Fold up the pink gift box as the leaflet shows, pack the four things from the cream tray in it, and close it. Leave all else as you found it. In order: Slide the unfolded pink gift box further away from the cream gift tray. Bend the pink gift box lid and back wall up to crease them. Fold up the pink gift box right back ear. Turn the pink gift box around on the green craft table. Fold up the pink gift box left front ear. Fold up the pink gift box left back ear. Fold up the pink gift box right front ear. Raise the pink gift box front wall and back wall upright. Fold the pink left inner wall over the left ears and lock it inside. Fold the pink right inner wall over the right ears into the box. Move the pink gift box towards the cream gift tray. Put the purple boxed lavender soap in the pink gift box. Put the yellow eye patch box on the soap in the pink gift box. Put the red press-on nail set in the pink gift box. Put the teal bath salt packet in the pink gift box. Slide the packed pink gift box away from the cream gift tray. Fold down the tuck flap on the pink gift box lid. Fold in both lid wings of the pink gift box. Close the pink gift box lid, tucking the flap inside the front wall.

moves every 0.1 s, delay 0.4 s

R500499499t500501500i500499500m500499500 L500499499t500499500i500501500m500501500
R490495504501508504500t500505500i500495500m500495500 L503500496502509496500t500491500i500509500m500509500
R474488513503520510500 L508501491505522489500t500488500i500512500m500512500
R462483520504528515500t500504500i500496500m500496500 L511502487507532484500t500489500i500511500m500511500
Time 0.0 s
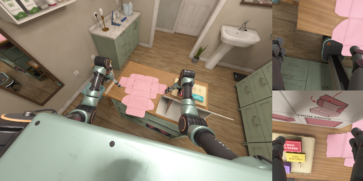C558 R583672349500600500403500523126t500425646i512574647m488574647e567616271 L450655360500600500597500477126t500575645i512426647m488426647e432623286 E513558

R459482521505530516500t500504500i500496500m500496500 L511502487507535482500t500492500i500511500m500511500
R459482521503530517500i500496500m500496500 L512503488507535482500t500493500i500511500m500511500
R460482521500530518500t500503500i500496500m500496500 L513503488507534482500t500494500i500511500m500511500
R461483522497530519500t500503500i500496500m500496500 L514503488507534482500t500494500i500511500m500511500
R461483522497531521500i500496500m500496500 L514503489507535482500t500494500i500511500m500511500
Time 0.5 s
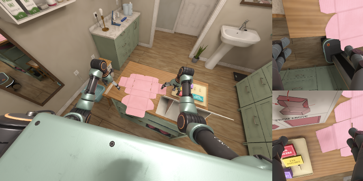C558 R569667356483598508418482554119t500431646i512567647m488567647e564614273 L454656356520598504579486441104t500562646i512440647m488440647e423624280 E513558

R461483522495530521500t500503499i500497499m500497499 L514503488512533481500t500493500i500511500m500511500
R460483521492530522500t500503499i500497499m500497499 L516504485519529478500t500492500i500511500m500511500
R460482521490529522500t500503500i500496500m500496500 L517505482524525476500t500491500i500512500m500512500
R458482520489529523500t500504500i500495500m500495500 L517505481526524474500t500491500i500512500m500512500
R460482521488528523500t500504500i500494500m500495500 L517505483526523475500t500491500i500512500m500512500
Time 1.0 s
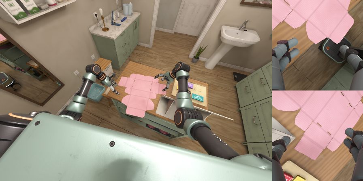C558 R548658369458589520467465588107t500436646i512561647m488560647e560611278 L462658350551586495524481405078t500552646i512457647m488457647e414622276 E513558

R460483522485528524500t500504500i500495500m500495500 L518506484526524475500t500490500i500506500m500506500
R461483522483526524500t500503500i500495500m500495500 L520506485528518478500t500489500i500505500m500505500
R461484522482526524500t500503500i500495500m500495500 L521506484530508481500t500488500
R471487515487519518500t500504500i500495500m500495500 L520506481531500484500t500496499i500505499m500505499
R486492504494510509500t500504500i500495500m500495500 L519504480532498485500t500488496i500511497m500511497
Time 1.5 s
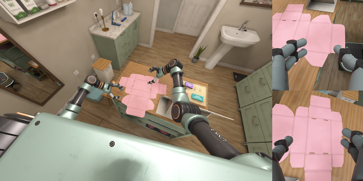C558 R526649381438573529527485595095t500442645i512554646m488554646e557604285 L472661342582557498481524405048t500538646i512473647m488473647e408622266 E513558

R498496498t500504500i500495500m500495500 L519504481532498485500t500496499i500502499m500502499
Rt500504500i500495500m500495500 L520506482532498485500t500489497i500506498m500506498
Rt500504500i500495500m500495500 L524507481533492491500t500501502i500494502m500494502
Rt500504500i500495500m500495500 L528506478534483500500
Rt500505500i500495500m500495500 L528505475532478506500
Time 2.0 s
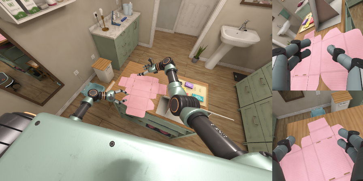C558 R514644388429562534552513585083t500447645i512547646m488547646e554598289 L482663334595526517492575434025t500524644i512482645m488482645e412626249 E513558

Rt500505500i500495500m500495500 L525504476529477507500i500498500m500498500
Rt500504500i500495500m500495500 L522504480525480506500t500501500
Rt500504500i500495500m500495500 L515503487517487505500
Rt500505500i500495500m500495500 L507502495508494503500
Rt500505500i500495500m500495500
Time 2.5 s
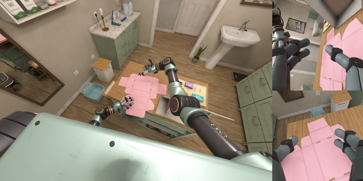C558 R514644388429562534552512585069t500454645i512540646m488540646e554598289 L494666325586506551503599484031t500524646i512476647m488476647e428627225 E513558

Rt500505500i500495500m500495500
Rt500505500i500495500m500495500
Rt500505500i500495500m500495500
R501498497t500505500i500495500m500495500 L501498497
R501497496t500505500i500495500m500495500 L501498497
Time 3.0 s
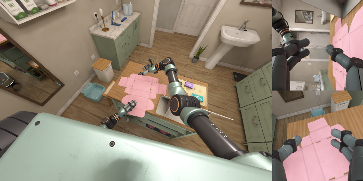C558 R514645388429562534552512585055t500460645i512533647m488533647e554598289 L498667322578501562500600499032t500525646i512476647m488476647e436626219 E513558

R500497496t500505500i500495500m500495500 L501498497
Rt500505500i500495500m500495500
Rt500505500i500495500m500495500
Rt500505500i500495500m500495500
Rt500505500i500495500m500495500
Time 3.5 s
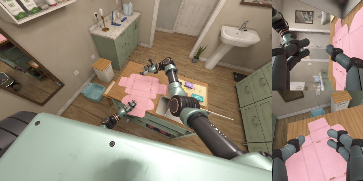C558 R514644388429562534552512585041t500468645i512525647m488526647e554599288 L498667321578501562499600499032t500525646i512476647m488476647e436626218 E513558

Rt500505500i500495500m500495500 B499501499
Rt500505500i500495500m500495500 B495509495
Rt500505500i500495500m500495500 B489521488
Rt500505500i500495500m500495500 B483534480
Rt500505500i500495500m500495500 B477545474
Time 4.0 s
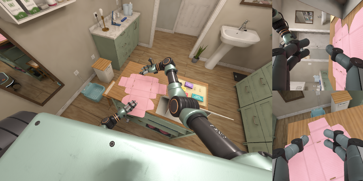C558 R514644387429562534552512585026t500475645i512518647m488519647e554599288 L498667321578501562499600499032t500525646i512476647m488476647e436626218 E513558

Rt500505500i500495500m500495500 B474553471
Rt500505500i500495500m500495500 L496499499500501499500 B472557468
Rt500505500i500495500m500495500 B473555468
Rt500505500i500495500m500495500 B475550471
R505501501500500501500t500505500i500496500m500495500 L505500501 B479543475
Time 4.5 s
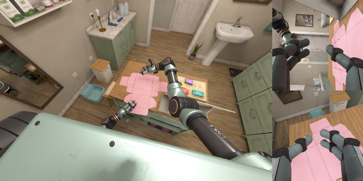C558 R513644387429562534552512585012t500483645i512511647m488512647e552600288 L497667321578501562499600500032t500525646i512476647m488476647e435625218 E513558

Rt500505500i500497500 B485531481
Rt500505500 B490520488
R504499499t500505500
Rt500505498i500495498m500495498
Rt500513493i500489495m500489495
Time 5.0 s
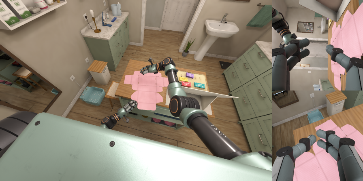C558 R515644388429562534552512585000t500490645i512505647m488505647e556599289 L499667322579500561500600499032t500525646i512476647m488476647e438626219 E513558

Rt500515491i500487493m500487493
Rt500511494i500491495m500491495
Rt500505498i500496498m500496498
Rt500499500i500500501m500501500
Ri500501500
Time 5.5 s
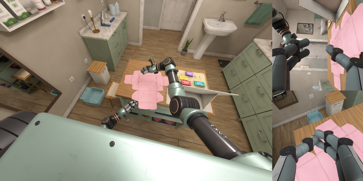C558 R514644387429561534552513585000t500496644i512501646m488501646e553599288 L498667321579501561500600499032t500525646i512476647m488476647e435626218 E513558

hold
hold
Ri500499500
Rt500501500m500499500 E487497
E466493
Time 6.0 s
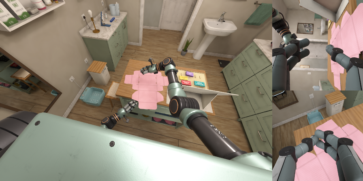C558 R514644387429561534552513585000t500494644i512503646m488503646e554599288 L498667321579500561500600499032t500525646i512476647m488476647e436626219 E513558

E448489
E447489
hold
hold
hold
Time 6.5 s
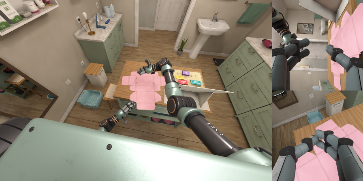C557 R498644388426561527543513590000t500494644i512503646m488503646e548600293 L489667320572500569500600499032t500525646i512476647m488476647e438626212 E507556

hold
hold
hold
hold
R500500498 L500500499
R500504498e500504501 L500504499e500505501
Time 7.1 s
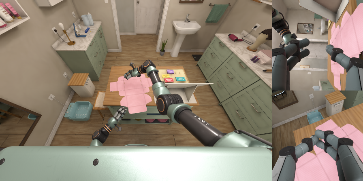C555 R479645386423561517531513594000t500494644i512503646m488503646e540600298 L478667318563500578500600499032t500525646i512476647m488476647e441627204 E500555

R500510498e500510501 L500510499e500512501
R501517499e501517501 L501517499e500518501
R501522499e501519502 L501523499e500522502
R501525499e501519502 L501526499e500523503
R500523499e501519502 L500523499e500522502
R500520499e500520501 L500521499e500522501
R501519499e500521501 L500520498e500522500
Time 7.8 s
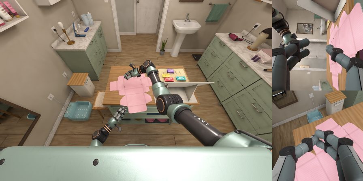C555 R479645386423561517531513594000t500494644i512503646m488503646e540601298 L478668318563500578500600499032t500525646i512476647m488476647e441628204 E500555

R501519498e500520501 L500520498e500522500
R501521498e500520501 L501521499e500522501
R500521499e500520501 L501521500e500522501
R500520499e500520501 L501520500e500522500
R500519499e500520501 L500520499e500522500
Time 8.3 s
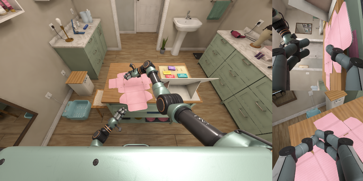C555 R479646386423561517531513594000t500494644i512503646m488503646e540601298 L478669318563500578500600499032t500525646i512476647m488476647e441628205 E500555

R501520498e500521501 L500521498e500522500
R501519498e500520501 L500519499e500521500
R501520499e500520501 L500520499e500521501
R500518499e500520501 L500518499e500521499
R500511499e500519500 L501512499e500518497
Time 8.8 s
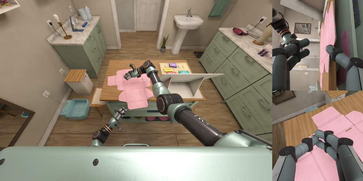C555 R479647386423561517531513594000t500494644i512503646m488503646e540601298 L478669318563500578500600499032t500525646i512476647m488476647e441628205 E500555

R500504498e500511500
hold
L500499499
R501500499
hold
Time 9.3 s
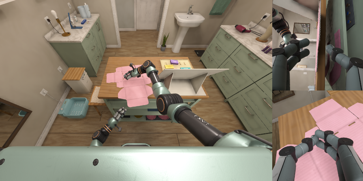C555 R479645386423561517531513594000t500494644i512503646m488503646e540601298 L478667318563500578500600499032t500525646i512476647m488476647e441627204 E500555

L501500501
L509500510
L518500521
L524500528501499500500
L524500528
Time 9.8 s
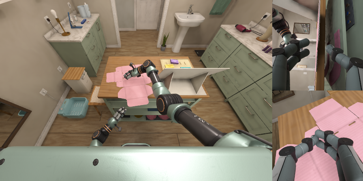C555 R479645386423561517531513594000t500494644i512503646m488503646e540600298 L478668318563500578500600499032t500525646i512476647m488476647e441627204 E500555

L518499521
L511499512
L505499505
hold
L500499499
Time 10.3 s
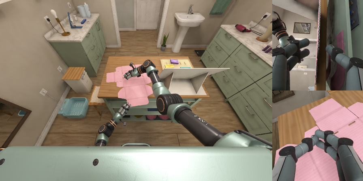C555 R479645386423561517531513594000t500494644i512503646m488503646e540600298 L488668329562499578500600500032t500525646i512476647m488476647e450630214 E500555

hold
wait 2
L499500500
hold
L499500500
hold
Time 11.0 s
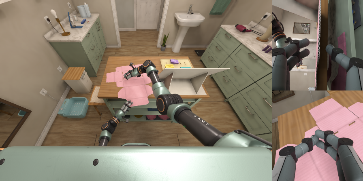C555 R479645386423561517531513594000t500494644i512503646m488503646e540600298 L489668332562500578500600500032t500525646i512476647m488476647e451630216 E500555

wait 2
Lt500495500i500505500m500505500
hold
Lt500495500i500505500m500505500
Lt500495500i500505500m500505500
Lt500495500i500505500m500505500
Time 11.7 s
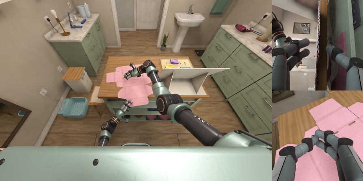C555 R479645386423561517531513594000t500494644i512503646m488503646e540600298 L489668332563500578500600500030t500524646i512477647m488477647e451630216 E500555

Lt500495500i500505500m500505500
Lt500495500i500505500m500505500
Lt500495500i500505500m500505500
Lt500495500i500505500m500505500
Lt500495500i500505500m500505500
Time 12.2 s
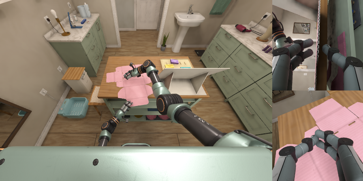C555 R479645386423561517531513594000t500494644i512503646m488503646e540600298 L489668332563500578500600500014t500516646i512485647m488485647e451630216 E500555

Lt500495500i500505500m500505500
Lt500495500i500505500m500505500
Lt500495497i500504498m500504498
Lt500485491i500512494m500512494
L499499499t500475484i500519489m500519489
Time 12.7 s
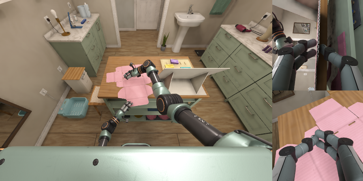C555 R479645386423561517531513594000t500494644i512503646m488503646e540600298 L489668332563500578500600500001t500509646i512491647m488491647e451630216 E500555

L497499499t500473483i500521488m500521488
L492499498
L484499497
L477499495
L473499495
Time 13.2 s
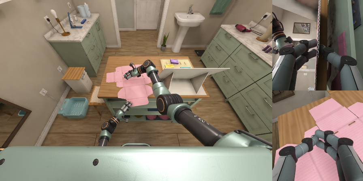C555 R479645386423561517531513594000t500494644i512503646m488503646e540600298 L488668332563500578500600500000t500507645i512493646m488493646e450630216 E500555

L473500495
L474500496
L479499496
L489499497
hold
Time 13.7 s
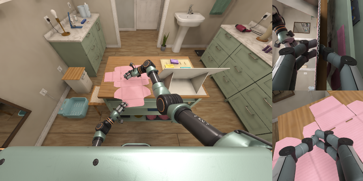C555 R479645386423561517531513594000t500494644i512503646m488503646e540600298 L477668330563500578500600500000t500507645i512493646m488493646e440630215 E500555

hold
hold
hold
L498499499
L495499497
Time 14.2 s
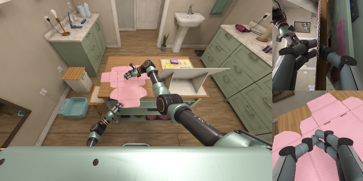C555 R479645386423561517531513594000t500494644i512503646m488503646e540600298 L472668330563500578500600500000t500507645i512493646m488493646e435630214 E500555

L489499492
L484499486
L482499477500501500500
L481499469500502500500
L481499462500503500500
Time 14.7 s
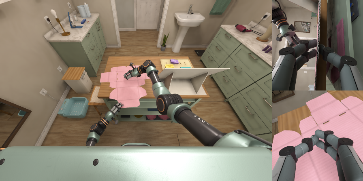C555 R479645386423561517531513594000t500494644i512503646m488503646e540600298 L469668328563500578500600500000t500507645i512493646m488493646e433629213 E500555

L481499458501503500500
L482500457500503500500
R501500497 L484499459500503500500
R505504490500500502500 L487499463500503500500
R508509482500500504500 L491499468501503500500
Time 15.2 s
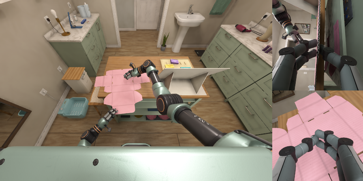C555 R479645386423561517531513594000t500494644i512503646m488503646e540600298 L459668312566500575500600500000t500507645i512493646m488493646e422623202 E500555

R511512478500500505500 L494499476501503500500
R510510480501500504500 L496499484
R507506487500500503500 L498500492
hold
hold
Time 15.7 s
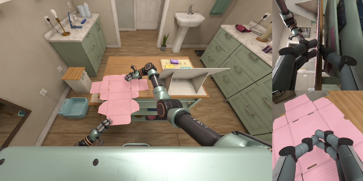C555 R481648380421558517531514594000t500494644i512503646m488503646e541608292 L453668295570500572500600500000t500507645i512493646m488493646e413615194 E500555

L501499500
hold
hold
R501499500
R501500501 L502499499
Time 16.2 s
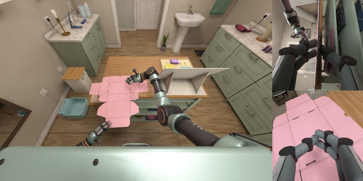C555 R483650377419556517530515594000t500494644i512503646m488503646e542611288 L452668293570500571500600500000t500507645i512493646m488493646e412614193 E500555

hold
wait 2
R500498499 L500499498500502500500
L499499498500504500500
L498499498500505500500
L498499499500505501500
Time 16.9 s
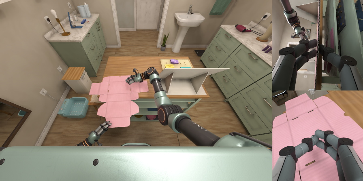C555 R483650378419556517530515594000t500494644i512503646m488503646e542611289 L453668293570500571500600500000t500507645i512493646m488493646e413614193 E500555

R501499499 L499499499500504501500
L500499499500503500500
hold
L501499499500501500500
hold
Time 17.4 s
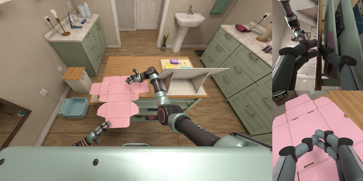C555 R483650378419556517530515594000t500494644i512503646m488503646e542611289 L452668292575500566500600500000t500507645i512493646m488494646e410614195 E500555

hold
Lt500486493i500511495m500511495
Lt500501500i500501500m500501500
Lt500502500i500499500m500499500
Lt500502500i500497500m500498500
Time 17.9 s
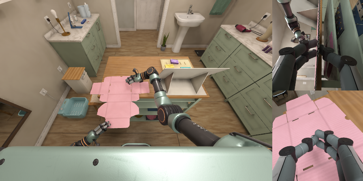C555 R483650378419556517530515594000t500494644i512503646m488503646e542611289 L452668292576500565500600500000t500507645i512493646m488493646e409614196 E500555

Lt500502500i500496500m500496500
Lt500507500i500492500m500491500
Lt500511500i500490500m500490500
Lt500509500
Lt500505500
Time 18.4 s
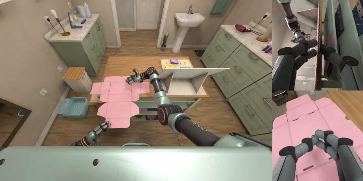C555 R483650378419556517530515594000t500494644i512503646m488503646e542611289 L452668292576500565500600500003t500511645i512490646m488491646e409614196 E500555

hold
Lm500499500
hold
L498499498
L495499495
L489499489
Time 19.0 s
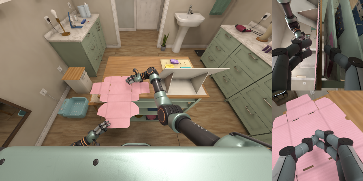C555 R483650378419556517530515594000t500494644i512503646m488503646e542611289 L452668292576500565500600500023t500521645i512480646m488481646e409614196 E500555

L483499484
L479499481
L478499480
L480502486495500494500
L484507497486500484500
L487510507479500476500
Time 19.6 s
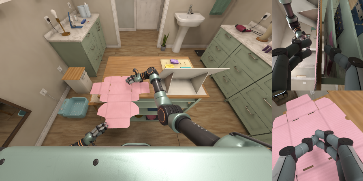C555 R483650378419556517530515594000t500494644i512503646m488503646e542611289 L446668288576500565500600500023t500521645i512480646m488481646e403610194 E500555

L488511511476500472500
L488511511476500472500
L488511510477499473500
L488509510476500472500
L488504510477502472500
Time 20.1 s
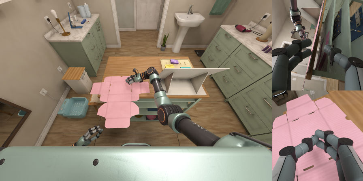C555 R483650378419556517530515594000t500494644i512503646m488503646e542611289 L437671285576496565524595478023t500521645i512480646m488481646e403613200 E500555

L488500510478504471500
L487499510478504471500
L488499510478504472500
L488499510478504471500
L491499507483503477500
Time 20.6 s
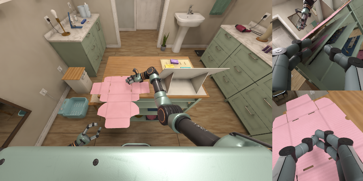C555 R483650378419556517530515594000t500494644i512503646m488503646e542611289 L430675291572486568563555445023t500521645i512480646m488481646e405619209 E500555

L495499503
L499499500498500497500
hold
hold
R495511501501498500500 L508500506t500495500i500504500m500504500
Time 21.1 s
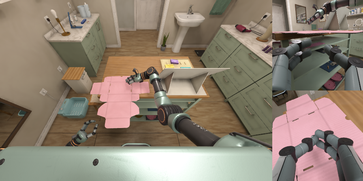C555 R483650378419556517530515594000t500494644i512503646m488503646e542611289 L424675296568477570572501430023t500521645i512480646m488481646e406622217 E500555

R489523503501497500500 L514501513
R491526503500497500500 L518502518i500504500
R498520501 L517502518t500495500i500504500m500504500
R502513499 L519501518i500504500
R502508498 L520500519t500496500i500504500m500504500
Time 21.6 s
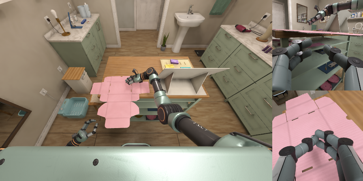C555 R480655378419556516528514595000t500494644i512503646m488503646e542608292 L426675299568477570572500430018t500518645i512483646m488483646e408624218 E500555

R501506498 L521499520t500496500i500505500m500504500
R501506499 L521499521t500496500i500505500m500504500
R501506498 L521500522t500496500i500505500m500504500
L519500520t500496500i500505500m500504500
L513500513t500496500i500505500m500504500
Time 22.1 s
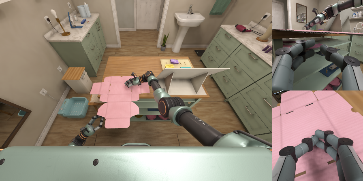C555 R479662379418556515527514595000t500494645i512503646m488502646e543603297 L436676309568477570572500430006t500512645i512488646m488488646e413627223 E500555

Lm500504500
Rm500501501 Lt500498499i500502499m500501500
Lt500489495i500509496m500508497
Lt500479488i500516491m500515492
Lt500478486i500518490m500517491
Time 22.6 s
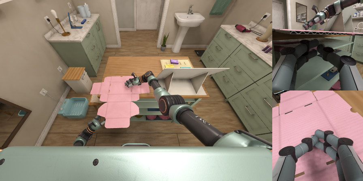C555 R479663380418555515527514595000t500494645i512503646m488501645e543602298 L443677317568477570572500430000t500506645i512495647m488494646e418629227 E500555

L500499500t500485492i500513494m500511495
Rm500502501 Lt500493496i500507497m500505498
Lt500500499i500501500m500499500
Rt500501499 L500500500t500502500i500499500m500498500
Lm500498500
hold
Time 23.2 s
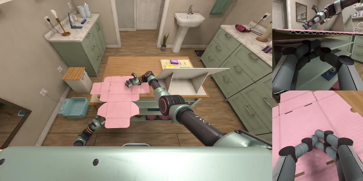C555 R479663380418556515527514595000t500494645i512503646m488501645e543602298 L443677317568477570572500430000t500502644i512497646m488497645e418629227 E500555

L505498504
L512498511
L518498517
L520498519m500500501
L517490515499500499500
L512478506498500497500m500501500
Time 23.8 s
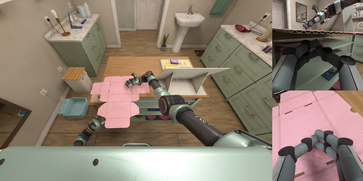C555 R479663380418556515527514595000t500493644i512502646m488501645e543602298 L444677318568477570572500430000t500504644i512496646m488495645e419630228 E500555

Rt500501500 L509467501498500496500
L510461502498500495500
L512459508498497496500
Rm500503502 L513458515497493501500m500501500
L514459522498489509500
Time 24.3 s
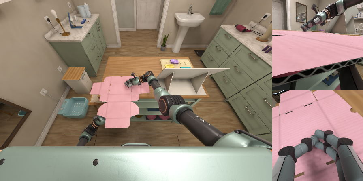C555 R479663379418556515527514595000t500493644i512502646m488500644e543602298 L452671325567477570572497430000t500504644i512496646m488495646e422630225 E500555

L514462527501487517500
Rt500501499 L510469527503488521500
L504479523503491521500
L501486520503494520500
L500488520503495519500
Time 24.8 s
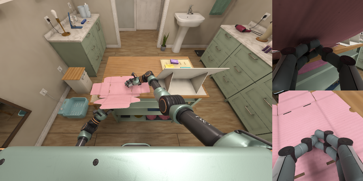C555 R479663380418556515527514595000t500493645i512502646m488500644e543602298 L458651332560482578579498439000t500504644i512496645m488495646e424628214 E500555

L500489521504497522500
L500489522505498528500
L500491522506500529500
Rt500501500 L499494519504500524500t500499500
Lt500499500
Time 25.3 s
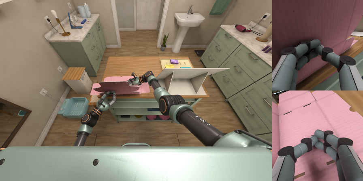C555 R479663380418556515527514595000t500493644i512502646m488500644e543602298 L459642344552498585581531451000t500504644i512496645m488496646e425629217 E500555

Rm500504502 L500501497499500497500t500499500
Rt500500499 L501504487497500485500
L501505484497500481500
L499506483496500479500
L494509481496502479500
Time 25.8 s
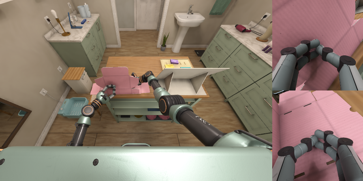C555 R479663379418556515527514595000t500493644i512502646m488500644e543602298 L459639352550511586565561454000t500505644i512496646m488496645e425630222 E500555

Rt500501500 L490510481497503481500
L492506488499502488500
hold
hold
hold
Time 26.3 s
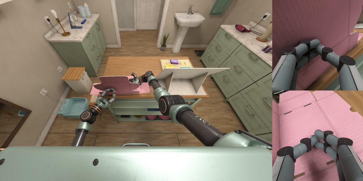C555 R479663380418556515527514595000t500492644i512502646m488501644e543602298 L457642343553499585580532450000t500504644i512496646m488496646e422628215 E500555

hold
L495505490498502490500
L490511480496505480500
L487517477497507480500
L487519480499507484500
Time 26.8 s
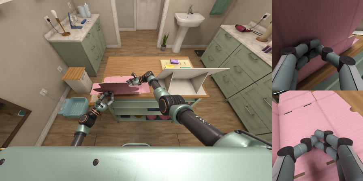C555 R479663380418556515527514595000t500492644i512502646m488500644e543602298 L456643341554495584582526449000t500504644i512496646m488496646e421628215 E500555

L487520482499507487500
Rm500503502 L488519482499507488500
L484516477500506492500
L479513471501504496500i500501500
L476511467501504498500
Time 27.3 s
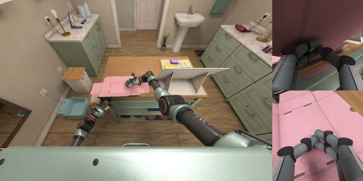C555 R479663380418556515527514595000t500492644i512502646m488501644e543602298 L451650332559483579580501441000t500504644i512496646m488496646e417626215 E500555

L476511467
L477510469501503499500
L478509473502503500500
L481504490510505509500
L486499508518506519500
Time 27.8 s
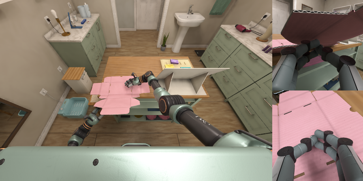C555 R479663380418556515527514595000t500492644i512502646m488500644e543602298 L440658318564476573574493433000t500504644i512496646m488496646e410623212 E500555

L489495519522506524500
L490494521523506525500
L490494519523507525500
L490493520524507526500
L490494519523506526500
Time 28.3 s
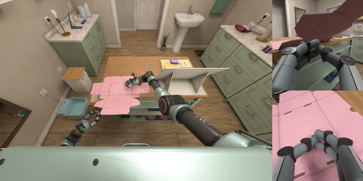C555 R479663380418556515527514595000t500492644i512502646m488501644e543602298 L431660313573476564568516429000t500504644i512496646m488496646e403621220 E500555

L490494519522506525500
L490494518522507525500
L490493519523507525500
Rm500504502 L490493519523506526500
L490493519523506526500
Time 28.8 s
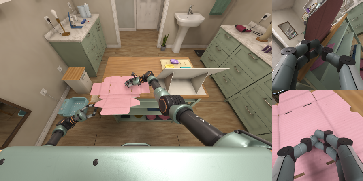C555 R479663380418556515527514595000t500492644i512502646m488500644e543602298 L425658323588490547540570441000t500504644i512496646m488496646e396619234 E500555

L491493518523506525500
L491493517522506523500
L495495511514504515500
hold
hold
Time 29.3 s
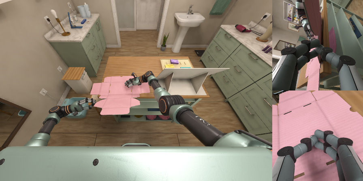C555 R479663379418556515527514595000t500492644i512502646m488500644e543602298 L420656332592514537496597474000t500504644i512496646m488496646e390614243 E500555

hold
hold
hold
L502499500i500502500
hold
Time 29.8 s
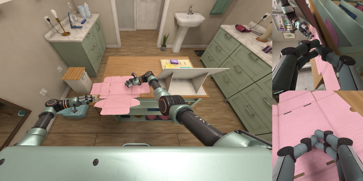C555 R479663379418556515527514595000t500492644i512502646m488500644e543602298 L418655336590524536478597491000t500504644i512496646m488496646e389613244 E500555

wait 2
L506494501t500503501i500497500m500496501
L511489503500499500500t500520503i500480502m500480502
R501504496 L513487504t500535502i500462501m500469502
L513488505t500535501i500460500m500466501
L516494507t500527498i500473498m500472498
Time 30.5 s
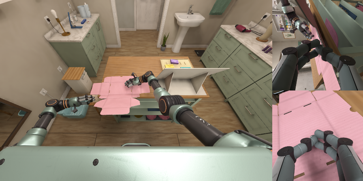C555 R479663379418556515527514595000t500492644i512502646m488500644e543602298 L419654336590524536478597491000t500505644i512496646m488495646e389613244 E500555

L520500508i500486498m500483498
L523504508
L521503509500500501500
L514494512499502502500t500501500
L507485516499505504500
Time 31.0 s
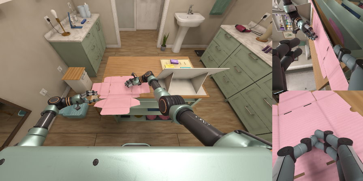C555 R479663379418556515527514595000t500492644i512502646m488500644e543602298 L427650339590524536478597491074t500546646i512454647m488455647e391615243 E500555

L508480518498508507500
L515480519497510510500
L525483518496512515500
L534487516495513521500
L541494511495512527500
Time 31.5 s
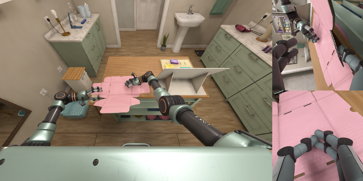C555 R479663379418556515527514595000t500492644i512502646m488501644e543602298 L433647346591529530472596491081t500550645i512452646m488452646e395617252 E500555

L544501505495509530500t500498500
L542509499496507530500t500498501
L539514495497505529500
L531518492498503524500t500497501
L523518491499501519500
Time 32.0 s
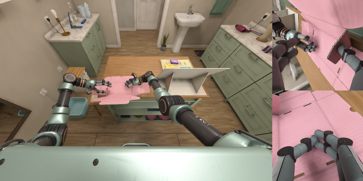C555 R479663379418556515527514595000t500492644i512502646m488500644e543602297 L450643352576564509436577492081t500550645i512452646m488452646e411620269 E500555

L514516492499500513500t500498500
L507509494499500507500
L499500499500500500500
L494491503500500494500
L490487505501500491500t500501499
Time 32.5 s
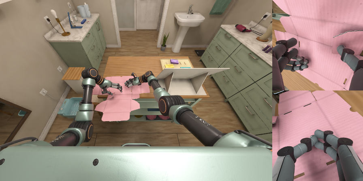C555 R479663379418556515527514595000t500492644i512502646m488500644e543602297 L462652350546589504412546494079t500548646i512452646m488452646e435625272 E500555

L489486505501500490500
L486484505501499489500
L484482504501499487500t500501500
L483482503501499486500
L482482502502498489500
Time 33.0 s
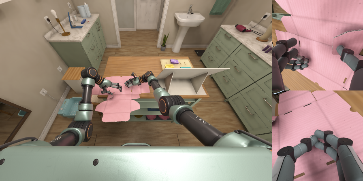C555 R479663379418556515527514595000t500492644i512502646m488500644e543602297 L460648351553584504416554494079t500548645i512452646m488452646e429624273 E500555

L483489498504498506500
L486497493507499525500
L488500491508499534500
L488500491508498535500
L488501492507498532500
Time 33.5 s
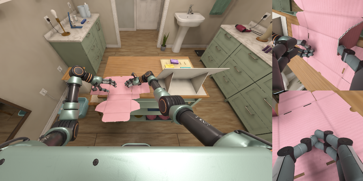C555 R480663379418556515527514595000t500492644i512502646m488500643e543602297 L451640352564576508424564494080t500549645i512452646m488452646e415620272 E500555

L488501493506498529500
L490501493505498526500
L494501495503499516500
hold
hold
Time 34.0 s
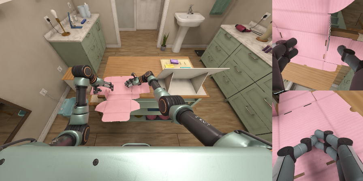C555 R479663379418556515527514595000t500492644i512502646m488500644e543602297 L443641349513597522401514497080t500549645i512452646m488452646e433626268 E500555

hold
hold
L501500499501500501500t500499500i500501500m500501500
L501505496505500501500t500495500i500505500m500505500
L500512493510499500500
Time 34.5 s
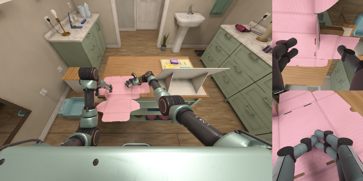C555 R479663379418556515527514595000t500492644i512502646m488500644e543602297 L441642348500597525400500496080t500549645i512452646m488452646e441628266 E500555

L500515490513499500500i500505500m500505500
L499514491513500501500t500498500i500505500m500505500
L500513497t500496500i500505500m500505500
L500512502503500500500t500495500i500505500m500505500
L500510505t500495500i500505500m500505500
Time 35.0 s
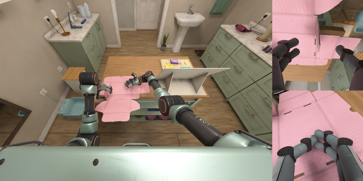C555 R479663379418556515527514595000t500492644i512502646m488500644e543602297 L441646346499593536400500495071t500545645i512456646m488457646e441631256 E500555

L500511505t500495500i500505500m500505500
L500510505t500495500i500505500m500505500
R501503496 L500509504t500495500i500505500m500505500
R500498497 L500505502t500495500i500505500m500505500
R500493497 Lt500495500i500505500m500505500
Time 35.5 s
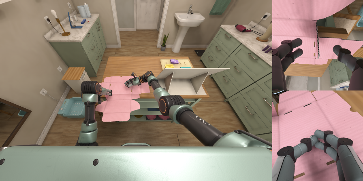C555 R479663379418556515527514595000t500492644i512502646m488500644e543602297 L441652346498591542400500496058t500539645i512463646m488464646e441632250 E500555

R500487497 Lt500495500i500505500m500505500
R502484497501501500500 Lt500495500i500505500m500505500
R511488492503502501500t500501500 Lt500495500i500505500m500505500
R521492487506503502500m500499500 Lt500495500i500505500m500505500
R528495483509504503500 Lt500495500i500505500m500505500
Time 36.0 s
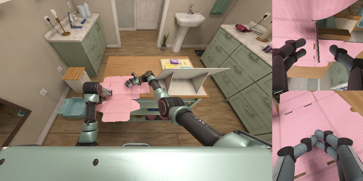C556 R479660378419556515527514595000t500492644i512502646m488503646e542605295 L440655348498591542400500496043t500531645i512470647m488470647e441632249 E500555

R531494481510505503500t500501500 Lt500495500i500505500m500505500
R533494480511504503500 Lt500495500i500505500m500505500
R533494480512503502500t500502500m500499500 Lt500495500i500505500m500505500
R532495480512502501500 Lt500495500i500505500m500505500
R531494481512502500500 Lt500495500i500505500m500505500
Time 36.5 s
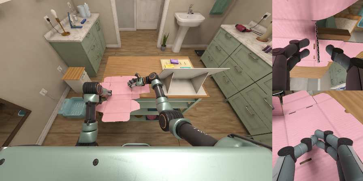C555 R489656373418552526533504594000t500493644i512502646m488503646e545619279 L440654348498591542400500496029t500524645i512478647m488478646e441632249 E500555

R532494481512501500500m500498499 Lt500495500i500505500m500505500
R532494481512499499500 Lt500496500i500505500m500505500
R533495481512498498500 Lt500496500i500505500m500505500
R533495482512498498500 Lt500496500i500505500m500505500
R533495482512497498500 Lt500496500i500505500m500505500
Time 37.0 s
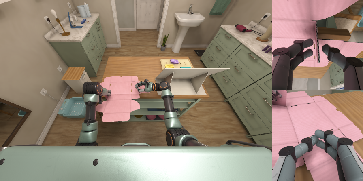C555 R506653364419544539537485592000t500493645i512503646m488503646e554629261 L440654348498591542400500496014t500516645i512485647m488485647e441632250 E500555

R532494482512496498500 Lt500496500i500505500m500505500
R532494481511495498500 Lt500495500i500505500m500505500
R532494482511494498500 Lt500495498i500505498m500503498
R525495486509495499500 Lt500485492i500513493m500511494
R512497493505497500500 Lt500476485i500520489m500518490
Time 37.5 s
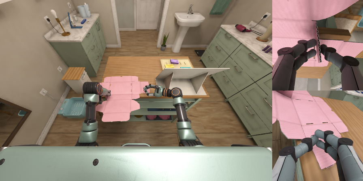C555 R523651354419538544531464588000t500493645i512503646m488503646e570632249 L440654348498591542400500496002t500511645i512491647m488492647e441632250 E500555

Lt500474483i500521488m500520489
Li500521489m500521489
Lt500475485
hold
hold
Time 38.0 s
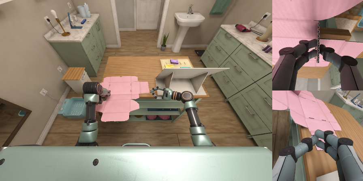C555 R533649349417534543525453585000t500493645i512503646m488503646e582630244 L440654348498591542400500496000t500508644i512493646m488494646e441632250 E500555

R500500498 L499499499
R499500498
hold
hold
hold
L501498502496497500500
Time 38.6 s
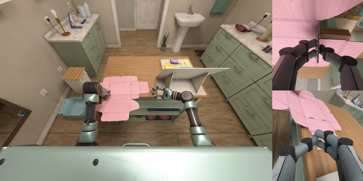C555 R533649349417534543525453585000t500493645i512503646m488503646e582630244 L440654348498591542400500496000t500507644i512493646m488494646e441632250 E500555

L503497505491494499500
L508496509489489498500
L511497511489483498500
L515497513490476497500
L516497514492472497500
R500499499 L518498517493468495500
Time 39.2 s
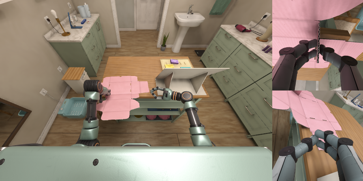C555 R533649349417534543525453585000t500493645i512503646m488503646e582630244 L441654349497594535400501490000t500507644i512494646m488494646e444631258 E500555

L519498519494466493500
L519498522495464491500
L519498523497465490500
L520498522500464491500
L521499521503465494500
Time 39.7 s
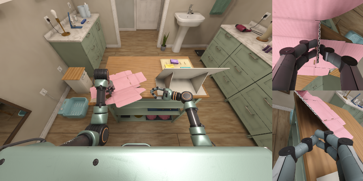C555 R533649349417534543525453585000t500493645i512503646m488503646e581630244 L449653357492598517416503445000t500508644i512494646m488494646e453623274 E500555

L522499521503464496500
L521499521502465496500
L521499523502465496500
L519499523501465496500
L518499521499464495500
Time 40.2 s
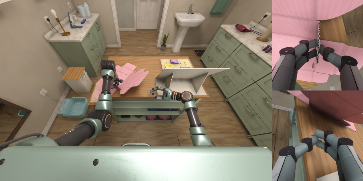C555 R533649349417534543525453585000t500493645i512503646m488503646e582630244 L460653369497599512466510406000t500508644i512494646m488494646e457614286 E500555

L517499519498463495500
L515499517498464496500
L514499514498465496500
L511499509497466497500
L510499505497467497500
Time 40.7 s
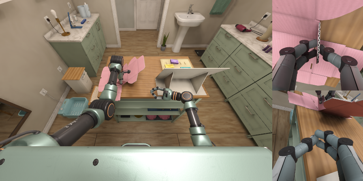C555 R533649349417534543525453585000t500493645i512503646m488503646e581630244 L470653380497599510529510405000t500508644i512494646m488494646e460601298 E500555

L509499499497466498500
L509499493497465498500
L508499485497466498500
L507499480498468499500
L506499478497473500500
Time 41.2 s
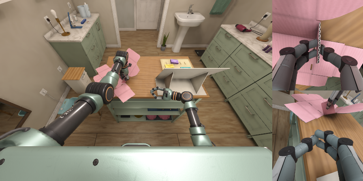C556 R533649349417534543525453585000t500493645i512503646m488503646e581630243 L477653386497600503579504439000t500508644i512494646m488494646e461584308 E500555

L505499479496477500500
L503499484496484500500
L501500489496490500500
L500499494497495500500
L499499497
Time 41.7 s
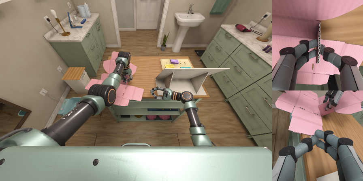C555 R533649349417534543525453585000t500493645i512503646m488503646e581630244 L481653378499600496599501490000t500508644i512494646m488494646e463593303 E500555

hold
hold
hold
hold
hold
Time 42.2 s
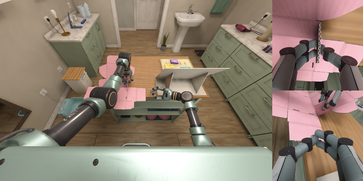C555 R533649349417534543525453585000t500493645i512503646m488503646e581630244 L482653375500600491600501503000t500508644i512494646m488494646e464593302 E500555

L498499498
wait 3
Rt500498500i500502500m500501500 Lt500484492i500513494m500513494
Rt500482503i500519503m500518503 Lt500497499i500502499m500502499
Rt500461503i500538503m500539503 Lt500501500i500499500m500499500
Rt500458501i500549500m500544501 Lt500502500i500498500m500498500
Rt500465498m500532499 Lt500503500i500497500m500497500
Ri500522497m500522497 Lt500506500i500493500m500493500
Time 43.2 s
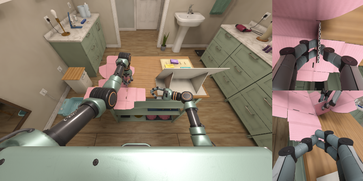C555 R533649349417534543525453585000t500489645i512507647m488506647e581630243 L482653375500600491600501503000t500508645i512494646m488493646e464593302 E500555

Rt500491498 Lt500516500i500484500m500485500
Lt500522500i500478500m500478500
Lt500526500i500473500m500474500
Lt500522500i500476500m500476500
Rm500501500 Lt500515500
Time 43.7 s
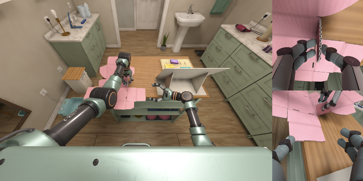C556 R533649349417534543525453585094t500443646i512555647m488553647e581630243 L482653375500600491600501503014t500517645i512486646m488485646e464593302 E500555

Lm500491500
Lt500503500
hold
R497498499502499498500 L500497498500500499500i500499500
R492497498507494495500 L499493495501500496500
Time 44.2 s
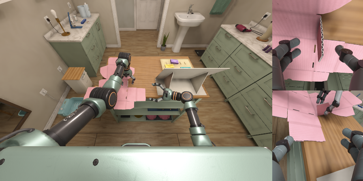C555 R533649349417534543525453585097t500442645i512556647m488556647e581630243 L482653375500600491600501503073t500546645i512456647m488456646e464593302 E500555

R487496498511490491500 L498487491502499493500
R484495497513489490500 L497482487503499489500
R483494497514489490500 L497477485503500487500
R484495497513488490500 L497476484503500486500
R485495498513488491500 L495480482504505486500
R485495498513488491500 L490492478508519484500
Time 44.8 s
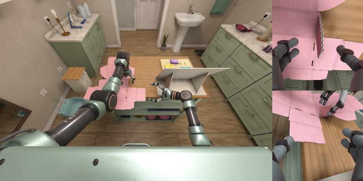C556 R529648348416537539513443581097t500442645i512556647m488556647e578631246 L482650373507600493600494504075t500547646i512454646m488454647e462600297 E500555

R485496498513489491500 L485503476513532483500
R484495498513489491500 L482508474515537482500
R484495498512488491500 L482508474515538482500
R485495497512488491500 L483508475514538482500
R485495497512488492500 L484508475517536483500
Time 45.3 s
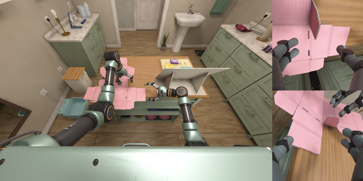C556 R521646347415543531486425565097t500442645i512556647m488556647e570631250 L480642364532595500594468485076t500547646i512454646m488454647e454614287 E500555

R486495498512488492500 L484508474522532483500
R485495497512488492500 L484507473525527483500
R485495497512488492500 L483507473527525483500
R487495497510490493500 L484508474528525483500
R493497498506494496500 L484508475528525483500
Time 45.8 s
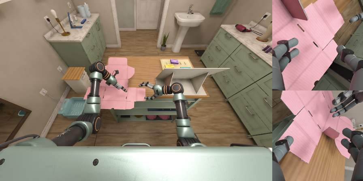C556 R514645346416549523463417541097t500442645i512556647m488556647e562631255 L472646351558581495550460423076t500547646i512454646m488454647e436623275 E500555

L485508475528523484500
L486508474530518486500
L486508473533513488500
L485508473534511489500
R500499499 L484507473534511489500
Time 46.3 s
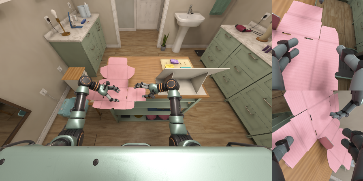C555 R508643346419555519449417520097t500442645i512556647m488556647e556630257 L464650338579561499501497400076t500547646i512454646m488454647e417626258 E500555

L485508474534511488500
L485509474535510490500
L486508474534505494500
L486507473534501496500
L486507473534499497500
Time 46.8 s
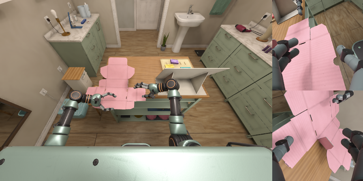C555 R508643346418555519449417521097t500442645i512556647m488556647e556630258 L456654325591541509484554418076t500547646i512454646m488454647e403624239 E500555

L486508473535499497500
L486508473535499497500
L488507478530499498500
L493504487517499499500
L499500496506500500500
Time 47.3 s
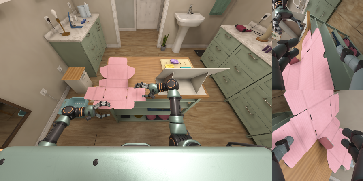C555 R508643346418555519449417521097t500442645i512556647m488556647e556630258 L449658312595522523487593464076t500547646i512454646m488454647e395617223 E500555

hold
hold
hold
hold
L503499499
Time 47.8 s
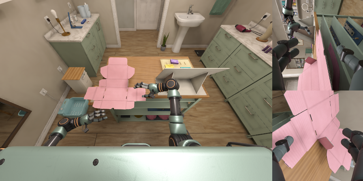C555 R508643346418555519449417521097t500442645i512556647m488556647e556630258 L444660306595511530490599497076t500547646i512454646m488454647e394616219 E500555

hold
hold
hold
B501502500
B504511500
B508524499
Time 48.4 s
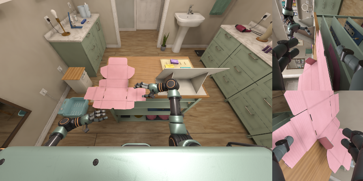C555 R508643346418555519449417521097t500442645i512556647m488556647e556630258 L445660306595511529490599497076t500547646i512454646m488454647e395616218 E500555

B512538499
B516548499
B519556499
B521559499
B520556499
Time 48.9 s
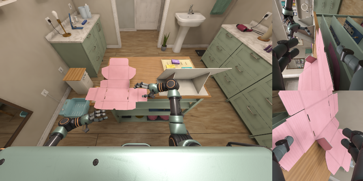C555 R507643346418554519449416521097t500442645i512556647m488556647e553630259 L444659306595511530489599497076t500547646i512454646m488454647e393616219 E500555

B518551499
B514542498
B510530499
B505516500
hold
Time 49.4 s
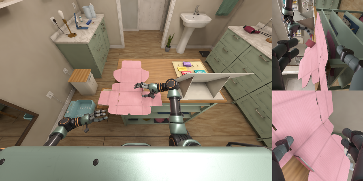C556 R509643346419555519448417521097t500442645i512556647m488556647e557630257 L446660305595510529490599497076t500547646i512454646m488454647e396616218 E500555

hold
hold
hold
hold
hold
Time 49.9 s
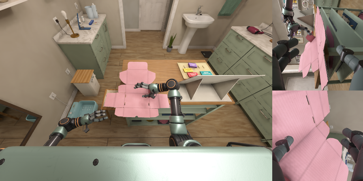C555 R509643346418555519449417521097t500442645i512556647m488556647e556630258 L446660305595511529490599497076t500547646i512454646m488454647e395616218 E500555

hold
hold
hold
hold
R502508498 L501499514500501500500
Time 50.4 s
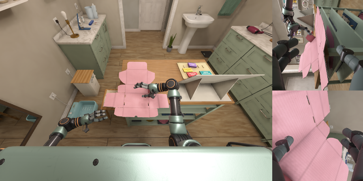C555 R508643346419555519449417521097t500442645i512556647m488556647e556630258 L445660306595511529490599497076t500547646i512454646m488454647e395616218 E500555

R504516497500501501500 L505498527
R504520497 L517499527500501500500
R503517499 L528502516
R501514498 L531501509
R501511498 L526499505
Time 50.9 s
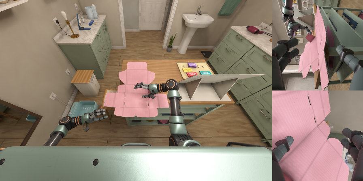C555 R509646346418555519449417521097t500442645i512556647m488556647e557631257 L446660311595510529490599497076t500547646i512454646m488454647e397619224 E500555

R500507499 L523499505
Rt500499500 L521498506
Rt500497500 L514493505500501501500
R499502500500500500500t500495500 L506486502
Rt500494500 L500483500499502502500
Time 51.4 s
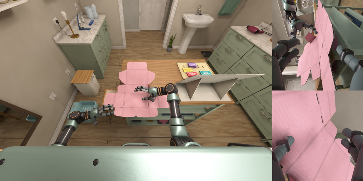C555 R509653346418554519450416521094t500445645i512556647m488556647e557631256 L459660317595511528490599497076t500547646i512454646m488454647e408625227 E500555

Rt500493500 L501481500499503502500
Rt500492500 L507476504499505505500
Rt500491499 L516470506498507508500t500498500
L526472505498508511500
Rt500490498 L532478502498508511500t500497500
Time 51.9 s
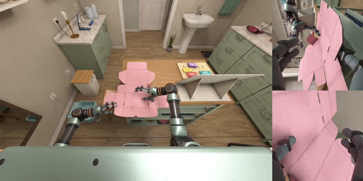C555 R509653346419555519449417521092t500446646i512556647m488556647e557631256 L463654319596513525487599496077t500549645i512454646m488454647e408625227 E500555

Rt500490498 L530489498499505510500
Rt500489498 L526497495499503509500t500497500
L522502493499502508500t500497500
Rt500488498 L522504493499502508500
Rt500488498 L526511494499502509500
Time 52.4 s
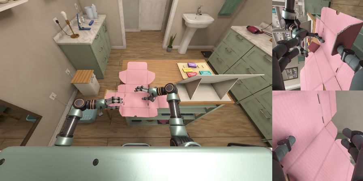C555 R509653346419555520449417521093t500446646i512556647m488556647e557631255 L475643320594531513470595496077t500548645i512454646m488454647e414629233 E500555

Rt500487498 L529518496498501509500
L525523498499500508500
Rt500487498 L517523500499500506500t500501500
Rt500486498 L503505499500500501500
L491486499500500497500t500502500
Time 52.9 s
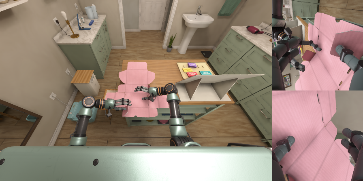C555 R509653346418554520449416521094t500445645i512556647m488556647e557631256 L487649317589545510455589495074t500545645i512454646m488454647e433633233 E500555

L483480499501500495500t500503500
Rt500486498 L481482501501500494500t500503500
L481485503501500493500
Rt500486497 L480486504501500492500
Rt500485497 L479491504501499492500
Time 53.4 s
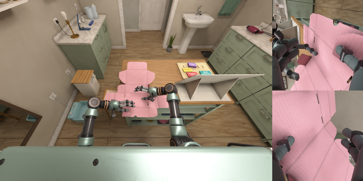C555 R509653346418554520450416521095t500444646i512556647m488556647e556631256 L488649317588546510454589495074t500546645i512454646m488454647e434633233 E500555

L478497504501498492500t500499500
L478499504501497491500
L477501504501497491500
Rt500484496 L475506502501496493500
L471511501501496495500
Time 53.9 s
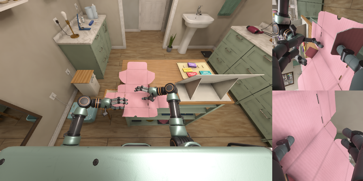C555 R509653346418554520449416521095t500444646i512556647m488556647e557631256 L477644319593534512466594496076t500548645i512454646m488454647e417630233 E500555

L466504509
L465495521
L476491535501499499500
L491494545501498497500
R503505498 L499496551501498496500
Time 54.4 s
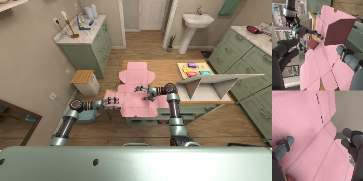C555 R509653346418554520449416520096t500443646i512556647m488556647e557631256 L462646322596523517477597495075t500547645i512454646m488454647e404624233 E500555

L501496551500499497500
L500496550501498498500
L499497549501498497500
Rt500484497 L499505544501498498500
L499513536500498498500
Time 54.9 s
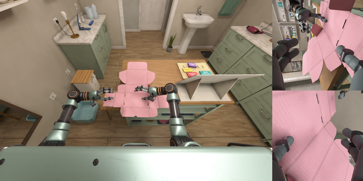C555 R509653346418554520450416521096t500443645i512556647m488556647e557631256 L455643345596518519482598496075t500547645i512454646m488454647e408624255 E500555

L500516528
L500514523500499499500
L500512519
L501507512500499500500
hold
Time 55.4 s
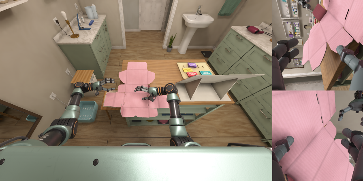C555 R509652346418554520450416521096t500443645i512556647m488556647e557631255 L455647366597513522488599497075t500547645i512454646m488454647e416617279 E500555

hold
hold
Rt500484496 L510501504
L519502508500501500500
L525502508
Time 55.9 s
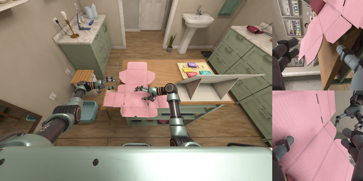C555 R509652346418554520450416521096t500443646i512556647m488556647e557631255 L455650371597512523488599497075t500547645i512454646m488454647e418610288 E500555

L523501505500500501500
L515497499500499502500
L507490492499498503500
L504487489499497504500
Rt500483497 L506486487499497505500
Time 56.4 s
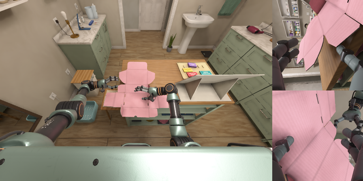C555 R509653345418554520450416521096t500443645i512556647m488556647e557631255 L463652374597512522488599497075t500547645i512454646m488454647e423608292 E500555

L512483484499499506500
L519482482498500507500
L525484483498502506500
Rt500484496 L529488486499503505500
L532493491499504504500
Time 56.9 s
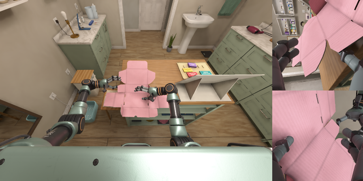C555 R509652346418554520450416520097t500442645i512556647m488556647e557631255 L466646369595521525480598495076t500547645i512454646m488454647e422620277 E500555

Rt500485496 L532499497499504504500
L532505502499504505500
L529511506499503505500
L524516509499502505500t500500501
L514513507
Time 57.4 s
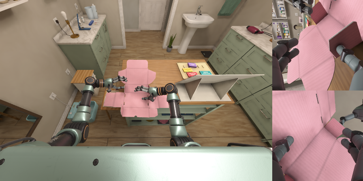C555 R509652346418554520450416520097t500442645i512556647m488556647e557631255 L480642363593531520470595494076t500547645i512454646m488454647e430624272 E500555

L500499500500500500500
L486487492501499497500
L475483490501498495500
Rt500485497 L470487492501497494500
L467493499501496494500t500501499
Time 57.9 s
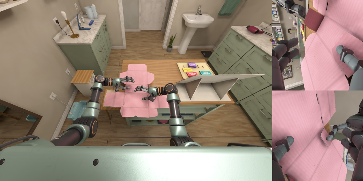C555 R509653346418554520450416521096t500443645i512556647m488556647e556631255 L489647366592536517464593493075t500547646i512454646m488454647e437623277 E500555

L468498502501496495500
L470500502501498497500
L472500500
L473499500500499499500
L477499500500499499500
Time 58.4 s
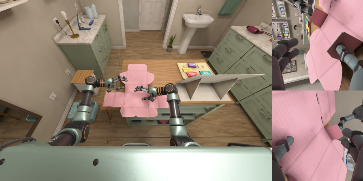C555 R509653346418554520450416520096t500443645i512556647m488556647e557631255 L474641364593528522473596493076t500547646i512454646m488454647e425624272 E500555

L488499499
hold
hold
hold
L501499500
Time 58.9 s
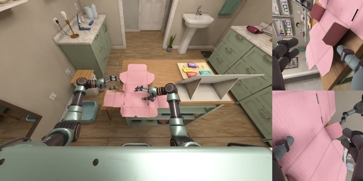C555 R509653346418554520450416520096t500443645i512556647m488556647e557631255 L462642364594525524475597493076t500548645i512454646m488454647e417621272 E500555

L500499499t500497500i500503500m500503500
L496502485501498499500t500489500i500511500m500511500
Rt500486498 L489506468502495497500t500488500i500512500m500512500
L485509457502493496500t500488500i500512500m500512500
L483509455503492495500t500488500i500512500m500512500
L484509456503492495500t500489500i500512500m500512500
Rt500486497 L485509456503493495500t500498500i500502500m500502500
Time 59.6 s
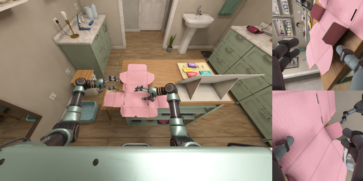C555 R509653345418554520450416521096t500443645i512556647m488556647e557631255 L460642360593525526476597494064t500542645i512460647m488460647e414624263 E500555

L494513452502493495500t500489497i500508498m500508498
L503518447502493495500t500495500i500504500m500504500
L510520445503493496500t500490497i500509498m500509498
L511521444503493496500t500502502i500500501m500500501
L511521444502493496500t500496499i500503499m500503499
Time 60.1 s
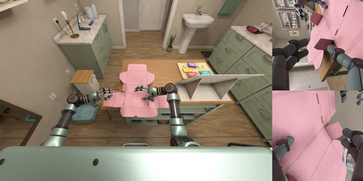C555 R509653346418554520449416520096t500443646i512556647m488556647e557631255 L452647338591516539485599496037t500528645i512474647m488474647e402623234 E500555

L511522444502493496500t500503502i500498501m500498501
L511521444503493496500
L511520446503494496500
L521516465502495496500
L534512486501497497500
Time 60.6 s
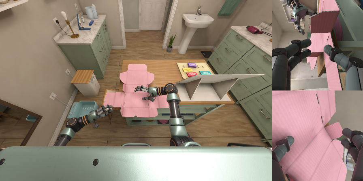C555 R509653346418554520449416520096t500443646i512556647m488556647e557631256 L456658310585508552492600498023t500520644i512480646m488480646e404617207 E500555

Rt500486496 L543509501501498498500
L544508504501498499500
L537505505
L528501505500500500500
L522500505
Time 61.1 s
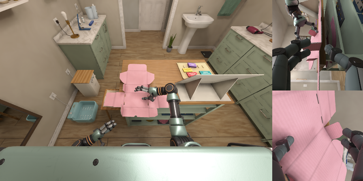C555 R509653346418554520449416520096t500443646i512556647m488556647e557631256 L467666293580500560499600501027t500523646i512479646m488478646e422618195 E500555

L520500505
Rt500486498 L514500503
L507499501
hold
hold
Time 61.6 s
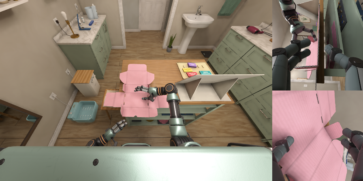C555 R509653346418554520450416520096t500443645i512556647m488556647e557631256 L483668295579499562500600502027t500523646i512479646m488478646e438622196 E500555

hold
hold
L500500500
L500500501
L500500501
hold
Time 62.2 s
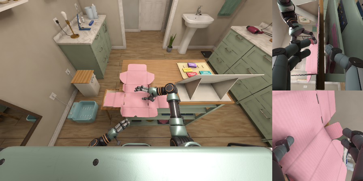C555 R509653346418554520450416520096t500443645i512556647m488556647e557631256 L485668296579499561500600502027t500523646i512479646m488478646e439622196 E500555

hold
L504499510499500500500
L507499520
L509499526499500500500
L509500524
L508499520
L506499516
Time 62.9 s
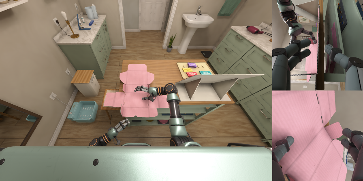C555 R509653346418554520450416520096t500443645i512556647m488556647e557631256 L486668299579499561500600501027t500523646i512479646m488478646e440624199 E500555

L503500508
L502499503
hold
hold
Lt500495500i500504500m500504500
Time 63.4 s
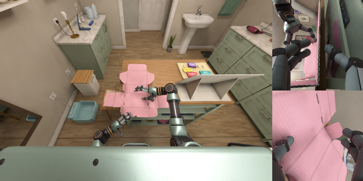C555 R509653346418554520450416520096t500443645i512556647m488556647e557631256 L490668309579500561500600500027t500523646i512479646m488478646e443627206 E500555

hold
Lt500494500i500504500m500505500
Lt500494500i500504500m500505500
Rt500486498 Lt500495500i500504500m500505500
Lt500495500i500504500m500505500
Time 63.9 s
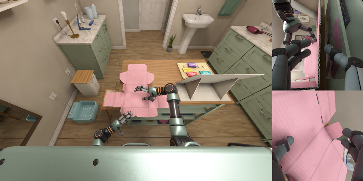C555 R509653346418554520450416520096t500443645i512556647m488556647e557631256 L490668309579500561500600500021t500520646i512481646m488481646e443627206 E500555

Lt500495500i500505500m500505500
Lt500495500i500504500m500505500
Lt500494500i500505500m500505500
Rt500485497 Lt500499500i500505500m500505500
Li500505500m500505500
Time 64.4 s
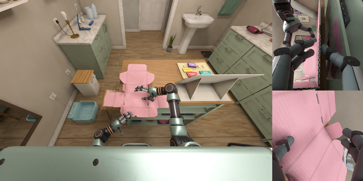C555 R509653346418554520450416520096t500443646i512556647m488556647e557631256 L490668309579500561500600500008t500512646i512486646m488488647e443627206 E500555

Li500502500m500500499
Lt500487494i500506497m500507496
Lt500476487i500513493m500515492
Lt500470481i500520489m500521489
Lt500472482m500521489
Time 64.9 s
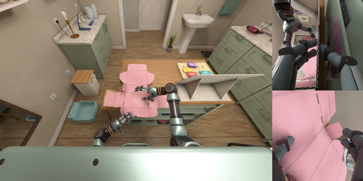C555 R509653346418554520450416520096t500443646i512556647m488556647e557631256 L490668309579500561500600500001t500510646i512492647m488492647e443627206 E500555

R501499498 Lt500473483
R502492498
R510487497
R521485494
R528483492t500504501
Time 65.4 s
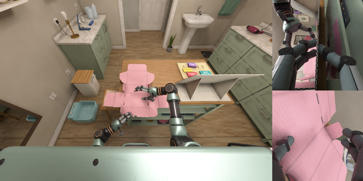C555 R509652346418554520449416521097t500442646i512556647m488556647e557631256 L490668309579500561500600500000t500506645i512492646m488493646e443627206 E500555

R530483491t500511502
R534490485502501504500t500512502
R537500476504501508500
R540506468505502511500
R540507467506502512500
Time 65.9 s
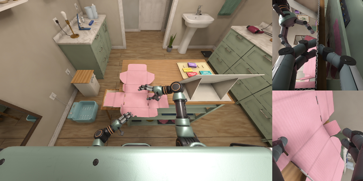C555 R519645343419555520449417521105t500434644i512556647m488556647e567631254 L490668309579500561500600500000t500506645i512492646m488493646e443627205 E500555

R539507468506502511500
R540507468506502511500 Li500521488
R540507468506502512500
R538507469506502512500
R524511474505502510500
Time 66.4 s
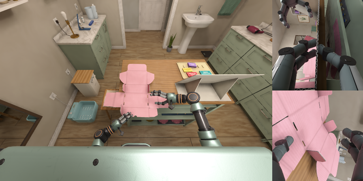C555 R538647329411538526464408515097t500442645i512556647m488556647e595625235 L490668309579500561500600500000t500506645i512492646m488493646e443627206 E500555

R502516482504502509500
R488520486504502508500
R485520488504502508500
R486514493503501505500
R487507499501500502500
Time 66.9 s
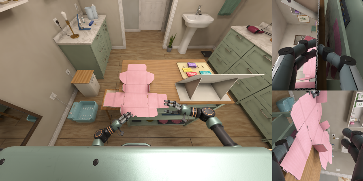C555 R552652316407519532483402507097t500442645i512556647m488556647e608615222 L489668309579500561500600500000t500506645i512492646m488493646e442627206 E500555

R485501504
R481500506
R478500507
R477499508
R483494506
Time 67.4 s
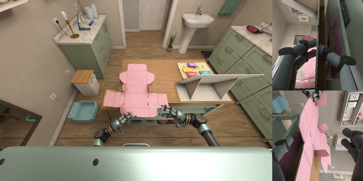C555 R545658313407510534490401503097t500442645i512556647m488556647e598622220 L490668309579500561500600500000t500506645i512492646m488493646e443627206 E500555

R492489502499499499500
R498489500
R500494499500499499500
hold
Rt500501500
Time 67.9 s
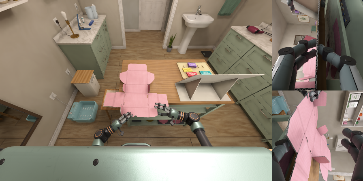C555 R537656317406511534490401504097t500442645i512556647m488556647e591625221 L490668309579500561500600500000t500506645i512492646m488493646e443627206 E500555

hold
R500495500500499499500
R499488500
R494480501499496496500
R487475501497494492500
R477473502497492490500
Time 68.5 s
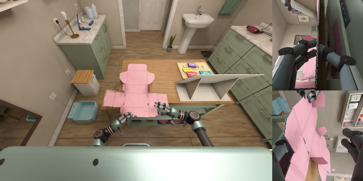C555 R537654317406512532489401504097t500442645i512556647m488556647e592625221 L490668309579500561500600500000t500506645i512492646m488493646e443627206 E500555

R468476502497492489500t500502501
R466483502498493490500t500503501
R472493501498496491500
R476498501499498492500t500504501
R477500501499498493500
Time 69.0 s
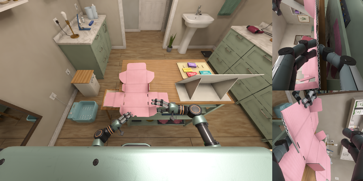C555 R528643317406526522474403506098t500441645i512556647m488556647e590627226 L489668309579500561500600501000t500506645i512492646m488493646e443627206 E500555

R475505501498498492500t500503500
R471512501498499491500
R473518501499500491500
R478522500499500493500
R492510499499500497500t500499500
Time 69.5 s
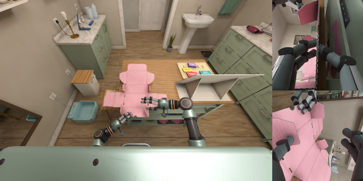C555 R515643318410541516460409507095t500444646i512556647m488556647e571632231 L490668309579500561500600500000t500506645i512493646m488493646e443627206 E500555

R507491498500500502500t500498500
R517482498501500505500
R521484498501500506500t500498500
R521487498501500507500t500498500
R521488498502500507500t500498499 Lt500474484
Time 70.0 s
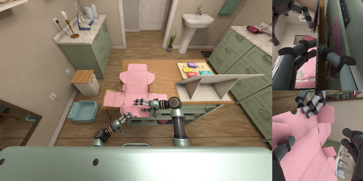C555 R508648318414548515452412509094t500445646i512556647m488556647e558633231 L490668309579500561500600500000t500506645i512493646m488493646e444627206 E500555

R521493498502501508500t500498499
R522498498502502509500t500499500
R523502498502503509500
R524502498502503508500t500501500
R526506498501503507500
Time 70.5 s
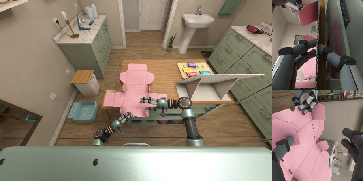C555 R519642318409537517463407506097t500442645i512556647m488556647e578631230 L490668309579500561500600500000t500506645i512493646m488493646e443627206 E500555

R528512498501504506500
R521512498501503504500
R510505499
R501500499
hold
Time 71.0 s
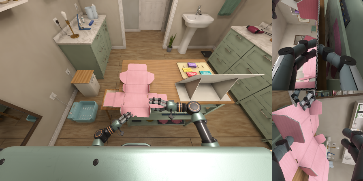C555 R532644317406524522476403506096t500443645i512556647m488556647e594625225 L490668309579500561500600500000t500506645i512493646m488493646e443627206 E500555

hold
hold
hold
R499499500
R498499500
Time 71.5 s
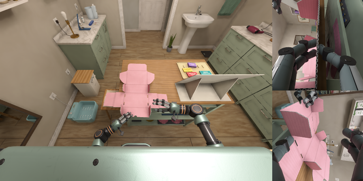C555 R534646317406523523478403506096t500443645i512556647m488556647e596624225 L490668309579500561500600500000t500506645i512493646m488493646e443627206 E500555

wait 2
R500499499
R503498500
R511494502
R519489504
R524487505
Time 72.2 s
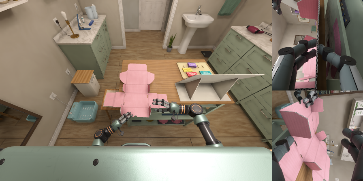C555 R534646317406523523478403506096t500443645i512556647m488556647e596624225 L490668309579500561500600500000t500506645i512493646m488493646e443627206 E500555

R522488508496501502500 L500498499497500500500
R513490516484504507500 L500495499491500500500
R504492522473506512500 L500491498486499500500
R501493526468508514500 L499489499483499501500
R501493526468508515500 L499489499483499501500
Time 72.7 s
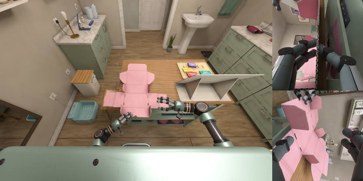C555 R543641320405523523478403508096t500443645i512556647m488556647e605619227 L490668309579501561500600499000t500506645i512493646m488493646e443627205 E500555

R501493525468508515500 L499489500483499500500m500523488
R501493525468507514500 L500490500482499500500
R500492526467507514500 L500489501482500500500
R500492525467508514500 L500490501482500500500i500518491
R501493525467508515500 L500490502482499500500
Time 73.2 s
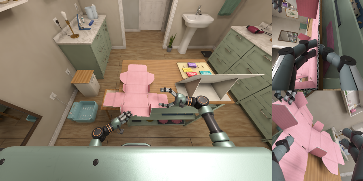C555 R545638332404512526505419558096t500443645i512556647m488556647e600623238 L490663309578518560499596472000t500507645i512494645m488492646e445624200 E500555

R499495525467508515500 L500491503482499500500
R491500526467508515500 L500491503482499499500
R483506525467508514500 L500492503482499499500
R478509526466508514500 L500492504481499499500i500515492m500526487
R478508526466508514500 L499493505482499500500
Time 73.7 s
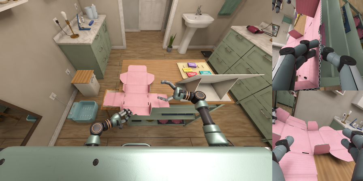C555 R545634347406504533531470590096t500443645i512556647m488556647e595625248 L490659310577537552499582443000t500507645i512496645m488491646e447625201 E500555

R479508525467508515500 L499493506482499500500
R479508525466508515500 L500493506481499500500
R479508526466508515500 L500494506481499499500
R482506522471507512500 L499495506482499499500
R489504512483504507500 L499495506481499499500i500513493
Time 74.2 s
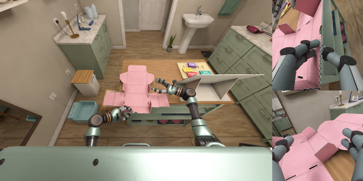C555 R536638360410503544542534584096t500443645i512556647m488556647e582628256 L490655312576551540500562422000t500508646i512496644m488490646e449628209 E500555

L500495506481499499500
R500499499499500500500 L500496507481499499500
L500497507482499500500
L500498507482499500500
L500498507482499499500
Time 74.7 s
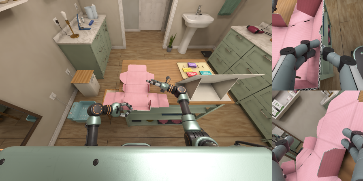C555 R529641369414507550539570559096t500443645i512556647m488556647e575628261 L490653315576561523501534406000t500508646i512496644m488490646e448632223 E500555

L499498507481499499500
L499499507481499499500
L499500507482499499500
L499500506484499499500
L499500503
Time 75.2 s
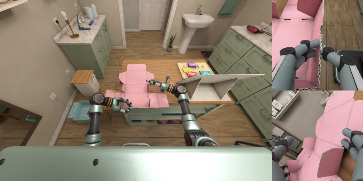C555 R529641369414507550540571559096t500443645i512556647m488556647e574628261 L490652319576565504503503400000t500508646i512496644m488490646e447633239 E500555

hold
hold
Lt500472482i500512494m500526486
L500499499499500500500
R497499500 L500500500498500500500
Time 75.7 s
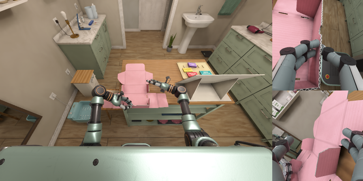C555 R529641369414507550540571559096t500443645i512556647m488556647e574628261 L490652321577564492503483402000t500508646i512496645m488490646e445632248 E500555

R487499501 L500500503494500499500
R478498502500499500500 L500500504491499499500
R473497503 L499500505489499500500
R476498500501499500500 L499500506489500500500
R486498491503499498500 L499500505489500500500
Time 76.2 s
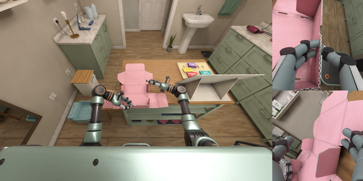C555 R527641370414507550540570559096t500443645i512556647m488556647e573628261 L490652322577563490503480402000t500508646i512496645m488491646e445632250 E500555

R495497482505499497500 L499500505489500500500
R498494475507499496500 L500499505489499500500
R499491473508499496500 L500499505490499500500
R498491472508499495500 L500500503493499500500i500510495
R498494474509499495500
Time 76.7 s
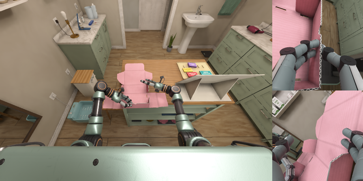C555 R518641367413507549540567562096t500443645i512556647m488556647e567630259 L490652324577560478503462407000t500508646i512496645m488490646e445630259 E500555

R498498477509499495500 Lt500470481i500508496
R498502480510499495500
R497504482510499495500
R497504483511499495500
R497505485510499494500
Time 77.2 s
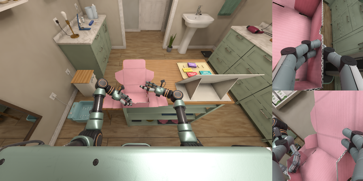C555 R517637354413507548545553572097t500443645i512556647m488557647e568632247 L490652326577558473503455411000t500509646i512498644m488490646e444629263 E500555

R498507486511499494500
R498508487511499494500
R498508487511499494500 Li500507497
R498508489509499495500
R498508491508499496500m500499500
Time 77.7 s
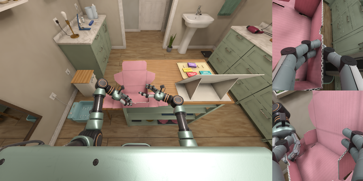C555 R516640347413507548548532582097t500443645i512556647m488557647e567633239 L490652326577558473503455411000t500509646i512498644m488490646e444629263 E500555

R498508493508499496500
R499508494507500496500
R499506496
Rm500499500
hold
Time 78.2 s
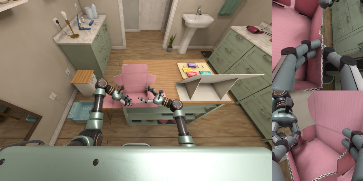C555 R515643342413506548549512587097t500443645i512556647m488557646e566633234 L490652326577558473503455411000t500509646i512498645m488490646e444629263 E500555

Lt500469480i500506497m500527486
R500502500500500500500
R500504499502499498500
R500506497504499497500m500499501
R500507496506499497500
R500508497506500497500
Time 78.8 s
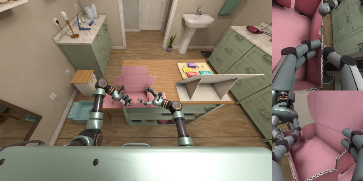C555 R514645341413506549549507587096t500443645i512556647m488556646e565633233 L490652326577558473503455411000t500509646i512498645m488490646e444629263 E500555

R500509498504500498500
R500510499502500498500m500499500 L501501501
Lm500526487
R501509500
Rt500499501
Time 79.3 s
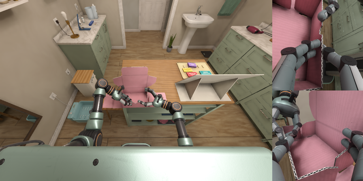C555 R514647340413506549548495587096t500443645i512556647m488556647e565633232 L490652326577558473503455411000t500509646i512498645m488490646e444629263 E500555

hold
Lt500469479i500505498m500526486
R501509500499500499500
hold
R500509500499500499500 Lm500528485
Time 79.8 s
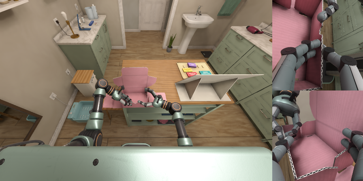C555 R514647340413506549548494587096t500443646i512556647m488556647e565633233 L490652327577558474503455411000t500509646i512497645m488490646e444629264 E500555

Rt500499499m500501499
Lm500527486
Rm500502499
R501509500 Lt500478488i500504499m500518492
Lt500495498i500501500m500505499
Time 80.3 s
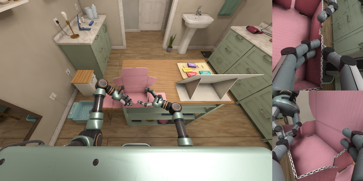C555 R514647340413506548548495587096t500443646i512556647m488555647e565633233 L490652327577558474503455411000t500509646i512497645m488489646e444629264 E500555

Rm500503500 Lt500501500i500499500m500499500
Lt500502500i500498500m500498500
Lt500503499i500496500m500496500
Lt500505499i500492500m500494500
Lt500514499i500484501m500486500
Rm500502500 Lt500524498i500477501m500480500
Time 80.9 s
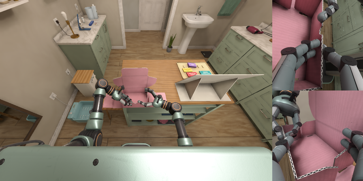C555 R514647340413506549548495587096t500442645i512556647m488556646e565633233 L490652327577558473504454411001t500511647i512496645m488489646e444629264 E500555

Rt500501501 Lt500518499i500479501
Lt500509500m500491500
Rt500502501 Li500493500
hold
hold
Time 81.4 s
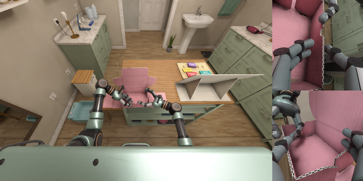C555 R514647340413506548548495587098t500441645i512556647m488557646e565633233 L490652327577558473504454411038t500530645i512477646m488472647e444629264 E500555

Rt500502500
L498499501
Rt500503500 L495497502
L491493504501500500500
L486489506505500500500
Rm500501501 L481486507508500500500
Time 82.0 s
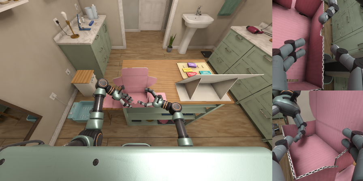C555 R514647340413506548548495588098t500441646i512556647m488557646e565633233 L490652327577558473504454411050t500534646i512467647m488467646e444629264 E500555

L480485507509500500500
L481485505512500498500
L486488498520499492500
L491491490529498487500
Rm500501499 L494492486533498484500
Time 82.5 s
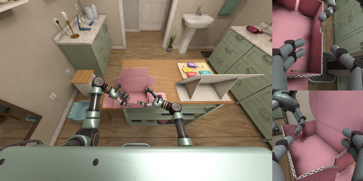C555 R514647340413506548548495587097t500443645i512556647m488557647e565633233 L483647329577560478504461408050t500534646i512467647m488467646e437629265 E500555

L495492487532498483500
L495493488532498482500
L495494488533500485500
Rt500500501 L495498486536508494500
Rm500502499 L495501486538515504500
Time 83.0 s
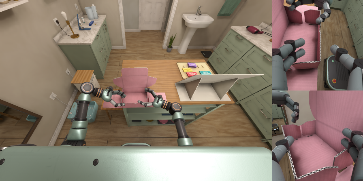C555 R514647340413506548548495587096t500443645i512556647m488556647e565633233 L478641327587549505503504400050t500534646i512467647m488467646e421631245 E500555

L495502486539518509500
L494502486539518509500
L494502485539518509500
Rt500501500 L494502485538518509500
L494502485539518510500
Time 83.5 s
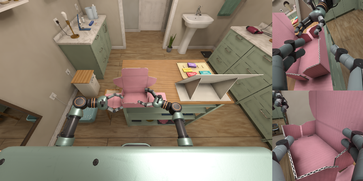C555 R514647340413506548548495588097t500443646i512556647m488556646e565633233 L475639320594531515493561421050t500534646i512467647m488467646e411627232 E500555

L491507488534515508500
L481521497523506501500
L470536505511498495500
Rt500500499m500501501 L465542509505494492500
L466542509505494492500
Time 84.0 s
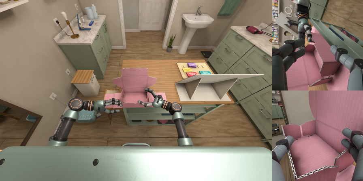C555 R514647340413506548548495588097t500443646i512556647m488557646e565633233 L471640311592538509464592485050t500534646i512467647m488467646e404624227 E500555

L467542509505494492500
Rt500501500 L467542510505494492500
L468540510504494492500
L469539509504494493500
L474533507503495494500
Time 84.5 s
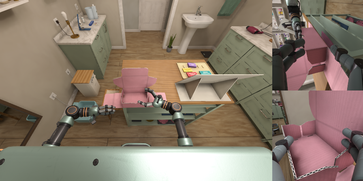C555 R514647340413506548548495588098t500442645i512556647m488557647e566633233 L456659313594526520473596502050t500534646i512467647m488467646e401622227 E500555

Rt500502501 L478529506503496495500
Rm500501499 L480526506502496496500
L487518504501497497500
hold
hold
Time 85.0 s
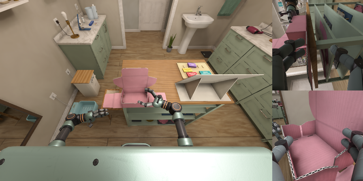C555 R514647340413506548548495588098t500442645i512556647m488557647e566633233 L440677318595511530486599508050t500534646i512467647m488467646e406625241 E500555

hold
Rm500502500
hold
hold
L500501502
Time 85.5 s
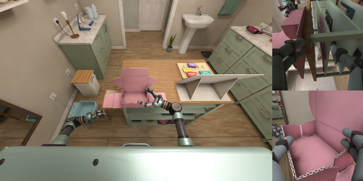C555 R514647340413506548548495588096t500443645i512556647m488556646e565633233 L435683319594506533490599509050t500534646i512467647m488467646e407625248 E500555

hold
hold
hold
L503500511500501500500
L504500521
L504500527
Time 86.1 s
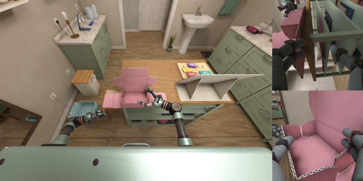C555 R514647340413506548548495588097t500443646i512556647m488556647e565633233 L435683319594507533490599509050t500534646i512467647m488467646e407625248 E500555

L503499524500501501500
L502492515
L501485506500501500500
L500482500
L500480501
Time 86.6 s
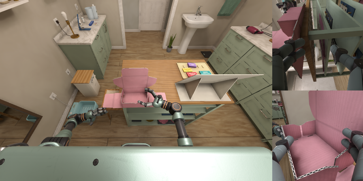C555 R514647340413506548548495588097t500443646i512556647m488557647e565633233 L436683327594507533490599509050t500534646i512467647m488467646e409623260 E500555

L502478501501502501500
L504476502502503503500
L505474502503503504500
L506474502503504504500
Rt500500501 L510474504506507506500
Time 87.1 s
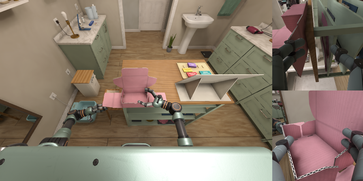C555 R514647340413506548548495588096t500443646i512556647m488556647e565633233 L437675329595507531490599509050t500534646i512467647m488467646e406624252 E500555

Rt500500501 L513473506510510508500
R501509501499500499500t500501500 L515473507512511509500
Rt500501500 L515473507512511509500
Rm500499501 L517476508508509508500
Rm500499501 L520481509503507507500m500498501
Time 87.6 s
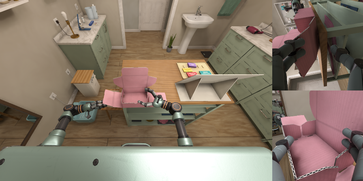C555 R514647340413506548548495588098t500442646i512556647m488558646e566633233 L440662330596514523482597519049t500534646i512467647m488468646e402623247 E500555

Rm500499501 L522483510500506507500
Rm500498500 L522484510498504507500m500498501
Rt500503500i500498500m500499500 L523486510492501507500m500498500
Rt500507500i500495500m500497500 L525489508487498507500
Rt500509501i500493501m500495501 L525491507484497507500
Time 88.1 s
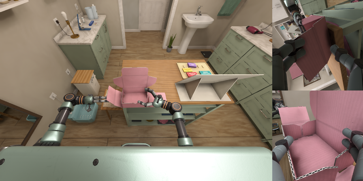C555 R514647340412507548548495588098t500442646i512556647m488558647e566633233 L449650334596526509473589536050t500534646i512467647m488467647e403623251 E500555

Rt500506500i500496500m500496500 L525493507484496506500
Rt500503500i500500501m500498500 L525496507487496504500
Rt500501501i500502500m500500499 L525500506489496502500
Rt500500501i500503500m500501500 L524502506491496500500
Rm500502500 L523502506492497501500
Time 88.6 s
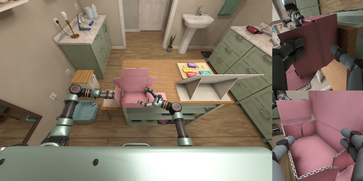C555 R514647340413507548548495588090t500446646i512551647m488553647e565633233 L461644337592539504461590519050t500534646i512467647m488466647e412625257 E500555

Rt500500499i500502499 L518502504494498509500m500500501
Ri500502500 L513502502497499517500
Rm500501500 L509502501499500522500m500501500
Rt500500501 L508503501500500523500
R502509500t500500501i500501500 L507504501500500521500
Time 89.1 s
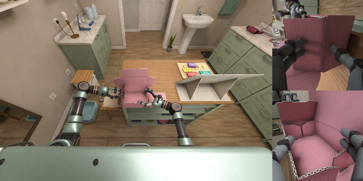C555 R514647340413507548548495588092t500444646i512553647m488554647e566633233 L473645340590543502457590500050t500534646i512468646m488466647e423628260 E500555

L507506501499500519500
Rm500502500 L506507501499500518500
L505508500499500517500
L504514500499500512500
L502521500500501506500
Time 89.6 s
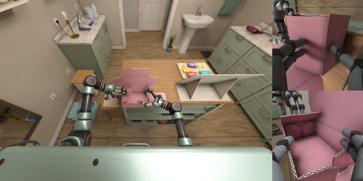C555 R514647340413506548548495588094t500443646i512555647m488554647e565633233 L476646340570572502428570498050t500534646i512467646m488466647e436629264 E500555

L499525500500501497500
L496525500500501489500i500500501m500501500
L496517500500500490500
hold
L500503500
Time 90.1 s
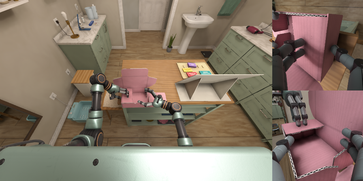C555 R514647340413506548548495588095t500443646i512556647m488555647e565633233 L477653340555583502417555498051t500534646i512467646m488466647e444629264 E500555

Lm500502500
L499502500500500501500i500502500m500503500
L496503500500500506500t500499500i500503499
L494504500500500511500
L493504500499500514500
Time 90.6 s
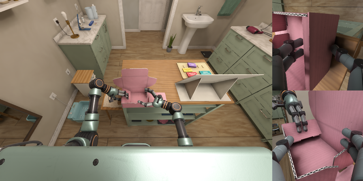C555 R514647340413506548548495588095t500443646i512556647m488555647e565633233 L477658340564577502423564498052t500535646i512465647m488466647e439630262 E500555

L493503500499500514500
L492503500499500514500i500503500m500503500
L492502500499500512500
L493501501500501507500
L494501501500501503500m500503499
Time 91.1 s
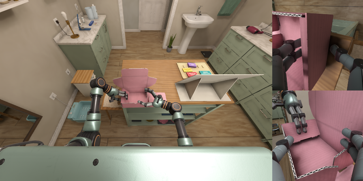C555 R514647340413506548548495588095t500443646i512556647m488555647e565633233 L474659340551586502414551497050t500534646i512466647m488466647e445629263 E500555

Li500503499
hold
L498500501m500504499
hold
Lt500498500i500502500m500502500
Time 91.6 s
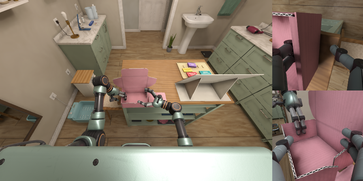C555 R514647340413506548548495588096t500442646i512556647m488555647e565633233 L471660340539592501408539497050t500534646i512466647m488466647e448629264 E500555

L500500501t500495500i500501500m500501500
L502501501t500495500i500500501m500501500
L504502501t500495500i500501500m500501500
L505503501t500494500i500501500m500501500
L505503501t500494500
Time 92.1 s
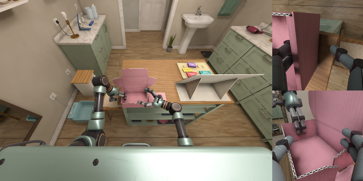C555 R514647340413506548548495588096t500442646i512556647m488555647e565633233 L470660340539592501408539497049t500533646i512466647m488466647e448629264 E500555

L505503500t500494500
L504502500t500494500
L504502501t500494500
L504502501t500494500
L503502501t500494500
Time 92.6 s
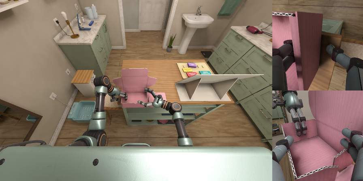C555 R514647340413506548548495588095t500443646i512556647m488555647e565633233 L472661340539592501408539497041t500524646i512466647m488466647e450629263 E500555

L502502500t500494500
Lt500493497i500506499m500506499
L501501501500500496500t500483492i500516497m500515497
L500500501500500491500t500474485i500523494m500523494
L498498501500500487500t500474484i500520494
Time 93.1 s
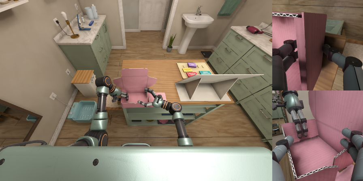C555 R514647340413506548548495588095t500443646i512556647m488555647e565633233 L474662340539592501408539497033t500516646i512466647m488466647e452629263 E500555

L499495500501500485500t500473485i500515496m500515496
L500492500501500485500
L500490500501500485500t500478489
L500489501501500487500t500477488
Lt500477487
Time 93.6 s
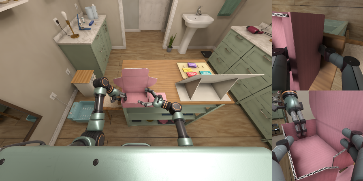C555 R515647339412506548548496588095t500443646i512556647m488555647e566633233 L473662340549587501413549497006t500506641i512483643m488483643e443630262 E500555

Lt500475486
hold
Lt500473484i500510497m500510497
L500497500500500495500
L500500500500500497500
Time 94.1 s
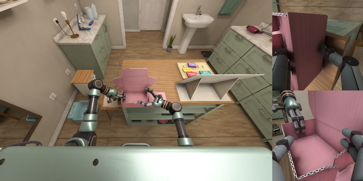C555 R514647339413506548548496588095t500443646i512556647m488555647e565633232 L473661339560580502420560497011t500510644i512482644m488482644e437630261 E500555

L500503499500500497500
L500505499t500472483
L500505499
hold
hold
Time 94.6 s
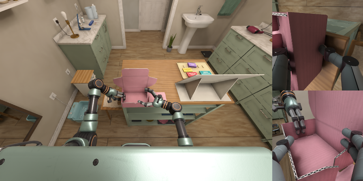C555 R514647339413506548548496588095t500443646i512556647m488555647e565633233 L473661340559581502419559497010t500509644i512482644m488482644e438630261 E500555

L501505499
L501508499
L501510499t500475485i500511497
L501511499
L501512499
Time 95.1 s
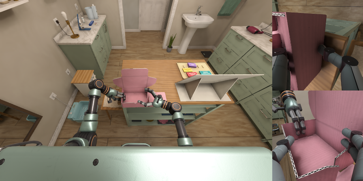C555 R514647340413506548548495588095t500444646i512556647m488556647e565633233 L473662340559581502419559497009t500508644i512481644m488481644e438630261 E500555

L501513499
L501513499t500477486i500516495m500515495
hold
hold
L503506499499500503500
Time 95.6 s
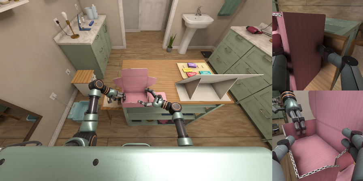C555 R514647340413506548548495587094t500445646i512556647m488557647e565633234 L473663341559580503420560498010t500506643i512479644m488479644e438630262 E500555

L505500499499500509500
L507493499499501512500
L507489499499501512500
L505490499499500503500t500477486i500511496m500511497
L503494498500500492500t500476485
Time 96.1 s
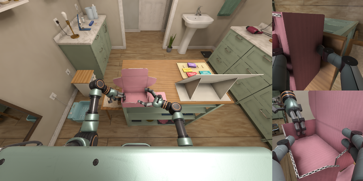C555 R514647340413506548548495588095t500444646i512556647m488557647e566633233 L473662340553585502415553497006t500505642i512482643m488482643e442630262 E500555

L500497498500500486500i500510497
L500497498500500486500i500510496
L501497499500500491500
Lt500476485i500511495
hold
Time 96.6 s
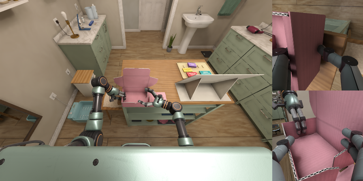C555 R515647339412506547547496588094t500444646i512556647m488556647e566633233 L473660340552586502415552497007t500507643i512483644m488483644e443629262 E500555

L501495499
hold
L500498499500500494500
L500500499500500493500
L499501500500500492500
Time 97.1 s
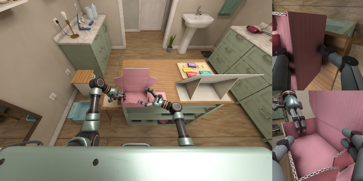C555 R514647339412506547547496588095t500444646i512556647m488556647e566633233 L473660340555584502416555497008t500508643i512483644m488483644e441630262 E500555

L499501500
L499503500
L499504499501500494500
hold
hold
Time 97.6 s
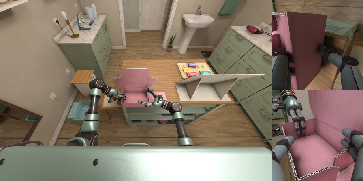C555 R514647339412506548548496588095t500443646i512556647m488556647e565633233 L473661340557582502418557497008t500508643i512483644m488482644e439630261 E500555

L500501499
hold
L500501499
L500503499
L500506499
L500508499t500477487i500513496m500514496
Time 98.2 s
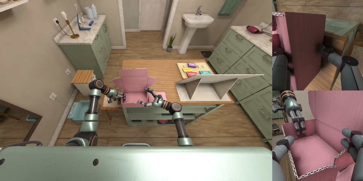C555 R514647340413506548548495588095t500443646i512556647m488556647e565633233 L473662340558581502419558497008t500507643i512482644m488481644e438630261 E500555

L501509499
L501511499
L501512499
hold
hold
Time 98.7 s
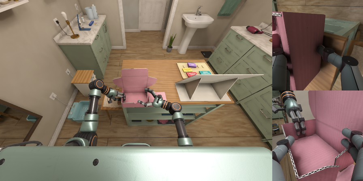C555 R514647340413506548548495588095t500444646i512556647m488557647e565633233 L472663341558581502419558497008t500506642i512481643m488481644e438630262 E500555

L503505499499501502500
L504499499499501508500
L506493500500501510500
L507488500500500511500
L506488499501500502500t500478486m500512495
L503492499501500492500m500511496
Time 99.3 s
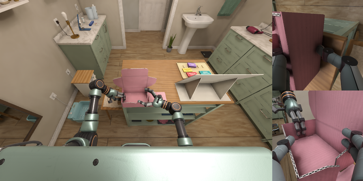C555 R514647340413506548548495588095t500444646i512556647m488557647e566633233 L473663340554584501416554497006t500504642i512481644m488481644e442630263 E500555

L501496499500500486500t500476485i500511496
L500496500500500486500
L501495500501500490500
Lt500477485
hold
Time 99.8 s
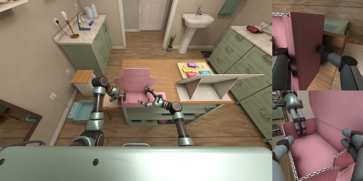C555 R515647339412506547547496588094t500444646i512556647m488556647e566633233 L473660340549587502413549497006t500506643i512482644m488483645e443629262 E500555

hold
L501496501501500494500
L500499501501500493500
L499500500500500492500
L499500500500500492500
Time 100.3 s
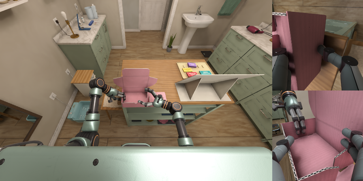C555 R514647339412506547547496588095t500444646i512556647m488556647e566633233 L473660339555584501416555497007t500507643i512482644m488483644e440630261 E500555

L499502500501500493500
L499503500
L500502500
hold
hold
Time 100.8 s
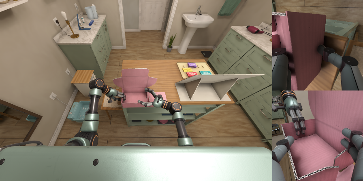C555 R514647339412506548548495588095t500443646i512556647m488556647e565633233 L473662339557582501418557497007t500507643i512482644m488483644e439630261 E500555

hold
hold
L500501499
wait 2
L501503499
L501506499
L501508499
L501510499
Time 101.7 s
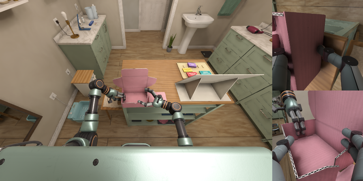C555 R514647340413506548548495588095t500444646i512556647m488556647e565633233 L472662340558582502418558497007t500506642i512481644m488482644e438630261 E500555

L501511499
L501512499t500479489i500515496m500515496
hold
hold
L503505499500501501500
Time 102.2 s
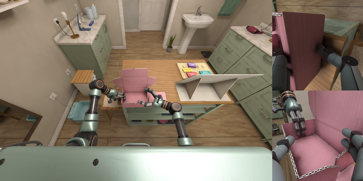C555 R514647340413506548548495588095t500444646i512556647m488557647e565633234 L472663340558581502419558497007t500505641i512480644m488480644e438630262 E500555

L505499499500501507500
L507493500500501511500
L508489500500500511500
L506489499500500502500t500478486i500512496m500512496
L503492499500500492500t500476485m500510496
L501495499501500486500t500476484i500510496
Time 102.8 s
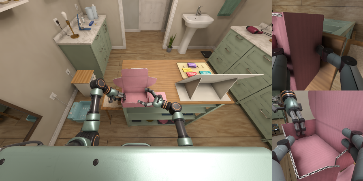C555 R515647340413506548548495588095t500444646i512556647m488557647e566633233 L473662340550587501414550497006t500505642i512482644m488482644e445629262 E500555

L501495499501500485500i500511495
L501495499
L502493501501500494500
L502493501
hold
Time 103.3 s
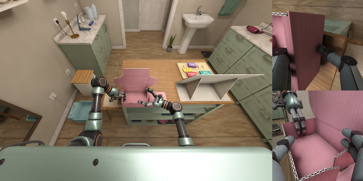C555 R515647339412506547547496588094t500444646i512556647m488556647e566633233 L473660339553585501415553497007t500506643i512482645m488482645e441630261 E500555

hold
L501496500501501493500
L500498500
L499500500500500492500
L499500501501500492500
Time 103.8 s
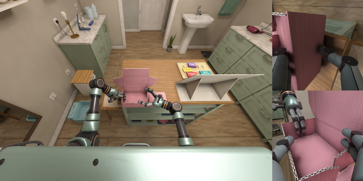C555 R514647339412506547547496588095t500444646i512556647m488556647e566633233 L473660339555584502416555497007t500507643i512483644m488483645e441630261 E500555

L499502500501500493500
L500503500
hold
hold
hold
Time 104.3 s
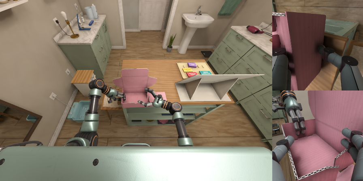C555 R514647339412506548548495588095t500443646i512556647m488556647e565633233 L473662339557582501418557497007t500506643i512482644m488482644e439630261 E500555

L500504499
L500506499
L500508499t500478487m500513496
L501509499
L501511499
L501512499
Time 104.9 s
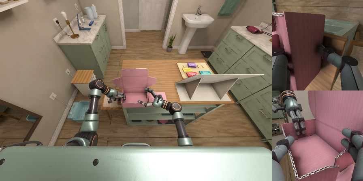C555 R514647340413506548548495588095t500444646i512556647m488556647e565633233 L473663340558582502418558497007t500505642i512481644m488481644e439630261 E500555

hold
hold
L503505499500500501500
L504499500499501507500
L506493500500501511500
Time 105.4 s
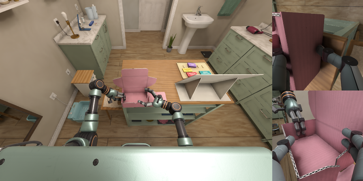C555 R514647340413506548548495588094t500445646i512556647m488557647e565633234 L472663341558582502419558497007t500504641i512480643m488480644e438630262 E500555

L507488500500500511500
L505489499500500502500i500513496
L503492499500500492500t500478486i500511496
L501496499501500486500t500477485
L500496499501500486500
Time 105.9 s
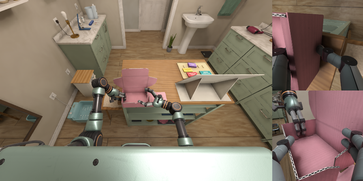C555 R515647339412506548548496588094t500444646i512556647m488556647e566633233 L473661340544590501410544497005t500505643i512482644m488483644e448629262 E500555

L501495499500500490500i500512495
Lt500477486
hold
hold
L500497500501500494500
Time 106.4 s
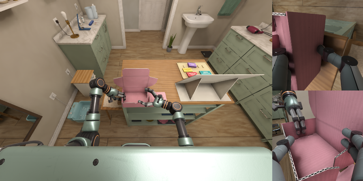C555 R514647339412506547547496588095t500444646i512556647m488556647e566633233 L473660339555583501417555497007t500507643i512482644m488482645e441630261 E500555

L500499500501500493500
L499500500501500492500
L499501500501500492500
L499502500
L500503500
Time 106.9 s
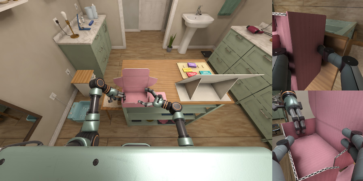C555 R514647339412506548547496588095t500444646i512556647m488556647e566633233 L473661339556583502417556497007t500507643i512482644m488483644e440630261 E500555

hold
L500502500
hold
hold
L500504500
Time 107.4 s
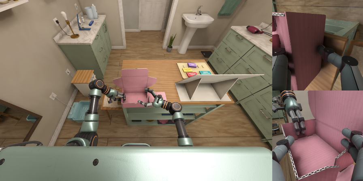C555 R514647340413506548548495588095t500444646i512556647m488556647e565633233 L473662340558582502418558497007t500506642i512482644m488482644e439630261 E500555

L500506500
L500508500
L500510500
L501511500
L501512500
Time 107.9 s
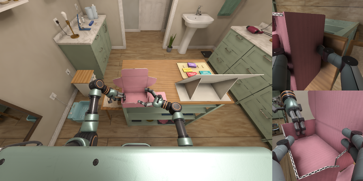C555 R514647340413506548548495588095t500444646i512556647m488557647e565633233 L473663340558582502418558497007t500505642i512481644m488481644e439630262 E500555

Lt500480489i500515496m500515496
hold
hold
Lt500490495i500508498m500508498
Lt500499500i500501500m500500501
Lt500502500i500499500m500499500
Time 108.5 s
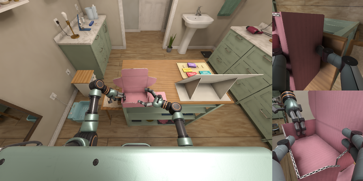C555 R514647340413506548548495588094t500445646i512556647m488557647e565633234 L472663341558582502418558497007t500504641i512480643m488480644e438630262 E500555

L501510499t500503500i500499500m500499500
Lt500504501i500499500m500499500
Lt500515503i500493501m500494501
Lt500527505i500488502m500489502
Lt500529504i500487503m500488502
L498506499499500500500t500526504i500490502m500489501
Lt500528505i500498501m500495501
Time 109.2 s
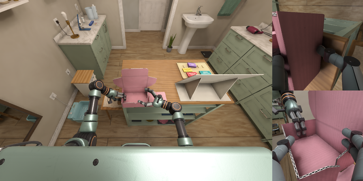C555 R514647340413506548548495588095t500444646i512556647m488557647e565633233 L473664340561579503421561498017t500508640i512474644m488473644e437630261 E500555

Lt500529505i500502500m500499500
L495508499t500531505i500504500m500504500
Lt500533505i500504500m500506500
L494508499t500535504m500507500
L494508499t500536504i500503500m500507500
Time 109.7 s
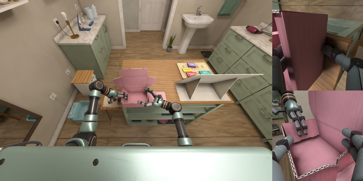C555 R514647340413506548548495588097t500443646i512556647m488557647e565633234 L474663341562578503422562498043t500520641i512459647m488459647e437630261 E500555

L494507499t500537503m500506500
L493502499t500537502i500501500m500506500
L492494499498500501500t500536501i500502500m500505499
L491487500499500500500t500533500i500504500
L493482500t500524499i500505500
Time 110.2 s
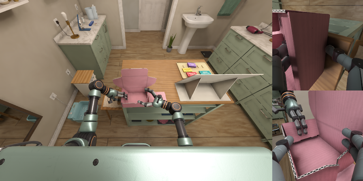C555 R514647340413506548548495588097t500442646i512556647m488558647e565633234 L474662341563578503422563498044t500525643i512463647m488465647e437630262 E500555

L493480502499500497500t500511499
L493480504499500492500t500487501
L493487504500500491500t500475501
Lt500476500m500499500
L499499501t500485499m500498501
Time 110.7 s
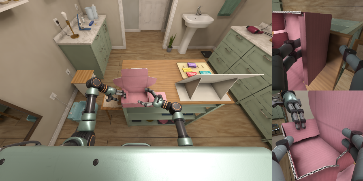C555 R514647340412506548548495588097t500443646i512556647m488557647e565633233 L472654340563578502422563498075t500560645i512467647m488469647e434629263 E500555

Lt500498498i500508498m500506499
Lt500490497i500516496m500515497
Lt500484496i500520495m500520495
L505500500500500503500t500486497i500512497m500512497
L512500498499500509500t500498500i500497501m500497501
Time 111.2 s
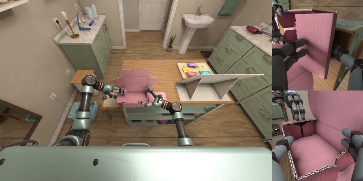C555 R514647339412506548548496588096t500443646i512556647m488556647e566633233 L470649341569572502428569498049t500535646i512469647m488469647e429628264 E500555

L517500497499500513500t500507502i500485503m500485503
L519500496499500514500t500509502i500483503m500483503
L515505497500500511500t500508502m500487502
L508513498500500506500t500504501
L502521499500500498500
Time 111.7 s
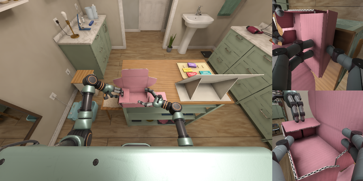C555 R515647339412506548548496588096t500443646i512556647m488557647e566633233 L473649341564577502423564498026t500526643i512483644m488483644e438629265 E500555

L498524500500500490500t500498500m500499500
L496520500500500488500t500499500i500501500m500501500
Lt500494499i500505500m500505500
Lm500507499
Lt500494499i500508499m500508499
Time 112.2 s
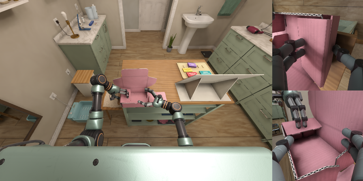C555 R514647340412506548548496588096t500443646i512556647m488557647e565633233 L477655340556583502417556498053t500537646i512468646m488467647e442629263 E500555

Lt500494499i500508499m500508499
L498504500499499504500t500493499i500509499m500509499
L495505500499499509500m500508499
L493506500499499514500t500496499i500508499m500508499
L491507500499499516500t500500499i500507499m500507499
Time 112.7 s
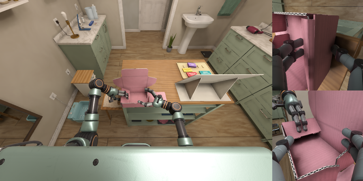C555 R514647340412506548548495588096t500443646i512556647m488557647e565633233 L477658340564577502423564498051t500535645i512466646m488466647e439630262 E500555

L489508500498499516500t500503500i500507499m500507499
L488509500498500515500t500504501i500505500m500505500
L487510500498500512500i500509500m500509500
L489510500i500513500m500513500
Li500518500m500518499
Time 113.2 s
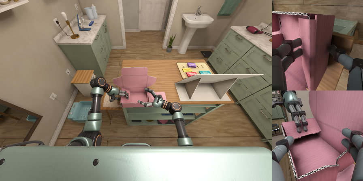C555 R514647340413506548548495588097t500443646i512556647m488557647e565633234 L474657340551586503414551497052t500531644i512461646m488461647e445629263 E500555

Li500522499m500522498
R498501502500500500500 L498501502500500500500i500525499m500524498
Li500527498m500527497
Li500525497m500525497
Rt500501500 Li500519497
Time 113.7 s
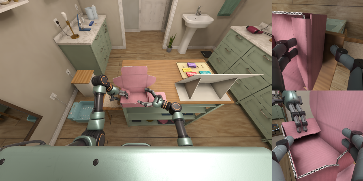C555 R514647340413506548548495588097t500443646i512556647m488557647e564633234 L472657340543590502410543497063t500534645i512453646m488453647e447629264 E500555

Lm500516498
hold
R497501499t500502500i500499500m500498500 Li500515498
R495502499t500503500i500498500m500497500 Lm500513498
R494502499 Li500513498m500511498
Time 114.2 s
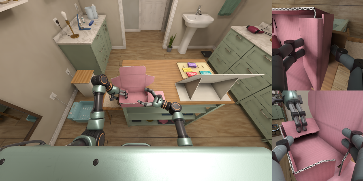C555 R514647340413506548548496588096t500443646i512556647m488557647e564633233 L473656340545589503411545498048t500534645i512468646m488469646e447629264 E500555

R494502499t500501500i500499500 Li500512498m500510498
R495503499t500499500 Li500511498m500509498
R496505499t500496500i500502500m500502500 Li500510499m500508499
R497506499t500495500 Li500509499m500507499
R498507499 Li500508499m500506499
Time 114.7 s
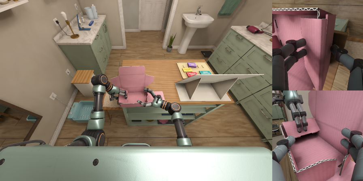C555 R512647339413506548548496588091t500446646i512554647m488555647e563633232 L473656341544590503410544498046t500534645i512471646m488472646e447629264 E500555

Rt500495499 Li500507499m500505499
Rt500494499 Lm500504499
Rm500502499 Li500506499m500504500
Rt500493499 Lm500503500
R498507500 Li500505500m500503500
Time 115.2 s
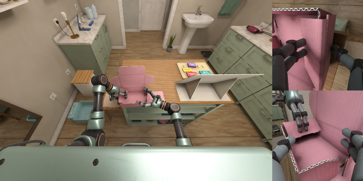C555 R512648339412505548548496588093t500445646i512556647m488556647e562633233 L473656341544590503410544498047t500534645i512470646m488471646e447629264 E500555

R498508500499500499500t500493499 Lm500503500
R498509500498500499500t500493499 Li500505500m500502500
Rt500493499m500503500 Li500505500
Li500505500m500502501
Li500505500m500502501
L498506499i500505500m500502501
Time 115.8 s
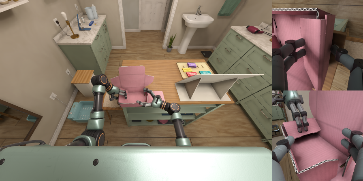C555 R512648339413506548548497587095t500443646i512556647m488555646e562633233 L473656341544590503410544498048t500534645i512469646m488469646e447629264 E500555

Rm500503500 L498505499i500505500m500502500
Rt500494498 L499502497498498502500i500504500
L499497497497497500500m500502500
L498491497498498496500
R498510499 L496487499500500491500
L495489500501500488500i500502500m500500499
Rt500497500 L495493501501500486500i500501500m500499500
Rt500498500 L496496501501500485500i500497500m500498500
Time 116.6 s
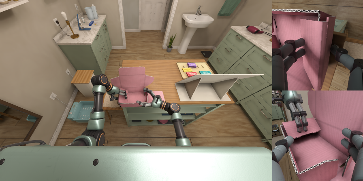C555 R512647339413506549549496587097t500442645i512556647m488556647e562633232 L473655340545589502411545494049t500534645i512469647m488468647e446629264 E500555

Rt500499501 L497497501501500487500i500496500
L498498500
Rt500500501 L499499501500500498500
L500500501
Rt500501500
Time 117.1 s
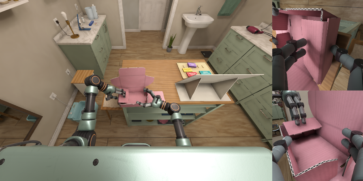C555 R512648339413506548548496588100t500439644i512556647m488557647e563633232 L472650340563577504423564495048t500535645i512470647m488468647e433629262 E500555

Rm500502499
Rt500501500 Lt500499500
Rt500501500
Rt500502501m500501500
hold
L499500502
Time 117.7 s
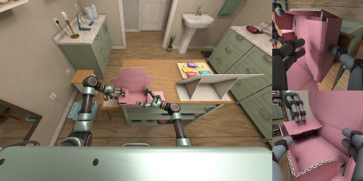C555 R512648339413506548548496588099t500441645i512556647m488557646e563633233 L471650340566575504425566495050t500534646i512467647m488468647e432629262 E500555

Rt500502500 Lt500499500
Rt500502500 L500500501
Rt500502500m500500501 L500502501
Rm500499500 L499506502
Rt500502500 L497509503499500502500
R500509502 L497511502499500503500
R500509503m500501500 L498510501
R500508504500500499500 L500510501500499501500
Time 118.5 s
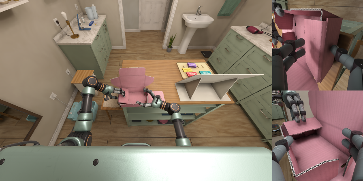C555 R512648339412506548548496588098t500442645i512556647m488557647e563633233 L471650340566575504425566495049t500534646i512467647m488468647e431629262 E500555

R499508505501500499500t500503501 L500509501
R499507505503500500500 L500509501500500502500
R499507506504500500500m500503499 L500509501499500503500m500503500
R500506506505500499500m500503499 L500509501i500504500m500504500
R500506506506501499500m500503499 L500509501499500502500m500506500
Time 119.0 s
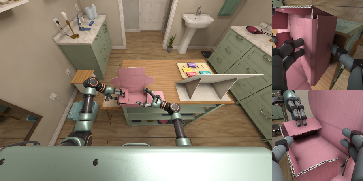C555 R512648340412506548548496588097t500442645i512556647m488555647e563633234 L470655341564576504424565495051t500534646i512465646m488465647e432629262 E500555

R499506507506501499500t500505501 Li500506500m500507500
R499506508505501498500t500506501m500500501 L500509501i500508500m500508500
R499507509t500507502m500499501 Lm500509500
R499507509t500509502 Li500509500
Rm500499500 L499508500i500510500m500510499
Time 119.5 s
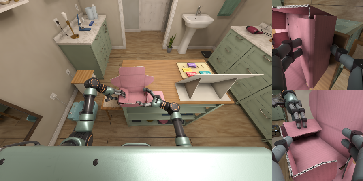C555 R512647340412502548547493588100t500439645i512556647m488557646e563633235 L471656341564577504423564495054t500534646i512463646m488463647e433629262 E500555

Rt500508502 Lm500509499
Rt500505501
Rt500502500
Li500502500m500502500
Rt500499499 Li500501500
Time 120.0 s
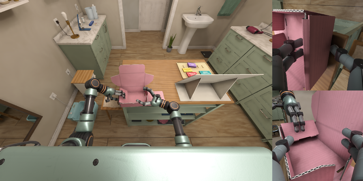C555 R511647342412502548548492588094t500445646i512556647m488556647e562633236 L471658340563578504422563495048t500534646i512469647m488469647e434630261 E500555

Rt500498499 Lm500501500
R501509501499500498500t500498499 Li500500499m500501500
R501510501496500498500t500498499m500502499 Li500499500m500500499
Rt500498500 Lm500499500
Li500499500
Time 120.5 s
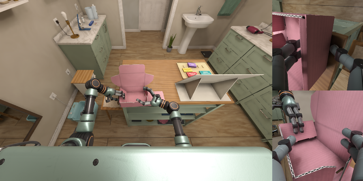C555 R511647342413502549548491587093t500446646i512556647m488556647e562633235 L471658340562578504422562495046t500534646i512470647m488470647e434630261 E500555

hold
Li500499500m500501500
Ri500494500m500492501 Li500499500m500501499
R500502500 Li500499500
L500500500
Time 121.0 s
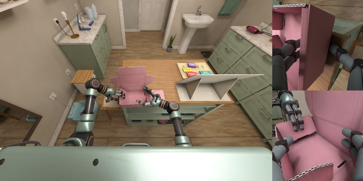C555 R511649342413506548548495587098t500441645i512556647m488557646e562633235 L471658340562578503422562495048t500534646i512468647m488467647e434630260 E500555

Rm500497500
hold
Lm500503500
Lm500504500
hold
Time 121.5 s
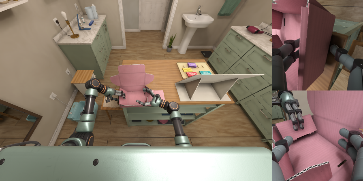C555 R511649342413506548548495587092t500441645i512550647m488550647e562633235 L471658340562578503422562495050t500534646i512467647m488466646e434630261 E500555

hold
Lm500504499
hold
Lm500505499
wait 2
R500500501504500500500
R500498501506500500500 L499500500500500501500
R500497502508500501500 L499500500500500502500
R500496502510500501500 Lm500505500
R500494502511500501500 L499499499500500501500m500505500
R500494502510500500500 L499500499500500502500
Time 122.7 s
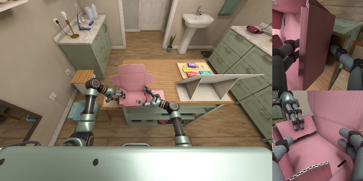C555 R511648342413505549548493587091t500441645i512550647m488549647e562633235 L471658340562578503422562495050t500534646i512467647m488466646e434630261 E500555

R500495504509500500500 L499500499
R500495504508500501500 L499500499
R500496505507500501500 L498500499500500501500
R499497504505500500500 L499500499500500502500
R499499504 Lm500502500
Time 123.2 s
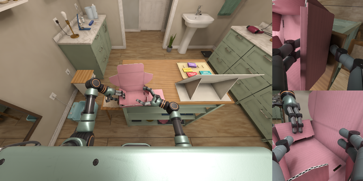C555 R511645342413498549548482586090t500442645i512550647m488549647e562633236 L470658340560580503420560495049t500534646i512467647m488468647e435630261 E500555

R500500504502500500500
hold
hold
Lm500501499
hold
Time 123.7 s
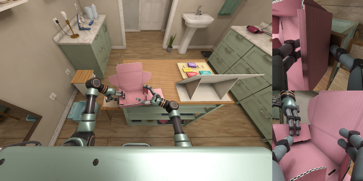C555 R511644344413494548548476584090t500442646i512550647m488549647e562633238 L470658340558581503419558495049t500534646i512467647m488469647e435630261 E500555

hold
Lm500501500
L499499499m500501500
Lm500500501
Lm500499500
L500499499m500500499
Lm500500499
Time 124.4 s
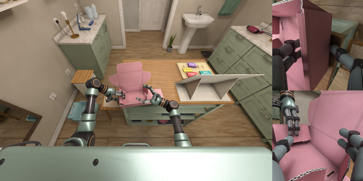C555 R511644345413494548548476584090t500442646i512550647m488549647e562633238 L470658340558581503419558495049t500534646i512467647m488468646e435630261 E500555

hold
Lt500499500i500501499
L499500499499499501500t500495500i500501500m500504501
L499499499499498503500
L499499499500497504500t500495500i500501500m500499500
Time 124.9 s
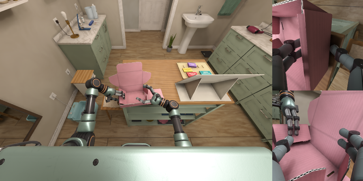C555 R511644345413494548548476584090t500442646i512550647m488549647e562633238 L470658340558581503419558495050t500534646i512466647m488467646e435630261 E500555

L499500499500496504500t500495500m500499500
L498500499500496504500t500495500
L498500499500497504500t500495500
L499500499500498503500t500495500i500501500
L499500499499498502500t500495500i500501500
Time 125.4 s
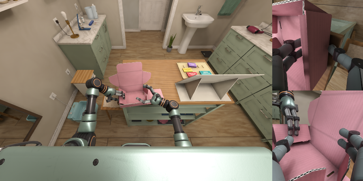C555 R511644345413494548548476584090t500442646i512550647m488549647e562633238 L469658339554584505417554491044t500528646i512466647m488466647e437630260 E500555

Lt500495500m500501500
L500500500500499501500t500495500i500501500
L500500500t500495500i500501500m500501500
Lt500495500
Lt500498499i500502499m500502499
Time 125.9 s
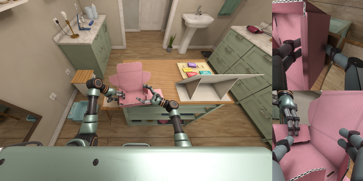C555 R511644345413494548548476584090t500443646i512550647m488549647e562633239 L469658339550586507415551487038t500520646i512465647m488465647e439630259 E500555

Lt500495498i500506499m500506499
Lt500491496i500510498m500510498
Lt500490496
Lt500490496i500509499m500509499
Lm500509499
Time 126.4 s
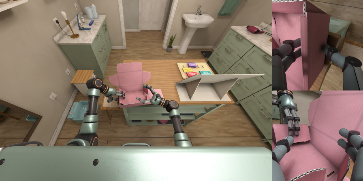C555 R511643345413494548548476584090t500443646i512550647m488549647e562633239 L469658339550587507414550487034t500516645i512465646m488465647e439630259 E500555

hold
hold
R500498501
R500494501
R500489500
R502485499500500501500
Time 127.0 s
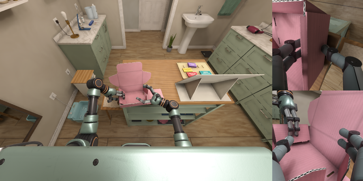C555 R511644345413494548548476584090t500443646i512550647m488549647e562633238 L469658339550587507414550487030t500515645i512468646m488468647e439630259 E500555

R514485497492500502500 L501499498500501500500
R528488495484500504500 L502499498500502500500
R537491494480500505500 L505499498500503500500
R536492495480500505500 L507499499500504500500
R527495497481500504500 L508499499500505500500
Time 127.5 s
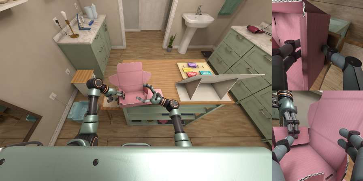C555 R512639345413494548548477585090t500443646i512550647m488549647e564633237 L469658339550587507414550487030t500515645i512468646m488468647e440630259 E500555

R516499498483500504500 L507499499500506500500
R511502498484500504500 L507499499500506500500
R509503498485500503500 L507499499501506500500
R510503498484500503500 L507499498501505500500
R510503499484500503500 L506499498500504500500
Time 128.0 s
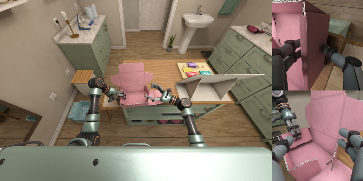C555 R528636343413504548549511587090t500443646i512550647m488549647e581631235 L471658339550587503414550493030t500515645i512468646m488468647e442630261 E500555

R507506500484500504500 L505499499500503500500
R504509501485500503500 L503499499500503499500
R506509502485500503500
R509506503486500503500
R508503502491500502500
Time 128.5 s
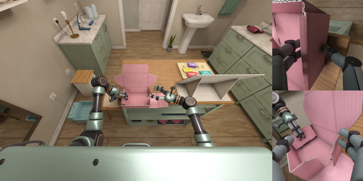C555 R533638342412513546547538580090t500443646i512550647m488549647e586629236 L475658338550587499413550500030t500515645i512468646m488468647e446629263 E500555

L500499499
hold
hold
R492499496i500507500m500508500
R485500493t500492500i500514500m500515500
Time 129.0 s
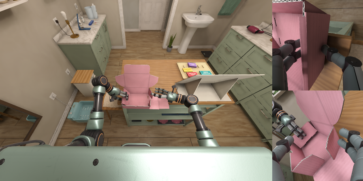C555 R536642344411518542544557569090t500443646i512550647m488549647e589628239 L476658338550586498414550502030t500515645i512468646m488468647e446629263 E500555

R482500492
R483499492
R486499492
R488498493
R489498494
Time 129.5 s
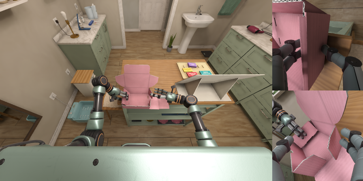C555 R533642342411518543545556569103t500439646i512559647m488559647e585629237 L476658338550586498414550502030t500515645i512468646m488468647e446629263 E500555

R489498494
R487499494
R485498495
R486498497
R488499499
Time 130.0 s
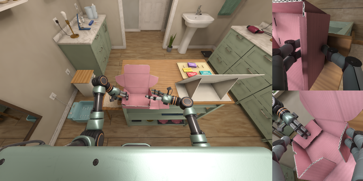C555 R526642339411518543545556569112t500435646i512564647m488564647e579631234 L476658338550586498414550502030t500515645i512468646m488468647e446629263 E500555

R498499499
R508499499
R517496500
R517492502502500500500
R508489505507502500500
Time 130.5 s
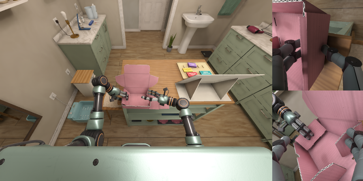C555 R520642338411518543545556569113t500435646i512565647m488564647e574632233 L476658338550586498414550502029t500515645i512468646m488468647e446629263 E500555

R497488507512505500500
R490487508514506501500
R488487507514505500500 L499499499
R484491504509503500500
R482496501
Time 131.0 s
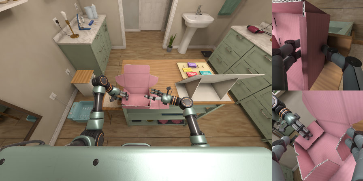C555 R525639340412515545546552572113t500435646i512564647m488564647e578631233 L476658338550586498414550502029t500515645i512468646m488468647e446629263 E500555

R487498500
hold
hold
hold
hold
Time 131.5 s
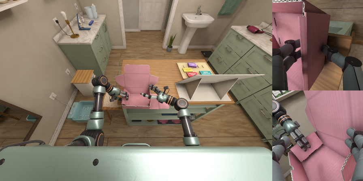C555 R518635343415507552550541576113t500435646i512564647m488564647e569633232 L476658338550586498414550502029t500515645i512468646m488468647e446629263 E500555

hold
R501499499
hold
hold
hold
R499505498503500498500
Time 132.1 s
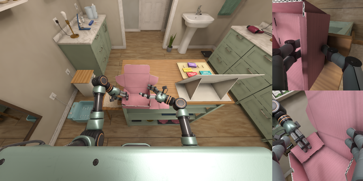C555 R518634343415507552550541576113t500435646i512564647m488564647e569633233 L476658338550586498414550502029t500515645i512468646m488468647e446629263 E500555

R498510497505500497500
R499510497504500498500
R499507498503500499500
R500505498
R499504498501500499500
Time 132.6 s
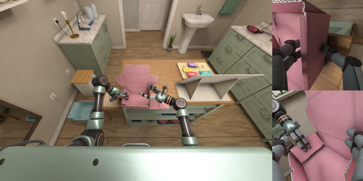C555 R518636343415508552551538577113t500435646i512564647m488564647e568633232 L476658338550586498414550502029t500515645i512468646m488468647e446629263 E500555

hold
hold
hold
R500501499
R500503498501500500500m500499500
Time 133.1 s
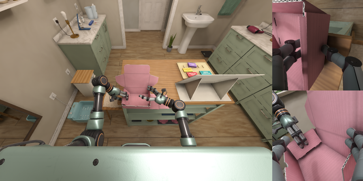C555 R517640342415507553552534579113t500435646i512564647m488564647e568633232 L476658338550586498414550502029t500515645i512468646m488468647e446629263 E500555

R500504497502500499500
R499505496
R499505495501500499500
R499505495501500499500
R499505495501500499500m500501500
hold
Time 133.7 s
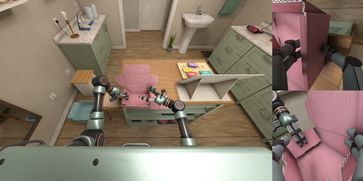C555 R517640342415507553552531580112t500435646i512564647m488563647e568633231 L476658338550586498414550502029t500515645i512468646m488468647e446629263 E500555

hold
hold
Lt500499500i500493500m500493500
Lt500499500
Lt500499500i500492500m500492500
Rm500501499 Lt500499500i500493500m500493500
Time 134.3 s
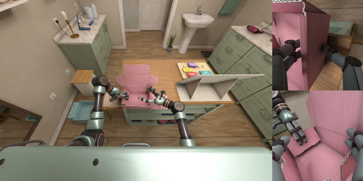C555 R517641341415507553553527581113t500435646i512564647m488564647e567633230 L476658338550586498414550502029t500515645i512468646m488468647e446629263 E500555

Li500496500m500496500
Rm500502499 Li500501500m500501500
Rm500503499 Li500504500m500507500
Li500507500m500508500
Rm500504499 Li500508499m500508499
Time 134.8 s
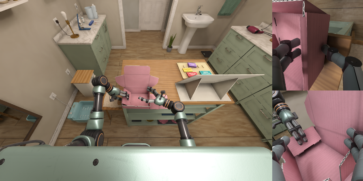C555 R517641341415507553553527581111t500435646i512564647m488562647e567633230 L476658339550586498414550502041t500516646i512458647m488458647e446629263 E500555

Li500508499m500508499
Li500508499m500508499
hold
Li500506500
Rm500504500
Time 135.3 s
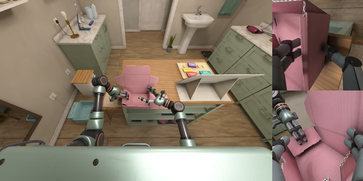C555 R517641341416507553553527581112t500435646i512564647m488563647e567633230 L476658339550586498414550502036t500516646i512463646m488463647e446629263 E500555

R500503498499499500500
R499505496501499499500
R499507494502500498500m500503499
R499508493504500498500
R499509493504500497500
R499509493504499497500
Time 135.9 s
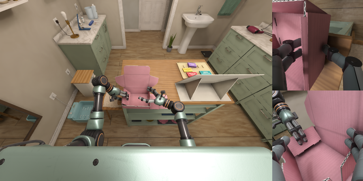C555 R517641340415507553552526581113t500435646i512564647m488564647e567633230 L476658339550586498414550502035t500517646i512465647m488464647e446629263 E500555

R499508494503499497500
R499507495502499499500
R500506497500500500500
Rm500502499
R500504499
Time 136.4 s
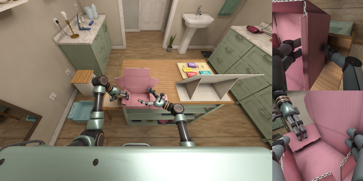C555 R516644338415507553553515583113t500435646i512564647m488565647e566633228 L476658339550586498414550502035t500517646i512465647m488464647e446629264 E500555

Rm500502499
Rm500502499
R500505498500500501500
R500506498503500501500
R500507498505500501500
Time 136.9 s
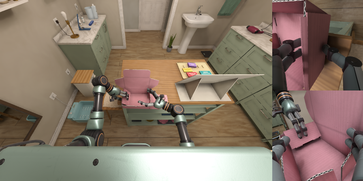C555 R516645337416507553553511584113t500435646i512564647m488564646e566633227 L476658339550586498414550502035t500517646i512465647m488464647e446629264 E500555

R500508498506500501500
R500508498506500500500m500501500
R500507498505500500500
R500506498503499501500
R500506498502499501500
R500505499501500501500
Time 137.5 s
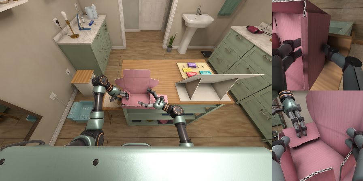C555 R516646337416501554554502584113t500435646i512564647m488564646e566633227 L476658339550586498414550502035t500517646i512465647m488464647e446629264 E500555

hold
hold
R500505500m500500501
R500506502
R500506504
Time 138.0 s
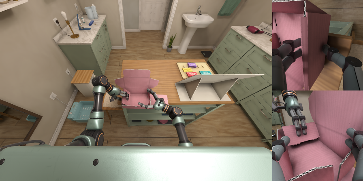C555 R516647336415498553553496584113t500435646i512564647m488565646e566633227 L476658339550586498414550502035t500517646i512465647m488465647e446629264 E500555

R500506505t500501500
R500506507t500504501i500499500m500499500
R500506507t500508502i500496501m500497501
R500506506t500511502i500493501m500494501
R500506505
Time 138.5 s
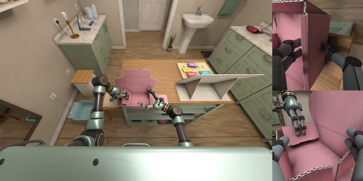C555 R516647338416498553553496584113t500434645i512564647m488564647e566633229 L476658339550586498414550502035t500517646i512465647m488465647e446629264 E500555

Rt500504501i500497501m500498500
Rt500498500i500501500m500501499
Rt500496499m500503499
Rt500495499i500503499m500504499
hold
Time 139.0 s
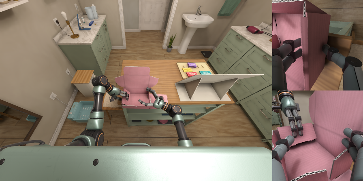C555 R516646340416498554554495584097t500444647i512558648m488558648e566633231 L476658339550586498414550502034t500517646i512465647m488465647e446629264 E500555

Rt500496499m500503499
Ri500502499
Rt500497499m500502499
Rm500502500
Rt500497499
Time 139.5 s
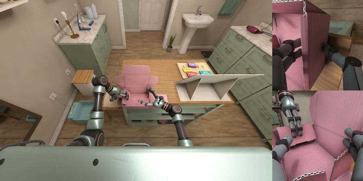C555 R516646340416498554554495584104t500440647i512561647m488560647e565633231 L476658339550586498414550502034t500517646i512465647m488465647e446629264 E500555

hold
R501506498495499501500m500501500
R502504497492498501500i500501500
R502502497490497500500
R502501498489497500500t500498500m500502499
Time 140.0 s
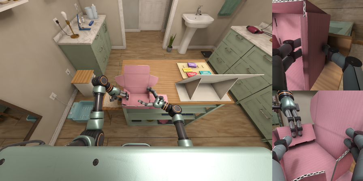C555 R516646340416497554554495584107t500438646i512563647m488562647e565633231 L476658339550586498414550502034t500517646i512465647m488465647e446629264 E500555

R502501498490498500500
R501501498491498500500
hold
hold
hold
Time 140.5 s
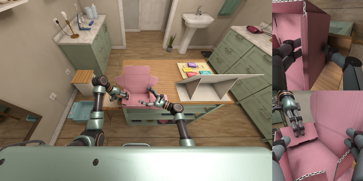C555 R517645339414505550551503586111t500435646i512563647m488563647e568633231 L476658339550586498414550502034t500517646i512465647m488465646e446629264 E500555

R501503498497498501500t500494500i500506500m500508500
R502503497496496500500t500491500i500510500m500513500
R502502497495494498500t500492500i500509500m500513499
R502503497494493498500m500510498
R502503497494492498500
R502503496494492498500m500503499
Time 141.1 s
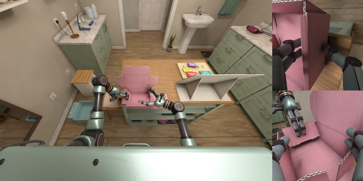C555 R517645339412508548548506587119t500431646i512567647m488568647e569633232 L476658339550586498414550502034t500517646i512465647m488465647e446629264 E500555

R503503496494492497500
R503503496494493497500m500499500
R502503497494494498500
R501503497495496499500m500498500
R501505496497498499500m500498500
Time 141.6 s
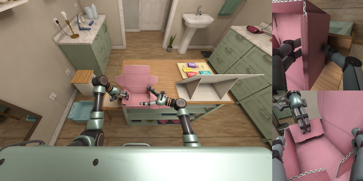C555 R518644337408515536537509592126t500425646i512574647m488579646e573632238 L476658339550586498414550502034t500517646i512465647m488465646e446629264 E500555

R500506495499499498500m500498500
R500506495499499498500m500498500
R500506495499499498500
R500506495499499498500
R500506496m500499501
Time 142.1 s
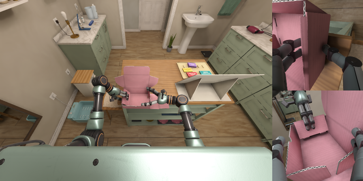C555 R519644336406520528531510595126t500425646i512574647m488576646e574632240 L476658339550586498414550502034t500517646i512465647m488465646e446629263 E500555

R500505497
R500504498498500500500
hold
hold
R500506499501500501500m500498501
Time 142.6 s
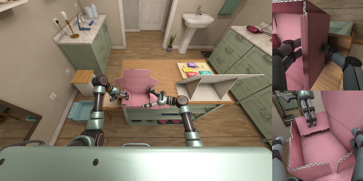C555 R519646334407522528530507595126t500425646i512574647m488574646e574632239 L476658339550586498414550502034t500517646i512465647m488465646e446629263 E500555

R500508498505500500500
R500510498508500500500
R500511498508500500500
R500510498507500501500
R500509498505500501500
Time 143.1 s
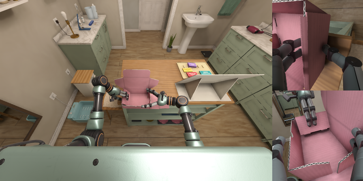C555 R519646334407522529530503595126t500425646i512574647m488574647e574632238 L476658339550586498414550502034t500517646i512465647m488465646e446629263 E500555

R500507499502500501500
hold
hold
Rt500497498
hold
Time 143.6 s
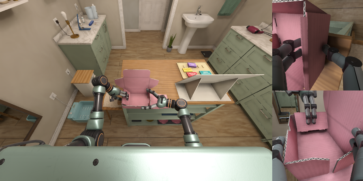C555 R519649334407517532530487595126t500425646i512574647m488574647e573632236 L476658339550586498414550502034t500517646i512465647m488465646e446629264 E500555

hold
Rt500498499
Rm500499500
hold
hold
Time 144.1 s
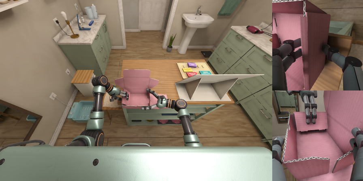C555 R519649334407517532530486594126t500422643i512574647m488574647e573632236 L476658339550586498414550502034t500517646i512465647m488465646e446629264 E500555

hold
hold
Rt500498499
hold
hold
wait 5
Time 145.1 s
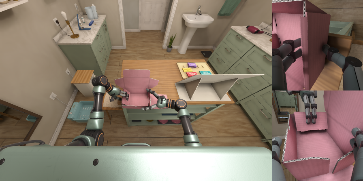C555 R519649334407517532530486594126t500419642i512574647m488574646e573632236 L476658339550586498414550502034t500517646i512465647m488465646e446629264 E500555

hold
R499504500497503500500t500504501
R497504501497505500500
R495504501497507501500t500505501
R496504501497507501500t500505501
hold
R499504500t500504501
Rt500505501m500499500
hold
Rt500506501
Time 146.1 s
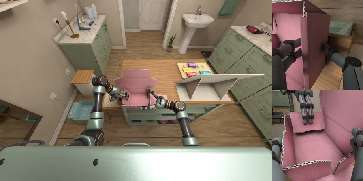C555 R517649335410517540538486591126t500424643i512574647m488575646e570633232 L476658339550586498414550502034t500517646i512465647m488465646e446629264 E500555

Rt500508502
Rt500510503m500499501
Rt500512504
Rt500515504
Rt500515504
Rt500515504
hold
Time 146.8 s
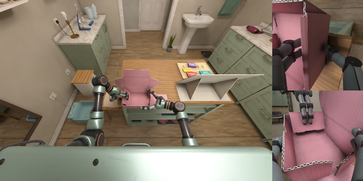C555 R517649334410517540538486591126t500428644i512574647m488577645e570633232 L476658339550586498414550502034t500517646i512465647m488466646e446629264 E500555

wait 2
Lt500499500i500492501m500492501
Lt500499500
R500503501498502502500 Lt500500499i500492500m500492500
Rt500500498 Lt500501500i500492500m500492500
Rt500493496 Lt500501500i500494499m500493499
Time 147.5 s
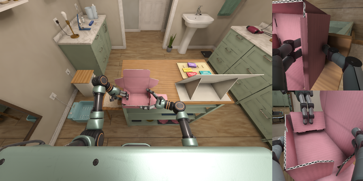C555 R517649334410518539537487592126t500430645i512574647m488578645e570633232 L476658339550586498414550502034t500517646i512465647m488466646e446629264 E500555

Rt500489494 Li500497499
Rt500492494 Lm500498499
Rt500499497 Li500502500
Rt500510502 Lt500499500i500503500m500501500
Li500504501
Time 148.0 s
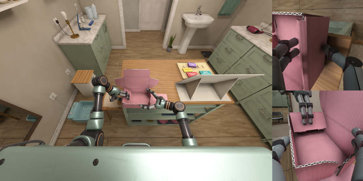C555 R517649334410517541539486591126t500433644i512574647m488577645e570633232 L476658339550586498414550502047t500517646i512453647m488453647e446629263 E500555

Rt500509506 Li500505501
Rt500514507
Rt500514507
Rt500518506 Li500501500
Rt500515502 Li500499500
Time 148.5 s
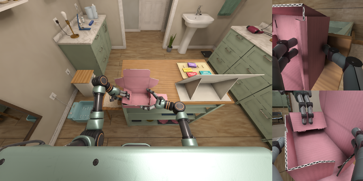C555 R517649334410517541539486591126t500433642i512574647m488577645e570633231 L476658339550586498414550502047t500517646i512454647m488452646e446629263 E500555

Rt500503499
Rt500495497 Li500498499
Li500497499
Rt500499499
Rt500503500 Li500498499
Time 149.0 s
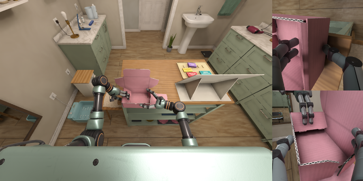C555 R517649334410517540538487591113t500446649i512574647m488577645e570633232 L476658339550586498414550502046t500517646i512455647m488453646e446629264 E500555

Rt500504499 Li500501500
Rt500502499
hold
hold
Li500502501
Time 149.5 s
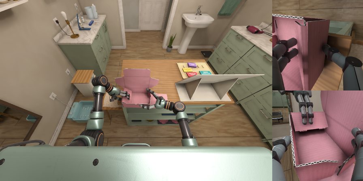C555 R517649334410517541539487591119t500439646i512574647m488577645e570633231 L476658339550586498414550502047t500517646i512452646m488453646e446629263 E500555

Li500503501
Li500504501
Li500504501
hold
Li500502500
Li500501499
Li500498498
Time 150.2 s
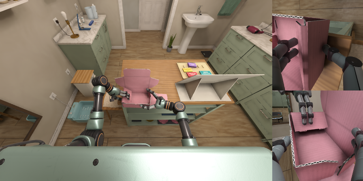C555 R517649334410517541539487591120t500439645i512574647m488577645e570633231 L476658339550586498414550502046t500517646i512455648m488453646e446629263 E500555

L501500499i500497498
L503500499
L503499499i500500501
L503499499
hold
L502500499
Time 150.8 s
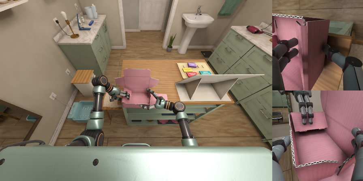C555 R517649334410517541539487591120t500439645i512574647m488577645e570633231 L476658339550586498414550502047t500517646i512453646m488453646e447629263 E500555

Li500501500
R500499500500500500500 L500499500i500502500
Li500503500
Li500504499
R500500499t500501499m500499500
Li500503500
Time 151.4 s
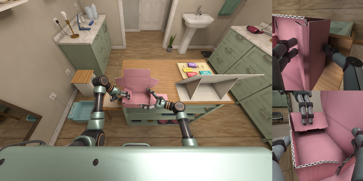C555 R517649334410517541539486591120t500439645i512574647m488577645e570633231 L477658338550586498414550502048t500518646i512453647m488453646e447629263 E500555

Rt500500499
Rt500500499 L501500499i500500501
R500501500t500500499m500500501 Li500499501
R500502500
R500503501498500501500 Li500499500
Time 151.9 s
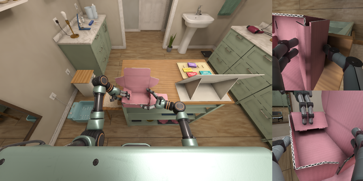C555 R517649334410517541539486591119t500439644i512574647m488576645e570633231 L476658338550586498414550502047t500518646i512456646m488453646e447629263 E500555

R500504501 Li500499499
R500504501t500501499
Rt500501499
R500504501t500500499 Li500501499
Rt500500499 Li500502500
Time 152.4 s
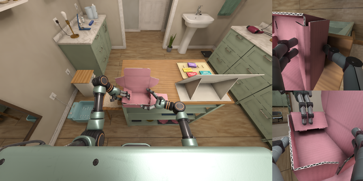C555 R517649335410517541539486591122t500437642i512574647m488578645e570633232 L476658338550586498414550502048t500518646i512454647m488453646e447629263 E500555

R500504500497500501500t500500498 Li500503501
Li500503502
hold
Li500508500m500508500
hold
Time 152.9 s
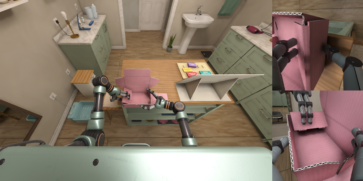C555 R517650335410517541539485591122t500436641i512574647m488577646e570633232 L477658339550586498414550502048t500518646i512453646m488453646e447629263 E500555

Lm500507500
Li500504500m500507500
Li500502500m500508500
Lm500508499
hold
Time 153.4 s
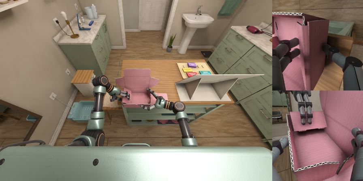C555 R517650335411517541539485591122t500437639i512574647m488577646e570633232 L477658339550586498414550502043t500518646i512458647m488458646e447629264 E500555

Lm500503500
Lm500503500
Lm500504501
Lm500506500
Lm500507500
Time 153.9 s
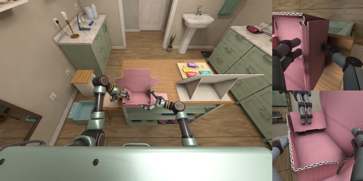C555 R517650335411517541539485591122t500437639i512574647m488577646e570633232 L477658339550586498414550502041t500518646i512459647m488461647e447629263 E500555

Lm500507499
Rt500521504
hold
Rt500526502
Rt500526500
R501503500t500526499 Lm500497500
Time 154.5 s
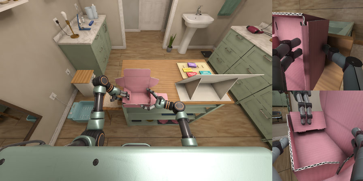C555 R517650335411517541539485591121t500437640i512574647m488577646e570633232 L477658339550586498414550502040t500518646i512459647m488462647e447629263 E500555

Rt500526497 Lm500496500
Rt500514496 Lm500494500
Rt500500497 Li500502500m500496500
Rt500485498m500499500 Lm500499500
Rt500479500 Lm500502500
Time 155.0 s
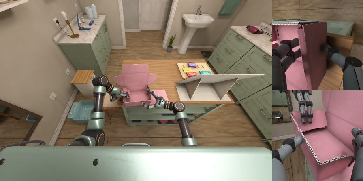C555 R517651335410517540539487591089t500470643i512574647m488578645e570633232 L477658338550586498414550502039t500517646i512459647m488463647e447629263 E500555

Rt500471501 Lm500503500
Rt500478502 Lm500503500
Rt500494503
Rt500505503
Rt500505503i500496500m500496501 Lm500503500
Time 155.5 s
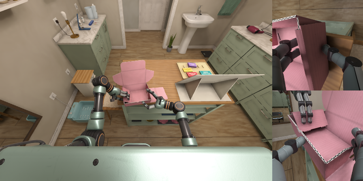C555 R517651335410517540539488591098t500460641i512574647m488577645e570633232 L476658338550586498414550502041t500517646i512458647m488460647e447629263 E500555

R499495499t500485503i500499500m500497501 Lm500504500
R500489499t500475501i500501500 Lm500505500
R503484500499498500500
R509481503498495499500
R515485507497491499500t500497499
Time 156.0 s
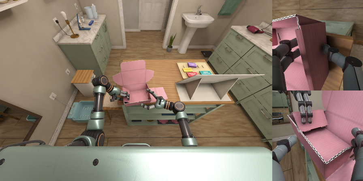C555 R517651335410517540539488591107t500450645i512572647m488575646e570633232 L476658338550586498414550502040t500517646i512458647m488461647e447629263 E500555

R521493510496488499500
R525499511495487499500
R525500510495487499500
R521505508496488499500
R514513506497491499500
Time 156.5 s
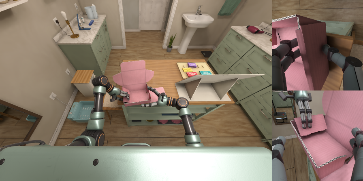C555 R521644337407519532530491595126t500425646i512574647m488574646e578631241 L477658338550586498414550502039t500517646i512459647m488463647e447629263 E500555

R511518505498494499500
R509519504498495499500
R507514502499496500500
hold
hold
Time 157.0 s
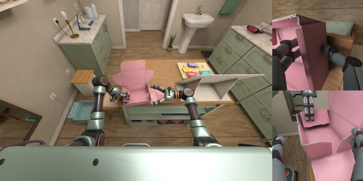C555 R532648341403522511511498599126t500425646i512574647m488574646e583627256 L476658338550586498414550502039t500517646i512459647m488463647e447629263 E500555

R499499499500500499500
hold
Li500503500
Li500508500m500507500
hold
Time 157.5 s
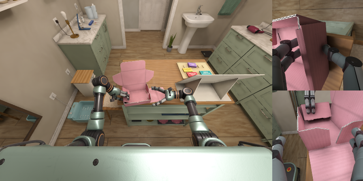C555 R534652342403522506506499600126t500425646i512574647m488574646e583626260 L476658338550586498414550502039t500517646i512459647m488463647e447629262 E500555

Li500507499
Lm500505499
hold
Lt500498499i500504499
hold
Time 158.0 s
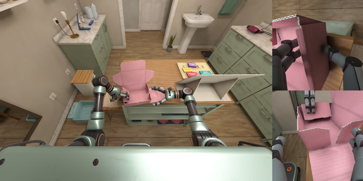C555 R534652342403523506506500600126t500425646i512574647m488574646e582626260 L476658338550586498414551502037t500518646i512462647m488465647e447629263 E500555

hold
hold
L499500499501501500500
L499500499502503500500
L498500499502504500500
L498499499503505500500
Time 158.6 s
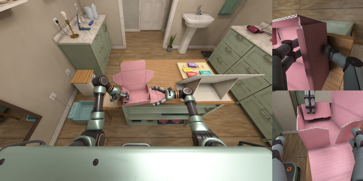C555 R534652342403523506506500600126t500425646i512574647m488574646e582626260 L476658338550586498414550502037t500518646i512462647m488466647e447629263 E500555

L498499499504507500500
L499500498504507500500
L499500498504507500500
L499499498504507499500
L499499499503505499500
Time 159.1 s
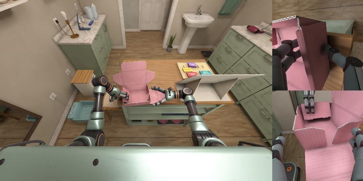C555 R534652342403523506506500600126t500425646i512574647m488574646e582626260 L476658338550587498414550511036t500518646i512462647m488466647e447629262 E500555

L499500499502504500500
hold
L500500499501501500500
hold
hold
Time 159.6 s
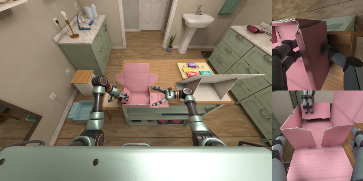C555 R534652342403523506506500600126t500425646i512574647m488574646e583626260 L476658338550586498416549523036t500518646i512463646m488467647e446629262 E500555

Rt500498499i500502499m500502499 Lm500504500
Rt500491495i500509496m500509496 Lm500505499
Rt500481488i500519489m500519490
Rt500477483i500524485m500524485
Rt500481485i500520486m500520486
hold
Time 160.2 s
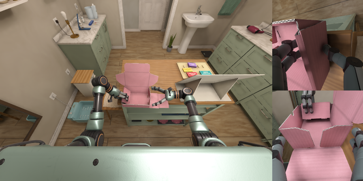C555 R534652342403523506506500600126t500423644i512577646m488577645e583626260 L476658338550586498416549524036t500518646i512463646m488467647e446629262 E500555

hold
Ri500502498
hold
R496500499
R490502499500500501500
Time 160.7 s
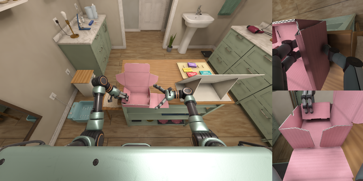C555 R534652342403523506506500600126t500398626i512602629m488602629e583626260 L476658338550586498416549524036t500518646i512463646m488468646e446629262 E500555

R485504499500499502500
R483505499500499503500
R485504499500499502500
R488503499
R490501499
R490501500
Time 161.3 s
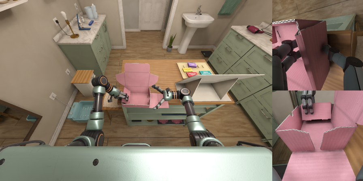C555 R529654342402520505505500600126t500398626i512602629m488602629e579627260 L476658338550586498416549524036t500518646i512463646m488468646e446629262 E500555

R493501500
hold
R499499499
hold
hold
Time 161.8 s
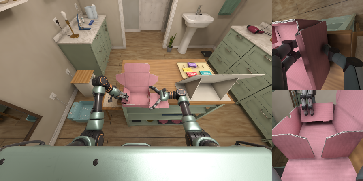C555 R524656342402519505505500600126t500398626i512602629m488602629e575628261 L476658338550586498416549524036t500518646i512463646m488468646e446629262 E500555

hold
hold
R499499499
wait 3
Rt500505504i500494503m500494503
hold
Rt500505504i500495503m500495503
Rt500506505i500494503m500494503
Ri500495503m500495503
Rt500505504i500495503m500495503
Rt500505504i500495504m500495504
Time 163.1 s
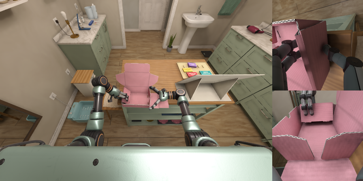C555 R524655342402520505505500600126t500402629i512596633m488596633e575628261 L476658338550586498416549524036t500518646i512463646m488468646e446629262 E500555

Rt500505504i500495504m500495504
Rt500505504i500500501m500495504
Rt500500499i500500499m500494504
Rt500499499m500494504
Rm500497502
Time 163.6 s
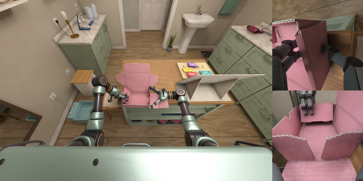C555 R524655342402520505505500600126t500409635i512590636m488590637e575628261 L476658338550586498416549524036t500518646i512463646m488468646e446629262 E500555

Rt500506504i500496503m500498501
Rt500510506i500493504m500496501
Rt500512507i500491506m500494503
Ri500492505
Rm500494503
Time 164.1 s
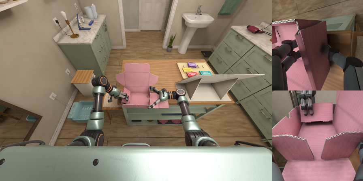C555 R524655342402520505505500600126t500410636i512589637m488585640e575628261 L476658338550586498416549524036t500518646i512463646m488468646e446629262 E500555

Ri500492504m500493503
Rt500506503i500492504m500493503
hold
hold
hold
Lt500499500i500492500m500492501
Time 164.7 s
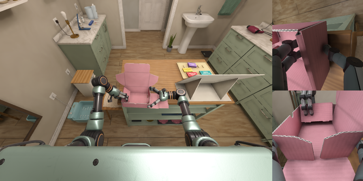C555 R524655342402519505505500600126t500416640i512586639m488581642e575628261 L475658338550587498416549524035t500518646i512464646m488468646e446629262 E500555

Lt500499500
Ri500493504m500494503 Lt500499500i500492500m500492501
Lt500499500i500493500m500492500
Rt500505502i500496502 Lt500500499i500496500m500492500
Rt500506503m500495503 Lt500500499i500499500m500493499
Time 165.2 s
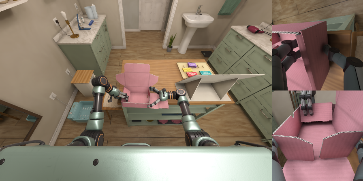C555 R524655342402520505505500600126t500418640i512583640m488579643e575628261 L475658338550587498416549524041t500519646i512459646m488463647e446629262 E500555

Rm500495502
Rm500494503 Lt500499500i500503500m500499499
Rt500506503i500497502m500493503 Li500504501
Li500505501
Rt500507503i500497502m500493503
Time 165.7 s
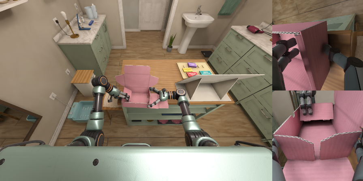C555 R524655342402520505505500600126t500419641i512580642m488578644e575628261 L476658338550587498416549524049t500519645i512453646m488453647e446629262 E500555

R498500499t500507504i500497502m500492503
Rt500507504i500497502 Li500501499
Rt500508504i500497502m500491504 Li500499498
Rt500512505i500494502m500488504 L500500500500499500500i500498498
Rt500513505i500494502m500488504 L500500501499498501500i500496498
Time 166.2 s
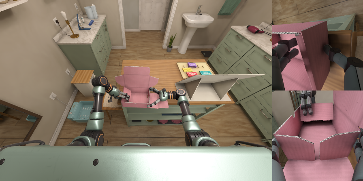C555 R524655342402520505505500600126t500420642i512579643m488577645e575628261 L476658338550587498416549524048t500520645i512456647m488453646e446629262 E500555

Rt500517506i500492503m500484505 L501501503498497502500i500496499
Rt500519507i500491504m500482505 L502502504497495503500t500499500i500499501
Rm500481505 L502502505497494503500i500501501
L502502505497495503500i500502501
Li500504501
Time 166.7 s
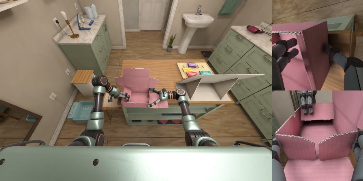C555 R524655342402520504505500600126t500422643i512575645m488575645e575628261 L476658339549587498415548521050t500520645i512452645m488453646e447629263 E500555

Li500505502
R499499499 L499499499i500505502
Ri500493503m500481506 Li500505502
Li500505501
Li500504499
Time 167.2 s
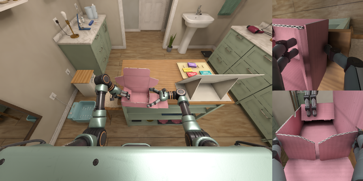C555 R524655342402519505505500600126t500421644i512575645m488574646e575628261 L476659340545589497412545514050t500520646i512453646m488453646e449628265 E500555

Li500500498
Ri500493503m500479506
hold
R499500499 L501499498501501499500i500499500
L501499498501502498500
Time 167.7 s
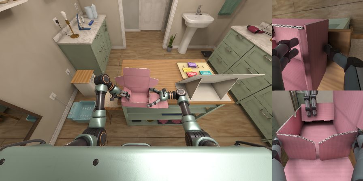C555 R524655342402519505505500600126t500422644i512576645m488575646e575628261 L476659340545589498412545514049t500520646i512455647m488453646e449628265 E500555

R498501499 Li500500501
L501501500500499500500i500501501
Ri500494502m500478505 L502502502498496502500
L502502504497495503500i500502500
L502502505497495503500i500503499
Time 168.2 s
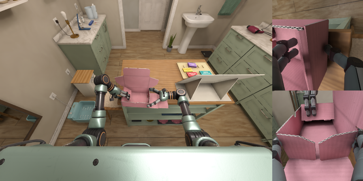C555 R524655342402519505505500600126t500422644i512576645m488574646e575628261 L476659340547588498413546516051t500521646i512453646m488453646e448628265 E500555

L502502504498496502500
L502501503499497502500i500503499
hold
Rm500477506
hold
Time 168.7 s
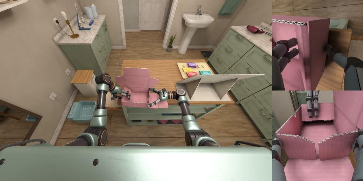C555 R524655342402519505505500600126t500422644i512576645m488574645e575628261 L476660342543590497410543507050t500521646i512454646m488453646e451627266 E500555

Li500501501
Li500504502m500503501
Li500508501m500509501
Lm500508501
Li500505499m500511499
Li500502500m500511499
Li500504500m500511499
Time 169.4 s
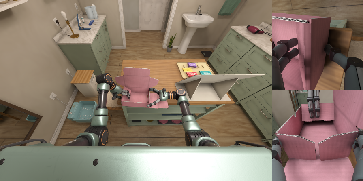C555 R524655342402519505505500600126t500422644i512576645m488574645e575628261 L476660342542591497409542506048t500521646i512456647m488456647e451627267 E500555

Lm500511498
Li500503500m500511498
Lm500511498
hold
hold
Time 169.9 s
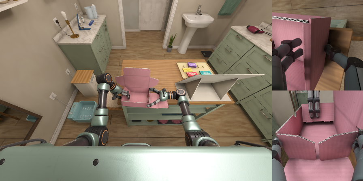C555 R524655342402519505505500600126t500422644i512576645m488574645e575628261 L476660342541591497409542506040t500521646i512462647m488466646e451627267 E500555

hold
hold
hold
hold
hold
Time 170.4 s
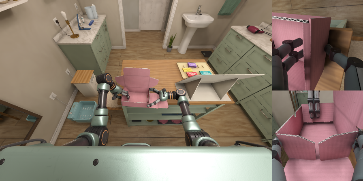C555 R524655342402519505505500600126t500422644i512576645m488574645e575628261 L476660342541591497409542506036t500521646i512464647m488472646e451627267 E500555

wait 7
L500501500t500499500i500505500m500498501
L500501501
Li500505500
L499501501500501499500i500506499
Lt500498499i500506500
L499502501i500502500
Lt500488495i500507498m500509498
L499501501t500477490i500516495m500517495
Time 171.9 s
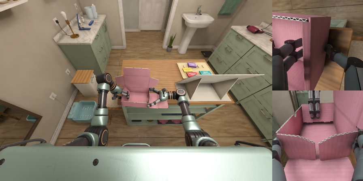C555 R524655342402519505505500600126t500422644i512576645m488574645e575628261 L476660342542591497409542506036t500522646i512468647m488469647e451627267 E500555

L499500501500501500500t500470485i500523492m500523493
Lt500474487i500518495m500517495
L503498500t500477489i500512497m500512497
L504499500t500478489
Li500509498m500509498
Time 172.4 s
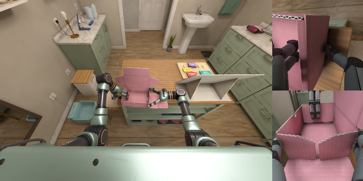C555 R524655342402519505505500600126t500422644i512576645m488574645e575628261 L475661343542591497409542507018t500514643i512479644m488479644e450627268 E500555

Li500510497m500510497
hold
Lt500478488
hold
L503498499
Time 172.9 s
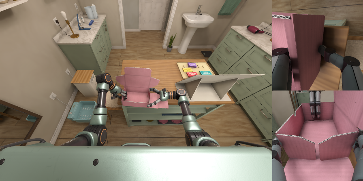C555 R525655342402520505506500600126t500422644i512576645m488574645e576628261 L475661343541591497409541507005t500508643i512486644m488486644e450627268 E500555

L502498499
L501500499m500511496
L500501500i500511496
Rt500518506m500476506 L500501500t500479488
L500501500t500477488i500514495m500514495
L501502499
L501502499
hold
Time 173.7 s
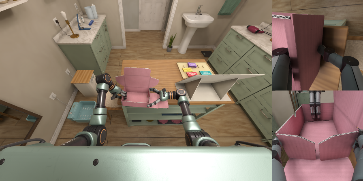C555 R524655342402520505505500600126t500422644i512576645m488574645e575628261 L474662343542591496409542507005t500507643i512485644m488485644e449627268 E500555

Li500516494m500516494
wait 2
L501503499
L501504499
L500505499
L500506499
L500507499
L500508499t500481489i500517493m500518493
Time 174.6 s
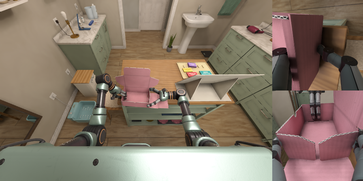C555 R524655342402520506506500600126t500422644i512576645m488574645e575628261 L474663344542591497410542508004t500506643i512484645m488484645e448627268 E500555

L500508499
L500509499t500480487m500517493
hold
hold
hold
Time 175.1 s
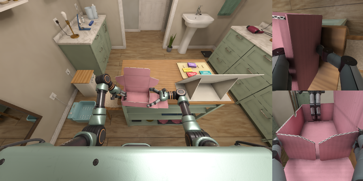C555 R524655342402520506506500600126t500422644i512576645m488574645e575628262 L473663344542591497410542508004t500504642i512483645m488484645e448627268 E500555

L501508499499500498500
L501508499499500497500t500483491i500516494m500516494
L501509499499500496500t500485492i500514495m500514495
L501509499499500495500t500486493i500513496m500513496
L501510499498500493500t500487493i500512496m500512496
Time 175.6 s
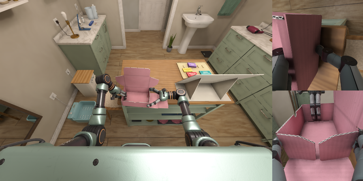C555 R524655343402520506506500600126t500422644i512576645m488574645e575628262 L473663344542591497410542508003t500504641i512483645m488483645e447627269 E500555

L501510499498500493500t500487494
L501511499498500493500t500487494i500511496m500511496
L501511499499500493500
Lt500488495i500511497m500511497
hold
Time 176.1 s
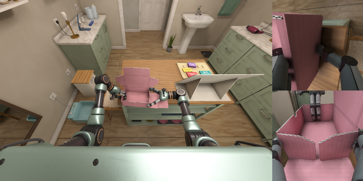C555 R524655343402519506506500600126t500422644i512576645m488574645e575628262 L473663345547588496412547508005t500505642i512483645m488483645e445627269 E500555

L501511499498500495500m500511497
hold
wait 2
L501513499499500496500
L501514499499500497500
L501514499498500497500
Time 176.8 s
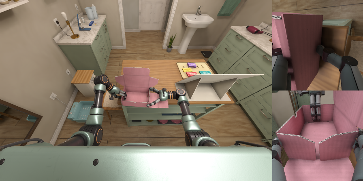C555 R524655343402519506506500600126t500422644i512576645m488574645e575628262 L473664345549587497413549508005t500505642i512482644m488482644e444627269 E500555

L501515499498500497500
R498503500 L501516499
hold
L501517499498500497500
hold
hold
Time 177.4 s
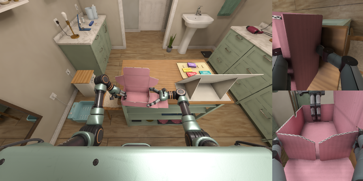C555 R524655343402519506506500600126t500422644i512576645m488574645e575628263 L473664345547588497412547508005t500504641i512482644m488482644e445627269 E500555

L501517498
L501518498498500498500
hold
L501519497498500498500
L501519497498500498500
L501520497
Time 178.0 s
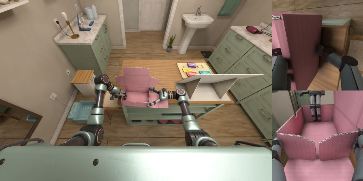C555 R524655343402519506506500600126t500422644i512576645m488574645e575628263 L473664345547588497412547508005t500504641i512482644m488482644e445627270 E500555

L501520497498500498500
hold
hold
Rt500515505m500478506
Rt500512505i500495502m500481506
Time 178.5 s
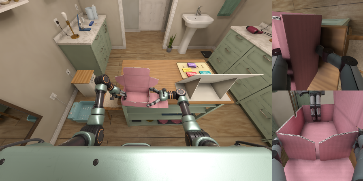C555 R524655343402519506506500600126t500422644i512576645m488574645e575628263 L473664345546589497411546508005t500503641i512482644m488482644e445627270 E500555

Rt500510504i500496502m500484505
Rt500509504m500485505
Rt500508504i500496502m500486505
Ri500496502m500487505
Rt500508503
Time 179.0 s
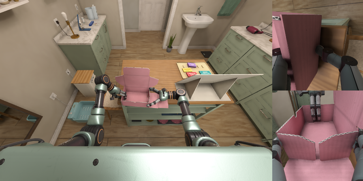C555 R524655343402519506506500600126t500422644i512576645m488575645e575628263 L473664345545589498411546508004t500503640i512482644m488481644e445627270 E500555

Ri500496502m500488505
Rm500488504
Rt500507503 L502520497
Ri500496502 Lt500487494i500514496m500514496
L502518497t500483491i500518494m500518494
L502516497498500498500t500482490i500519493m500519493
L501514497498500499500
L501512497498500499500
L501510497498500499500
L501509497499500499500
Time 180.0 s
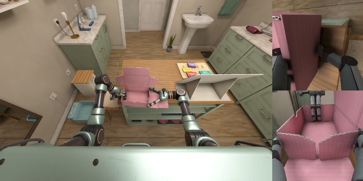C555 R524655343402519506506499600126t500421644i512578645m488575645e575628263 L473664345545589498411545508004t500503640i512482644m488482644e446627269 E500555

L500509497499500499500
R498501500500499500500
hold
Rm500490504
hold
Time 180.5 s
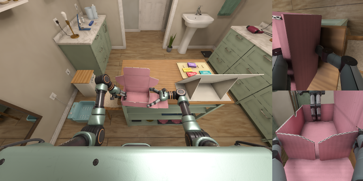C555 R524655342402519506506500600126t500421644i512577645m488575645e575628262 L473664344544590497410544508003t500503640i512482644m488482644e447627268 E500555

hold
Ri500497501m500489504 L500510497499500499500
L500512497
L500514497
L499516497499500500500
L499517497
L499519497
L499520497
hold
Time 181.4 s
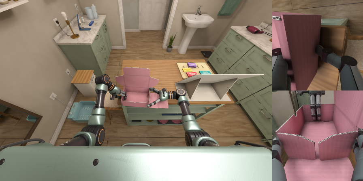C555 R524655343402519505505500600126t500421644i512577645m488575646e575628263 L473664345543590498410543508003t500502640i512482644m488482644e447627269 E500555

L499520497
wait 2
L500517497
L500514497
L500511497
L500508497498500499500
L500506497
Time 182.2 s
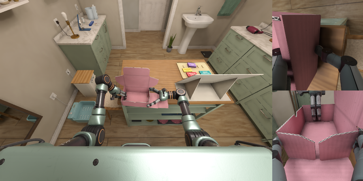C555 R524655343402519505505499600126t500421644i512577645m488575645e575628263 L473664345543590498410543508003t500502640i512482644m488482644e447627269 E500555

L500505497
hold
L500505497
hold
hold
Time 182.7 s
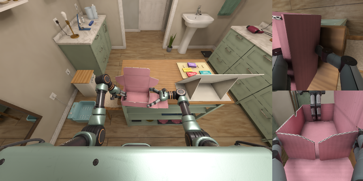C555 R524655342402519505505500600126t500421644i512577645m488575646e575628262 L473664344542591497410542508003t500502640i512482644m488482644e447627268 E500555

L501504498t500491495i500509497m500510497
L501502499t500499500i500501500m500501500
L501501499t500501500i500499500m500499500
L501499499t500502500i500497500m500497500
L501498499t500503500i500496500m500496500
L501497499t500512501i500494500m500494500
L500497499t500518503i500492501m500492501
L500497499t500520504i500492501m500492501
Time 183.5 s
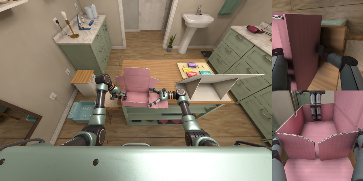C555 R524655342402520505505500600126t500421644i512577645m488575646e575628261 L473663344543590497410543508007t500505641i512480645m488480645e447627268 E500555

Lt500511503i500494501m500494501
Lt500503502i500497501m500498501
Lt500502501i500501500m500501500
Lt500502501
R500500499 Li500503500m500503500
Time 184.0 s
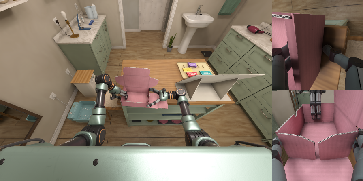C555 R524655342402519505505500600126t500421644i512577645m488575646e575628261 L474662343543590496410544508036t500524644i512470646m488470646e448627268 E500555

hold
Lt500503501i500503500m500503500
hold
hold
L498500499t500500501
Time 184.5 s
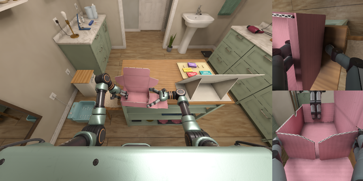C555 R524655342402519505505500600126t500421644i512577645m488575646e575628261 L474662343543590496410543508037t500524645i512469647m488469647e448627268 E500555

L498498499t500496501i500501500m500501500
L498497499t500496500i500500499
L498496499t500494500i500500499m500500499
L498497499t500494500i500501500m500500499
L498497499t500495500i500500501
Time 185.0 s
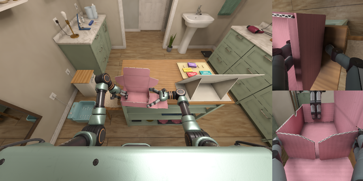C555 R524656342402519505505500600126t500421644i512577645m488575646e575628261 L474662343543590496410543508036t500523645i512471647m488471647e447627268 E500555

Lt500495500
L499498499t500494500m500500501
L499498499t500495500
Lt500495500i500500499
Lt500494500
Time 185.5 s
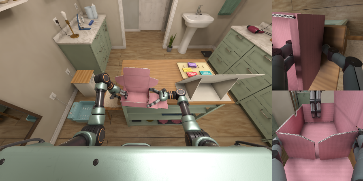C555 R524655342402519505505500600126t500421644i512577645m488575646e575628261 L473661343543590496410543507029t500516646i512470647m488470646e447627268 E500555

Lt500499499i500503499m500502499
Lt500495497i500508499m500507498
Lt500490494i500512498m500511497
Lt500487493i500513497m500512497
Li500509498
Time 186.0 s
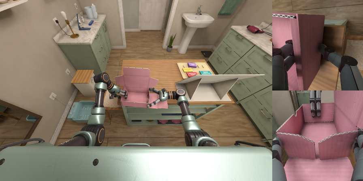C555 R524655342402519505505500600126t500421644i512577645m488575646e575628261 L473660343543590496410543507023t500509646i512469647m488469647e447627268 E500555

Lt500489495i500506498m500506499
Li500505499
L501499499500500499500
L501500499500500498500t500490496m500505499
L501501499500500496500i500506499
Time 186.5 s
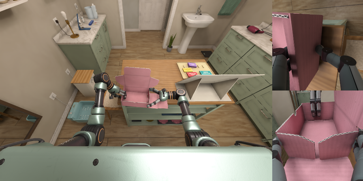C555 R524655342402520505505500600126t500421644i512577645m488575646e575628261 L472660343543590496410543507006t500503642i512479645m488479645e447627268 E500555

L501502499500500496500m500506499
L501502499500500495500i500507498
L501502500500500495500i500508498m500507499
L500502500500500495500t500490495
L500503499500500496500m500507498
L500504499499500496500
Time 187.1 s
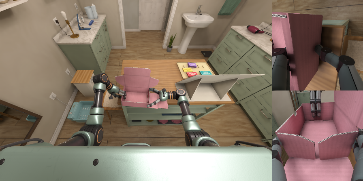C555 R524656342402520505505500600126t500421644i512577645m488575646e575628261 L472661343547588496412547507006t500502643i512479646m488478645e444627268 E500555

L500505499499500495500t500491496
L500505499499500495500
hold
hold
L500506499
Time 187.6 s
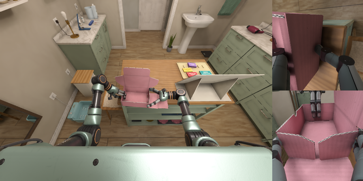C555 R524655342402519505505500600126t500421644i512577645m488575646e575628262 L472662344552585495415553507006t500502643i512478646m488478645e441627268 E500555

L501508499500500498500
L501509499500500499500
L502511499499500499500t500491496m500509498
L502512499
L502513498499500499500
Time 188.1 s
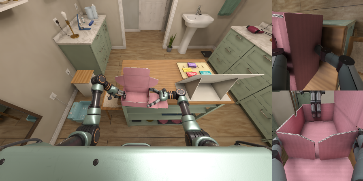C555 R524655342402519505505499600126t500421644i512577645m488575646e575628262 L472662344553584496416554507007t500501642i512477646m488477645e441627269 E500555

L503513498
L503514498
L503513498498500499500
hold
hold
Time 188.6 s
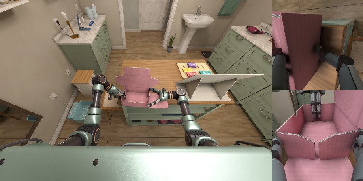C555 R524655343402520505505499600126t500421644i512577645m488575646e575628263 L472663345552585497415552508006t500499641i512477645m488477645e441627269 E500555

L503513498
Lt500507504i500501500m500501500
Lt500513506i500501500m500501500
Lt500515507i500501500m500501500
Lt500514505
Lt500509503
Lt500506503i500503500m500502500
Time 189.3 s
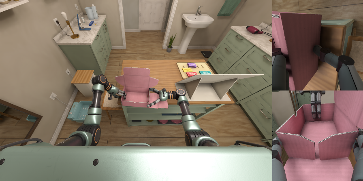C555 R524655343402520505505500600126t500421644i512577645m488575646e575628263 L472663345552585496415552508010t500502642i512475645m488475645e442627269 E500555

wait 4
L500507498499500502500t500495498i500503500
L501505498499500503500
L501502498
L501500497500499502500
L502499498500500503500
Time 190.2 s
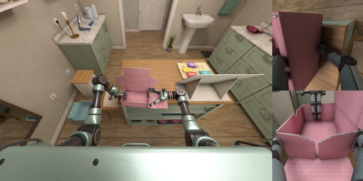C555 R524656342402519505505500600126t500421644i512577645m488575646e575628262 L473664345553585496415553508017t500508645i512473646m488473645e442627269 E500555

L502498498
L502497498500500502500
L502496498t500494498m500502500
L502496499500500501500t500493497i500503500m500503500
L501496499t500491496i500504499
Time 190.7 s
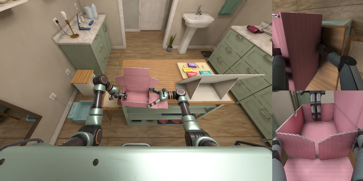C555 R524655342402520505505500600126t500421644i512577645m488575646e575628261 L473663344548588496413548507016t500507645i512475646m488474645e444627268 E500555

Lt500490495i500504499m500504499
Lt500489495i500504499m500504499
Lt500488495i500504499m500505499
Li500505499
Lt500487494i500505499m500505499
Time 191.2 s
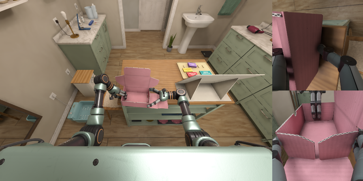C555 R524655342402520505505500600126t500420643i512577645m488575646e575628261 L473662343546589496412546507014t500507645i512476646m488476646e445627268 E500555

Lt500486493i500506499m500505499
L502498499t500485493m500506499
Lt500484492i500506499m500506499
Lt500483492i500506499m500506499
Lt500483491
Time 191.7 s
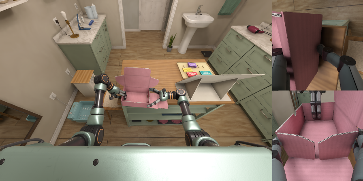C555 R524655342402520505505500600126t500420644i512577645m488575646e575628261 L473662343546589496411546507010t500506645i512479645m488478645e446627268 E500555

Lt500482490i500506498m500506498
L502498499500500500500
L502497499501500502500t500480489i500508498m500508498
L502497499501500503500
L502497499501500503500t500479488i500510497m500510497
L502497499500501502500
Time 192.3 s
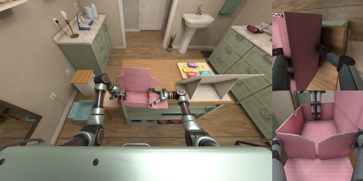C555 R524655342402520504505500600126t500420643i512577645m488575646e575628261 L473662343545589496411545507008t500505645i512481645m488480645e446627268 E500555

L502498499500501502500t500478487i500512496m500512496
hold
Lt500478487i500513496m500513496
Lt500477486i500514495m500514495
hold
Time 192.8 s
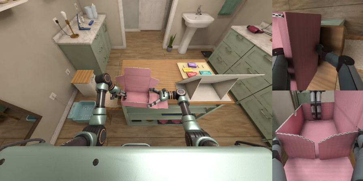C555 R524656342402520504504500600126t500420643i512577645m488575646e575628261 L473662343539592496408540508006t500503644i512480645m488480645e449627268 E500555

Lt500476485i500515495m500515495
hold
Lt500475483i500516494m500516494
L502500499
L502502499t500474483i500517494m500517494
L502503499500500498500
L501503499
L501503499500500498500
L501504499500500498500
L501506499
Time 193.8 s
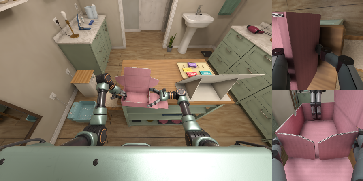C555 R525656342402520505505500600126t500420643i512577645m488575646e575628261 L473663343538592497408539508005t500503644i512481645m488481645e449627268 E500555

L501507499500500498500
L502508499
L502510499499500498500
hold
hold
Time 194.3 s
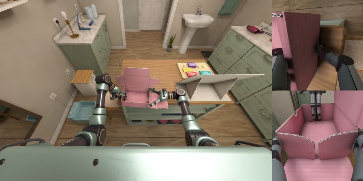C555 R524656342402520505505499600126t500421644i512577645m488575646e575628262 L473664344540591497409541508004t500502644i512480645m488480645e448627268 E500555

hold
L502511499
L502513499
L502515499
L502516499
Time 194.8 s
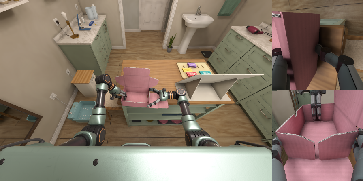C555 R524655343402520505505499600126t500421644i512577645m488575646e575628263 L473664345541591497409541508004t500502643i512480645m488480645e448627269 E500555

L502517499
L502519499
hold
L502520499
L502520499498500499500
hold
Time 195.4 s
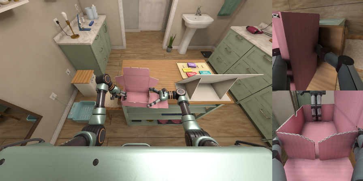C555 R524655343402519505505499600126t500421644i512577645m488575646e575628263 L473664345541591498409541509004t500501643i512480645m488479645e447627270 E500555

hold
R499501503
hold
hold
hold
R499503502t500507503m500491503 L503516498t500480488i500517495m500516495
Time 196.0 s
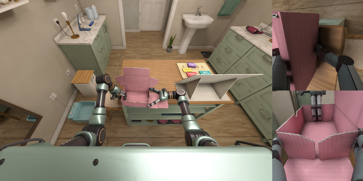C555 R524655343402519505505499600126t500421644i512577645m488575646e575628264 L472664346540591498409540509004t500500642i512479645m488479645e448627270 E500555

R498504501t500503501i500499500m500496501 L503512498t500491495i500507498m500507498
Rt500499500i500501500m500501500 L503509499t500501500i500499500m500499500
Rt500498499i500502499m500502500 L502505499t500502500i500498500m500498500
Rt500498498i500503498m500503499 L502503498t500503500i500497500m500498500
Rt500499499 L502500498499500497500m500498500
L501498498
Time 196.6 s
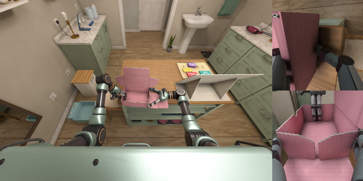C555 R524655342402520505505500600126t500419643i512577645m488575645e575628262 L473664345540591497409540508006t500502643i512478645m488478645e448627269 E500555

L500497498500499497500
Ri500499500 L500496498500499497500
R500499498i500499501 L500496499500500497500
hold
Rt500503501i500498501 Lm500501500
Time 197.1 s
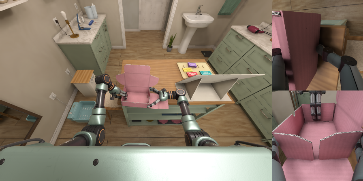C556 R524656342402519505505500600126t500415641i512582642m488579644e575628261 L473663343544590496410544507014t500506643i512475645m488474645e447627267 E500555

Rt500507503i500496501m500496501 L500499499500500499500t500498499
Rt500510505i500494503m500494503 Li500501500m500502500
Rt500513506i500491504m500490504 Lt500497499
Rt500518507i500487505m500486505
Rt500518506m500485505
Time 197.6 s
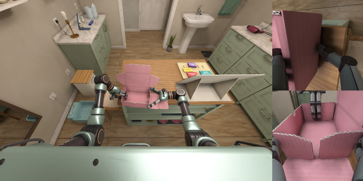C555 R524656342402519505505500600126t500417641i512582642m488579644e575628261 L473663343546589496412546507015t500506643i512474645m488474645e446627267 E500555

Rt500518506i500492503 L500499499t500501500i500499501m500500501
Rt500512505i500497502m500491504 L500499499500500499500t500491496i500508499m500508499
Rt500508504i500499501m500494503 L500498499500500498500t500481490i500517496m500517496
Rt500506503i500500501m500495502 L499498499500500498500t500476485i500520494m500520493
Rt500505502i500501500m500495502 L500497499500500497500t500479487i500512496m500513496
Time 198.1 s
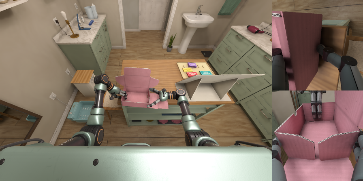C555 R524656341402519504504500600126t500422643i512575645m488575646e575628261 L473663343546589496412546507016t500507644i512474645m488474646e446627267 E500555

Rt500504502m500496502 Lt500481490i500508498m500509498
Ri500501499m500497501 L500497499500500497500t500485493i500505499m500506499
Rt500504501 Lt500487494i500503500m500504499
Rt500503502m500497501 Lt500489495i500501500m500502500
Rt500503501m500498501 Lt500492496i500500501m500501500
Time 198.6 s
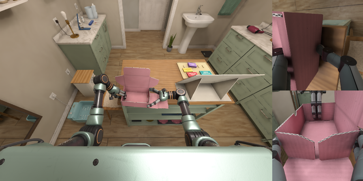C555 R524655342402519504504500600126t500420643i512578645m488576646e575628261 L473662343548588496413548507006t500505643i512481644m488481644e445627268 E500555

Lt500493497i500499500m500499500
Lt500495498i500498501
Lm500499500
Lm500501500
Lt500494497i500502499m500502500
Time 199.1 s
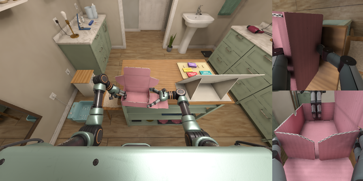C555 R524655342402519504504500600126t500420643i512578644m488577645e575628261 L473662343549587496413549507010t500506644i512479646m488479645e444627268 E500555

L500501498
L500503498
L500504498500500500500t500493497m500504499
L500503499500500502500i500503500
L499503499500500503500t500493497m500504499
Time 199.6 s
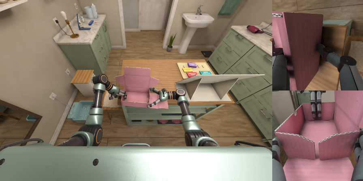C555 R524656341402519504505500600126t500420643i512579644m488577645e575628261 L473662343549587496413550507012t500506644i512477646m488477646e444627268 E500555

L499504499
L499505499500500502500
L499506499500500502500t500496498
Lt500497499m500503500
L499506498i500502500
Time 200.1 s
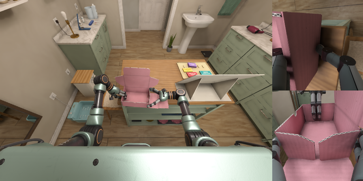C555 R524656342402519504505500600126t500420643i512579644m488577645e575628261 L473663344547588496412547507009t500504644i512477646m488478646e445627268 E500555

hold
Lt500498499m500503499
hold
Lm500502500
Lt500497499i500504499m500503500
L499505498499500502500t500493497i500507498m500507499
L498504499500500503500t500490495i500510497m500510497
L498504499500500504500i500509498
L497504499t500492496i500508498m500509498
L497505498499500503500t500494497i500507499m500507499
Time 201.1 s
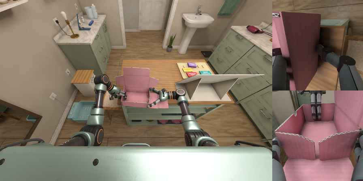C555 R524656342402519505505500600126t500420643i512579644m488577645e575628262 L473663344545589497411546508009t500503643i512477646m488477646e446627268 E500555

L497506498i500506499
L497509498t500496498i500506499
L497511498500500501500i500505499m500506499
L497513498t500497499i500504499m500505499
L497516498499499502500
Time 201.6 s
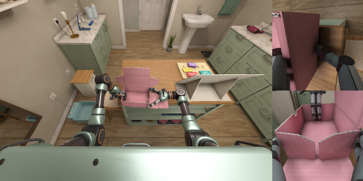C555 R524656342402519505505500600126t500420643i512579644m488577645e575628262 L472664344541591497409541508006t500501643i512478646m488478646e447627268 E500555

L497518497t500497499i500506499m500506499
L497519497t500495497i500508498m500508498
L498517497m500508498
L499518497t500496498i500509498m500509498
Lt500494498i500511498m500511498
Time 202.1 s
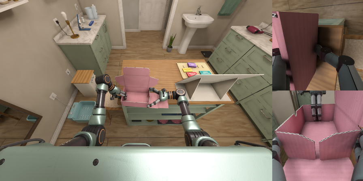C555 R524655342402519505505499600126t500421643i512579644m488578645e574628263 L472665345539592498408540508006t500500642i512477645m488477646e448627268 E500555

Lt500491496i500513497m500513497
Rm500497501 Lt500491495m500514496
hold
Rt500501501m500498501 Lt500493497i500510498m500511498
Rt500501500m500499500 L499513496t500497499i500504500m500504500
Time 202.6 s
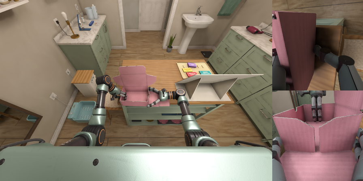C555 R524656343402519505505499600126t500421643i512579644m488578645e575628263 L472666345540592498409540508004t500498640i512477645m488477645e447627269 E500555

Rt500500499i500501500m500501500 L499508496t500501500i500499500m500499500
Rt500498499i500502499m500502499 L499504496t500502500i500498500m500498500
Rt500497498i500504497m500504498 L499500497t500504500i500497500m500497500
R503498499t500496498i500505497m500505497 L499496497t500505501i500496500m500496500
R506498497t500493495i500507495m500508494 L499494497t500524504i500487501m500488501
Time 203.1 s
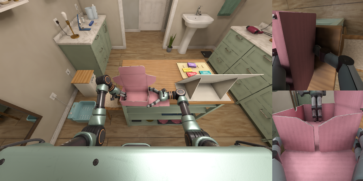C555 R524656342402519505505500600126t500420642i512579644m488578645e575628262 L472666344539592498408539508005t500499640i512476645m488476645e448627268 E500555

R510499497t500495497i500504498m500505496 L500493498t500537504i500479501m500476500
R512499497 L500493499t500548502i500473501m500467500
R514499498 L499494499t500553499i500472501m500472500
R513500499 L498496499t500552494i500481500
R509500500t500501500 L497497499t500544493i500492499m500496500
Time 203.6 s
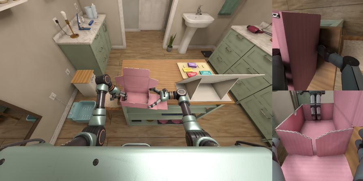C555 R526655341402520505505500600126t500413638i512586639m488585640e576628261 L472664343539592497408539507035t500516642i512463646m488463646e448627267 E500555

R504500500 L497495499t500528495i500501499m500503500
R501499499 L499484500500501496500t500493504i500504500m500506500
L501478499500501492500t500482507i500505500m500506500
L501476499499500489500t500482506
L501476499499500489500
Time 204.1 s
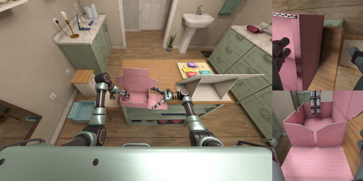C556 R532656341402519505505500600126t500413638i512586640m488586639e580627261 L472660343539592497408539507123t500578638i512438646m488438646e448627268 E500555

L500468500499500487500t500496501
L499460500498499486500t500498500
R500499499 L500463499495493485500
L504472499490485484500
L506479498487481484500
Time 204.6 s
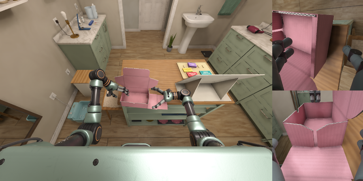C555 R532656341402519505505500600126t500413638i512586640m488586639e580627261 L473647343555584495417555507098t500559645i512443646m488443646e441626271 E500555

L506480498486480484500
L506485499485480483500
L506491499483479482500
L506495499482480482500
L506496498481480482500
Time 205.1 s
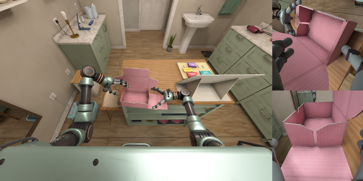C555 R532656341402519505505500600126t500413638i512586640m488586639e581627261 L475632343575566500436574478097t500558645i512443646m488444646e430625270 E500555

L507500498480481482500
L507506498478481481500
L507509498477481481500
L507510498477482481500
L508515498477482480500
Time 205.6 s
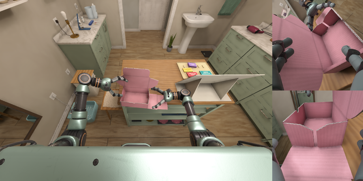C555 R532656341402519505505500600126t500413638i512586640m488586639e581627261 L479629343590541512476573436097t500558645i512443646m488444646e424628260 E500555

L508521498476483479500
L508524498475483478500
L507523498476484480500
L505516498483489487500
L502505498494496495500
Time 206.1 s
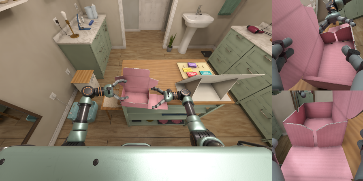C555 R532656341402519505505500600126t500413638i512586640m488586639e581627261 L483636343594517530522539411097t500558645i512443646m488444646e427632246 E500555

hold
hold
hold
Rt500501501i500498501m500498501
Rt500505504i500495503m500495504
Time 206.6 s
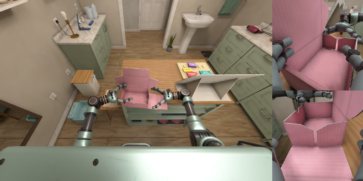C555 R532656341402519505505500600126t500413638i512586640m488586639e580627261 L485642343591507542541511410097t500558645i512443646m488444646e432633239 E500555

Rt500509506i500491505m500491506
Rt500510506i500490506m500490506
hold
Rm500495502
Rt500502501
Ri500499501
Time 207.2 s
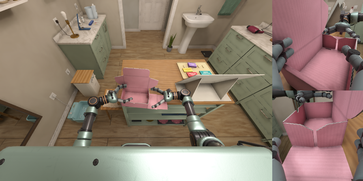C555 R532656341402519505505500600126t500421643i512579644m488579644e580627261 L485642343591507542541511409097t500558645i512443646m488444646e432633239 E500555

R500499498t500504500i500496500m500495500
R503495493t500512500i500487500m500487500 L499503499
R506491487t500512500m500487500 L498507499500501500500
R508489484t500510500i500489500m500488500 L497509499500502500500
R508489483501500501500t500507500i500489500m500488500 L498508499
R510486477511499501500t500506500i500488500m500488500 L499507499500501500500
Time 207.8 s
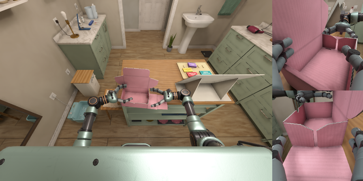C555 R533655340402519505505500600121t500430646i512569647m488568647e581627260 L485643343591507542541511409097t500558645i512443646m488444646e432633239 E500555

R513482470522499502500t500505500i500489500m500488500 L500505499
R516479464528499503500t500506500i500489500m500488500 L500506498
R516480464529498503500t500507500i500488500m500488500 L500508498
R515488470529499502500t500509500i500488500m500488500 L499510499
R515499477529501501500t500509500i500489500m500495500 L499512499
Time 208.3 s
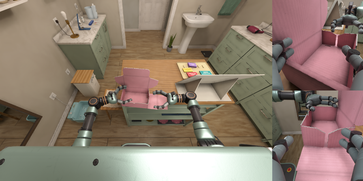C555 R538648330402518507504485599089t500443646i512551647m488549646e590627247 L484646343592507540539511409097t500558645i512443646m488444646e431633241 E500555

R515506480529502500500t500509500i500495500m500495500 Lm500501501
R515508481529502500500t500509500i500496500
R515516486529502498500t500509500 Lm500502501
R515526493529503496500t500502500i500496500m500497500
R514532496530504496500t500511498i500489498m500490498 Lt500502500
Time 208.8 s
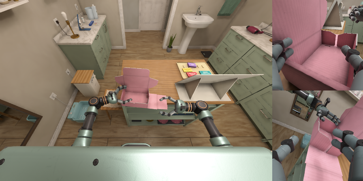C555 R546644316402511514505438578063t500455646i512535647m488536647e603621230 L484647344592507540539511408097t500557645i512443646m488442646e431633243 E500555

R514534496529504496500t500502500i500498500m500499500 Lm500503500
R512536500525504494500t500512498i500494499m500494499
R510538505521504494500t500499501i500505501m500505501
R510540508519504493500
R510540508519504493500t500496501
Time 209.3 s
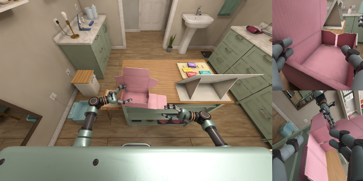C555 R554657311403506525504407536044t500467645i512528646m488528646e602620226 L484646344592507540539511409097t500557645i512443646m488443647e431633243 E500555

R509539508519504493500t500498500
R509539507518504493500
R505525505512503495500
Lm500503501
R500502501500500499500
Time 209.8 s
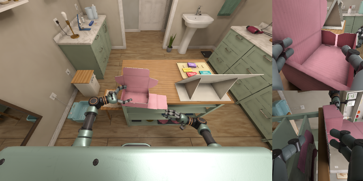C555 R560678314406505534495400500049t500466646i512532647m488533647e595626236 L484646345592507540539511408097t500558645i512443646m488443646e431633243 E500555

hold
R500500501
hold
hold
R500500501
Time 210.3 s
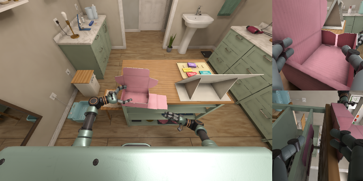C555 R561684315407505537491401490050t500466646i512532647m488533647e592627242 L484646345591507540539511409097t500558646i512443646m488443647e431633243 E500555

R500500502
Lm500503500
hold
R499500501
hold
R499499507
R498498518
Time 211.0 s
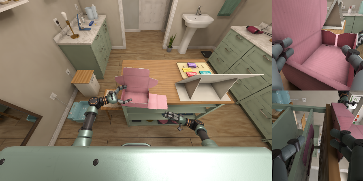C555 R561684315407505537491401490050t500466646i512532647m488533647e592627242 L484646344592507540539511409097t500558645i512443646m488444646e431633243 E500555

R497497528
R497497533
R498494528
R499488515
R500483504
R500481499
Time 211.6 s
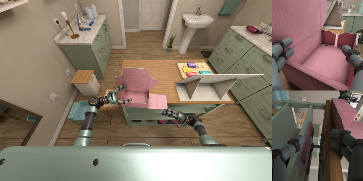C555 R561683325407505536491401490050t500466646i512532647m488533647e590626252 L484646344592507540539511408097t500558645i512443646m488444646e431633243 E500555

R499479500501500499500 Lm500502501
R497477501501498498500
R496475502502497496500 Lm500502501
R494474502502497496500
R492474503504496494500
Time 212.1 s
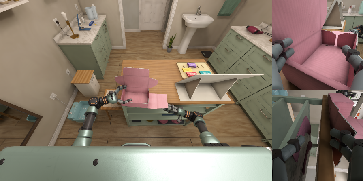C555 R560675329407506536490401490050t500466646i512532647m488533647e593626247 L484646344592507540539511408097t500558645i512443646m488444646e431633243 E500555

R489473505508493492500
R487472507511491490500
R486473508512489490500
R485475507509490490500m500502500
R482478506504492491500 Lm500503500
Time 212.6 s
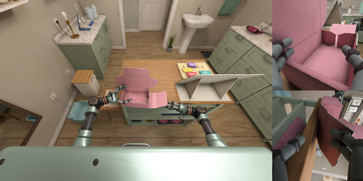C555 R557662330405513530481403482049t500466646i512532647m488532647e598624241 L484646344592507540539511409097t500558646i512443646m488443647e431633243 E500555

R479481504500495492500
R478482504499495493500 Lt500500501
R477485505496497494500
R476488507490500495500 Lt500499500
R476490507485502495500 Lt500499500
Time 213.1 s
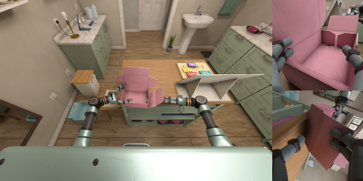C555 R549650332405526518469411467050t500466646i512532647m488533646e598623244 L484646344592507540539511408098t500558645i512443646m488443647e431633243 E500555

R475491507483503494500
R475494507485504495500
R476498508488504498500
R476501508490504500500
R477503508491504501500
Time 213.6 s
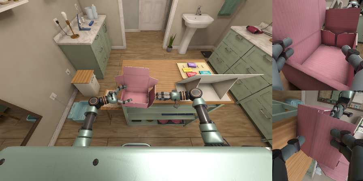C555 R537644335408538511460410484050t500466646i512532647m488533646e590627249 L484646344592507539539511408097t500558646i512443646m488443646e431633243 E500555

R479503506492503496500
R485502504495502488500i500501500m500499500
R490501503497501481500i500502500
R492502502498500478500
R492503502498500478500i500502500 Lt500500499
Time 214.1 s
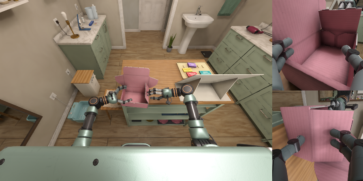C555 R525645338410543510457410504050t500466646i512532647m488534647e578630254 L484646344592507540539511408097t500558646i512443646m488443646e431633243 E500555

R493505502498500480500
R494506501498500481500
R495507501498500482500
R495510501498500484500 Lt500501500
R496517501498500489500
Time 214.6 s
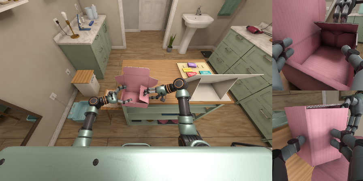C555 R522646339430571508429429508050t500466646i512533646m488533646e563630259 L484646344592507540539511408097t500557645i512443646m488443646e431633243 E500555

R499522500500499497500i500499500
R503525500501499508500
R504521500501500512500
R504513500t500501500
Lt500501501
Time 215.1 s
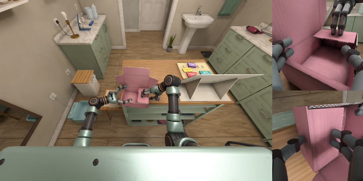C555 R521653339446584506417446509051t500465646i512534646m488533646e551630260 L484646344591507540539511409097t500557645i512443646m488444646e432633243 E500555

hold
R499501500500500500500
R502503500500500497500i500498501m500498501
R507506500499500490500i500497501
R510507500498500485500m500497500 Lm500503501
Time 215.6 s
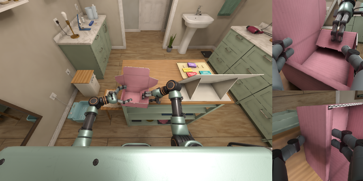C555 R521658339437578507423437508051t500466646i512534646m488534647e558631258 L484646344592507540539511409097t500558646i512443646m488444646e431633243 E500555

R510505499498500485500i500496500m500496500
R509502499499500489500m500496499 Lt500500499
R508501500499499494500i500496499m500496499
R505501500m500496499
R503500500500500499500i500496499m500496499
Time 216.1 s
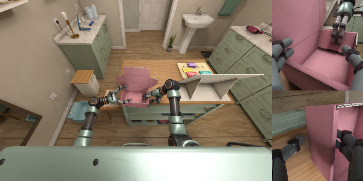C555 R525660338450587506414450510051t500466646i512534647m488535647e553630259 L484646344592507540539511408098t500558646i512443646m488443647e432633243 E500555

R503500500i500495499m500495499
Rm500494499
Ri500494499
Rt500504500i500497499m500497499
R500501501t500505500i500499500m500499500 Lm500502500
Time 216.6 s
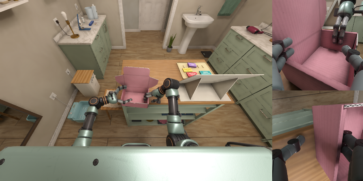C555 R527660338455589505411455510052t500466646i512535647m488535647e552630259 L484646344591507540539511409097t500557645i512443646m488444647e432633243 E500555

R498501501t500505500
R497501501t500505500i500499500m500499500
R496502501t500505500
R496502501t500505500
R496502501t500505500
R496502501t500505500
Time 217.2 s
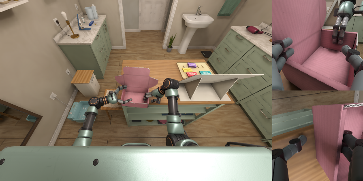C555 R526661338455589505411455510048t500471646i512536647m488536647e551630259 L484646344591507540539511409097t500557645i512443646m488444647e431633243 E500555

R496502501t500505500 Lt500501500
R497501501t500505500 Lt500502501
R497501501t500505500m500499500
Rt500505500
R499501501500500501500t500506498i500495499m500495499
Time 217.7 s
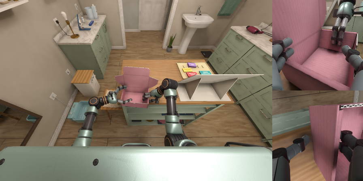C555 R524661338455589505411455510040t500478646i512536647m488536647e549630259 L484646344591507540539511409097t500557645i512443646m488444647e431633243 E500555

R500500500500500504500t500517492i500486497m500486497
R501499500501500507500t500526486i500477494m500477494 Lt500500499
R501498501501500509500t500527484i500479494m500479494
R501495501501500510500t500527485i500483495m500483495
R501493500502500512500t500526486
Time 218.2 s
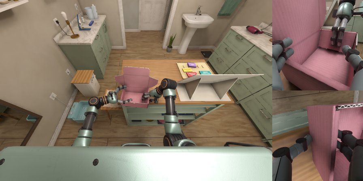C555 R523662339455589505412454510034t500483646i512534647m488534647e550630259 L484646344592507540539511408098t500558646i512443646m488443647e431633243 E500555

R501491500502500513500t500525488i500482495m500482495
R501492500501500510500i500480494m500480494 Lt500501500
Rt500523488
hold
R499495501i500485494m500485494
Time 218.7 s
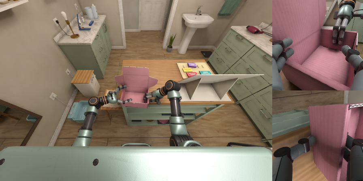C555 R525661338441581507420441509021t500489643i512527646m488527646e560631257 L484646344592507540539510408097t500557645i512443646m488444646e431633243 E500555

hold
R498497501500500498500
R497498501500500492500 Lt500502500
R496499501499500488500
R496500500498500487500
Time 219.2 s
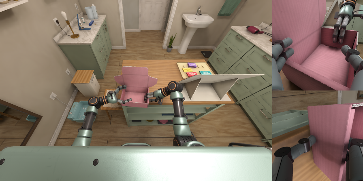C555 R525660338439579507422438509018t500489643i512524646m488524646e561631257 L484646344592507539539510408096t500557645i512443646m488444646e431633243 E500555

R497499500499500494500
R499498500500500504500t500525487i500488497m500488497 Lt500502500
R500498500501500510500
R501498500501500512500
R500498500501500509500 Lm500503501
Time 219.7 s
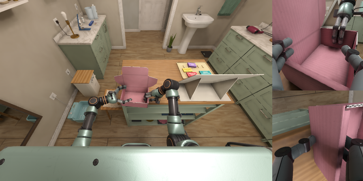C555 R524661338454588505412453510015t500489644i512521644m488521644e550630259 L484646344592507540539510408097t500557646i512443646m488443646e431633243 E500555

Ri500487495m500486495
hold
Lt500503499
hold
R497498500500500499500
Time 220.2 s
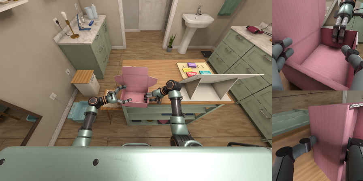C555 R525660338443582507419442509015t500490644i512523646m488523646e557631257 L484646344592507540539510408097t500557646i512443646m488443646e431633243 E500555

R496498500499500495500
R496499500499500492500
R495499500499500491500
hold
R497498500500499503500t500524486m500488496
R499498500501499509500i500489497
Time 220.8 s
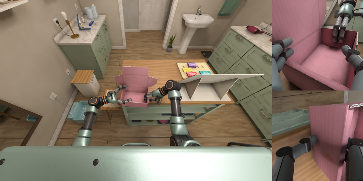C555 R524660338447585506416447509014t500490644i512522645m488522645e553630258 L484646344591507540539510408097t500557645i512443646m488443647e431633243 E500555

R500498500501500511500t500524485m500489496
R499498500501500510500
Rt500523486
hold
hold
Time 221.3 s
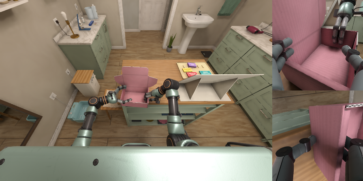C555 R524660338447585506416447509014t500490644i512521645m488521645e555631258 L484646344591507540539510408097t500558645i512443646m488443647e431633242 E500555

R499497500500500503500 Lm500504501
R500497499500500504500
R501498499500500504500
R502497500501500505500 Lt500502500
R503497500501500505500
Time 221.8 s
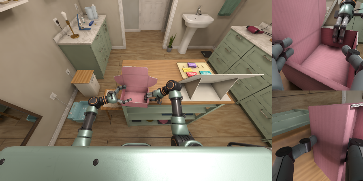C555 R525660338442581506419442508013t500491643i512521645m488521645e558631258 L484646344591507540539510408097t500558645i512443646m488443647e431633243 E500555

R504497500501500505500 Lm500503500
R504496500 Lm500502500
hold
hold
Lt500500501
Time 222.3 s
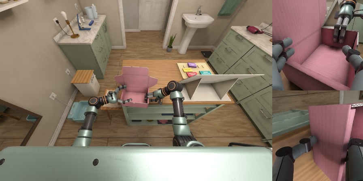C555 R525661338440580506421440508014t500491643i512522645m488522645e561631257 L484646344591507540539510408098t500559645i512443646m488445647e432633242 E500555

Lt500500501m500501500
Lt500499500
hold
R504496500 L501512498 B500502500
R507496500 L504512498 B500504500
R509496500t500522487i500487495 L507512497 B500507500
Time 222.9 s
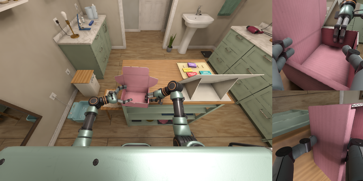C555 R526660338440580507420440508014t500491643i512522645m488522645e561631257 L484646344592507540539510408098t500558646i512443646m488444646e432633242 E500555

R512496500 L510512497m500501501 B500510500
R514496500 L512512497 B500513500
R516496500 L513512497 B500514500
R517497500 L514512497 B500515500
R517497500 L515512497 B500515500
R517497500 L515512497 B500515500
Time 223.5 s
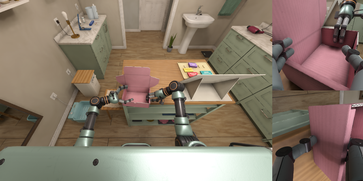C555 R529660338440580507421440508014t500491643i512522645m488522645e564631257 L488646344592507540539510408097t500558646i512443646m488443647e434633242 E500555

R516496500 L513512497 B500514500
R514496500 L511512497 B500512500
R511497500 L509513497 B500510500
R509497500 L507513497m500501499 B500507500
R506497500 Lt500500499 B500504500
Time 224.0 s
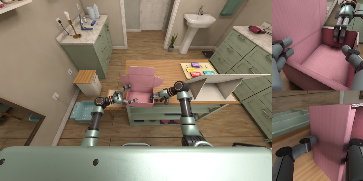C555 R537660338440580507421440508014t500491643i512522645m488522645e572630256 L495646344591507540539510409097t500558646i512443646m488443647e442633242 E500555

L501513497
Lm500501500
hold
Lt500501500
hold
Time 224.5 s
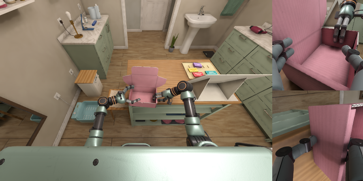C555 R541660338440580507421440508014t500491643i512522645m488522645e576629256 L499646344591507540539510409097t500557645i512443646m488444646e446633242 E500555

hold
R497502500499500495500t500514494i500492498m500492498 L500500500500500500500t500501501m500500501
R495504500499500489500t500502499i500499500m500499500
R495503500499500488500t500498500i500501500m500501500
R498502498499500488500i500501500m500501500
R500502498498500488500
R501502498498500487500
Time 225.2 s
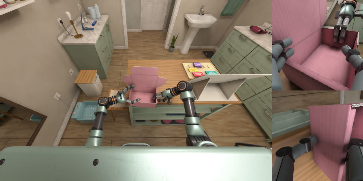C555 R540661338445584506417445509013t500491643i512522645m488522645e570630257 L499646345591508540539509408098t500558645i512443646m488443646e445633242 E500555

R500502499498500488500i500499500m500499500
R499502498499500488500m500498500
R499502499499500489500 Lm500502500
R499501499499500489500 Lt500499500
R500500499499500493500
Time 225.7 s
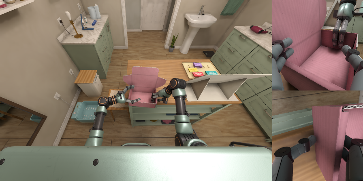C555 R540662338465594504407465510017t500489643i512523645m488523645e559630259 L499646344591507540539510409098t500558646i512443646m488443647e445633242 E500555

Rm500498499
Lt500500499
hold
Rt500499502i500503501m500503501
R500500499t500500502 L500502498
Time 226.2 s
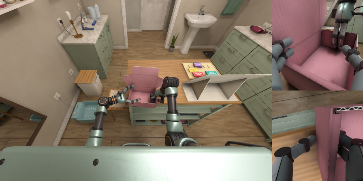C555 R540663337480598502403480510016t500489643i512523645m488522645e551629260 L500646344591507540539510409097t500558646i512443646m488444647e446633242 E500555

R500501499m500503502 L500504498
Rt500503501m500502501 L500506498
Rt500504501 L499507499
R500500500t500504500 L499508499
Rt500501500m500499500 L499509498t500500501m500501500
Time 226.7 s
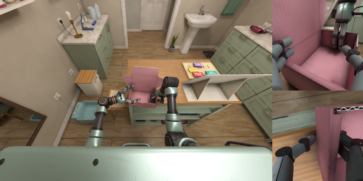C555 R540663337480598502403480510019t500489645i512525646m488525646e550629260 L500646344591507540539510409097t500557645i512443646m488444647e445633242 E500555

Rt500507496i500494499m500493498
Rt500516491i500486496m500485496
Rt500524485i500479493m500479493
Rt500525484i500480493m500479493
Rt500524485 L500509498
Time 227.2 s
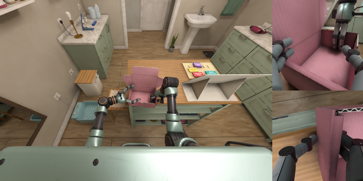C555 R540664338480598502403480510014t500493645i512524646m488524646e550629261 L499646345591506540539511409097t500557646i512443646m488443647e445633243 E500555

hold
Ri500484494
R498498500500500503500 Lm500502500
R499498500501500508500t500523485 L499510498
R500498500502500513500 L500511498
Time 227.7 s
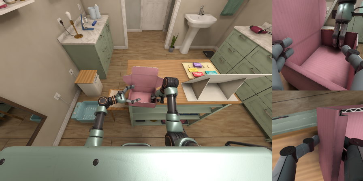C555 R540664338480598502403480510003t500497643i512518644m488518645e550629261 L499646345591507540539511409097t500558646i512443646m488443646e445633243 E500555

R501498500502500515500
R501498500502500515500 L500512498
R501497500502500515500 Lt500500499
R501496500502500513500
R501496500501500509500
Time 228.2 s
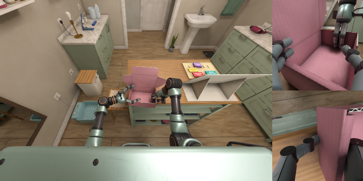C555 R540664338467594504406466510004t500498643i512518645m488518645e560630259 L499646345591507540539511409097t500558646i512443646m488443646e445633243 E500555

hold
Lt500501500m500501501
hold
R501498500t500515492i500491497m500491497 Lt500501501
R501498500501500504500t500501500i500499500m500499500
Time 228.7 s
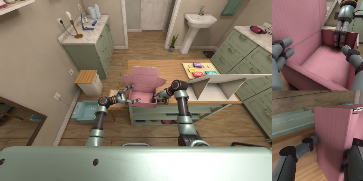C555 R540664338456590505411456510005t500495644i512518645m488518645e567630258 L500646345591507540539511409097t500557645i512443646m488444646e446633243 E500555

R501498499t500499500i500501500m500501500
R502498499500500505500i500501500m500501500 Lt500499500
R502498499500500505500t500501499
R502498500500500505500
R502499500500500504500
Lm500502500
Rt500501499i500498499m500498499
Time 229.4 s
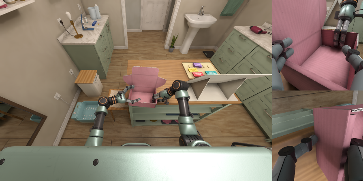C555 R540663338452588506413452509011t500492645i512520645m488520646e569630258 L500647345591507540539511409097t500558646i512443646m488443647e446633243 E500555

hold
Rt500502499
R501501501i500497499m500497499
R501503501500500499500
R501505500500500498500
R502507500
R502509500499500498500i500496499m500496499
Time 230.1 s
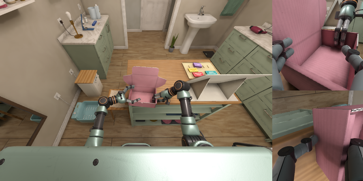C555 R541663338449586506414449509010t500493644i512521645m488521645e571630257 L500646345591507540539511409097t500557645i512443646m488443647e446633243 E500555

R502510500499500497500
R502511500m500495499 Lt500501500
R503512500499501498500i500495499
R503512499498501498500i500494499m500494499
R503513499498500498500
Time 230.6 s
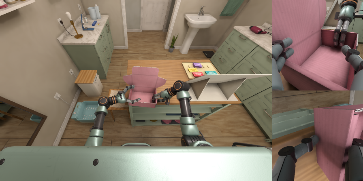C555 R541664338451587506413451509010t500494644i512521645m488521645e570630258 L500647345591507540539511409097t500557646i512443646m488443646e446633244 E500555

R503513499498500498500t500500501i500493499m500493499
Lm500503500
Rt500499501i500492499m500492499
hold
Lt500502500
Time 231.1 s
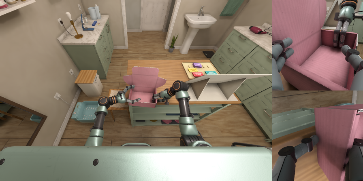C555 R541664339453588507412453509010t500494644i512522645m488521645e569631258 L500647346591506540539511409097t500557646i512443646m488443646e446633244 E500555

R503511499t500497500i500494499m500494499
R504507499
R504504499 L499510499m500502501
R503501500 L499506499
R502497500499500497500 L500500498m500502501
R500492500498501492500 L500492498t500500499
R498488499498501489500t500501499m500495498 L494485497
R497488498499501489500i500500499m500498499 L481482494t500499500m500499500
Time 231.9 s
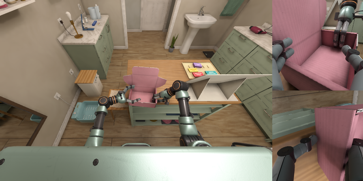C555 R541664338454589506412454509013t500491645i512521645m488521645e569630258 L500646345592507540539511409098t500559646i512443646m488444647e446633244 E500555

R497490498499500489500i500502500m500500499 L471483490
R498491498498500489500i500503500m500501500 L468484489m500498499
R498493499498500491500i500503501m500501500 L467487490
R500497500499500495500i500501501m500502500 L466490489
R500500500500500498500t500502500i500498500 L465493488
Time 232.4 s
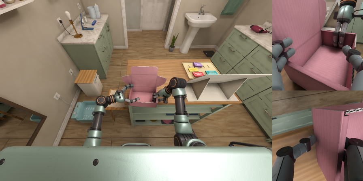C555 R541660337468595504406467512010t500490644i512517644m488517644e558630259 L495641343591507540539510409097t500558645i512443646m488445647e439633239 E500555

Ri500495500m500502500 L463493487
R500499498t500501500i500495499 L462493487
Rt500499500i500496500m500498501 L462494487
Ri500496500m500496501 L470495490
Ri500496499m500494500 L484497494
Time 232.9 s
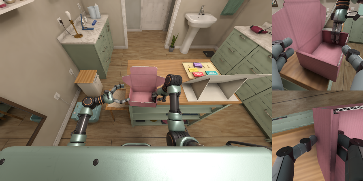C555 R541658337478597502403478512010t500492644i512519645m488519644e552629261 L477635338591507540539510409097t500558645i512443646m488444646e418630234 E500555

Rt500501500i500496499
Ri500496499
hold
Rt500502499
hold
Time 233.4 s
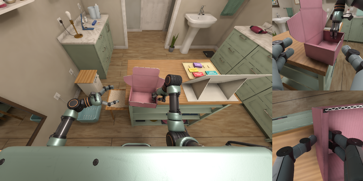C555 R541658337478598503403478512009t500490645i512515645m488516645e553629261 L463633333591507540539510408097t500558645i512443646m488444646e404624231 E500555

R501501498m500498500
Rt500503499
Ri500496498
Rm500498499
hold
Rm500497499
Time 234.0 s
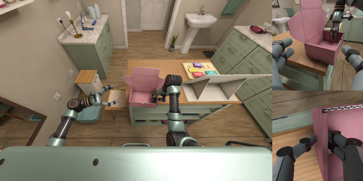C555 R541658337478598503403478512007t500491644i512514645m488515645e553629261 L463633333591507540539510409097t500558645i512443646m488444646e404624231 E500555

Rt500503499
hold
hold
hold
Rm500497499
hold
hold
Rt500503499
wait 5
Rm500496499
Rt500501500i500501501m500500501
Rt500503499i500500501m500499500
hold
Ri500498500
Ri500497499m500497499
hold
hold
B504500501
B514501502
B530502503
B544503505
B554504506
B558505507
B557505507
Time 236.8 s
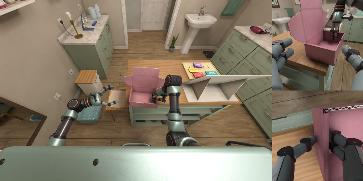C555 R541658338478597503403478512007t500491644i512515646m488516646e552629265 L463633334591507540539510409097t500558645i512443646m488444646e404624235 E500555

B549504506
B539503505
B523501503
hold
hold
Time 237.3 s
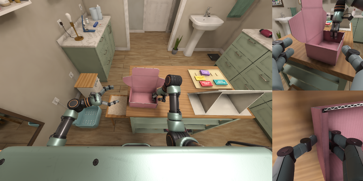C556 R541658336478598502403478512007t500491644i512515645m488516646e552629262 L463634333591507540539509408097t500558646i512443646m488444646e404624231 E500555

hold
hold
hold
hold
hold
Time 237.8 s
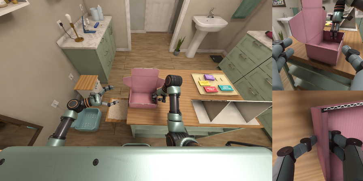C555 R541658336478597503403478512007t500491644i512515646m488516646e552629260 L463633333591507540539510408097t500558646i512443646m488444646e404624230 E500555

hold
hold
hold
R503499501
R506499503500499500500
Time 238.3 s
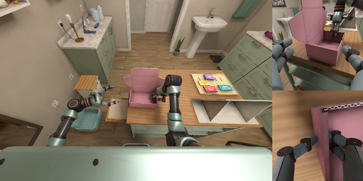C556 R541658337478598502403478512007t500491644i512515646m488516646e553629260 L463633333591507540539510409097t500558646i512443646m488444646e404624230 E500555

R507499503
R508499503500499500500
R514498507500498499500
R521498512500496498500
R525499515500496498500
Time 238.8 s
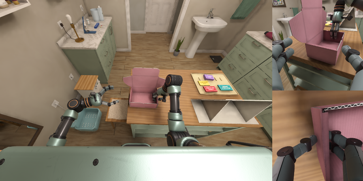C555 R542658337478598502403478511007t500491644i512515646m488516646e555629262 L463633333591507540539510409097t500558646i512443646m488444646e404624230 E500555

R527499516500496499500
R530499518501495498500
R534499520501494498500
R537499522501493498500
R538499523501493497500t500502500i500497499
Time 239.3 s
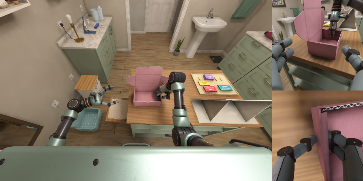C555 R551658343480598501402480506007t500491644i512515646m488516646e564627268 L463633333591507540539510409097t500558646i512443646m488444646e404624230 E500555

R539498523501494497500
R538498523500494497500
R537499522501493497500t500503499m500496499
R536499522501493497500
R534499520501494498500
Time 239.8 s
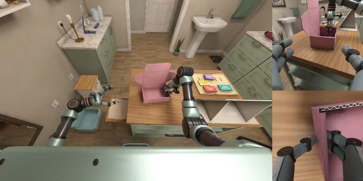C555 R569658354484599499401484495007t500491645i512514645m488516646e576619279 L463633333591507540539510409097t500558646i512443646m488444646e404624230 E500555

R531498519501495498500i500497499
R529499518501495498500
R529499518501495498500
R528499517501495499500
R523499514501496500500
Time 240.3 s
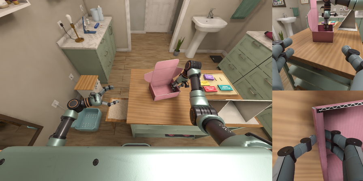C555 R588658366488599498402488483006t500491645i512514645m488515646e583608290 L463633333591507540539510409097t500558646i512443646m488444646e404624230 E500555

R516498509500497500500
R510498505
hold
R501499499501500499500
hold
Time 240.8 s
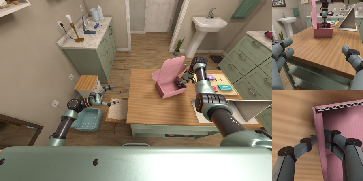C555 R601658375489599498404489475006t500491645i512514645m488515646e586594300 L463633333591507540539510409097t500558646i512443646m488444646e404624230 E500555

hold
hold
hold
R499498499
hold
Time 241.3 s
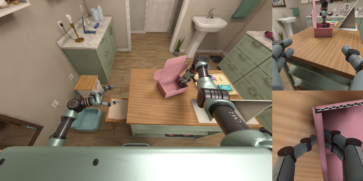C555 R603658376490599498404490474006t500491645i512514645m488515646e586593301 L463633333591507540539510409097t500558646i512443646m488444646e404624230 E500555

hold
Rt500502499i500499499m500498499
Rt500501500i500500501m500499500
R499498498t500498500i500502500m500502500
Rt500497500i500503500m500503500
R500498498t500496500i500504500m500504500
Rt500488500i500508500m500508500
Rt500481500i500517501m500516500
Rt500481500i500516501m500515501
Ri500510501m500509501
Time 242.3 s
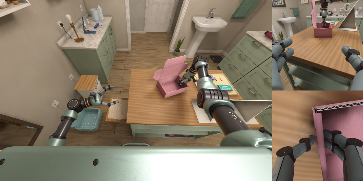C555 R603658376490599498404490474012t500488645i512517646m488518646e586593300 L463633333591507540539510409097t500558646i512443646m488444646e404624230 E500555

Rm500503500
hold
hold
hold
hold
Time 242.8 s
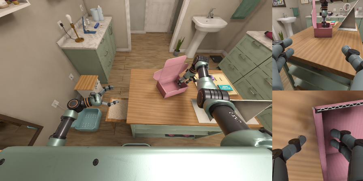C555 R603658376490599498404490474050t500466646i512533647m488533647e586593300 L463633333591507540539510409097t500558646i512443646m488444646e404624230 E500555

R500497499
R500496499
R500493499
R499488498
R499484498
R500484498
R500477499
R500465499
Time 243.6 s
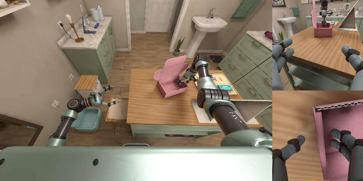C555 R603655376490599498404490474050t500466646i512533647m488533646e587593300 L463633333591507540539510409097t500558646i512443646m488444646e404624230 E500555

R500456499
R499455498
R499463499
R500481499
hold
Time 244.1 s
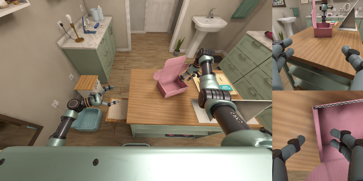C555 R603641376490600498404490474050t500466646i512533647m488533646e588592300 L463633333591507540539510409097t500558646i512443646m488444646e404624230 E500555

hold
R500499499
R500497498 L500497499
R499493498e499492501 L500493499e501495501
R500487499e499486502 L500488499e501488501
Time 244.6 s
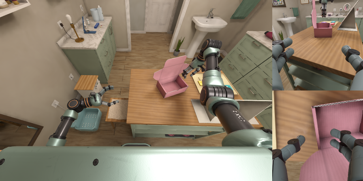C555 R603632376490599498404490474050t500466646i512533647m488533646e589590301 L463633333591507540539510409097t500558646i512443646m488444646e404624230 E500555

R500481499e499479502 L500482499e501482501
R500477498e499477502 L500477498e500479501
R500472498e499474502 L500471498e498476501
R499472498e499474502 L499472499e498476501
R499473499e499474502 L499474499e500477502
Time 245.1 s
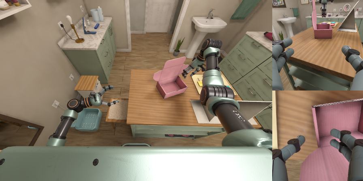C555 R603631376490599498404490474050t500466646i512533647m488533646e589590302 L463633333591507540539510409097t500558646i512443646m488444646e404624230 E500555

R499476499e499475502 L500476499e501478502
R500476499e499475502 L500476499e501479501
R500477498e499476501 L500476499e501479501
R500477498e499476501 L500477499e501479501
R500477498e499476501 L500478499e502479501
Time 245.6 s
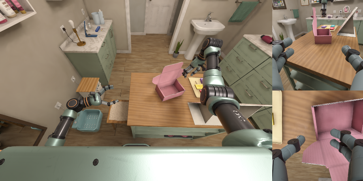C555 R603630376490599498404490474050t500466646i512533647m488533646e589589302 L463632333591507540539510408097t500558646i512443646m488444646e403623230 E500555

R500477499e499476502 L500478499e502479501
R500477499e499476502 L500477499e501479501
R500478498e499477501 L500478499e501479501
R500478498e499477501 L500478499e501479501
R500477498e499476502 L500477498e501479501
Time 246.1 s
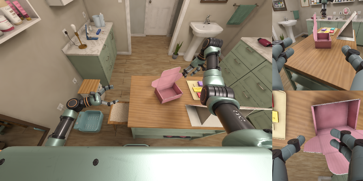C555 R603630376490599498404490474050t500466646i512533647m488533646e589589302 L463632333591507540539510409097t500558646i512443646m488444646e403623230 E500555

R500477499e499476502 L500477498e501479501
R500480498e499477501 L500481499e503480502
R499487498e499481501 L500487499e505484502
R499493498 L500493499
hold
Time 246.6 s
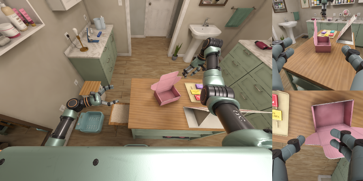C555 R603630376490599498404490474050t500466646i512533647m488533646e589589302 L463631333591507540539510409097t500558646i512443646m488444646e403623230 E500555

R500499499
hold
hold
hold
B499497503
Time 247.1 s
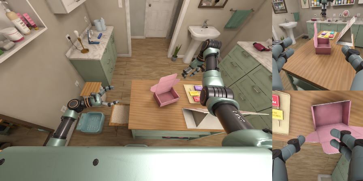C555 R603632376490599498404490474050t500466646i512533647m488533646e589590301 L463633333591507540539510409097t500558646i512443646m488444646e404624230 E500555

B496490508
B492481516
B488472523
R505499496 B486464530
L504497497 B483456536
B481449542
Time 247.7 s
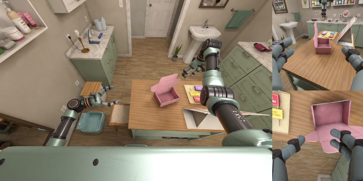C556 R603631375491600498404490474050t500466646i512533647m488533646e591590301 L464633333591507540539510408097t500558646i512443646m488444646e407624228 E500555

B478442548
B478439551
B476435554
B475433556
B475432557
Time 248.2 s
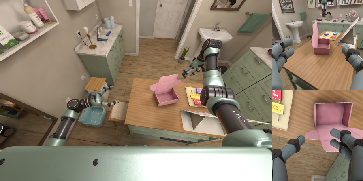C555 R603631376490600498404490474050t500466646i512533647m488533646e591590302 L463633333591507540539510408097t500558646i512443646m488444646e407624227 E500555

B475432557
B475432556
B476436553
B478439550
B480445545
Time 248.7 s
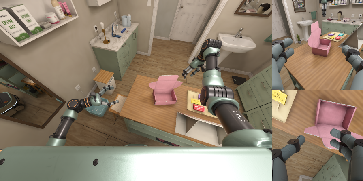C555 R603631376490600498404490474050t500466646i512533647m488533646e591590302 L463633333591507540539510409097t500558646i512443646m488444646e407624227 E500555

B482451541
B484459536
B486466529
B489473522
B493482515
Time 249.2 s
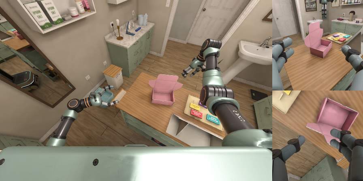C555 R603632376490599498404490474050t500466646i512533647m488533646e589590302 L463633333591507540539510409097t500558646i512443646m488444646e405624229 E500555

B497492507
hold
hold
hold
hold
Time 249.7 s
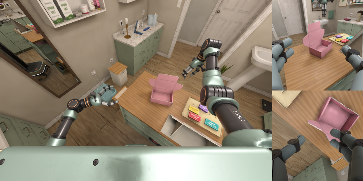C555 R602631376490599498404490474050t500466646i512533647m488533646e588590302 L463633333591507540539510409097t500558646i512443646m488444646e403624231 E500555

hold
hold
hold
hold
hold
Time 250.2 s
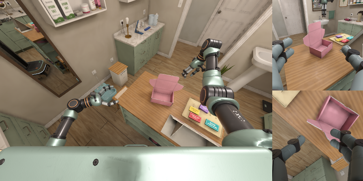C556 R603631376490600498404490474050t500466646i512533647m488533646e590590301 L463633333591507540539510409097t500558646i512443646m488444646e404624230 E500555

hold
E495500
E476500
E445500
E411500
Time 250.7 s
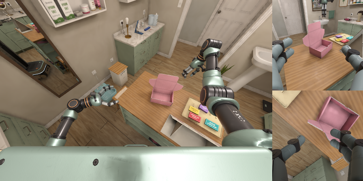C555 R603631376490599498404490474050t500466646i512533647m488533646e589590301 L463633333591507540539510409097t500558646i512443646m488444646e404624230 E500555

E387500
E380500
E393500
E423500
hold
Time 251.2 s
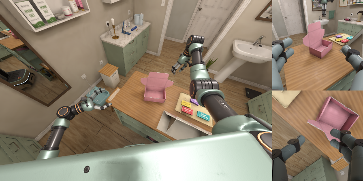C555 R567631396491599496412490453050t500466646i512533647m488533646e570590320 L441633321580507560559510420097t500558646i512443646m488444646e407624207 E487555

hold
hold
hold
hold
hold
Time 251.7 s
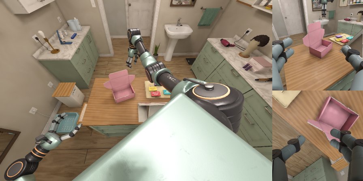C555 R489631408494599492442490419050t500466646i512533647m488533646e525590342 L408633286545507589588510454097t500558646i512443646m488444646e427624169 E461555

R504501499500501500500t500499500i500501500
R517512500502509500500t500491500i500509500m500509500
R533525501504517499500t500482500i500518500m500517500
R542533501505521499500t500478500i500522500m500522500
R544533502506522499500
R542533502506522499500
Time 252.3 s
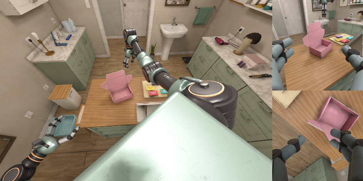C555 R489633408494600493439491421054t500464646i512535647m488535647e526592341 L407633285544507589589510455097t500558646i512443646m488444646e428624168 E460555

R540532502506520500500
R539532501507520500500
R540532501507519500500
R540532502507519500500
R541532502507518500500
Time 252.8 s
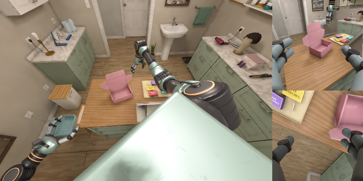C555 R510651410495600506414499449096t500443646i512556647m488556647e546604335 L407633285544507589589510455097t500558646i512443646m488444646e427624168 E460555

R540532502508518500500
R541533502508518501500
R540532501508516502500
R541532501508515502500
R540532501508515502500
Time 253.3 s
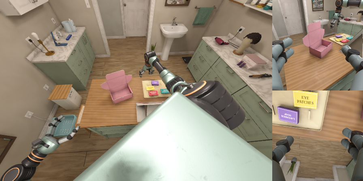C555 R531668412500598519402503481097t500442646i512556647m488556647e563609327 L407633285544507589589510455097t500558646i512443646m488444646e427624168 E460555

R538531502508514502500
R523518501506509501500
R509506499
hold
R500498499
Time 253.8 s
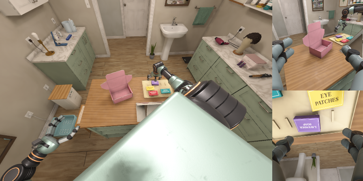C555 R551686414503595532400500509097t500442646i512556647m488556647e573610321 L407633285544507589589510455097t500558646i512443646m488444646e427624169 E460555

R501500499500499500500t500502500m500499500
R503509501501496503500i500499500
R504518503502493505500
R506523504503491506500m500499500
R505523505503491506500
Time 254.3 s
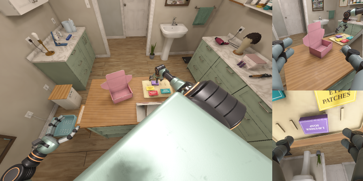C555 R554687414504594534401500512096t500443646i512556647m488556647e574610321 L407633285544507589589510455097t500558646i512443646m488444646e428624169 E460555

R503524506
R500524506
R498520503501500500500
R499515500
R500508498
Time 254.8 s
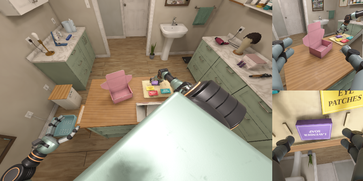C555 R556699417491592537400491500094t500444646i512556647m488555646e568611323 L407633285544507589589510455097t500558646i512443646m488444646e427624169 E460555

hold
hold
hold
Rt500503500i500497500m500495500
Rt500511500i500489500m500488500
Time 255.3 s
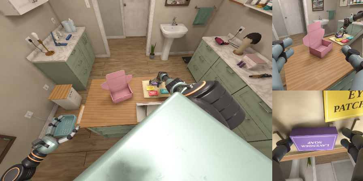C555 R555706418491592538400491499094t500444646i512556647m488555646e560609328 L407633285544507589589510455097t500558646i512443646m488444646e428624168 E460555

Ri500489500m500488500
Rt500497500i500489500m500488500
Rt500495500i500501500m500499500
Rt500504500i500498500m500497500
Rt500513500i500494500m500493500
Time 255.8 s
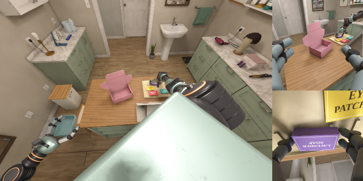C555 R555706418491592538400491499079t500451646i512548647m488547646e560609328 L407633285544507589589510455097t500558646i512443646m488444646e427624168 E460555

Rt500519499i500487499m500486499
R500497499i500487499m500485499
R500492499t500517499i500486499m500484499
R501485499m500484498
R501476499
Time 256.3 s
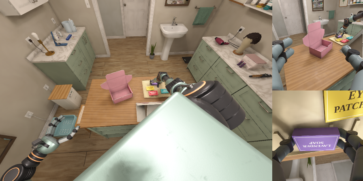C555 R555706418491592538400491499077t500450646i512545647m488544647e560609328 L407633285544507589589510455097t500558646i512443646m488444646e427624168 E460555

R497470497500499500500i500487499
R479475491500496499500
R460483484500493499500
R448488481500491498500
R446489481501490498500
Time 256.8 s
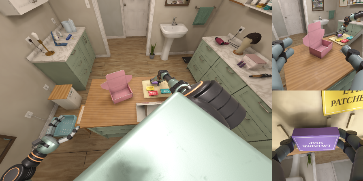C555 R555698418491592538400491499076t500450646i512544647m488543647e569611323 L407633285544507589589510455097t500558646i512443646m488444646e427624168 E460555

R447489481501490498500
R448489480500491498500
R449488481500491498500
R449489481500491499500
R447488481500490499500
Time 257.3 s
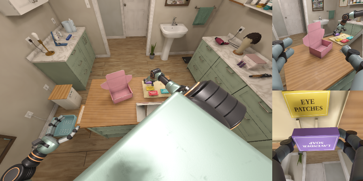C555 R531691409489592537401495484076t500450646i512544647m488543647e567616317 L407633285544507589589510455097t500558646i512443646m488444646e428624168 E460555

R448488481501490498500
R449489481501491498500
R453490483500492498500
R470493489500495499500
R489496495
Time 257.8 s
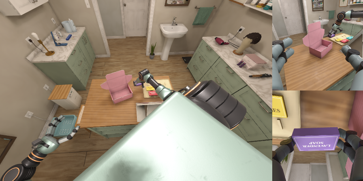C555 R504686400486592535405498468076t500450646i512544647m488543647e554623312 L407633285544507589589510455097t500558646i512443646m488444646e427624168 E460555

hold
hold
hold
hold
R484499494500499500500
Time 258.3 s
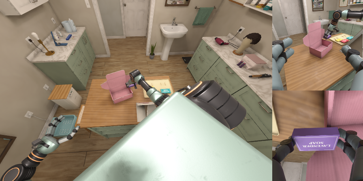C555 R491683395485593535408500460076t500450646i512544647m488543647e545625309 L407633285544507589589510455097t500558646i512443646m488444646e428624168 E460555

R468499488
R459498485
R459498485
R461498485
R463500485
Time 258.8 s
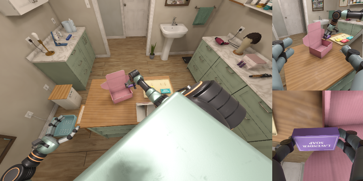C555 R484684393485593534408500460076t500450646i512544647m488543647e539625308 L407633285544507589589510455097t500558646i512443646m488444646e427624168 E460555

R466508486
R472518488
R484528492
R495533497
R502536499
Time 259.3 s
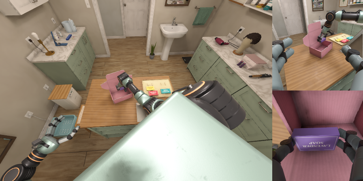C555 R464685386485593534408500460076t500450646i512544647m488543647e523624304 L407633285544507589589510455097t500558646i512443646m488444646e428624168 E460555

R503535500
R502525499
R501514499
R501506499
hold
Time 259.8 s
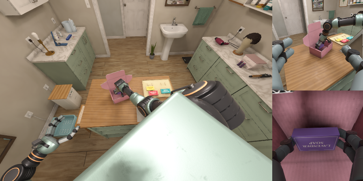C555 R460702384485593534408500460076t500450646i512544647m488543647e517621306 L407633285544507589589510455097t500558646i512443646m488444646e428624168 E460555

R501499499
hold
Rt500513499i500491499m500489499
Rt500505500i500497500m500496500
Rt500499500i500501500m500501500
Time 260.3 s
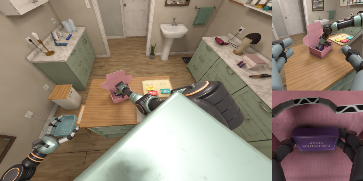C555 R460706384485593534408500460076t500450645i512544647m488543647e516620308 L407633285544507589589510455097t500558646i512443646m488444646e428624168 E460555

Rt500498500i500502500m500502500
Rt500497500i500504500m500503500
Rt500496500i500505500m500504500
R501499500t500490500i500515500m500514500
Ri500515500m500515500
Rt500495500i500513499
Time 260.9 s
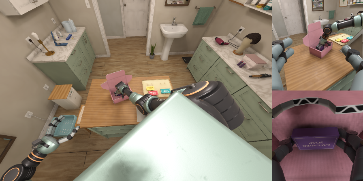C555 R460707384485593534408500460081t500447645i512545647m488545647e516620308 L407633285544507589589510455097t500558646i512443646m488444646e428624168 E460555

Ri500506499
Ri500501500
Ri500499500
hold
R501498499
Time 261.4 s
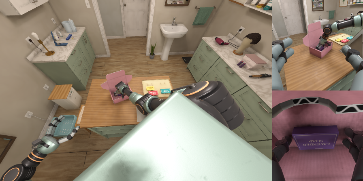C555 R460707384485593534408500460106t500438645i512562646m488561647e516620308 L407633285544507589589510455097t500558646i512443646m488444646e428624168 E460555

hold
R501497499
R501496499
R501492499
R501485499
R501471500
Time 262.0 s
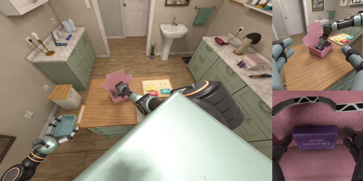C555 R460706384485593534408500460106t500438645i512561646m488561647e516620308 L407633285544507589589510455097t500558646i512443646m488444646e428624168 E460555

R501460499
R501454499
R505457500
R522472504499502500500
R541490508498503500500
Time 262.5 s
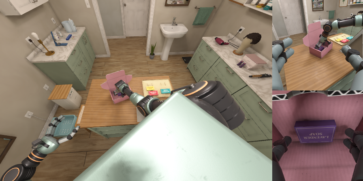C555 R460697384485593534408500460106t500438645i512561646m488561647e519623304 L407633285544507589589510455097t500558646i512443646m488444646e428624168 E460555

R554499511498503500500
R555500511498503501500
R555500510498503501500
R553500509498504501500
R554501509499506500500
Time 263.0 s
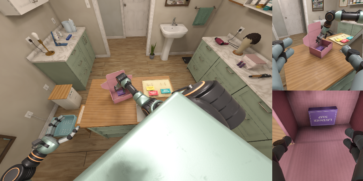C555 R471683386486593533407499462106t500438645i512561646m488561647e531626304 L407633285544507589589510455097t500558646i512443646m488444646e428624169 E460555

R555503509500508500500
R558505509500508500500
R557505509500508500500
R559506509500509500500
R556505508500509500500
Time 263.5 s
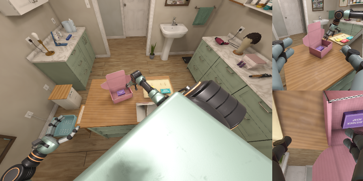C555 R499684392487594532405497470106t500438645i512561646m488561647e555625308 L407633285544507589589510455097t500558646i512443646m488444646e428624169 E460555

R557505508500509500500
R553504508500508500500
R534503505500505500500
R513500501
hold
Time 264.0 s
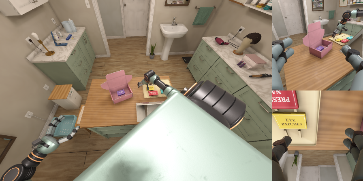C555 R528687396492594534401497485106t500438645i512561646m488561647e576617310 L407633285544507589589510455097t500558646i512443646m488444646e427624169 E460555

hold
hold
R500499499
R501505500501501500500
R502515503502503500500
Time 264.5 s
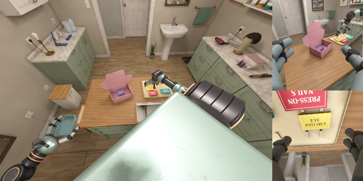C555 R540689398494594534400497491106t500438645i512561646m488561647e581613311 L407633285544507589589510455097t500558646i512443646m488444646e427624169 E460555

R502523504502505501500
R502524505502506501500
R502525505502505501500
R501527505
R500524504
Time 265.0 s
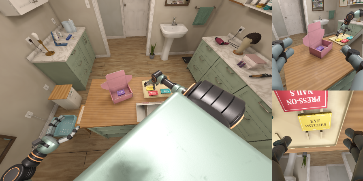C555 R540693400495593535400497494106t500438645i512561646m488561647e577616311 L407633285544507589589510455097t500558646i512443646m488444646e427624169 E460555

R500517502
R500509500
hold
R500502498500500500500
hold
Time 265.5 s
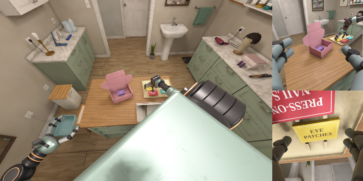C555 R541706402496593537400496499106t500438645i512561646m488561647e567619312 L407633285544507589589510455097t500558646i512443646m488444646e427624169 E460555

hold
Rt500509500i500491500m500492500
Rt500513500i500487500m500488500
Ri500486501m500488500
Rt500509501i500486501m500488500
Rt500506501i500488501m500495500
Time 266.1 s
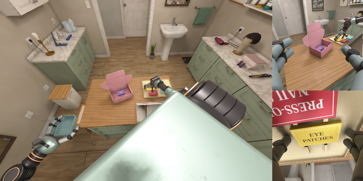C555 R541707403496593538400497499107t500437645i512561646m488561647e566619313 L407633285544507589589510455097t500558646i512443646m488444646e427624169 E460555

Rt500503501i500494501m500495500
Rt500498501i500497501m500498500
Rt500505501i500492501m500494500
Rt500512500i500487500m500490499
Rt500514500i500486500m500489499
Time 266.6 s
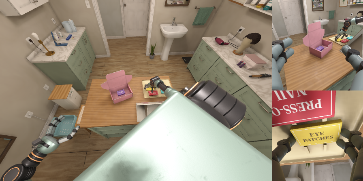C555 R540707403496593538400496499084t500448646i512551646m488546647e567619313 L407633286544507589589510455097t500558646i512443646m488444646e428624169 E460555

R503499498t500517499i500483500m500485499
R503493499t500517499
R502483499
R501473499t500518499
R491471496500497500500
R472475493500493500500
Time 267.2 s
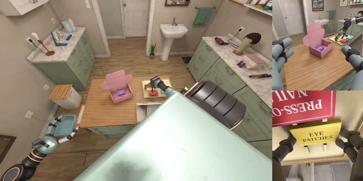C555 R541706402496593537400496499081t500448646i512549647m488544647e568619312 L407633285544507589589510455097t500558646i512443646m488444646e428624169 E460555

R457479491500490500500
R452481490500490500500
R453482490500489500500
R453482490500489500500
R454481490500489500500
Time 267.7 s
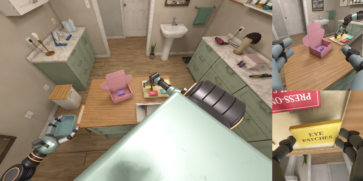C555 R531694401493593537400496491081t500448646i512549647m488544647e570619311 L407633285544507589589510455097t500558646i512443646m488444646e427624169 E460555

R454481490500489500500
R464485492500492500500
R482493495500496500500
hold
hold
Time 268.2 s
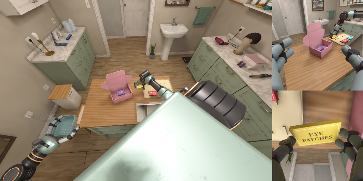C555 R506685396486593535404497471081t500448646i512549647m488544647e558623309 L407633285544507589589510455097t500558646i512443646m488444646e427624169 E460555

R502499499500500501500
hold
hold
R482499497
R465499494
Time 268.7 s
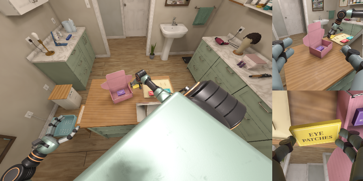C555 R502683395485593535405497468081t500448646i512549647m488544647e556624309 L407633285544507589589510455097t500558646i512443646m488444646e427624168 E460555

R455498492
R456499492
R456499492
R457499492
R458498492
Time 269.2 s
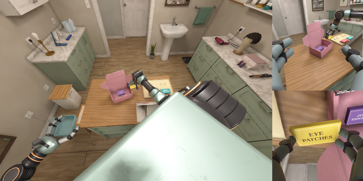C555 R490683393485593534405496468081t500448646i512549647m488544647e545626308 L407633285544507589589510455097t500558646i512443646m488444646e427624169 E460555

R458500492
R464508490
R471517489
R485524492
R495526497
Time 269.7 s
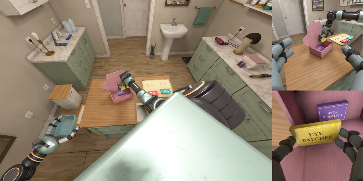C555 R468684389485593534405496468081t500448646i512549647m488544647e525624306 L407633285544507589589510455097t500558646i512443646m488444646e428624168 E460555

R501526499
R502525500
R502520500
R501513500
R501506499
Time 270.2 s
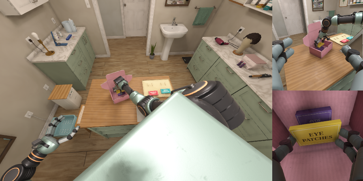C555 R459696386485593534405496468081t500448646i512549647m488544647e518621307 L407633285544507589589510455097t500558646i512443646m488444646e428624168 E460555

hold
hold
hold
Rt500513500i500489499m500489499
Rt500504500i500496500m500496500
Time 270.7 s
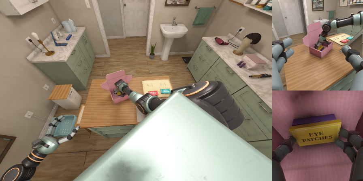C555 R459702387485592535405496468081t500448646i512549647m488544647e516620309 L407633285544507589589510455097t500558646i512443646m488444646e428624169 E460555

Rt500499500i500501500m500501500
Rt500498500i500502500m500502500
Rt500497500i500503500m500504500
Rt500496500i500504500m500505500
Rt500490500i500512500m500518500
Rt500489500i500515500m500523499
Rt500491500i500510500m500518499
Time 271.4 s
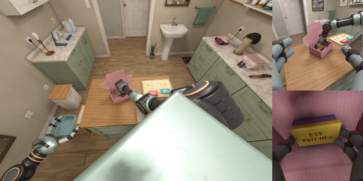C555 R460702386485593535405496468085t500445645i512551647m488544647e516620308 L407633285544507589589510455097t500558646i512443646m488444646e428624169 E460555

Rm500507499
Rt500499500i500501500
Rm500499500
Rm500499500
hold
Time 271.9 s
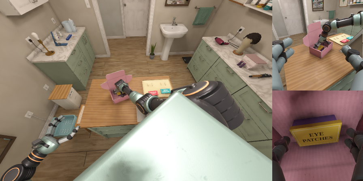C555 R460702386485593534405496468116t500433645i512565647m488567647e516620308 L407633285544507589589510455097t500558646i512443646m488444646e428624168 E460555

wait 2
R501498500
R501497500
R501495500
R501491499
R501486499
R501476499
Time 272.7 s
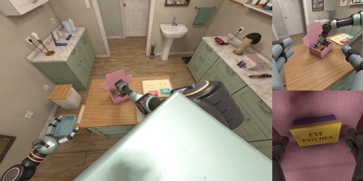C555 R459702387485593534405496468116t500433645i512566647m488566646e516620309 L407633285544507589589510455097t500558646i512443646m488444646e428624168 E460555

R501468499
R501463499
R505467500
R523478503498499498500
R542491506495498497500
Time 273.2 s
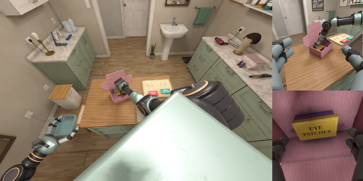C555 R459694386485593535405496468116t500433645i512566647m488566646e518622306 L407633285544507589589510455097t500558646i512443646m488444646e428624168 E460555

R554499507494497496500
R555500508494496497500
R556500507494496497500
R555500506495497497500
R553501500497502498500
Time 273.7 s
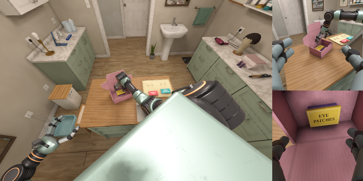C555 R471683388487594531406498466116t500433645i512566647m488566646e529624308 L407633285544507589589510455097t500558646i512443646m488444646e428624169 E460555

R553503494499506499500
R553504491500509499500
R552503491500509500500
R553504491500509500500
R552504491500509500500
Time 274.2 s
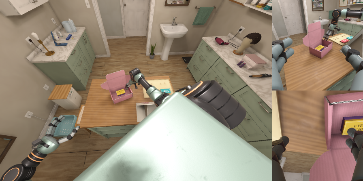C555 R498684390491597523406499465116t500433645i512566647m488566646e552624310 L407633285544507589589510455097t500558646i512443646m488444646e428624168 E460555

R552504491499509500500
R551503491499508500500
R552504490500508500500
R549503491500508500500
R530501494500505500500
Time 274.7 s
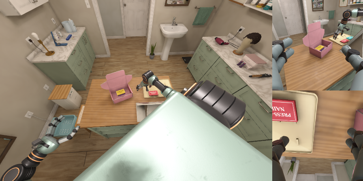C555 R525687385495597524402500480116t500433645i512566647m488566646e577618307 L407633285544507589589510455097t500558646i512443646m488444646e427624169 E460555

R511500497
hold
hold
hold
hold
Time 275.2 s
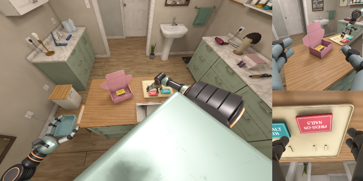C555 R546688382497597524400499492116t500433645i512566647m488566646e592607307 L406633285544507589589510455097t500558646i512443646m488444646e427624169 E460555

R502516502497498500500
R502532505493497499500
R499536504494498499500
R498529503
R499521501
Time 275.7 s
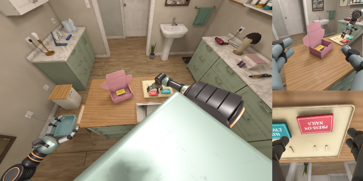C555 R547689382498597524400500492116t500433645i512566647m488566646e591609307 L407633285544507589589510455097t500558646i512443646m488444646e427624169 E460555

R501515499
R501507498
R501502498
hold
hold
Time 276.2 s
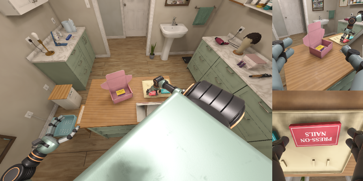C555 R547705384498599517401500489116t500433645i512566647m488566646e579617307 L407633285544507589589510455097t500558646i512443646m488444646e428624168 E460555

Rt500504500i500497500m500495500
Rt500512500i500489500m500488500
Ri500489500m500488500
Rt500509500i500489500m500488500
Rt500500501i500490499m500499500
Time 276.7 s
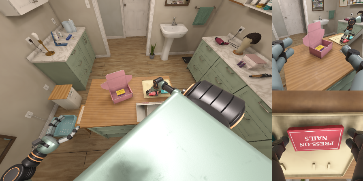C555 R547706384498598517401500489116t500433645i512566647m488566646e578617307 L407633285544507589589510455097t500558646i512443646m488444646e427624169 E460555

Ri500498501m500496501
Rt500508502i500496501m500492501
Rt500516502i500493501m500488501
R500498499
R500493499t500518500i500488500m500485500
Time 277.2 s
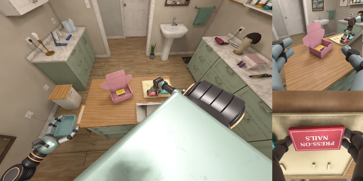C555 R547706384498598517401500489097t500440646i512554646m488555646e578617307 L407633285544507589589510455097t500558646i512443646m488444646e427624169 E460555

R500486499
R501477499i500487500m500484500
R497471500500499500500
R479474504500495500500
R459481509500492500500
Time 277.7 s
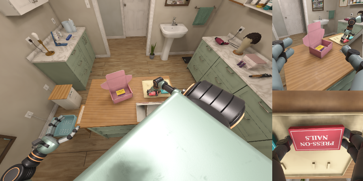C555 R547705384498598517401500489095t500442646i512554647m488554647e580616307 L407633285544507589589510455097t500558646i512443646m488444646e427624169 E460555

R446484513500490500500
R444484513500490500500
R445483513500490500500
R448484512500490500500
R448484512500489500500
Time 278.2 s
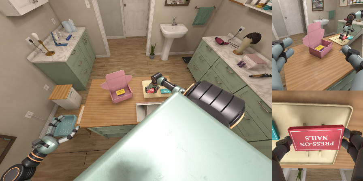C555 R535693387497598517402500481095t500442646i512553647m488553647e573618310 L406633285544507589589510455097t500558646i512443646m488444646e427624169 E460555

R450484511500490500500
R468489506500494500500
hold
R500499499
R503499500501500501500
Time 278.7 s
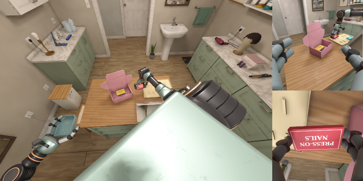C555 R507685394493599516407500463095t500442646i512553647m488553647e549621316 L407633285544507589589510455097t500558646i512443646m488444646e427624168 E460555

hold
R501499499
hold
R497499498
R483499496
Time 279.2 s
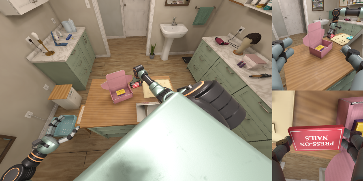C555 R502684395493598516408500460095t500442646i512553647m488553647e547620317 L407633285544507589589510455097t500558646i512443646m488444646e428624168 E460555

R467499492
R458498490
R456499489
R455499489
R457499490
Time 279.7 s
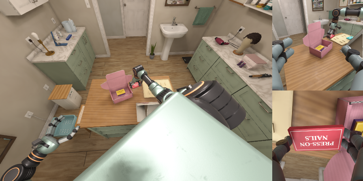C555 R497684394492598516408500460095t500442646i512553647m488553647e541621316 L407633285544507589589510455097t500558646i512443646m488444646e427624168 E460555

R458498490
R459500490
R464508489
R472517489
R485522492
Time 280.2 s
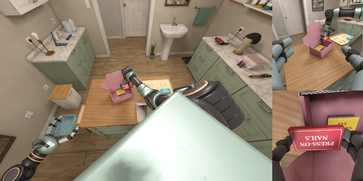C555 R475684389493598516408500460095t500442646i512553647m488553647e523619315 L407633285544507589589510455097t500558646i512443646m488444646e428624168 E460555

R495522496
R501521499
R502521499
R501517500
R501512499
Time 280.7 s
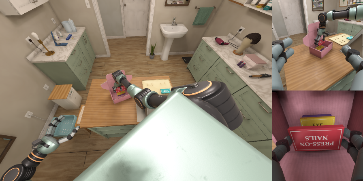C555 R460691385493598516408500460095t500442646i512553647m488553647e513614315 L407633285544507589589510455097t500558646i512443646m488444646e428624168 E460555

R500505499
hold
hold
hold
Rt500508501i500494501m500493501
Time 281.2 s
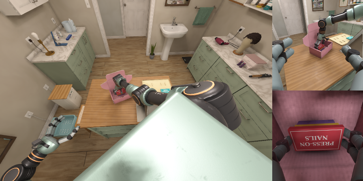C555 R460701385493598516408500460095t500442646i512553647m488553647e510611318 L407633285544507589589510455097t500558646i512443646m488444646e428624168 E460555

Rt500499500i500500501m500500501
Rt500499500i500502500m500502500
R501499499500500500500t500498500i500502500m500502500
Rt500497500i500504500m500503500
Rt500493500i500508500m500508500
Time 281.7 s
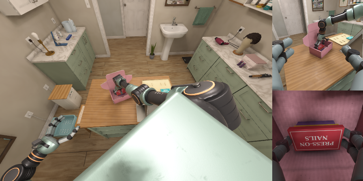C555 R460701385493598516408500460096t500441646i512554647m488554647e509611318 L407633285544507589589510455097t500558646i512443646m488444646e428624168 E460555

Rt500491500i500512500m500512500
hold
Rt500497500
hold
Rt500501500
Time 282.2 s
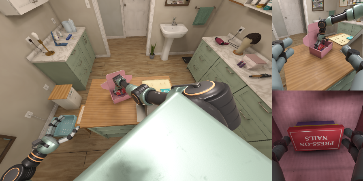C555 R460701385493598516408500460113t500433646i512563647m488563647e509610318 L407633285544507589589510455097t500558646i512443646m488444646e428624168 E460555

hold
R502498499
hold
R502497499
R501497499
R501494499
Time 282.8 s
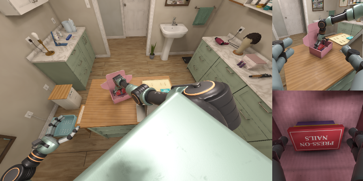C555 R460701385493598516408500460121t500431645i512568647m488568647e510611318 L407633285544507589589510455097t500558646i512443646m488444646e428624168 E460555

R501489499
R501481499
R502474499
R502469499
R501468499
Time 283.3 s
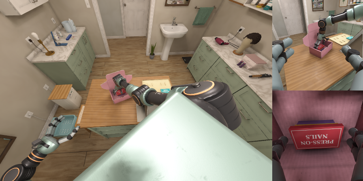C555 R460698385493598516408500460120t500431645i512568647m488568647e511612317 L407633285544507589589510455097t500558646i512443646m488444646e428624168 E460555

R513475500501500500500
R535487503502500501500
R554497504503501502500
R561500505504501503500
R559500504504502502500
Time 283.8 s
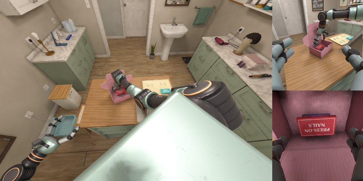C555 R461684385493598517408500460120t500431645i512568647m488568647e515617313 L407633285544507589589510455097t500558646i512443646m488444646e428624168 E460555

R560502502502504501500
R558502501500505500500
R558503500500505500500
R559502500500505500500
R560503500500505500500
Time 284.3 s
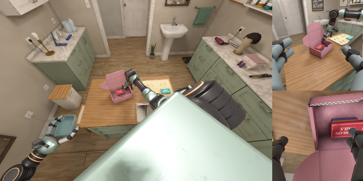C555 R490684387490597523407499463120t500431645i512568647m488568647e542625309 L407633285544507589589510455097t500558646i512443646m488444646e427624168 E460555

R559502500500505500500
R559502500500505500500
R558502500500505500500
R558502500500505500500
R558502500500506500500
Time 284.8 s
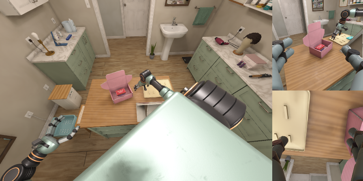C555 R520686387492597524404499472120t500431645i512568647m488568647e570620308 L407633285544507589589510455097t500558646i512443646m488444646e427624169 E460555

R559502500500506500500
R557502500500505500500
R559502500500505500500
R560502499500505500500
R559502499500505500500
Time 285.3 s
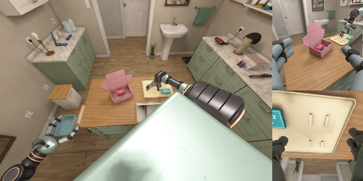C555 R551687388495597524402499481120t500431645i512568647m488568647e594604310 L407633285544507589589510455097t500558646i512443646m488444646e427624169 E460555

R546501500500504499500
R524499500
hold
R500499498500500500500
R499499498
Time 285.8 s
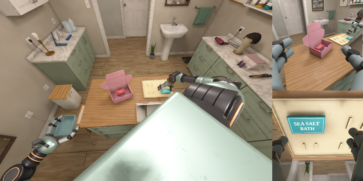C555 R579689388497597524401499490120t500431645i512568647m488568647e604587312 L406633285544507589589510455097t500558646i512443646m488444646e427624169 E460555

hold
R501506501498501500500
R501521505495503499500
R499532507494503499500
R497533505496502499500
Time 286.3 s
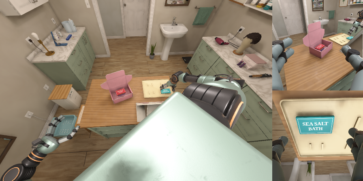C555 R581689388497597524400500490120t500431645i512568647m488568647e605586312 L407633285544507589589510455097t500558646i512443646m488444646e427624169 E460555

R498527503
R500520500
R500514499
hold
R500501498500500500500
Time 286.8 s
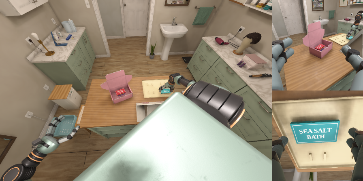C555 R581703391499599517400500494120t500431645i512568647m488568647e591605312 L407633285544507589589510455097t500558646i512443646m488444646e427624168 E460555

hold
hold
Rt500506500i500495500m500495500
Rt500512500i500489500m500489500
Rt500511500i500489500m500489500
Rt500508500i500490500m500490500
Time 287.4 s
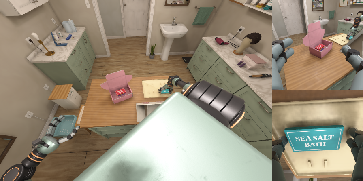C555 R581707391499598517400500494120t500431645i512568647m488568647e587607313 L407633285544507589589510455097t500558646i512443646m488444646e427624169 E460555

Rt500499501i500501500m500501500
Rt500502502i500498501m500497501
Rt500510502i500493501m500493501
Rt500514502i500488501m500488501
R500497499
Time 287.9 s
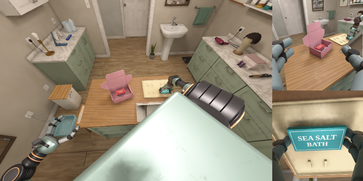C555 R581707391499598517400500494102t500439645i512558647m488558647e587607313 L407633285544507589589510455097t500558646i512443646m488444646e427624169 E460555

R500492499t500516500i500486500m500486500
R501484499
R501475499
R493471499500499500500t500517501
R471477499500496500500
R449486498500494501500
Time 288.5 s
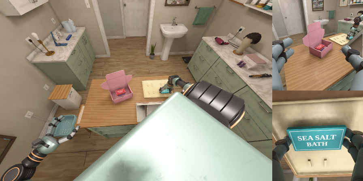C555 R581705391499598518400500494100t500440646i512557647m488556647e590606312 L407633285544507589589510455097t500558646i512443646m488444646e427624169 E460555

R440490499500494501500
R437490499500493500500
R439490499500493500500
R440490499500493500500
R441489499500493500500
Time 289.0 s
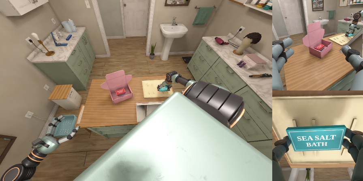C555 R566695391497598517401500488100t500439646i512556647m488556647e590605312 L406633285544507589589510455097t500558646i512443646m488444646e427624169 E460555

R440490499500493500500
R440490499500493500500
R439490499500493500500
R439490499500493500500
R439490498500493500500
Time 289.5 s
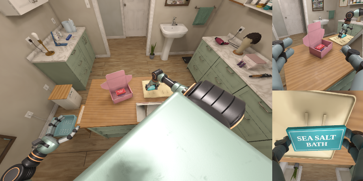C555 R535690391496598517403500476100t500439646i512556647m488556647e573617313 L407633285544507589589510455097t500558646i512443646m488444646e427624169 E460555

R440490498500493500500
R447491499501494500500
R469494499
hold
R502499499500500501500
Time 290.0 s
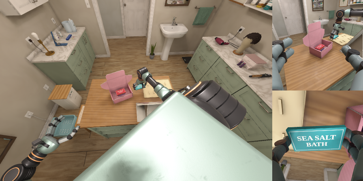C555 R504686391494599516407500464100t500439646i512556647m488556647e547622314 L407633285544507589589510455097t500558646i512443646m488444646e428624168 E460555

hold
hold
hold
R482499497
R465499494
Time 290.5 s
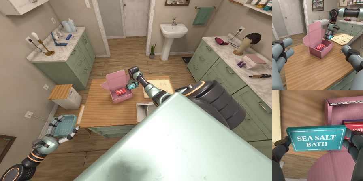C555 R493684391493598516408500460100t500439646i512556647m488556647e541622314 L407633285544507589589510455097t500558646i512443646m488444646e428624168 E460555

R455499492
R457500492
R457499493500500500500
R458500493
R464507491
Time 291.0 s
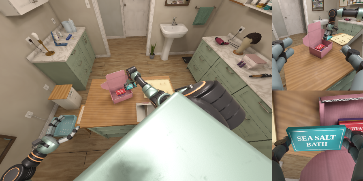C555 R484684390493598516408500460100t500439646i512556647m488556647e531621314 L407633285544507589589510455097t500558646i512443646m488444646e427624168 E460555

R471516489
R485524492
R495528496
R502523499
R502514500
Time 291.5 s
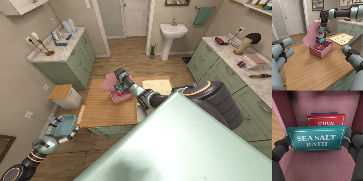C555 R463687386493598516408500460100t500439646i512556647m488556647e514616314 L407633285544507589589510455097t500558646i512443646m488444646e428624168 E460555

R502506500
hold
hold
hold
hold
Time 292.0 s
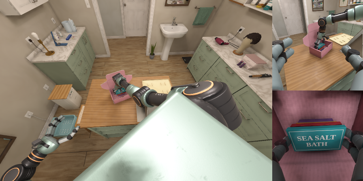C555 R460698384493598516408500460100t500439646i512556647m488556647e511612317 L407633285544507589589510455097t500558646i512443646m488444646e428624168 E460555

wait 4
Rt500509501i500494501m500494501
R502498500t500501500i500500501m500500501
Rt500498500i500501500m500501500
R501498499t500497500i500502500m500502500
Rt500496500i500503500m500503500
Rt500495500i500506500m500506500
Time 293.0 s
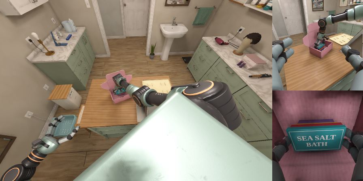C555 R460698385493598516408500460101t500439645i512557647m488557647e511612317 L407633285544507589589510455097t500558646i512443646m488444646e428624168 E460555

Rt500498500
hold
Rt500501500
Rt500501500
hold
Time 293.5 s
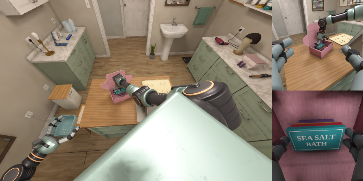C555 R460698385493598516408500460113t500433645i512563647m488563647e511612317 L407633285544507589589510455097t500558646i512443646m488444646e428624168 E460555

hold
R501497499
hold
R502494499
R502489499
R502479500
R501466499
R501467499
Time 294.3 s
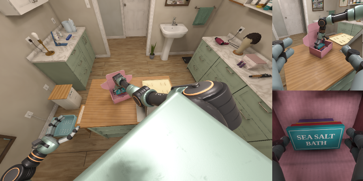C555 R460697385493598516408500460112t500434645i512564647m488564647e511613316 L407633285544507589589510455097t500558646i512443646m488444646e428624168 E460555

R502482498
hold
hold
hold
R501499500
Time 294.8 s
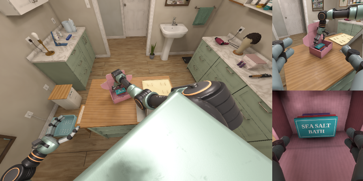C555 R460685385493598516408500460112t500434645i512564647m488564647e514616313 L407633285544507589589510455097t500558646i512443646m488444646e428624169 E460555

R502499500t500505500i500497499m500497499
R509499501498500501500i500496499m500496499
R517498503495500503500t500505500i500496500m500496500
R522498504494499503500t500503500i500494500m500494500
R523499504494499503500i500494500m500494500
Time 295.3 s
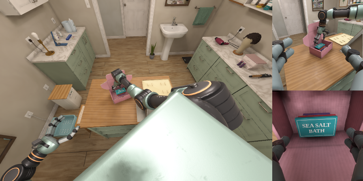C555 R461685385493598516408500460110t500435645i512563647m488563647e514616313 L407633285544507589589510455097t500558646i512443646m488444646e428624168 E460555

R522499503494499504500t500502500i500495500m500495500
R522498503494500504500t500503500i500495500m500494500
R522498503494500503500t500503500i500494500m500494500
R522498503494500503500t500504500m500494500
R522499504494499503500t500504500i500494500m500494500
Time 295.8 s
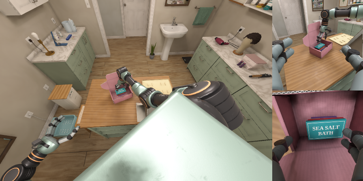C555 R470685386488599507409491459097t500441645i512555646m488555646e522617317 L407633285544507589589510455097t500558646i512443646m488444646e428624168 E460555

R521499504494499503500t500504500i500494500m500494500
R522498504494500503500t500504500i500494500m500494500
R520499503495500503500t500504500i500494500m500495500
R513505501t500505500i500495500m500495500
R505511499499500501500t500505500i500495500m500495500
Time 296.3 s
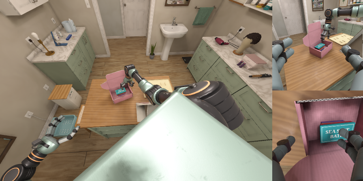C555 R481684388482598496410482460083t500446645i512547646m488546646e531616322 L407633285544507589589510455097t500558646i512443646m488444646e428624168 E460555

R500513498t500505500i500495500m500495500
R500514499t500504500i500495500m500495500
R500514499t500504500i500495500m500495500
R500514499t500505500i500495500m500495500
R501513500t500505500i500495500m500495500
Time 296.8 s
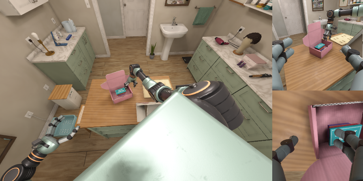C555 R486688389479597491411477461069t500453645i512539646m488539646e533614325 L407633285544507589589510455097t500558646i512443646m488444646e428624168 E460555

R501512499t500505500i500495500m500495500
R501507499t500505500i500495500m500495500
Rt500505500i500495500m500495500
Rt500505500i500495500m500495500
Rt500505500i500495500m500495500
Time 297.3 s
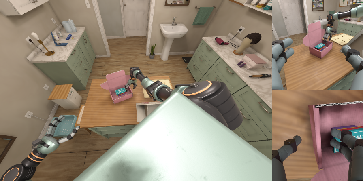C555 R486696389479597491411477461055t500460645i512532646m488532646e530612326 L407633285544507589589510455097t500558646i512443646m488444646e428624168 E460555

Rt500505500i500495500m500495500
Rt500505500i500495500m500495500
Rt500505500i500495500m500495500
Rt500505500i500495500m500496500
Rt500505500i500495500m500496500
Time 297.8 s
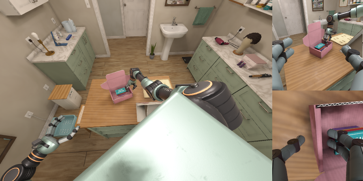C555 R486697389479597491411478461041t500467645i512525646m488525646e530612326 L407633285544507589589510455097t500558646i512443646m488444646e428624168 E460555

Rt500505500i500495500m500496500
Rt500505500i500495500m500496500
Rt500505500i500495500m500496500
Rt500505500i500495500m500496500
Rt500505500i500495500m500496500
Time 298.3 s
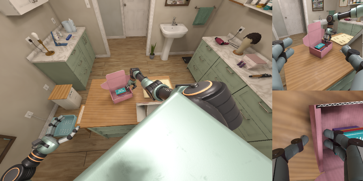C555 R486697389479597491411478461026t500475645i512518646m488518646e530612326 L407633285544507589589510455097t500558646i512443646m488444646e428624168 E460555

Rt500505500i500495500m500495500
Rt500505500i500495500m500495500
Rt500505500i500500499m500495500
Rt500505500i500501500m500501500
Rt500501500i500498500m500499500
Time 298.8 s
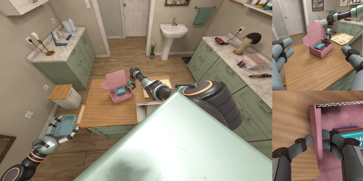C555 R486697389479597491411478461013t500482645i512512647m488513646e530612326 L407633285544507589589510455097t500558646i512443646m488444646e428624168 E460555

Rt500506497i500493498m500494497
Rt500510495i500488496m500488495
Rt500514493i500487494m500486494
Rt500513494m500488495
hold
R498498498i500489495
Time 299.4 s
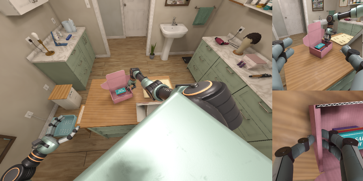C555 R486697389479597491411478461006t500487645i512510647m488511647e530612326 L407633285544507589589510455097t500558646i512443646m488444646e428624168 E460555

R495498496500499500500
R487498493500498500500
R480498489500497500500
R475498486500497501500
R476498486500497500500
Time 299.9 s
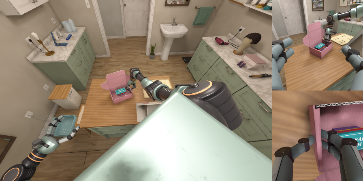C555 R485697389480598491411478461005t500487645i512509646m488509646e529612326 L407633285544507589589510455097t500558646i512443646m488444646e428624168 E460555

R475498485500496500500
R476498486500496500500
R476498485500496501500
R475498483500496501500
R475498482501496500500
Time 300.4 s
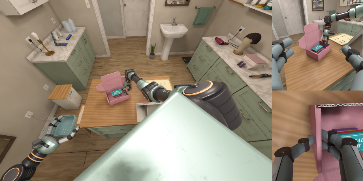C555 R473697383480598490413478456005t500487645i512509646m488508646e522612323 L407633285544507589589510455097t500558646i512443646m488444646e428624168 E460555

R474498482500496500500
R475498481500496500500
R476498481500496500500
R477499480500496500500
R477498481500496501500
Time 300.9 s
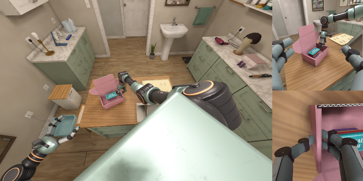C555 R460697375481598489416478450005t500487645i512509646m488509646e515612320 L407633285544507589589510455097t500558646i512443646m488444646e428624168 E460555

R477498480500496501500
R479498480500496500500
R480498480500496500500i500488495m500491496
R481498481500497500500
R484498483500497500500
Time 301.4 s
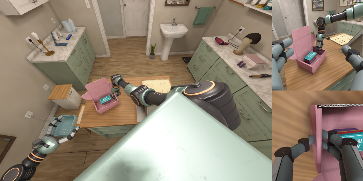C555 R447697365481597488420478444005t500487645i512509646m488508646e507611316 L407633285544507589589510455097t500558646i512443646m488444646e428624168 E460555

R488498486
R491498489500498501500
R492498489500498501500
R493498490500498500500
R494498491
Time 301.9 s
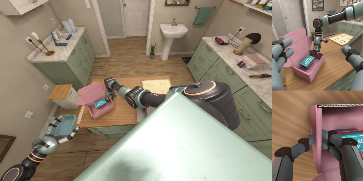C555 R438697356483598487423478440005t500487645i512509646m488509646e501609312 L407633285544507589589510455097t500558646i512443646m488444646e428624168 E460555

R496498494
hold
hold
hold
hold
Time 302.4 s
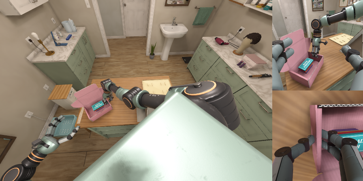C555 R434697352483598486425478438005t500487645i512509646m488509646e498608311 L407633285544507589589510455097t500558646i512443646m488444646e428624168 E460555

hold
B500502498
B500508492
B500515485
B500523478
B500530471
B500538464
B501544458
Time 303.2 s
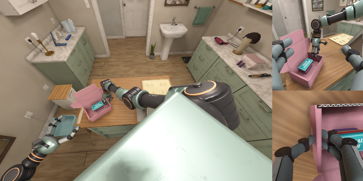C556 R433697352483598486425478438005t500487645i512509646m488509646e497608309 L407633285544507589589510455097t500558646i512443646m488444646e426624167 E460555

B502549453
B502555447
B502559442
B502565436
B503567435
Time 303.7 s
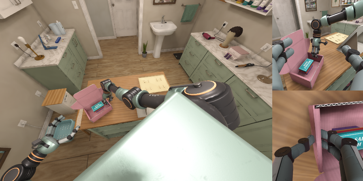C555 R433696352483598486425478438005t500487645i512509646m488509646e497608309 L407633285544507589589510455097t500558646i512443646m488444646e424624168 E460555

B503572431
B504574429
R500499500 B504576426
B504575426
B504575427
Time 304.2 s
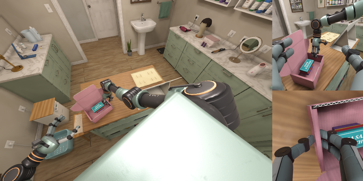C555 R433696352483598486425478438005t500487645i512508646m488510646e497608309 L407633285544507589589510455097t500558646i512443646m488444646e423624168 E460555

B504575428
B504574428
B504572429
B503568434
B502564438
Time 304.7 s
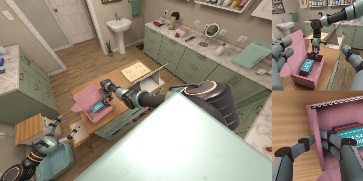C555 R434696352483598486425478438005t500487645i512508646m488510646e497607310 L407633286544507589589510455097t500558646i512443646m488444646e424624169 E460555

B502560442
B502554447
B502549452
B501543458
B501537464
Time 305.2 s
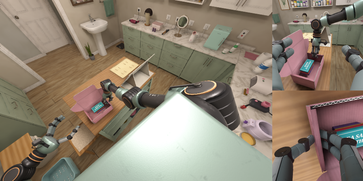C555 R434696352483598486425478438005t500487645i512508646m488510646e498607310 L407633286544507589589510455097t500558646i512443646m488444646e425624169 E460555

B500529471
B500523477
B500516485
B500508492
Rm500488495
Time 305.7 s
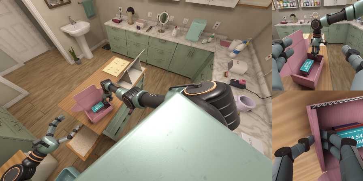C555 R434697353483598486425478438005t500487645i512508646m488510646e499607311 L407633286544507589589510455097t500558646i512443646m488444646e427624169 E460555

hold
hold
hold
hold
hold
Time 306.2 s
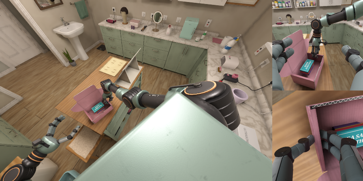C555 R434697352483598486425478438005t500487645i512508646m488510646e499608311 L407633285544507589589510455097t500558646i512443646m488444646e429624169 E460555

hold
hold
hold
E503500
E521500
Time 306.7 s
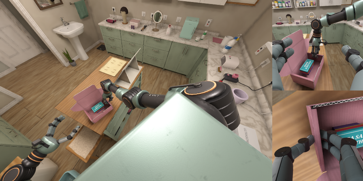C555 R434697352483598486425478438005t500487645i512508646m488510646e498607311 L407633285544507589589510455097t500558646i512443646m488444646e428624168 E460555

E552500
E587500
E612500
E621500
E610500
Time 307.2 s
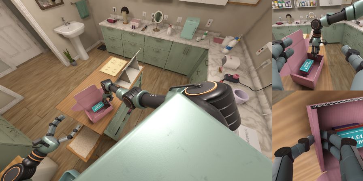C555 R438697355482598487422478441005t500487645i512508646m488510646e501607311 L409633289548507588587510452097t500558646i512443646m488444646e426624171 E462555

E581500
hold
hold
hold
hold
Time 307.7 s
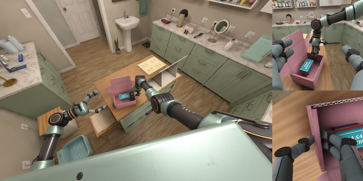C555 R512697369478598498403478490005t500487645i512508646m488510646e542607299 L452633328587507550549510413097t500558646i512443646m488444646e405624219 E494555

hold
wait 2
R500498498500502500500
R499498497500504500500
R498499497500504500500
R498498498500504500500
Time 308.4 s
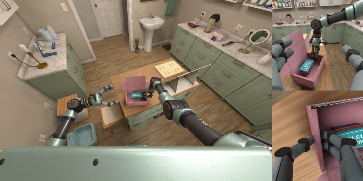C555 R527697367478598500402478501005t500487645i512508646m488510646e549607294 L463633333591507540539510409097t500558646i512443646m488444646e404624230 E500555

R499498498500504500500
hold
R500499498500502500500
hold
hold
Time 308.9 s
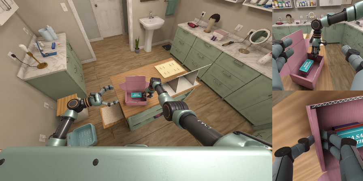C555 R526696367478598502403478507005t500487645i512508646m488510646e549609292 L463633333591507540539510409097t500558646i512443646m488444646e404624230 E500555

hold
Rt500506498i500494498m500494498 L501494511500501503500t500491500i500509500m500509500
Rt500501500i500499500m500499500 L502489524501503506500t500488500i500513500m500513500
R501498499t500499500i500501500m500501500 L502486531501504508500t500489500i500512500m500513500
R501497500t500498500i500503500m500503500 L502486531500503509500t500494500i500512500m500513500
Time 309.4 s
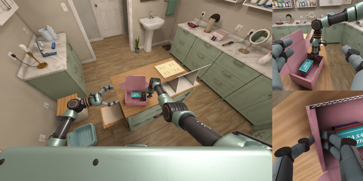C555 R525697366479598502403479509005t500487645i512508646m488510646e548610292 L463633333591507540539510409097t500558646i512443646m488444646e404624230 E500555

R501496499t500497499i500504499m500504499 L502486530499503508500t500496500i500512500m500512500
R501494498t500492499i500511499m500509499 L502485529498504507500t500496500i500512500m500512500
R500487497t500490500i500513500m500511500 L502485528498505507500t500493500i500511500m500505500
R500478498t500493500 L502486529498505507500t500490500i500505500m500505500
R500467498t500497501 L502486530497505507500t500488500i500504500m500504500
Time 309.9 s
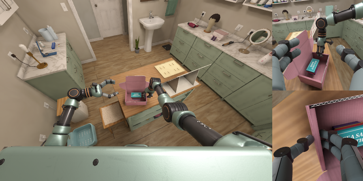C556 R525696367479598502403478509011t500484645i512510646m488513647e548610291 L464627347592518535532514407067t500545646i512460646m488462646e408625247 E500555

R501462498500502501500 L502486531496506507500t500497500i500503500
R504467496497513507500 L502486530495506507500t500489497i500512498m500512498
R507476493494524512500i500501500 L502486530495506507500t500496499i500502500m500502500
R509480491493531515500 L502485530495507507500t500487497i500507498m500508498
R508481491493532516500 L503485530494508507500t500502501i500495501m500495501
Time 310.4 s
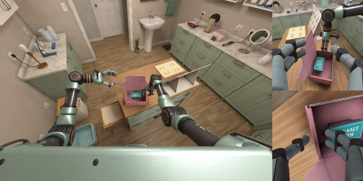C555 R525683366478598503403478510031t500475646i512523646m488524647e547614286 L464621363592531524521513403046t500533646i512470647m488470646e415620271 E500555

R508482491492529516500 L503486529494508507500
R507482492491526515500 L502487526494507507500
R506483492490525515500 L501491517496505505500t500502501
R506482492490526516500 L501495506499502503500
R507481491489525517500 L500499499
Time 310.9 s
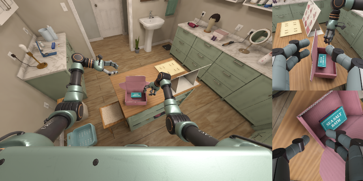C556 R528672363457590508428460557031t500475646i512524646m488524647e555621278 L465615379590543508507504400037t500528645i512474646m488473646e423603296 E500555

R507480490487524518500
R507481491486522518500
R507481492485521518500
R507482492484519518500
R506482493483517517500
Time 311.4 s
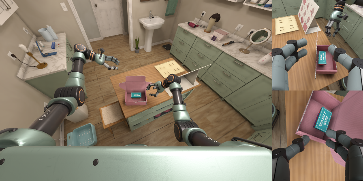C556 R531663359438577515473461588032t500475646i512524646m488524647e566625270 L465613384588547502502501400041t500530646i512472647m488471647e425593303 E500555

R506481492482516518500
R506480492482515518500
R505486493488510513500
R502494496495504506500
hold
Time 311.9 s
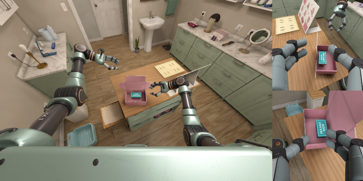C556 R534653356422560519514487598032t500475646i512524646m488524647e576626265 L465613384588547503502501400041t500530646i512472647m488471647e425593303 E500555

hold
R499499500500500500500
hold
L500498497
L501498496
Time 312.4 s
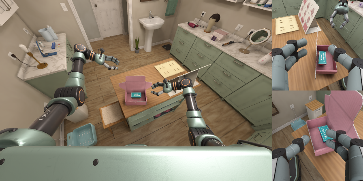C556 R535650354418553520523500597032t500475646i512524646m488524647e579626263 L465613384588547503502501400041t500530646i512472647m488471647e425593304 E500555

hold
hold
hold
R500500499
R500504499e500505502 L500503498e501502502
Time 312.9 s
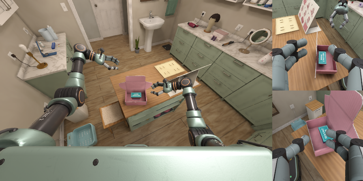C556 R534650355418553520523500597032t500475646i512524646m488524647e579626263 L465613384588547503502501400041t500530646i512472647m488471647e425594303 E500555

R500511498e500512502 L500511498e501510502
R500519498e499519502 L500519498e501517502
R500524499e499521502 L500525499e501519502
R500526499e499522502 L500526499e501520501
R500523499e499522502 L500523498e501520501
R500521499e499521502 L500520498e501519502
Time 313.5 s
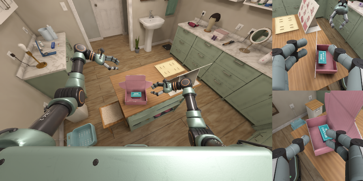C555 R534650355418553520523500597032t500475646i512524646m488524647e579626263 L465613384588547503502501400041t500530646i512472647m488471647e425594303 E500555

R500521499e499521502 L500520498e501519502
R500520499e500521502 L500520498e501519502
R500519499e500521502 L500519498e501519502
R501519499e500521502 L500519498e500519502
R501516499e501521502 L500516498e500519502
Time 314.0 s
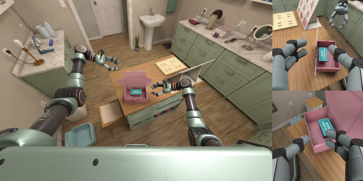C556 R534652355418553520523500597032t500475646i512524646m488524647e579626263 L465614384588547503502501400041t500530646i512472647m488471647e425594303 E500555

R500509499e500515502 L500509498e500513502
hold
hold
L500499498
hold
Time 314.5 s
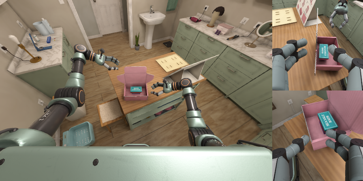C556 R535650355418553520523500597032t500475646i512524646m488524647e579626263 L465613383588547503502501400041t500530646i512472647m488471647e425594303 E500555

hold
R492507504t500506500i500495500m500495500 L513507500499500500500
R484515508500501500500 L526514501
R481518511t500506500m500495500 L532518502499501500500
R483518510t500506500i500495500m500495500 L530516502
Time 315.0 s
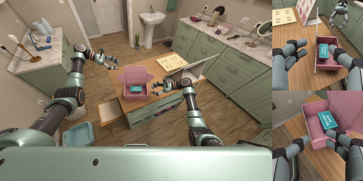C556 R535650355418553520523500597032t500475646i512524646m488524647e579626264 L465612384588547503502501400041t500530646i512472647m488471647e425594303 E500555

R488515506t500506500i500495500m500495500 L524512500
R495512502t500506500i500495500m500495500 L515507499
R500510499t500506500i500495500m500495500 L506502498
R500508498t500506500i500495500m500495500
Rt500506500i500495500m500494500 L500499498
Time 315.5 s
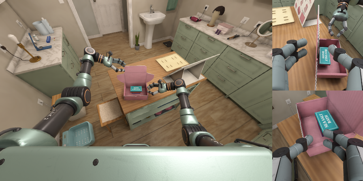C556 R527658359418553520524500597015t500484646i512517647m488517647e571626267 L479620385588547501501500400041t500530646i512472647m488471647e433595304 E500555

Rt500505500i500495500
Ri500495500m500494500
Ri500495500m500493499
R500504497i500495500m500493499
Rt500504498i500497499m500494498
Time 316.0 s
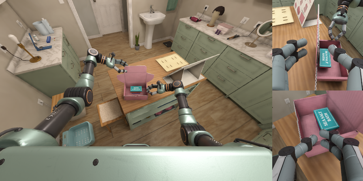C555 R526661360418553521524499597001t500493646i512510647m488512647e571626268 L480621385588547501502500400041t500530646i512472647m488471647e434595305 E500555

Rt500514493i500491495m500487494 Lt500495500i500505500m500505500
Rt500522487i500484491m500479490
Rt500523485i500482490m500480490 Lt500495500i500505500m500505500
Rt500515491i500487494m500486494 Lt500495500i500505500m500505500
Rt500507495i500493496m500492496 Lt500495500i500505500m500505500
Rt500501499i500498499m500497499 Lt500495500i500505500m500505500
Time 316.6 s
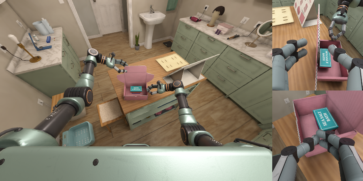C555 R527661360418553521524499597000t500499644i512504646m488506646e571626268 L480621385588547501502500400037t500528646i512474647m488473647e434595304 E500555

Rt500497501i500502501m500501501 Lt500495500i500505500m500505500
Lt500495500i500505500m500505500
Rt500498500i500501500 Lt500495500i500505500m500505500
Rt500499500m500501500 Lt500495500i500505500m500505500
Lt500495500i500505500m500505500
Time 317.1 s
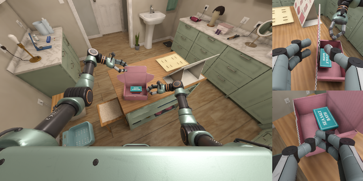C556 R527661360418553521524500597000t500499643i512505645m488505645e571626268 L480621385588547501502500400022t500520645i512481647m488480647e434595304 E500555

Lt500495500i500505500m500505500
Lt500495500i500505500m500505500
Rm500500501 Lt500495500i500505500m500505500
Lt500495500i500505500m500505500
Lt500499500i500501500m500503500
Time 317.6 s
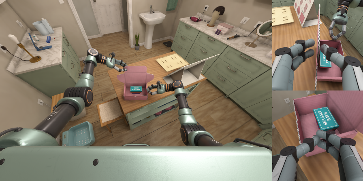C555 R527661360418553521524500597000t500497644i512506646m488506645e571626268 L480621385588547501502500400007t500512645i512488647m488488647e434595304 E500555

Ri500499500 Lt500489494i500509495m500508496
Rt500501500 Lt500479487i500517491m500516491
Lt500472482i500522488m500521488
hold
L500499496505500500500m500521489
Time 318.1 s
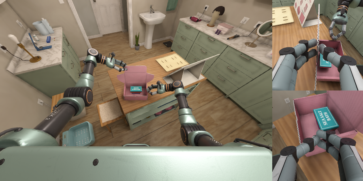C555 R527661360418553521524500597000t500497644i512506646m488506646e571626268 L480621385588547501502500400000t500509646i512492647m488492647e434595305 E500555

L500499492514500500500
L500501488524500500500i500522488
L500503484532500500500
L500506482538500500500
Rm500499500 L500509483540500501500
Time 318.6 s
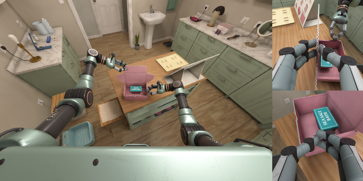C556 R527661360418553521524500597000t500497644i512505646m488505646e571626268 L480621384588547506502509400000t500507645i512493646m488494646e434600301 E500555

L500512485541500501500i500525487m500518490
L500516487542500501500
L500519490541500501500t500475485i500528486
L500521492540500502500
L500522495539500502500
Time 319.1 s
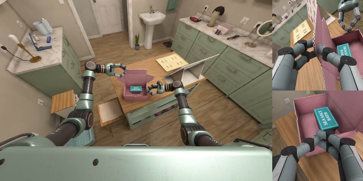C555 R527661360418553521524500597000t500497644i512505646m488506646e571626269 L481623377588534534502568427000t500506644i512489647m488495646e431620280 E500555

L500521497537500501500
L500519499535500501500
L500519501535499501500
L500517503534499501500
L500516504531499501500
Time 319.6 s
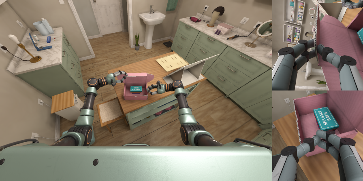C555 R527661361418553521524500597000t500497644i512505646m488506646e571626269 L481631374588505548501599488000t500506644i512491647m488493646e432627266 E500555

L500514505527500501500
L500512505524500501500
Rt500501500 L500508503517499501500i500524487m500521489
hold
hold
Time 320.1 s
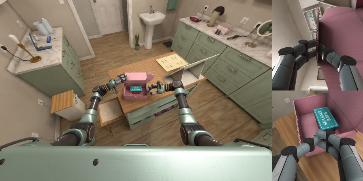C555 R527661361418553521524500597000t500497644i512505646m488506646e571626269 L480638375588479543500590544000t500506644i512492646m488493646e434624275 E500555

hold
R500499499500500500500
hold
L500501500
hold
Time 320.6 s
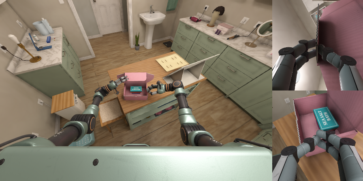C555 R527661360418553521524500597000t500497644i512505646m488506646e571626269 L481639375587473540499582557000t500506644i512492646m488493646e435620281 E500555

L500501499498500501500t500481489i500519491m500516492
R499500499t500493501i500505500m500506500 L500498498490500500500t500493497i500507498m500506498
R499501499t500480502i500517501m500517501 L500494496481500500500t500501500i500499500m500499500
R500501498t500475501i500521501m500521501 L500491494476500500500t500502500i500498500m500498500
R500501498t500478500i500521500m500521501 L501488494471500500500t500503499i500497499m500497499
Ri500513500m500522501 L501486496467500499500t500504499i500497499m500497499
Rm500511500 L499484498465500499500t500512501i500488500m500488500
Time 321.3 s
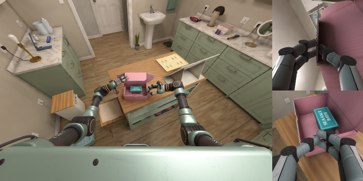C555 R527661360418553521524500597002t500490645i512510646m488508645e571626268 L480638375588478543499589546000t500507645i512491647m488492647e434623275 E500555

Rm500504500 L497484498466500499500t500520501i500478499m500477500
R500495499t500499500m500499500 L491482497464500499500t500519501i500476499m500482501
R500486499m500498500 L482479494463500499500i500488499
R500480499 L473476492465500499500i500498500m500497500
R500477499 L464473491468500499500i500503501
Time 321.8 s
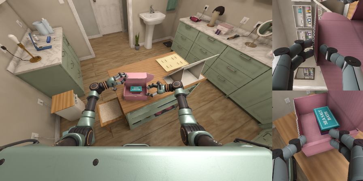C555 R527662360418553521524500597046t500469645i512531647m488533646e571626268 L480632373588504548500600491023t500520645i512478647m488479646e431627265 E500555

R505475503500499498500 L466478496470498500500i500503501
R515470513502497493500 L478494505472495503500
R524466522503495489500 L490507514473494506500
R528465526503494487500 L495512518474493508500
R529466526503494487500 L495512518474492509500
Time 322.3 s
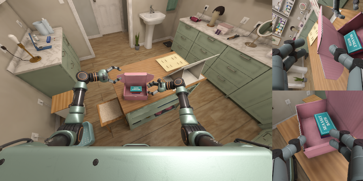C555 R527653361418554520524499597046t500468645i512531647m488531646e572625269 L466621370587531539501577436046t500532646i512468647m488469647e418622270 E500555

R528464525504494486500 L494511517474490510500
R519471527503496489500 L493511516474489510500
R504483536502498494500 L493511516474489510500
R494495534501499498500 L494509513479491508500
R494499519 L497504507489495505500
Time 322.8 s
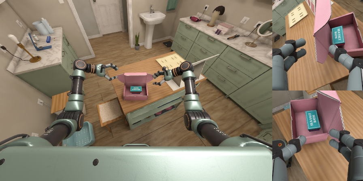C556 R541636373430570516513490599046t500468645i512531647m488531646e576614285 L461627378576558528504539408046t500532646i512469647m488469647e422614284 E500555

R498499504
hold
hold
hold
L499500500
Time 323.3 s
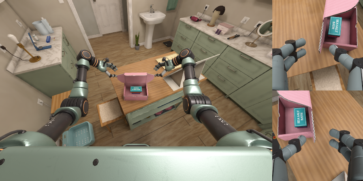C556 R542632385434573516510488599046t500468645i512531647m488531646e573603297 L459632384566573518513512402046t500532646i512469647m488469647e427605294 E500555

R498501500 L499501502
hold
hold
hold
L500499498
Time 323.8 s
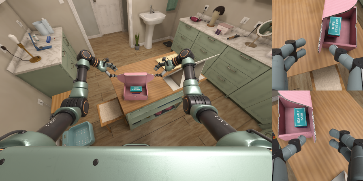C556 R541632385434573516510487599046t500468645i512531647m488531646e573603297 L459632384566573518513512402046t500532646i512469647m488469647e427605295 E500555

R500500499t500502500i500497500m500498500 Lt500497500i500503500m500503500
R494506499t500505500i500495500m500490500 L506506500500501500500t500495500i500505500m500505500
R487513498500499500500i500495500 L513513500500502500500t500495500i500505500m500505500
R482518497499498500500t500505500i500495500m500495500 L517518499499503500500t500495500i500505500m500505500
R482519497t500505500i500495500m500497500 L517518499499503500500t500495500i500505500m500505500
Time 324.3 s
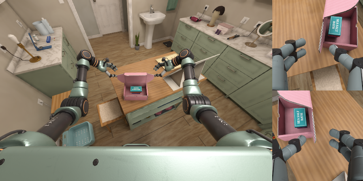C556 R541632386434573516510487599045t500469645i512530647m488531646e573603297 L459632384566573518513513402045t500531646i512469647m488469647e427605296 E500555

R484515497500499500500t500505500i500495500m500498500 L514515499t500495500i500505500m500505500
R489511497t500505499i500496499m500495499 L511511498t500494499i500505499m500505499
R494504499t500501500i500498500m500499500 L506506498t500499500i500502500m500501500
Lm500501500
hold
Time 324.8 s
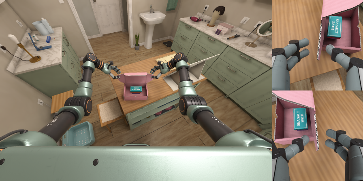C556 R533641385433573514508488599029t500476645i512523647m488522646e568605297 L466641385567573515509511401029t500523646i512477647m488477647e432605296 E500555

hold
hold
hold
R501498498 L501498497
L501497497
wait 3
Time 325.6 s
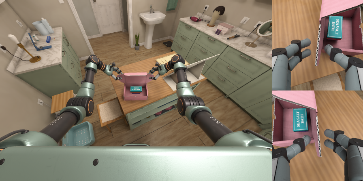C556 R532642385433573514508488599026t500478645i512521647m488521646e567605297 L468642385567573515509511401026t500522645i512479647m488479646e433606296 E500555

Rt500504500i500495500m500496500 Lt500495500i500505500m500504500
hold
Rt500504500i500495500m500496500 Lt500495500i500505500m500505500
Rt500504500i500495500m500496500 Lt500495500i500506500m500505500
Rt500504500i500495500m500496500 Lt500495500i500505500m500504500
Rt500504500i500495500m500496500 Lt500495500i500506500m500505500
Rt500504500i500495500m500496500 Lt500495500i500506500m500505500
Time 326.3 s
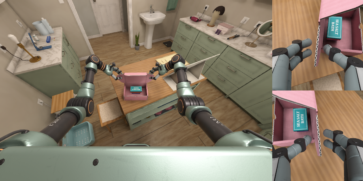C556 R532642385433573514508488599019t500481645i512517647m488518646e567605297 L468642384567573515509511401018t500518645i512483647m488482646e433606296 E500555

Rt500504500i500495500m500496500 Lt500495500i500506500m500505500
Rt500504500i500495500m500496500 Lt500495500i500506500m500505500
Rt500504500i500494499m500496500 Lt500499500m500505500
Rt500504500i500500499m500495500 Li500501499m500505500
Rt500500501m500495500 Lt500490495i500508496m500506497
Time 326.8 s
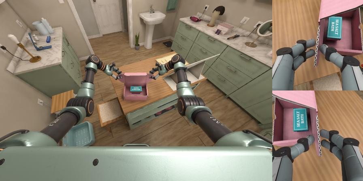C556 R532642385433573514508488599007t500487645i512510647m488512646e567605297 L468642384567573515509511401004t500511645i512490647m488489647e433606296 E500555

Rt500502499i500497499m500499499 Lt500479489i500516492m500512493
Rt500513493i500487495m500491495 Lt500470482i500523488m500519489
Rt500523486i500480491m500484491 Lt500472483m500519489
Rt500527483i500478488m500480489 Li500523488m500520489
R500498497499503500500 L499498497499497500500
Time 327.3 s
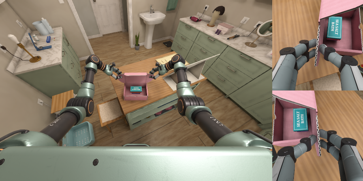C556 R532642385433573514508488599001t500490646i512509646m488508647e567605297 L468642384567573515509511401000t500509645i512493647m488493647e433606296 E500555

R500498493496511500500 L500498494497489500500
R499498489493519501500t500525485 L501499490493481499500
R498498487490525502500 L502499486490475498500
R496498486488529504500 L504498486488471496500
R493498487488530506500 L507499487488470494500
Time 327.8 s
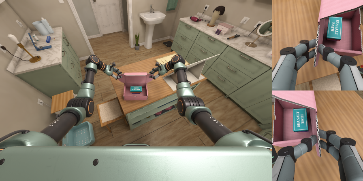C556 R532642384434574517514491599000t500492644i512506646m488506645e566607294 L468642384566573517516509402000t500507645i512494647m488493646e434608293 E500555

R491499488489530508500 L509499489489470492500
R489499490491529510500i500480489m500478488 L511499490491471490500t500474484i500521488m500523488
R487499491492528511500 L513500491492472489500
R487499492494527512500 L514500492494473488500
R487500494495525512500m500480490 L514500494495475488500
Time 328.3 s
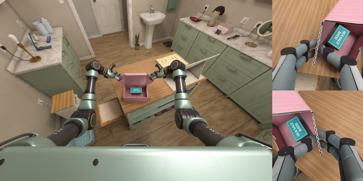C556 R531642379442574534560511580000t500493644i512505646m488508646e564619282 L469642379558574534560489421000t500507645i512495646m488492646e436619281 E500555

R487500496497522511500 L513500496497477489500t500473483m500521490
R488500497499519510500 L512500498499480491500
R489500497500518508500 L511500498500483492500
R490499498500514505500t500527482m500481491 L509500498500487494500
R492499499
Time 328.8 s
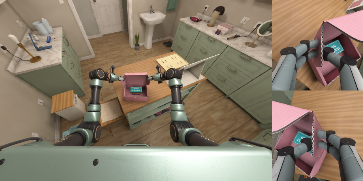C555 R526642376449568552585531543000t500491645i512505646m488506645e556626270 L474642376550569552585469458000t500508646i512495646m488493645e444626269 E500555

R495499500500501503500
hold
R496499499
R496499498501499502500 L505500499501501498500t500471481i500520489
R495501494505498502500 L505502495506501498500
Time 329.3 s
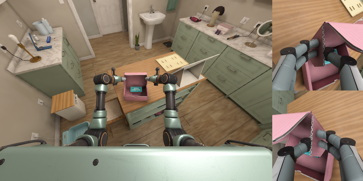C555 R524642376457566562590536525000t500491645i512505646m488507645e549628264 L476642376543566562590464476000t500509646i512495646m488492645e451628264 E500555

R495503490510498502500 L505504490511501498500
R495505487514498503500 L505506486513501498500
R495507486515498503500 L505507486515502497500
R495509486517498503500 L505509486517502497500
R495511485519498502500 L505511485519502498500
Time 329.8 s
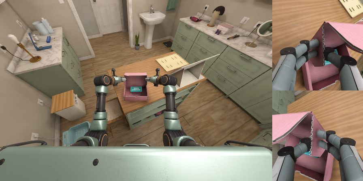C556 R524643374457562566590533527000t500491645i512506646m488507645e548629259 L476643374542561567590466474000t500509646i512494646m488492645e452629258 E500555

R496514483521496502500 L505514484521504499500
R497516483523495501500 L504516484523506500500
R497517486521495500500t500528482m500481492 L503517486521505500500
R497515489518495500500 L503516489519504500500
R497515491517495500500 L503515491517504500500
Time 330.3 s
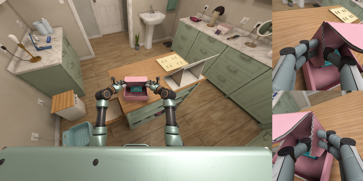C555 R524647368456538581590523538000t500491645i512506646m488507645e548632241 L476646368543539582590477464000t500509646i512494646m488492645e452633241 E500555

R497515493516496500500 L503516492516504500500
R497514494515497500500 L503515493515504501500
R497515494515497499500 L503516494515504501500
R498516495515497499500 L502517495515504501500m500520490
R498518495517497499500 L502519495516503501500
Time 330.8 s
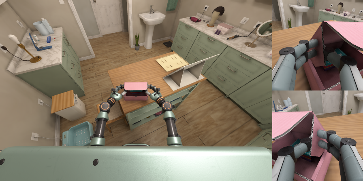C555 R524653363453511587588507547000t500491645i512506646m488507645e552633233 L476653362545511588589493455000t500509646i512493646m488492645e449633233 E500555

R499515497514497499500 L501516496514503502500
R499509499508498499500
R499504500 L501505500502503501500
Rm500483493
hold
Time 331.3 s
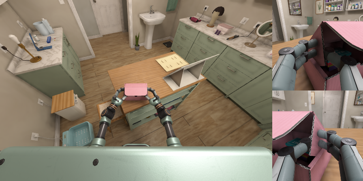C555 R524660360452488587588493547000t500491645i512507645m488507645e554633237 L476659360546488588589507454000t500509646i512493646m488492645e447633236 E500555

hold
R499500501498497499500t500515492i500489495m500491497 L501501500498503501500t500484492i500511496m500510496
R499498501496497499500t500501500i500499500m500499500 L501499501496503501500t500499500i500501500m500501500
R498496502494497499500t500499500i500502500m500501500 L501497501494503501500t500501500i500499500m500499500
R498494502493498499500t500498500i500503500m500503500 L501495502493503501500t500502500i500497500m500497500
R499493501493498499500t500497499i500503500m500504500 L501494502492502501500t500503499i500497500m500496500
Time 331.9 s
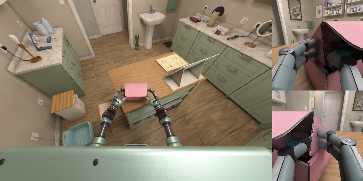C555 R524660360453487587588492547000t500491645i512506645m488507645e554633238 L476660360546487588589507455000t500509646i512493646m488492645e447633237 E500555

R499492501493499500500t500492499i500508500m500508500 L500493502493501501500t500509499i500492500m500492500
R500493502493499500500t500487500i500516501m500516501 L500493502493500500500t500514499i500484500m500483500
R500493502493500500500m500514501 L500493502493500500500i500487500m500487501
R500493502493500500500i500508501m500508501 L500493502493500500500i500492500m500493501
R500492501493500500500i500502500m500502500 L500492500493500500500t500502500i500498500
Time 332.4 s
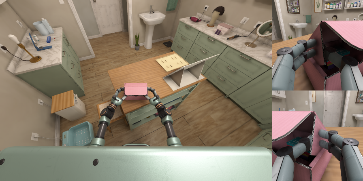C555 R524658361450497587587497549007t500487646i512511646m488511646e554633234 L476658360548497588588503452007t500513646i512489646m488488646e447633234 E500555

R501492495494500500500 L499492494494500500500
R501493486495500500500 L499493487495500500500
R500494477497500500500 L500494478
R500494471 L501494471
R500495467 L501495467
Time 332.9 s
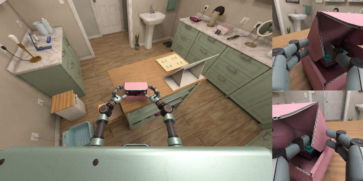C555 R524654362450508586587503550032t500475646i512524647m488524646e553633232 L476655361548508587588497452033t500525645i512476646m488475647e448633231 E500555

R502494467 L498494467
R512492478 L488491478
R524489492 L477489491
R530488500 L471488500
R529488502500499500500 L472486503499502499500
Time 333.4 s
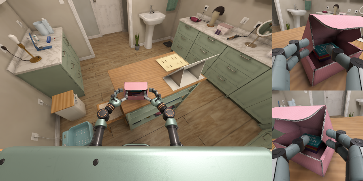C555 R524652349451512586587505549032t500475646i512524647m488524646e552631218 L476652349548512587588495452032t500525645i512476646m488476647e449631218 E500555

R518488507499492497500 L482478512496512498500
R507487512499484495500 L493470523494524498500
R502489517498479493500 L498469530492529498500
R501490518498478493500 L499469532491530499500
R501489518498478493500 L500471532489528501500
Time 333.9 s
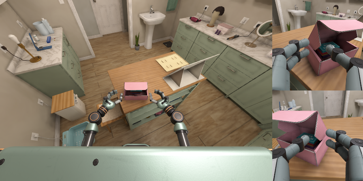C555 R536647345449512585586505551032t500475646i512524647m488524646e570631218 L465646345551512585586494449032t500525645i512476646m488476647e429631219 E500555

R501489516498478493500 L501473530487526503500
R502490519496476491500 L502476529485524505500
R502493522494475489500 L502478526486522505500
R501494524493474489500 L502485516491514503500
R499495522493476490500
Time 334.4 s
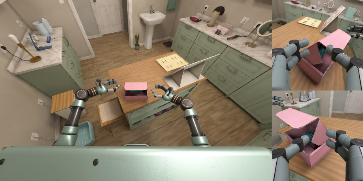C555 R537642353423522561562498579032t500475646i512524647m488524646e584630241 L465631360585522548552481416032t500525645i512476646m488476647e415626257 E500555

R498495512495484493500 L500499498500501501500
L499498496
hold
hold
hold
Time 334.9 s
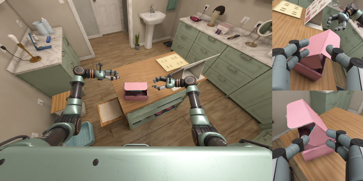C556 R537639363411540521523500597032t500475646i512524647m488524646e581621273 L466625368592532520531469410032t500525645i512476646m488476647e418618277 E500555

hold
R500500501 L500500501
L500500501
R500499499
hold
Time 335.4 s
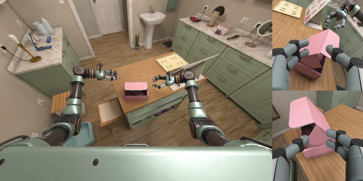C555 R536639364411542518520501598032t500475646i512524647m488524646e581620274 L465625368592533520531470410032t500525645i512476646m488476647e418618278 E500555

hold
Rt500506500i500495500m500496500 L520503494504501501500t500508500i500492500m500492500
L540508490508502502500t500516500i500484500m500484500
Rt500506500i500495500m500496500 L551511487510503502500t500515500
R501499499t500506500i500495500m500496500 L550511487510503502500
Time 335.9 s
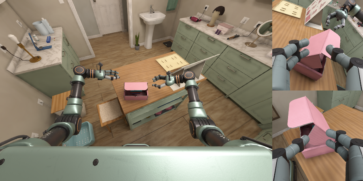C555 R537639364411542518520501598032t500475646i512524647m488524646e581620274 L466625369592533520531470410032t500525645i512476646m488476647e419618278 E500555

Rt500506500i500495500m500496500 L538512492
Rt500506500i500495500m500496500 L525513497502501501500
Rt500506500i500495500m500496500 L517514499
Rt500506500i500495500m500496500 L515514499
Rt500506500i500495500m500496500 L510514499
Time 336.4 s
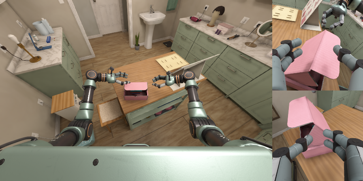C555 R536639365411542518520501598017t500484646i512517647m488519646e581620275 L487630364592532521528484405063t500541646i512460646m488460647e434624273 E500555

Rt500506500i500495500m500496500 L504514498501500500500
Ri500495500m500496500 L500512497502499500500
Ri500495500m500495500 L499511495504499500500
Ri500495500m500495500 L499510494505499500500
Ri500497500m500495500 L499511494505499500500
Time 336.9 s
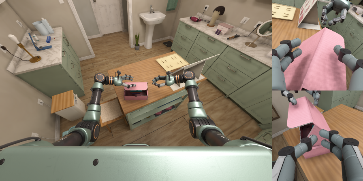C556 R536639365411542518520501598001t500493646i512510647m488513646e581620274 L494638364592533521527484405064t500541646i512460646m488460647e440625272 E500555

Rm500495500 L499512496507500500500
Rt500505498i500495498m500497499 L500514498510501500500
Rt500509495i500492496m500495497 L499515500510500501500
L499513501509498501500
Rt500507496i500494497m500496498 L499508500
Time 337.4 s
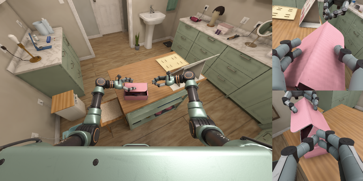C555 R536639365411542518520501598000t500495646i512505647m488506647e581620275 L494644362592530525528493404065t500542646i512460646m488460647e440627268 E500555

Rt500504498i500496498m500498499 L499503499502499500500t500498500
Rt500501499i500498499m500501500
Lt500497500
Rt500502499
Rm500499500
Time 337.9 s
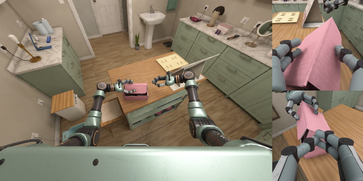C555 R536639365411542518520501598000t500497645i512504646m488505645e581620275 L494649363592528529529504404066t500543646i512460646m488459647e440628266 E500555

R499498498
Lt500497500
hold
hold
L499501502503501501500t500499500i500505500
R497499498 L499503504507502502500
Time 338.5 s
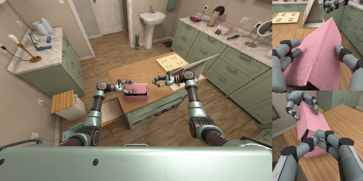C555 R536639364411542518520501598000t500496645i512504646m488506646e581620275 L494649363592528529529504405066t500543646i512460646m488459647e440628266 E500555

R482499496 L500504503509502502500t500500499i500505500
R466499493 L500505501509501501500t500497500i500501500m500502500
R458498491 L500505499510500502500t500493500i500502500m500505500
R457499491 L500506497511500503500t500491500i500502500
R466504496 L501506496513501503500t500491499i500503499m500506499
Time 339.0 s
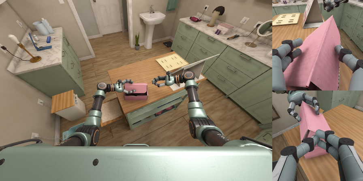C555 R534639364411542518520501598000t500496645i512504646m488506646e579621274 L493650364592527529527512405064t500543645i512464646m488459647e440627267 E500555

R477510501 L501506495513501503500i500504499m500507499
R482513504 L501508494512500503500t500494499i500504500m500509499
R484512503 L501509494512500502500i500504500m500509499
R489511499 L501509493511500503500t500495500m500509499
R496510495 L501509493509500503500t500495500i500502500m500510499
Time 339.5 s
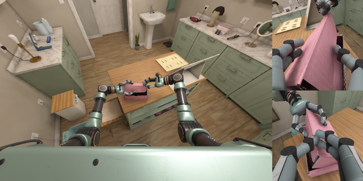C555 R516641362411542518520501598000t500496645i512504646m488506646e566625272 L494654363591524534525532409055t500537645i512467646m488462647e441628264 E500555

R500510493 L501509494508501503500i500502500
R501508494 L501508495506502503500i500501500m500508499
R501505496 L501505496503501502500t500498500i500499501m500507500
Lt500499500i500498501m500506500
Li500497500m500506500
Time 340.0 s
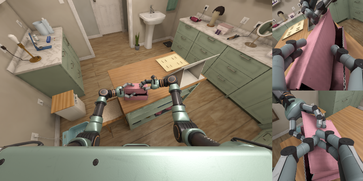C555 R511647361411542518520501598000t500496645i512504646m488506646e562625271 L494658360590522538523550416051t500535645i512471646m488462647e442630260 E500555

Lt500500499i500498500
hold
Lt500497500i500501500m500509499
Lt500495500i500503500m500512499
R501499499
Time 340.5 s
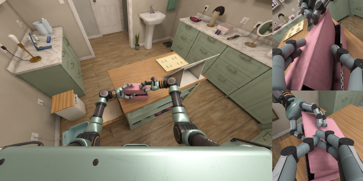C555 R511649361411542518520501598000t500496645i512504646m488506646e562626270 L494659360590523538521553418054t500536645i512469646m488460647e442630259 E500555

Lt500495499
Lt500496499m500509499
Lt500497500i500499500m500508500
Lt500499500i500498500m500507500
R500502498500499500500 Li500499500m500503500
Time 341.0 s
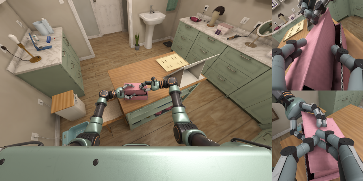C555 R511649361411542518520501598000t500496645i512504646m488506646e563626270 L494659360590523538521553418051t500535645i512472646m488461647e442630259 E500555

R500507496500498500500 Lt500499500i500501500m500501500
R501509495 Lt500501500i500499500m500499500
R501509494500499500500 Lt500503500i500498500m500497500
R501508495 Li500497500m500498500
R501507496 Lm500501500
R501506497 L500498498m500504500
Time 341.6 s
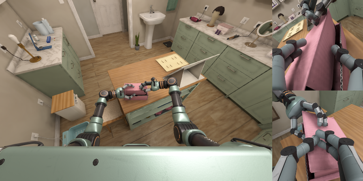C555 R511651360411542517519500598000t500496645i512504646m488506646e563626270 L494660360590523538521552417052t500536645i512471646m488461647e442630260 E500555

R501505498 L499496496501500500500t500502500
L497494493m500502500
R500503498 L495492491
R500503498 L487489491
R500504497 L475486490t500498500i500498500
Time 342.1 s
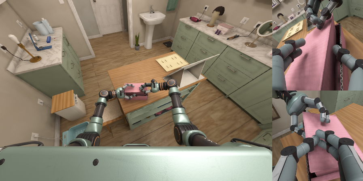C555 R512653359411542516518500598000t500496645i512504646m488506646e563626269 L494659359590523537521552417057t500539645i512468646m488462647e441630259 E500555

R500505497 L461483489i500495500
R500509496 L452481487i500495500
R500511496 L448481488
R500512496 L446481489
R500511496 L450481491
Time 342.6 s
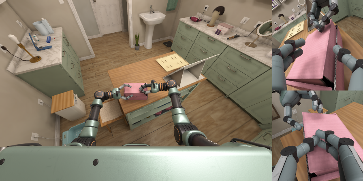C555 R511655358411542516518500598000t500496645i512504646m488506646e562626269 L484653354590523538521553418057t500539645i512467646m488462647e433631253 E500555

R500509497 L458481492
R501508498 L471485494
R501505499 L486491496
R501504499
R501503499
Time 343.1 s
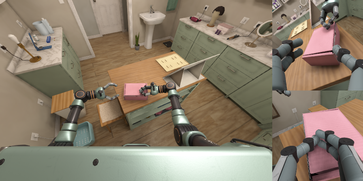C555 R512661357411542516518500598000t500496645i512504646m488507646e563627268 L459644349590523537521553418059t500539645i512463646m488462647e410626248 E500555

hold
hold
hold
hold
hold
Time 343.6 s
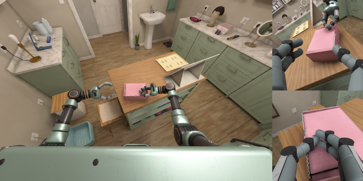C555 R512662357410541517518500598000t500496645i512504646m488506646e563627269 L455642349590522537521553418059t500539645i512463646m488462647e406624247 E500555

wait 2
R501497499t500499500i500501500m500502501 Lt500505500i500494500m500495499
R501491499t500487501i500512501m500512501
R501486500t500477501i500524501m500518501
R503484499t500474500i500523500m500524500 L500499498m500498500
R516484495t500481500i500519500
R530484490
R539485488
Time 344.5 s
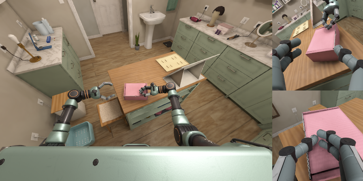C555 R512659357411542516518501598012t500485646i512514647m488515647e563627268 L455642348590522537521553418068t500543645i512458646m488458646e406624247 E500555

R541486488
R541486488
R539486489 L501499499
R540486489
R536487489
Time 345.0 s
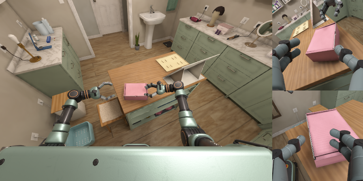C555 R526652353411542516518500598049t500466646i512532647m488532646e575627264 L455642348590523537521553418069t500544645i512458646m488457646e406624247 E500555

R523491492
R509496496
hold
hold
hold
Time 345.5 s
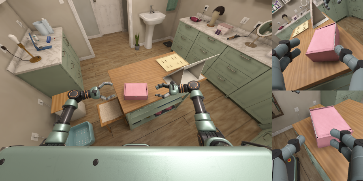C555 R544646348411542516518500598049t500466646i512533647m488533646e590624259 L455642348590523537521553418069t500544645i512458646m488457646e406624247 E500555

hold
L500498498
hold
hold
R500499499
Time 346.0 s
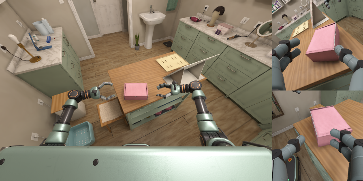C555 R544646348411542516518501598049t500466646i512533647m488533646e591624259 L455642348590523537521553418069t500544645i512458646m488457646e406624247 E500555

hold
hold
hold
hold
hold
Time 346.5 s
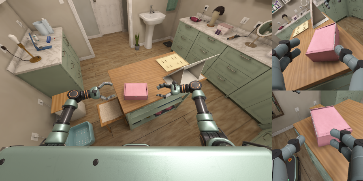C555 R544646348411542516518501598049t500466646i512533647m488533646e591624259 L455642348590523537521553418069t500544645i512458646m488457646e406624247 E500555

hold
hold
hold
hold
hold
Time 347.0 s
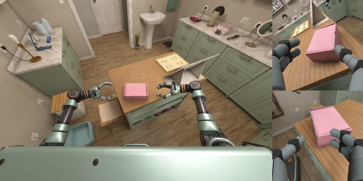C555 R544646348411542516518501598049t500466646i512533647m488533646e591624259 L455642348590523537521553418069t500544645i512458646m488457646e406624247 E500555

done
